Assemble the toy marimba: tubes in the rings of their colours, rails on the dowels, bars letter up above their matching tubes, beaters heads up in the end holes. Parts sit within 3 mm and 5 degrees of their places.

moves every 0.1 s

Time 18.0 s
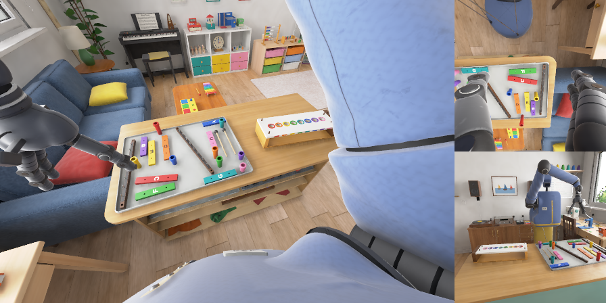C550 R422576303500600500402500479152t500408677i515590678m485590678e517464350

R500499499t500501500i500499500m500499500
R500499499t500509500i500491500m500491500
R500497499t500512500i500488500m500488500
Rt500511499i500489499m500489499
R499498498t500508499i500490499m500490499
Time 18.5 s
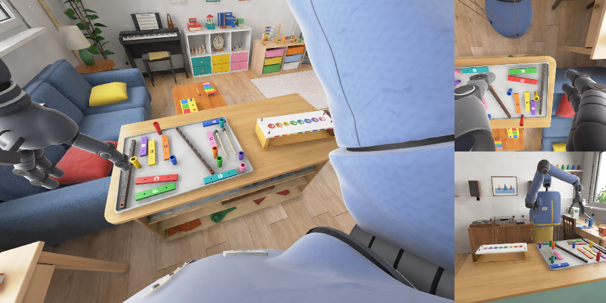C550 R422575303500600500402500479133t500421677i515577678m485577678e517463350

Rt500506500i500489500m500489500
Rt500506500i500488500m500488500
Rt500506500i500488500m500488500
Rt500507500i500488500m500488500
Rt500508500i500488500m500488500
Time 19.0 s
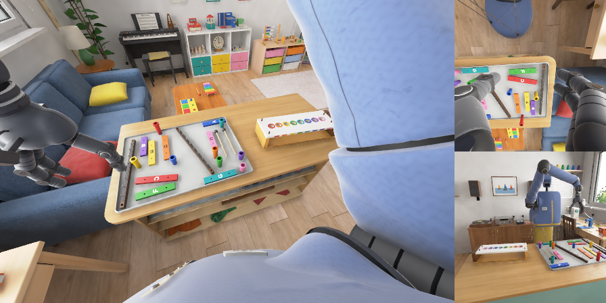C550 R422575303500600500402500479105t500431677i515559678m485559678e517463350

R500499498t500509500i500488500m500488500
Rt500509500i500488500m500488500
Rt500509500i500488500m500488500
R499499499t500510500i500488500m500488500
Rt500510500i500488500m500488500
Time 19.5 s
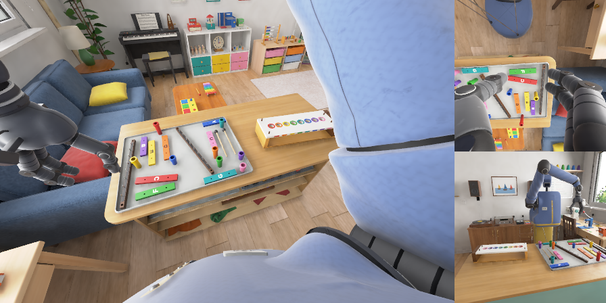C550 R422575303500600500402500479072t500446677i515540678m485540678e517463350

Rt500510500i500495500m500495500
Rt500512500i500495500m500495500 B500501500
Rt500512500i500496500m500496500 B501509503
Rt500512500 B503523507
Rt500503499i500496499m500496499 B505537511
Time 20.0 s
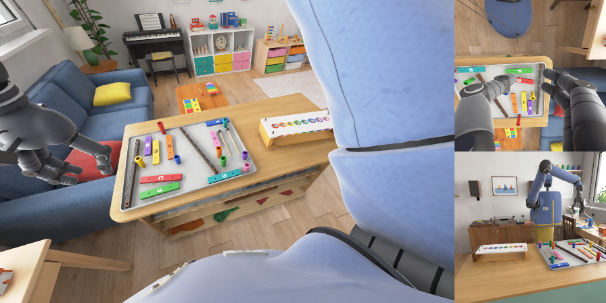C550 R421575303499600500402499479049t500462677i515533678m485533678e514463350

Rt500510497i500490498m500490498 B506548514
Rt500503500i500498500m500498500 B507555517
Rt500509498i500496499m500496499 B507557518
Rt500498501i500505501m500505501 B507555517
B506548514
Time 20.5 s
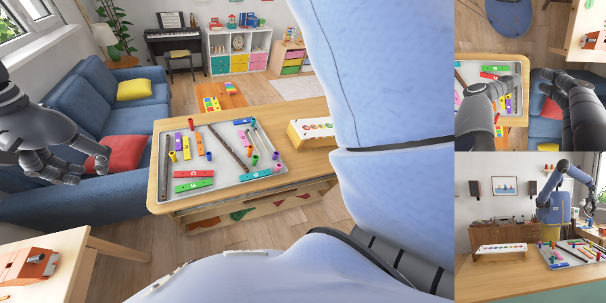C550 R422575302500600500402500479038t500469675i515529677m485529677e521463350

B504537511
B503522507
hold
hold
hold
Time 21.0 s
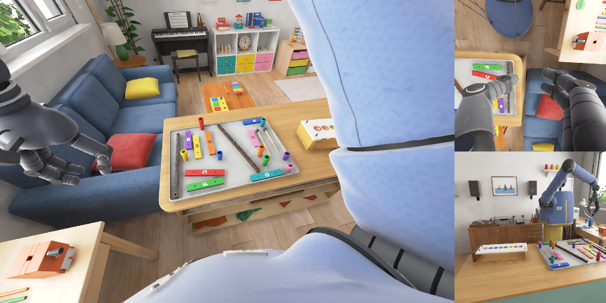C550 R422575303500600500402500479043t500466676i515532678m485532678e518463350

hold
hold
hold
hold
hold
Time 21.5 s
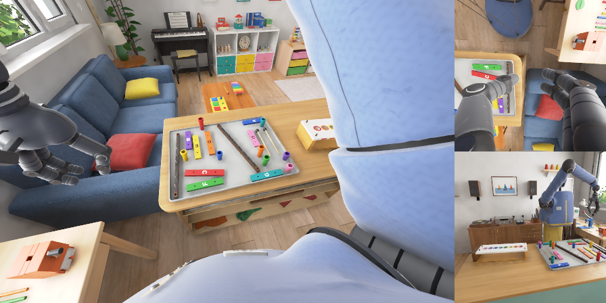C550 R422575303500600500402500479043t500466676i515532678m485532678e517463350

hold
R500496499
R499492499e500494501
R499488498e500489502
R499485498e500485502
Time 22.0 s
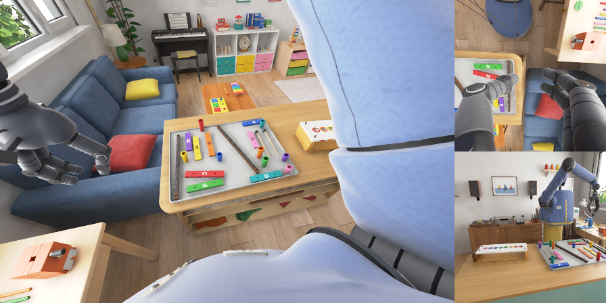C550 R422575303500600500402500479043t500466676i515532678m485532678e517463350

R500482499e500483501
R500477499e501480501
R500474499e502479500
R499474499e502478500
R499476498e501479500
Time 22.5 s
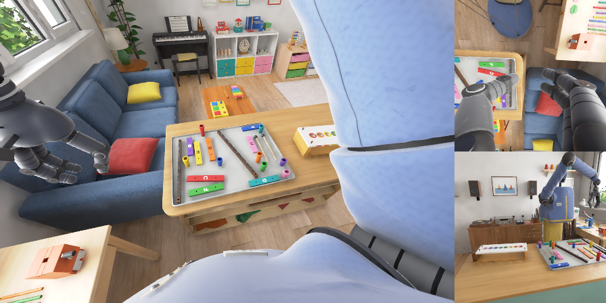C550 R422574303500600500402500479043t500466676i515532678m485532678e517464350

R500479498e500481501
R500480499e500482502
R499479499e500480502
R499477498e501479501
R500478498e501480501
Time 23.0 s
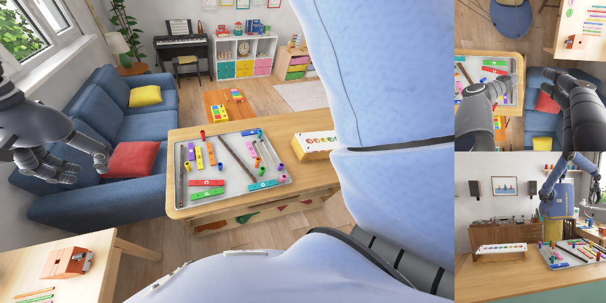C550 R422574302500600500402500479043t500466676i515532678m485532678e517462349

R500480499e500481501
R499478499e500480501
R499478499e500480501
R500478498e501480501
R500479498e501481501
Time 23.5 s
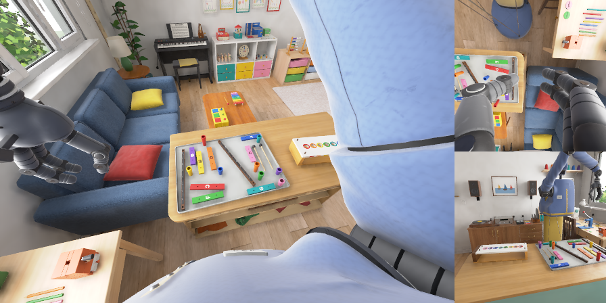C550 R422573302500600500402500479043t500466676i515532678m485532678e518463349

R500480498e500482501
R499480499e500482502
R499478499e500480501
R499479499e500480501
R500479498e501480501
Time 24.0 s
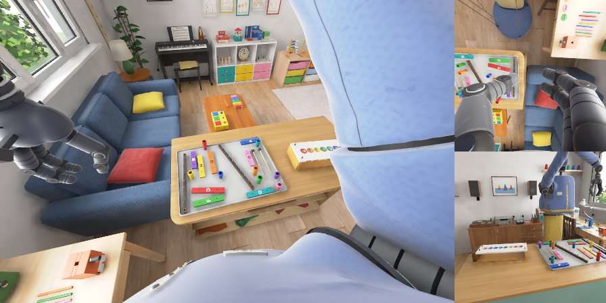C550 R422574303500600500402500479043t500466676i515532678m485532678e517462349

R500478498e501481501
R500479498e501482502
R499480499e500482502
R499480499e500481501
R499479498e501480501
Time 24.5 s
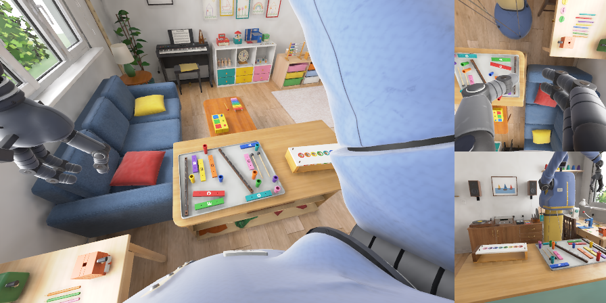C550 R422574302500600500402500479043t500466676i515532678m485532678e517464349

R500478498e501480501
R500479498e500481502
R500479499e500481502
R499478499e500480501
R499479498e500480501
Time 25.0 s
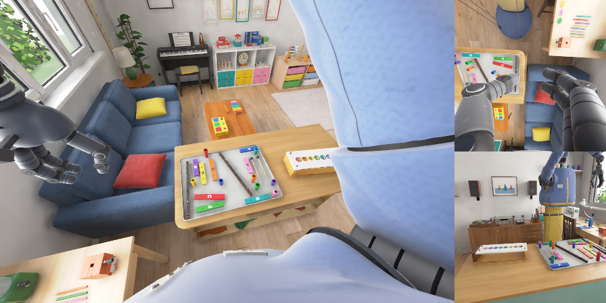C550 R422574302500600500402500479043t500466676i515532678m485532678e517464349

R499483498e499482502
R499487498e499486503
R500491499e500491502
R500495499e501497502
hold
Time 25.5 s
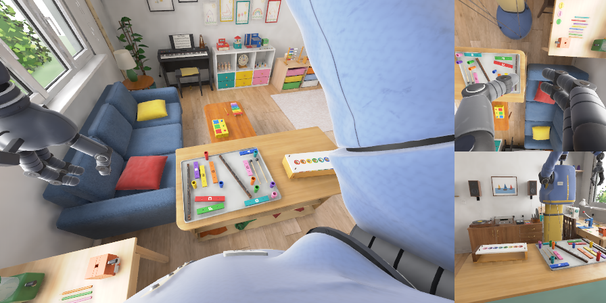C550 R422576302500600500402500479043t500466676i515532678m485532678e517463350

hold
R502505505
R505512513
R508521523500498500500
R511528532500495500500
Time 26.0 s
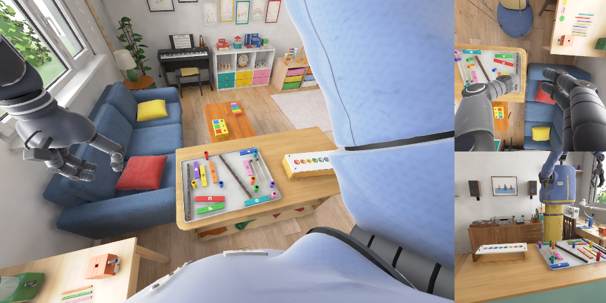C550 R424583311500600500403500477043t500466676i515532678m485532678e519467354

R513532536500492500500e516517519
R513533537500490500500e517517518
R514534537501490500500e516518518
R513535537501489500500e516520518
R513534537501487501500e516519517
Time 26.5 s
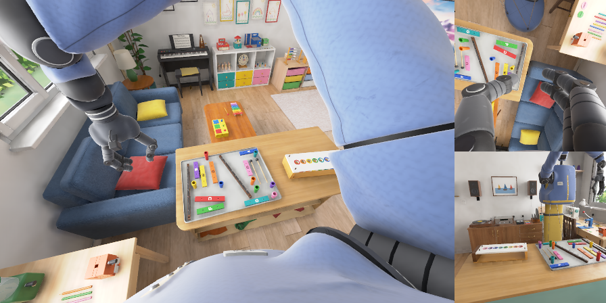C550 R432602331500600499409500459043t500466676i515532678m485532678e527477363

R513535537501487501500e515520516
R513534538501486500500e514519515
R513535537501485500500e512520513
R513535538501485500500e513520513
R512535537501485500500e512520513
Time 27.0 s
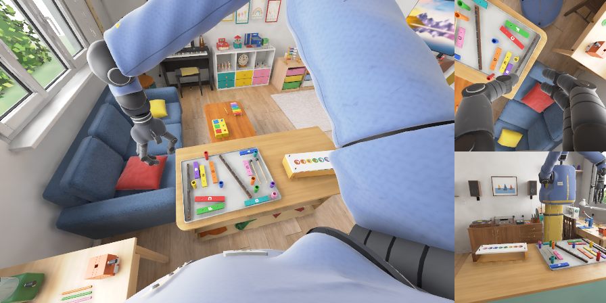C550 R440622352501600499424500435043t500466676i515532678m485532678e535487371

R513535537501484501500e511520512
R513536537501484501500e510520511
R513535538501484500500
R512535537501484500500
R513535537501484500500
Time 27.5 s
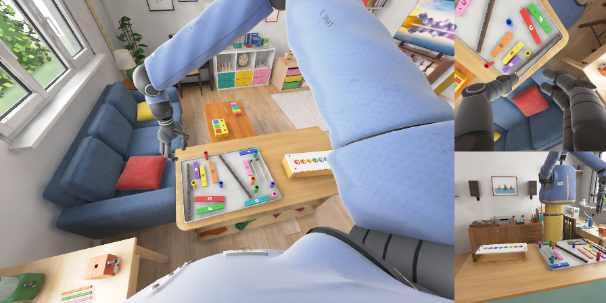C550 R446640371501600499444500417043t500466676i515532678m485532678e539498376

R513535537501484501500e504519508
R513535538501484501500
R513535537501484500500
R513536537501485500500e506533511
R512536537502485501500e513543514
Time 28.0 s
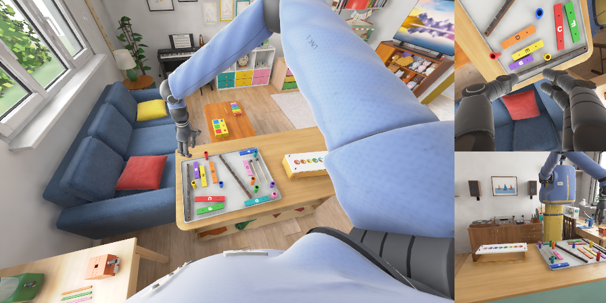C550 R455662395501600499474499403043t500466676i515532678m485532678e542510381

R512536537502486501500e515548514
R513536537501487500500e508541510
R512537536501487500500e506541508
R511537535501488501500e506542507
R511538535501489501500e502540505
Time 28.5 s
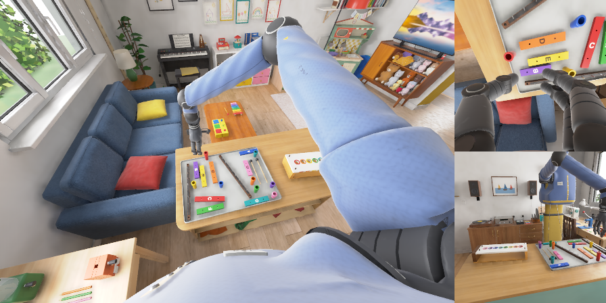C550 R462683415500600499499499400043t500466676i515532678m485532678e547532386

R511537535502490500500e502545504
R510536531502492500500e501543503
R509533527501494500500
R506525518
R502517509e503528500
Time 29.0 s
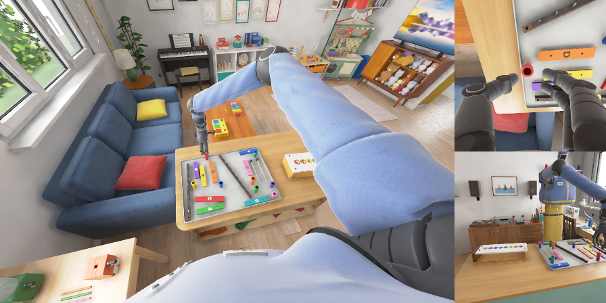C550 R467700429501600499510499401043t500466676i515532678m485532678e545550387

R500507503502500501500e506522500
Re503511500
R499496500501500500500
hold
R498500499
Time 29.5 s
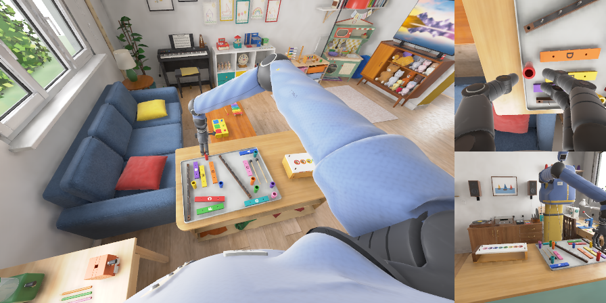C550 R467703430500600500511500401043t500466676i515532678m485532678e547555387

R498508500
R498519500
R499524500
R500521500t500503500i500496500m500496500
R500512498t500504500
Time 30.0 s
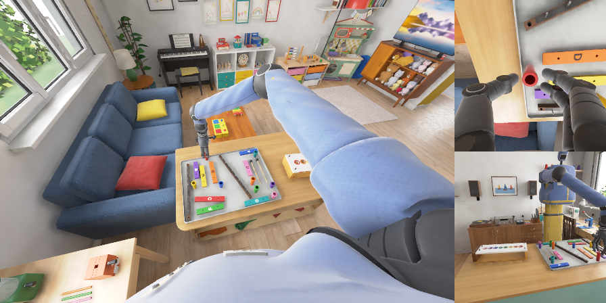C550 R467713430501600500511500401040t500467676i515530678m485530678e545562386

R499503498i500495500m500495500
Rt500504500i500495500m500495500
Rt500504500i500496500m500496500
R499498499i500495500m500495500
Rt500504500i500496500m500496500
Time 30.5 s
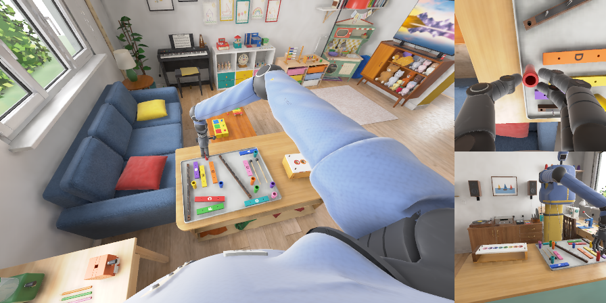C550 R467713430500600500511500401029t500473676i515524678m485524678e544563386

Ri500496500m500496500
Rt500504500i500495500m500496500
Rt500499500i500500501m500495500
Rt500501500i500499500m500499500
Rt500505499i500496499m500498499
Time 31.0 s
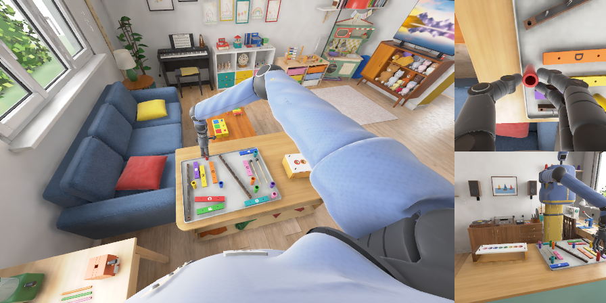C550 R467713430500600500511500401024t500474676i515521679m485520678e544563386

Rt500508498i500495498m500497499
Rm500496498
Rt500507498i500494498m500494498
hold
R498498499
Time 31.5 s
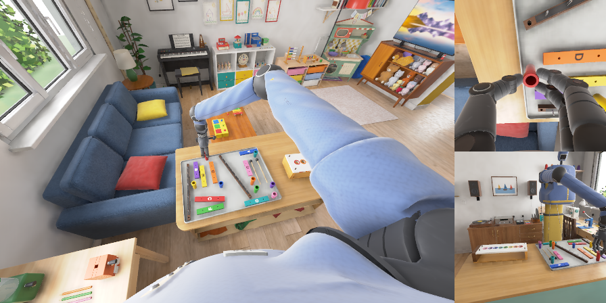C550 R467713430500600500511500401022t500476676i515521678m485520678e544563386

Rm500495499
hold
hold
R504490498
R509481497
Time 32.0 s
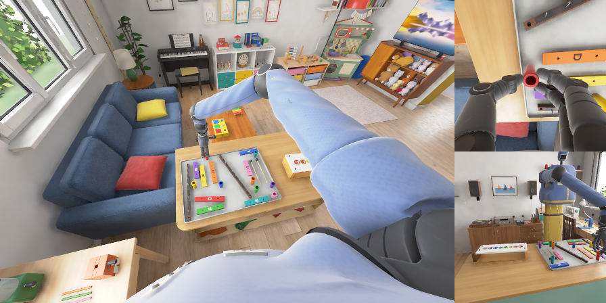C550 R468711430500600500511500401022t500476676i515521678m485520678e545562386

R521474496
R534472494
R544474493t500508498i500494498m500494498e542476502
R549477492t500509497i500493498m500493498e545478501
R551480492i500492498
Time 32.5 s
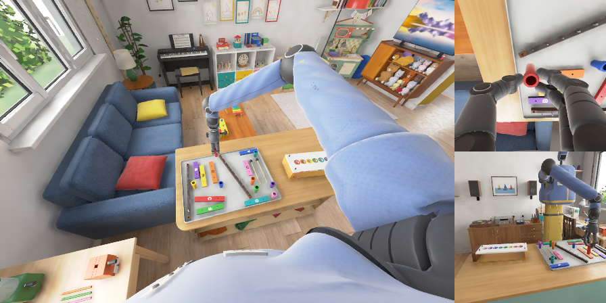C550 R489698427500600501511501401021t500476676i515521678m485520678e566549388

R551482492t500509497
R552484492
R551486491m500493497e550495492
R552487492e554501489
R553488492e552501487
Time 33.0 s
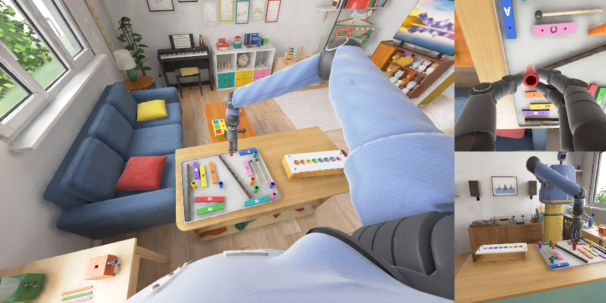C550 R514692423500600501511501401021t500476676i515521678m485520678e595544384

R552489492e549496485
R552488492e545491484
R553490491e549501481
R552489492e552507478
R553492491
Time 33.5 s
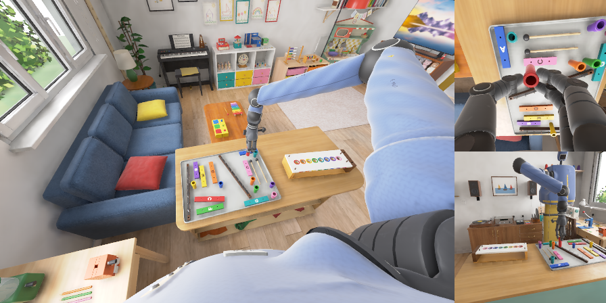C550 R546686419500600500511500401021t500476676i515520678m485520678e622542373

R553492492e546507475
R552492492e547511472
R554493492
R553493492
R552494492
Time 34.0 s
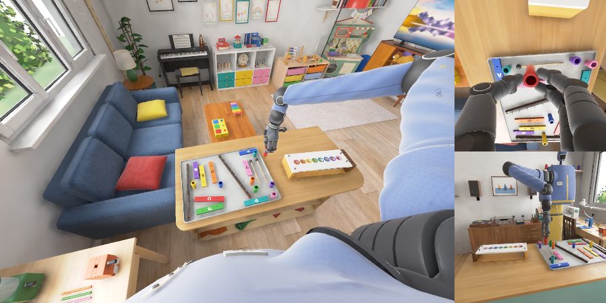C550 R571683415500600500511500401021t500476676i515520678m485520678e647544358

R553494492e534498471
R554495491e534499469
R553496491e535512466
R553497492e534514465
R554499492e529506468
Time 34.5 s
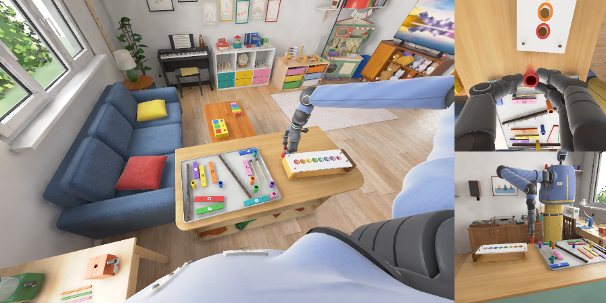C550 R604681411499600500511500401021t500476676i515520678m485520678e666546340

R553500492e524503471
R548503492e521505474
R542506492e516504479
R530507495
R517508497
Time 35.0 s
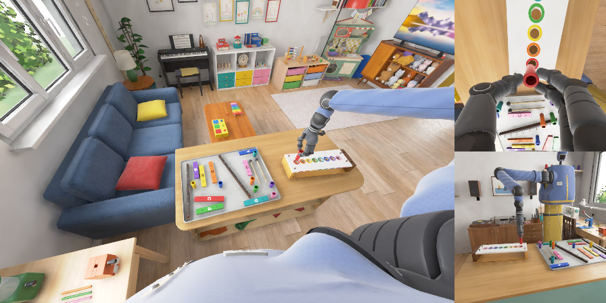C550 R625685408499600500511500401021t500476676i515520678m485520678e676548327

R507505498
hold
hold
hold
R497502497502500501500
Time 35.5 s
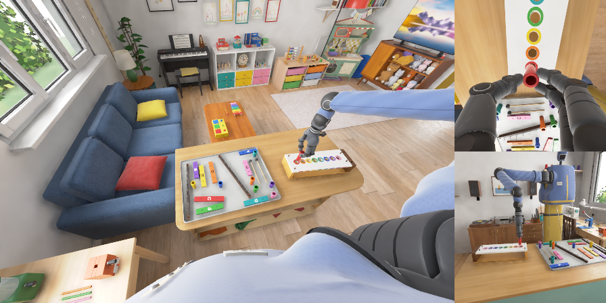C550 R627686408500600500511500401021t500476676i515520678m485520678e676549326

R495505496503500502500
R496506496
R498506498
R498507499501500500500
R499508499
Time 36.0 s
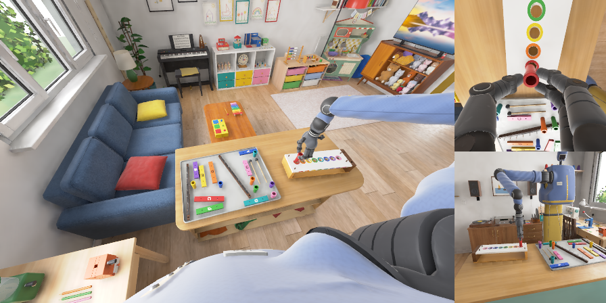C550 R625691407498600503511503401021t500476676i515520678m485520678e677550325

R499510498
R500514498
R500523498m500496499
R499529499
R499526499t500506498i500493498m500495499
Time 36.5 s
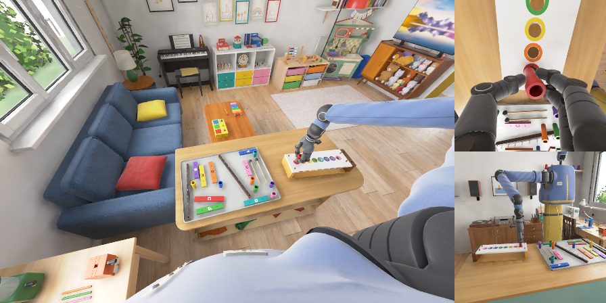C550 R625700407498600503511503401014t500481675i515519678m485517676e675554328

R500521498e497515503
R500512498
hold
hold
hold
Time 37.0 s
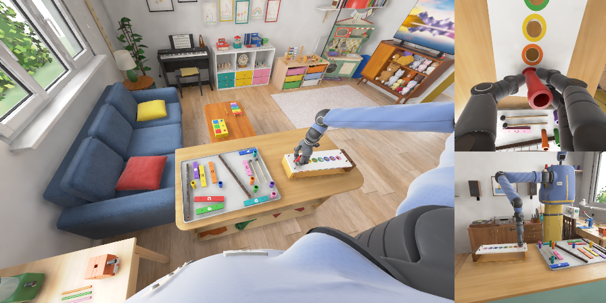C550 R626706407498600503511503401014t500481675i515519678m485515676e674557329

Rt500504499i500494498m500497499
Rt500501500i500498500m500499500
Rt500499500i500501500m500501500
Rt500498500i500502500m500502500
Rt500497500i500503500m500503500
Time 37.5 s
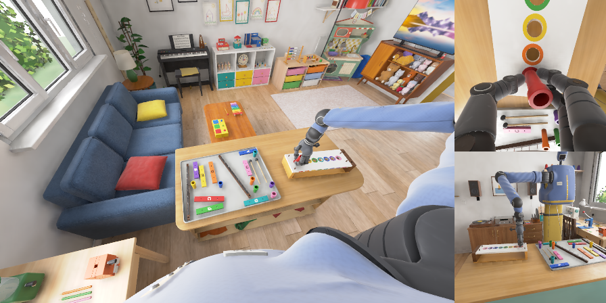C550 R626706407498600503511503401018t500479675i515521679m485517677e674557328

hold
Rt500500499
Rt500501500i500501500m500501500
Rt500501500
R499497498
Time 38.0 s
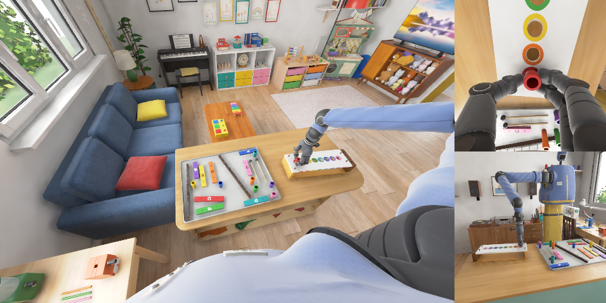C550 R626706407498600503511503401020t500478675i515523678m485519677e674557328

R499495498t500497500i500505499m500505500
R500491497502500500500t500496501m500506501
R500488496505500500500t500495501i500504500m500506501
R500486495506501501500t500494501i500504500m500507501
R500485494507501501500t500494501
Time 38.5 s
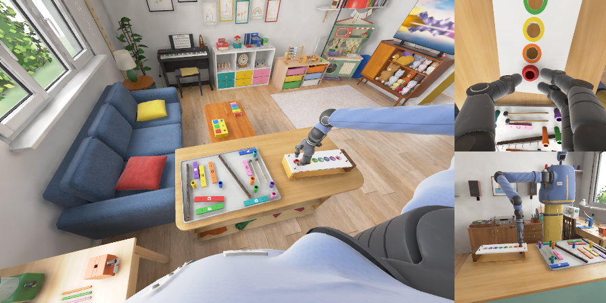C550 R626701405498600510510510401034t500472676i515528678m485527678e678556323

R500484494507500500500i500503500m500505500
R500484495507500500500
R499485495506500500500t500499500
R500486495505500500500
R500488496503500501500
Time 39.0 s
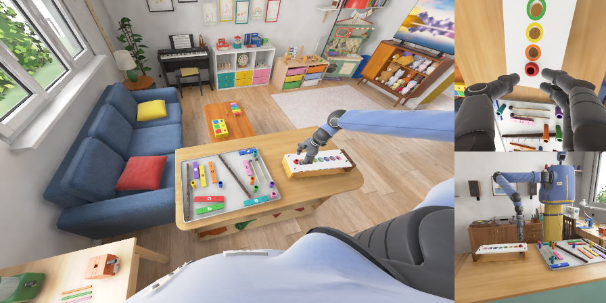C550 R626695404498598520510520403039t500468677i515530678m485531678e684555312

R500491497
R499494498
R499496498
hold
R499497499
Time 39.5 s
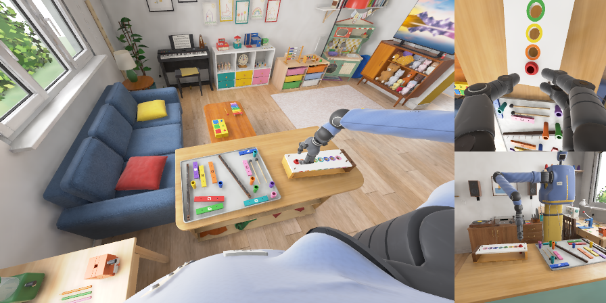C550 R626692403497598521510521403040t500468677i515530678m485531678e686555309

hold
hold
R490499495
R479500492t500498500i500502500m500502500
R465502488499505499500
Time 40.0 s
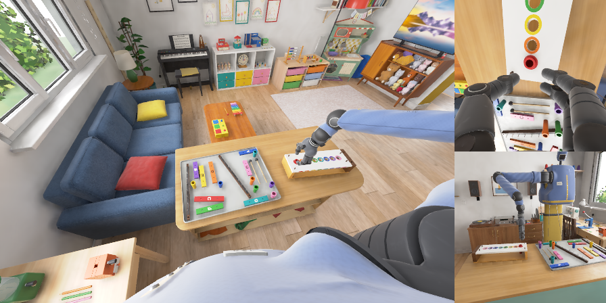C550 R622692402497598521510521403040t500468677i515531678m485531678e685555311

R456503485498511499500e486501528
R452503484497515500500e481502533
R453503484496517500500e478503536
R456504484496518500500e476505536
R460503486496519501500e478504532
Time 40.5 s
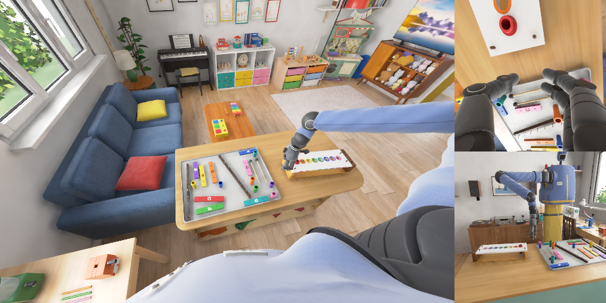C550 R597695393503599515479516403043t500466677i515532678m485533678e675556328

R462502487496519501500e476506531
R463502487496518501500e476507529
R463503487496518501500e476506528
R463504487496519502500e476506526
R462504487496519502500
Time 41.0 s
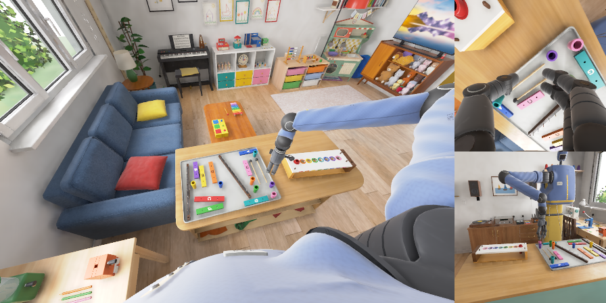C550 R577698387504600507446508416043t500466677i515532678m485533678e662559344

R461504487497519502500
R459505486497519503500
R457507484497518503500e475511521
R456508485497516503500
R457509485498513502500
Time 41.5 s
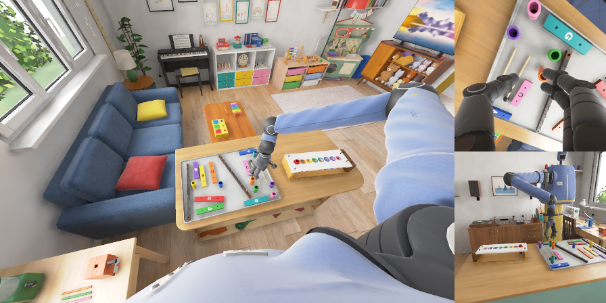C550 R557702380502600502423502436043t500466677i515532678m485533678e647565357

R469510488499508501500
R481508492
R492505496500500501500
R497501498
hold
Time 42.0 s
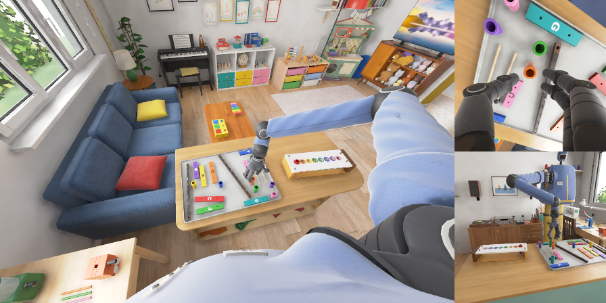C550 R548706377501600500419501441043t500466677i515532678m485533678e641570361

hold
R500508500
R500517501
R501521500e498510500
R501519498500500501500t500505500i500496500m500496500e498509499
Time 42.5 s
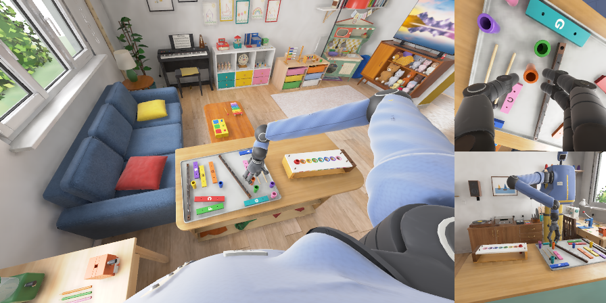C550 R548712378501600500419501441043t500466677i515532678m485533678e640573361

R500510498i500495500
R499502499500500500500t500505500m500496500
Rt500505500i500495500m500496500
Rt500505500i500496500m500496500
Rt500505500i500496500m500496500
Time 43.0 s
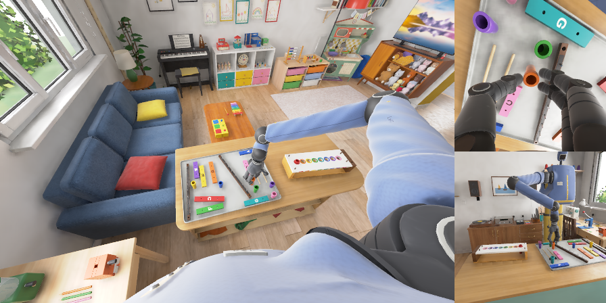C550 R548715377500600500419500441028t500475677i515525678m485526678e639574361

Rt500505500i500496500m500496500
Rt500505500i500496500m500496500
Rt500500499i500501500m500496500
Rt500501499i500499500m500501500
Rt500505498i500496499m500498499
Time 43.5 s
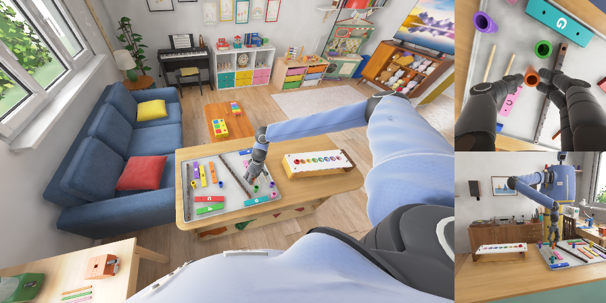C550 R548715377500600500419500441024t500477677i515524678m485523678e639574361

Rt500509497i500493498m500496498
Rt500508498
R500497500m500495499
R503490501t500507498
R508482502i500493498
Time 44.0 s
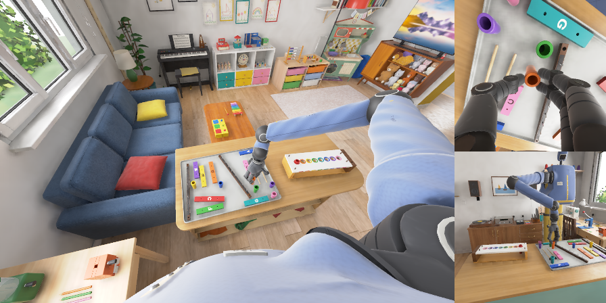C550 R549712378500600500419500441022t500479676i515524678m485523678e640573361

R519474506500497500500
R530470509500493500500t500508498
R538470511500489500500t500508497m500495498
R542471514500486500500t500509497i500492497m500494498e532478475
R544474515500484499500i500491497e531477475
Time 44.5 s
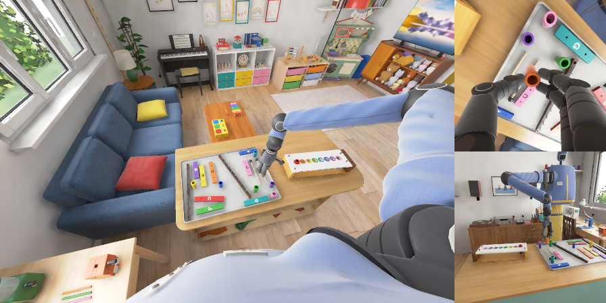C550 R565699383499600500429500429021t500479676i515524678m485522677e655563351

R545475516500483499500e529480474
R545477516500482499500e526485474
R544479515500482499500e525487474
R544481515500481499500e522491475
R543483514500481499500e520493476
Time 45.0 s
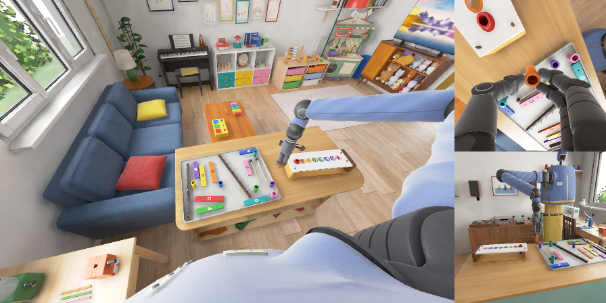C550 R592687393500600500460500408021t500479676i515523678m485522677e669554336

R543484514500482499500e518491477
R545486515501482499500e516492479
R547486516501482499500
R548489516500482499500
R550492517500483499500
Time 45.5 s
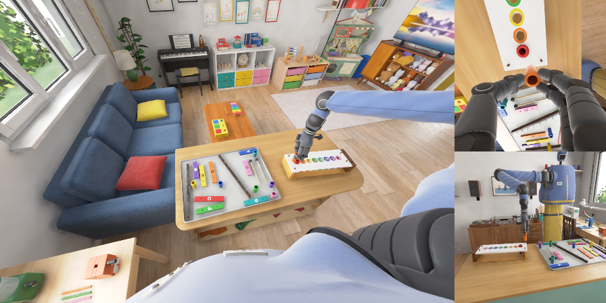C550 R618681402500600500493500400021t500479676i515523678m485522677e677550325

R549498516500485499500
R544507514501488500500
R535515512501491499500e500501500
R521517506501495499500
R508514503
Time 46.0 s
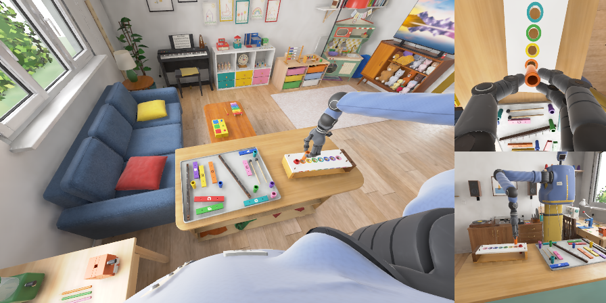C550 R636686408499600500510500401021t500479676i515523678m485522677e679551321

R501508499
hold
R499498498
hold
R499499499
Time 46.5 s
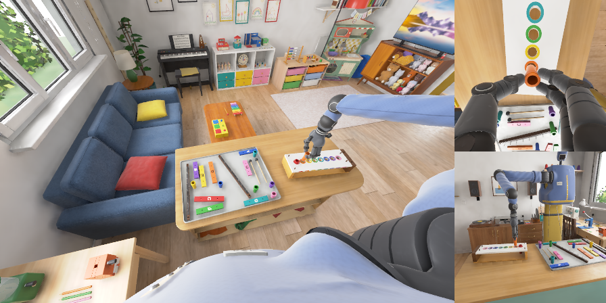C550 R637689408500600501510501401021t500479676i515523678m485522677e679552322

R499502500498500500500
R499505499496500500500
R499507499
R499508499499500500500
R500509498
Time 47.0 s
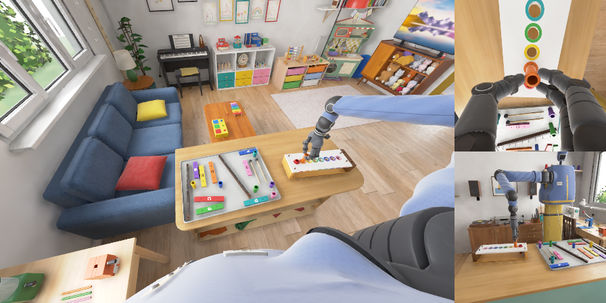C550 R637693408500600497510497401021t500479676i515523678m485522677e677553325

R499511498
R499518499
R499524499
R499523499
R499518499
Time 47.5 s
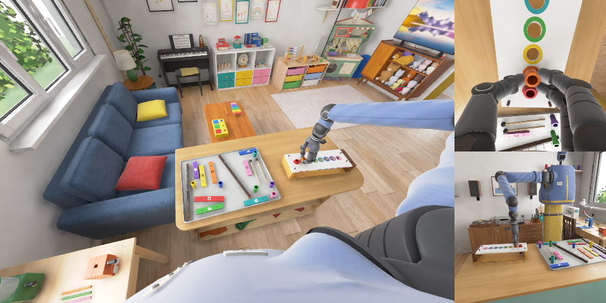C550 R637703408500600496510496401021t500479676i515523678m485522677e674557329

R500509499
R499501498
hold
hold
Rt500507498i500493498m500495499
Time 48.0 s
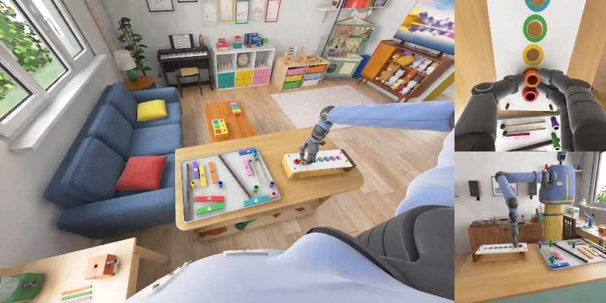C550 R637706408500600497510497401021t500479676i515523678m485522677e674558329

R499497499t500502499i500498499m500498499
Rt500499500i500501500m500501500
Rt500498500i500502500m500502500
Rt500497500i500503500m500504500
Rt500496500i500504500m500505500
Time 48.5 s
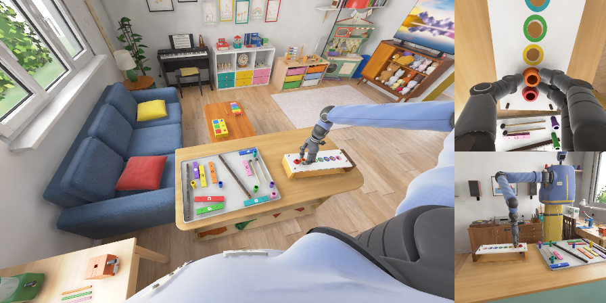C550 R637706408500600497510497401026t500476677i515526678m485525678e674558329

Rt500490500i500509500m500509500
Ri500506500m500506500
hold
hold
R497489498t500499500
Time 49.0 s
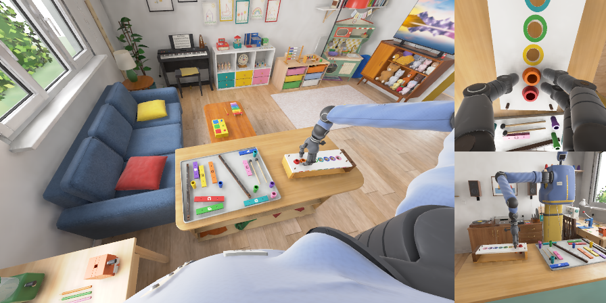C550 R637706408500600497510497401043t500467677i515533678m485532678e674558329

R492479497
R479472495e500490501
R466470492
R455473491
R449480489
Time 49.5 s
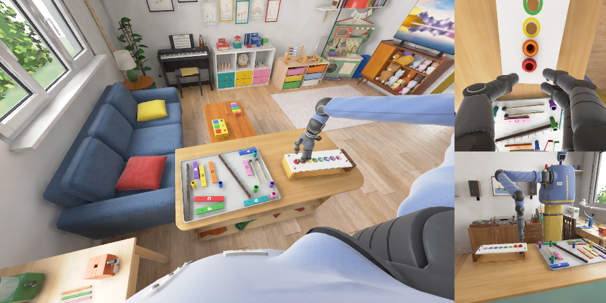C550 R621692405500600497510497401044t500466677i515533678m485532678e674553329

R445485488
R445488488e485498520
R445491488e481497524
R445492488e481499523
R445495487e479502524
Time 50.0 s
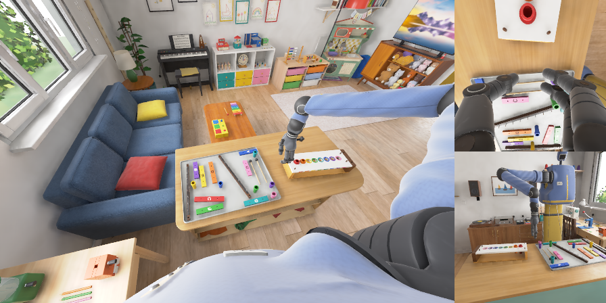C550 R594688400500600497510497401044t500466677i515533678m485532678e666552339

R445496487500500500500e477504525
R443496488e475503526
R444498488e471504528
R444499487e469504528
R445499487500500501500e469505526
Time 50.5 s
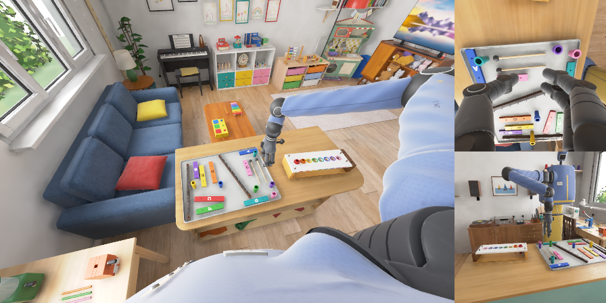C550 R562687394500600497510497401044t500466677i515533678m485532678e651554355

R444500487e467505526
R444501487
R444501488501500500500
R445502487
R445503487e456508524
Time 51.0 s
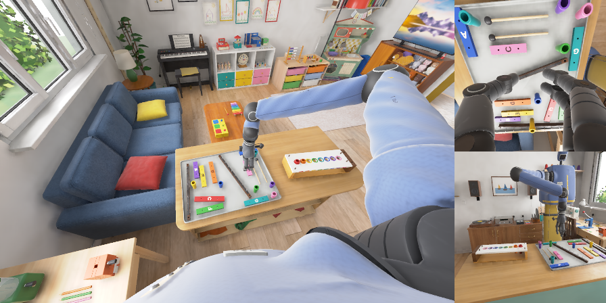C550 R532689387501600498510498401044t500466677i515533678m485532678e630557369

R445503488e456509522
R444503488e452509521
R444505487e451511519
R444505487e450510517
R446506487
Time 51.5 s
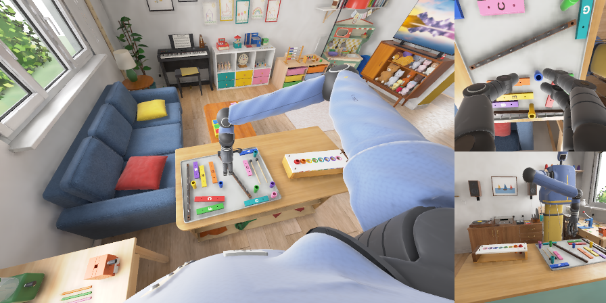C550 R506691382501600498510498401044t500466677i515533678m485532678e603562381

R445506488501500501500
R446508487
R446509487501500500500
R446509488e447511506
R446510488
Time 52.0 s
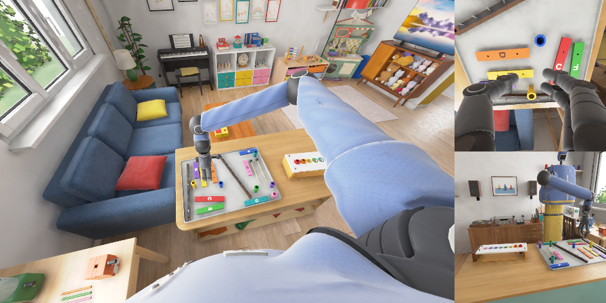C550 R477696376501600499510499400044t500466677i515533678m485532678e574568386

R447512488
R451515488
R457516490
R471515493
R483513495
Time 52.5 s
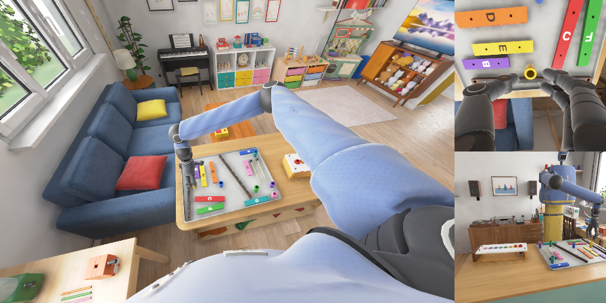C550 R453705372501600499510499401044t500466677i515533678m485532678e551577385

R493507498
hold
hold
R501508499e500503499
R501517499501500501500
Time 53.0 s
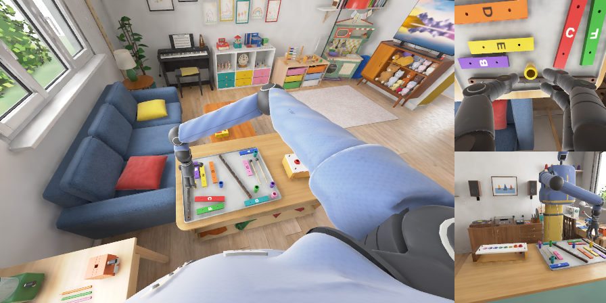C550 R452708372500600500510500401044t500466677i515533678m485532678e548579385

R501521499
R501519500t500505500i500496500m500497500
R500510500i500495500m500496500
R499503498t500506500i500495500
Rt500506500i500495500m500496501
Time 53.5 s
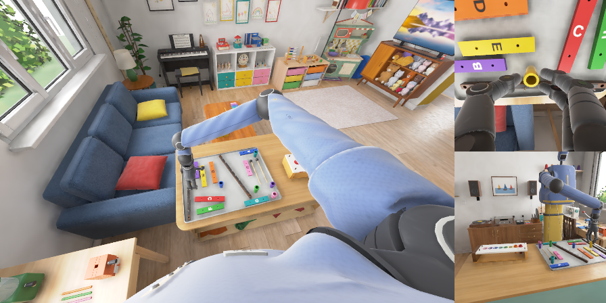C550 R452717371499600500510500401034t500472677i515528678m485529678e549584383

R499498499t500505500i500495500m500496501
Rt500505500i500495500m500495500
Rt500505500i500495500m500494500
Rt500505500i500495500m500494500
Rt500500499i500500499m500494500
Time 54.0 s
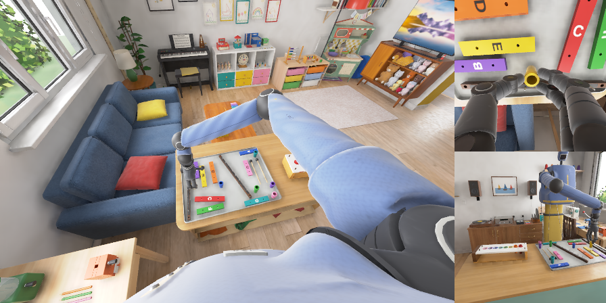C550 R452716372499600500510500401023t500477677i515523679m485523679e549584383

Rt500504498i500497499m500498499
Rt500509497i500495498m500496498
hold
Rm500495498
R500498499t500507498i500494499
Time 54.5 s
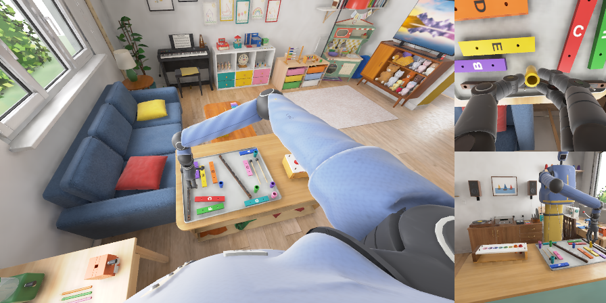C550 R452716372499600500510500401022t500479677i515523678m485523678e549584383

R503490499m500494498
R508481500i500494498
R520474503
R533471506t500508497i500494498
R543471508m500494498e543477505
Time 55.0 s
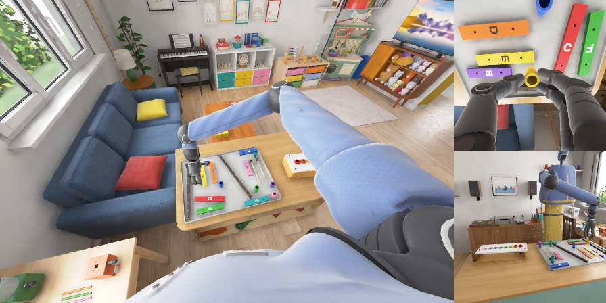C550 R464705374499600501510501401021t500479677i515523678m485523678e559577385

R548475508t500509497i500493498m500493498
R549478509t500510497i500492498
R551481509
R551483509e551484494
R552485509e550483492
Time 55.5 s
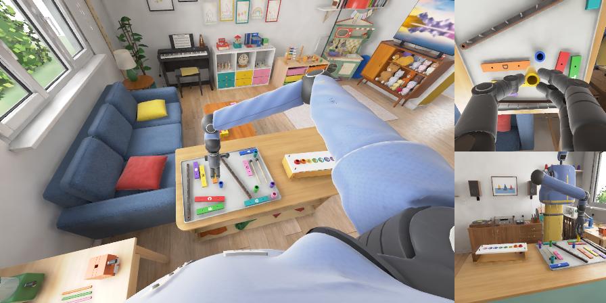C550 R491695379499600501510501401021t500479677i515523678m485523678e587567385

R552485510
R552487509500500499500
R553487510
R553488510e551487482
R554489510e549486480
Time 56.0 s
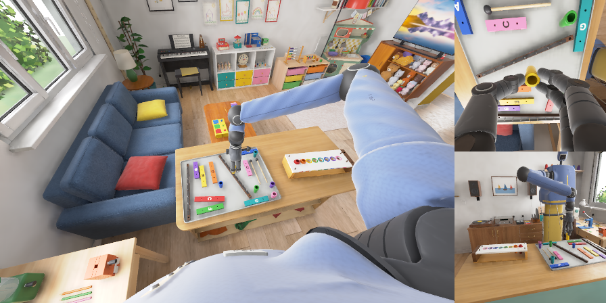C550 R517689384499600501510501401021t500479677i515523678m485523678e615559377

R554490509
R552490510
R553491510
R553491510e542491473
R554491510500500499500
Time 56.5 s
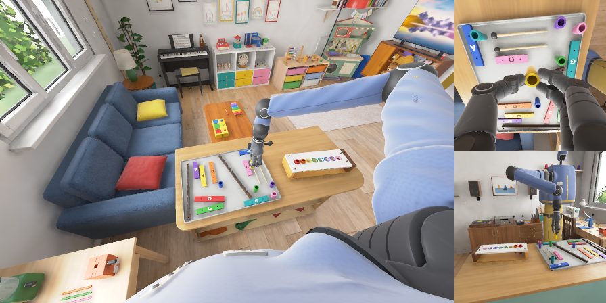C550 R546684390499600500510500401021t500479677i515523678m485523678e640553363

R553492510
R553493509
R553493509e535496469
R554494510e532493470
R553495510
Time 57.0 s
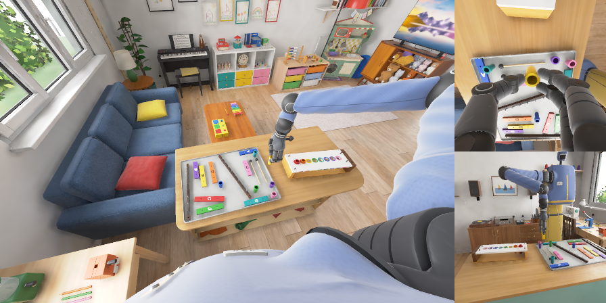C550 R578681396499600500510500401021t500479677i515523678m485523678e660550346

R554495510
R554496509
R554497510
R554498510e520499475
R554498510e516497477
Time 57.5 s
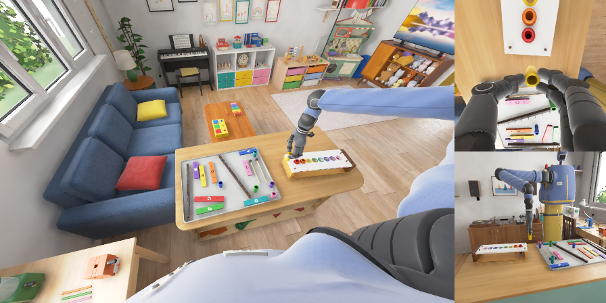C550 R608680402499600500510500401021t500479677i515523678m485523678e673550330

R554499510
R554501509
R553504509
R552506509501500498500
R548510509
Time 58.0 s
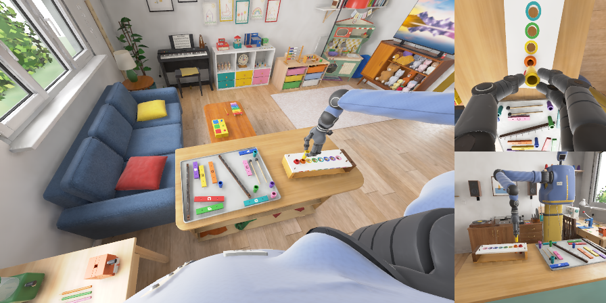C550 R634682407500600500510500401021t500479677i515523678m485523678e680551320

R541514507e502504498
R526515505e498502503
R513513502
R503507500
R500502498
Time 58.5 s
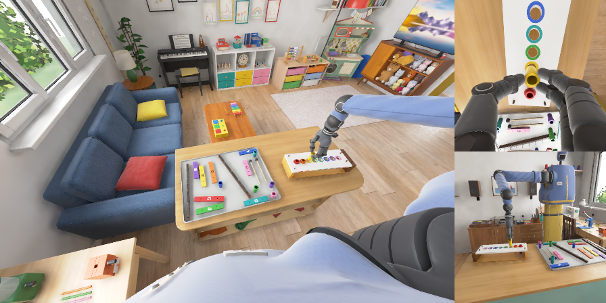C550 R647690410500600500510500401021t500479677i515523678m485523678e680552319

hold
hold
hold
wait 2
R498497500
hold
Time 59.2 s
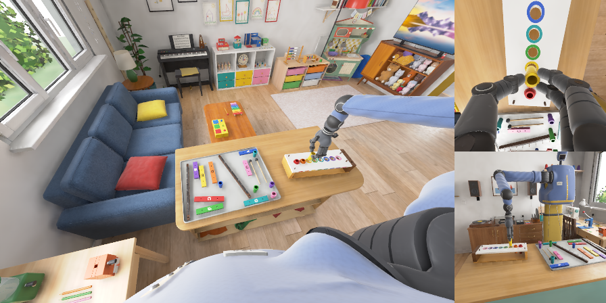C550 R647690410501600501510500401021t500479677i515523678m485523678e680552319

R499498499
hold
hold
R500503498499500501500
R501508497498500501500
R500509497
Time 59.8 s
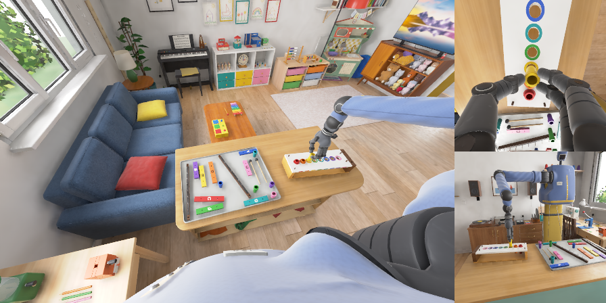C550 R648693410500600499510499401021t500479677i515523678m485523678e679553321

R499507498
R499507499
R499509499
R499516498
R499522498
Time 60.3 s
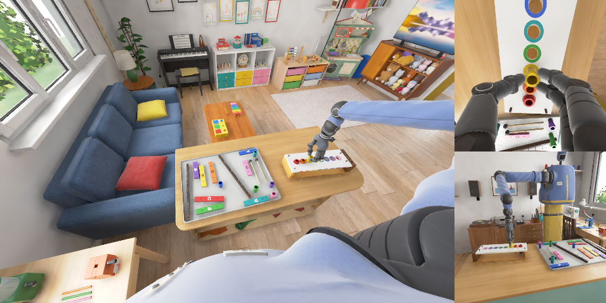C550 R648700409500600498510498401021t500479677i515523678m485523678e678555323

R499520499
R499516499500500500500
R499508499
hold
Rt500508497i500491497m500492497
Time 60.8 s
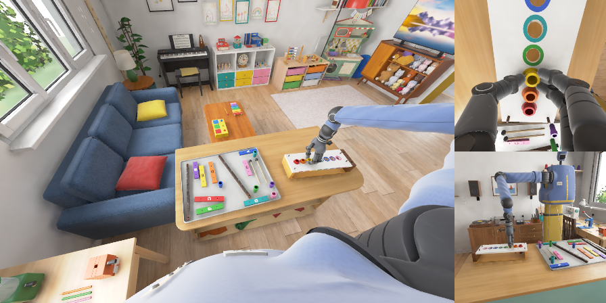C550 R648706409500600498510498401021t500479677i515523678m485523678e676558326

hold
Rt500506498i500494498m500494498
R499498499t500502499i500498499m500498499
R499497499t500499500i500501500m500501500
Rt500498500i500502500m500502500
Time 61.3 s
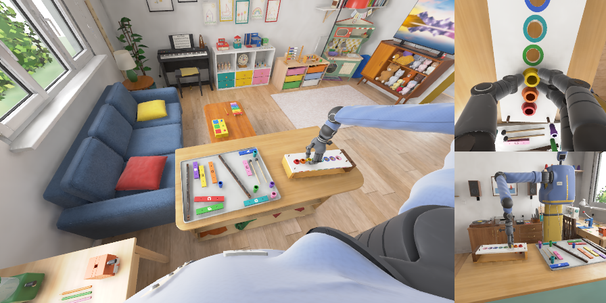C550 R648706409500600498510498401023t500478677i515523678m485523678e676558325

Rt500497500i500504500m500504500
Rt500496500i500505500m500505500
Rt500490500i500509500m500509500
Ri500506500m500506500
hold
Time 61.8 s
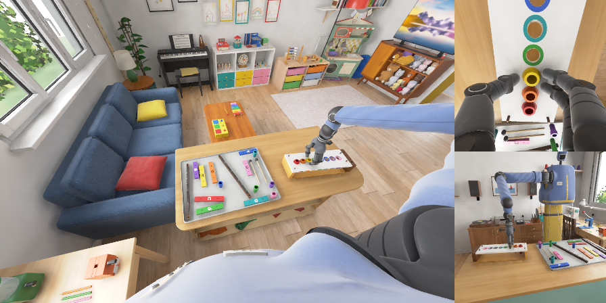C550 R648706409500600498510498401042t500467677i515532678m485532678e676558325

hold
R500498498
hold
hold
hold
R496489498
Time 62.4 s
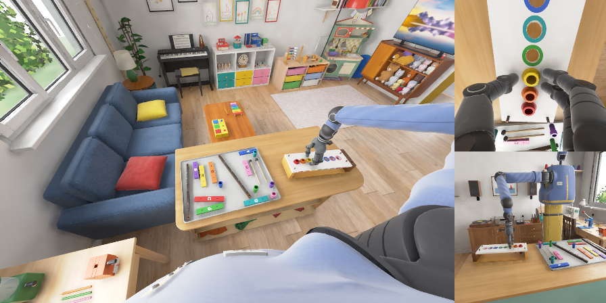C550 R648706409500600498510498401044t500466677i515532678m485532678e676558325

R491480495
R479475488e503491497
R467476482
R456481479
R451487476
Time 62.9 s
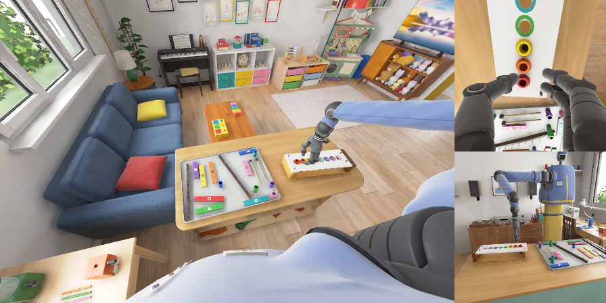C550 R632695402500600499510499401044t500466677i515532678m485532678e679554322

R449493475
R449496475e493501511
R449499475500500500500e491500514
R450500475e490502515
R450502474e488505517
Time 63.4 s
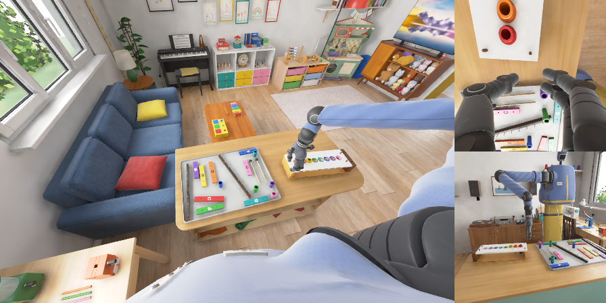C550 R605694389501600500510499401044t500466677i515532678m485533678e675554327

R449503474e487504519
R449505475500500501500
R449505475
R450507475
R450508475e476509527
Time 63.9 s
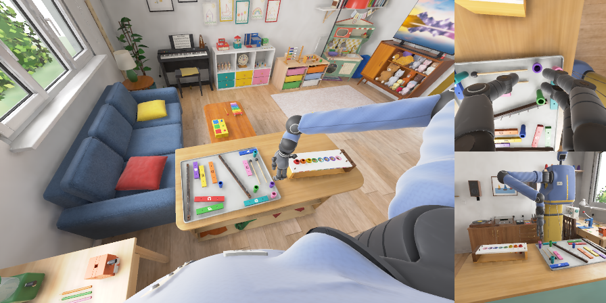C550 R578699376501600500510500401044t500466677i515532678m485533678e665558340

R450509475e472510529
R452510476e470513528
R455512477e470515526
R460514479e472517522
R471513484e479515515
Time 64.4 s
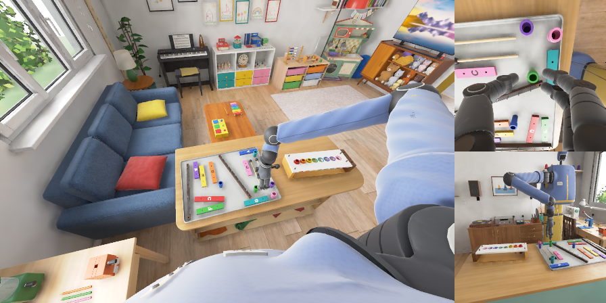C550 R556705366501600500510500401044t500466677i515532678m485533678e648565356

R483511490e488510508
hold
R498501498
hold
hold
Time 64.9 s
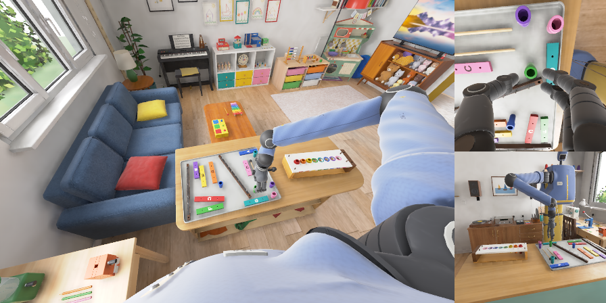C550 R552708363500600500510500401044t500466677i515532678m485533678e644568359

R499507499501500500500
R499517499
R501521499
R501518499t500505500i500496500m500496500
R500511498t500506500i500495500m500495500
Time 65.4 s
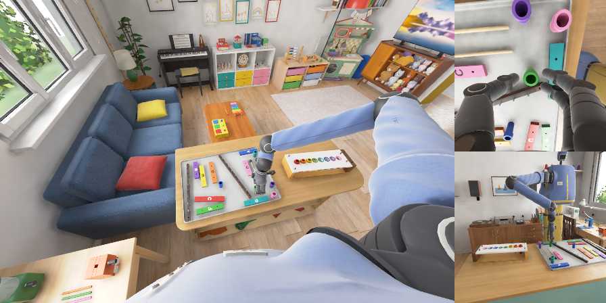C550 R552717363500600500510500401042t500467677i515532678m485532678e643573359

R498503499t500506500i500495500m500495500
R498498499t500506500i500495500m500495500
Rt500506500i500495500m500495500
Rt500506500i500495500m500495500
Rt500506500i500495500m500495500
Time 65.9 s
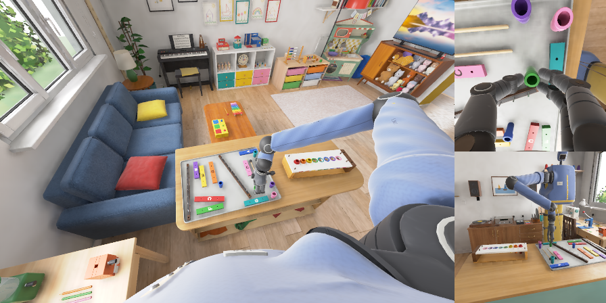C550 R552718363500600500510500401024t500477677i515524678m485524678e643574359

Rt500501500i500499500m500495500
Rt500503498i500498499m500498499
Rt500507497i500495498m500496498
Rt500510496i500493498m500495498
Rt500508497i500495498
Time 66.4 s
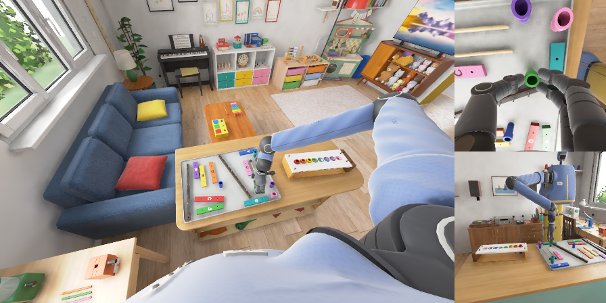C550 R552718363500600500510500401022t500478676i515523678m485523678e643574359

Rt500507498
R500497499i500494498
R502491500t500507498
R507483502
R517475507t500508497m500494498e520481488
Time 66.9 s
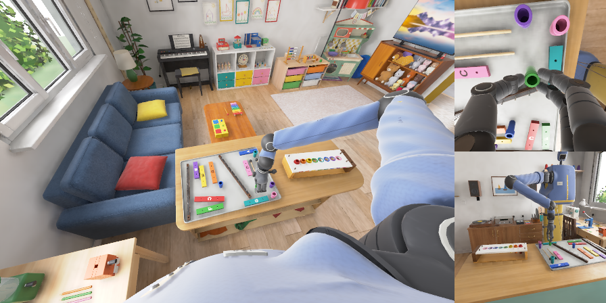C550 R555713364500600501510501401022t500479676i515523678m485523678e645572357

R528471512e528477481
R536471515e534478474
R541474517t500509497i500493498m500493498e534480471
R543476518i500492498e532482470
R543477520e531485469
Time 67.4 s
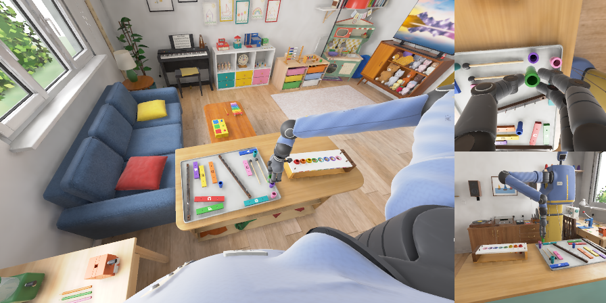C550 R573700373500600500510500401021t500479676i515523678m485523678e662560344

R543479519e529487469
R544481519e525488471
R545482520e522491472
R545482520e520493473
R545484519e518493475
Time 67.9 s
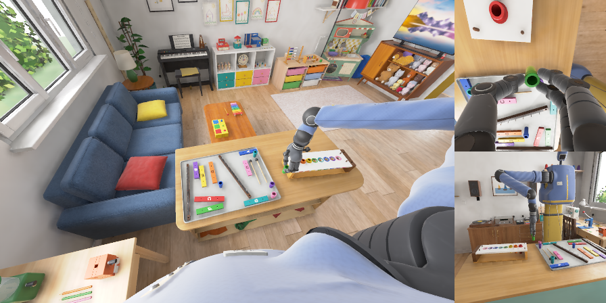C550 R597691384499600500510500401021t500479676i515523678m485522678e675554328

R546485520e515494478
R546486520
R546487520
R547489520
R546490520
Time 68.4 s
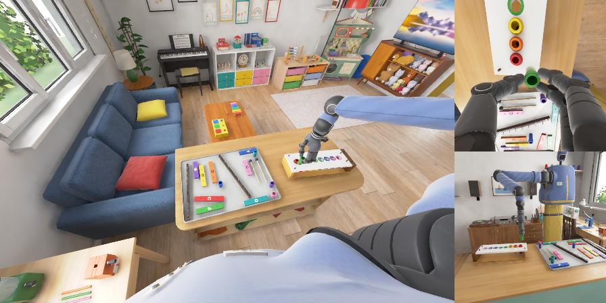C550 R623684395499600500510500401021t500479676i515523678m485522678e682551317

R547492520e505497493
R547495520
R547499521
R546504520
R540511517
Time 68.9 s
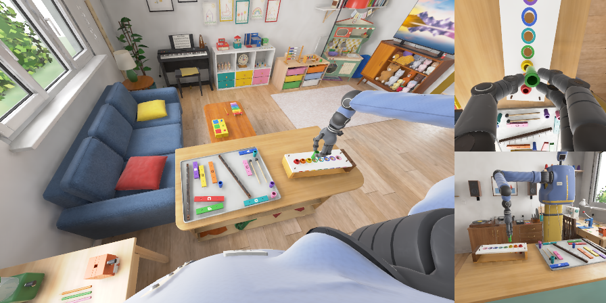C550 R651684407499600499510500401021t500479676i515523678m485522678e683551314

R531517513
R518518507
R507515502e495504510
R501508499e496502507
Re498501504
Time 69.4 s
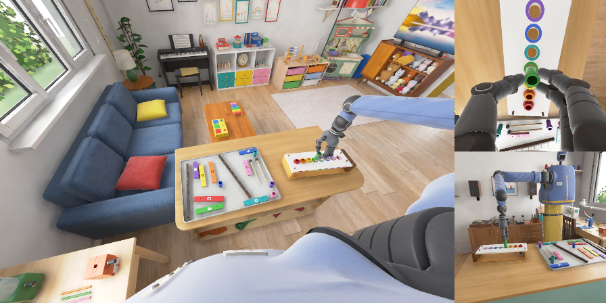C550 R658692410500600500510500401021t500479676i515523678m485522678e681553317

hold
hold
R499501500498500500500
R499506500497500500500
R498508500
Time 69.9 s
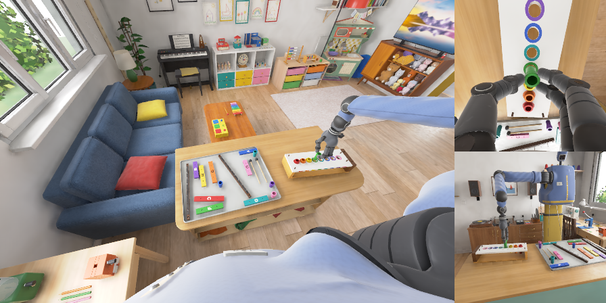C550 R658694411500600497510497401021t500479676i515523678m485522678e680553320

R499509499499500499500
R500513498
R499518498500500500500
R499521499
R499520499
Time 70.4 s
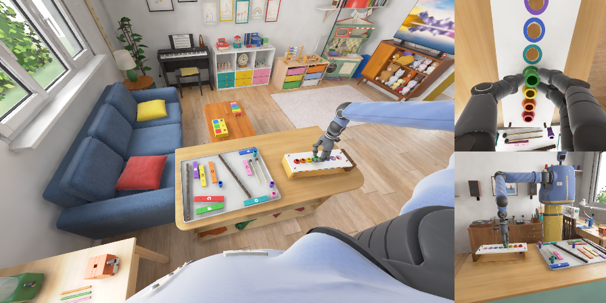C550 R658702411500600496510496401021t500479676i515523678m485522678e677556324

R499512499
hold
hold
Rt500506498i500494498m500494498
R499497499t500502499i500498499m500498499
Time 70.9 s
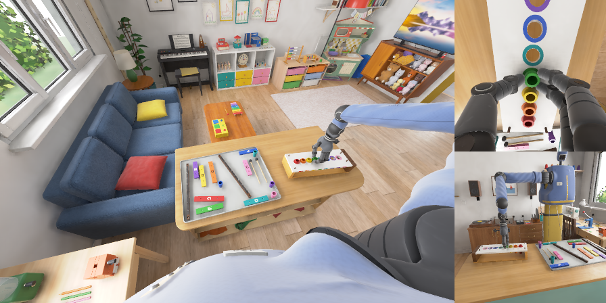C550 R659706411500600497510497401021t500479676i515523678m485523678e676557325

Rt500499500i500501500m500501500
Rt500498500i500502500m500502500
Rt500497500i500503500m500504500
Rt500496500i500504500m500505500
Rt500490500i500508500m500508500
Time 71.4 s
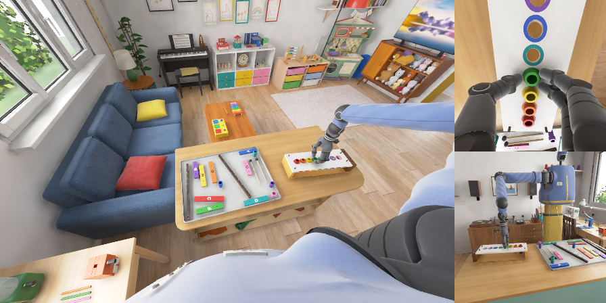C550 R658705411500600497510497401031t500474676i515527678m485527678e676557325

Rm500506500
Ri500504500
hold
R499494499
R499485499
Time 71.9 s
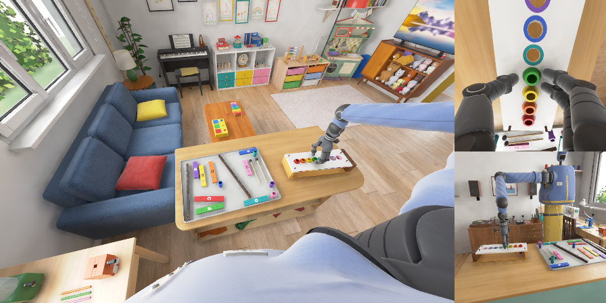C550 R658705411500600497510497401043t500466676i515532678m485532678e677557325

R494479500
R483477502e497493505
R469480506e491493514
R455485511
R448492513500500500500
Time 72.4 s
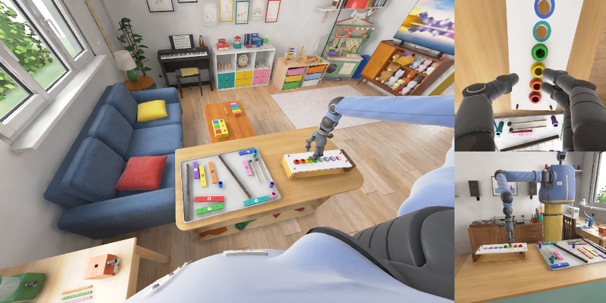C550 R643696415500600497510497401043t500466676i515532678m485532678e675554328

R445496513
R446498512
R446499512501500500500e476503530
R446501513e474502529
R446502513e472507530
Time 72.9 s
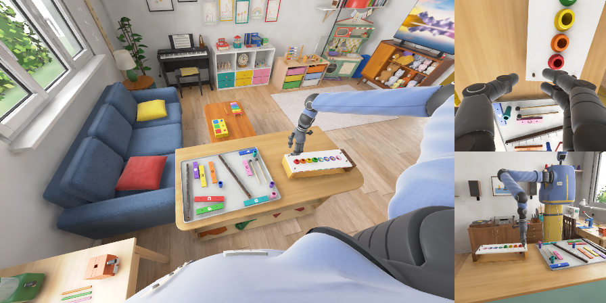C550 R618696422500600498510498401043t500466676i515532678m485532678e664555342

R445503513e469507531
R445505512501500501500e469509530
R445506512e469509527
R447507511501500500500e466511528
R446507513e463511528
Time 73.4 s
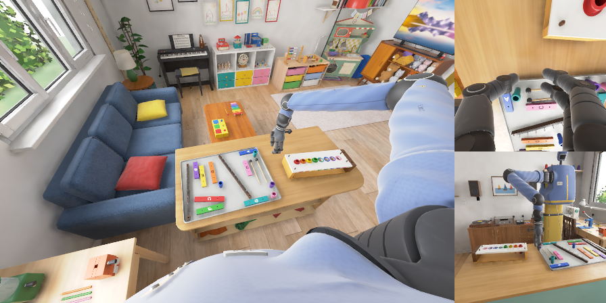C550 R589700429500600499510499401043t500466676i515532678m485532678e647559357

R447509513501500500500e462513527
R449511512e462513524
R453512510e462514522
R461512508
R474512505
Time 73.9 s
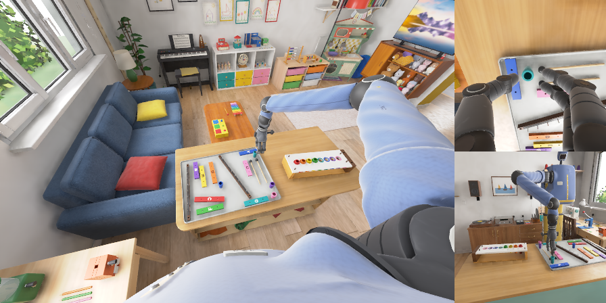C550 R562708436501600499510499401043t500466676i515532678m485532678e628565369

R487508502
R495502500
hold
hold
hold
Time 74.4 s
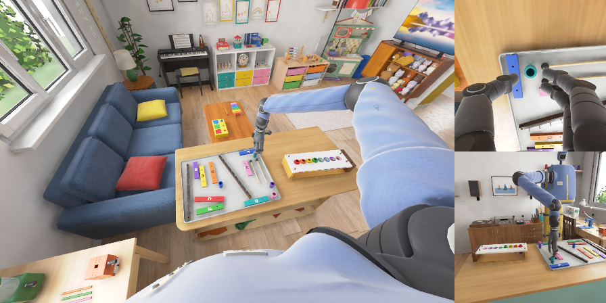C550 R560710437500600500510500401043t500466676i515532678m485532678e625567371

R500509499501500500500
R500519499
R501522499
R500518500t500504500i500496500m500496500
R500511499t500505500i500495500m500495500
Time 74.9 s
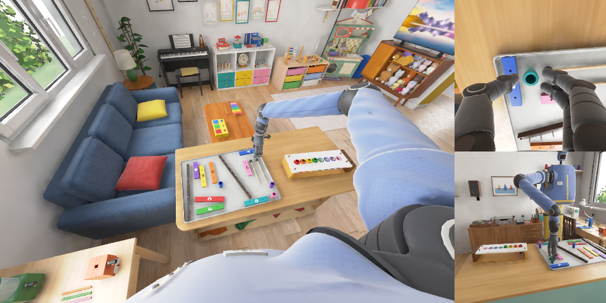C550 R561719437500600500510500401042t500467676i515532678m485532678e623572371

R499502499i500495500m500495500
Rt500505500i500495500m500495500
R499498498t500505500i500495500m500495500
Rt500505500i500495500m500495500
Rt500505500i500495500m500495500
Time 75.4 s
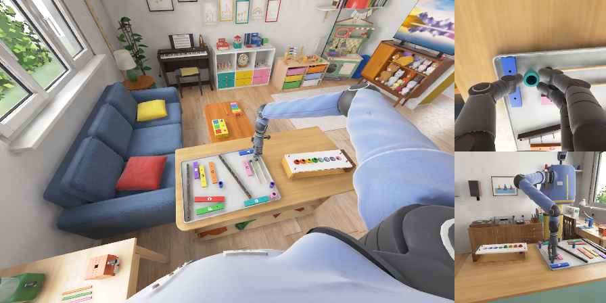C550 R560720437500600500510500401025t500475677i515524678m485523678e623573371

Rt500501500i500499500m500495500
Rt500499500m500495500
Rt500502499i500498499m500499499
Rt500507498i500495499m500498499
Rt500508498
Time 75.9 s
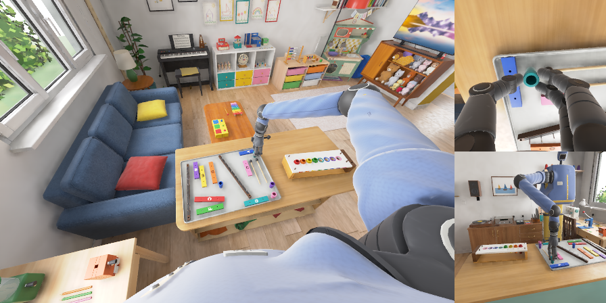C550 R560720437500600500510500401023t500476676i515522678m485521678e623573371

Rt500508498i500495499m500496499
R499497499i500494498
R499490499m500495498
R501481498i500493498
R511473496
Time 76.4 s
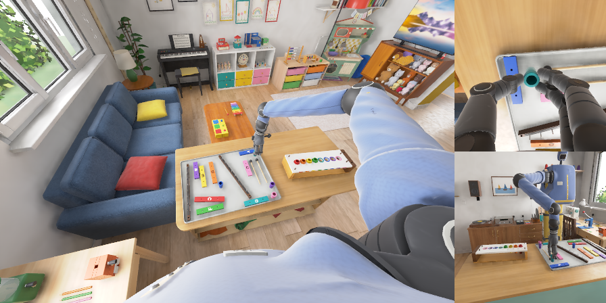C550 R561715437500600501510501401022t500477677i515522678m485521678e624571370

R521469494e520481492
R532469491t500508498m500495499
R540470490t500509497i500492497m500494498
R545474489
R546477488m500493498
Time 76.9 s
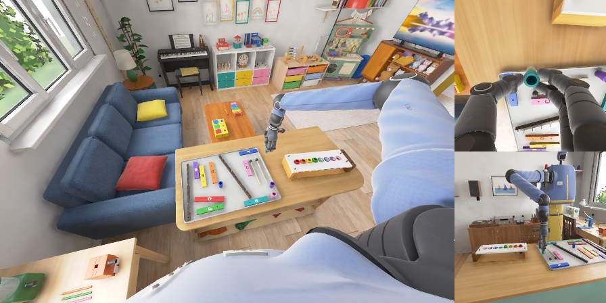C550 R581700432500600501510501401021t500477677i515522678m485521678e641561362

R547479488
R548480488e531488475
R548482487e529489475
R548483488e527493475
R549484488e526494474
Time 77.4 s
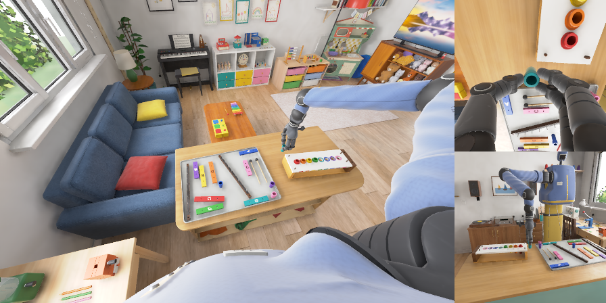C550 R605691427500600501510501401021t500477677i515522678m485521678e659554347

R549486487e524493474
R550487487
R550488487
R550490487
R550491487
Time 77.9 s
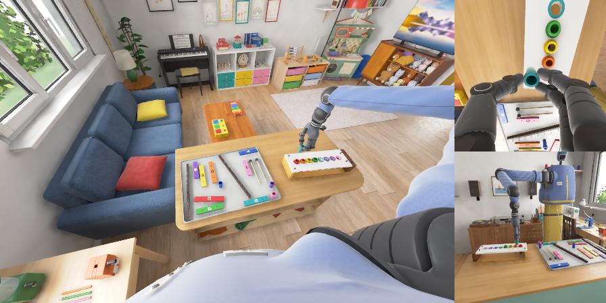C550 R632685420499600501510501401021t500477677i515522678m485521678e672551331

R551493487
R551496487
R550500487e512500483
R549505487
R543512489500499499500
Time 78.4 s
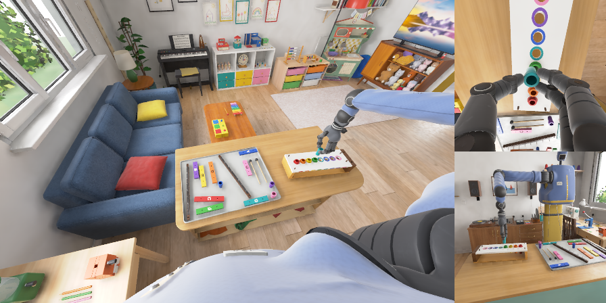C550 R662686413499600500510500401021t500477677i515522678m485521678e681551318

R533518491
R520519494
R508515496
R501507498
hold
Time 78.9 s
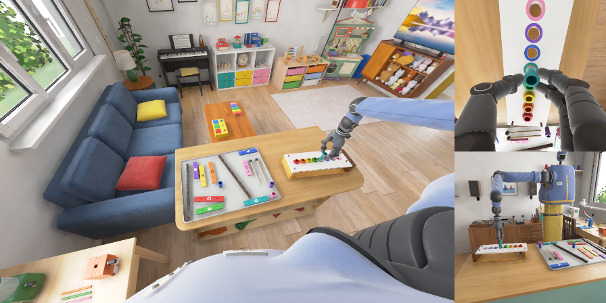C550 R669694411500600500511500401021t500477677i515522678m485521678e681554317

hold
hold
hold
R499502499
R498505499
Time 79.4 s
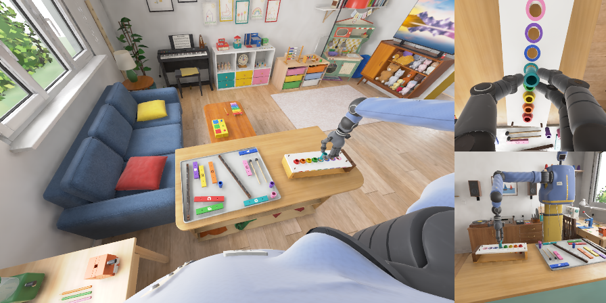C550 R669695412500600500511500401021t500477677i515522678m485521678e681554317

R498506498
R499507498
R499511498
R499515499
R499517500
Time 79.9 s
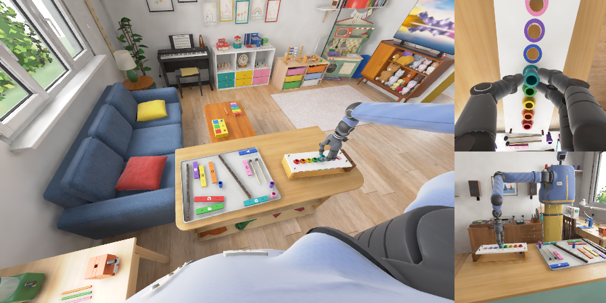C550 R669701412500600500511500401021t500477677i515522678m485521678e680556319

R499518499e492507512
R499510499e494504509
Re496501506
R499498498
hold
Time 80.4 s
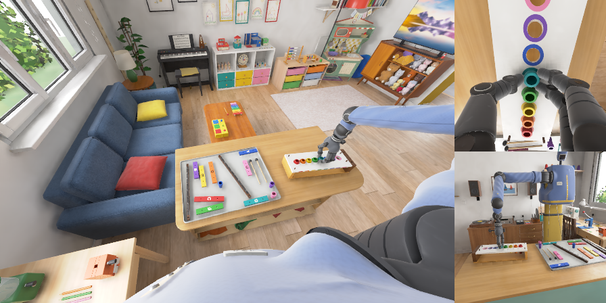C550 R669707412500600500511500401021t500477676i515522678m485521678e678557322

Rt500507498i500494499m500495499
R499497499t500502499i500498499m500498499
Rt500499500i500501500m500501500
Rt500498500i500502500m500502500
Rt500497500i500503500m500503500
Rt500496500i500504500m500504500
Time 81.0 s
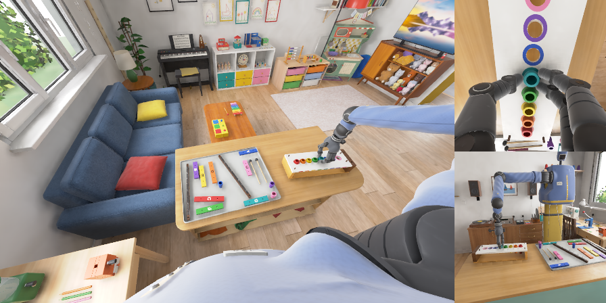C550 R669706412500600500511500401026t500475677i515524678m485523678e678557322

Rt500491500i500509500m500510500
Ri500507500
Rt500495500m500506500
R499497499
R497490498
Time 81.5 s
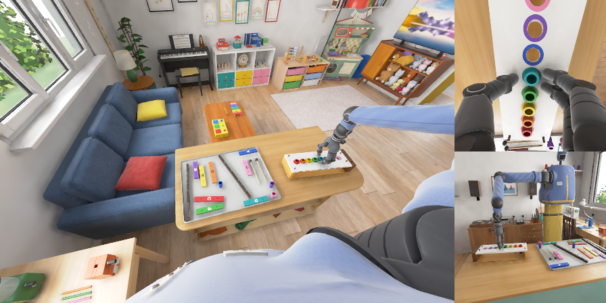C550 R669706412500600500511500401044t500466677i515532678m485532678e678557322

R493481497
R481474495
R468471491
R457474489
R450480488
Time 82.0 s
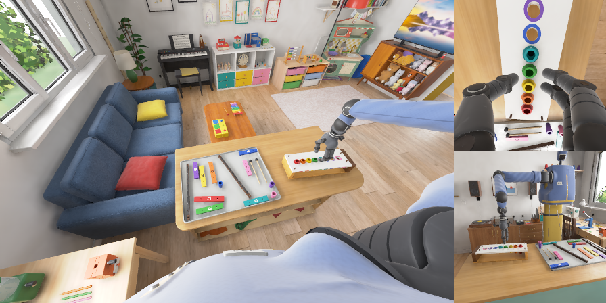C550 R656694409500600501511501401044t500466677i515533678m485532678e681554317

R446486487
R444490487e493497512
R444492487e491497516
R445494487e490499516
R445496486e489501518
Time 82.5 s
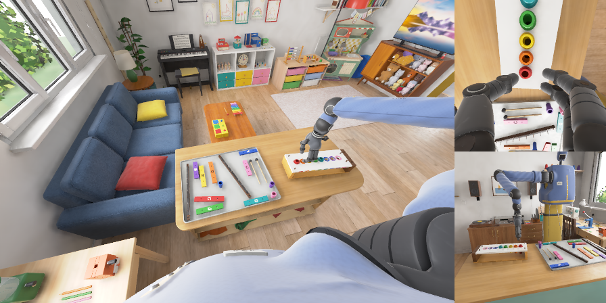C550 R628690403501600501511501401044t500466677i515533678m485532678e679552322

R444497486
R444498486499501501500
R444499486
R444500487e481501526
R444501486
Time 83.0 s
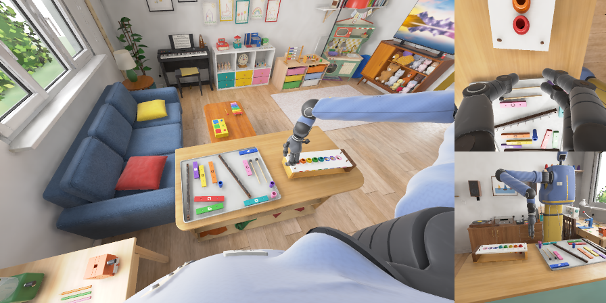C550 R598689396500600500510500400044t500466677i515533678m485532678e670552334

R444501486
R444503486
R444503486e471506530
R445504486e469506530
R445504487e468508529
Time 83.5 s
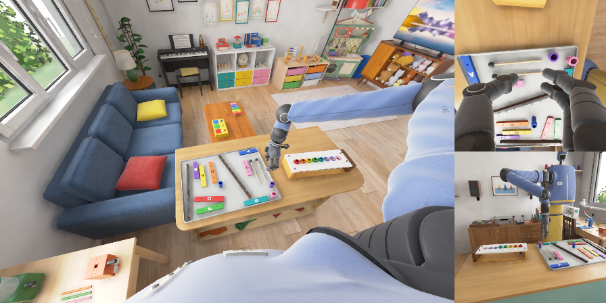C550 R568692389500600500510500400044t500466677i515533678m485532678e654555351

R445505486e465509529
R445505486e462509529
R445507486e460511528
R445507487e459513526
R446507487e458513524
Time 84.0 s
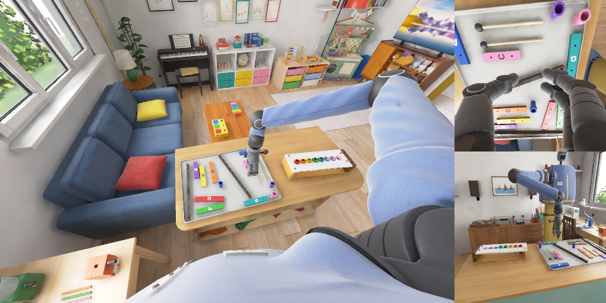C550 R539696383500600500510500401044t500466677i515533678m485532678e632561368

R446509486e455514523
R445510486e454516521
R446511486e452516519
R447512487e454517516
R450514488e455518513
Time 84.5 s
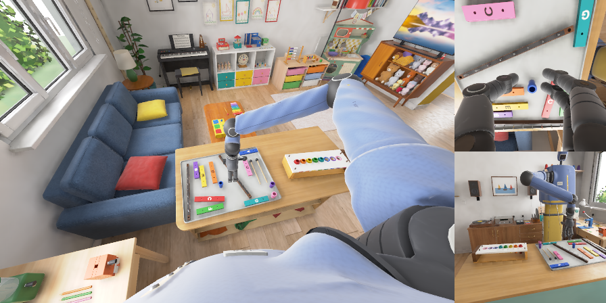C550 R510702376500600500510500401044t500466677i515533678m485532678e605569379

R455517488e459518510
R468516492
R481514494
R492508497
R497502498500500501500
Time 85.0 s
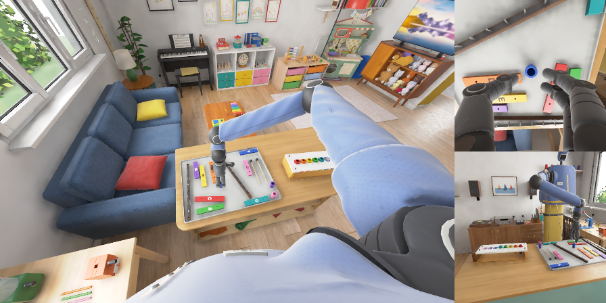C550 R496710373501600500510500401044t500466677i515533678m485532678e590576383

hold
hold
R500509499
R501519499
R501523498
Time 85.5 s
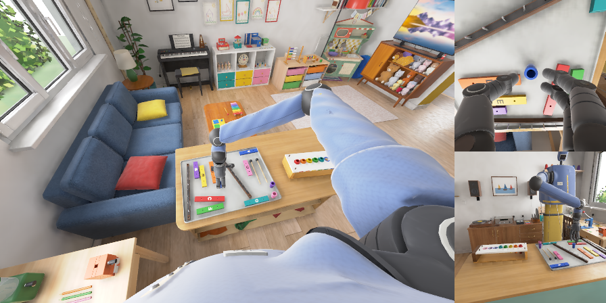C550 R496714373500600500510500400044t500466677i515533678m485532678e590579382

R501521499501500500500t500505500i500496500m500496500
R500512499i500495500m500495500
R498503498t500505500i500495500m500495500
Rt500505500i500495500m500495500
Rt500505500i500495500m500495500
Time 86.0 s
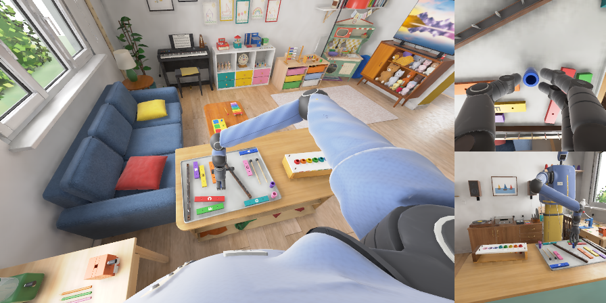C550 R496721373500600500510500400034t500471677i515528678m485528678e589583381

Rt500505500i500495500m500495500
Rt500505500i500495500m500495500
Rt500505500i500495500m500495500
Rt500500499i500500499m500495500
Rt500503499i500498499m500498499
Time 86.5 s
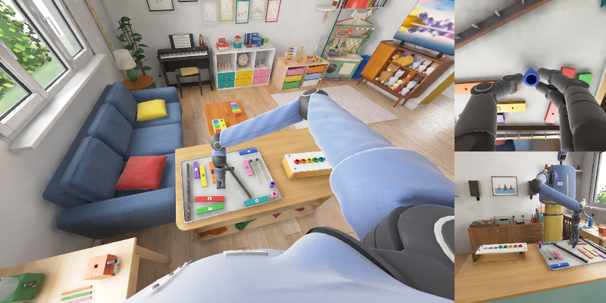C550 R496720373500600500510500401023t500476677i515523679m485521679e590583381

Rt500507497i500495498m500497498
Rt500511497i500493498m500495498
Rt500508497m500495498
R500497499t500507498
R502489500
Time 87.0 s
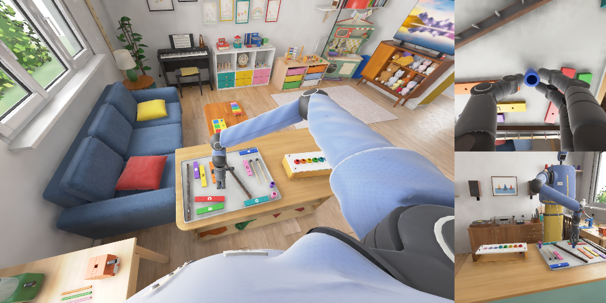C550 R496720373500600500510500401021t500478676i515523678m485521678e590583381

R506479501e510485501
R518471503t500508497e522476500
R531466505
R541467508i500493498m500494498
R546471509t500509497i500492498m500493498
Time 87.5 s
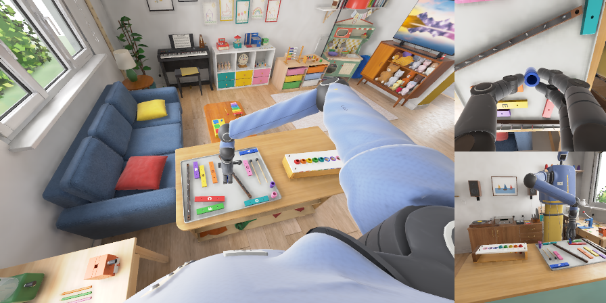C550 R508706375499600501510501401021t500478676i515523678m485521678e604571380

R550476510i500491498
R550479511e550480481
R552482510e550481478
R552483511e547483476
R553485511
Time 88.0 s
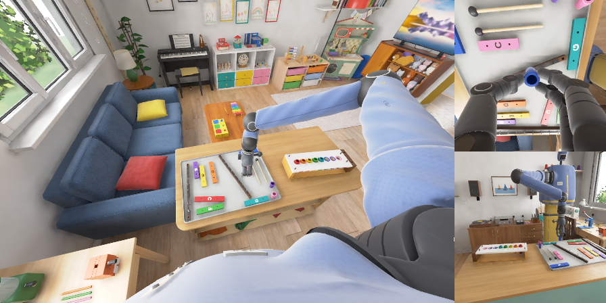C550 R536695381499600501510501400021t500478676i515522678m485521678e631561368

R553485511
R554487510
R554488511e540490469
R554489511e537488469
R553490511
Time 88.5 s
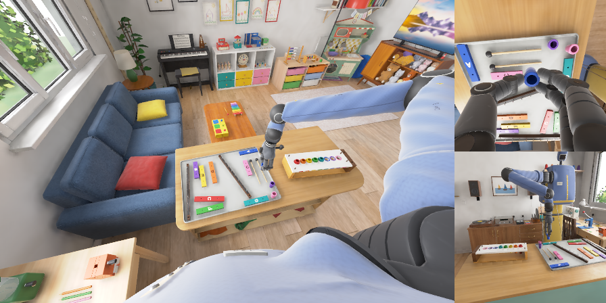C550 R565689388499600500510500400021t500478676i515522678m485521678e654554352

R554490512
R555492511500500499500
R555492511
R554493511e525496470
R555493511e522496472
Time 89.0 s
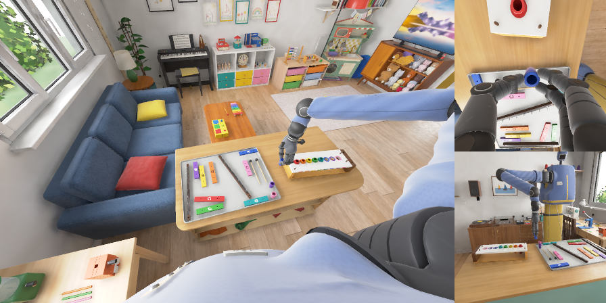C550 R595686394499600500510500401021t500478676i515522678m485521678e670552334

R554493511e519497475
R554495511e517499475
R554496511e515500478
R555497511e513500481
R554497511
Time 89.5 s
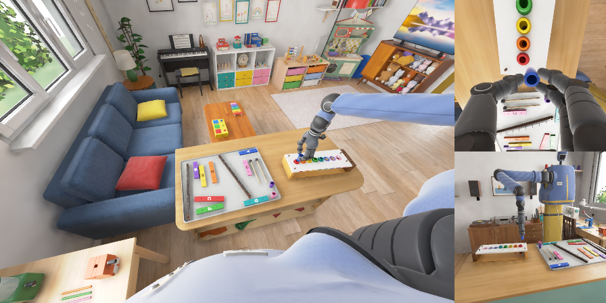C550 R622684400499600500510500401021t500478676i515522678m485521678e680550320

R554497511
R554499511
R555501511
R554502511e502500497
R554504511
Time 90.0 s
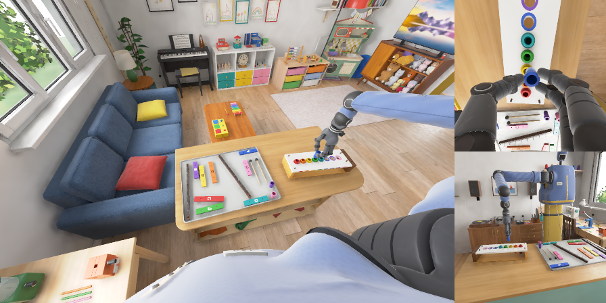C550 R652684407499600499510499401021t500478676i515522678m485521678e683551314

R553506511
R548512509
R541515508
R527516505
R513514502
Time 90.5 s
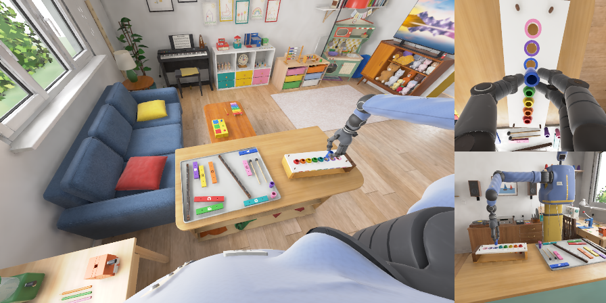C550 R679692412499600499510499401021t500478676i515522678m485521678e682554316

R503507500
R500501498
R499498498501500499500
R499498498
hold
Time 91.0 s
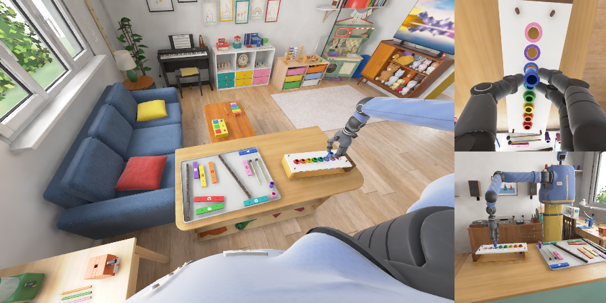C550 R680695413500600500510500401021t500478676i515522678m485521678e682555317

R499499499
R498503499497500498500
R497507499495500497500e484501526
R497508500e487502522
R499507500499500499500e492506513
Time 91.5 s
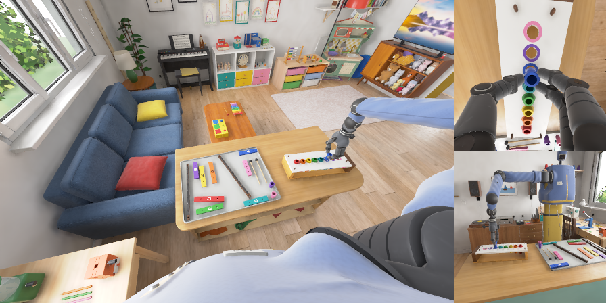C550 R680698413502600496510495401021t500478676i515522678m485521678e678555322

R500509498e494509510
R499511498e493508511
R499514498
R499515499
R499510499
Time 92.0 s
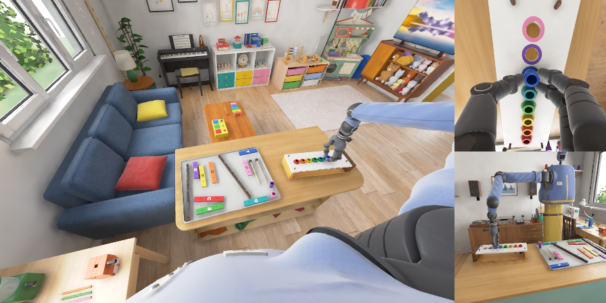C550 R680706413503600495510495401021t500478676i515522678m485521678e676558325

hold
Ri500490496
R499498498
Rt500507498i500493498m500495499
Rt500502500i500498500m500498500
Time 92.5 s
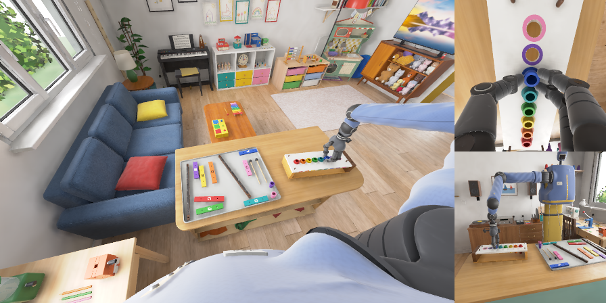C550 R680706413503600496510495401021t500478676i515522678m485521678e676558325

R499497499t500499500i500501501m500501500
Rt500498500i500502500m500502500
Rt500497500i500503500m500503500
Rt500496500i500504500m500504500
Rt500491500i500509500m500509500
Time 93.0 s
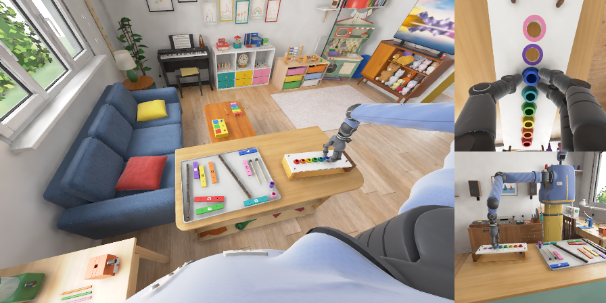C550 R680706413503600495510495401028t500474677i515526679m485524678e676558325

hold
Ri500505499
hold
R498495498m500501500
R496488497
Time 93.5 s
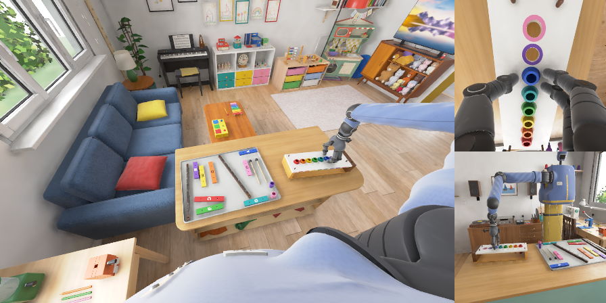C550 R680706413503600495510495401043t500466677i515533678m485532678e676558325

R491480495500499500500
R479475490500497500500
R467475485500496500500
R457481482500493500500
R453487479500491501500
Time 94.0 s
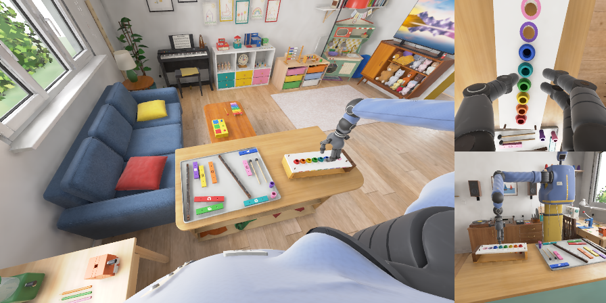C550 R667695407503600496517496402043t500466677i515533678m485532678e681554318

R451491480500490501500e502497497
R451494479500489501500e500498502
R450497479500488501500e499499502
R451499478500488501500e498500503
R451501478500487501500e496501507
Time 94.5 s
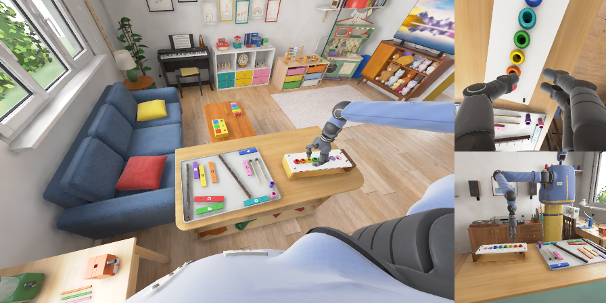C550 R641693397503600498537497407043t500466677i515533678m485532678e682552316

R450502478500486502500
R450504478500486502500
R451505479500487501500
R451507479500487501500e490503517
R451508479500487502500e488502519
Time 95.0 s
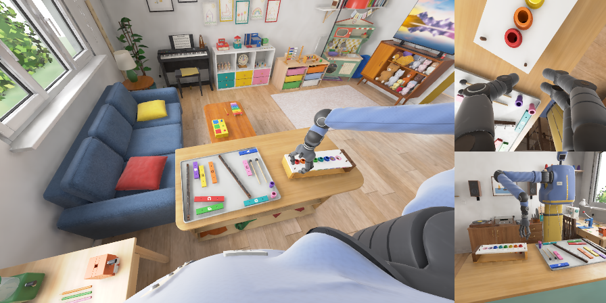C550 R617696387503600499557498418043t500466677i515533678m485532678e678554323

R452508479500488502500
R452510479500489501500
R452513479500490501500
R455516480500491501500e481510525
R460519482500493501500e480512524
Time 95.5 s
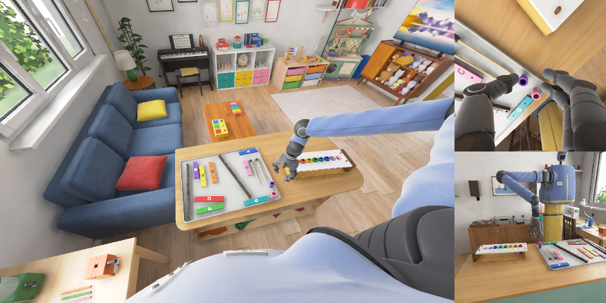C550 R589703376501600500574499433043t500466677i515533678m485532678e669557336

R468520485500495501500e483511520
R480517491
R491512495
R496506497
hold
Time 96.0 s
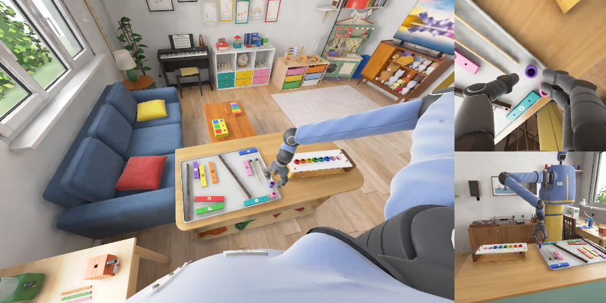C550 R580712372500600500577500437043t500466677i515533678m485532678e662562343

R500498499
hold
R499501499
R500511499500499500500
R501519499
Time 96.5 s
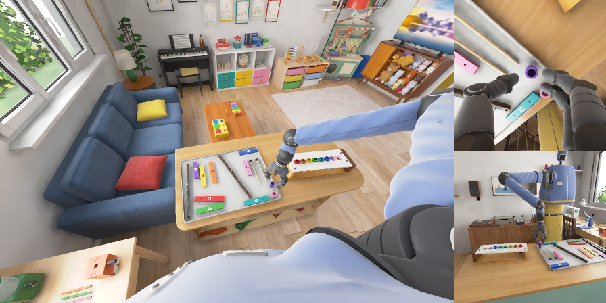C550 R580714372500600500578500437043t500466677i515533678m485532678e661563344

R501522499
R500519499t500506500i500495500m500494500
R499509499
R499501498t500506500i500495500m500494500
R499498498t500506500i500495500m500494500
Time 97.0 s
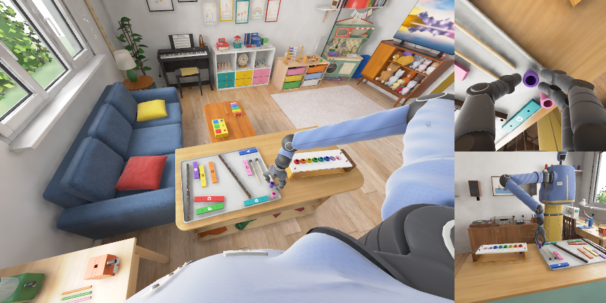C550 R580722372500600500578500437034t500472677i515529678m485527678e660567345

Rt500505500i500495500m500494500
Rt500505500i500495500m500494500
Rt500506500i500495500m500494500
Rt500502499i500499500m500498499
Rt500505498i500497499m500496498
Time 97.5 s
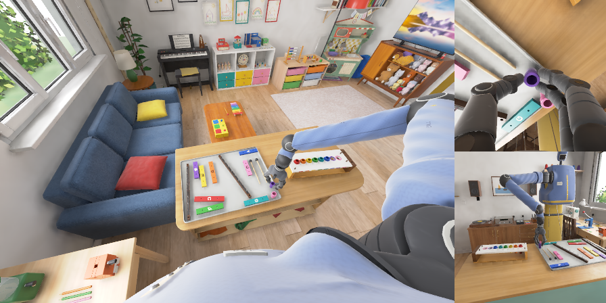C550 R580722372500600500578500437023t500477677i515524678m485521679e660567345

Rt500509496i500494498m500494497
Rt500510496i500493497m500492497
Rt500510497i500492498
Rt500510497
R499496499
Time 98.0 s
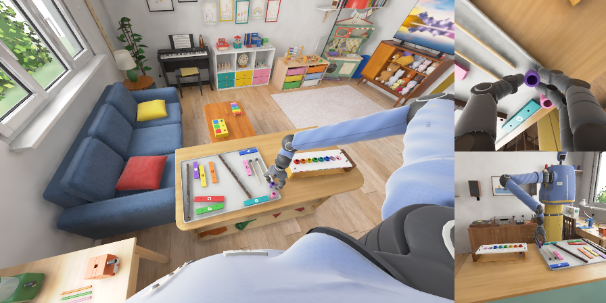C550 R580722372500600500578500437021t500478676i515523678m485521678e660567345

R501487499
R505476501
R514466505500502500500e516481485
R523460508500505500500e523478477
R532461511500507500500e526481471
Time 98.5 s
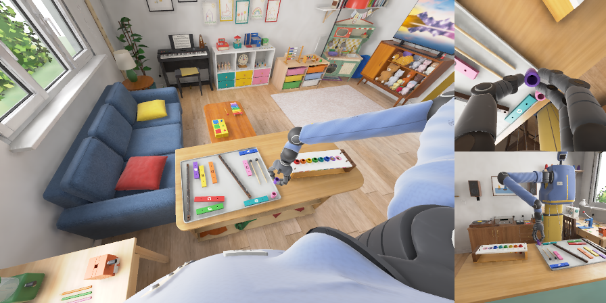C550 R586709374500600500576500435021t500478676i515523678m485521678e667560338

R539465514500508500500e526484468
R544469516500509500500e523487468
R546473517499510499500e521488471
R547477518499510499500
R548478519500511499500
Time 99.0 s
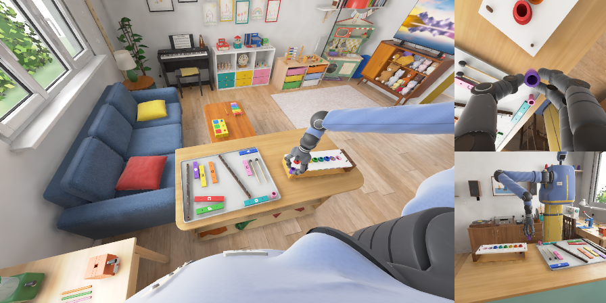C550 R607694382499600500565501424021t500478676i515523678m485521678e679553321

R549481518500512499500
R549483518500512499500
R550486518500512499500
R550488519500512499500e506498489
R551489519500512499500e504496491
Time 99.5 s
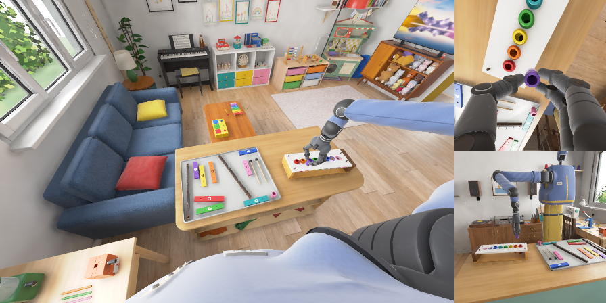C550 R637686393499600500544500410021t500478676i515523678m485521678e685552310

R550490519501511499500e503499493
R551493519501511499500e502499497
R551495519500511499500
R551497520500511499500
R550502519501510499500
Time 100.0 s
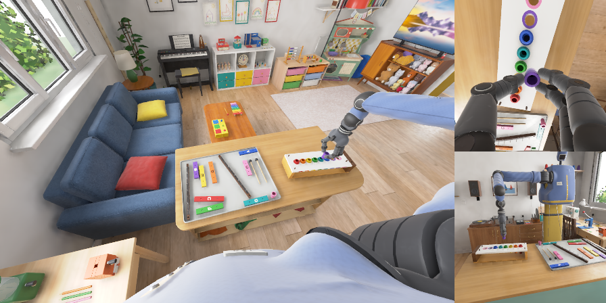C550 R665683404499600499525500403021t500478676i515523678m485521678e686551308

R550506519501509499500
R548511517501508499500
R541518515501507499500e488505524
R531522511501505499500
R518520506
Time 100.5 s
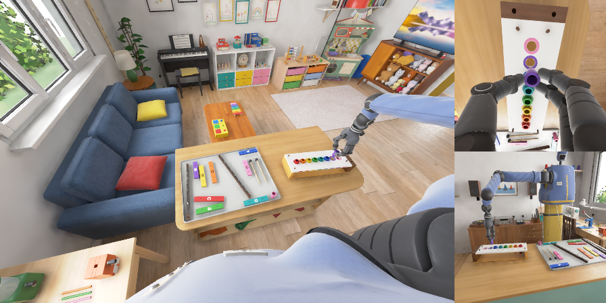C550 R689691413499600500511500401021t500478676i515523678m485521678e681553316

R507515501
R500507499
hold
R498498498500500499500t500509497i500492497m500493498
hold
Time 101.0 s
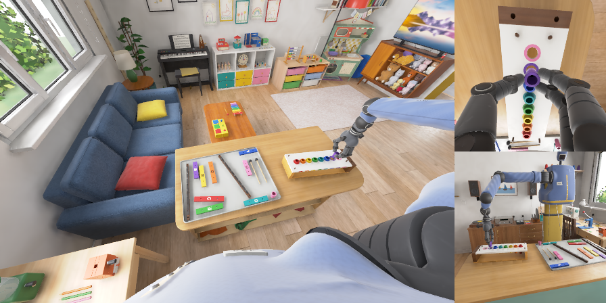C550 R691696414500600500510500401021t500478676i515523678m485521678e680555318

hold
R499503500500500499500
R499507500499500498500
R498508499
R499507499
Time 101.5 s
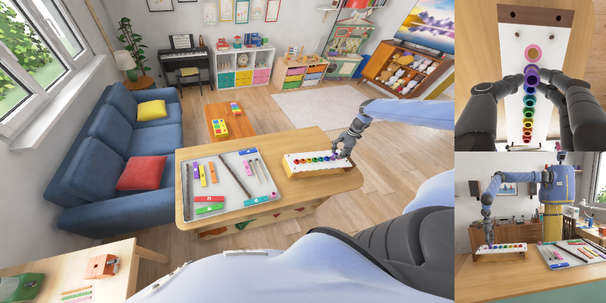C550 R691699414501600499510499401021t500478676i515523678m485521678e679556321

R499507498
R499509498
R499512498500500500500
R498513499
R499507499
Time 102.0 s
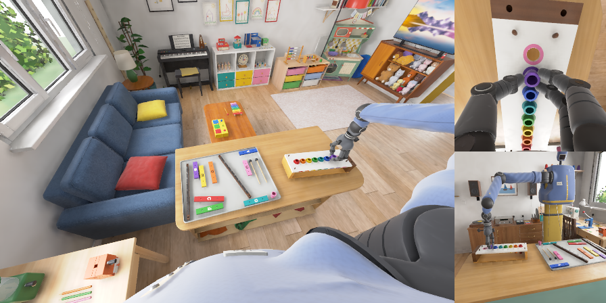C550 R691706414501600499510498401021t500478676i515523678m485521678e677558324

hold
R499498498
hold
Rt500507498i500494498m500495499
Rt500502499i500498499m500498499
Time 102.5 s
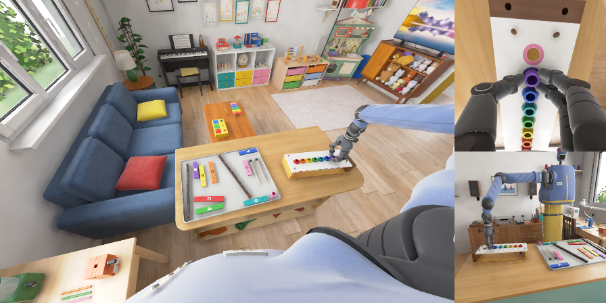C550 R691706414501600499510499401021t500478676i515523678m485521678e677559324

R499497499t500499500i500501500m500501500
Rt500498500i500502500m500502500
Rt500497500i500503500m500503500
Rt500496500i500504500m500504500
Rt500490500i500509500m500510500
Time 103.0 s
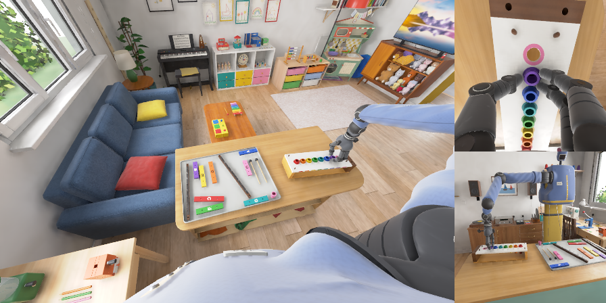C550 R691706414502600499510499401027t500475677i515526678m485524678e677559323

Ri500506500m500508500
Ri500503500
R499497498
R497489497
R492480495
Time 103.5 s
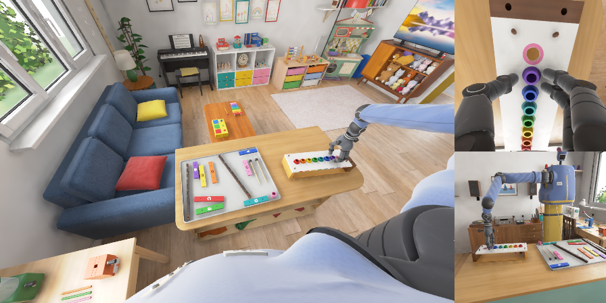C550 R690705414502600499510499401044t500466677i515533678m485532678e678558322

R480475488
R468475482
R460480476
R454487474e507494487
R451493473
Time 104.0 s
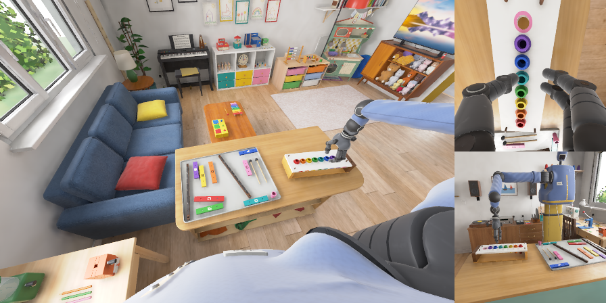C550 R673694405502600500510499401044t500466677i515533678m485532678e684553311

R451495474
R451498473
R451500473
R451502472500500502500
R451503471
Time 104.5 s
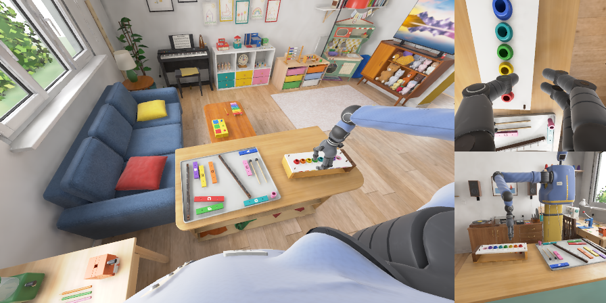C550 R647694391502600500510499401044t500466677i515533678m485532678e687554307

R451503473e497500507
R451504473
R451505473
R452507472
R452508473
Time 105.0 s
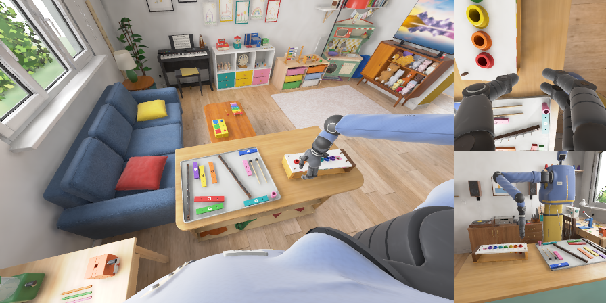C550 R621698377501600500510500401044t500466677i515533678m485532678e685555312

R452508474500500501500e489504520
R452509473e489504521
R452510473e487507523
R452512473500500501500e485509525
R454513474e482510527
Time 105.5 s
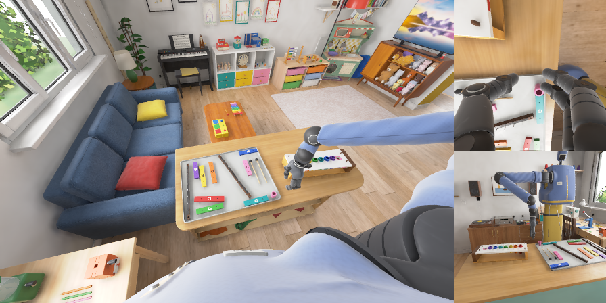C550 R596704363501600500510500401044t500466677i515533678m485532678e677559325

R458514476
R462515479
R473514484
R485511489
R494506495
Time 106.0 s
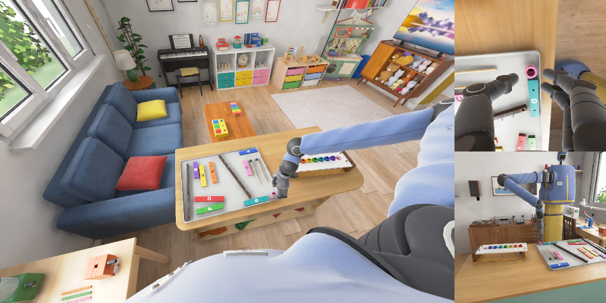C550 R580711354501600500510500401044t500466677i515533678m485532678e667565337

R498501498500500501500
hold
hold
R500508500
R501518501
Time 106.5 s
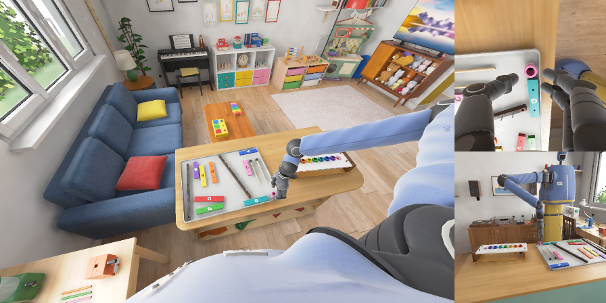C550 R579714354500600500510500401044t500466677i515533678m485532678e667566338

R501522500e495509504
R501520499t500504500i500496500m500495500e496506504
R500511499t500505500i500495500e499505500
R499503499t500505500m500495500
Rt500505500i500495500m500495500
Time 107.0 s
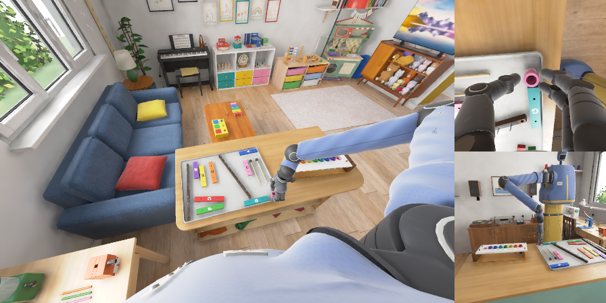C550 R579723354500600500510500401035t500470677i515528678m485528678e664570339

Rt500505500i500495500m500495500
Rt500505500m500495500
R499498499t500505500i500495500m500495500
Rt500505500i500495500m500495500
Rt500501500i500499500m500499500
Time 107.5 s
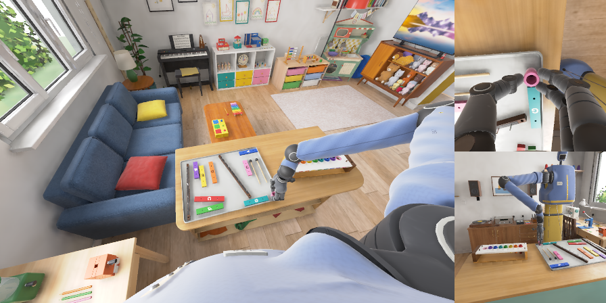C550 R579722355500600500510500401023t500476677i515523678m485522679e664570340

Rt500504499i500498499m500497499
Rt500508497i500495498m500495498
Rt500510496i500493497m500493497
hold
R500497499t500510497i500492498m500492498
R502490500m500492498
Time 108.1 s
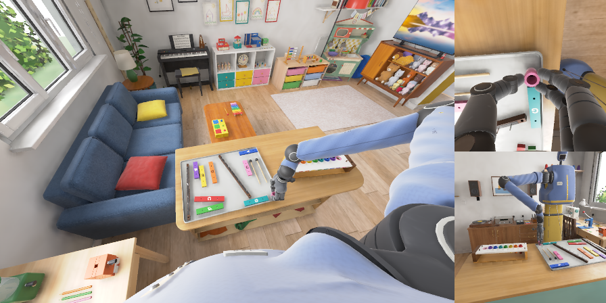C550 R579722355500600500510500401021t500478676i515523678m485521678e664570339

R507481503
R519474509
R530470515
R539471518
R543473520e523482468
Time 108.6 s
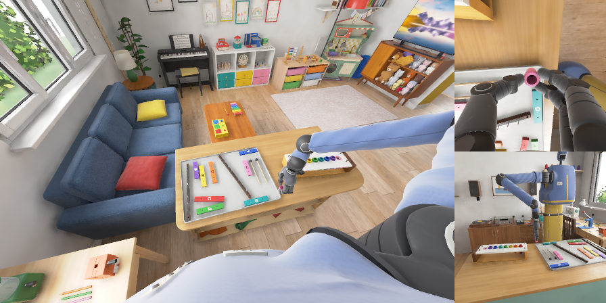C550 R592710361500600500510500401021t500478676i515523678m485520678e675562327

R545475522e521483469
R545477523
R546480522
R546481522
R547482523
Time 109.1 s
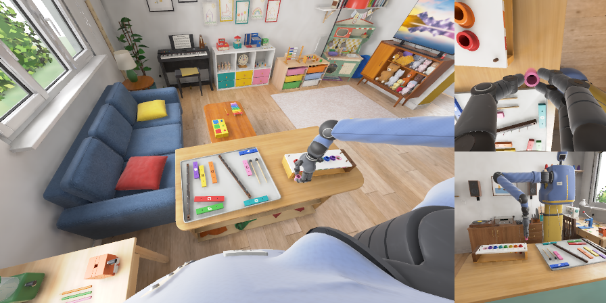C550 R617698373499600500510500401021t500478676i515523678m485520678e685555311

R547483523
R547484524
R548485523
R548486523e504495493
R547488522
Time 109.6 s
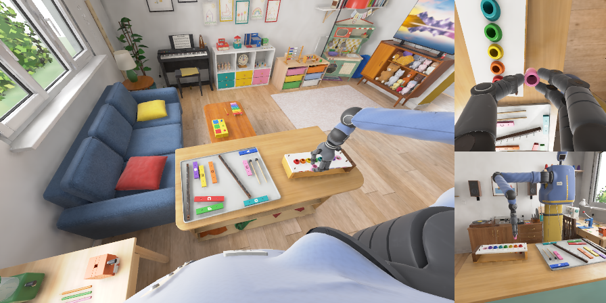C550 R643691386499600500510500401021t500478676i515523678m485520678e689553302

R548488523
R549490523
R549491524
R548492523
R549494523
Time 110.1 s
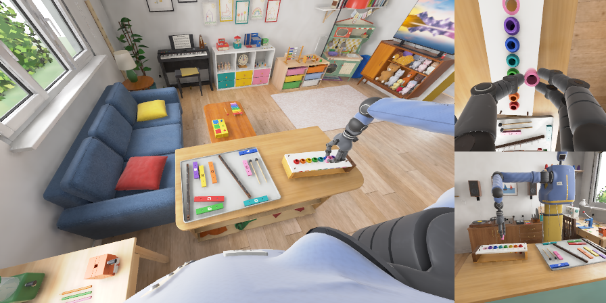C550 R670686399499600499510500401021t500478676i515523678m485520678e688553303

R548497524e491498520
R549501524501500498500e488499525
R547504523e487503529
R542513520e483506532
R535519516
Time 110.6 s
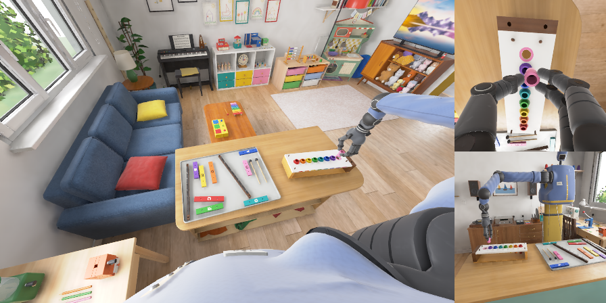C550 R694688410499600499510500401021t500478676i515523678m485520678e683553314

R521519510
R508517503
R501509499
hold
hold
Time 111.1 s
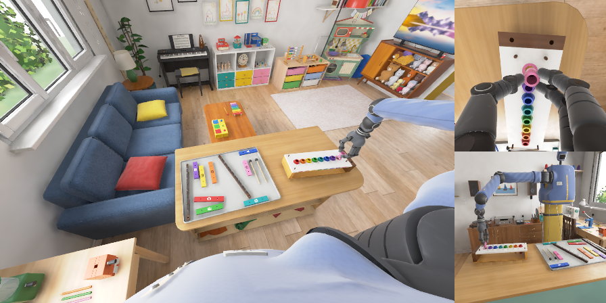C550 R702697414500600500510500401021t500478676i515523678m485520678e679556320

R498498499
hold
hold
hold
R499498499
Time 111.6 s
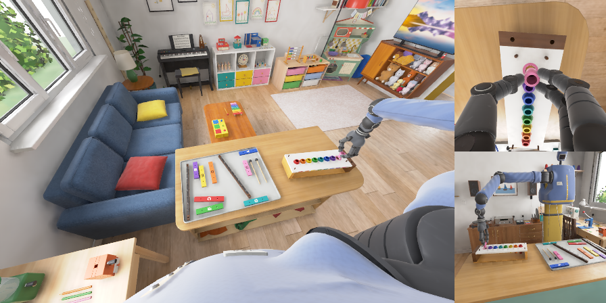C550 R702697414500600500510500401021t500478676i515523678m485520678e679556320

hold
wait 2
R498501499
R498505499
R498507499
R499506499
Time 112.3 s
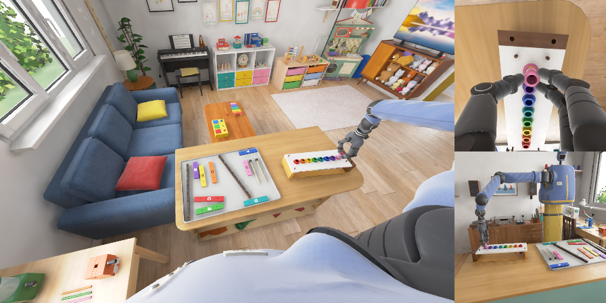C550 R701700415500600500510500401021t500478676i515523678m485520678e679557321

R499507499
R499509499
R499511499
R499512499
R499507498
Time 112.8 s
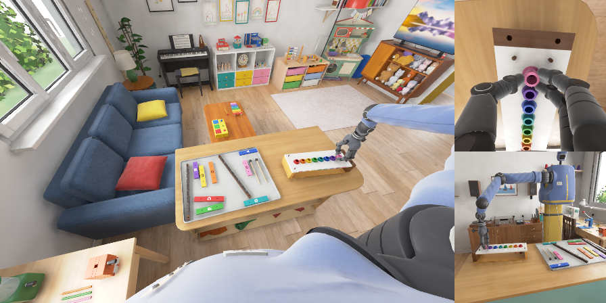C550 R702706415500600500510500401021t500478676i515523678m485520678e677560324

R499501498
R499498498
hold
Rt500507497i500493498m500495498
Rt500502499i500498499m500498499
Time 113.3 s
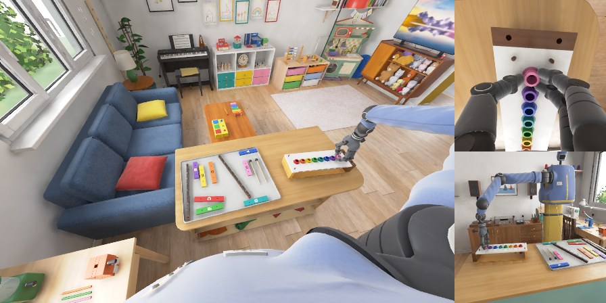C550 R702707415500600500510500401021t500478676i515522678m485520678e677561324

R499497498t500499500i500501500m500501500
Rt500498500i500502500m500502500
Rt500497500i500504500m500503500
Rt500496500i500504500m500504500
Rt500491500i500510500m500511500
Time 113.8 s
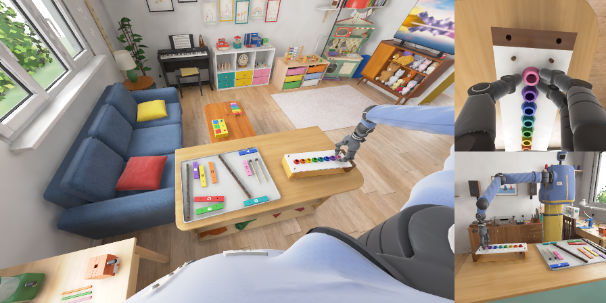C550 R701706415500600500510500401029t500474677i515526678m485524678e677560324

Ri500506500m500509500
Ri500504500
hold
R500497498
hold
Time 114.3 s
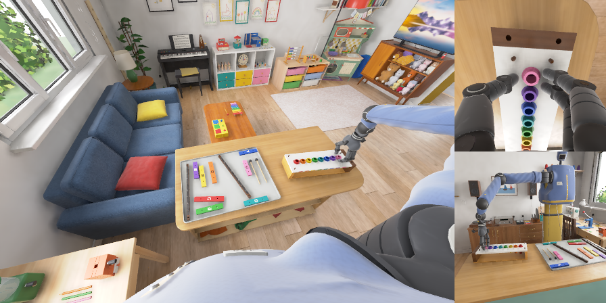C550 R702706415500600500510500401044t500466677i515532678m485532678e677560323

hold
hold
R499491499
R499482499
R499474498
R498470498
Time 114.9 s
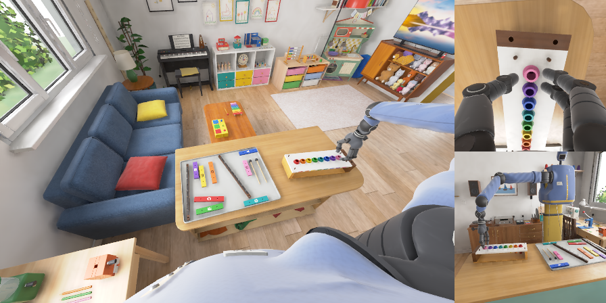C550 R702700414500600500510500401044t500466677i515532678m485532678e679558320

R499472499
R499479499
R499489499
R499496499
R499498499
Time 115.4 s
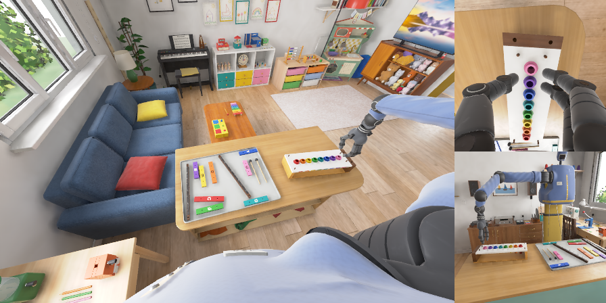C550 R702692415500600500510500401044t500466677i515532678m485532678e681555318

hold
hold
Rt500492503i500508503m500508503
Rt500474505i500523504m500523504
Rt500453503i500543503m500543503
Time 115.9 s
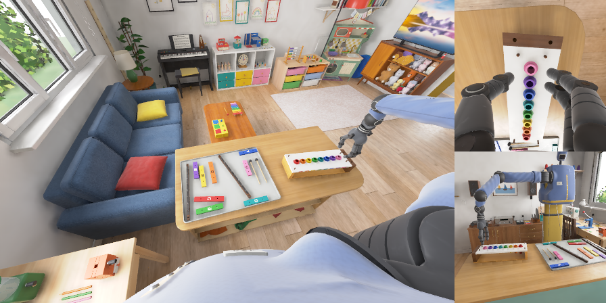C550 R702692415500600500510500401076t500449681i515547682m485548682e680555318

Rt500453497i500544498m500544498
Rt500471495
Rt500485495i500518495m500518495
Rt500493498
hold
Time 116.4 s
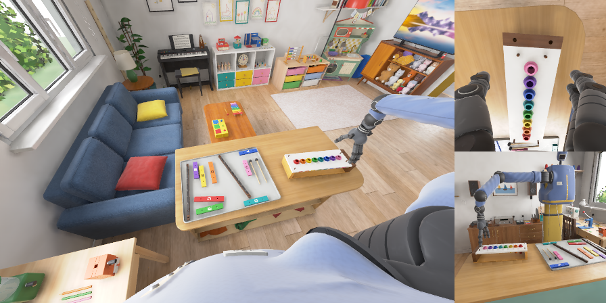C550 R702692415500600500510500401152t500407677i515589678m485589678e680555318

R498498498t500504500i500496500m500496500
R493498498t500513500i500488500m500488500
R486498497i500488500m500488500
R477498496500501500500t500510499i500489499m500489499
R470498495500502500500t500508500i500489500m500489500e499499504
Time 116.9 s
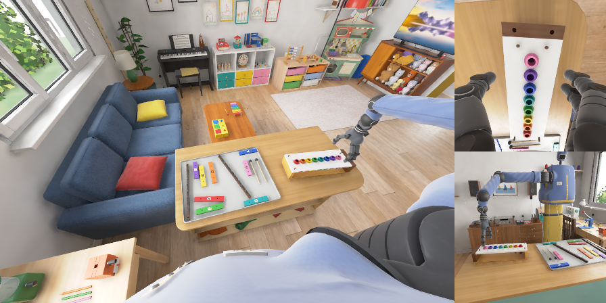C550 R696692414500600500509500400132t500421677i515575678m485576678e681555317

R463498495500503500500t500507500i500488500m500488500e498497504
R459499494500504500500t500506500i500487500m500488500
R458500493500505501500t500507500i500488500m500488500
R458500493500506501500t500508500i500488500m500488500
R457499494500506501500t500508500i500488500m500488500
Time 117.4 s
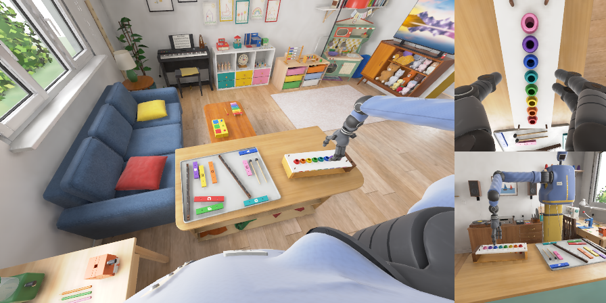C550 R673692412500600501500501400099t500433677i515555678m485555678e682553315

R457500494499506501500t500509500i500488498m500488498
R457500495499507500500t500509500i500488492m500488493
R457500495500507500500t500510499i500488486m500488487
R458500494500507501500t500510500i500488485m500488485e494500510
R457500494500507501500t500510498i500489490m500489489
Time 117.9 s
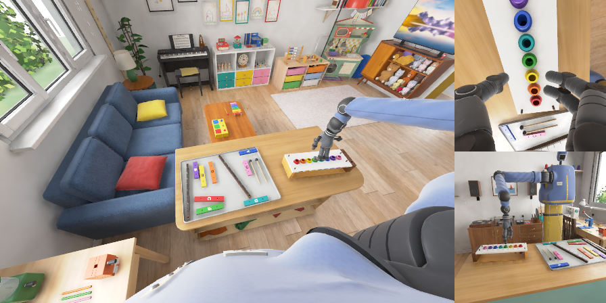C550 R650693410500600500487500401064t500448677i515534663m485535663e681554318

R457500494500508501500t500512491i500489496m500490495
R457501493500508500500t500512486i500491499m500491499
R458500494500509500500t500512485m500494500
R457500495500509501500t500510490i500495499m500495499
R457501494500509501500t500508496i500497500m500497500e488502518
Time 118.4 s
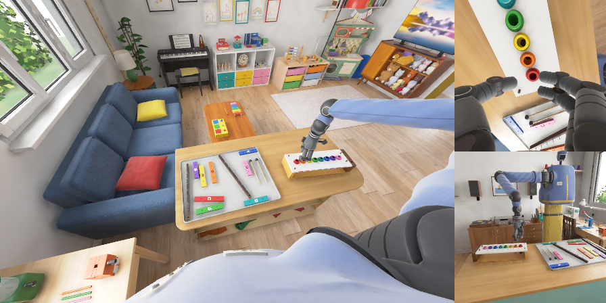C550 R628695407500600500471500404034t500467659i515523660m485524660e677556325

R457501494499509501500t500506499
R457500495500509501500t500505500
R458502493500509500500t500506500m500499500
R457501494500509500500t500503499i500499499m500499499
R457502494500509500500t500503500i500500499e484504520
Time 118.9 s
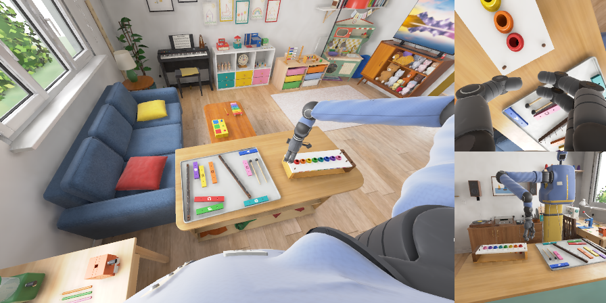C550 R605697405501600500455500411024t500475658i515522660m485522660e670558334

R458501494500509501500t500501499i500499499m500498499e483504520
R457501494500509501500t500503499i500498499m500497499e482506520
R458502494500509500500t500501501i500501501m500500501e481506521
R457503494500509500500t500500501i500501501
R458503494499509500500m500502501
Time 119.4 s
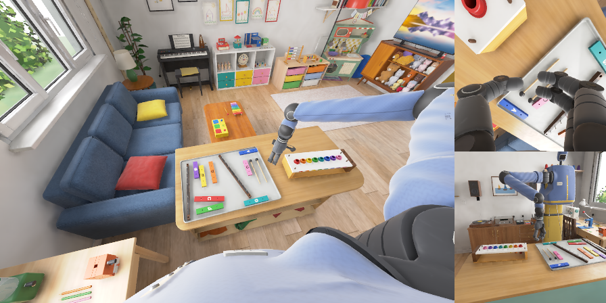C550 R583698402501600500440500420022t500476659i515522660m485521660e660560346

R458502493499508501500
R457503493500508501500
R458503494500508500500e475508521
R458504495500508500500e474507521
R457504495500508500500e473509520
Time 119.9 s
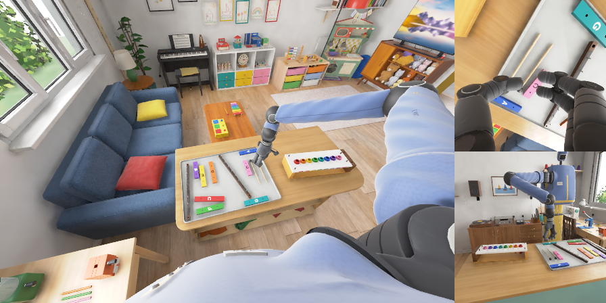C550 R562700400500600500429500429023t500476659i515522660m485522660e647564357

R458505494500508500500e474511518
R458505494500508500500e472512518
R459506494500507500500e472512517
R459507494500506500500e472512516
R458508493500506501500e468513516
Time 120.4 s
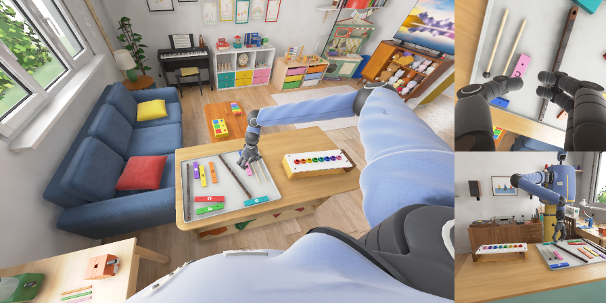C550 R540704397500600499420500440023t500476659i515522660m485522660e631570367

R458509494501506501500e468512515
R459511495501505500500e467515514
R463514494500504500500e470517511
R469515495500503500500
R476514496501503500500
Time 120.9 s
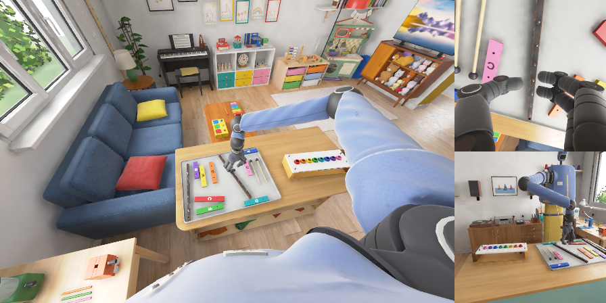C550 R519713395501600500415500448023t500476659i515522660m485522660e614578375

R486513496
R494510498
R498505499500500501500
hold
hold
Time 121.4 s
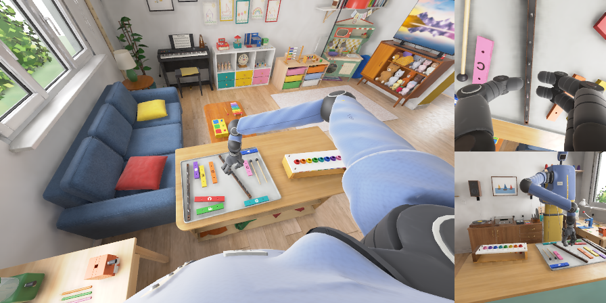C550 R516717395500600500414500449023t500476659i515522660m485522660e610581375

R499506499
R500515499
R501521498501499499500
R501521499
R500520498e496510499
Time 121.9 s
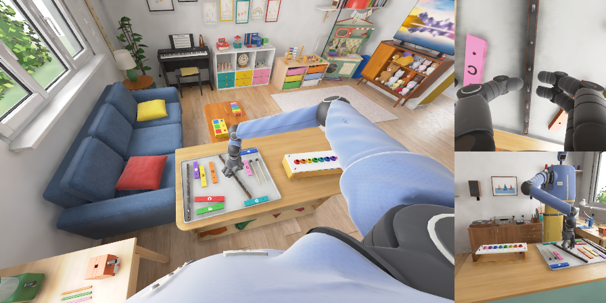C550 R517727394501600500415501448023t500476659i515522660m485522660e608586375

R500516498t500505500i500496500m500495500
R500508499t500506500i500495500
R499502500i500495500m500495500
Rt500504500i500495500m500495500
Ri500495500m500495500
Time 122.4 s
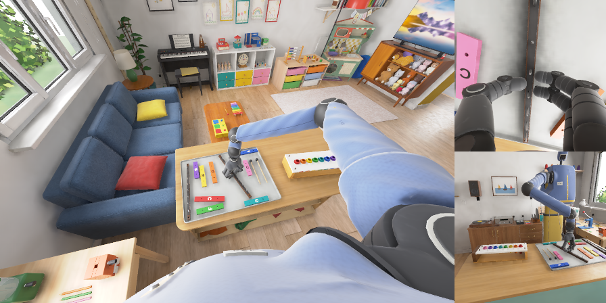C550 R517730395501600500415501448010t500483659i515516660m485516660e607588375

Rt500503500i500495500m500495500
Rt500501500i500495500m500494500
Rt500502498i500498498m500497498
Rt500506495i500496496m500495496
Rt500510493i500494495m500494495
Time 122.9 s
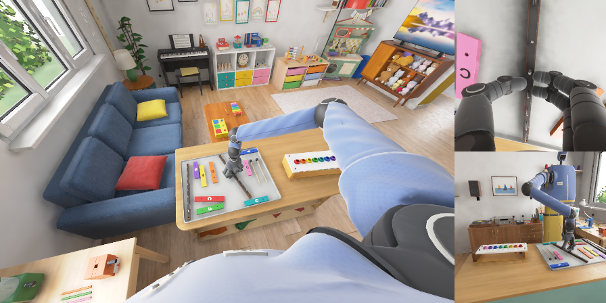C550 R517730395500600501415501448008t500482659i515514660m485513660e607588375

Rt500509494
Rt500510495i500492497m500492496
hold
hold
R499489499
R500479499
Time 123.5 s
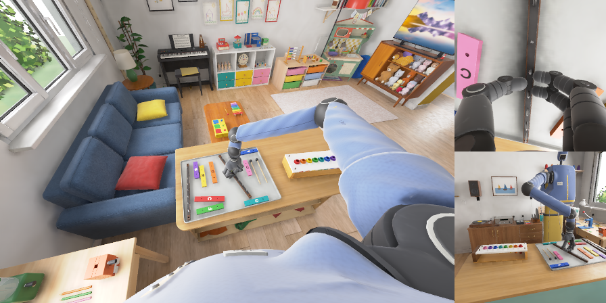C550 R517729395501600500415501448008t500483659i515514660m485514661e607588375

R504468500
R510463500
R521462503500497500500e525474496
R535466506499494500500e534473491
R543472507499492500500e537477487
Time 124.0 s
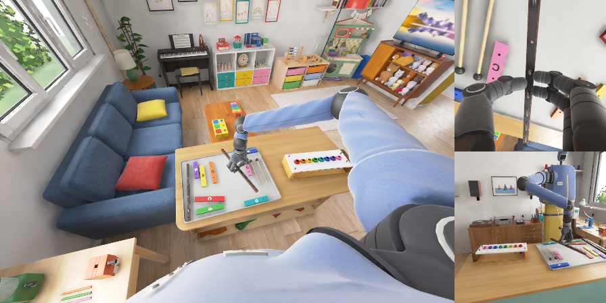C550 R526711396500600501417501444008t500483659i515514660m485514661e619576373

R547477508500491500500e538480484
R548481508500490500500
R550484509500490499500
R551485508500489499500
R551487508500488499500e533484479
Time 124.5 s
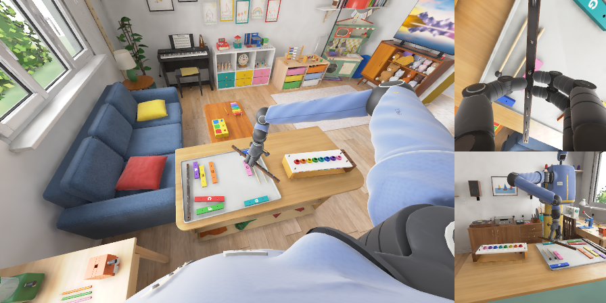C550 R550702401500600501427501431008t500483659i515513660m485513661e640566362

R551489509500487499500
R551490509500487499500
R551491508500487499500
R552491509500486499500
R552492509500486499500e524491478
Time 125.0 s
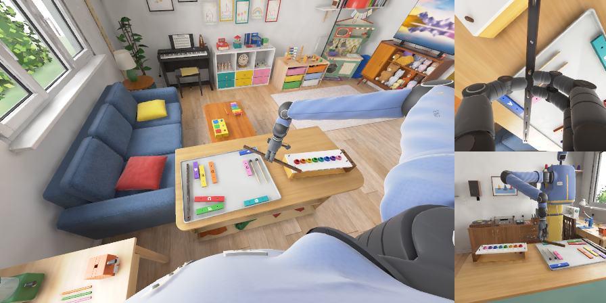C550 R578698406500600501447501415008t500483659i515513660m485513660e657560349

R551493508500486499500e522490479
R552494509501486499500e521494478
R551495509501487500500e520496478
R552495509500487500500e516495482
R551496508500487499500e514496483
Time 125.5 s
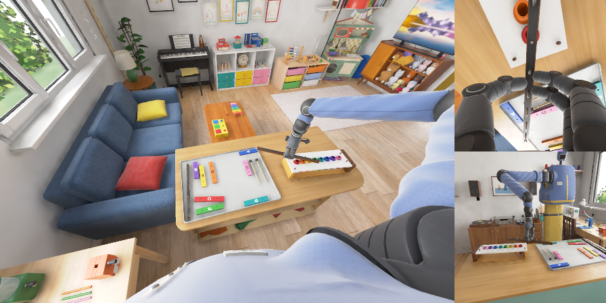C550 R606696411500600501471501404008t500483660i515513660m485513660e668556337

R552496508501487499500
R552497509501488499500
R553499508501489499500
R551499508501490499500
R551501508501490499500e504498496
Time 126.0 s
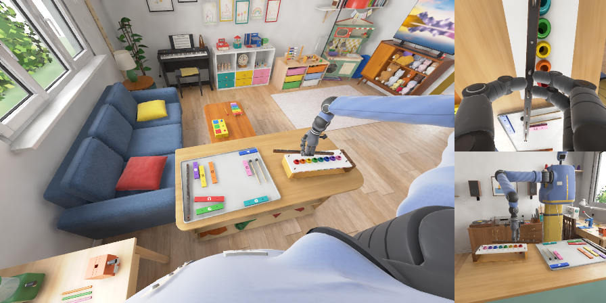C550 R638696416500600501495501400008t500483660i515513660m485513660e674555328

R551503509500491499500e500500500
R547504508500493499500e499504501
R541507506501495499500e499506502
R528509504501497499500e497508504
R516507502e495505506
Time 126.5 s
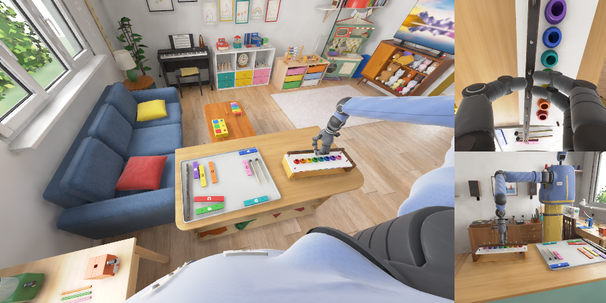C550 R660699421500600501507501400008t500483660i515513660m485513660e675555327

R506503500e495503506
R500500499
hold
hold
R499499498500501500500
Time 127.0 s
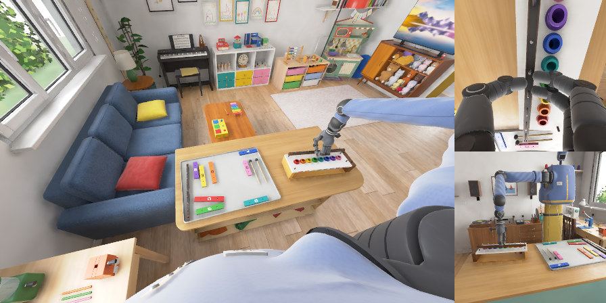C550 R663701421501600501508501400008t500483660i515513660m485513660e674556328

R499500498500503500500
R499500498
R499501499
R499504499
R499507499
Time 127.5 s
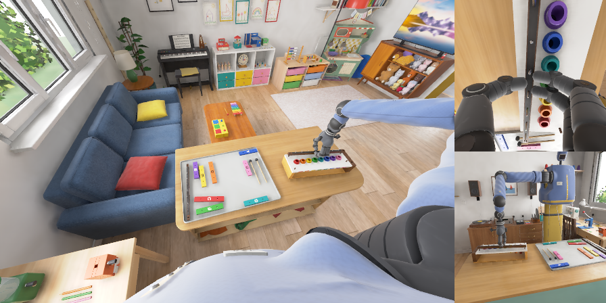C550 R663703421501600501505501400008t500483660i515513660m485513660e674557329

R499509498
R499510498
R499507498t500510493i500493496m500493497
hold
hold
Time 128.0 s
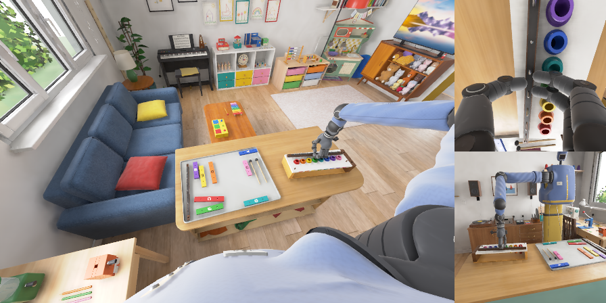C550 R663708421501600501505501400008t500483659i515513660m485514660e673559330

R499498499t500505497i500496498m500496498
R499497499t500501500i500500501m500499500
Rt500498500i500502500m500502500
Rt500497500i500503500m500503500
Rt500495500i500505500m500505500
Rt500495500i500507500m500507500
Rt500497499
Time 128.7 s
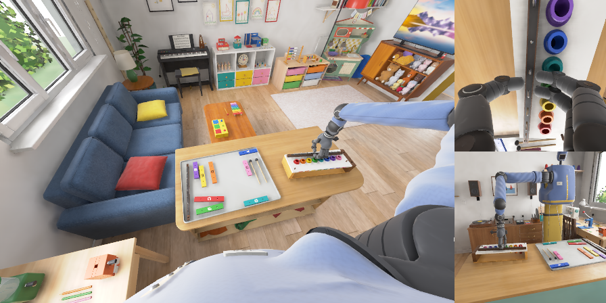C550 R663708421501600501505501400018t500478660i515518661m485518661e673559330

hold
hold
R499492498
R499483498
R492474497
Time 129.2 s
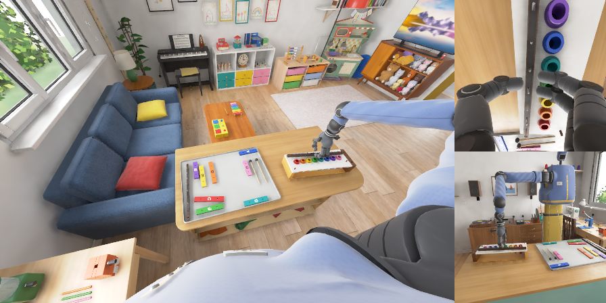C550 R662703421501600501505501400022t500477658i515522661m485522661e674558328

R481470494500501501500
R468471491500503501500
R456477488499505500500e499493501
R449483487499506500500e496496506
R447487487499507500500e494498509
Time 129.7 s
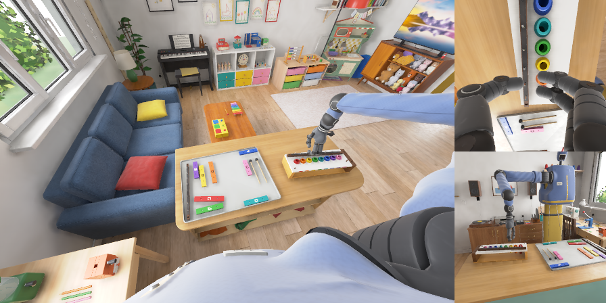C550 R642691416500600502497502400022t500477658i515522661m485522661e676553325

R447491485499508500500e493500510
R446493486500508501500e492500512
R447495485499508501500
R446495485499509501500
R446497485499510500500
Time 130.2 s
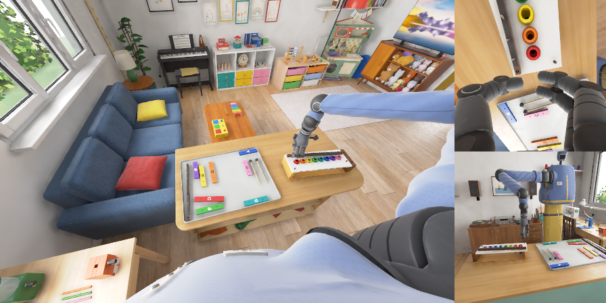C550 R613689409501600501481501402022t500477658i515522661m485522661e673553331

R446497486500510500500e483502522
R446499486500511501500
R447499486499511501500
R447500485499511501500
R446500485500511501500e476505525
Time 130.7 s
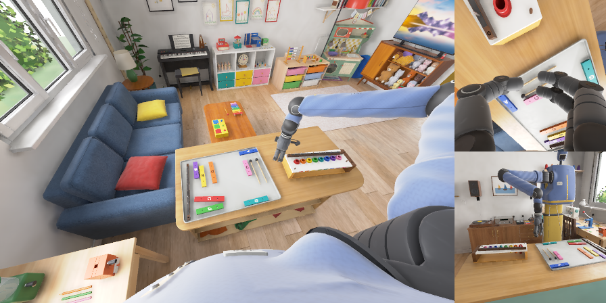C550 R585689402501600501461501408022t500477658i515522661m485522661e663555343

R447501486500511501500e475505525
R447501486499512501500e472508526
R447502485499512501500e472508525
R446502485500512500500
R446503485500512500500
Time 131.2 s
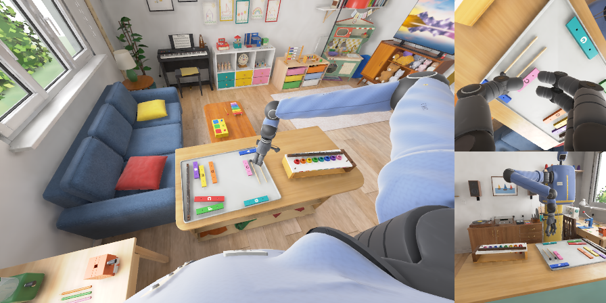C550 R556690395501600501441501419022t500477658i515522661m485522661e647557357

R446503486500512501500
R447503485500512501500e464512523
R447504485500512501500e461511523
R446504486500512501500e460511522
R447505485499512500500e458513521
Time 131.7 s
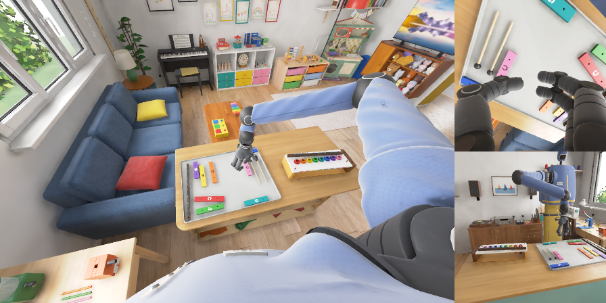C550 R528694388500600501424500435022t500477658i515522661m485522661e626564371

R448505485499511500500e457514519
R447506486500511501500e456514517
R447506486500511501500
R447506486500511500500
R447507486500510500500
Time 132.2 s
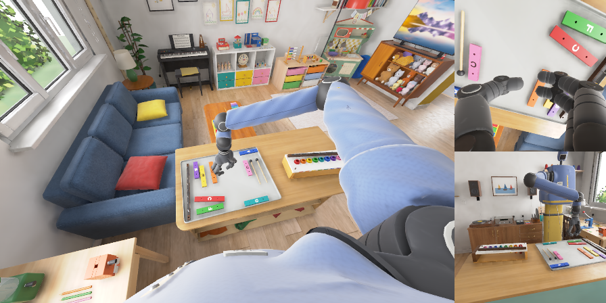C550 R499698381500600500412500452022t500477658i515522661m485522661e601571380

R447508485500510501500
R448508485501510501500e453515507
R449509486501509500500e451513506
R447510485500509500500e450517503
R447511486500508501500e450512502
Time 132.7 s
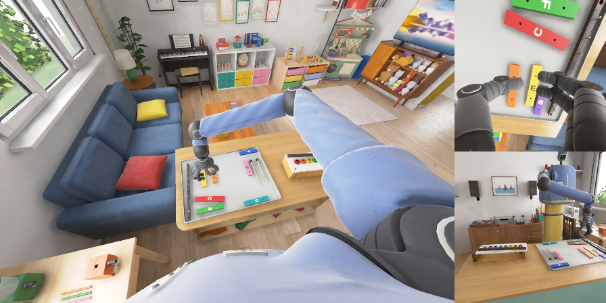C550 R471704374500600500405500469022t500477658i515522661m485522661e574580384

R448511487501507501500e446498503
R450513486501507500500e446501500
R452515487500507500500e452512495
R457518488500505501500e460519492
R468517491501503501500e472516493
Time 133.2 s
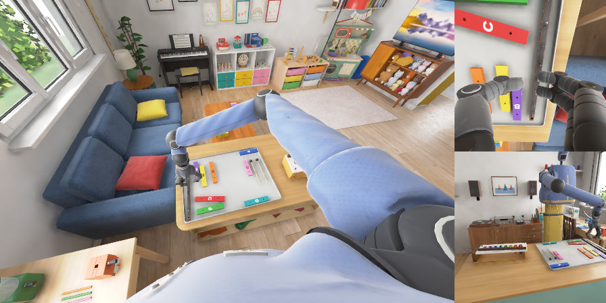C550 R448711368500600500402500479022t500477658i515522661m485522661e546584383

R482515494
R491509497
hold
hold
hold
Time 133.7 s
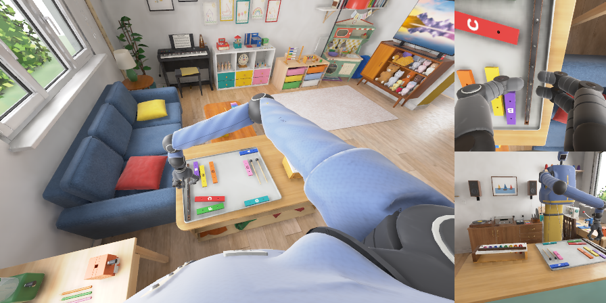C550 R443716367500600501402500480022t500477658i515522661m485522661e541587382

hold
hold
R499500499
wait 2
R499500499
R497506501500502500500
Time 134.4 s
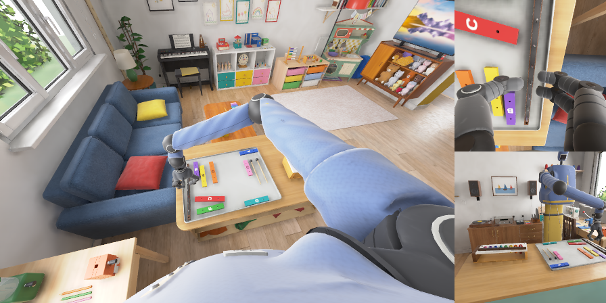C550 R443717367499600501402500481022t500477658i515522661m485522661e541588382

R495514503499503499500
R496520502
R498523500500501500500
R500523498
R500519498t500505500i500495499m500495499
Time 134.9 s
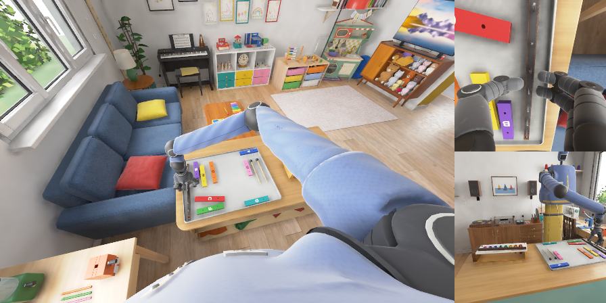C550 R442728368500600499401500483022t500477658i515522661m485522661e538595379

R500510499t500506500i500494499m500494499
R499503499
R499499500t500504500i500495500m500495500
Ri500495500m500495500
Rt500503500i500495500m500495500
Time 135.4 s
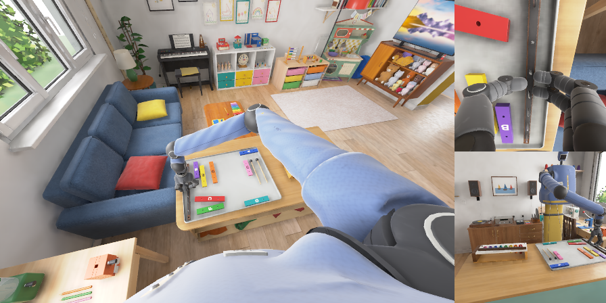C550 R442730368500600500401500483009t500483659i515514660m485514660e538597378

Rt500500499i500499499m500499499
Rt500504497i500497498m500497498
Rt500507495i500494496m500494496
Rt500508494
Rt500510494i500492496m500492496
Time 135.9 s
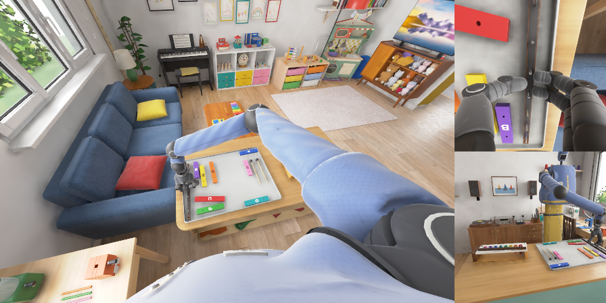C550 R442730368500600500401500483009t500483659i515514660m485514660e538597378

Rt500510495
hold
hold
R499489499e500491503
R500478499
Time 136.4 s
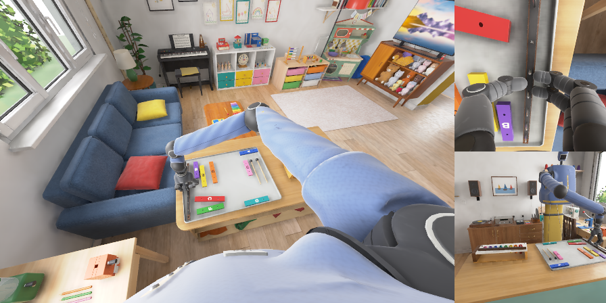C550 R442727368500600500401500483008t500483659i515514660m485514660e538595378

R504469500
R511464500
R526464503500503499500
R538468505500505499500e540479510
R547474506500507500500e548482508
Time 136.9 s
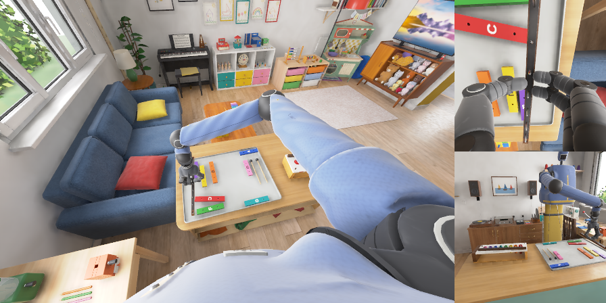C550 R455710370500600501401500488008t500483659i515514660m485514660e551585383

R550478507499508500500e552486505
R552482507499509499500e552489502
R552484506499509499500e553488500
R552485506500509499500
R552487507500510499500
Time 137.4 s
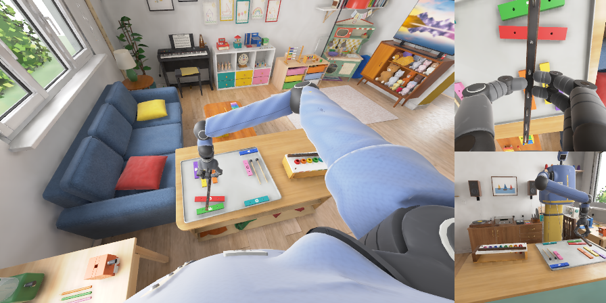C550 R483701374500600501400500505008t500483660i515514660m485514660e579577384

R553489507499511499500
R553489507499512499500e555491489
R554490507500512499500e554489487
R553491507500512499500e552489485
R553491507500512499500e553491482
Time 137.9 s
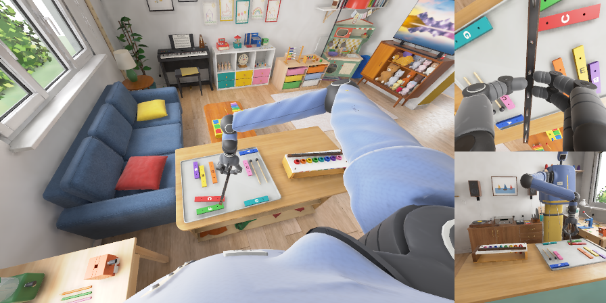C550 R512697378500600500404500527008t500483660i515514660m485514660e608572378

R554491507500513500500e552490479
R554492507500513500500
R554493507500513499500
R554494507500513499500
R553494507500513499500e547492471
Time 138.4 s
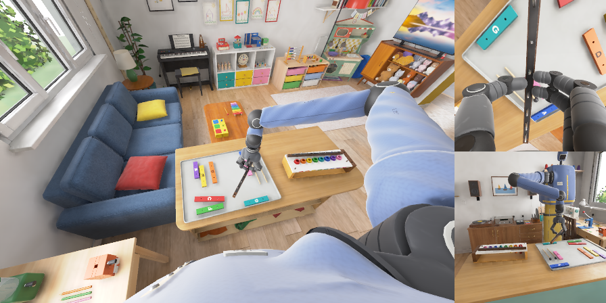C550 R542693382500600500413500550008t500483660i515514660m485514660e636568365

R553494507500514499500e544492470
R553494507500514499500e542491469
R553495507500513500500e540492467
R554495507500513500500e538493466
R554496507500514499500e535493467
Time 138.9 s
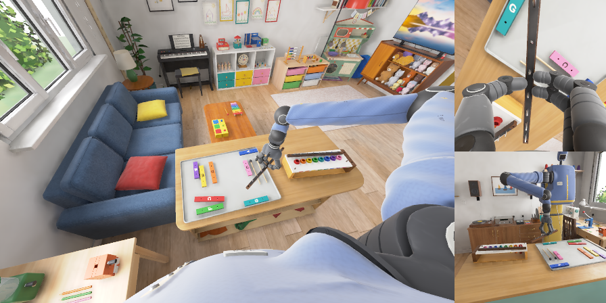C550 R568692386500600500427500568008t500483660i515514660m485514660e658563347

R554496507500514499500
R553496507500513499500
R554497507500512499500
R554497507500512499500
R554498507500512500500e522495470
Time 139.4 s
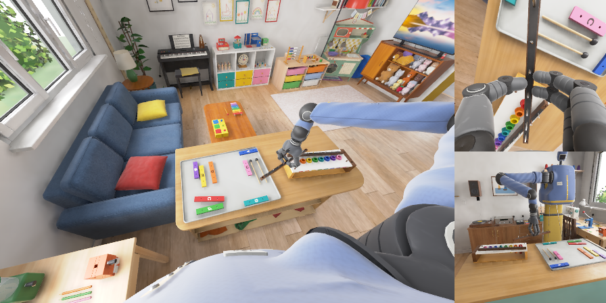C550 R600691391501600499448501585008t500483660i515514660m485514660e673561330

R555498507500512500500e519493473
R555498507501512499500e517495474
R553499507501511499500e515497476
R553500507500510499500t500510493i500493497m500493497
R554502507500510499500
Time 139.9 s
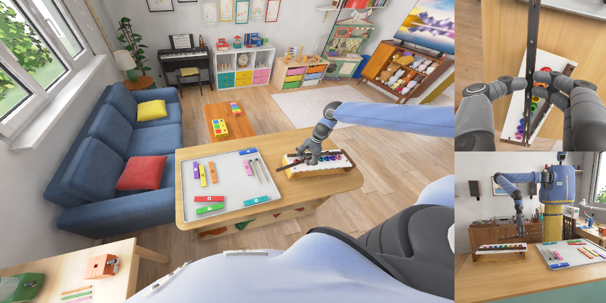C550 R630691395501600499467502594008t500483659i515514660m485514660e682558316

R554502506500509500500
R554504506501508500500
R553505507501508499500
R549508506500507499500
R542510505500505499500e499501502
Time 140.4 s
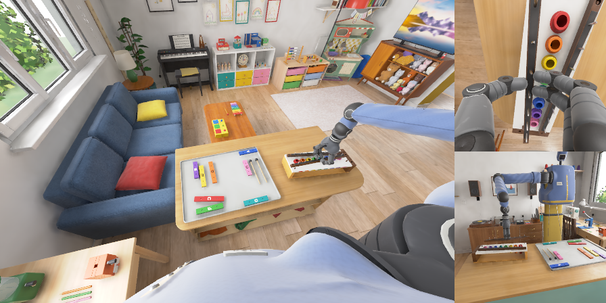C550 R658696399500600498481502598008t500483659i515514661m485514661e685558309

R529511504501503499500
R515510502
R505506499
hold
hold
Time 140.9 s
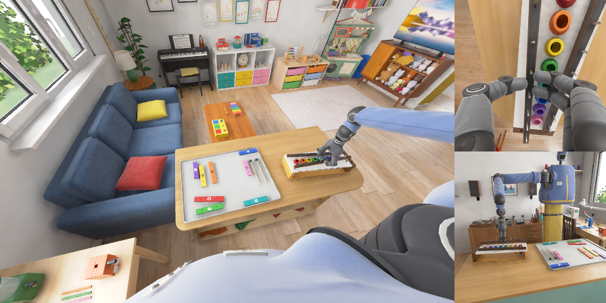C550 R665700400501600499482501598008t500483659i515514661m485514661e685559309

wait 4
R499497499
hold
hold
R499498499
R500499498500501500500
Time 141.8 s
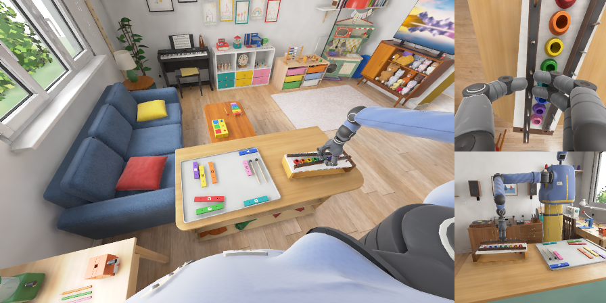C550 R665700400501600499482501598008t500483659i515514661m485514661e685559309

R502502497500502500500
R502503497500502500500
R500504498
R499504499t500509494i500492495
R499506499
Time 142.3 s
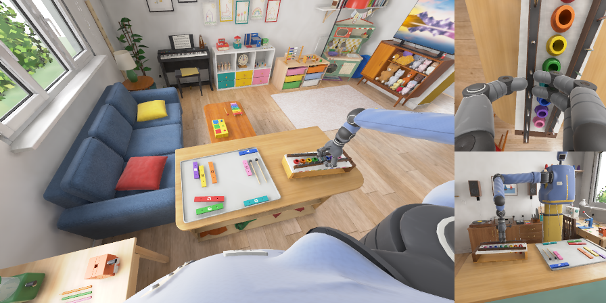C550 R665703400501600499485502599008t500483659i515514661m485514661e685560310

R499509499
R499512499
R499509498
hold
R499499499
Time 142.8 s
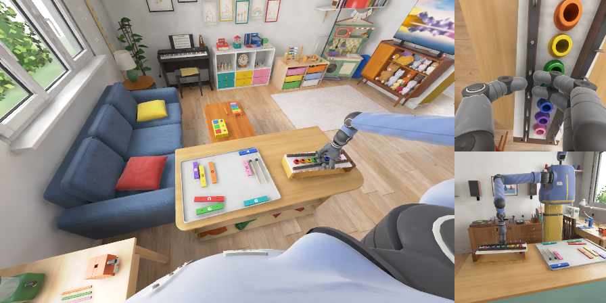C550 R665708400501600499485502599008t500483659i515514660m485514660e684562311

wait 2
Rt500505497i500496498m500496498
R499498499t500499500i500499500m500499500
Rt500498500i500502500m500502500
Rt500497500i500503500m500503500
Rt500496500i500505500m500506500
Rt500495500i500507500m500507500
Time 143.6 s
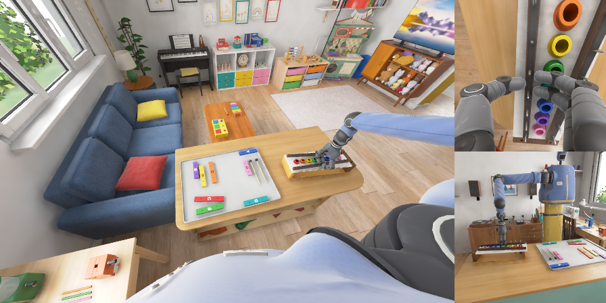C550 R665708400501600499485501599014t500480659i515516660m485517660e684562312

Ri500505500
Rt500498500
Rm500501500
R499493498
R497484497
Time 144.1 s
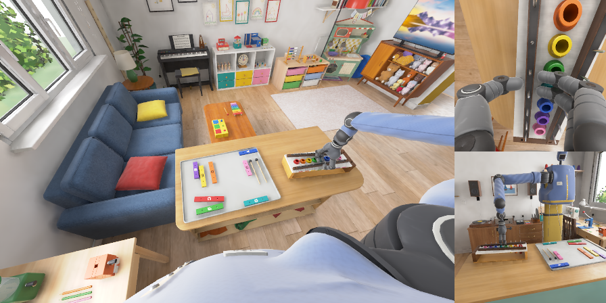C550 R665708400501600499485502599023t500476659i515521660m485522660e684561311

R489474494t500493500i500508500m500508500
R477469489
R464472483
R455480479500499500500
R450490476e500498501
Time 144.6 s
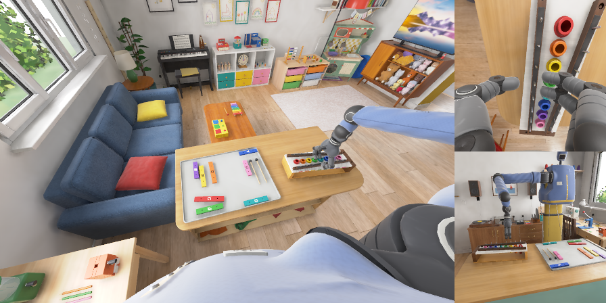C550 R651694393501600500484500599037t500470659i515529660m485529661e687558305

R449497476499499501500e498499505
R449500476499499501500e496501509
R448504475
R448506475500499501500
R448508475
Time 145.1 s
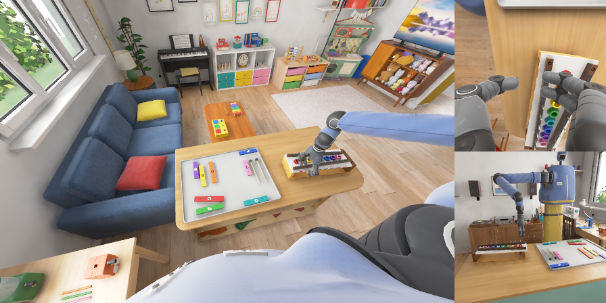C550 R624695381501600500482500598038t500469659i515529660m485530661e685558309

R449510476500499501500
R449511476500498501500
R450512476e485510524
R450513476e483509527
R451514477500499501500
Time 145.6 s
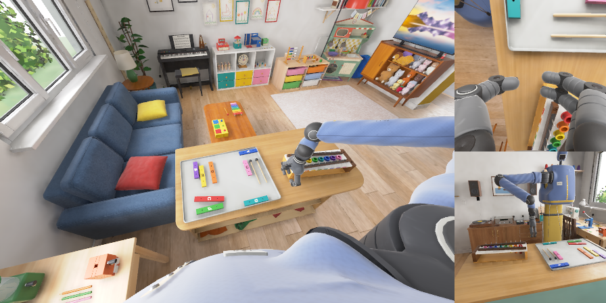C550 R599702370501600500480500598038t500469659i515529660m485530661e678564322

R451515476500498501500
R451516476
R452517477500499500500
R452519477e470522531
R453520477500499501500e467521530
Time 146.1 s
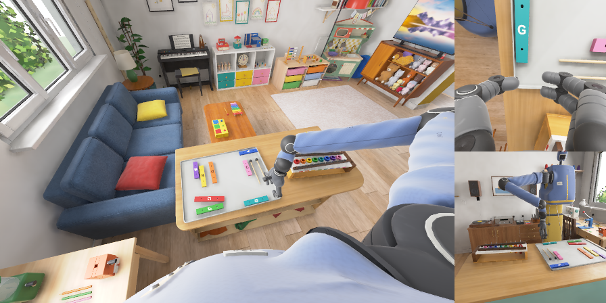C550 R571712357501600500478500598038t500469659i515529660m485530661e663575339

R455521478
R458521480
R468519484500499500500
R480516489
R490511494
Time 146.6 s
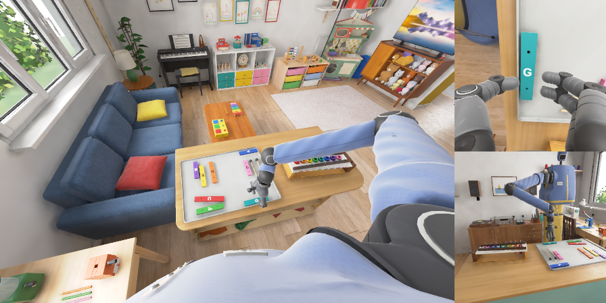C550 R553724348501600500477500597038t500469659i515529660m485530661e648587351

hold
hold
R499498499
hold
R500502498t500501500i500499500m500499500
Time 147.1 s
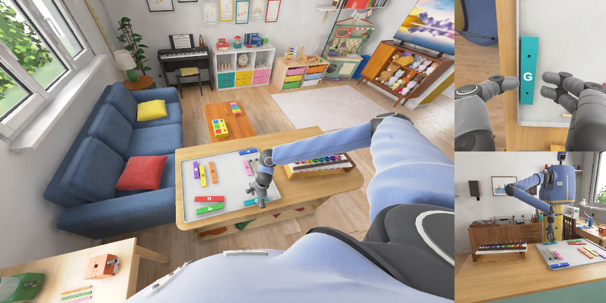C550 R551725348500600500477500597038t500469659i515529660m485530661e647588351

R501509497
R502513497e502505497
R501514498e501505498
R500510499t500505500i500495500m500494500e501505497
R499504499e503502497
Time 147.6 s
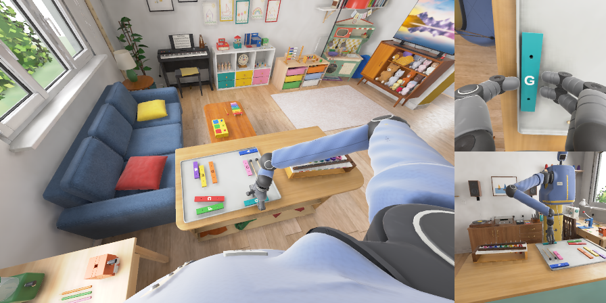C550 R552731347500600500477500597034t500471658i515527660m485528661e646591351

R499500500e502500498
R498500501t500498500i500499500m500499500e502500499
R497500505t500501499i500498499m500498499e501499500
R497500511t500504498i500495498m500495498e499498502
R496499515t500507497i500493497m500493497
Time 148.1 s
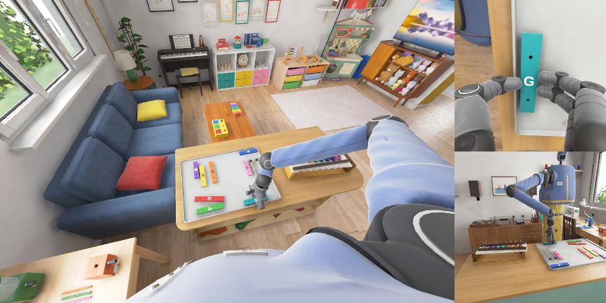C550 R552732348500600500477500597027t500473658i515523660m485523660e645591352

R494499517t500506498i500495498
R494498518t500501501i500502501m500502501
R495498518
R496500513t500497501i500507501m500507501
R498502505i500505500m500505500
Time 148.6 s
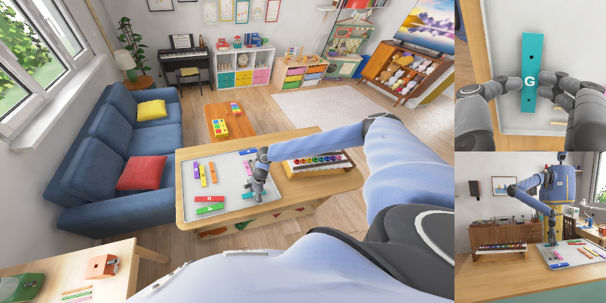C550 R550732359500600500477500597027t500475659i515524660m485524660e643591354

R498503500i500503500
R498504499
R498504499t500507500i500495500m500495500
R500501499
Rt500502500i500499500m500495500
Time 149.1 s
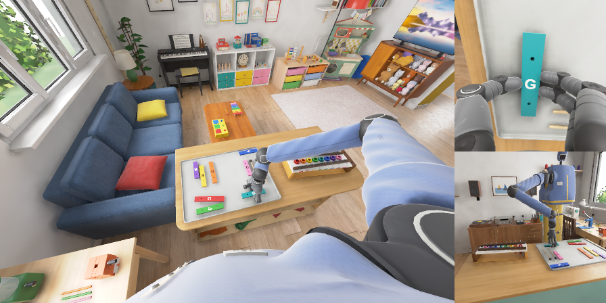C550 R549734359500600500477500597028t500475659i515526661m485526660e642592354

Rt500505497i500496498m500496498
Rt500511493i500490495m500491495
Rt500516490i500486493m500487493
Rt500515492
R499499499t500515493
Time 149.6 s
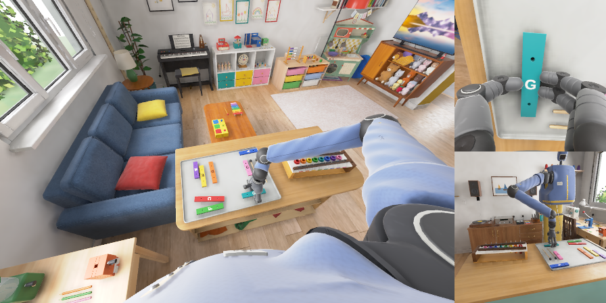C550 R549734359500600500477500597026t500476658i515525659m485524659e642592354

Ri500487495m500487495
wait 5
R500499499
hold
hold
hold
R500490499e503492501
R501480499
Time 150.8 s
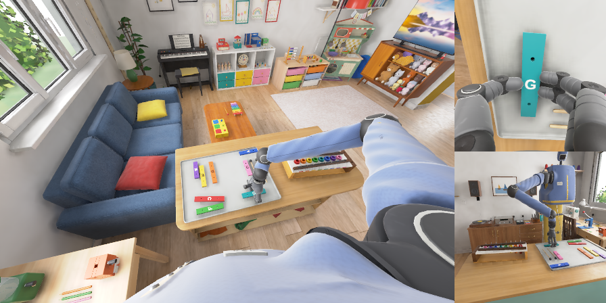C550 R550734359500600500477500597026t500476658i515525659m485524659e642591354

R504473501500499500500
R509473503500496500500
R514475505500491500500
R517479506500486500500
R518481508500483500500e516481491
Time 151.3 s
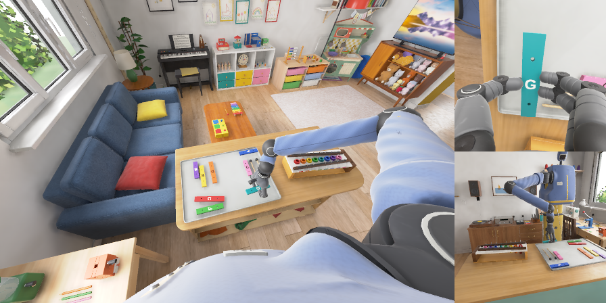C550 R555720361499600500464500593026t500476658i515525659m485524659e650582351

R519483508500482499500e515481492
R519485508500481499500
R520487507500481499500
R518488508500481500500
R518489507500481500500
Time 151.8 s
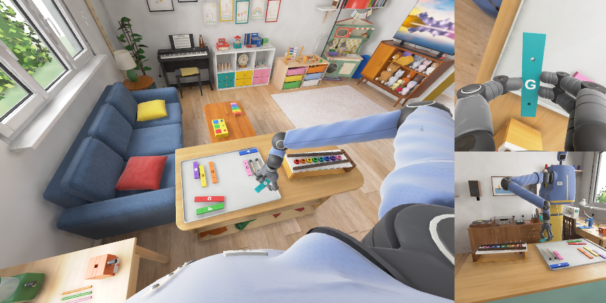C550 R566713366500600500434500575026t500476658i515525659m485524659e658574346

R517490507500482499500
R517490507500482499500
R515491506500481500500e512489490
R516491506500481500500e512488490
R515491506501481500500
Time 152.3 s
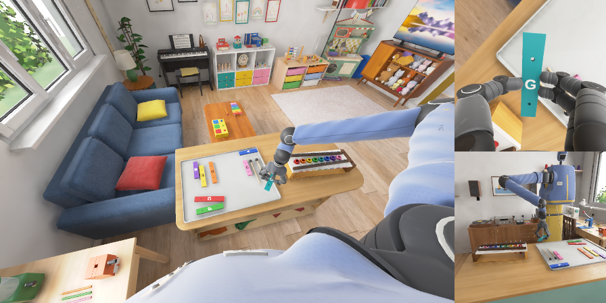C550 R575708370500600500412500547026t500476658i515525659m485524659e664568340

R515492505500481499500
R515493506500481499500
R515493506500481500500
R515493505500482500500
R515493505501482500500
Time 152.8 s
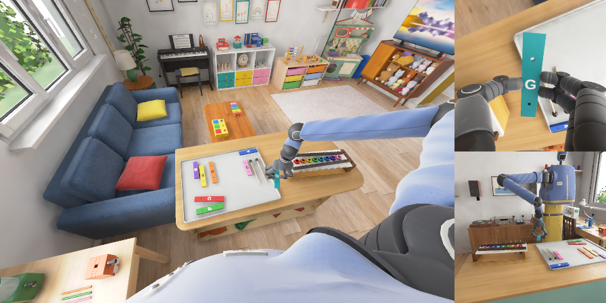C550 R584705374500600500401500513026t500476658i515525659m485524659e669565335

R513493506501481499500e506492494
R514493506500481499500
R513493506500481500500
R514494505500481500500
R514494505500481500500
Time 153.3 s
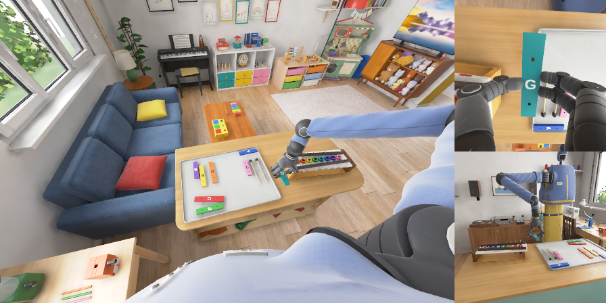C550 R592702377500600500403500477026t500476658i515525659m485524659e672561331

R514495505500481499500
R513495505501482499500
R513494505501482500500
R513494505500481500500e506493493
R513494505500481500500
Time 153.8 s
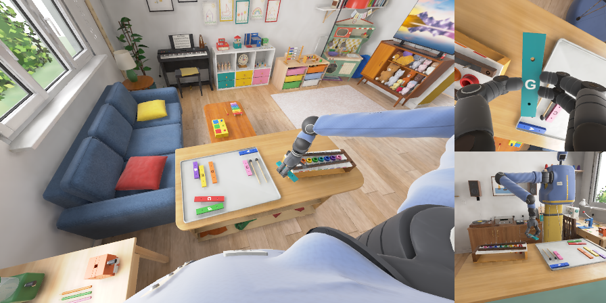C550 R600700381500600500417500444026t500476658i515525659m485524659e675559327

R513494505500481499500
R514495505500481499500
R513495505500481500500
R513495505500481500500
R514495505501482499500
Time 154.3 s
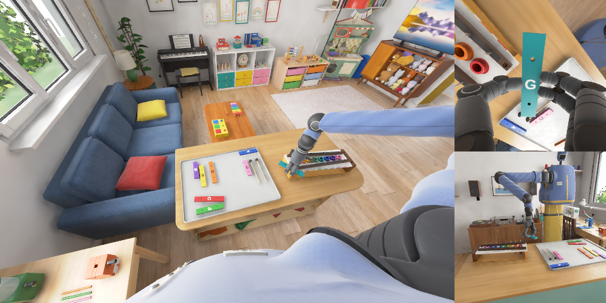C550 R607698384500600499442499418026t500476658i515525659m485524659e677557324

R514495505501482499500
R513495505500481500500
R513495505500481500500e503495496
R513495505500481500500
R514495505500481499500
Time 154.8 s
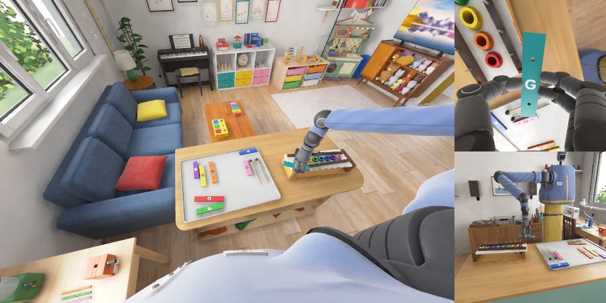C550 R614697387500600500471500404026t500476658i515525659m485524659e679555321

R514495505500481499500
R514496505501481500500
R514496505501482500500
R514496505500482499500
R513495505500481499500
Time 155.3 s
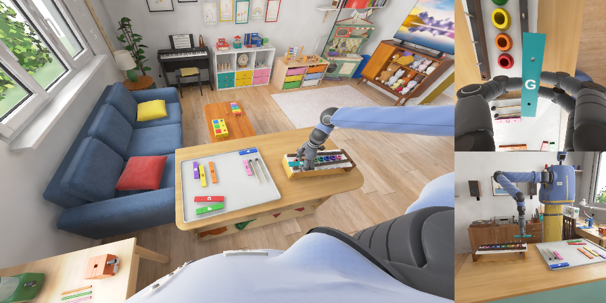C550 R623695391500600500510500401026t500476658i515525659m485524659e681554318

R514496505500481500500
R514496505500481500500
R515495506500481500500e501495499
R515495506501481499500
R515496506501481499500
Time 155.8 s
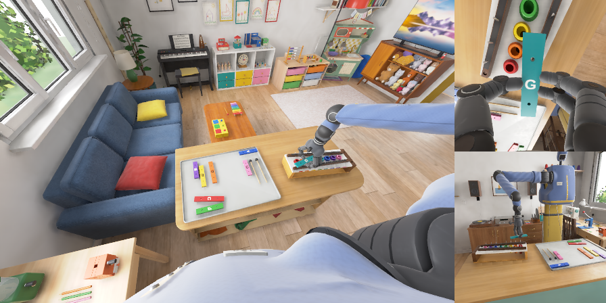C550 R630694394500600500542500409026t500476658i515525659m485524659e682552316

R515497505500481500500
R516496506500481500500
R516496506500482499500
R516496506500482499500
R515496506500481500500
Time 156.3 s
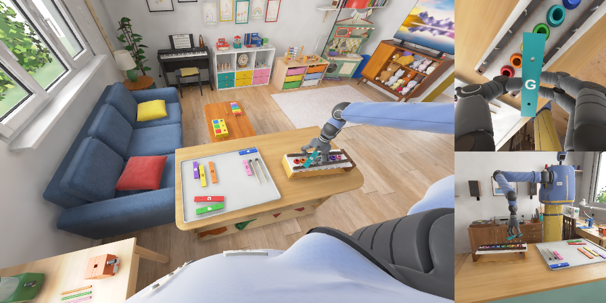C550 R639693398500600500571499430026t500476658i515525659m485524659e683552315

R517497507501481500500
R518497507501481499500
R518497507500481499500
R518497507500481500500e498496505
R520498508500482500500
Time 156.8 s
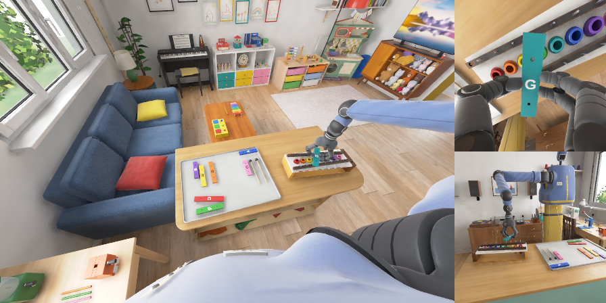C550 R650692402500600500593500463026t500476658i515525659m485524659e683551314

R521498509501482499500
R521499508501481499500
R524500509500481499500
R525502510500482500500
R522504509501484500500
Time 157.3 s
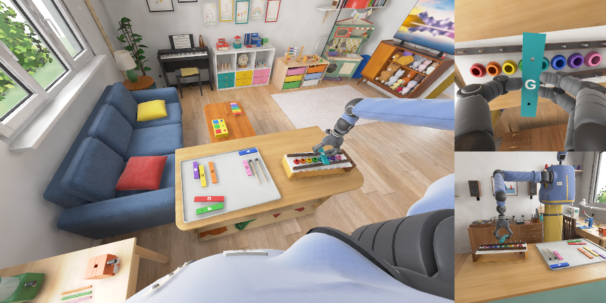C550 R663694408500600500600500497026t500476658i515525659m485524659e682551316

R520507507501486499500
R515510505500492499500
R509510503
R503506501
R500501499501500500500
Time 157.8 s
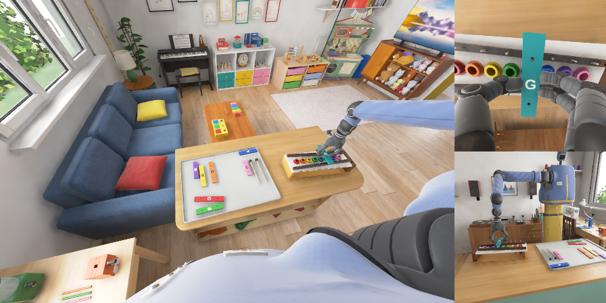C550 R670699411500600500599500510026t500476658i515525659m485524659e680553319

hold
hold
hold
hold
R497501499
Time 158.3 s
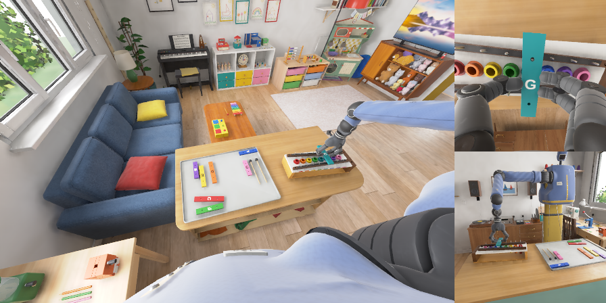C550 R670699411500600501599500511026t500476658i515525659m485524659e680553319

R496504499
R497506499
R499505498
R499505498
R499506498
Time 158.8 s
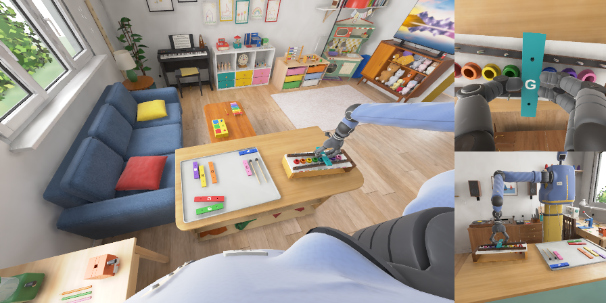C550 R669702411500600500599500510026t500476658i515525659m485524659e679554320

R499508499
R499509499
R499505499
hold
hold
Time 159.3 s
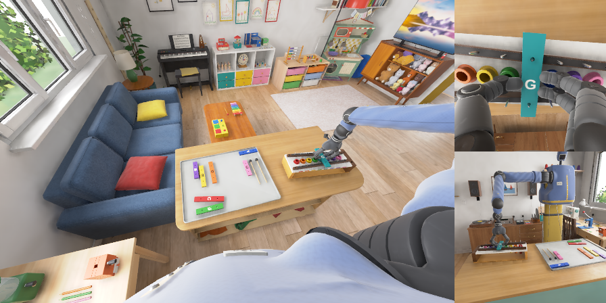C550 R669707411500600500599500510026t500476658i515525659m485524659e678555322

hold
hold
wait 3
R499497499t500508496i500493497m500493497
Rt500499500i500499500m500499500
R499497498t500498500i500501500m500501500
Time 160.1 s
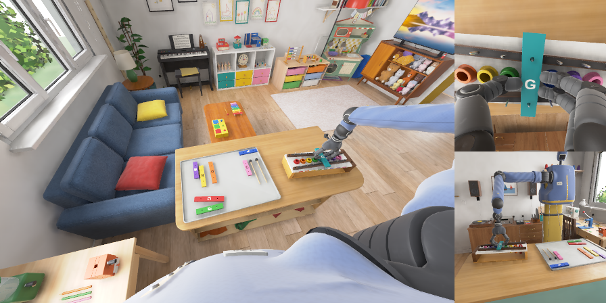C550 R669707411500600501599500510028t500474658i515525660m485525660e678555322

R499497498t500498500i500503500m500503500
Rt500497500i500504500m500504500
hold
hold
Rt500498500
R499497499
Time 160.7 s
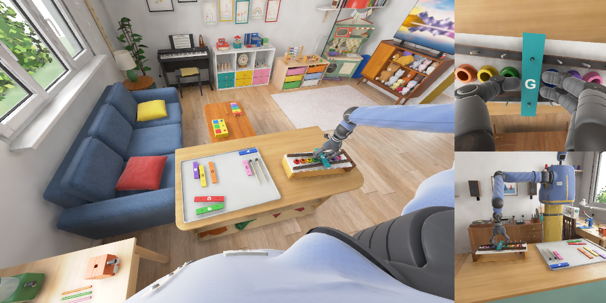C550 R669706411500600501599500510036t500470658i515529660m485529660e678555322

R496489499
R490480499e500494501
R478476498500506500500e499491501
R467478498499513500500
R462484498499517500500
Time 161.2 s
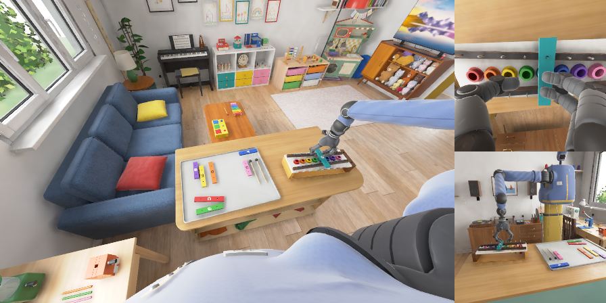C550 R659698411500600501600500498037t500470658i515529660m485529660e679552321

R462491498500518500500
R465494498500519500500
R467496498499519501500
R468497498500519501500
R470498498500519500500
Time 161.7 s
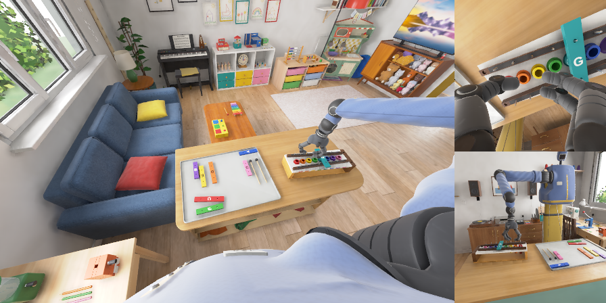C550 R641696410501600501593500463037t500470658i515529660m485529660e677553324

R471499497500520500500
R472500498500520500500e491501513
R472500499500519501500
R473500499500519501500
R475501497499519500500
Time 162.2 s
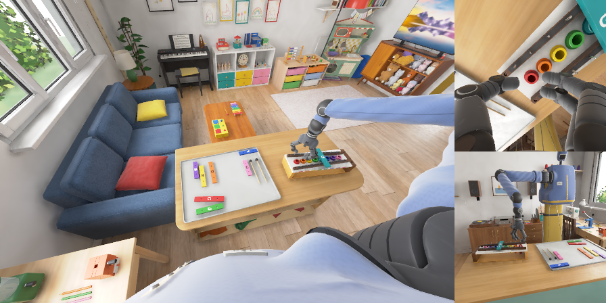C550 R627697410501600500573500432037t500470658i515529660m485529660e674554329

R475501498500519500500
R475501499500519500500
R476501498500519500500
R475501499500519501500
R476502497500519501500
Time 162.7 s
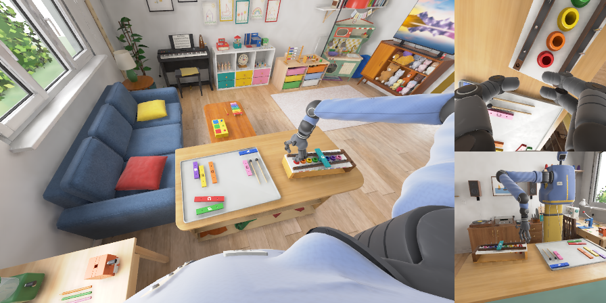C550 R614698410500600499544499410037t500470658i515529660m485529660e669556335

R477502498500519500500e490505512
R477502499500519500500e489504513
R476502499500519500500e490505511
R477502498500519500500e489506512
R477503497500519500500
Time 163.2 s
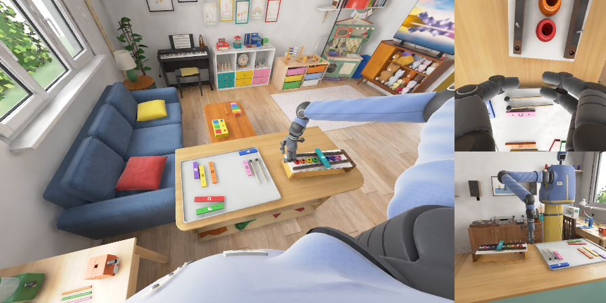C550 R603700410500600499512499401037t500470658i515529660m485529660e664558341

R477503498500519500500
R477503498500518500500
R476504498500518500500
R477504498500519500500
R476503499501520500500
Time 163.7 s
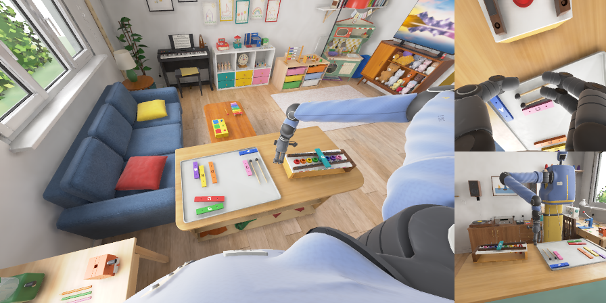C550 R591703409501600499477499403037t500470658i515529660m485529660e659562346

R476504498500519500500
R476505498500519500500
R475505499500519501500e487507511
R475506498500519500500
R474506498500519500500
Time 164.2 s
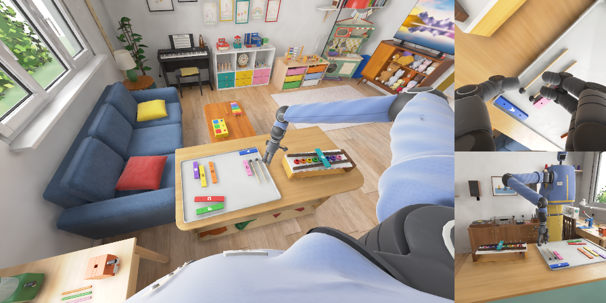C550 R576707409500600499440500420037t500470658i515529660m485529660e652567353

R474506498500519500500
R474506498501519500500
R472508498501519500500
R471509498500519500500
R469510498500519500500
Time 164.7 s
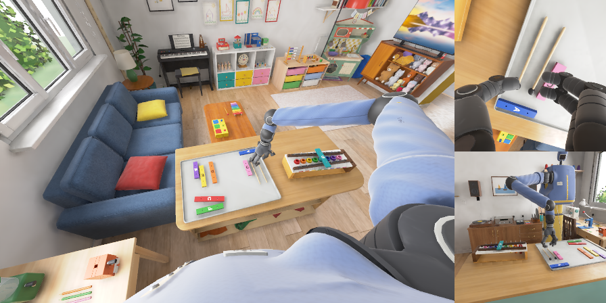C550 R562712409500600499416500446037t500470658i515529660m485529660e643574359

R469512497500519500500e479513512
R467514498500519501500
R467518498501517500500
R469521497501515500500
R478519498500510500500
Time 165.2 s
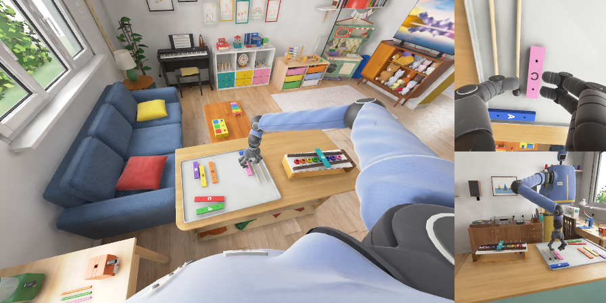C550 R546722408500600499403500475037t500470658i515529660m485529660e630583365

R488515499
R495508499
hold
hold
hold
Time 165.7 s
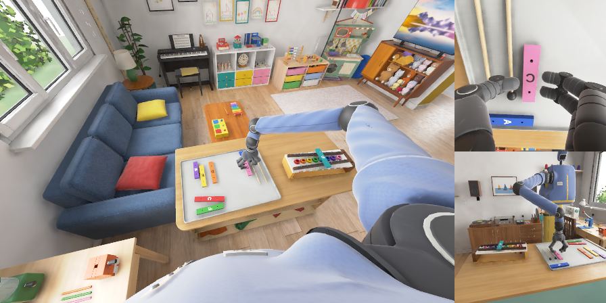C550 R544725409500600499403500477037t500470658i515529660m485529660e627586366

R498505500501500500500i500499500
R497511502
R498513501501501500500
R497512500
R491507497e493505502
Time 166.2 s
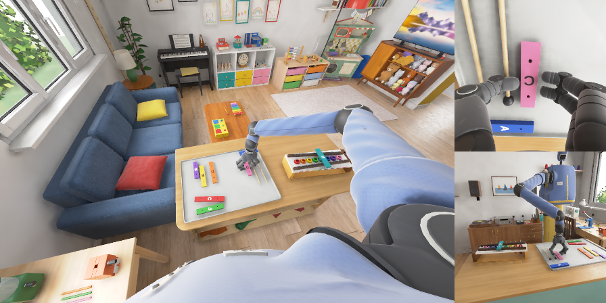C550 R543732409500600500403500478037t500470658i515528660m485529660e625590366

R484501495e489502505
R481498495
R481499494
R488503496
R496507497t500504500i500496500m500496500
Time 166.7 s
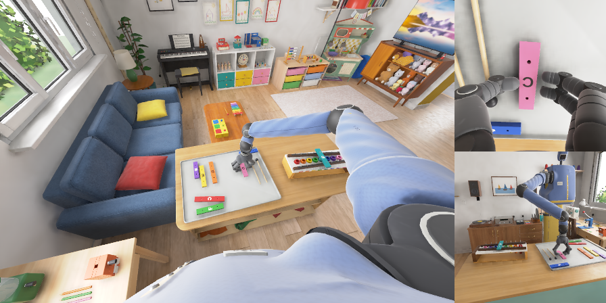C550 R535733407500600501403501478037t500469658i515528660m485529660e620591368

R500505499t500501500i500495500m500495500
hold
Rt500498500i500496500m500495500
R499499499i500495500m500495500
Rm500495500
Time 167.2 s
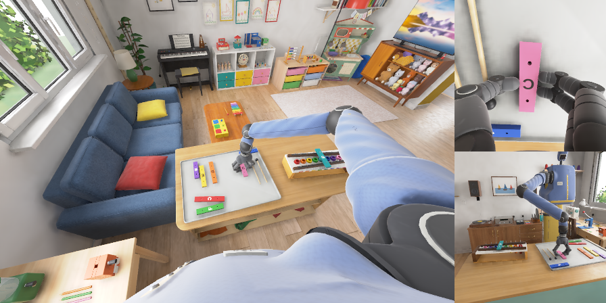C550 R535734408500600501403500478030t500470658i515522660m485522660e619592368

Rt500504499i500499499m500499499
Rt500511496i500495497m500495497
Rt500517493i500490495m500490495
Rt500517492i500488494m500488494
Rt500517493i500486494m500486494
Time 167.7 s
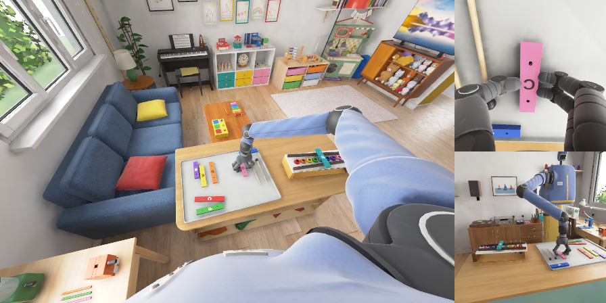C550 R535734408500600501403500478026t500473657i515522659m485522659e619592368

hold
Rt500516493
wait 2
R500489499
R502478499
R510467500
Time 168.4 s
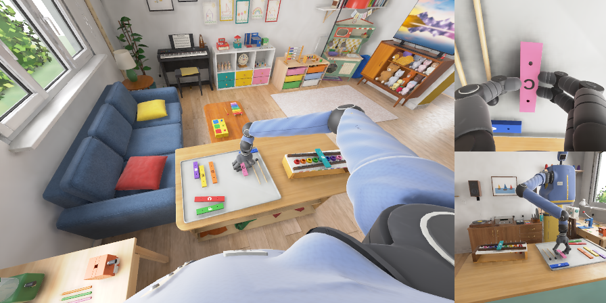C550 R536730407500600501403500478026t500473658i515522659m485522660e621590368

R521462500e525477494
R533462500e533475489
R542467501e536477485
R548472502499501500500e538479481
R548475502e536483479
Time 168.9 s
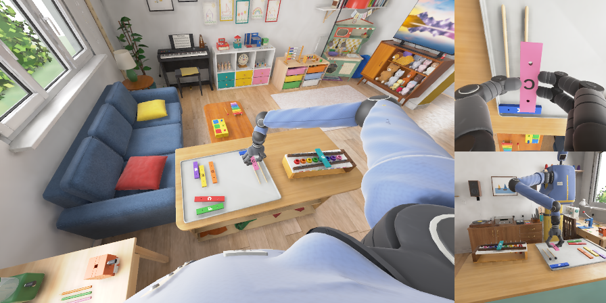C550 R554712408500600501402500478026t500473658i515522659m485522660e638578361

R550478502500501500500e536483477
R551480501
R551482501500501500500
R552483501500502499500
R553484501
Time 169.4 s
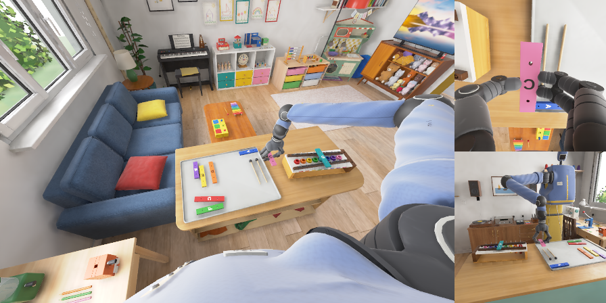C550 R582702409499600501402500480026t500473658i515522659m485522660e657569347

R553486501500501500500e526487475
R553487501500502500500
R553487501
R554488502500501499500
R553489502500502499500
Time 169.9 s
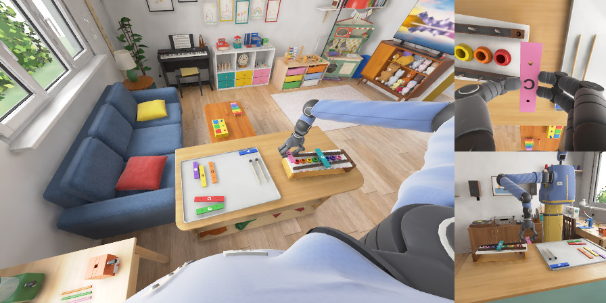C550 R611696411499600501402499482026t500473658i515522659m485522660e671564332

R553490501
R553491501e514492481
R553491501500501500500
R554492502500502500500
R555493501
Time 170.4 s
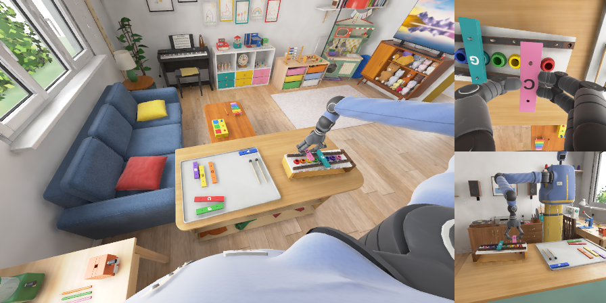C550 R640693412499600501401499485026t500473658i515522659m485522660e679560321

R554494501501501499500
R554495501501502499500
R554496501
R554497501500501499500e501497499
R554499502500501499500
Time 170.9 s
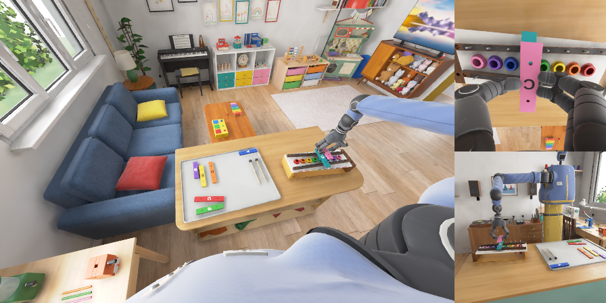C550 R670691413499600501401499488026t500473658i515522659m485522660e683559314

R553500502
R552504500
R549508500501501499500
R541512500
R527514500
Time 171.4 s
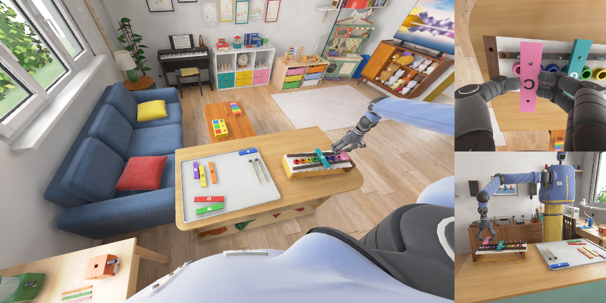C550 R697696414499600501401499489026t500473658i515522659m485522660e681561316

R513513500
R504507499
hold
hold
hold
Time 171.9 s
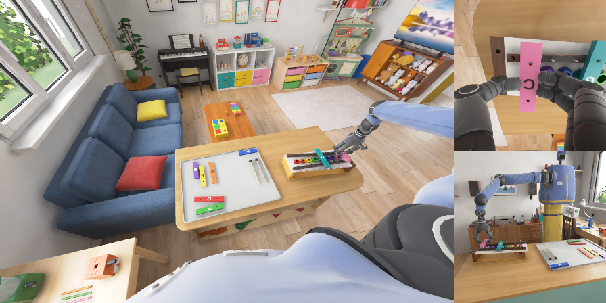C550 R701700414499600501401499489026t500473658i515522659m485522660e681563317

R500501499
R500503499
R500505499
R499505499
R499505499
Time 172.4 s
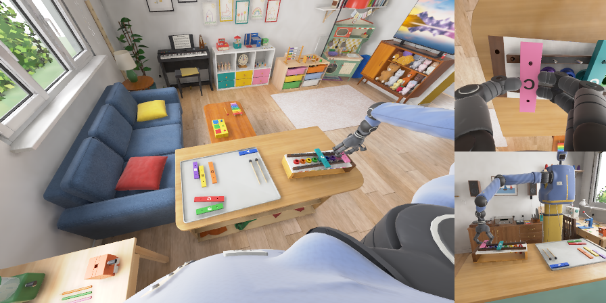C550 R702702414499600501401500489026t500473658i515522659m485522660e680564318

R499505498
R499508498
R499509498
R499505498
R499500499
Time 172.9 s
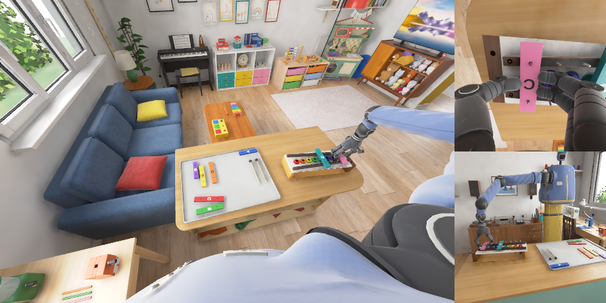C550 R702707414499600501401500489026t500473658i515522659m485522660e679566319

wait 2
Rt500512495i500489495m500489495
R499497499t500504499i500496499m500496499
Rt500499500i500501500m500501500
Rt500498500i500502500m500502500
Rt500497499i500503499m500503499
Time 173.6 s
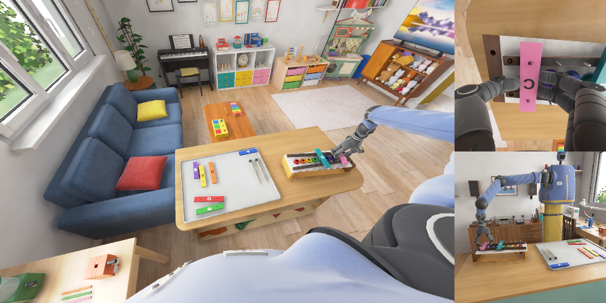C550 R702707414500600501401500489030t500471659i515523660m485523660e679566320

Rt500496500i500504500m500504500
Ri500505500m500506500
Rt500499500
R498496498t500501500
R497488499m500501500
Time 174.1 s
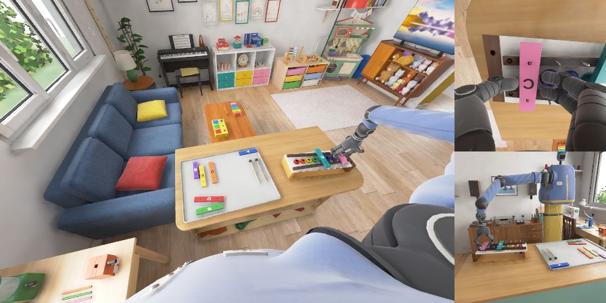C550 R701706414500600501401500489038t500468658i515529660m485530660e679566319

R494478500
R483470502500497500500e501490502
R470467504499493500500e499489503
R456470509500490500500e497491507
R449478510499488500500
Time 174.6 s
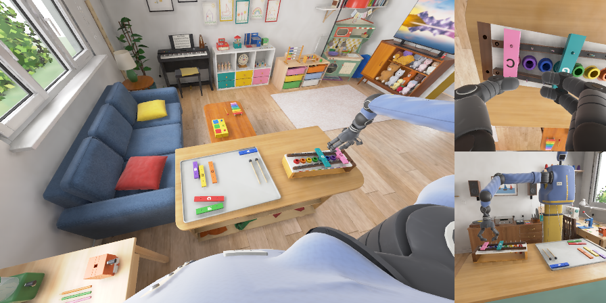C550 R687691418500600502402500478038t500469658i515529660m485530660e681559317

R445486510499486500500
R445492511499485501500
R444496510499484501500
R444498511500483500500
R444500511500481500500
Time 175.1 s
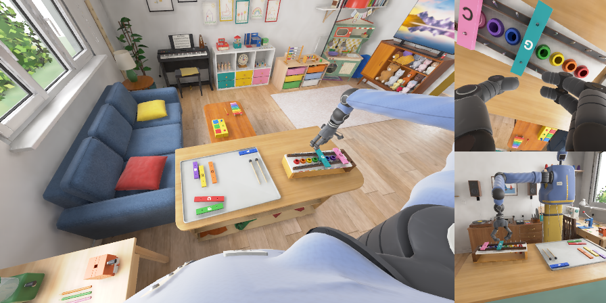C550 R657689424500600501413500450038t500469658i515529660m485530660e677559324

R445501510500481500500e481501528
R445503509500481500500
R447504510500481501500
R449506510500481501500
R449507510500481500500
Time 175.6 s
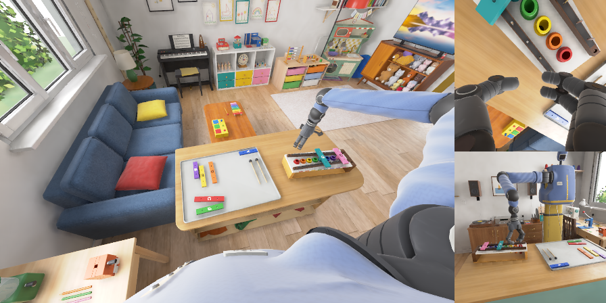C550 R629693430499600500437500422038t500469658i515529660m485530660e667560337

R448507509500481500500
R449508509500481500500e472505529
R450509509500481500500e471505528
R449510509501481500500e470508528
R449512509501481500500e467510529
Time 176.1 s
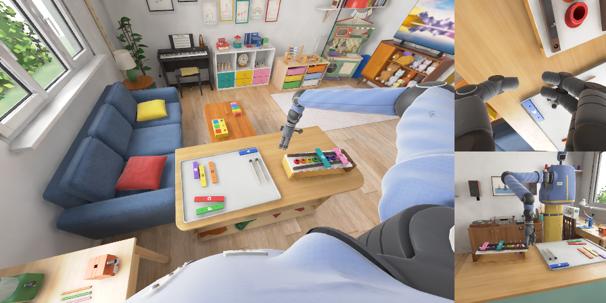C550 R602699436500600500469500405038t500469658i515529660m485530660e653562352

R447513510500481500500e463509529
R447514510500481500500e462509527
R447515510501482500500
R448516509501484500500
R448518509501484500500
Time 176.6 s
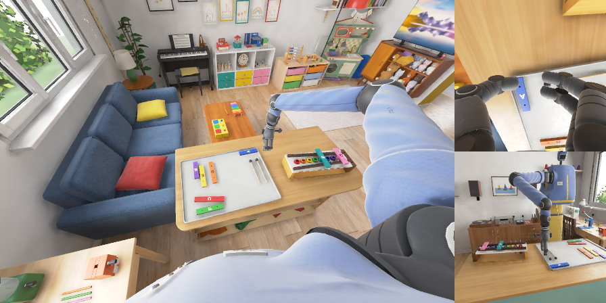C550 R574708442500600499502499400038t500469658i515529660m485530660e633567366

R449520509501485500500
R451522509500487500500
R455525508500489500500e453518518
R462526507501491500500e457518515
R475522503
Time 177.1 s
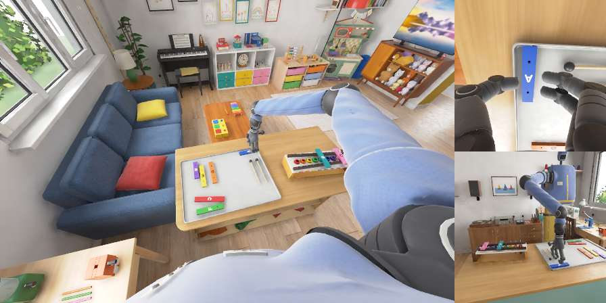C550 R551722447500600499523499403038t500469658i515529660m485530660e610575376

R487517500
R497507499
hold
R500498499
hold
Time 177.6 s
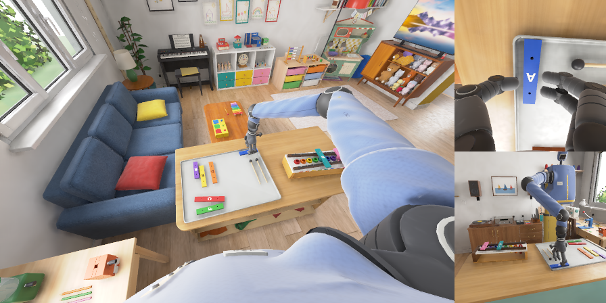C550 R550725448500600500523500403038t500469658i515529660m485530660e606578377

R498500499t500501500
R498505498m500499500
R497510496
R498513496501499500500
R498512497t500504500i500496500m500496500
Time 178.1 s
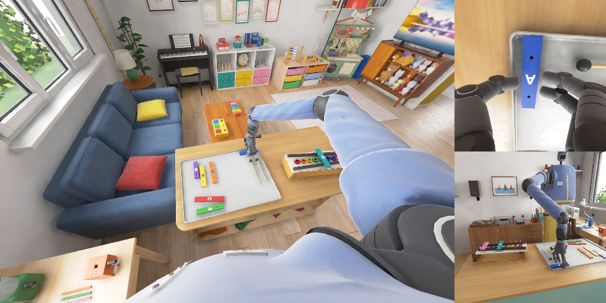C550 R549731447500600500524500403036t500470658i515529660m485529660e605581377

R498506498t500505500m500495500
R498500498i500496500m500495500
R498499497i500497500
R497498497t500500499m500498499
R495498495t500505497i500495498m500495498
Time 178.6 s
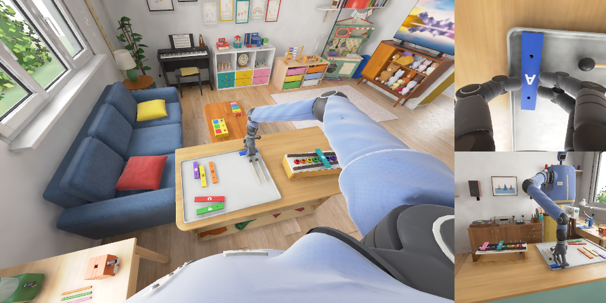C550 R548732446500600500524501403026t500474658i515524660m485523660e605583377

R493498492t500509496i500492497m500492497
R490498489t500507498i500494498m500494498
R488499488t500504499i500496499m500496499
R487499487t500503499i500498499m500497499
R487499487t500502499m500498499
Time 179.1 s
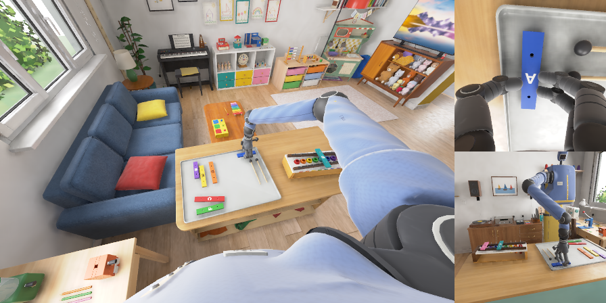C550 R542732441500600501524501403024t500475658i515522660m485522660e605583376

R488499487t500501500i500499500m500498500
R488499487m500499500
R488499488t500501500
R489499489t500500499i500501500
R493501493t500500499i500501500
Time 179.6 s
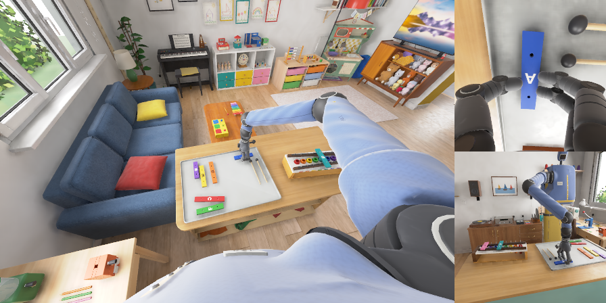C550 R537732435500600501524501403025t500475658i515523660m485522660e605583376

R497503496t500499500m500501500
R500504498t500498500i500502500m500503500
R501506499t500503500i500498500m500499500
R500505499t500504500m500497500
R499501499i500497499m500496499
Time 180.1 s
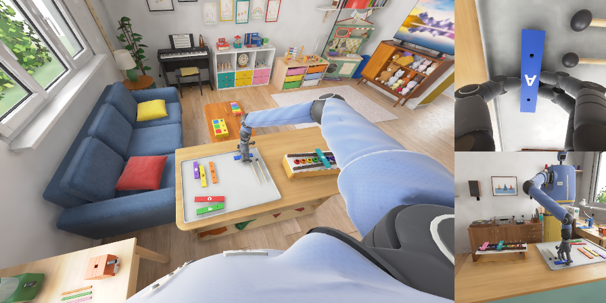C550 R536734435500600500524500403028t500474658i515524660m485524660e604585376

Rt500505499m500495499
Rt500506498i500496499
hold
hold
Rt500507498i500495499m500494498
hold
hold
Rt500508497i500494498m500493498
hold
Rt500509496i500493498m500492497
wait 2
R500490499t500510496i500492498m500491497
R502479499500501500500
R511467499500503500500t500511495i500491496m500490496e516480499
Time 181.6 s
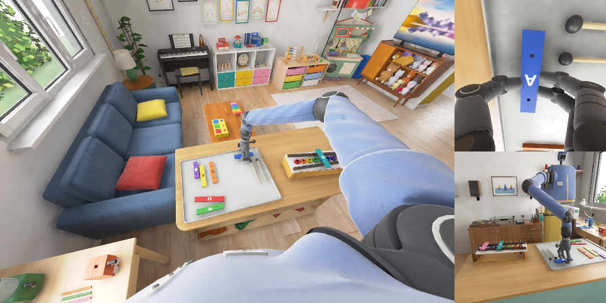C550 R537729435500600500523500403026t500474658i515524660m485523660e606583376

R521461496500504500500
R534461494500508500500
R543466492499511500500t500513494i500490496m500489495
R547472492499514500500
R549475492499516500500
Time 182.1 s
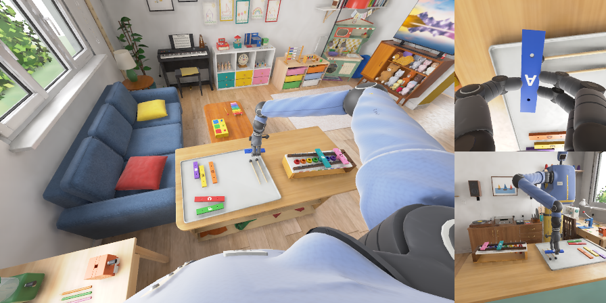C550 R558711431500600501504501400026t500475658i515523660m485523660e626571370

R550478493500517500500e538488480
R550479492500518500500t500514493i500489495m500488494
R549482491499519500500
R548484492499519500500
R547485493500519500500t500515492i500488494m500487494
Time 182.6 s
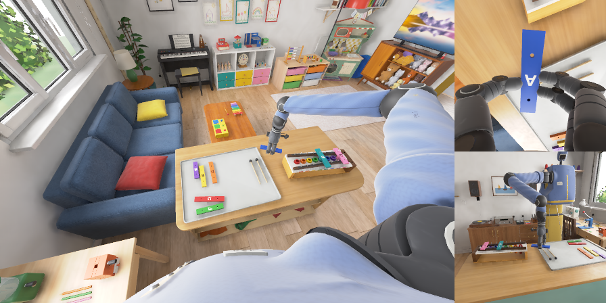C550 R582703428499600501473501404026t500475658i515523660m485523660e647566357

R546486492500518499500
R545488492499518499500t500516492i500487494m500486494e523494480
R544489493500519500500e522494480
R545489493500519500500
R545489492500519500500
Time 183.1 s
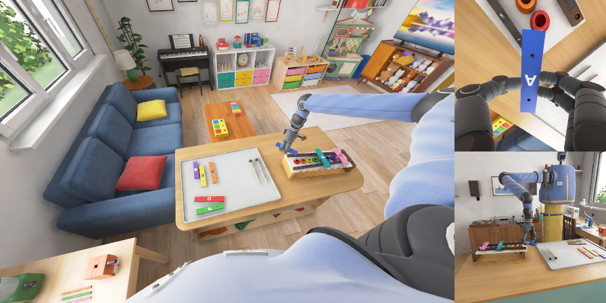C550 R609696424500600501438501421026t500475658i515523660m485523660e662562343

R545490492500519500500
R546491492500519500500
R546492492500518500500
R547492491500518499500
R550493491500519499500e514497482
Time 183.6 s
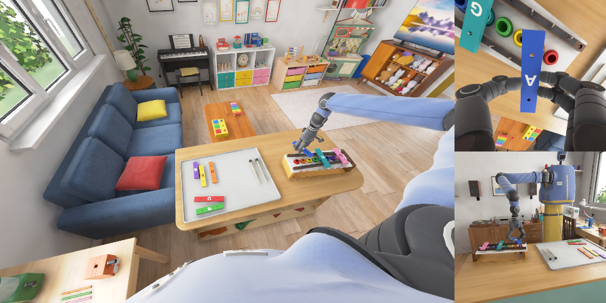C550 R635693420500600501415501448026t500475658i515523660m485523660e673561330

R551494491500519500500e513497483
R552495491500518500500e512499483
R553496491500517499500e510499484
R554498491500516499500
R552502491501514500500
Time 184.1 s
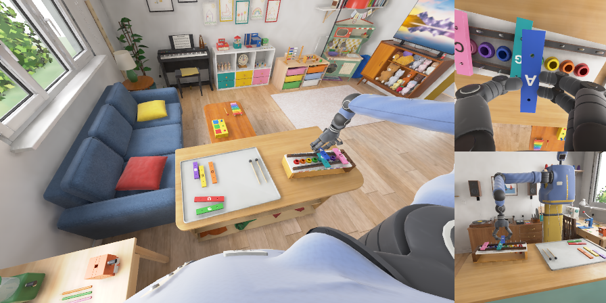C550 R661692416500600501403500475026t500475658i515523660m485523660e680559319

R549507491501512500500
R542509493500509499500
R527512495500505499500
R513512497
R504507497
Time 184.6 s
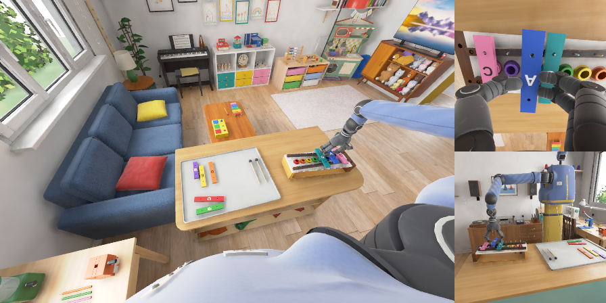C550 R680699413500600501401500489026t500475658i515523660m485523660e681561316

hold
hold
R499497499
hold
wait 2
R498498499
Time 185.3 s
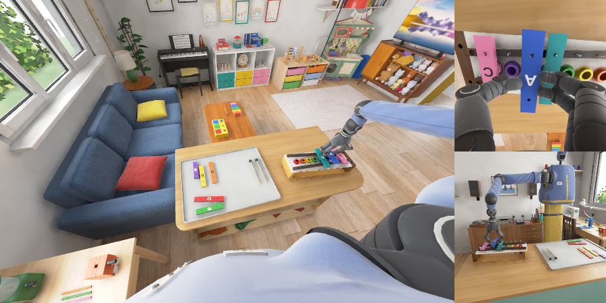C550 R680699413501600501401501489026t500475658i515523660m485523660e682562316

hold
R499498499
hold
hold
R499501500
R500504501
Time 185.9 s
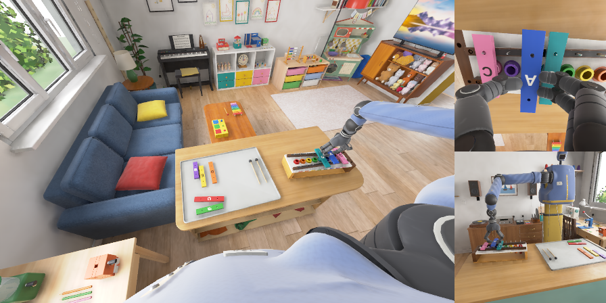C550 R680700414501600501401501489026t500475658i515523660m485523660e681562316

R500506500
R500506499
R499507498
R498507498
hold
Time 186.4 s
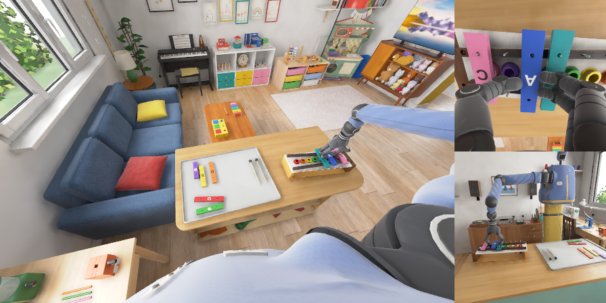C550 R680704414501600501401501489025t500475658i515523659m485523659e680564318

R499499499
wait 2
Rt500509496i500493498m500492497
R499498499t500501500i500499500m500499500
Rt500499500i500501500m500501500
Rt500498500i500503500m500503500
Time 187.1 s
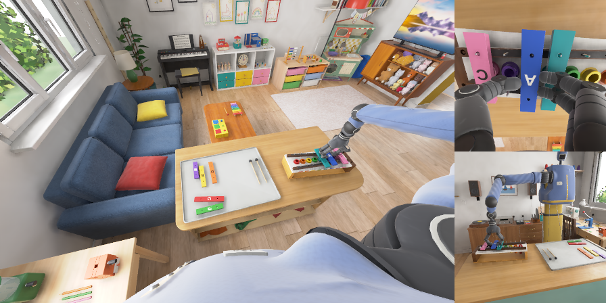C550 R680704414500600501401501489028t500473659i515524660m485524660e680564318

Rt500497500i500504500m500504500
Rt500497500i500504500m500504500
Rt500498499i500504500m500504500
Ri500504500m500504500
R498497498
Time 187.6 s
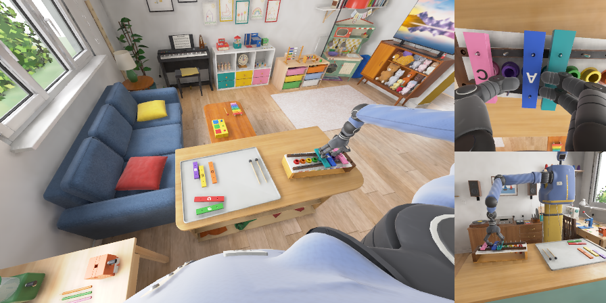C550 R680704414501600501401501489036t500470658i515528659m485528659e680564318

R495490497i500503501
R490482496i500501501m500501501
R477477492500498500500t500500501e503491496
R464477486500496500500t500500501
R454481484500494500500
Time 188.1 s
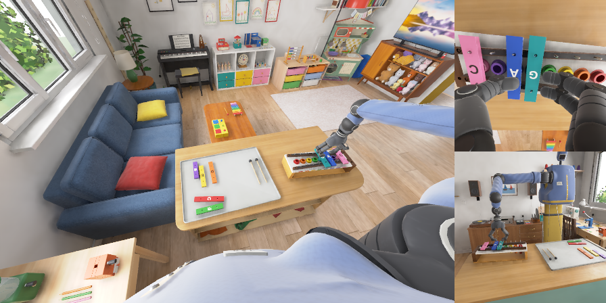C550 R668695410501600502401501485038t500469658i515530660m485530660e683559313

R449488483499493500500
R446493482499492501500
R445495483499491501500
R447497482499490500500e496499508
R446498481499489501500
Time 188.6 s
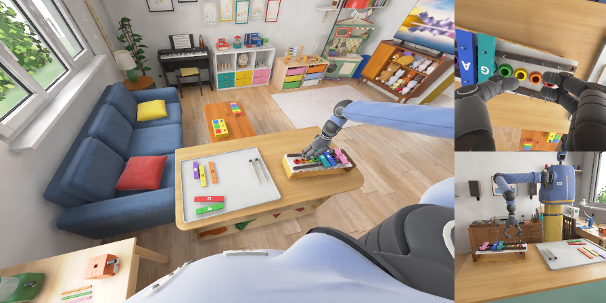C550 R643692402501600501404502471038t500469659i515530660m485530660e683558313

R446499482500489501500
R446500482500489501500
R446501482499488501500
R447502482499488500500
R447503482499488500500e486504522
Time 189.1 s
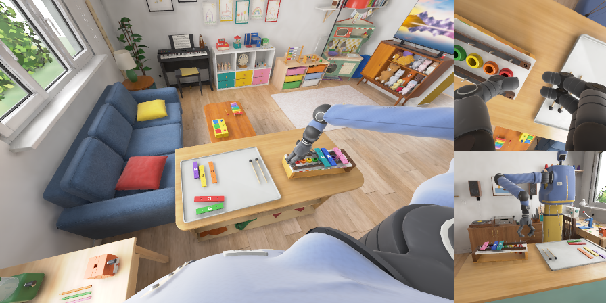C550 R614693393501600501413501451038t500469659i515530660m485530660e679560321

R447504482500487501500e485504522
R445504482500486501500e483506524
R446504482500487500500e481508526
R448504482499487500500
R447506482499486500500
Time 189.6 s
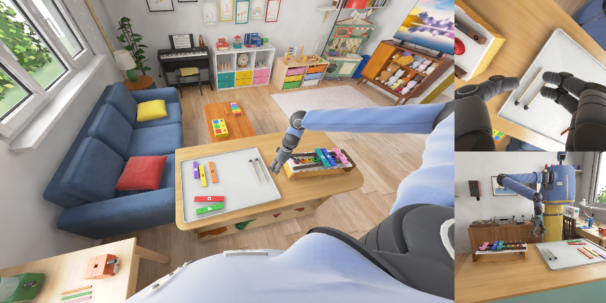C550 R583696384501600501430501429038t500469659i515530660m485530660e669564335

R446506482500486501500
R447506482500487501500e472511528
R448506482500487500500e468511530
R447507482500486500500e464512531
R447508482499487500500
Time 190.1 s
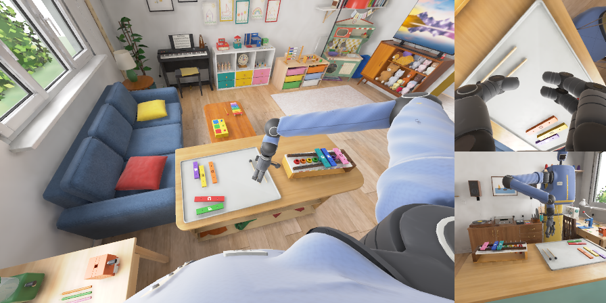C550 R554701375500600501451501413038t500469659i515530660m485530660e652570352

R447508482500487500500
R448509482500487500500
R448509482500488501500e458514525
R447509482500488501500
R448510482500488500500
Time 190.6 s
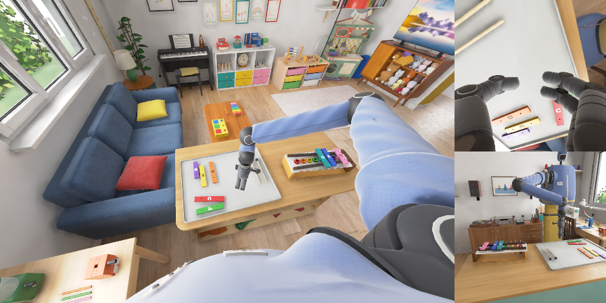C550 R526707366500600500472500404038t500469659i515530660m485530660e628579368

R448511482500489500500
R448511482500490500500e450516518
R448512482500490500500e448515516
R449513483500491500500e449518512
R449515482500491500500e450520509
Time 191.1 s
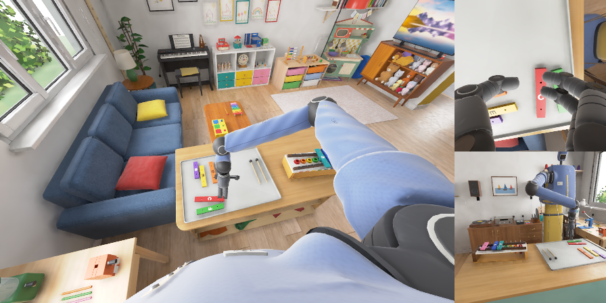C550 R499715357501600500490500400038t500469659i515530660m485530660e598588377

R450516483500492501500e450518506
R454518485501493501500
R461519487501495500500
R473517489500497500500
R485513494
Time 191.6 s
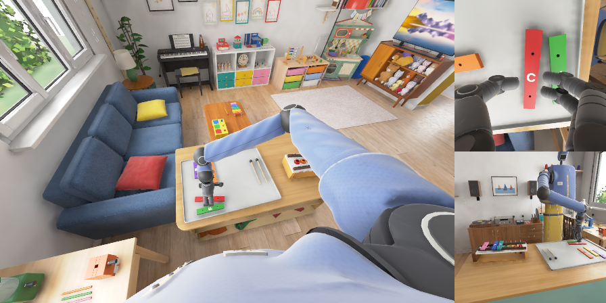C550 R480725351501600500500500400038t500469659i515530660m485530660e575598379

R494508497
hold
hold
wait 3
R500499499
hold
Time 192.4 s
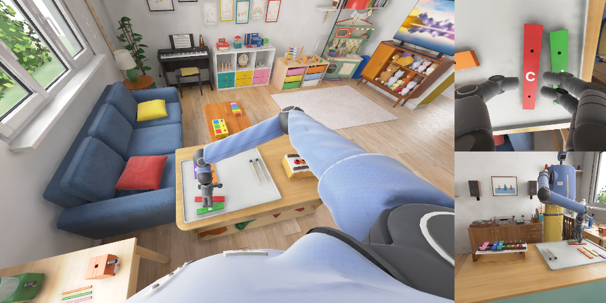C550 R479726350500600500500500400038t500469659i515530660m485530660e573600379

hold
R500499498
hold
hold
R499505499t500501500i500499500m500499500
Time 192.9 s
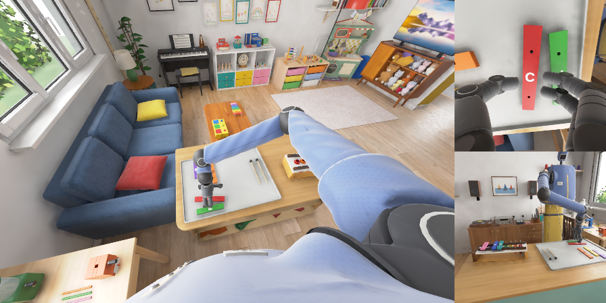C550 R479726350500600500500500400038t500469659i515530660m485530660e573600378

R498511498t500503499i500498500m500497499
R498513498t500501500i500499500m500499500
R499511499
R499507504
R499502509t500499500
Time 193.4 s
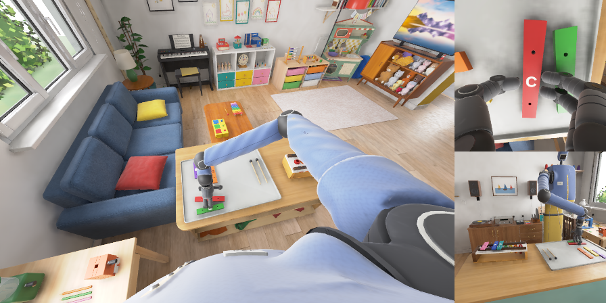C550 R478732351501600500500500400035t500471658i515529660m485529660e573603377

R499498512
R499499511
R500504506
R501508501t500504500i500496500m500496500
R500505499t500505500m500495500
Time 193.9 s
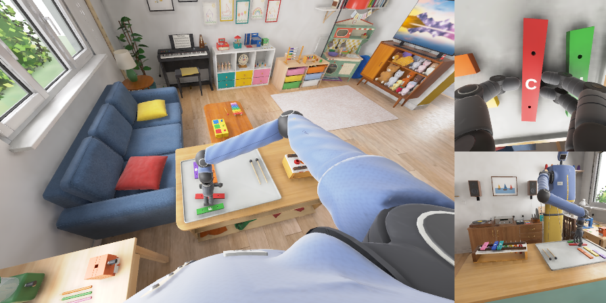C550 R479734355500600500500500400032t500472658i515527659m485527660e573604377

Ri500496500m500495500
R498500499t500498500i500499500m500499500
Rt500504498i500496499m500496499
Rt500510495i500491496m500491496
Rt500516493i500488495m500488495
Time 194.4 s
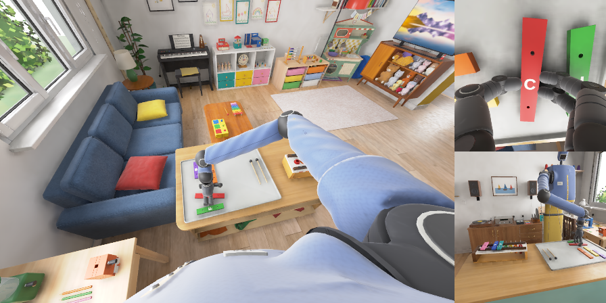C550 R478735356500600500500500400027t500474658i515524659m485524659e573604377

Rt500514493
Rt500515493i500487495m500487495
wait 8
R500490499e503493503
R503479500501499500500e506485506
R513471504501498500500e517480506
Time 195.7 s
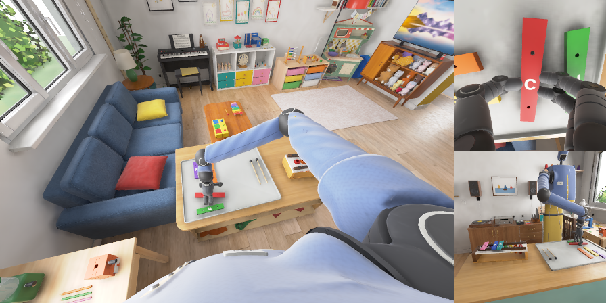C550 R479730356500600501501501400026t500475658i515524659m485524659e574601378

R525468507500496500500e530476505
R536469512499493500500e541472503
R544473514499489500500
R548477516500487500500
R550480517500485499500
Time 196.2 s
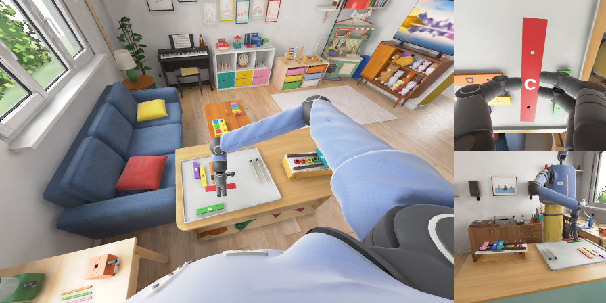C550 R499716362499600501517501401026t500475658i515524659m485524659e596587379

R549482517500484499500
R549483518500483499500e548474489
R550485517500482499500e548475486
R550485517500481500500e549477482
R549487517500481500500e547480480
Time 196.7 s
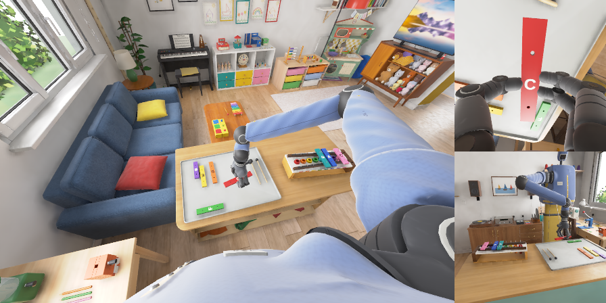C550 R526707372499600500548501412026t500475658i515524659m485524659e622573371

R548487517500481499500e545482479
R547488516500481499500e541484478
R547489515500481499500e539484477
R546490515500481499500e536485477
R546490516500481500500e534485476
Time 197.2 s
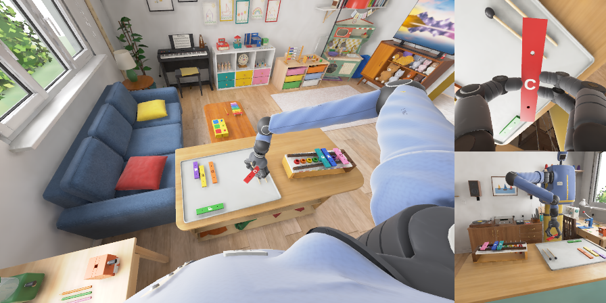C550 R552702381500600500576500435026t500475658i515524659m485524659e644564360

R546491516500481500500e533487475
R547491517501481499500e531488475
R549491517501481499500e529487475
R550492517500481499500
R550493517500482499500
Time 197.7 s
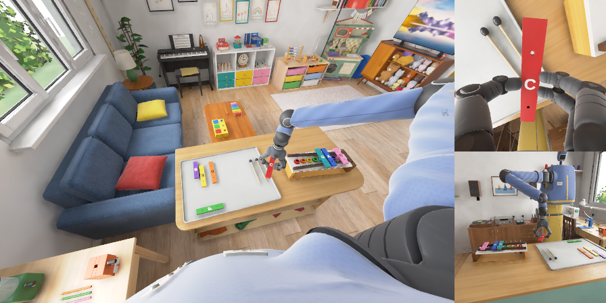C550 R578698390500600500594500466026t500475658i515524659m485524659e660557346

R551492518501482499500
R553494517501482499500e522492476
R553495518500483499500e517493480
R552495518500485500500e516496480
R551497518500487500500e513497483
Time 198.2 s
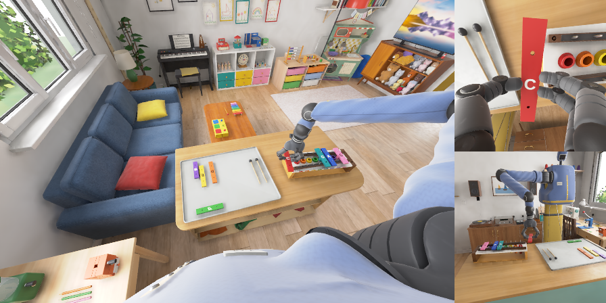C550 R607696401499600500600501498026t500475658i515524659m485524659e671553334

R548501516501489499500e509499488
R544503515501491499500
R531506510500495499500
R517508505
R506504502
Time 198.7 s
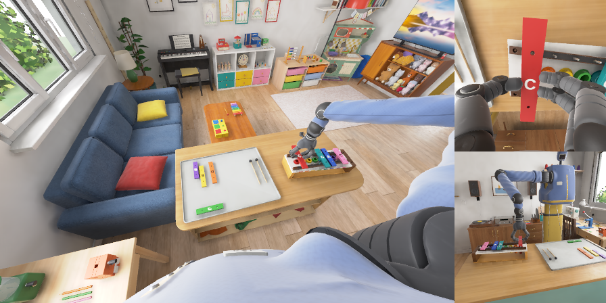C550 R626699407500600499599500511026t500475658i515524659m485524659e673554330

R501500500501500499500
hold
hold
hold
R498499496
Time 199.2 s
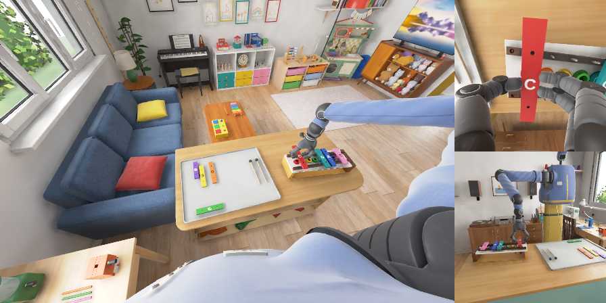C550 R627700408500600500599500511026t500475658i515524659m485524659e674554330

R496500494
R496500495
R498501497
R499503498
R499505499
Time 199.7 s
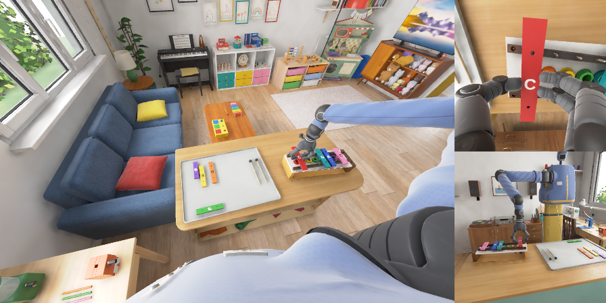C550 R626701406500600500599500511026t500475658i515524659m485524659e673555330

R499505499
R499506499
R499508499
R500509499
R500505498
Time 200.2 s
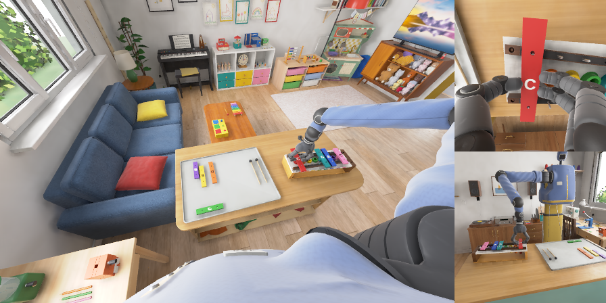C550 R626706406500600500599500511026t500475658i515524659m485524659e672557331

R499501498
hold
hold
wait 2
R499497499
hold
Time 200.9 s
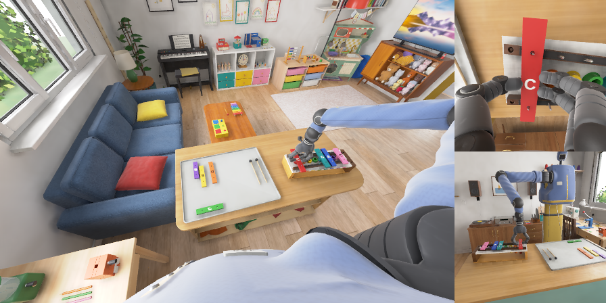C550 R626707406500600500599500511026t500475658i515524659m485524659e672557331

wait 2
Rt500507497i500493497m500493497
R499497499t500500499i500499500m500499500
Rt500499500i500501500m500501500
Rt500498500i500503500m500503500
Rt500497500i500504500m500504500
hold
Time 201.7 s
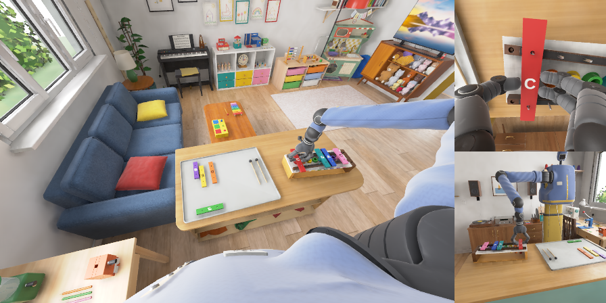C550 R626707406500600500599500511032t500472658i515527660m485526660e672557331

hold
Rt500499500i500501500m500501500
R499497498i500501500m500501500
R497489497t500499500
R492480495t500499501m500501500
R480476489500502500500
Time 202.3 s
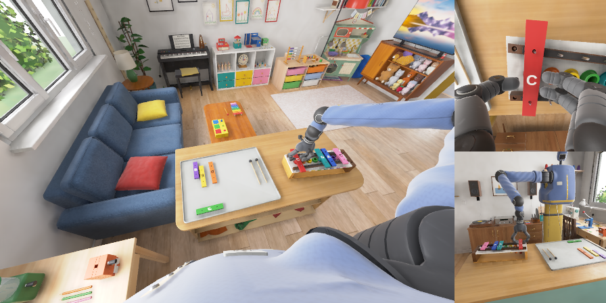C550 R625703405500600500599500511037t500470658i515529660m485529660e673555330

R467476482500505501500e500493501
R457481478500508500500
R451487476499510500500
R449493474499512500500
R450497474499513500500
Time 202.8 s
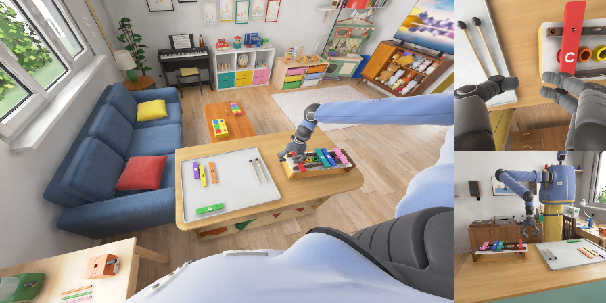C550 R605694396500600501600500498038t500469659i515529660m485529660e672553333

R450499474499513501500e486503518
R449501473500514501500e482504521
R450503473500515500500e481508522
R450504474499516500500e479509524
R451504475499516501500e476510524
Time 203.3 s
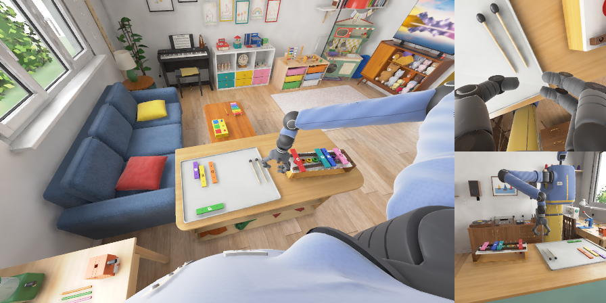C550 R575696381500600500595500468038t500469659i515529660m485529660e661557345

R450505474500516501500e473511525
R450507473500517501500
R450507474500518501500
R450508474499518500500
R451509474499517500500e461516527
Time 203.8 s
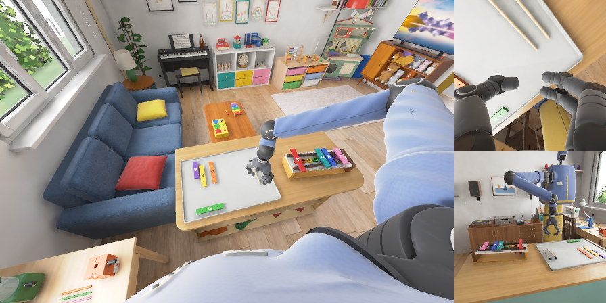C550 R549700368500600500580500439038t500469659i515529660m485529660e643564360

R451509474500517501500e460517524
R450510474500517501500e458521522
R451511474500516500500e454522522
R451511475500516500500e453522520
R451512475500516500500e453524517
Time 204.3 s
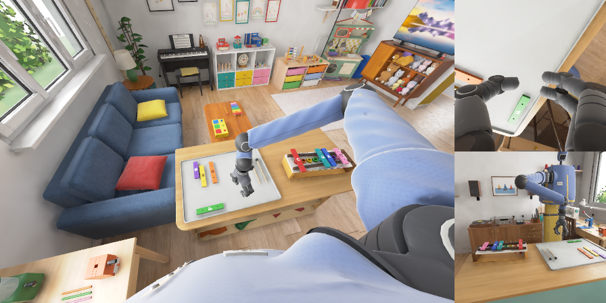C550 R525706356500600500559500420038t500469659i515529660m485529660e617575374

R452513474500515500500e453523515
R452514474500514501500
R452514474500513501500
R453515476500512500500
R453517476500511500500
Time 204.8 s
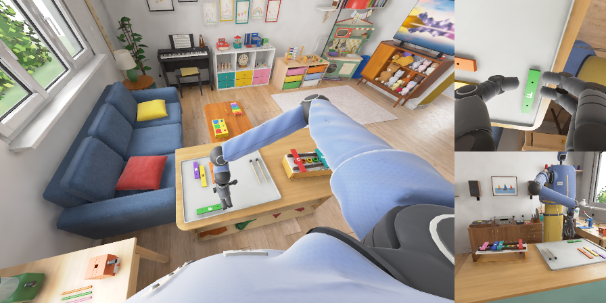C550 R497715342500600500533500406038t500469659i515529660m485529660e589589380

R457519477500509500500e454525500
R463519480500506500500e461522498
R474517486500504501500e475518496
R486513492
R495507496
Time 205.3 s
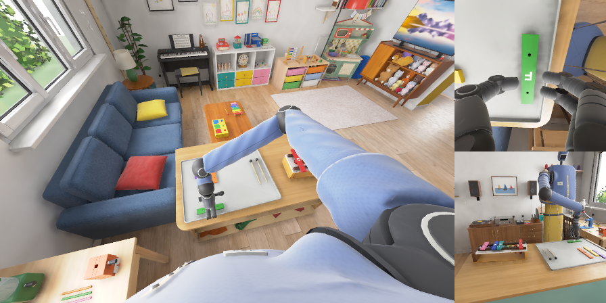C550 R481724334500600500523500403038t500469659i515529660m485529660e571600379

hold
R499499499
hold
hold
hold
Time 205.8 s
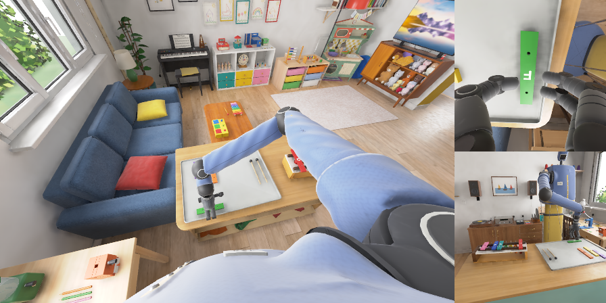C550 R480725333499600500523500403038t500469659i515529660m485529660e570600379

hold
R500500499
hold
R500499499
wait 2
R499506501501500499500t500501500i500499500m500499500
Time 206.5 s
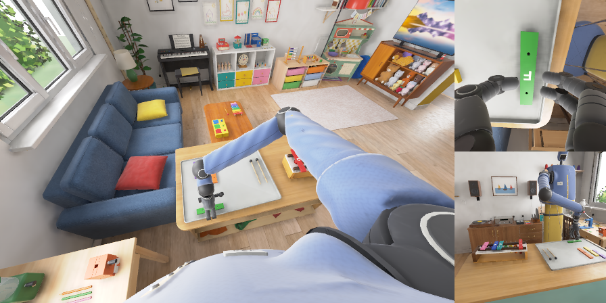C550 R481725333499600500523500403038t500469659i515529660m485529660e570600379

R499512503
R499514502
R499512501
R498507505
R496502509
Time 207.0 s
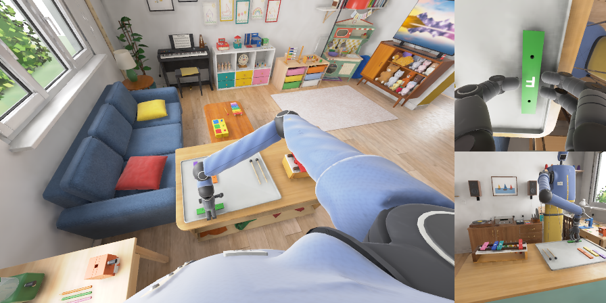C550 R480732335500600500523500403036t500470659i515528660m485529660e570604377

R496499511
R497500510
R498504507
R500507502t500504500i500496500m500496500
R500505499t500505500m500495500
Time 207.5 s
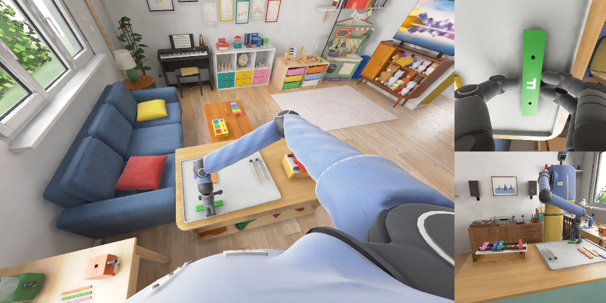C550 R479734340500600500523500403034t500471659i515528660m485528660e570604377

Ri500496500
R499500499t500498500i500496500m500499500
Rt500504498i500496499m500496499
R499500499t500510494i500492496m500491496
Rt500516492i500489495m500487495
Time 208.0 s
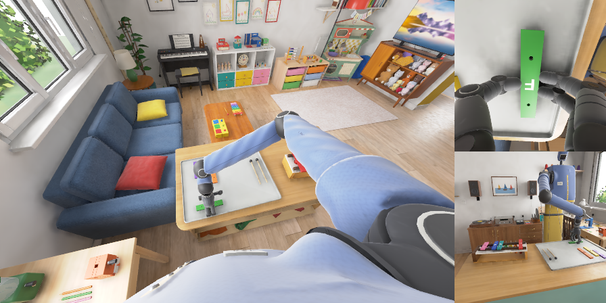C550 R479734340500600500523500403027t500474658i515524659m485524659e570604377

Ri500489495m500488495
Rt500515494i500487495m500487495
hold
hold
Rt500515493
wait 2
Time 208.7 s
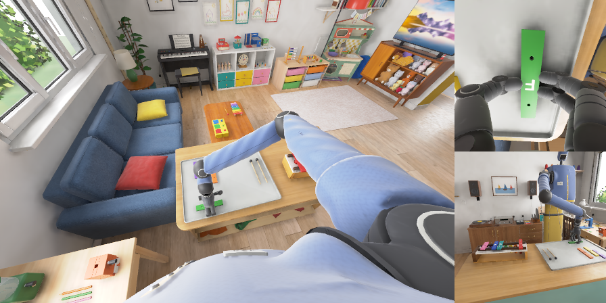C550 R479734340500600500523500403026t500475657i515523659m485523659e570604377

R500490499
R502480500
R511471503500501499500e512479507
R522467507500502499500e524474507
R533467513500505500500e540474504
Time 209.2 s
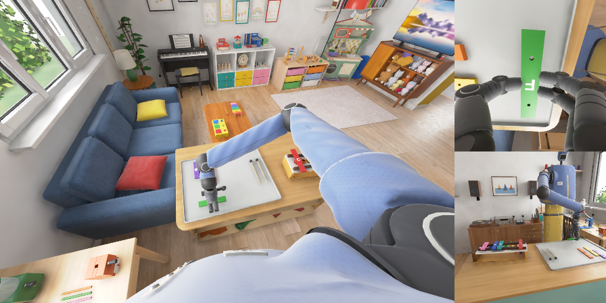C550 R486722343500600501521501402026t500475658i515523659m485523659e576597380

R541472515500508500500e550477500
R545477517500510500500e554478496
R546479518500511500500e556479492
R547482518500512499500e557480490
R547484518500513499500e556482486
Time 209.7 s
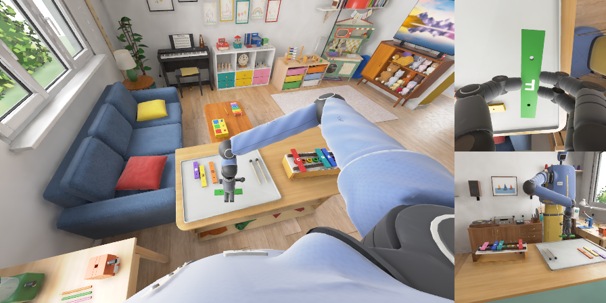C550 R508711351500600501503501400026t500475658i515523659m485523659e603585377

R548484519500514499500e557481483
R549485518500514500500e556481479
R549487517499515500500
R549487519500516499500
R549488519500516499500
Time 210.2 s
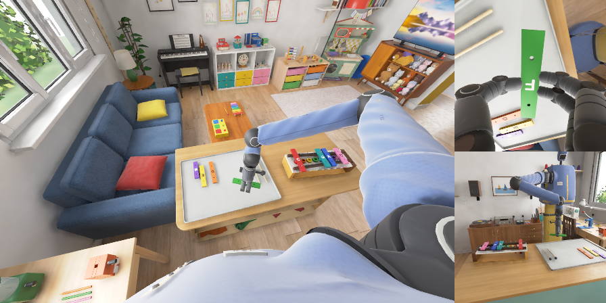C550 R537703363500600501473501404026t500475658i515523659m485523659e633575365

R549489519500516500500e548484470
R550489519500516500500
R550489519500517499500
R549490519501517499500
R549491518501517500500e535489467
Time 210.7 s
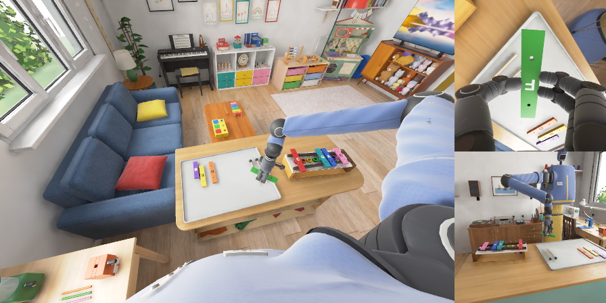C550 R565698373500600501444501417026t500475658i515523659m485523659e656568349

R550491518500517500500e533486468
R550491519500517500500
R549492520501517499500
R550493519501517499500
R549493519501516499500
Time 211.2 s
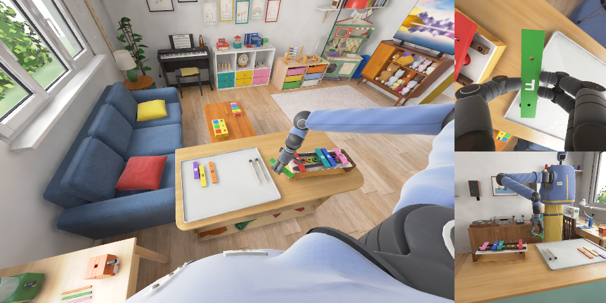C550 R589695383500600501423501437026t500475658i515523659m485523659e671562332

R550493518500516500500
R550493519500516500500e516491478
R550494519501515499500
R549495519501514499500
R550496518500514499500
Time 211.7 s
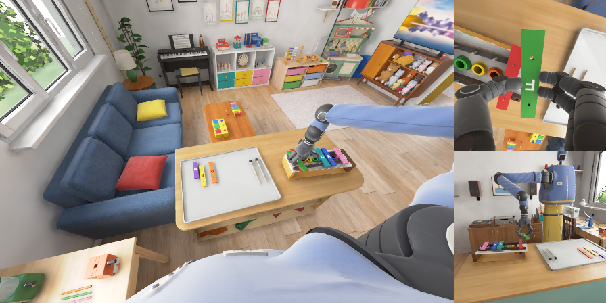C550 R619693395501600501407501464026t500475658i515523659m485523659e680559320

R550496519501513500500
R550497519501512500500
R550499518500511499500e503497495
R549501518501510499500
R545503518501509499500
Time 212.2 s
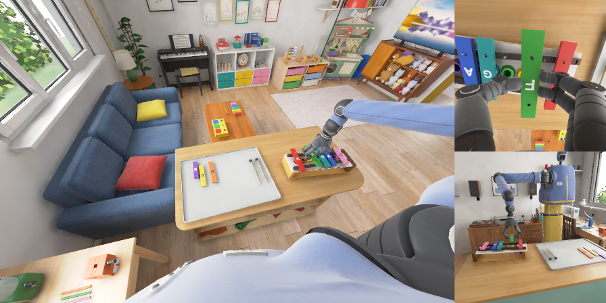C550 R647693405500600501401500485026t500475658i515523659m485523659e682557315

R540506515501507499500
R528508510501504499500
R515509505
R505504502t500514494i500487494m500486494
hold
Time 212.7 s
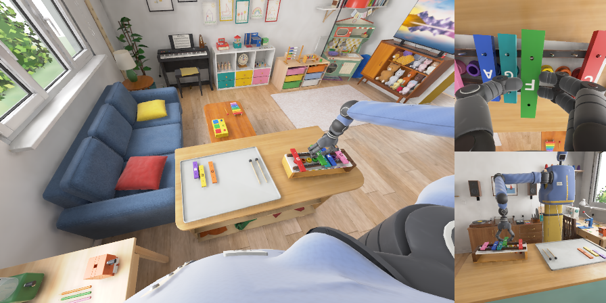C550 R657697409501600501401501490026t500475658i515523659m485523659e682559316

R499498498
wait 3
R499498499
hold
hold
R500500499
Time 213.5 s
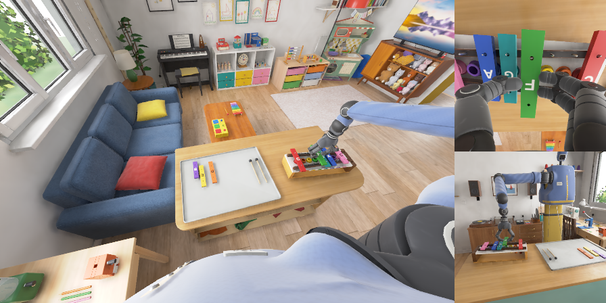C550 R658697409501600501401501490026t500475658i515523659m485523659e682559316

R502503500
R502505500
R501505499
R499505498500500500500
R499505498
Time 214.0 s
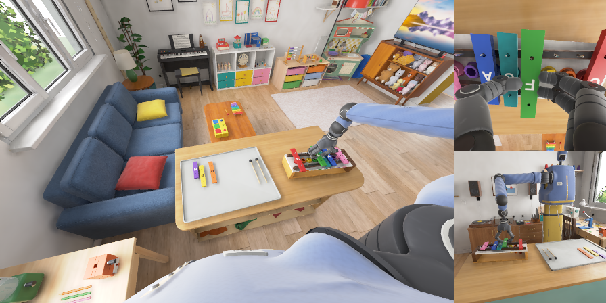C550 R658700410501600501401501490026t500475658i515523659m485523659e681560317

R499506499
R499506499
R499503499
hold
hold
Rt500511496i500490496m500490496
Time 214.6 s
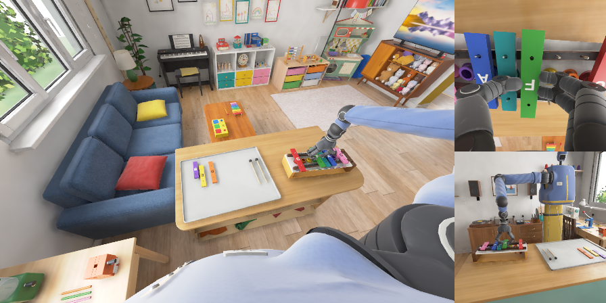C550 R659703410501600501401501490026t500475658i515523659m485523659e681561318

R499498498t500504499i500496499m500496499
Rt500499500i500501500m500501500
Rt500498500i500502500m500502500
Rt500497499i500503499m500503499
Rt500496500i500503499m500503499
hold
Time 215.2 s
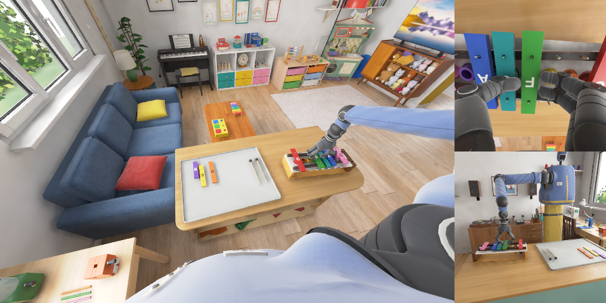C550 R658703410501600501401501490032t500472657i515526659m485526659e681561318

Rt500497500
R498496499
R495489499
R488482499t500500501i500501501m500501501
R473479498e497493506
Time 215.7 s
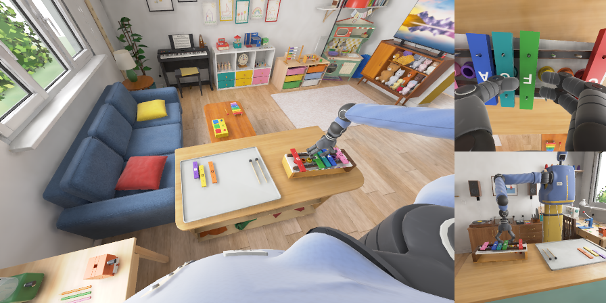C550 R656700410501600502401501490037t500469658i515528659m485528659e681560317

R459481496
R448485497499499500500
R445492496i500501500
R443495497
R444498496500499501500
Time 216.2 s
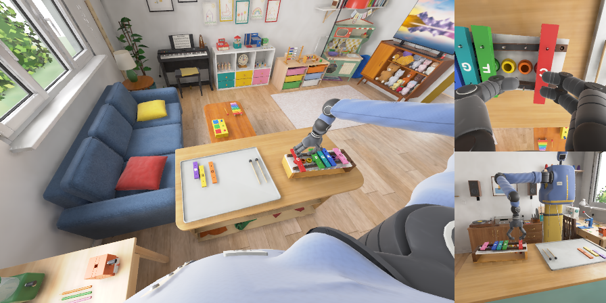C550 R630694409501600501401502489038t500469658i515529660m485529660e677560324

R443499495500498501500e484504523
R443500495e481504526
R442501496e479506527
R443503496499499500500e477508528
R443504496499498501500e475508529
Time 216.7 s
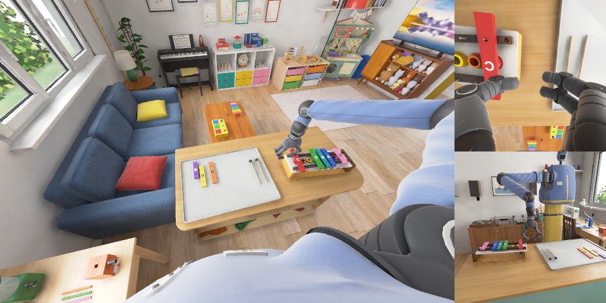C550 R603696407501600501401501487038t500469658i515530660m485529660e667563337

R443504496500498501500
R444505496
R444506496500498500500
R443506496e467509529
R443506495
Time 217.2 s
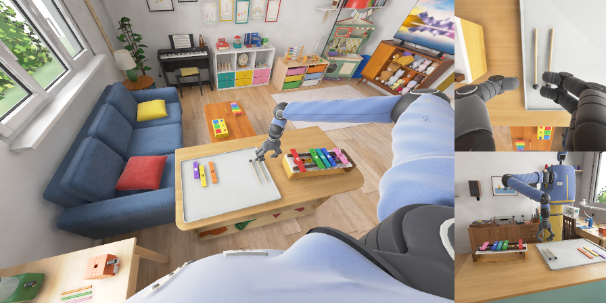C550 R573699406501600501401501484038t500469658i515530660m485529660e651567353

R444507495500498501500
R444508496
R444508496500498500500e459511526
R445509496
R444510496500499500500
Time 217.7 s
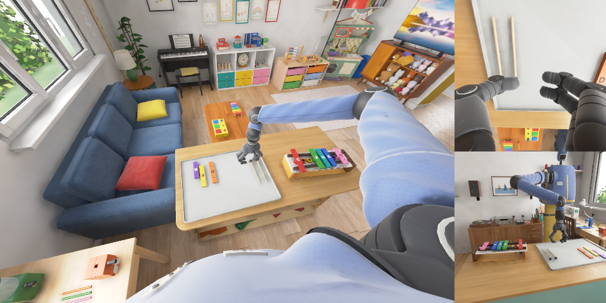C550 R540705404501600500402501481038t500469658i515530660m485529660e629574367

R444510496500499501500
R445510496500498501500e456513518
R446511495
R446512496
R445514496500499500500
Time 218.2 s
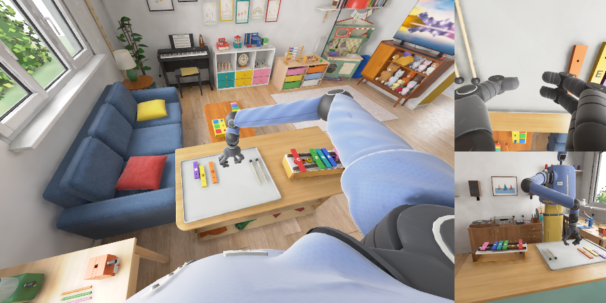C550 R511712403500600500402500479038t500469658i515530660m485529660e605582377

R445515496e449514511
R446516496501499500500
R451517496
R457518496501499501500
R471516497
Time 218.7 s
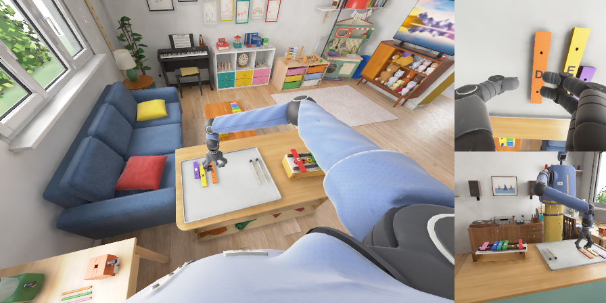C550 R486720401501600499403501477038t500469658i515530660m485529660e579591381

R484513498
R494507499
hold
hold
R499499498
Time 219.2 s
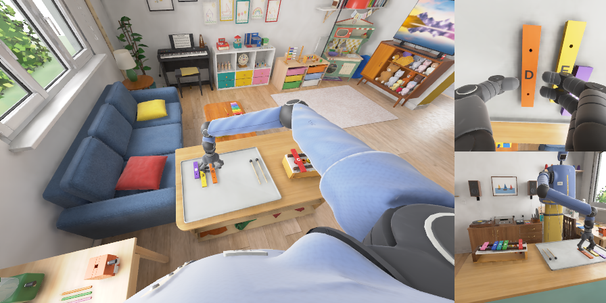C550 R480725401500600500403500477038t500469658i515530660m485529660e575593380

hold
hold
hold
R500499499
hold
hold
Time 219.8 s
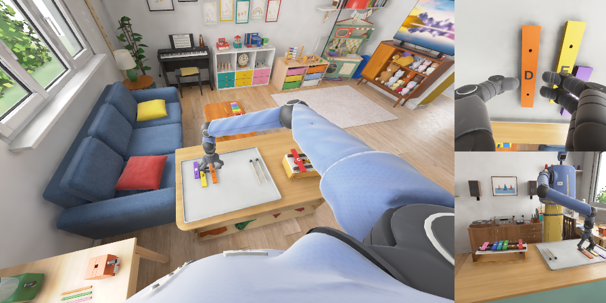C550 R480726401500600500403500477038t500469658i515530660m485529660e575594380

hold
R501506498t500501500i500499500
R502513498500500499500
R501516498
R500513499
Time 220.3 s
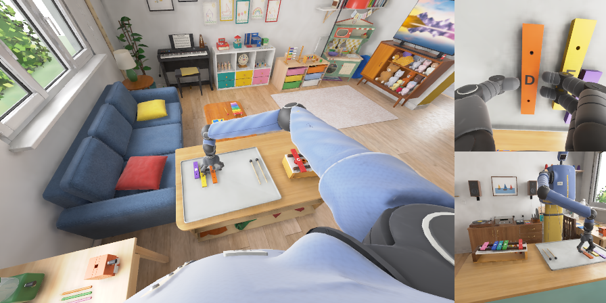C550 R480731401501600500403500477036t500470658i515529660m485529660e574596379

R505508500
R509502501e506499500
R506501500
R502504498t500504500i500496500m500496500
R499504498i500495500m500495500
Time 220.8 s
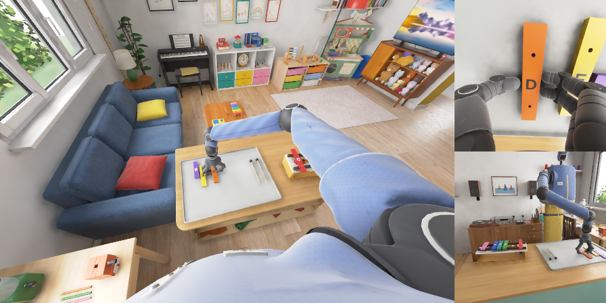C550 R483734401500600500403500477035t500471658i515528660m485528660e575597379

R499501500t500504500m500495500
Rt500499500i500496500m500495500
Rt500501499i500498499m500498499
Rt500507496i500494497m500494497
Rt500514493i500490495m500490495
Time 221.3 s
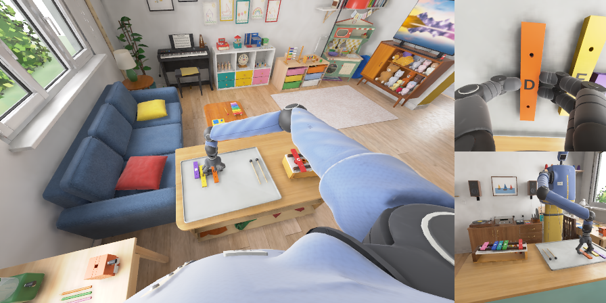C550 R483734402500600500403500477028t500473657i515524659m485524659e575597379

Rt500515493i500489495m500489495
Rt500515494i500487496m500488496
Rm500487496
hold
Ri500487495m500487495
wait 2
R500490499
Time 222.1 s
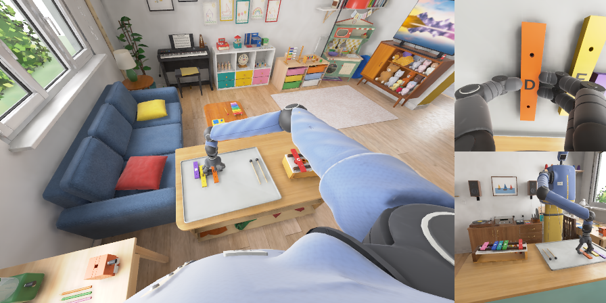C550 R483734402500600500403500477026t500475657i515523659m485523659e575597379

R502480499
R511471500500497500500
R523468500500494500500
R535469501500489500500e535474502
R541474500500484500500
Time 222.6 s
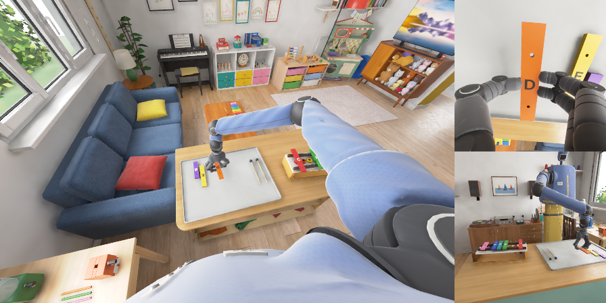C550 R493721402500600501405500468026t500475657i515523659m485523659e587588380

R541478501499481500500
R539483501499481499500
R536486502500481499500
R533487501500481499500
R533488500499481500500e527483494
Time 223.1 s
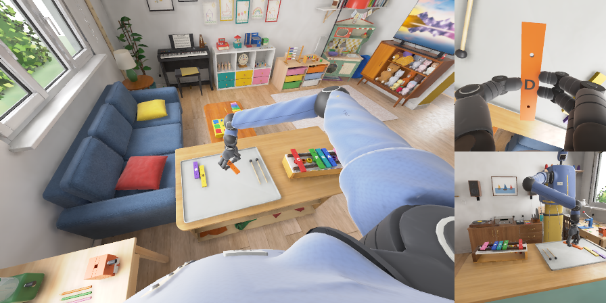C550 R513712403500600501422501437026t500475657i515523659m485523659e605578378

R532489500499481500500e525483494
R530489501500481500500e524486493
R529491500500482499500e522488493
R529491501500482499500e523488492
R528492500500481500500e523489491
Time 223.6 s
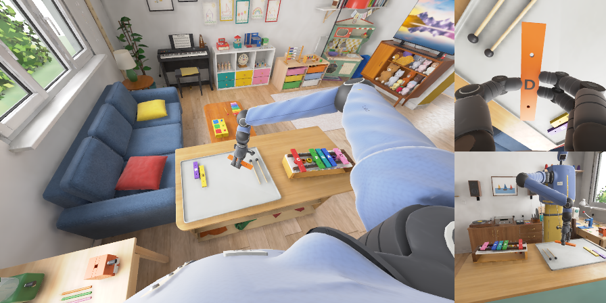C550 R530708403500600500449500414026t500475657i515523659m485523659e619569374

R527492500500481500500e522488491
R527492501500482499500
R527493500500482499500
R526492501500482500500
R527493500500482500500
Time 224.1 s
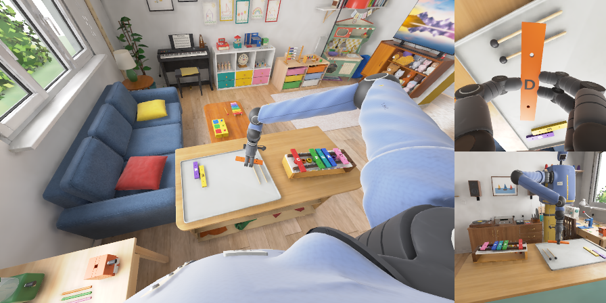C550 R545704404500600500482500402026t500475657i515523659m485523659e630563369

R527493500500481500500
R526493500500481500500
R525493500500482499500e514489492
R525494500500482499500
R526493501500481500500
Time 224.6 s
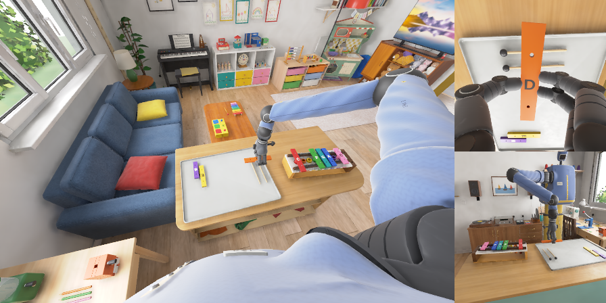C550 R559701405500600500518500402026t500475657i515523659m485523659e639557363

R527494500500481500500
R526494500500482499500
R526494500500482499500
R526494500500482500500
R527494500500481500500e515492488
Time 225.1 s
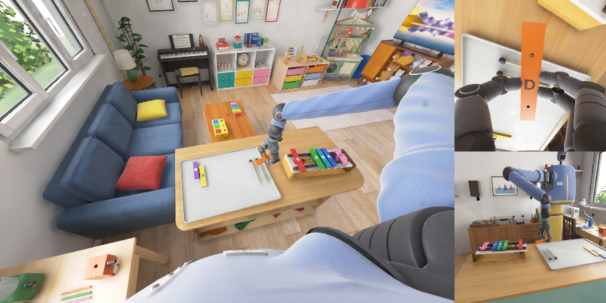C550 R574699405500600500551499414026t500475657i515523659m485523659e649553356

R527494501500481500500
R527494501500481499500
R528495500500482499500
R528495500500482500500
R529495500500481500500
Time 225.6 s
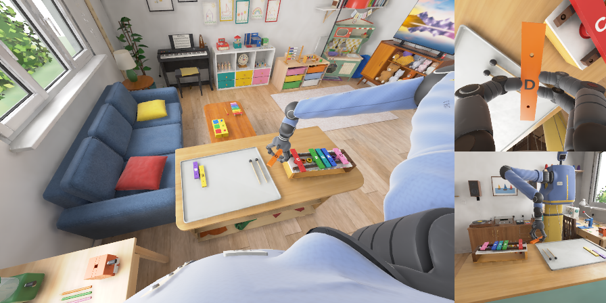C550 R589697406500600500578499437026t500475657i515523659m485523659e657550349

R531495500500481499500
R531495500500482499500
R531495501500482500500
R533495501500481500500
R535495500500481499500
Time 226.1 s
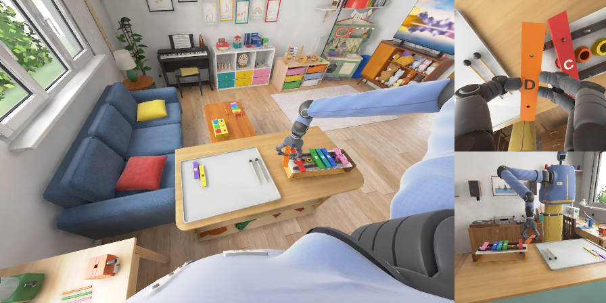C550 R606696407500600499595499469026t500475657i515523659m485523659e665548340

R538496500500482499500
R540497501500482499500
R542498501500482500500
R544500501500483500500
R542503500501485499500
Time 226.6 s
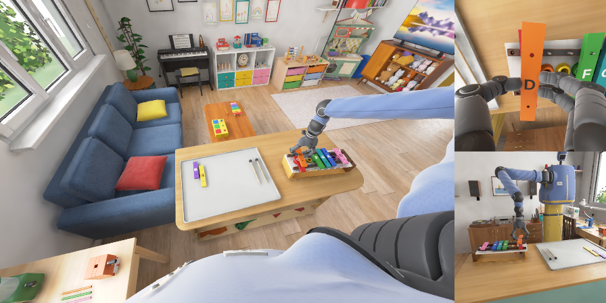C550 R626695408501600499600499499026t500475657i515523659m485523659e673547331

R530506500501491499500
R517507500
R506504500
hold
hold
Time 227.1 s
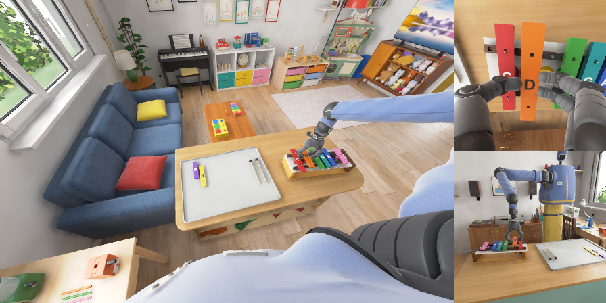C550 R638699408501600500599499510026t500475657i515523659m485523659e675549328

hold
R500498498
hold
R500497499
hold
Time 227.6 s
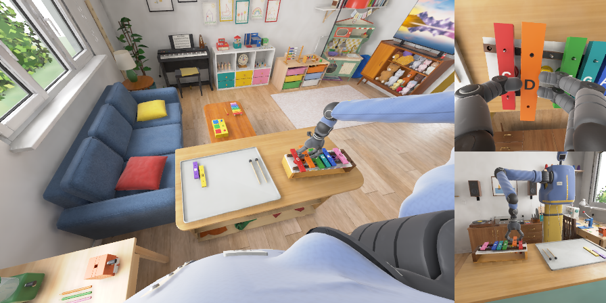C550 R638699408501600500599499510026t500475657i515523659m485523659e675549328

Re502515497
hold
hold
R497501497500499500500e501516498
R495503497
R497504496
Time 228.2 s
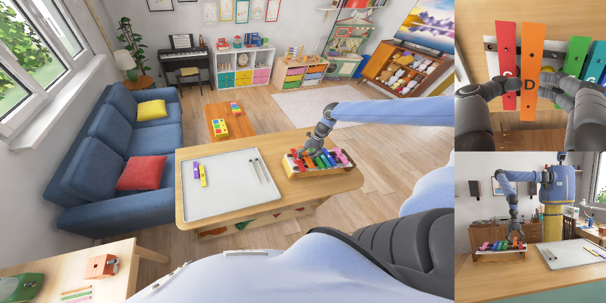C550 R637699407501600500599499511026t500475657i515523659m485523659e676552327

R498502499
R499505498
R499506499
R499506499t500514495i500487494m500487494
R499506499
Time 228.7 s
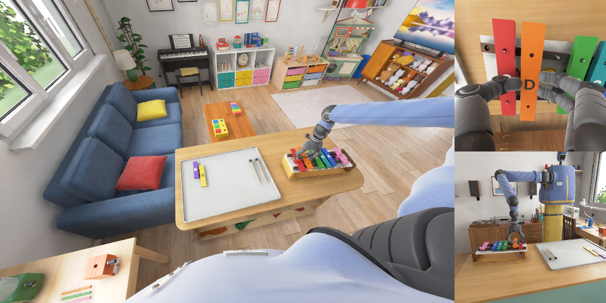C550 R637703408501600500599499511026t500475658i515523659m485523659e675553328

hold
R499500498
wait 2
Rt500507497i500493497m500493497
R500499498t500500501i500499500m500499500
Rt500498500i500501500m500501500
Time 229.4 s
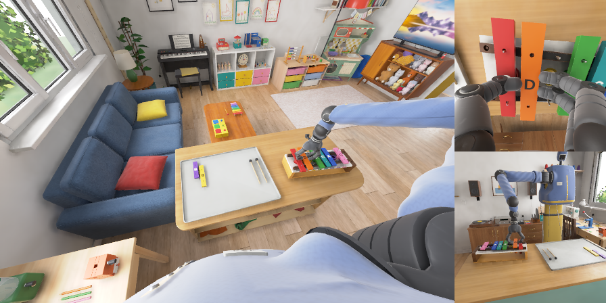C550 R637703408501600500599499511027t500474658i515524660m485524660e675553328

Rt500497500i500502500m500502500
Rt500496500i500503499m500503499
Ri500503500m500503500
Rt500496501i500503500m500503500
Rt500496501i500501500m500501500
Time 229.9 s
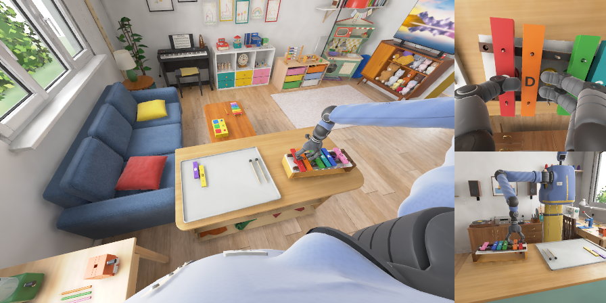C550 R637704408501600500599499511034t500471657i515528660m485528660e675553328

R498497499t500496501
R495491499
R489483498t500498501
R474479496t500501500i500501500m500501500
R460480496t500501500
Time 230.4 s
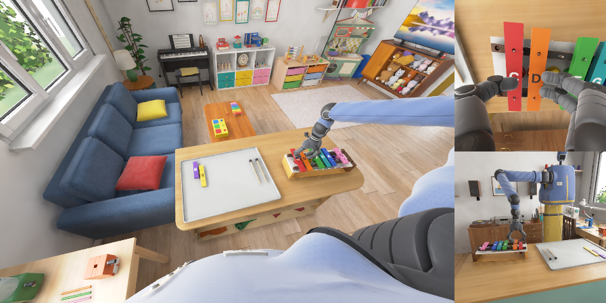C550 R631698407501600500599499511038t500468658i515528660m485528660e675552327

R451486495499499500500e486495519
R447492495e482498524
R444496495t500501501e480500525
R444498493500499500500e478502527
R445499494e478502525
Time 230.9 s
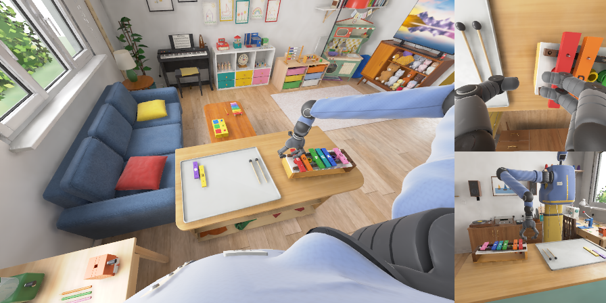C550 R607695405502600500599498512037t500469658i515529660m485529660e666551339

R445501493500499501500e475506527
R445502493e474504527
R445503494500499501500
R445503494500498501500
R445503495
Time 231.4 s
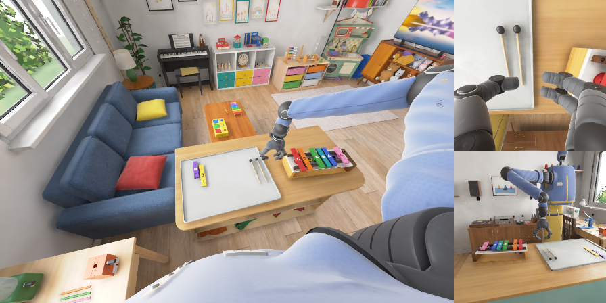C550 R577695403501600500599499514037t500469659i515529660m485529660e651552354

R445505494500499500500
R446506494500499500500e462509527
R445507493500498501500e460509526
R445507494
R446508494500499501500
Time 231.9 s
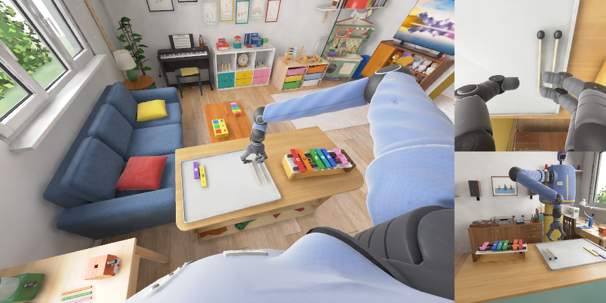C550 R545702400501600500599499517037t500469659i515529660m485529660e630558369

R447507494500499500500
R446508494500498500500
R445509494e456512518
R446509494501499501500e455513516
R446510494e454514514
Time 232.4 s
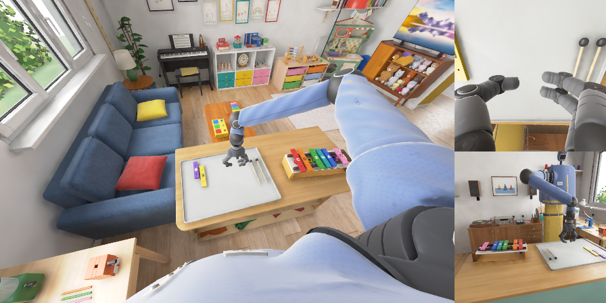C550 R517707397501600500598499519037t500469659i515529660m485529660e606564380

R446511494500499501500e453515512
R447511494
R447512494501499500500
R447513494501499500500
R448514494
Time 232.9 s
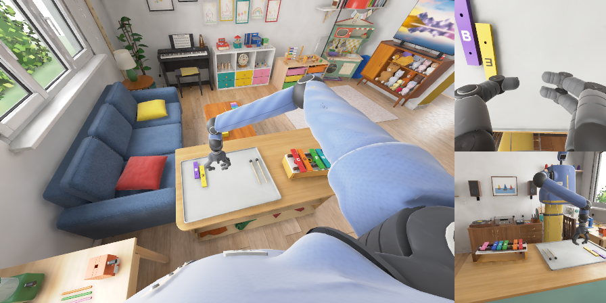C550 R488714395501600500598499520037t500469659i515529660m485529660e579573385

R449516494500499501500
R453518494
R459517495501499500500
R472516496
R484513498
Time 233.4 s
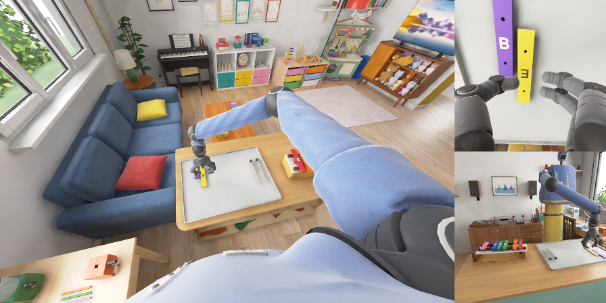C550 R466724393501600499598499522037t500469659i515529660m485529660e557582384

R494506499
hold
R500499499
hold
hold
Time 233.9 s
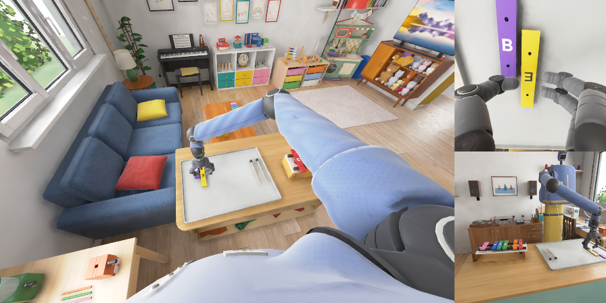C550 R464726393500600500598500522037t500469659i515529660m485529660e555584384

hold
hold
R499499499
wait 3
R499505498
R499511498500500501500
R499513498
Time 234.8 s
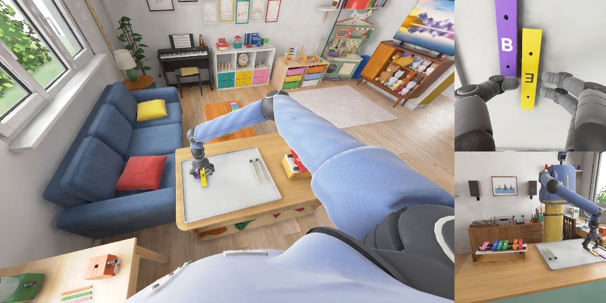C550 R464728393500600500598500522037t500469659i515529660m485529660e555586383

R501511499
R506506500
R512501501
R516501502
R517501503t500500501
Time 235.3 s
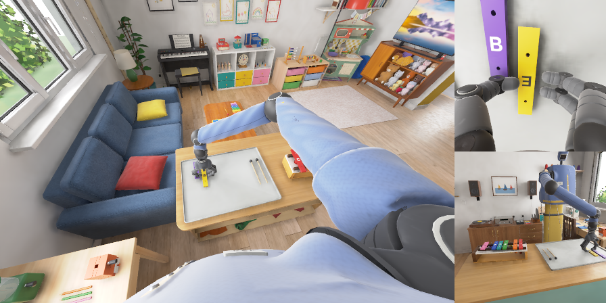C550 R468732394499600500598501522036t500470658i515529660m485529660e559587383

R517501503
R516501503
R509505502t500500501e502501500
R503509500t500503501i500496500m500496500
R501509499t500503502
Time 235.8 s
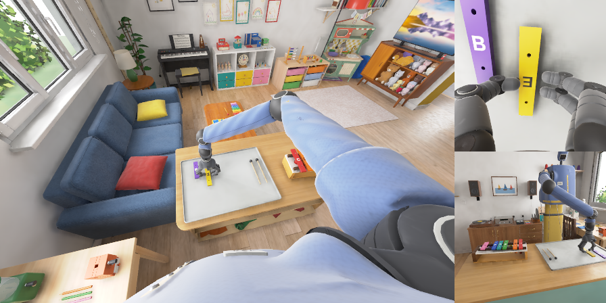C550 R473732396499600500598501522035t500471656i515529660m485529660e563586384

Rt500501503i500496500m500496500
Ri500496500m500496500
Rt500499504i500496501m500496501
Rt500499504i500496500m500496500
Rt500497503i500499499m500499499
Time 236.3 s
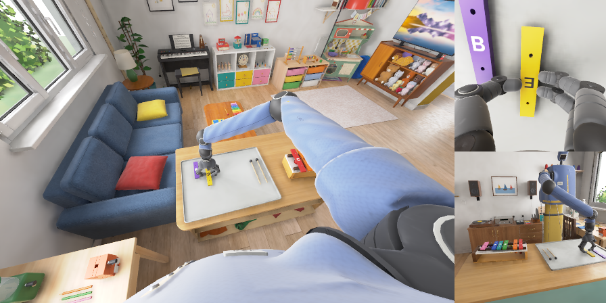C550 R473733396498600500598502522025t500475654i515522660m485522660e564586384

R502506498t500498503i500499499m500499499
Rt500499503i500498499m500498499
Rt500500504
hold
hold
R502505498i500498500m500498500
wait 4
Rt500499504
Rt500497505i500503500m500503500
Rt500494505i500508500m500508500
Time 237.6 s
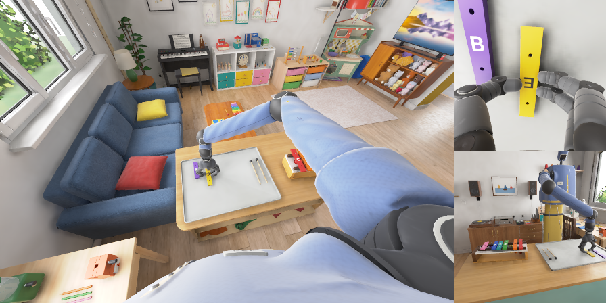C550 R474733396498600500598502522024t500475654i515522660m485522660e564586384

Rt500493505i500509500m500509500
Rt500492506
Rt500491506
Rt500490507
Rt500489508
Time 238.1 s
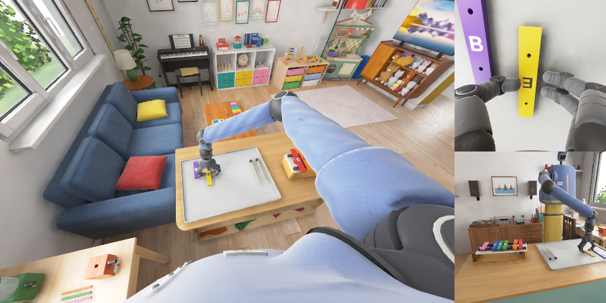C550 R474733396498600500598502522036t500472654i515531660m485531660e564586384

Rt500489509
Rt500489510
Rt500488510
Rt500487510
hold
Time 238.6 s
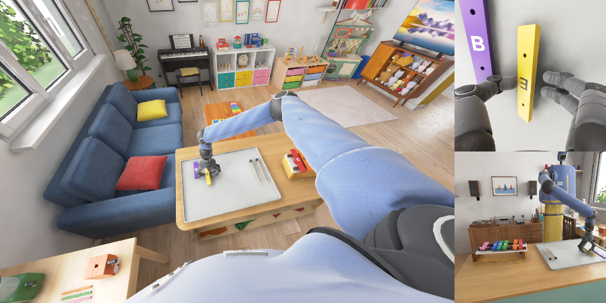C550 R474733396498600499598502522046t500462662i515531660m485531660e564587384

Rt500501500
Rt500501500
R500500499t500502499
R500493498501500498500t500503499
R499485498501500498500t500505498i500499500m500498500
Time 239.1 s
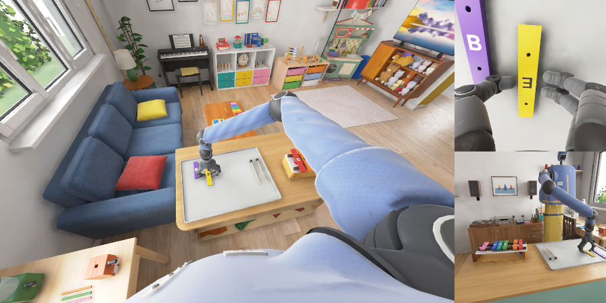C550 R474733395499600500598501522044t500464661i515531660m485531660e563586383

R498480498501500498500
R498483498501500498500t500503499m500499500
R498492497t500502499i500499500m500499500
R498500498t500501500
hold
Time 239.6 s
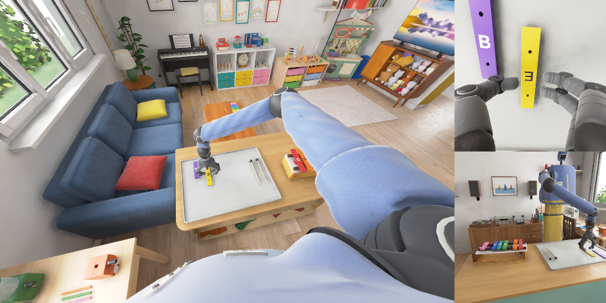C550 R474727395501600501598499522038t500469658i515530660m485529660e563583384

hold
hold
R499508499499500500500t500501500
R499516500499500501500t500503499i500498500m500498500
R503512501t500501499i500499500m500499500
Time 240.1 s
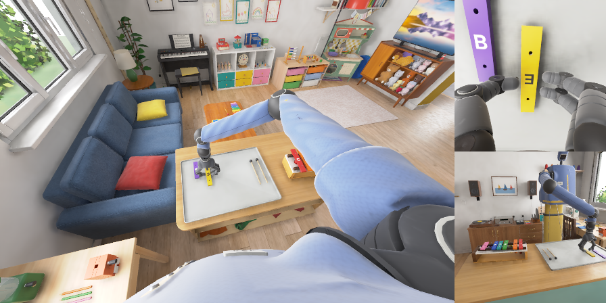C550 R473731395501600500598499522036t500470659i515529660m485529660e562585384

R507503501t500499500
R506503501t500499500m500501500
R502506500t500503500i500496500m500496500
Rt500505500
R499500499i500495500m500495500
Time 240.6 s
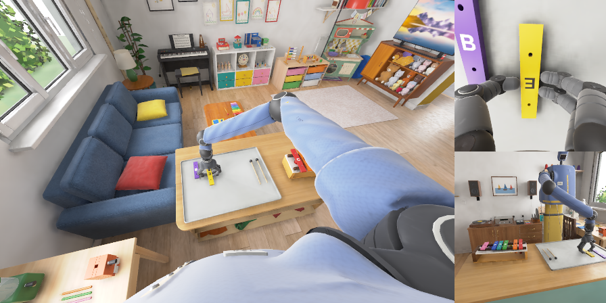C550 R475734396500600500598500522031t500472658i515526660m485526660e563587383

R500500498t500499500i500496500m500501500
R500500498i500501500m500500501
Rt500505498i500497499m500496499
Rt500512495i500492497m500490497
Rt500516492i500488494m500487494
Rt500514493i500488495
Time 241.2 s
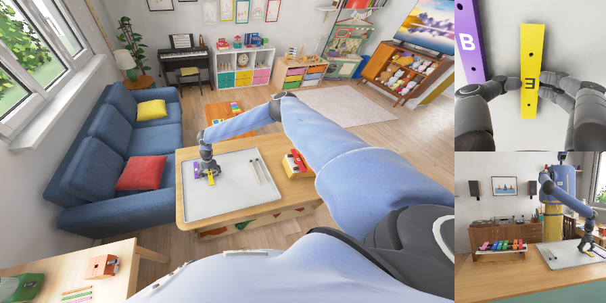C550 R476734395501600500598499522026t500475657i515523659m485524659e563587383

Rt500515493i500487494m500486494
Ri500487495
Rm500487495
hold
hold
R500489499
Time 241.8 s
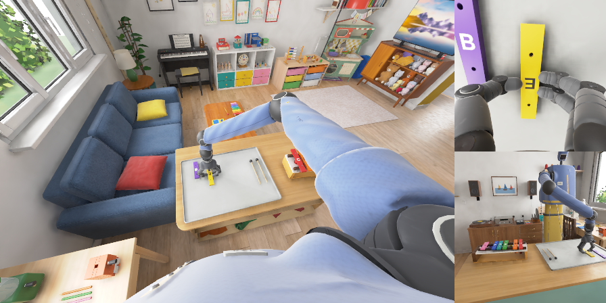C550 R476734395501600500598500522026t500475658i515523659m485523659e563587383

R502479499500501500500
R513470501500503500500
R527466501500507500500
R538468502500513500500
R544474503499517500500
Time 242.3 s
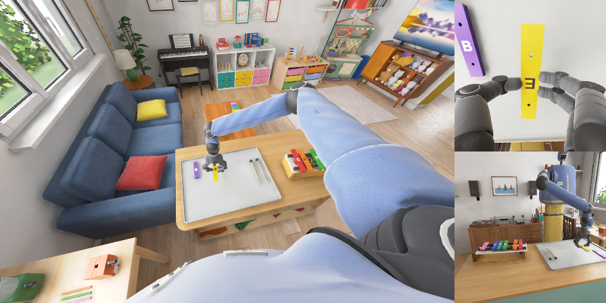C550 R489719396500600501600500508026t500475658i515523659m485523659e578578384

R544480503499519500500
R540483503499519499500e539491494
R537486502499519499500e536492493
R536487502500520499500e537495491
R535488502500520500500e535497490
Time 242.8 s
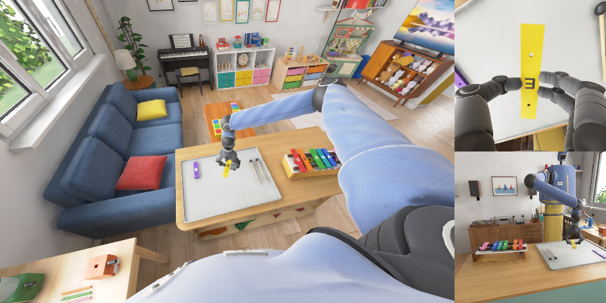C550 R508712398500600500597500475026t500475658i515523659m485523659e600573380

R534489502500519500500e533495490
R533490501499519500500e531498489
R531491501499519499500e529498489
R531492502500520499500
R530492502500520500500
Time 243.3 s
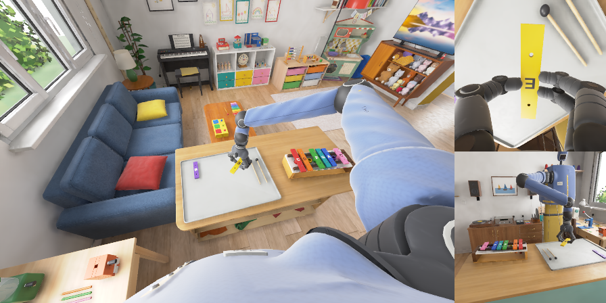C550 R525707399500600500581500442026t500475658i515523659m485523659e617571374

R529492501500519500500
R529492501500519500500
R529493501500519499500
R528493501500519499500
R528493502500519500500
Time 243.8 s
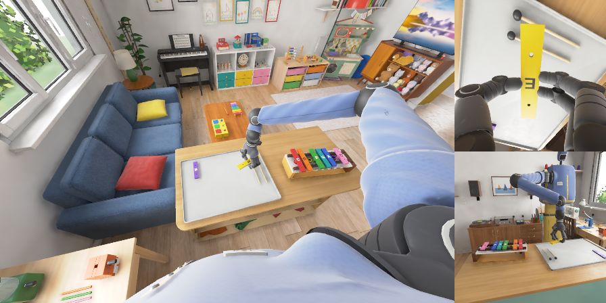C550 R543703400500600500552500414026t500475658i515523659m485523659e632570367

R528493502500519500500e523496486
R528494501500519500500e522496486
R527494501500519500500e521497486
R528494501500520499500
R527493501500520499500
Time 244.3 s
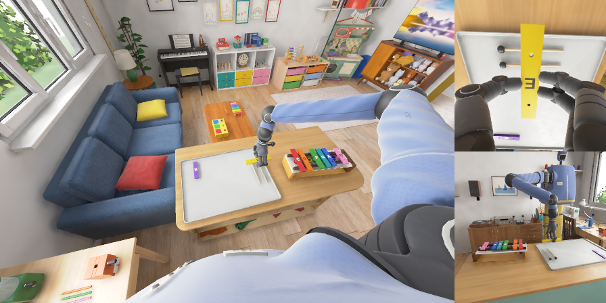C550 R558701402500600500517500401026t500475658i515523659m485523659e644568359

R527494501500519500500
R528494501500519500500
R527494501500519500500
R527495501500519500500
R528495501500519500500
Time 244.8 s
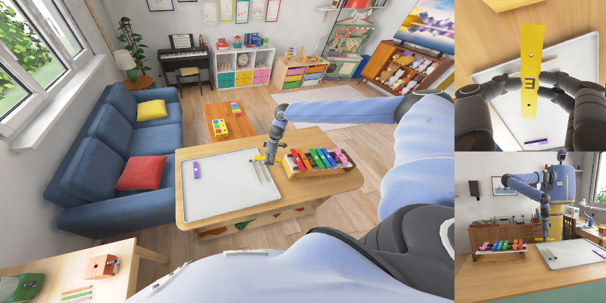C550 R574698403500600500481500402026t500475658i515523659m485523659e654567350

R529495501500519500500
R529495501500519499500e515495486
R529495501500520499500
R529495502500520500500
R530496501500519500500
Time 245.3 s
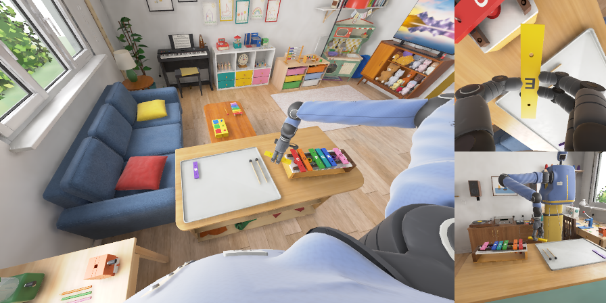C550 R590697404500600500446500416026t500475658i515523659m485523659e663565341

R530495501500519500500
R531495501500519499500
R532495502500519499500
R533496502500519500500
R534496502500519500500e512496485
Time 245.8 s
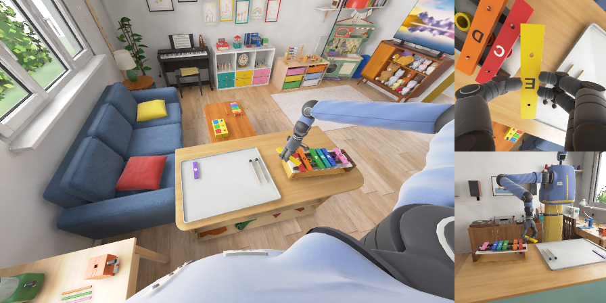C550 R608695405500600500420500440026t500475658i515523659m485523659e671564332

R536496502501520500500e511495486
R537496502501520499500
R540497501500519499500
R543498502500519500500
R545499503500519500500
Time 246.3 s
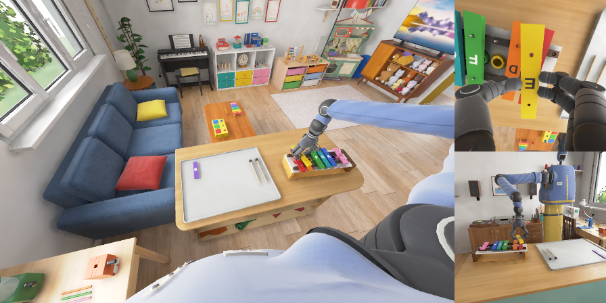C550 R630695407500600500404500473026t500475658i515523659m485523659e677562323

R546502503501518500500
R544505502501515499500
R532507501500509499500
R518508501
R506505500
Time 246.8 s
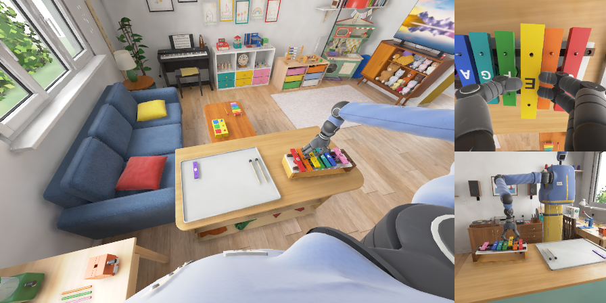C550 R647699409500600499400500491026t500475658i515523659m485523659e680563318

hold
hold
hold
hold
hold
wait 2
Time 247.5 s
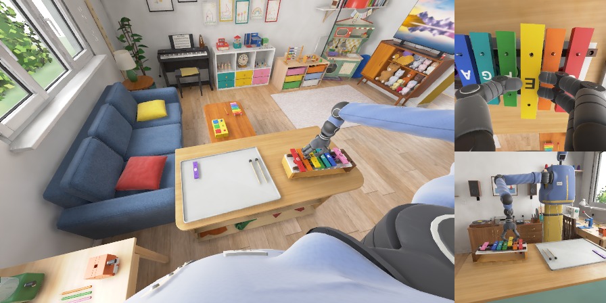C550 R647699409501600500400501491026t500475658i515523659m485523659e680563318

hold
R500499500
R501500501
R500501501e497500504
R500502500e497500505
R500503499
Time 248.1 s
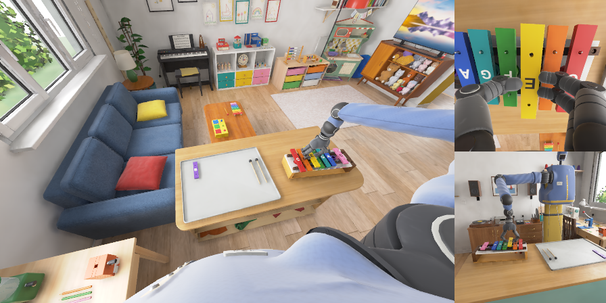C550 R647700409501600500400501491026t500475658i515523659m485523659e679563319

R500505498
R499506498
R499507498
hold
hold
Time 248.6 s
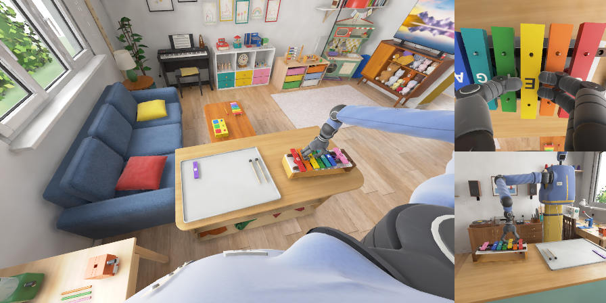C550 R647703409501600500400501491026t500475658i515523659m485523659e679564320

hold
Rt500511495i500490496m500490496
Rt500504499i500496499m500496499
R499498499t500499500i500501500m500501500
Rt500498500i500502500m500502500
Rt500497500i500503500m500503500
Rt500497500i500504500m500503500
Rt500497500m500503500
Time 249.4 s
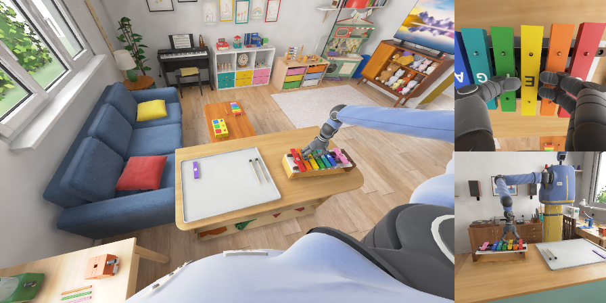C550 R647703409501600500400501491031t500472658i515525659m485526659e679564320

Ri500503500m500503500
R498497498t500498500
R495490498t500499500i500502500m500502500
R490482499t500501500
R476478498t500500501i500501501m500500501
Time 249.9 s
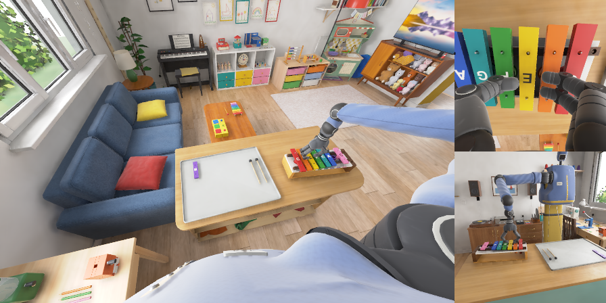C550 R646701409501600500400501491037t500469658i515529659m485529659e679563319

R460478498m500500501
R450483499
R446489498e487500520
R444493497500499501500
R445495498
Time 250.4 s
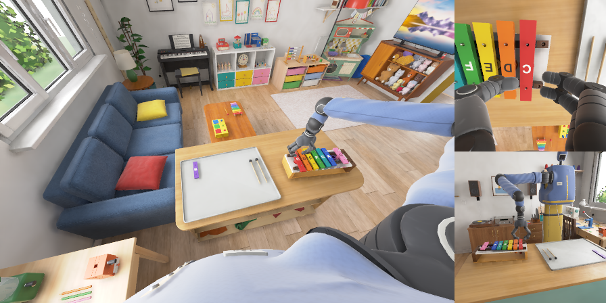C550 R620693409501600501400501491038t500469659i515530660m485529660e675562327

R444498497
R444499497499499500500
R444500498e475508529
R444501498500499500500e474506529
R444502497e473508528
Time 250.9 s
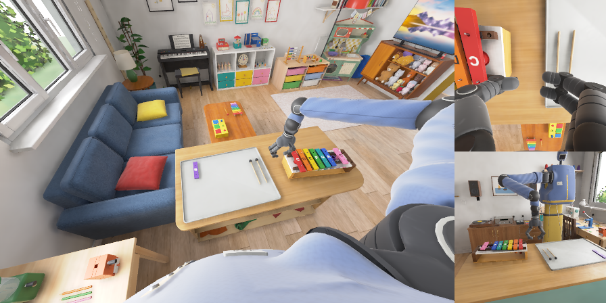C550 R590694408501600500401501489038t500469659i515530660m485529660e663567341

R444503497500499501500e472510527
R444503497500498501500e470510527
R445504497e468511527
R444505497500499500500e465513527
R444505498500499500500e464512526
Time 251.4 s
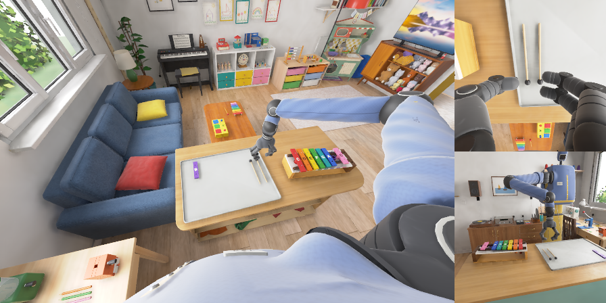C550 R564696408500600500401500487038t500469659i515530660m485529660e646572357

R444505498e462512525
R445505498500499500500e460513524
R445506497500498501500e460511522
R445507497
R445507497501499500500
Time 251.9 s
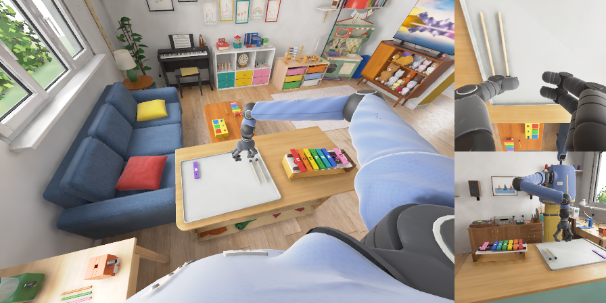C550 R534700407500600500401500485038t500469659i515530660m485529660e624578369

R445508497
R445509497500499500500e453512517
R446509497e453511515
R445509498501499501500e452511513
R446510498501499501500
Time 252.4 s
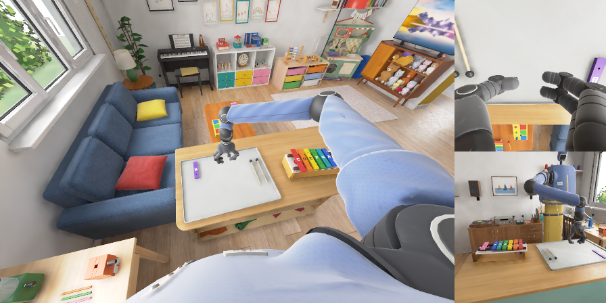C550 R502706406500600500401500483038t500469659i515530660m485529660e598584378

R446510498501499500500
R445511497501499500500
R446512497
R446513497500499500500
R447514498e447510500
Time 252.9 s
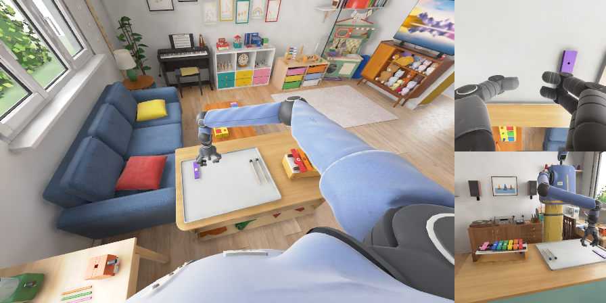C550 R473714406501600499402500481038t500469659i515530660m485529660e570591381

R448516498501499501500
R453517498
R459518497
R472517498
R484514499
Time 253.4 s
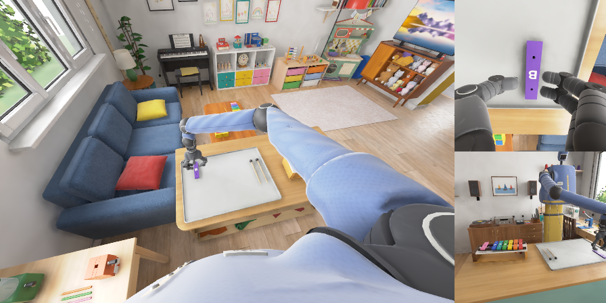C550 R451723406500600499402500481038t500469659i515530660m485529660e547597379

R494507499
hold
hold
hold
R499499499
hold
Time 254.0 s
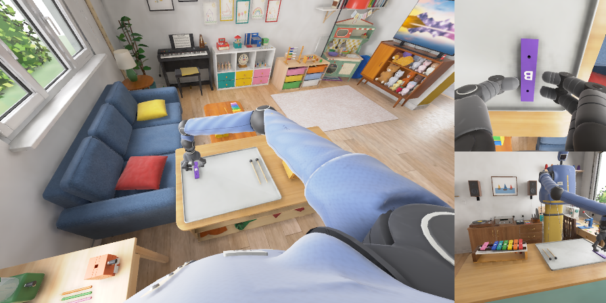C550 R449726406500600500402500481038t500469659i515530660m485529660e545599378

hold
R500499499
hold
hold
hold
R501508498500499499500
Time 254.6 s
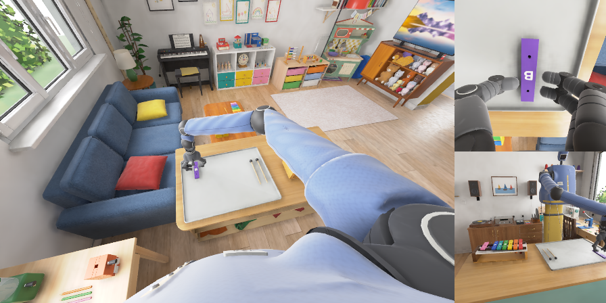C550 R449726406500600500402500481038t500469659i515530660m485529660e545599378

R502516498
R502519497
R501516498t500505500i500496500m500496500
R500510499i500495500m500495500
Rt500505500i500495500m500495500
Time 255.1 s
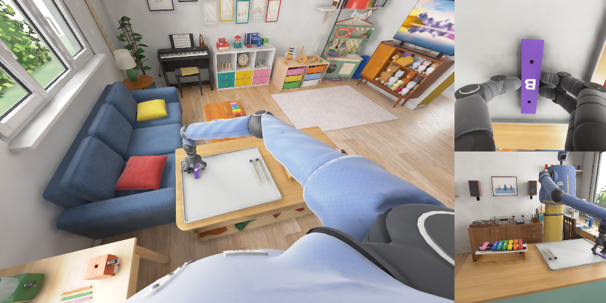C550 R450734405500600500402500480030t500473659i515526660m485526660e543603376

Ri500495500m500495500
Rt500498500i500500501m500499500
R500501499t500504497i500496498m500496498
Rt500511494i500491496m500491496
Rt500516492i500488494m500488494
Rt500514493i500489495
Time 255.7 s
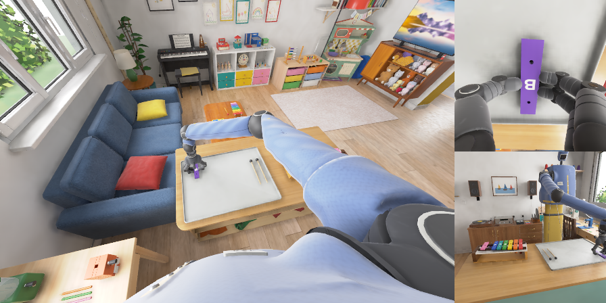C550 R450734405500600500402500480026t500475657i515523659m485523659e543604376

Rt500515494i500487495m500487495
hold
hold
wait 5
R501490499
R503479499e505487506
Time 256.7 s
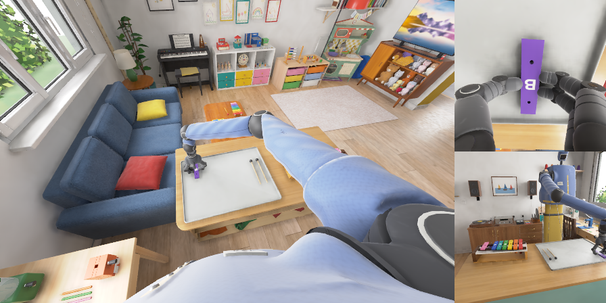C550 R450734405500600500402500480026t500475657i515523659m485523659e544603377

R512468500
R524463500
R537465501
R545471501
R549475501
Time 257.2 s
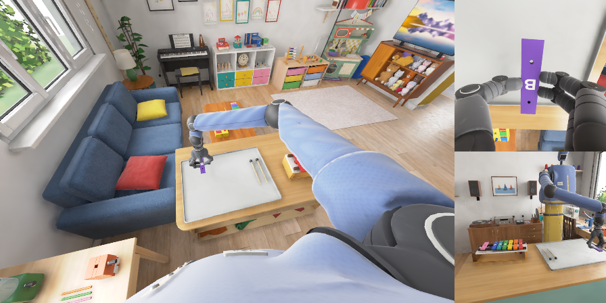C550 R463718406500600501402500480026t500475657i515523659m485523659e563593381

R551478501e549484502
R552481501e549486499
R553483502e550485497
R554485501499501500500e545473499
R554485501e545472497
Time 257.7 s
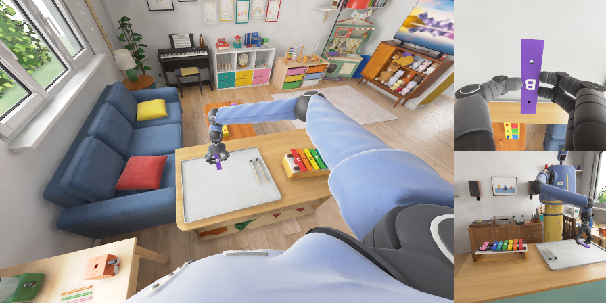C550 R490708407500600501402500480026t500475657i515523659m485523659e590583381

R553485501500501499500e546481492
R554488500e547489488
R554488502499501500500e547489486
R554489502499501500500e546489484
R553489502e543489483
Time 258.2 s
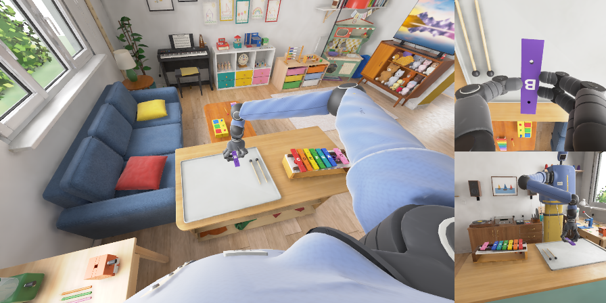C550 R520701408500600500402500482026t500475657i515523659m485523659e616574374

R553489501
R554490501500501499500
R554491501
R555492501500501500500e540490476
R555491501500501500500
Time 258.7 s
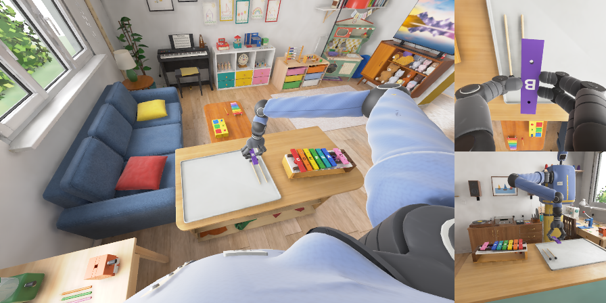C550 R549697409500600501401500483026t500475657i515523659m485523659e639568362

R554491501
R554493501500501499500
R554493502e532491474
R554493502e530490474
R554493501500501500500e528494473
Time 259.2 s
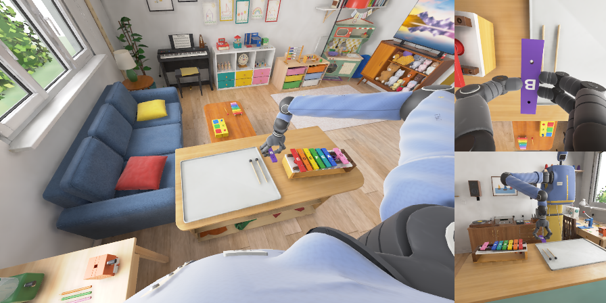C550 R582693410500600501401500484026t500475657i515523659m485523659e658563348

R554493501e526495473
R555494501500501499500e524494474
R555495501500501499500e523499473
R554495501
R555496502500501499500
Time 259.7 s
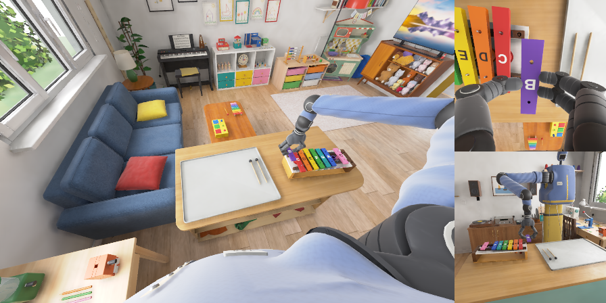C550 R611691411500600500401500486026t500475657i515523659m485523659e671561333

R555496502
R554496501500501500500
R554497501
R554497501501501499500
R554498501e509497486
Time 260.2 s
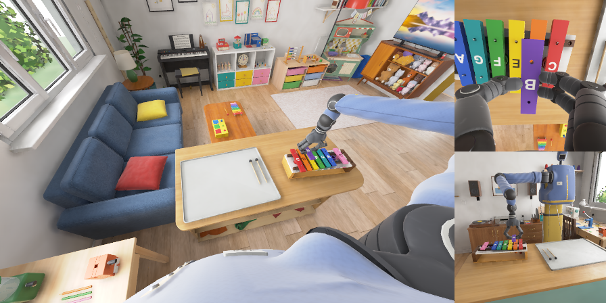C550 R641691413500600500401500488026t500475657i515523659m485523659e679560321

R554498501e506495491
R555499501
R554501501500501499500
R554503500
R553504501
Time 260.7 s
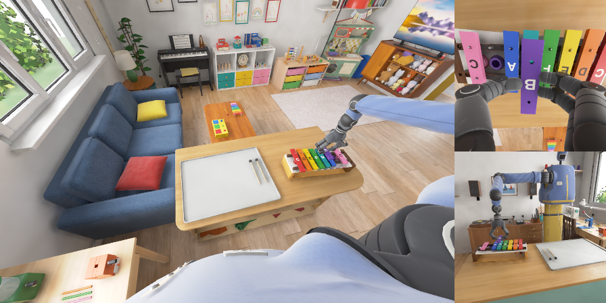C550 R671692414500600500401500488026t500475657i515523659m485523659e682559316

R550507501
R542509501
R529511500501501499500
R515511499
R505506498
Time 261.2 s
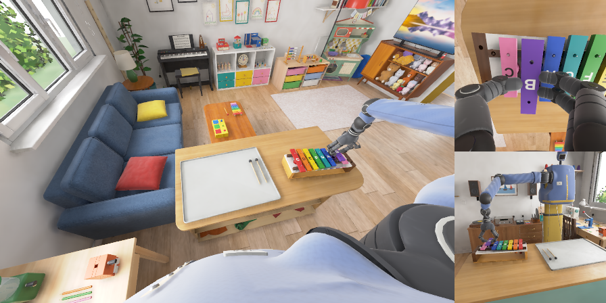C550 R691698414500600500401500489026t500475657i515523659m485523659e681562317

hold
R499497499
hold
hold
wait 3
R498497499
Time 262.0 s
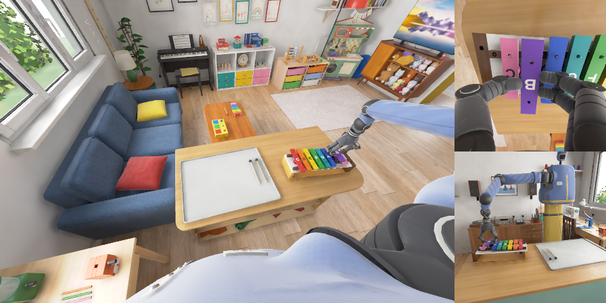C550 R691699414500600501401501489026t500475657i515523659m485523659e681562317

hold
hold
hold
R499501496
R499503494
R500504495500500501500
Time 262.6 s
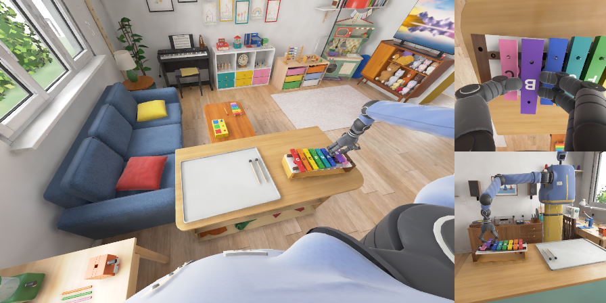C550 R691700414501600501401501489026t500475657i515523659m485523659e681562316

R500504497
R499505498
R498506499
R498506499
R499506499e494504510
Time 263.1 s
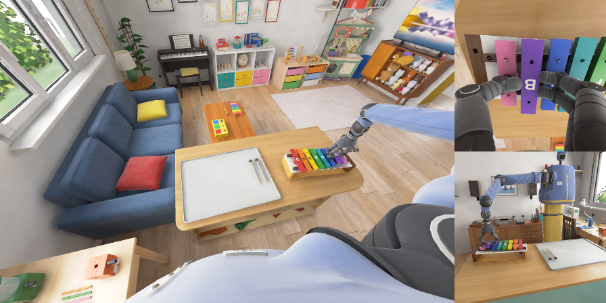C550 R691704413500600500401500489026t500475657i515523659m485523659e680564317

hold
R499500498t500513495i500486494m500486494
hold
hold
Rt500507497i500493497m500493497
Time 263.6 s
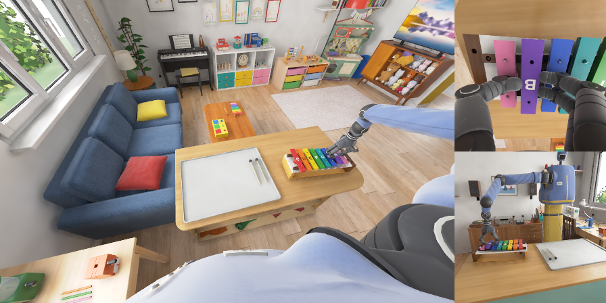C550 R692704413500600501401500489026t500475657i515523659m485523659e680563318

R499499499t500501500i500499500m500499500
Rt500499500i500501500m500501500
Rt500497500i500503500m500502500
Rt500496500i500504500m500504500
hold
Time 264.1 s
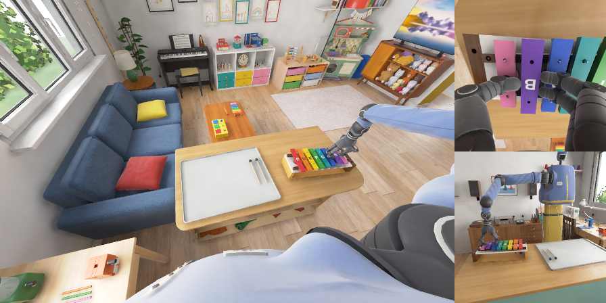C550 R692704414500600500401500489031t500472657i515526659m485526659e680563318

R499499498t500497501
Rt500497501i500503500m500503500
R498497498t500497501
R494491498i500503501m500503501
R488483499500499500500t500504502i500498501m500498501
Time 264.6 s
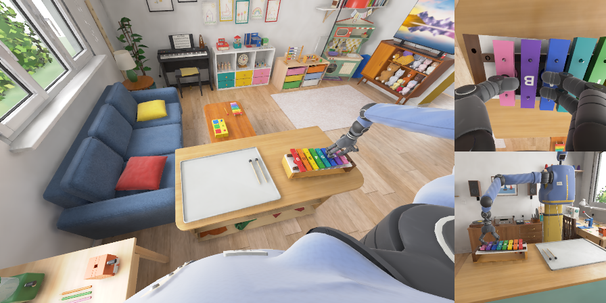C550 R690702413500600501401500489038t500469657i515529659m485529659e680562317

R475479499500493499500t500506501i500497501m500496501
R463481499500487500500i500496501
R459485499499484500500t500504500i500496500m500495500
R461490499499482500500t500500499i500499500m500499500
R463494499499481500500t500504498i500496498m500496498
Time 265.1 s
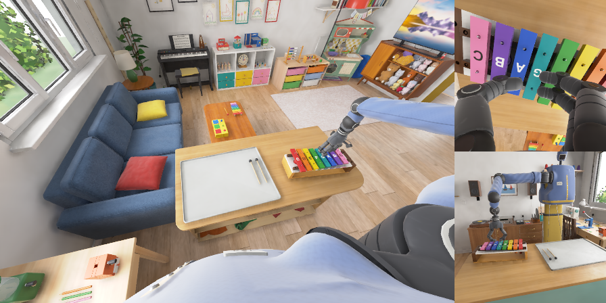C550 R671695414500600500407500463026t500475658i515525660m485524660e682559316

R466495499500481500500t500499500i500499500m500499500e494497512
R468496500500481500500t500503499i500496499m500496499e494499510
R469496499500481500500t500499501i500500501m500500501e494502511
R470497498499481500500t500502500i500498500m500499500e493501511
R471497499499481500500t500499501i500501501m500501501
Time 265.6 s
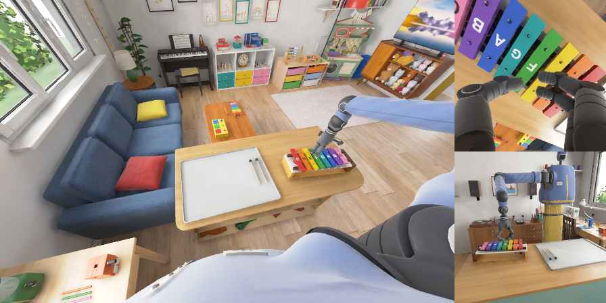C550 R656694414501600500424501435022t500477658i515522659m485521659e680558320

R472499499499481500500t500499501
R473499499500481500500
R473499499500481500500
R474499498500482500500
R474499499500482500500
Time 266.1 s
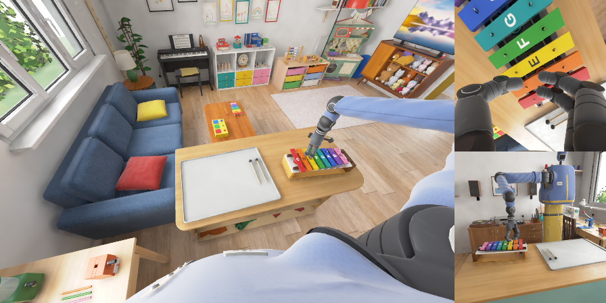C550 R642694414501600500451500413023t500476659i515523660m485522660e677558324

R475500499500481500500
R475500499500480500500
R476500499500481500500e490499515
R476500499500482500500
R475500499500481500500
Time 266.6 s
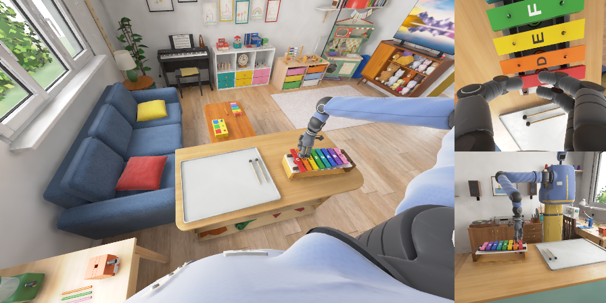C550 R628696414502600500489500401023t500476659i515523660m485522660e673558330

R476501498500481500500
R477501499500482499500
R476501499500481499500
R476501499500481500500
R477501498500481500500
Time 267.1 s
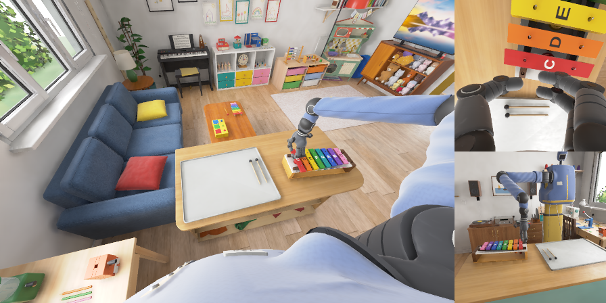C550 R616697414502600500525500403023t500476659i515523660m485522660e669559336

R476502498500481500500
R476502498500481500500e489500513
R477502499500482500500e488499514
R476501500500481500500
R475502499500481500500
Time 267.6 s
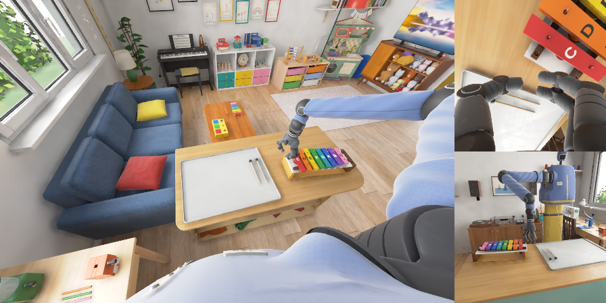C550 R603699414502600501557499418023t500476659i515523660m485522660e663558342

R475503498501481500500
R475503498501481500500
R477503499500482500500
R475504499500481500500
R474505499500481500500
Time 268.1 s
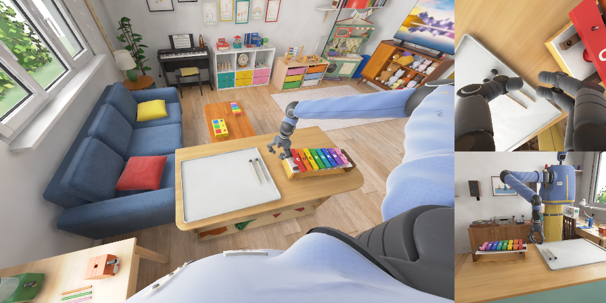C550 R590702414502600502583499444023t500476659i515523660m485522660e657559349

R474505499501481500500
R474505499501482500500e483501515
R473506498500481500500
R472506499500481500500
R472508498501481500500
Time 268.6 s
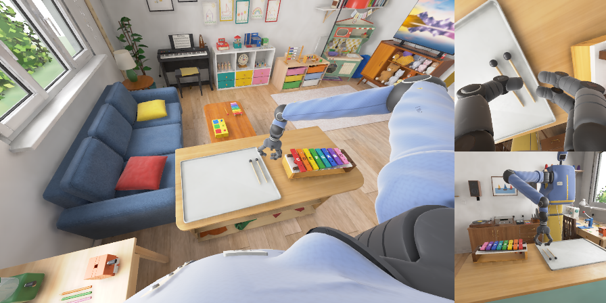C550 R576706415501600503597499476023t500476659i515523660m485522660e648560357

R471510499501481500500
R469511499500481500500
R468514499500481500500
R468517499501482500500
R470523499501483500500
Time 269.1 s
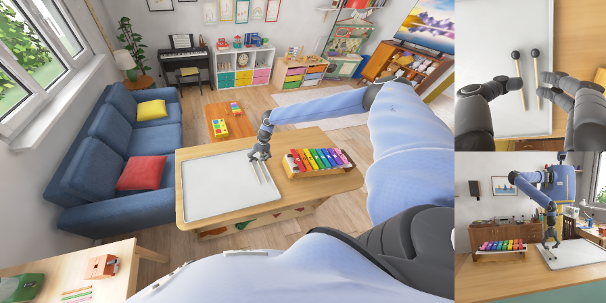C550 R561714415501600503600499508023t500476659i515523660m485522660e635564365

R473525498501485501500e474514514
R482523498501490501500
R492517499
R497509499
hold
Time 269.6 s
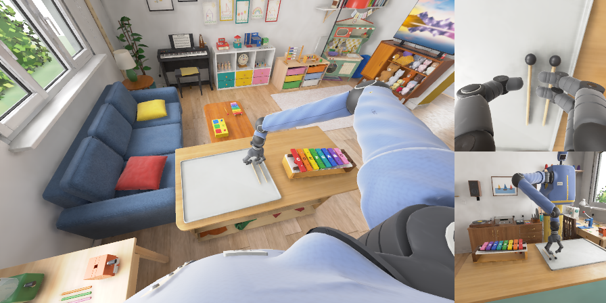C550 R553725415499600504597500523023t500476659i515523660m485522660e627569369

R499498499500500500500
R499498499
R499499499t500504500i500496500m500496500
R500506498t500502500i500499500m500499500
R501514497t500504499i500497499m500497499
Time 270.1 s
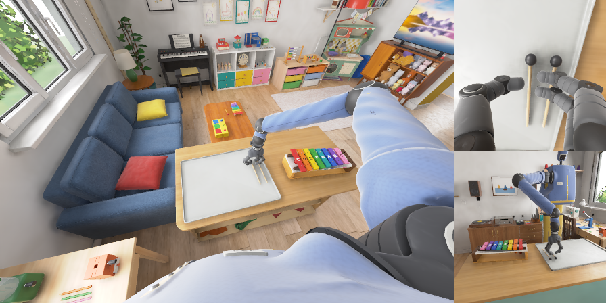C550 R554727415499600504597500523019t500478658i515521660m485520660e627570370

R500517497t500499500i500499500m500499500
R499515498t500502499i500497499m500497499
R499508499t500502500i500498500m500498500
hold
Rt500504498i500497499m500497499
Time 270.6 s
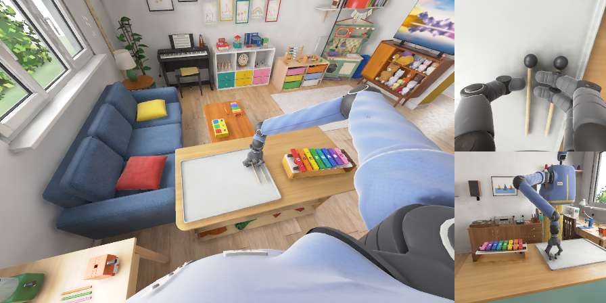C550 R554732414500600504597499523014t500481658i515518659m485517659e625574370

R500500498t500504498i500497499m500497499
Rt500505497i500495498m500495498
Rt500504499i500496499
Rt500504499i500496499m500496499
Rm500497500
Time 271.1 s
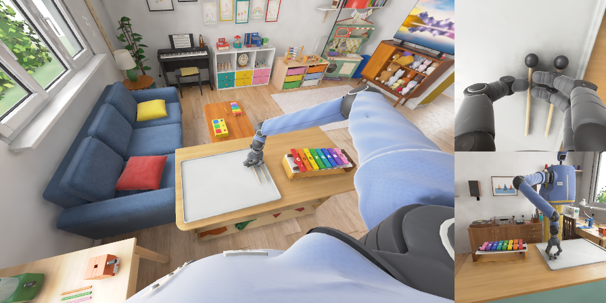C550 R554733414499600504597500524002t500487656i515512657m485512658e625574370

Rt500496503i500500502m500500502
Rt500498502i500502502m500502502
Rt500500501i500501501m500501501
Rt500503500i500499500m500499500
R499498499t500503499m500498499
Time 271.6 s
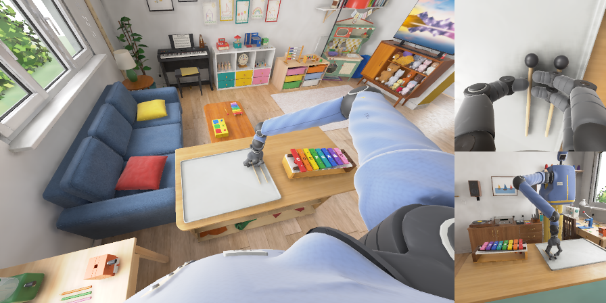C550 R554733414499600504597500524003t500487657i515513659m485512659e625574370

Rt500501501i500496501m500496501
Rt500500501i500501501m500500501
Rt500502499i500500499m500499499
R499497499i500500499
R499489499t500503499i500498499m500498499
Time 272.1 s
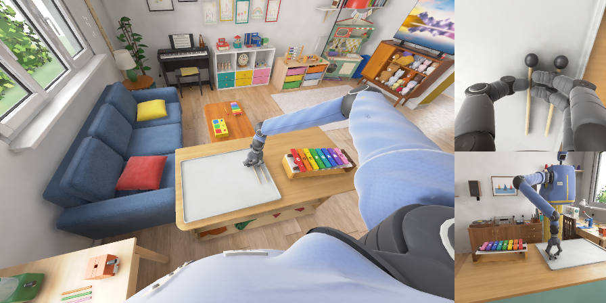C550 R554732414499600504597500524001t500488657i515512659m485511659e625574370

R500480499
R500476499
R499477499t500503498i500498499m500497499
R499485499t500504498i500497499
hold
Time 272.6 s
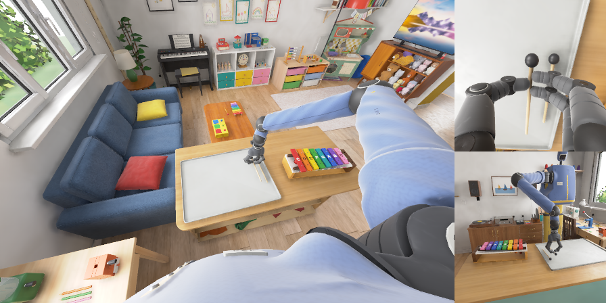C550 R554722414499600504597500523001t500488658i515511659m485511660e628569369

Rt500505497m500496498
Ri500496498
R501497499t500506497m500495498
R508493499i500495498
R516488500
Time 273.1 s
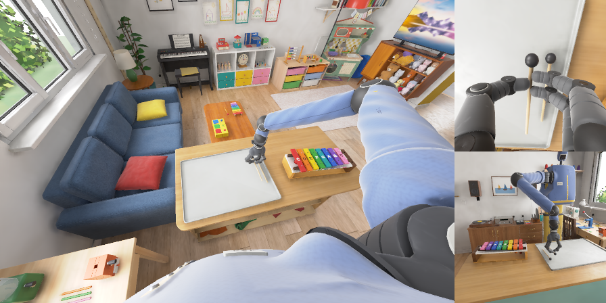C550 R556721414499600504597500523001t500488658i515511660m485511660e630568368

R522486501500504500500t500507496m500494497
R525485501500510500500
R530482502499515501500e522490487
R535478503499517501500
R541475503500518500500
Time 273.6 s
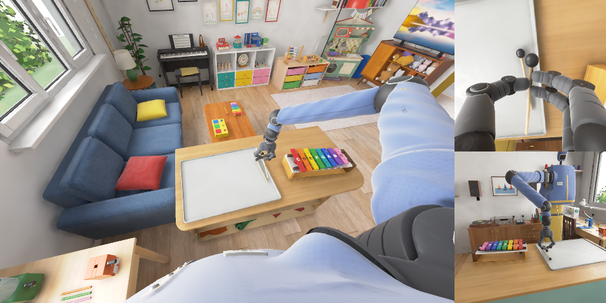C550 R572712416499600504600501501001t500488659i515511660m485511660e642562361

R545474502500516500500
R549472504500511500500
R549472504500506500500
R549473504
R548473504e522486479
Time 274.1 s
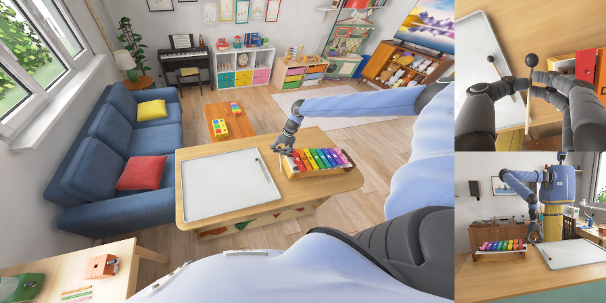C550 R599698418499600504599502486001t500488659i515511660m485511660e659556347

R549473504
R549473504500499499500
R550474503501499500500
R550473503503499500500
R551473503508499502500
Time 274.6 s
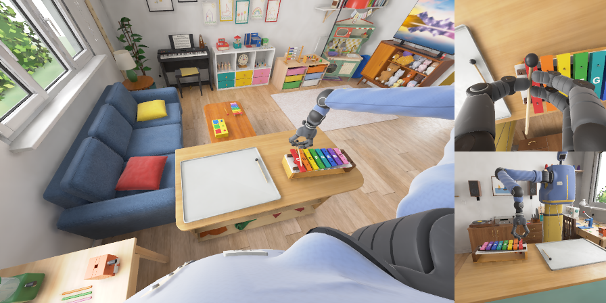C550 R626685421498600508599503488000t500488659i515511660m485511660e673550331

R550475502513499503500
R549476500517500504500
R546477500518500505500
R543480500519500506500
R540482502520500506500
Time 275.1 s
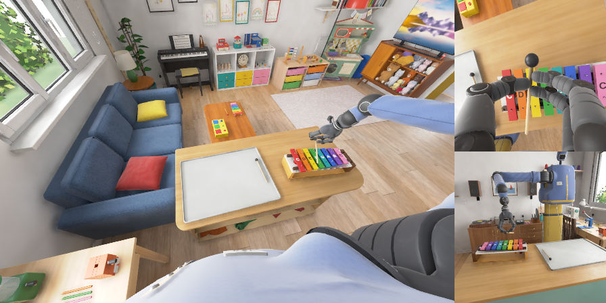C550 R649674423490593534599514490000t500488659i515511660m485511660e690552298

R538484501520500506500
R537484501520500506500e513508446
R536485500520500506500e511509451
R536486500520500506500e508507458
R536487500520500506500e505502468
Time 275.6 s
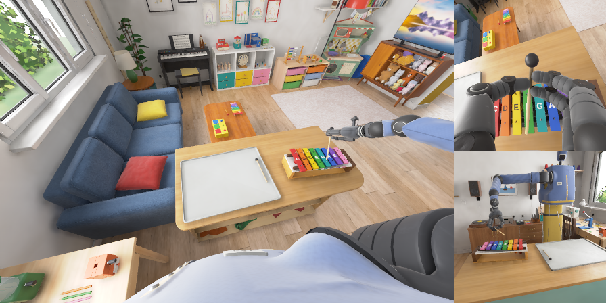C550 R671665425481573566596527498000t500488659i515511660m485511660e697555271

R535488500520500506500e503498478
R536488501521500506500e502494490
R537490501521500506500e501491502
R539491501521500505500e499494514
R541490501522499505500e497500524
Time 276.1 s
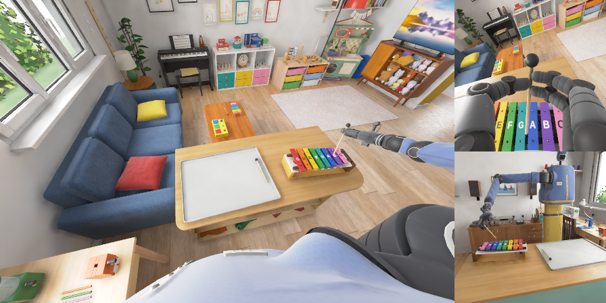C550 R689660427476547585594534508000t500488659i515511660m485511660e698552265

R538492500521498502500
R536494501520498499500
R533497501518498496500
R530499501516498494500
R524500502515499494500
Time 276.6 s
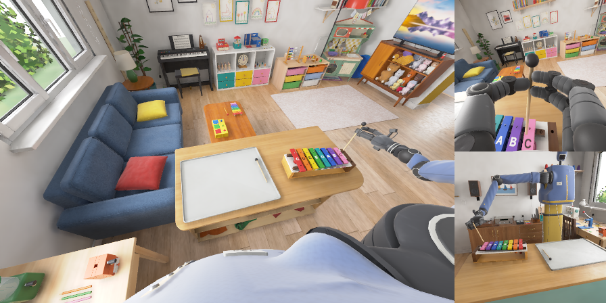C550 R712657428472517595594523523000t500488658i515511660m485511660e695558282

R517502501512499494500
R512504501510499494500
R512505500509500495500e478540544
R511507500508500495500
R508508501507500494500
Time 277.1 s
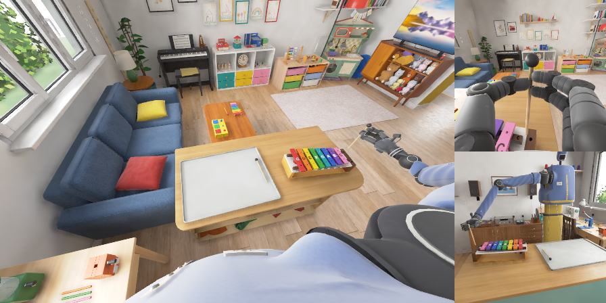C550 R721660428472505596596508528000t500489658i515511660m485511660e687571301

R505512500507500494500
R503513500506500495500
R500515499504501497500
R499514498502501499500
R498508498
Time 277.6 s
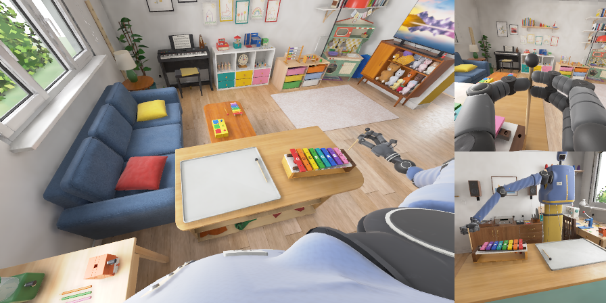C550 R723667429472501596596500528000t500489658i515511660m485511660e680590307

Rt500507495m500494498
R497497499501501500500
hold
hold
R493497496e499506495
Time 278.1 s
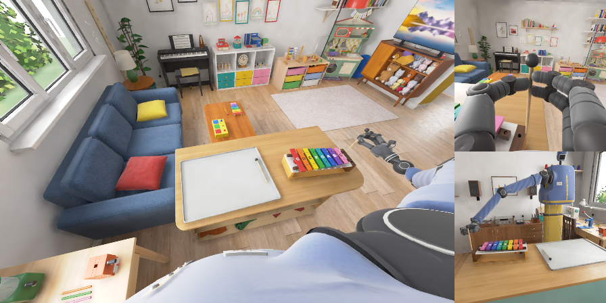C550 R724669429472500596596500528000t500489658i515511660m485511661e679593307

R488497493e503499493
R489497492e502499494
R489498494e500506497
R493498496e497509500
hold
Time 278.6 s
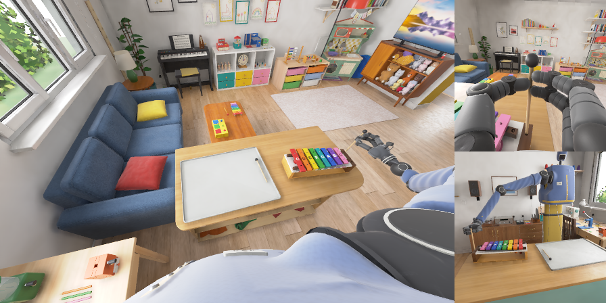C550 R719669427473500596596500527000t500489658i515511660m485511661e682587304

R497497499
hold
hold
R498498499
R499500499
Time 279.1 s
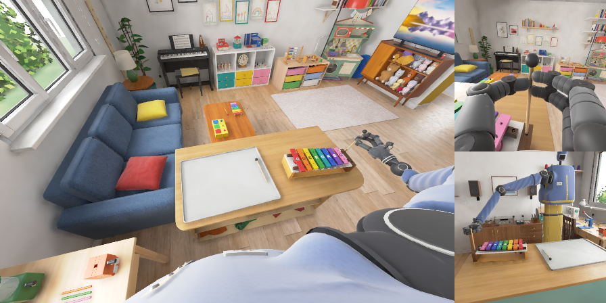C550 R719669427472500596596500528000t500489658i515511660m485511661e682587304

R498501500e493521500
R497501501e494521499
R498502500e493520500
R498502500e492521501
R498501501e492521501
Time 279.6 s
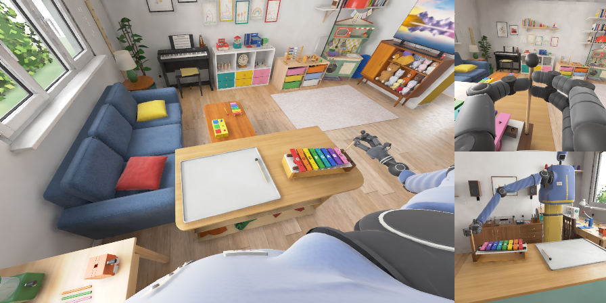C550 R719672428472500596596500528000t500489658i515511660m485511661e681591303

R497502501e492521500
R497502500e492522500
R498502497e492522500
R498501497e492519500
hold
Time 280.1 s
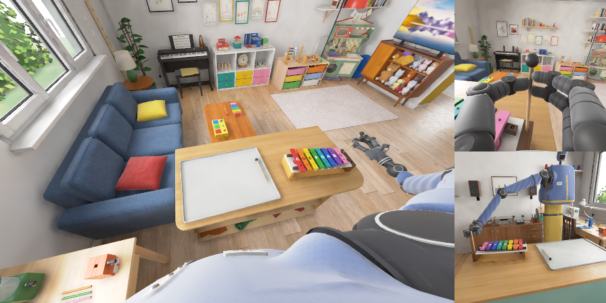C550 R719675428472500596596500528000t500489658i515511660m485511661e680595302

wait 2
R498496499
R498498499
R498507500
R497516499e481547499
R497519498e478552496
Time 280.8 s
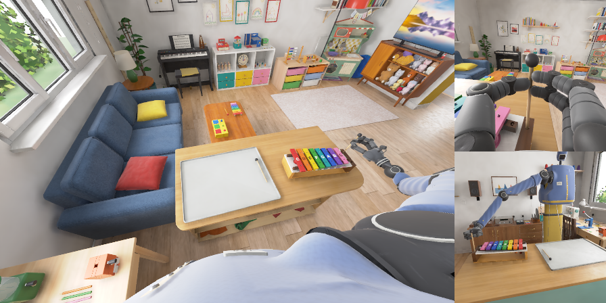C550 R719680428472500596596500528000t500489658i515511660m485511661e678602302

R498516497e476552496
R496513499e471557499
R495512499e462567498
R496512496e466555496
R497509494e481532493
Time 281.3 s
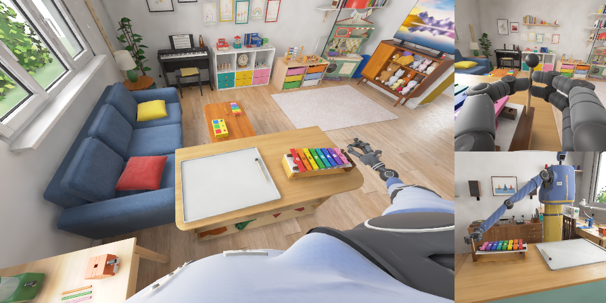C550 R719689429471501596596500529000t500488658i515512660m485511661e665626301

R496504496e491515495
R495503498e492512497
R495504498e491513499
Re493509501
hold
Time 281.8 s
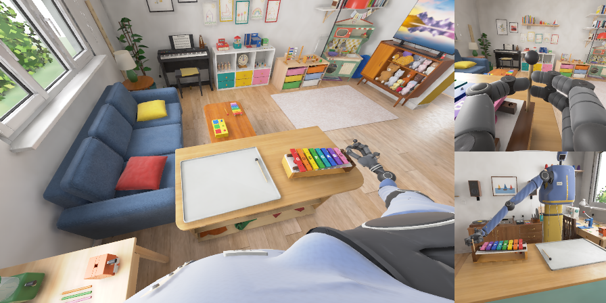C550 R720693428472500596596501528000t500488659i515511660m485510661e663630299

R495495498500500499500
hold
Rt500505497i500497499m500497498
R495494498t500501500i500499500m500499500e502498498
Rt500498500i500501500m500501500e504496496
Rt500497500i500503500m500503500
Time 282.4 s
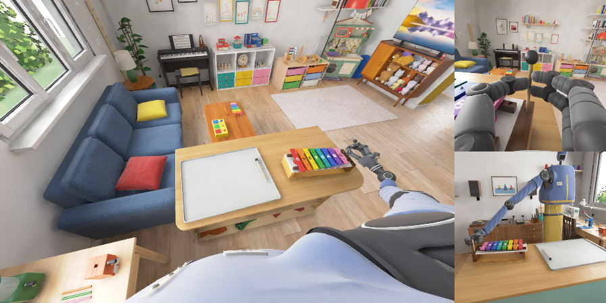C550 R720693428472500596596500528001t500487660i515511660m485510661e665628297

Rt500496499i500505500m500505500
Rt500492500i500509500m500510500
Rt500490500i500510500m500511500
hold
Rm500504499
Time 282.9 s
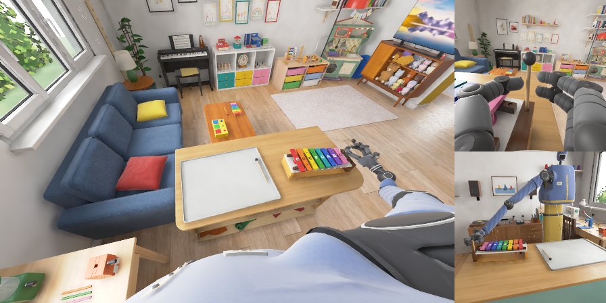C550 R719693428472500596596500528023t500476659i515522660m485522661e665628297

hold
R496494497
R498494490e502501494
R500494481t500501500i500499500e512493485
R500490475500500500500
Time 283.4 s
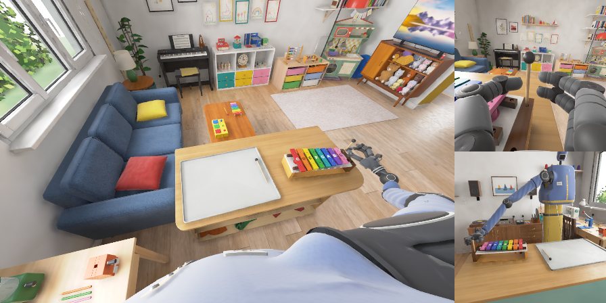C550 R721693424472500596596500528026t500475659i515523660m485523660e670624293

R497489475500500501500
R491487480499500505500
R482487485497499510500
R473485489496499514500
R464484492495500516500
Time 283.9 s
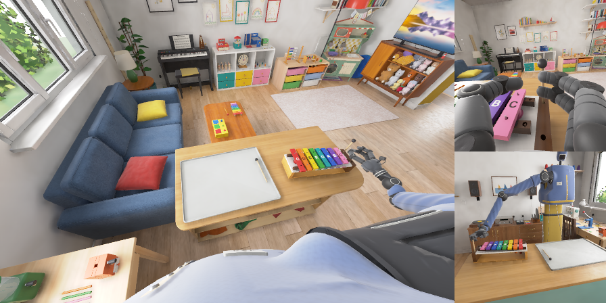C550 R712687415473500596595517526024t500476659i515522660m485523660e684603284

R456485494495500517500
R449486495496500516500
R445489497497500512500
R445490499498499507500
R445491500500499503500
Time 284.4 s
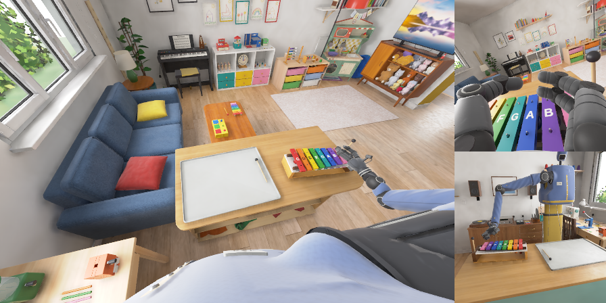C550 R684681414475500597589539523024t500476659i515522660m485523660e691584283

R444493500500500500500
R444495500
R444495500500500500500
R444497500499500500500
R445497501497500499500
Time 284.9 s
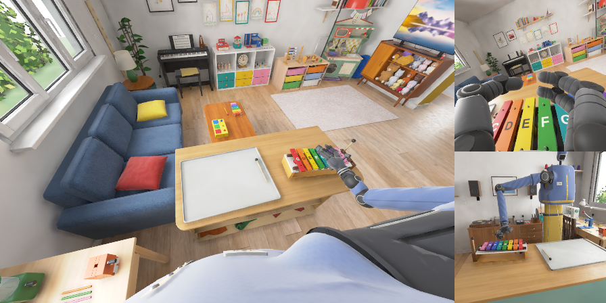C550 R654680415477502597590539521024t500476659i515522660m485523660e691582283

R459498501495500498500
R474498500495500498500
R482498499495500499500
R482499499494500499500
R483499500494500498500
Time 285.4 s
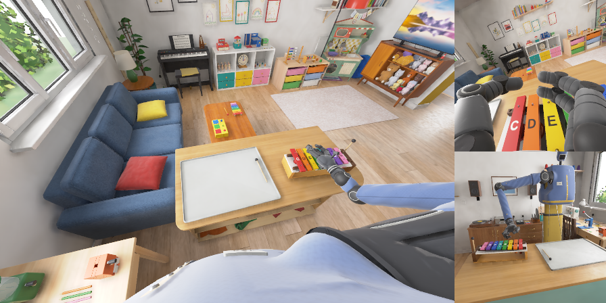C550 R641681415478512597591538516024t500476659i515522660m485523660e692578284

R482498500495499498500e500490507
R483498500495499499500e499490510
R486498500495500499500e499488511
R488498499495500499500e499492508
R489498499496500498500e500492505
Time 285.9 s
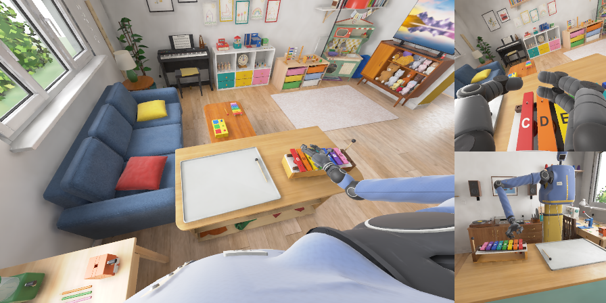C550 R635681416479520596592537512024t500476659i515522660m485523660e692573288

R489498499496500498500e499493507
R490499500496500499500e499494506
R490498500496500499500e500494503
R489499499495500499500e500494503
R489498499496500499500e500495503
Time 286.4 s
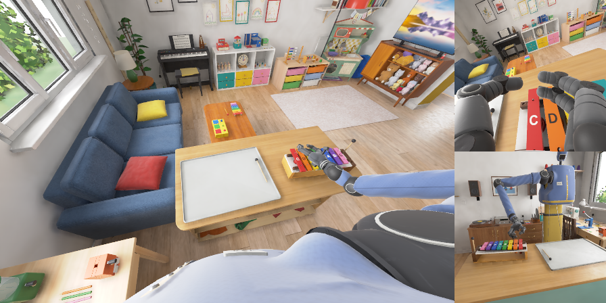C550 R629681416480528594593536509024t500476659i515522660m485523660e692569290

R487498500495500498500e500495502
R476501500490501497500
R465502502484501496500
R460502502481501495500
R461502502481500494500
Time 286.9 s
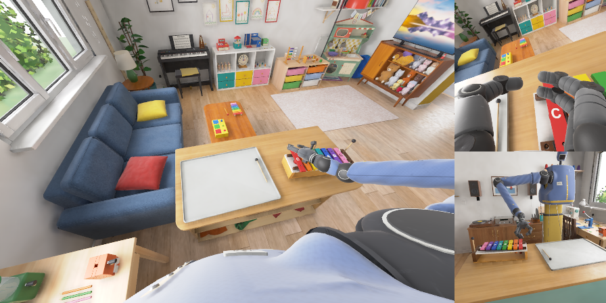C550 R614684417485550585595531499024t500476659i515522660m485523660e692566292

R463503501481500494500
R465504502481500495500
R465506502481500495500
R466507502481501495500
R466508503481501495500e477515544
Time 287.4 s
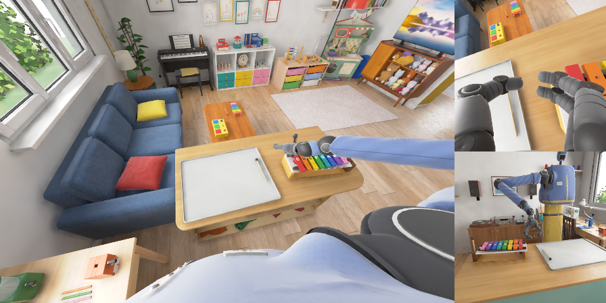C550 R597688418490574567597521491024t500476659i515522660m485523660e687571304

R466510503481501494500
R465512503481500494500
R465515503480500494500
R465518503480498493500
R467520503482496492500
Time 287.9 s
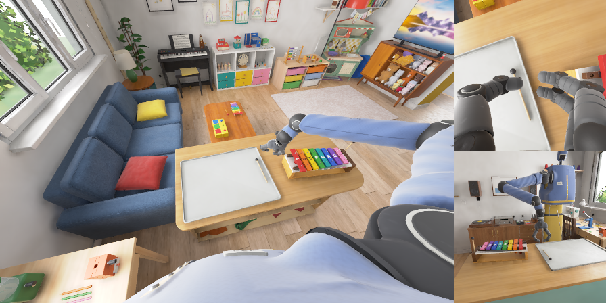C550 R578698419499593536599506488024t500476659i515522660m485523660e669580330

R469522502483493491500e451514552
R473524501484490492500e453509546
R477526501486488493500e456511538
R482528500488486493500e460512531
R486527500489486494500e465514524
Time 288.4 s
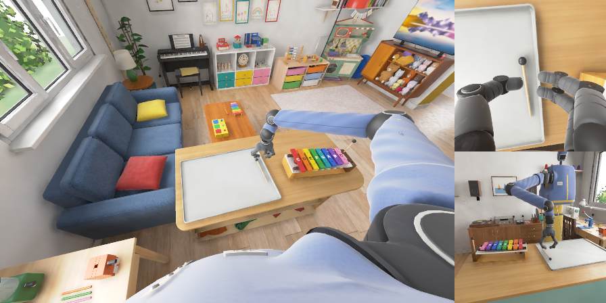C550 R567713419507599512599492510024t500476659i515522660m485523660e647587352

R489525501491487496500e470512519
R493523499494490498500e479512511
R496519499
R499512498
hold
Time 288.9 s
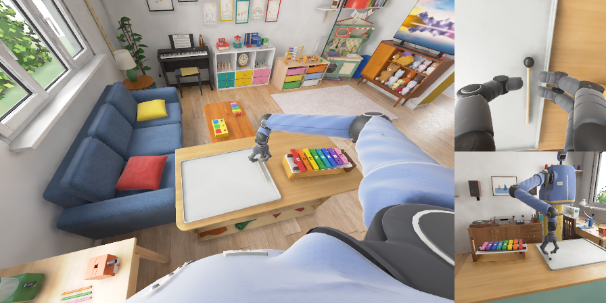C550 R565723419509599506597490522024t500476659i515522660m485523660e637592357

hold
hold
hold
R501503496500499499500t500505500i500495500m500495500
R502507493500497499500
R502513493
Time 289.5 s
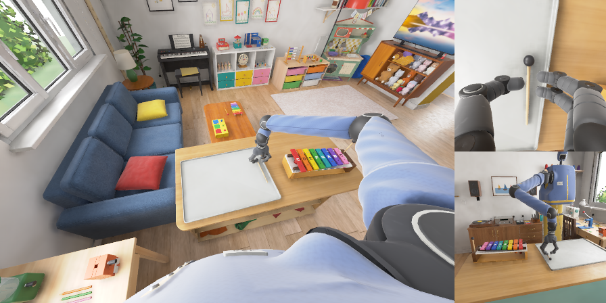C550 R566725418509599506597490524017t500479659i515519660m485520660e637593357

R501517496t500501499m500499500
R500516498501499500500t500501500m500499500
R499512499t500500499i500498499m500498499
R500507499t500499500i500501500m500500501
R500501498t500501500i500501500m500500501
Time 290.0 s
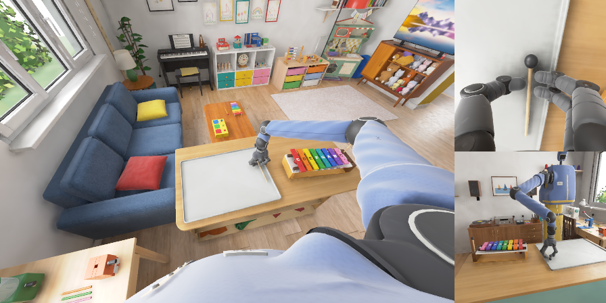C550 R566733417509599506596490525014t500481658i515517660m485518660e636597356

Rt500501500
Rt500504500i500496500m500496500
Rt500505500m500494499
Ri500495500
Rt500504500i500495500m500495500
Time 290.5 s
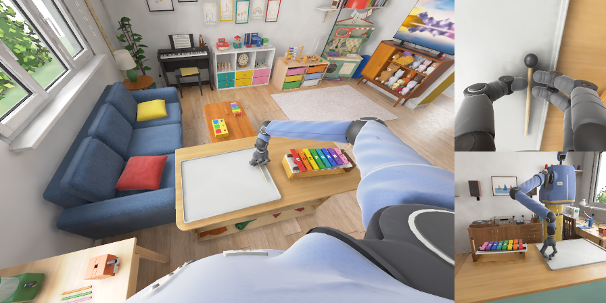C550 R566733417509599507596490525006t500485658i515514660m485513660e636597356

Rt500503500i500495500m500495500
Rt500499500i500499500m500499500
Rt500501499i500499499m500499499
Rt500504497i500497498m500497498
Rt500507496i500496497m500496497
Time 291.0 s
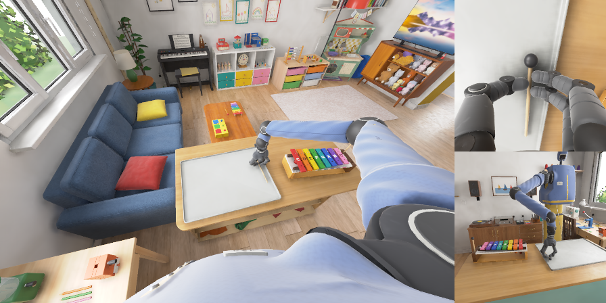C550 R566733417509599507596490525002t500486658i515511660m485511660e636597356

Rt500504497i500497498m500497498
Rt500502500i500498500m500498500
Rm500498500
Rt500502499i500498500
R499498499
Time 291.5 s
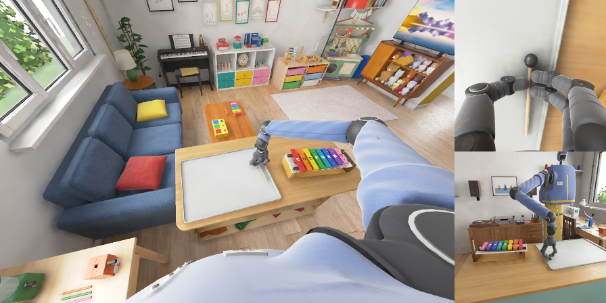C550 R566732417509599507596490525000t500487658i515510660m485510660e636597356

R499490499
R499481499
R500476499
R499476499t500504498i500497499m500497499
R499484499
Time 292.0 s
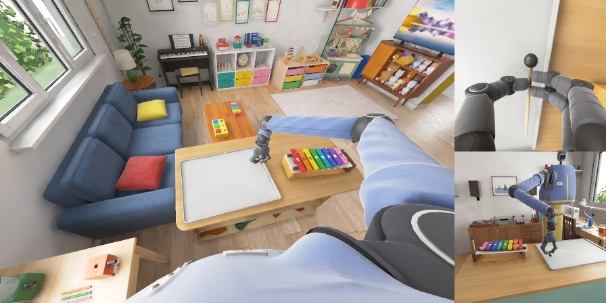C550 R566723417509599507596490525000t500487658i515510660m485510660e639593356

Rt500505498
Rt500505497i500496498m500496498
Rt500506497m500495498
Rt500507496i500495497
hold
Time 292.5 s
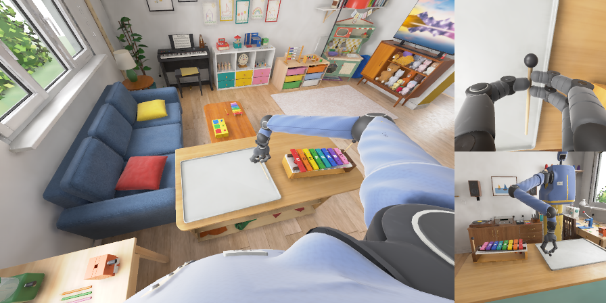C550 R566723417509599507596490525000t500488659i515510660m485510660e639592356

Ri500494498m500494497
R500498498
hold
hold
hold
R507493499
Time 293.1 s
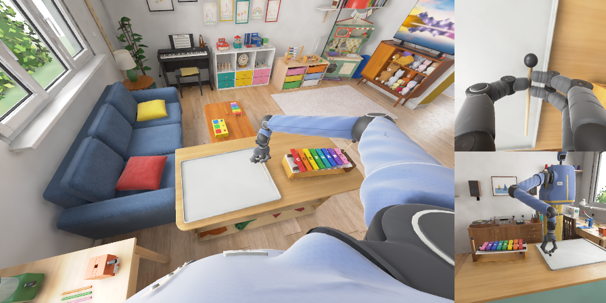C550 R566723417509599507596490525000t500487659i515510660m485510660e639592356

R516488498500501500500
R521485498500505500500
R522485497500509501500
R527482497501513501500
R532480497502517501500
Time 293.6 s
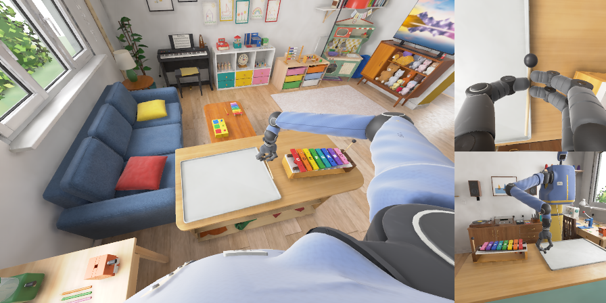C550 R578716416509599506599490513000t500487659i515510660m485510660e648587350

R537477497502518501500
R542474496501517501500
R546472496500512501500
R548471496500507500500
R547472496500503500500
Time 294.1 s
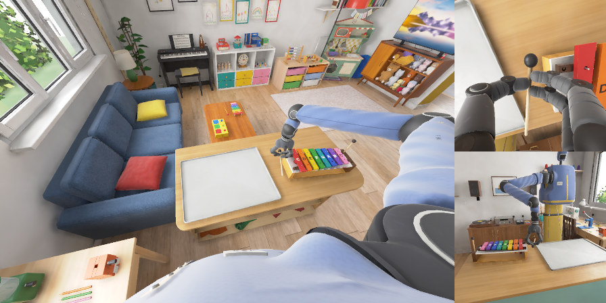C550 R601703415509599506599492487000t500487659i515510660m485510660e664578338

R547472496e525479476
R548472496
R549472496
R548473495501499500500
R549473495504499501500
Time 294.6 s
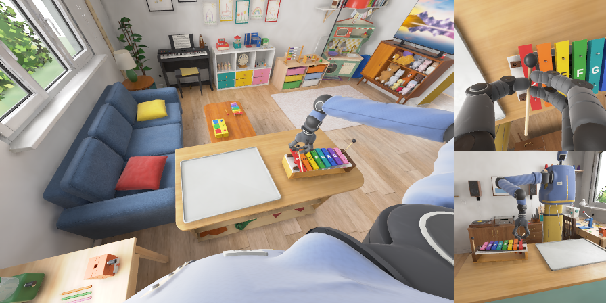C550 R624690413508599507599493486000t500487659i515510660m485510660e677567323

R548474495509499502500
R546476494514499504500
R544477494517499506500
R542478493518499507500
R539480494519499507500
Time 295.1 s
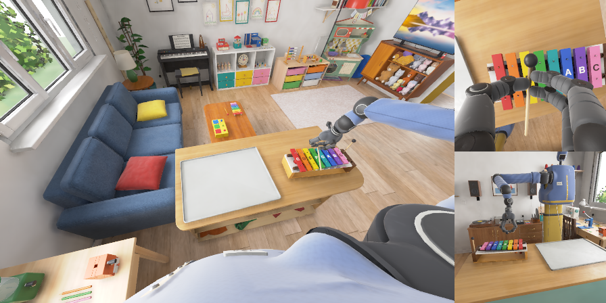C550 R649677412501596528599502488000t500487659i515510660m485510660e692555292

R537483495519499507500
R535484495519499507500
R534485495520499507500e509481453
R533486494520499507500
R533486494520499507500
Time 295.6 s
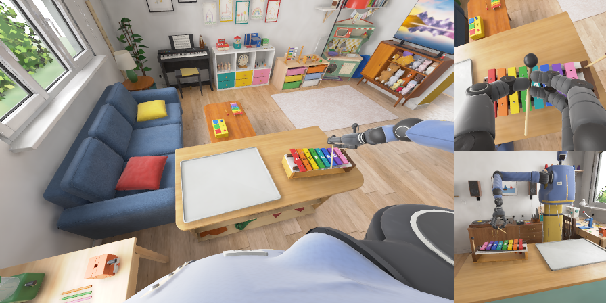C550 R671668410489579560598518493000t500487659i515510660m485510660e698544265

R533487494520499507500
R534488495520499507500
R534489495520499506500
R535490495520499506500e501509499
R536491494520498506500e501515505
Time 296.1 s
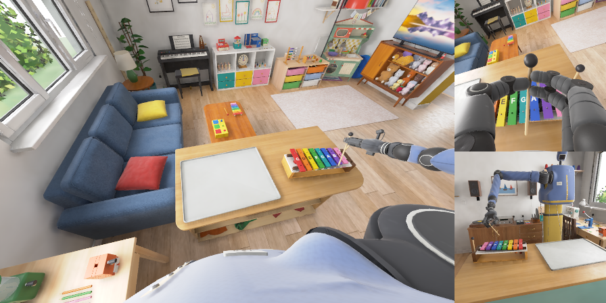C550 R687662409481556581596529502000t500487659i515510660m485510660e699541256

R537491495520498505500
R537493495520498503500
R537495496520497500500
R536498496520497496500
R534500496519497493500
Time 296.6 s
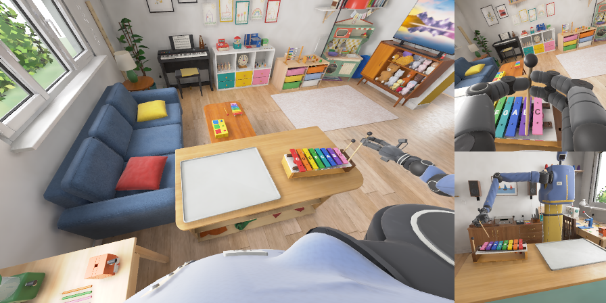C550 R708658407475525594594529517000t500487659i515510660m485510660e698550268

R528503497516498491500
R523507498514499491500
R516507498512499492500
R506505500509499495500
R501503500505500497500t500508495m500495497
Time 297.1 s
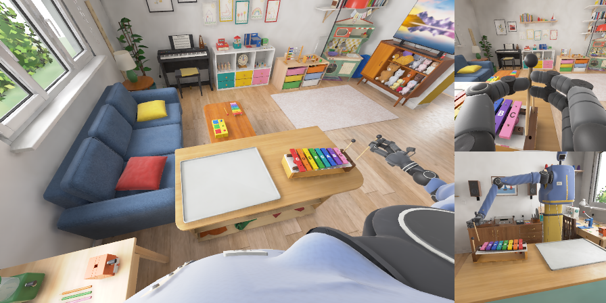C550 R722662406473506596596508527000t500488659i515510660m485510660e692567290

R500503499504500498500e490528515
R501504498503500498500e492528509
R500506498503500498500e492527505
R501504499503501498500e494527503
R502504498503501497500e495527499
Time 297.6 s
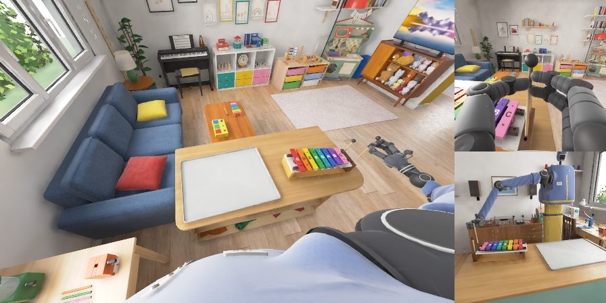C550 R723664406472502596596503528000t500488659i515510661m485510660e690575292

R503507497e494529499
R502512497e492533501
R500509498e492528504
R499502499e495521503
R498498500
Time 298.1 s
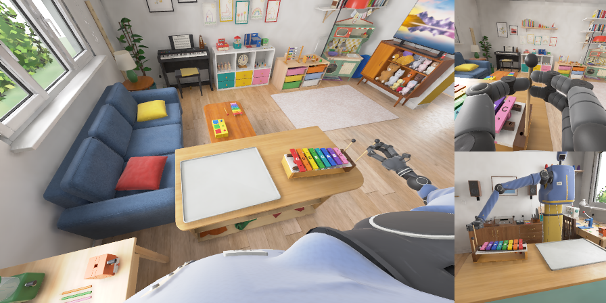C550 R725669406473500596596500527000t500488659i515510661m485510660e689582291

hold
hold
R495498499
R491498499
R490499499i500493495
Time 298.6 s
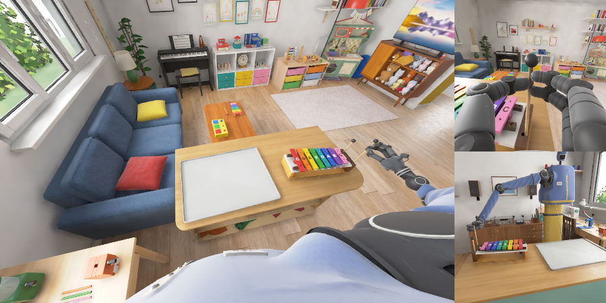C550 R724669406473501596596500527000t500488659i515510661m485510660e689581290

R493499499e498511499
R496498499
hold
hold
hold
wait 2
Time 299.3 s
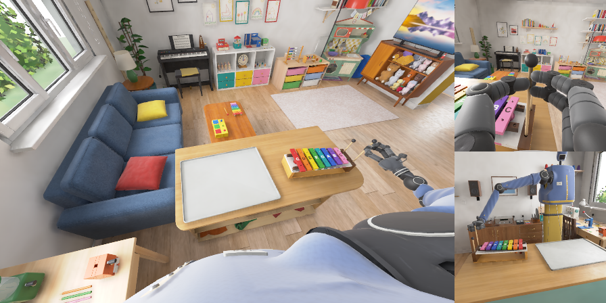C550 R722670406473501596596501527000t500488659i515510661m485510660e690581289

R498497499
hold
hold
R498499499
R498500499
R498502500e495517501
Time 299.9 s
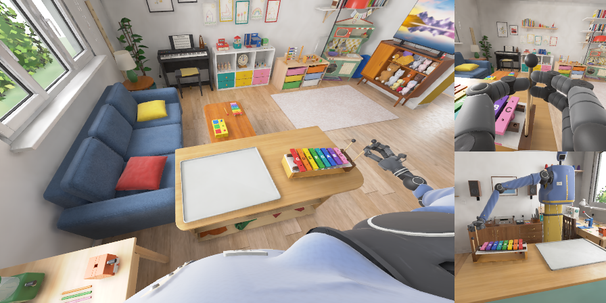C550 R721670406473501596596501527000t500488659i515510661m485510660e689581289

R498502500e496519499
R498503500e495520500
R498502501e495519501
R498502501e495519501
R498503501e495519501
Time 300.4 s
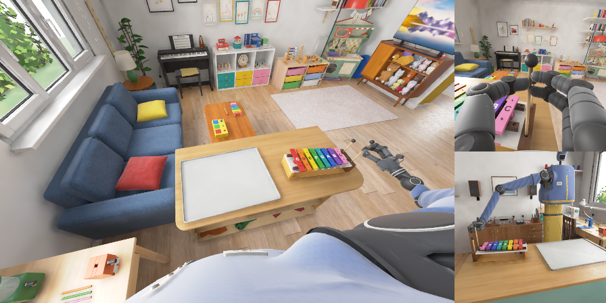C550 R721672407473501596596500527000t500488659i515510661m485510660e689585288

R498503500e495520501
R499503498e494518501
Re495516501
hold
R498498499
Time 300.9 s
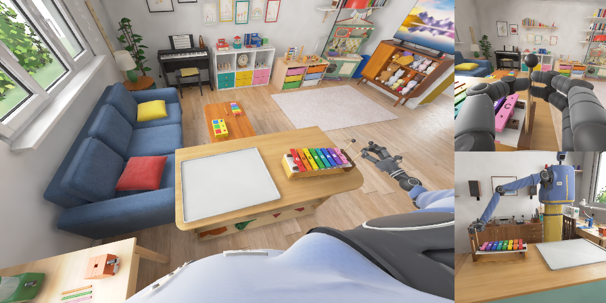C550 R721675407473501596596500527000t500488659i515510661m485510660e688587288

hold
R498499499
R499508499
R499518499e488542497
R498527499e483554494
R499530497e479559495
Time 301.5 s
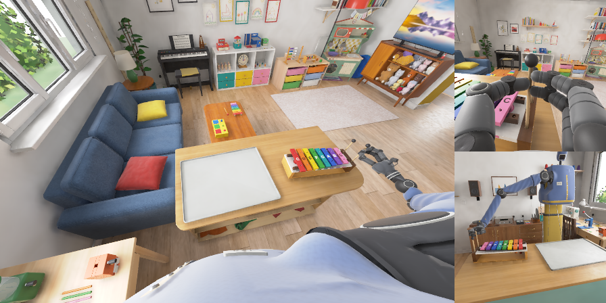C550 R721683408472501596596501528000t500488659i515510661m485510660e685598287

R498527498e476558495
R498521498e477551496
R498511498e482536498
Re489522500
hold
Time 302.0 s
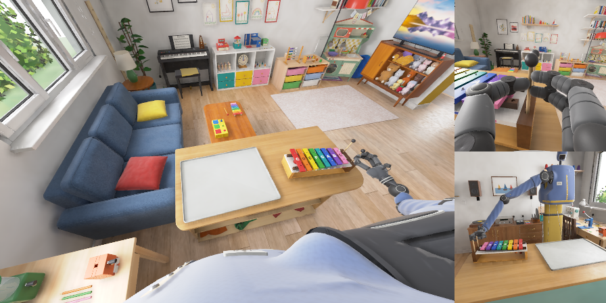C550 R721693407472501596596501528000t500488659i515510660m485510660e679613284

R498498499
Rt500505497i500494497m500496498
Rt500502499i500498499m500499499
R498497500t500499500i500501500m500501500
Rt500498500i500502500m500503500
Rt500496500i500504500m500504500
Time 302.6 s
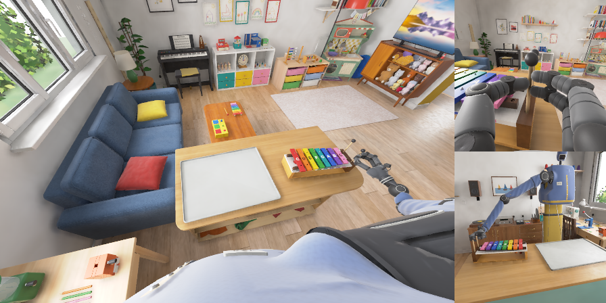C550 R722693408473501596596501527002t500487659i515511661m485511660e679613285

Rt500495500i500505500m500505500
Rt500489500i500512500m500511500
Rt500491500
hold
hold
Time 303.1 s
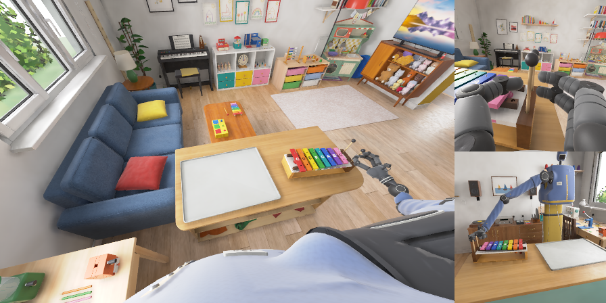C550 R721693407473501596596501527025t500475659i515523661m485522660e679612285

hold
R497496499
hold
hold
R497496499
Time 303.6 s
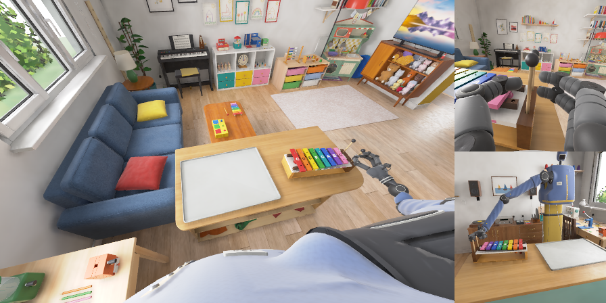C550 R721693408473501596596501527026t500475659i515524661m485523660e680612285

hold
hold
R501496488
R504493476e501507487
R507487469e507497480
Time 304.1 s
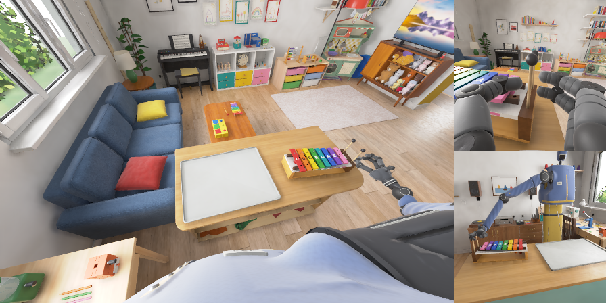C550 R723691401473501596596501527026t500475659i515524661m485523660e681610281

R507482466
R507473467t500492501i500508500m500509500
R506463472t500487504i500516508m500517508
R504460480t500485508m500514508
R501462488m500509507
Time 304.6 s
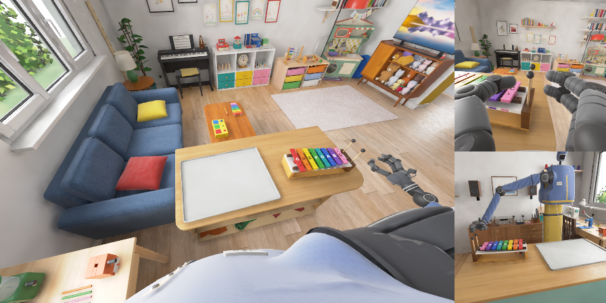C550 R726678388473501596596500527052t500463663i515537667m485537667e691588276

R500466492i500503502e506478497
R501468494t500498502e505481495
R500472496e504486495
R499477498t500500499e503494496
R499487499t500500499
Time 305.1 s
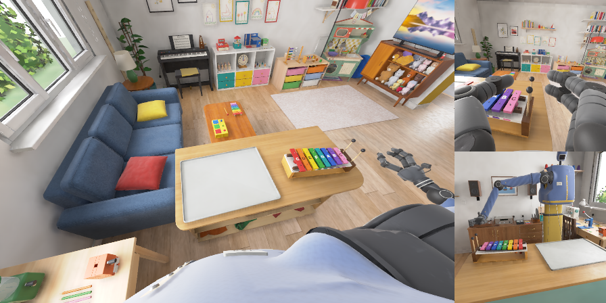C550 R727662386473501596596501527060t500458668i515540669m485540669e695571275

hold
hold
hold
hold
hold
R499498497
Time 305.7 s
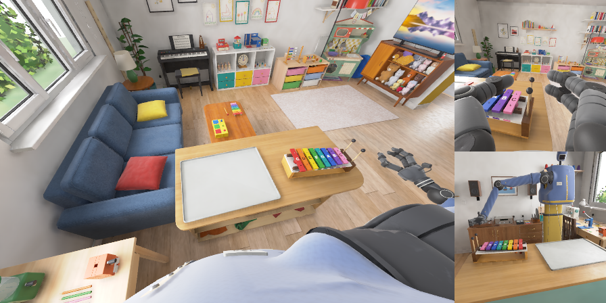C550 R727662386473501596596501527060t500458667i515540669m485540669e695571275

hold
hold
hold
hold
hold
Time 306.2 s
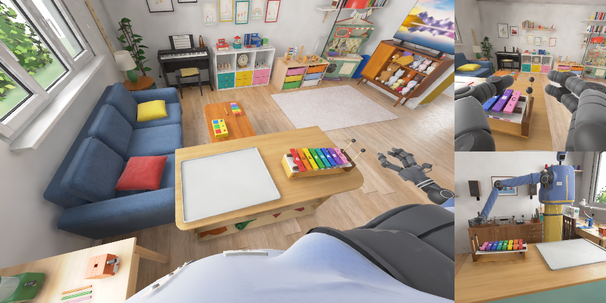C550 R727662386473501596596501527060t500458667i515540669m485540669e695571275

hold
hold
hold
hold
hold
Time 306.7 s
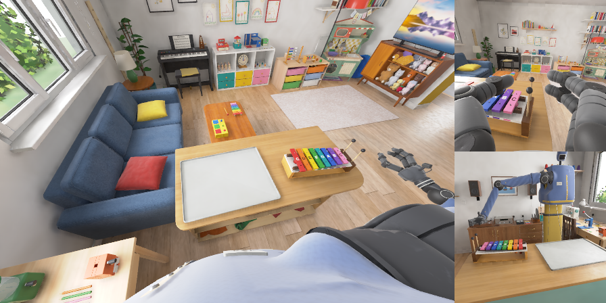C550 R727662386473501596596501527060t500458667i515540669m485540669e695571275

done
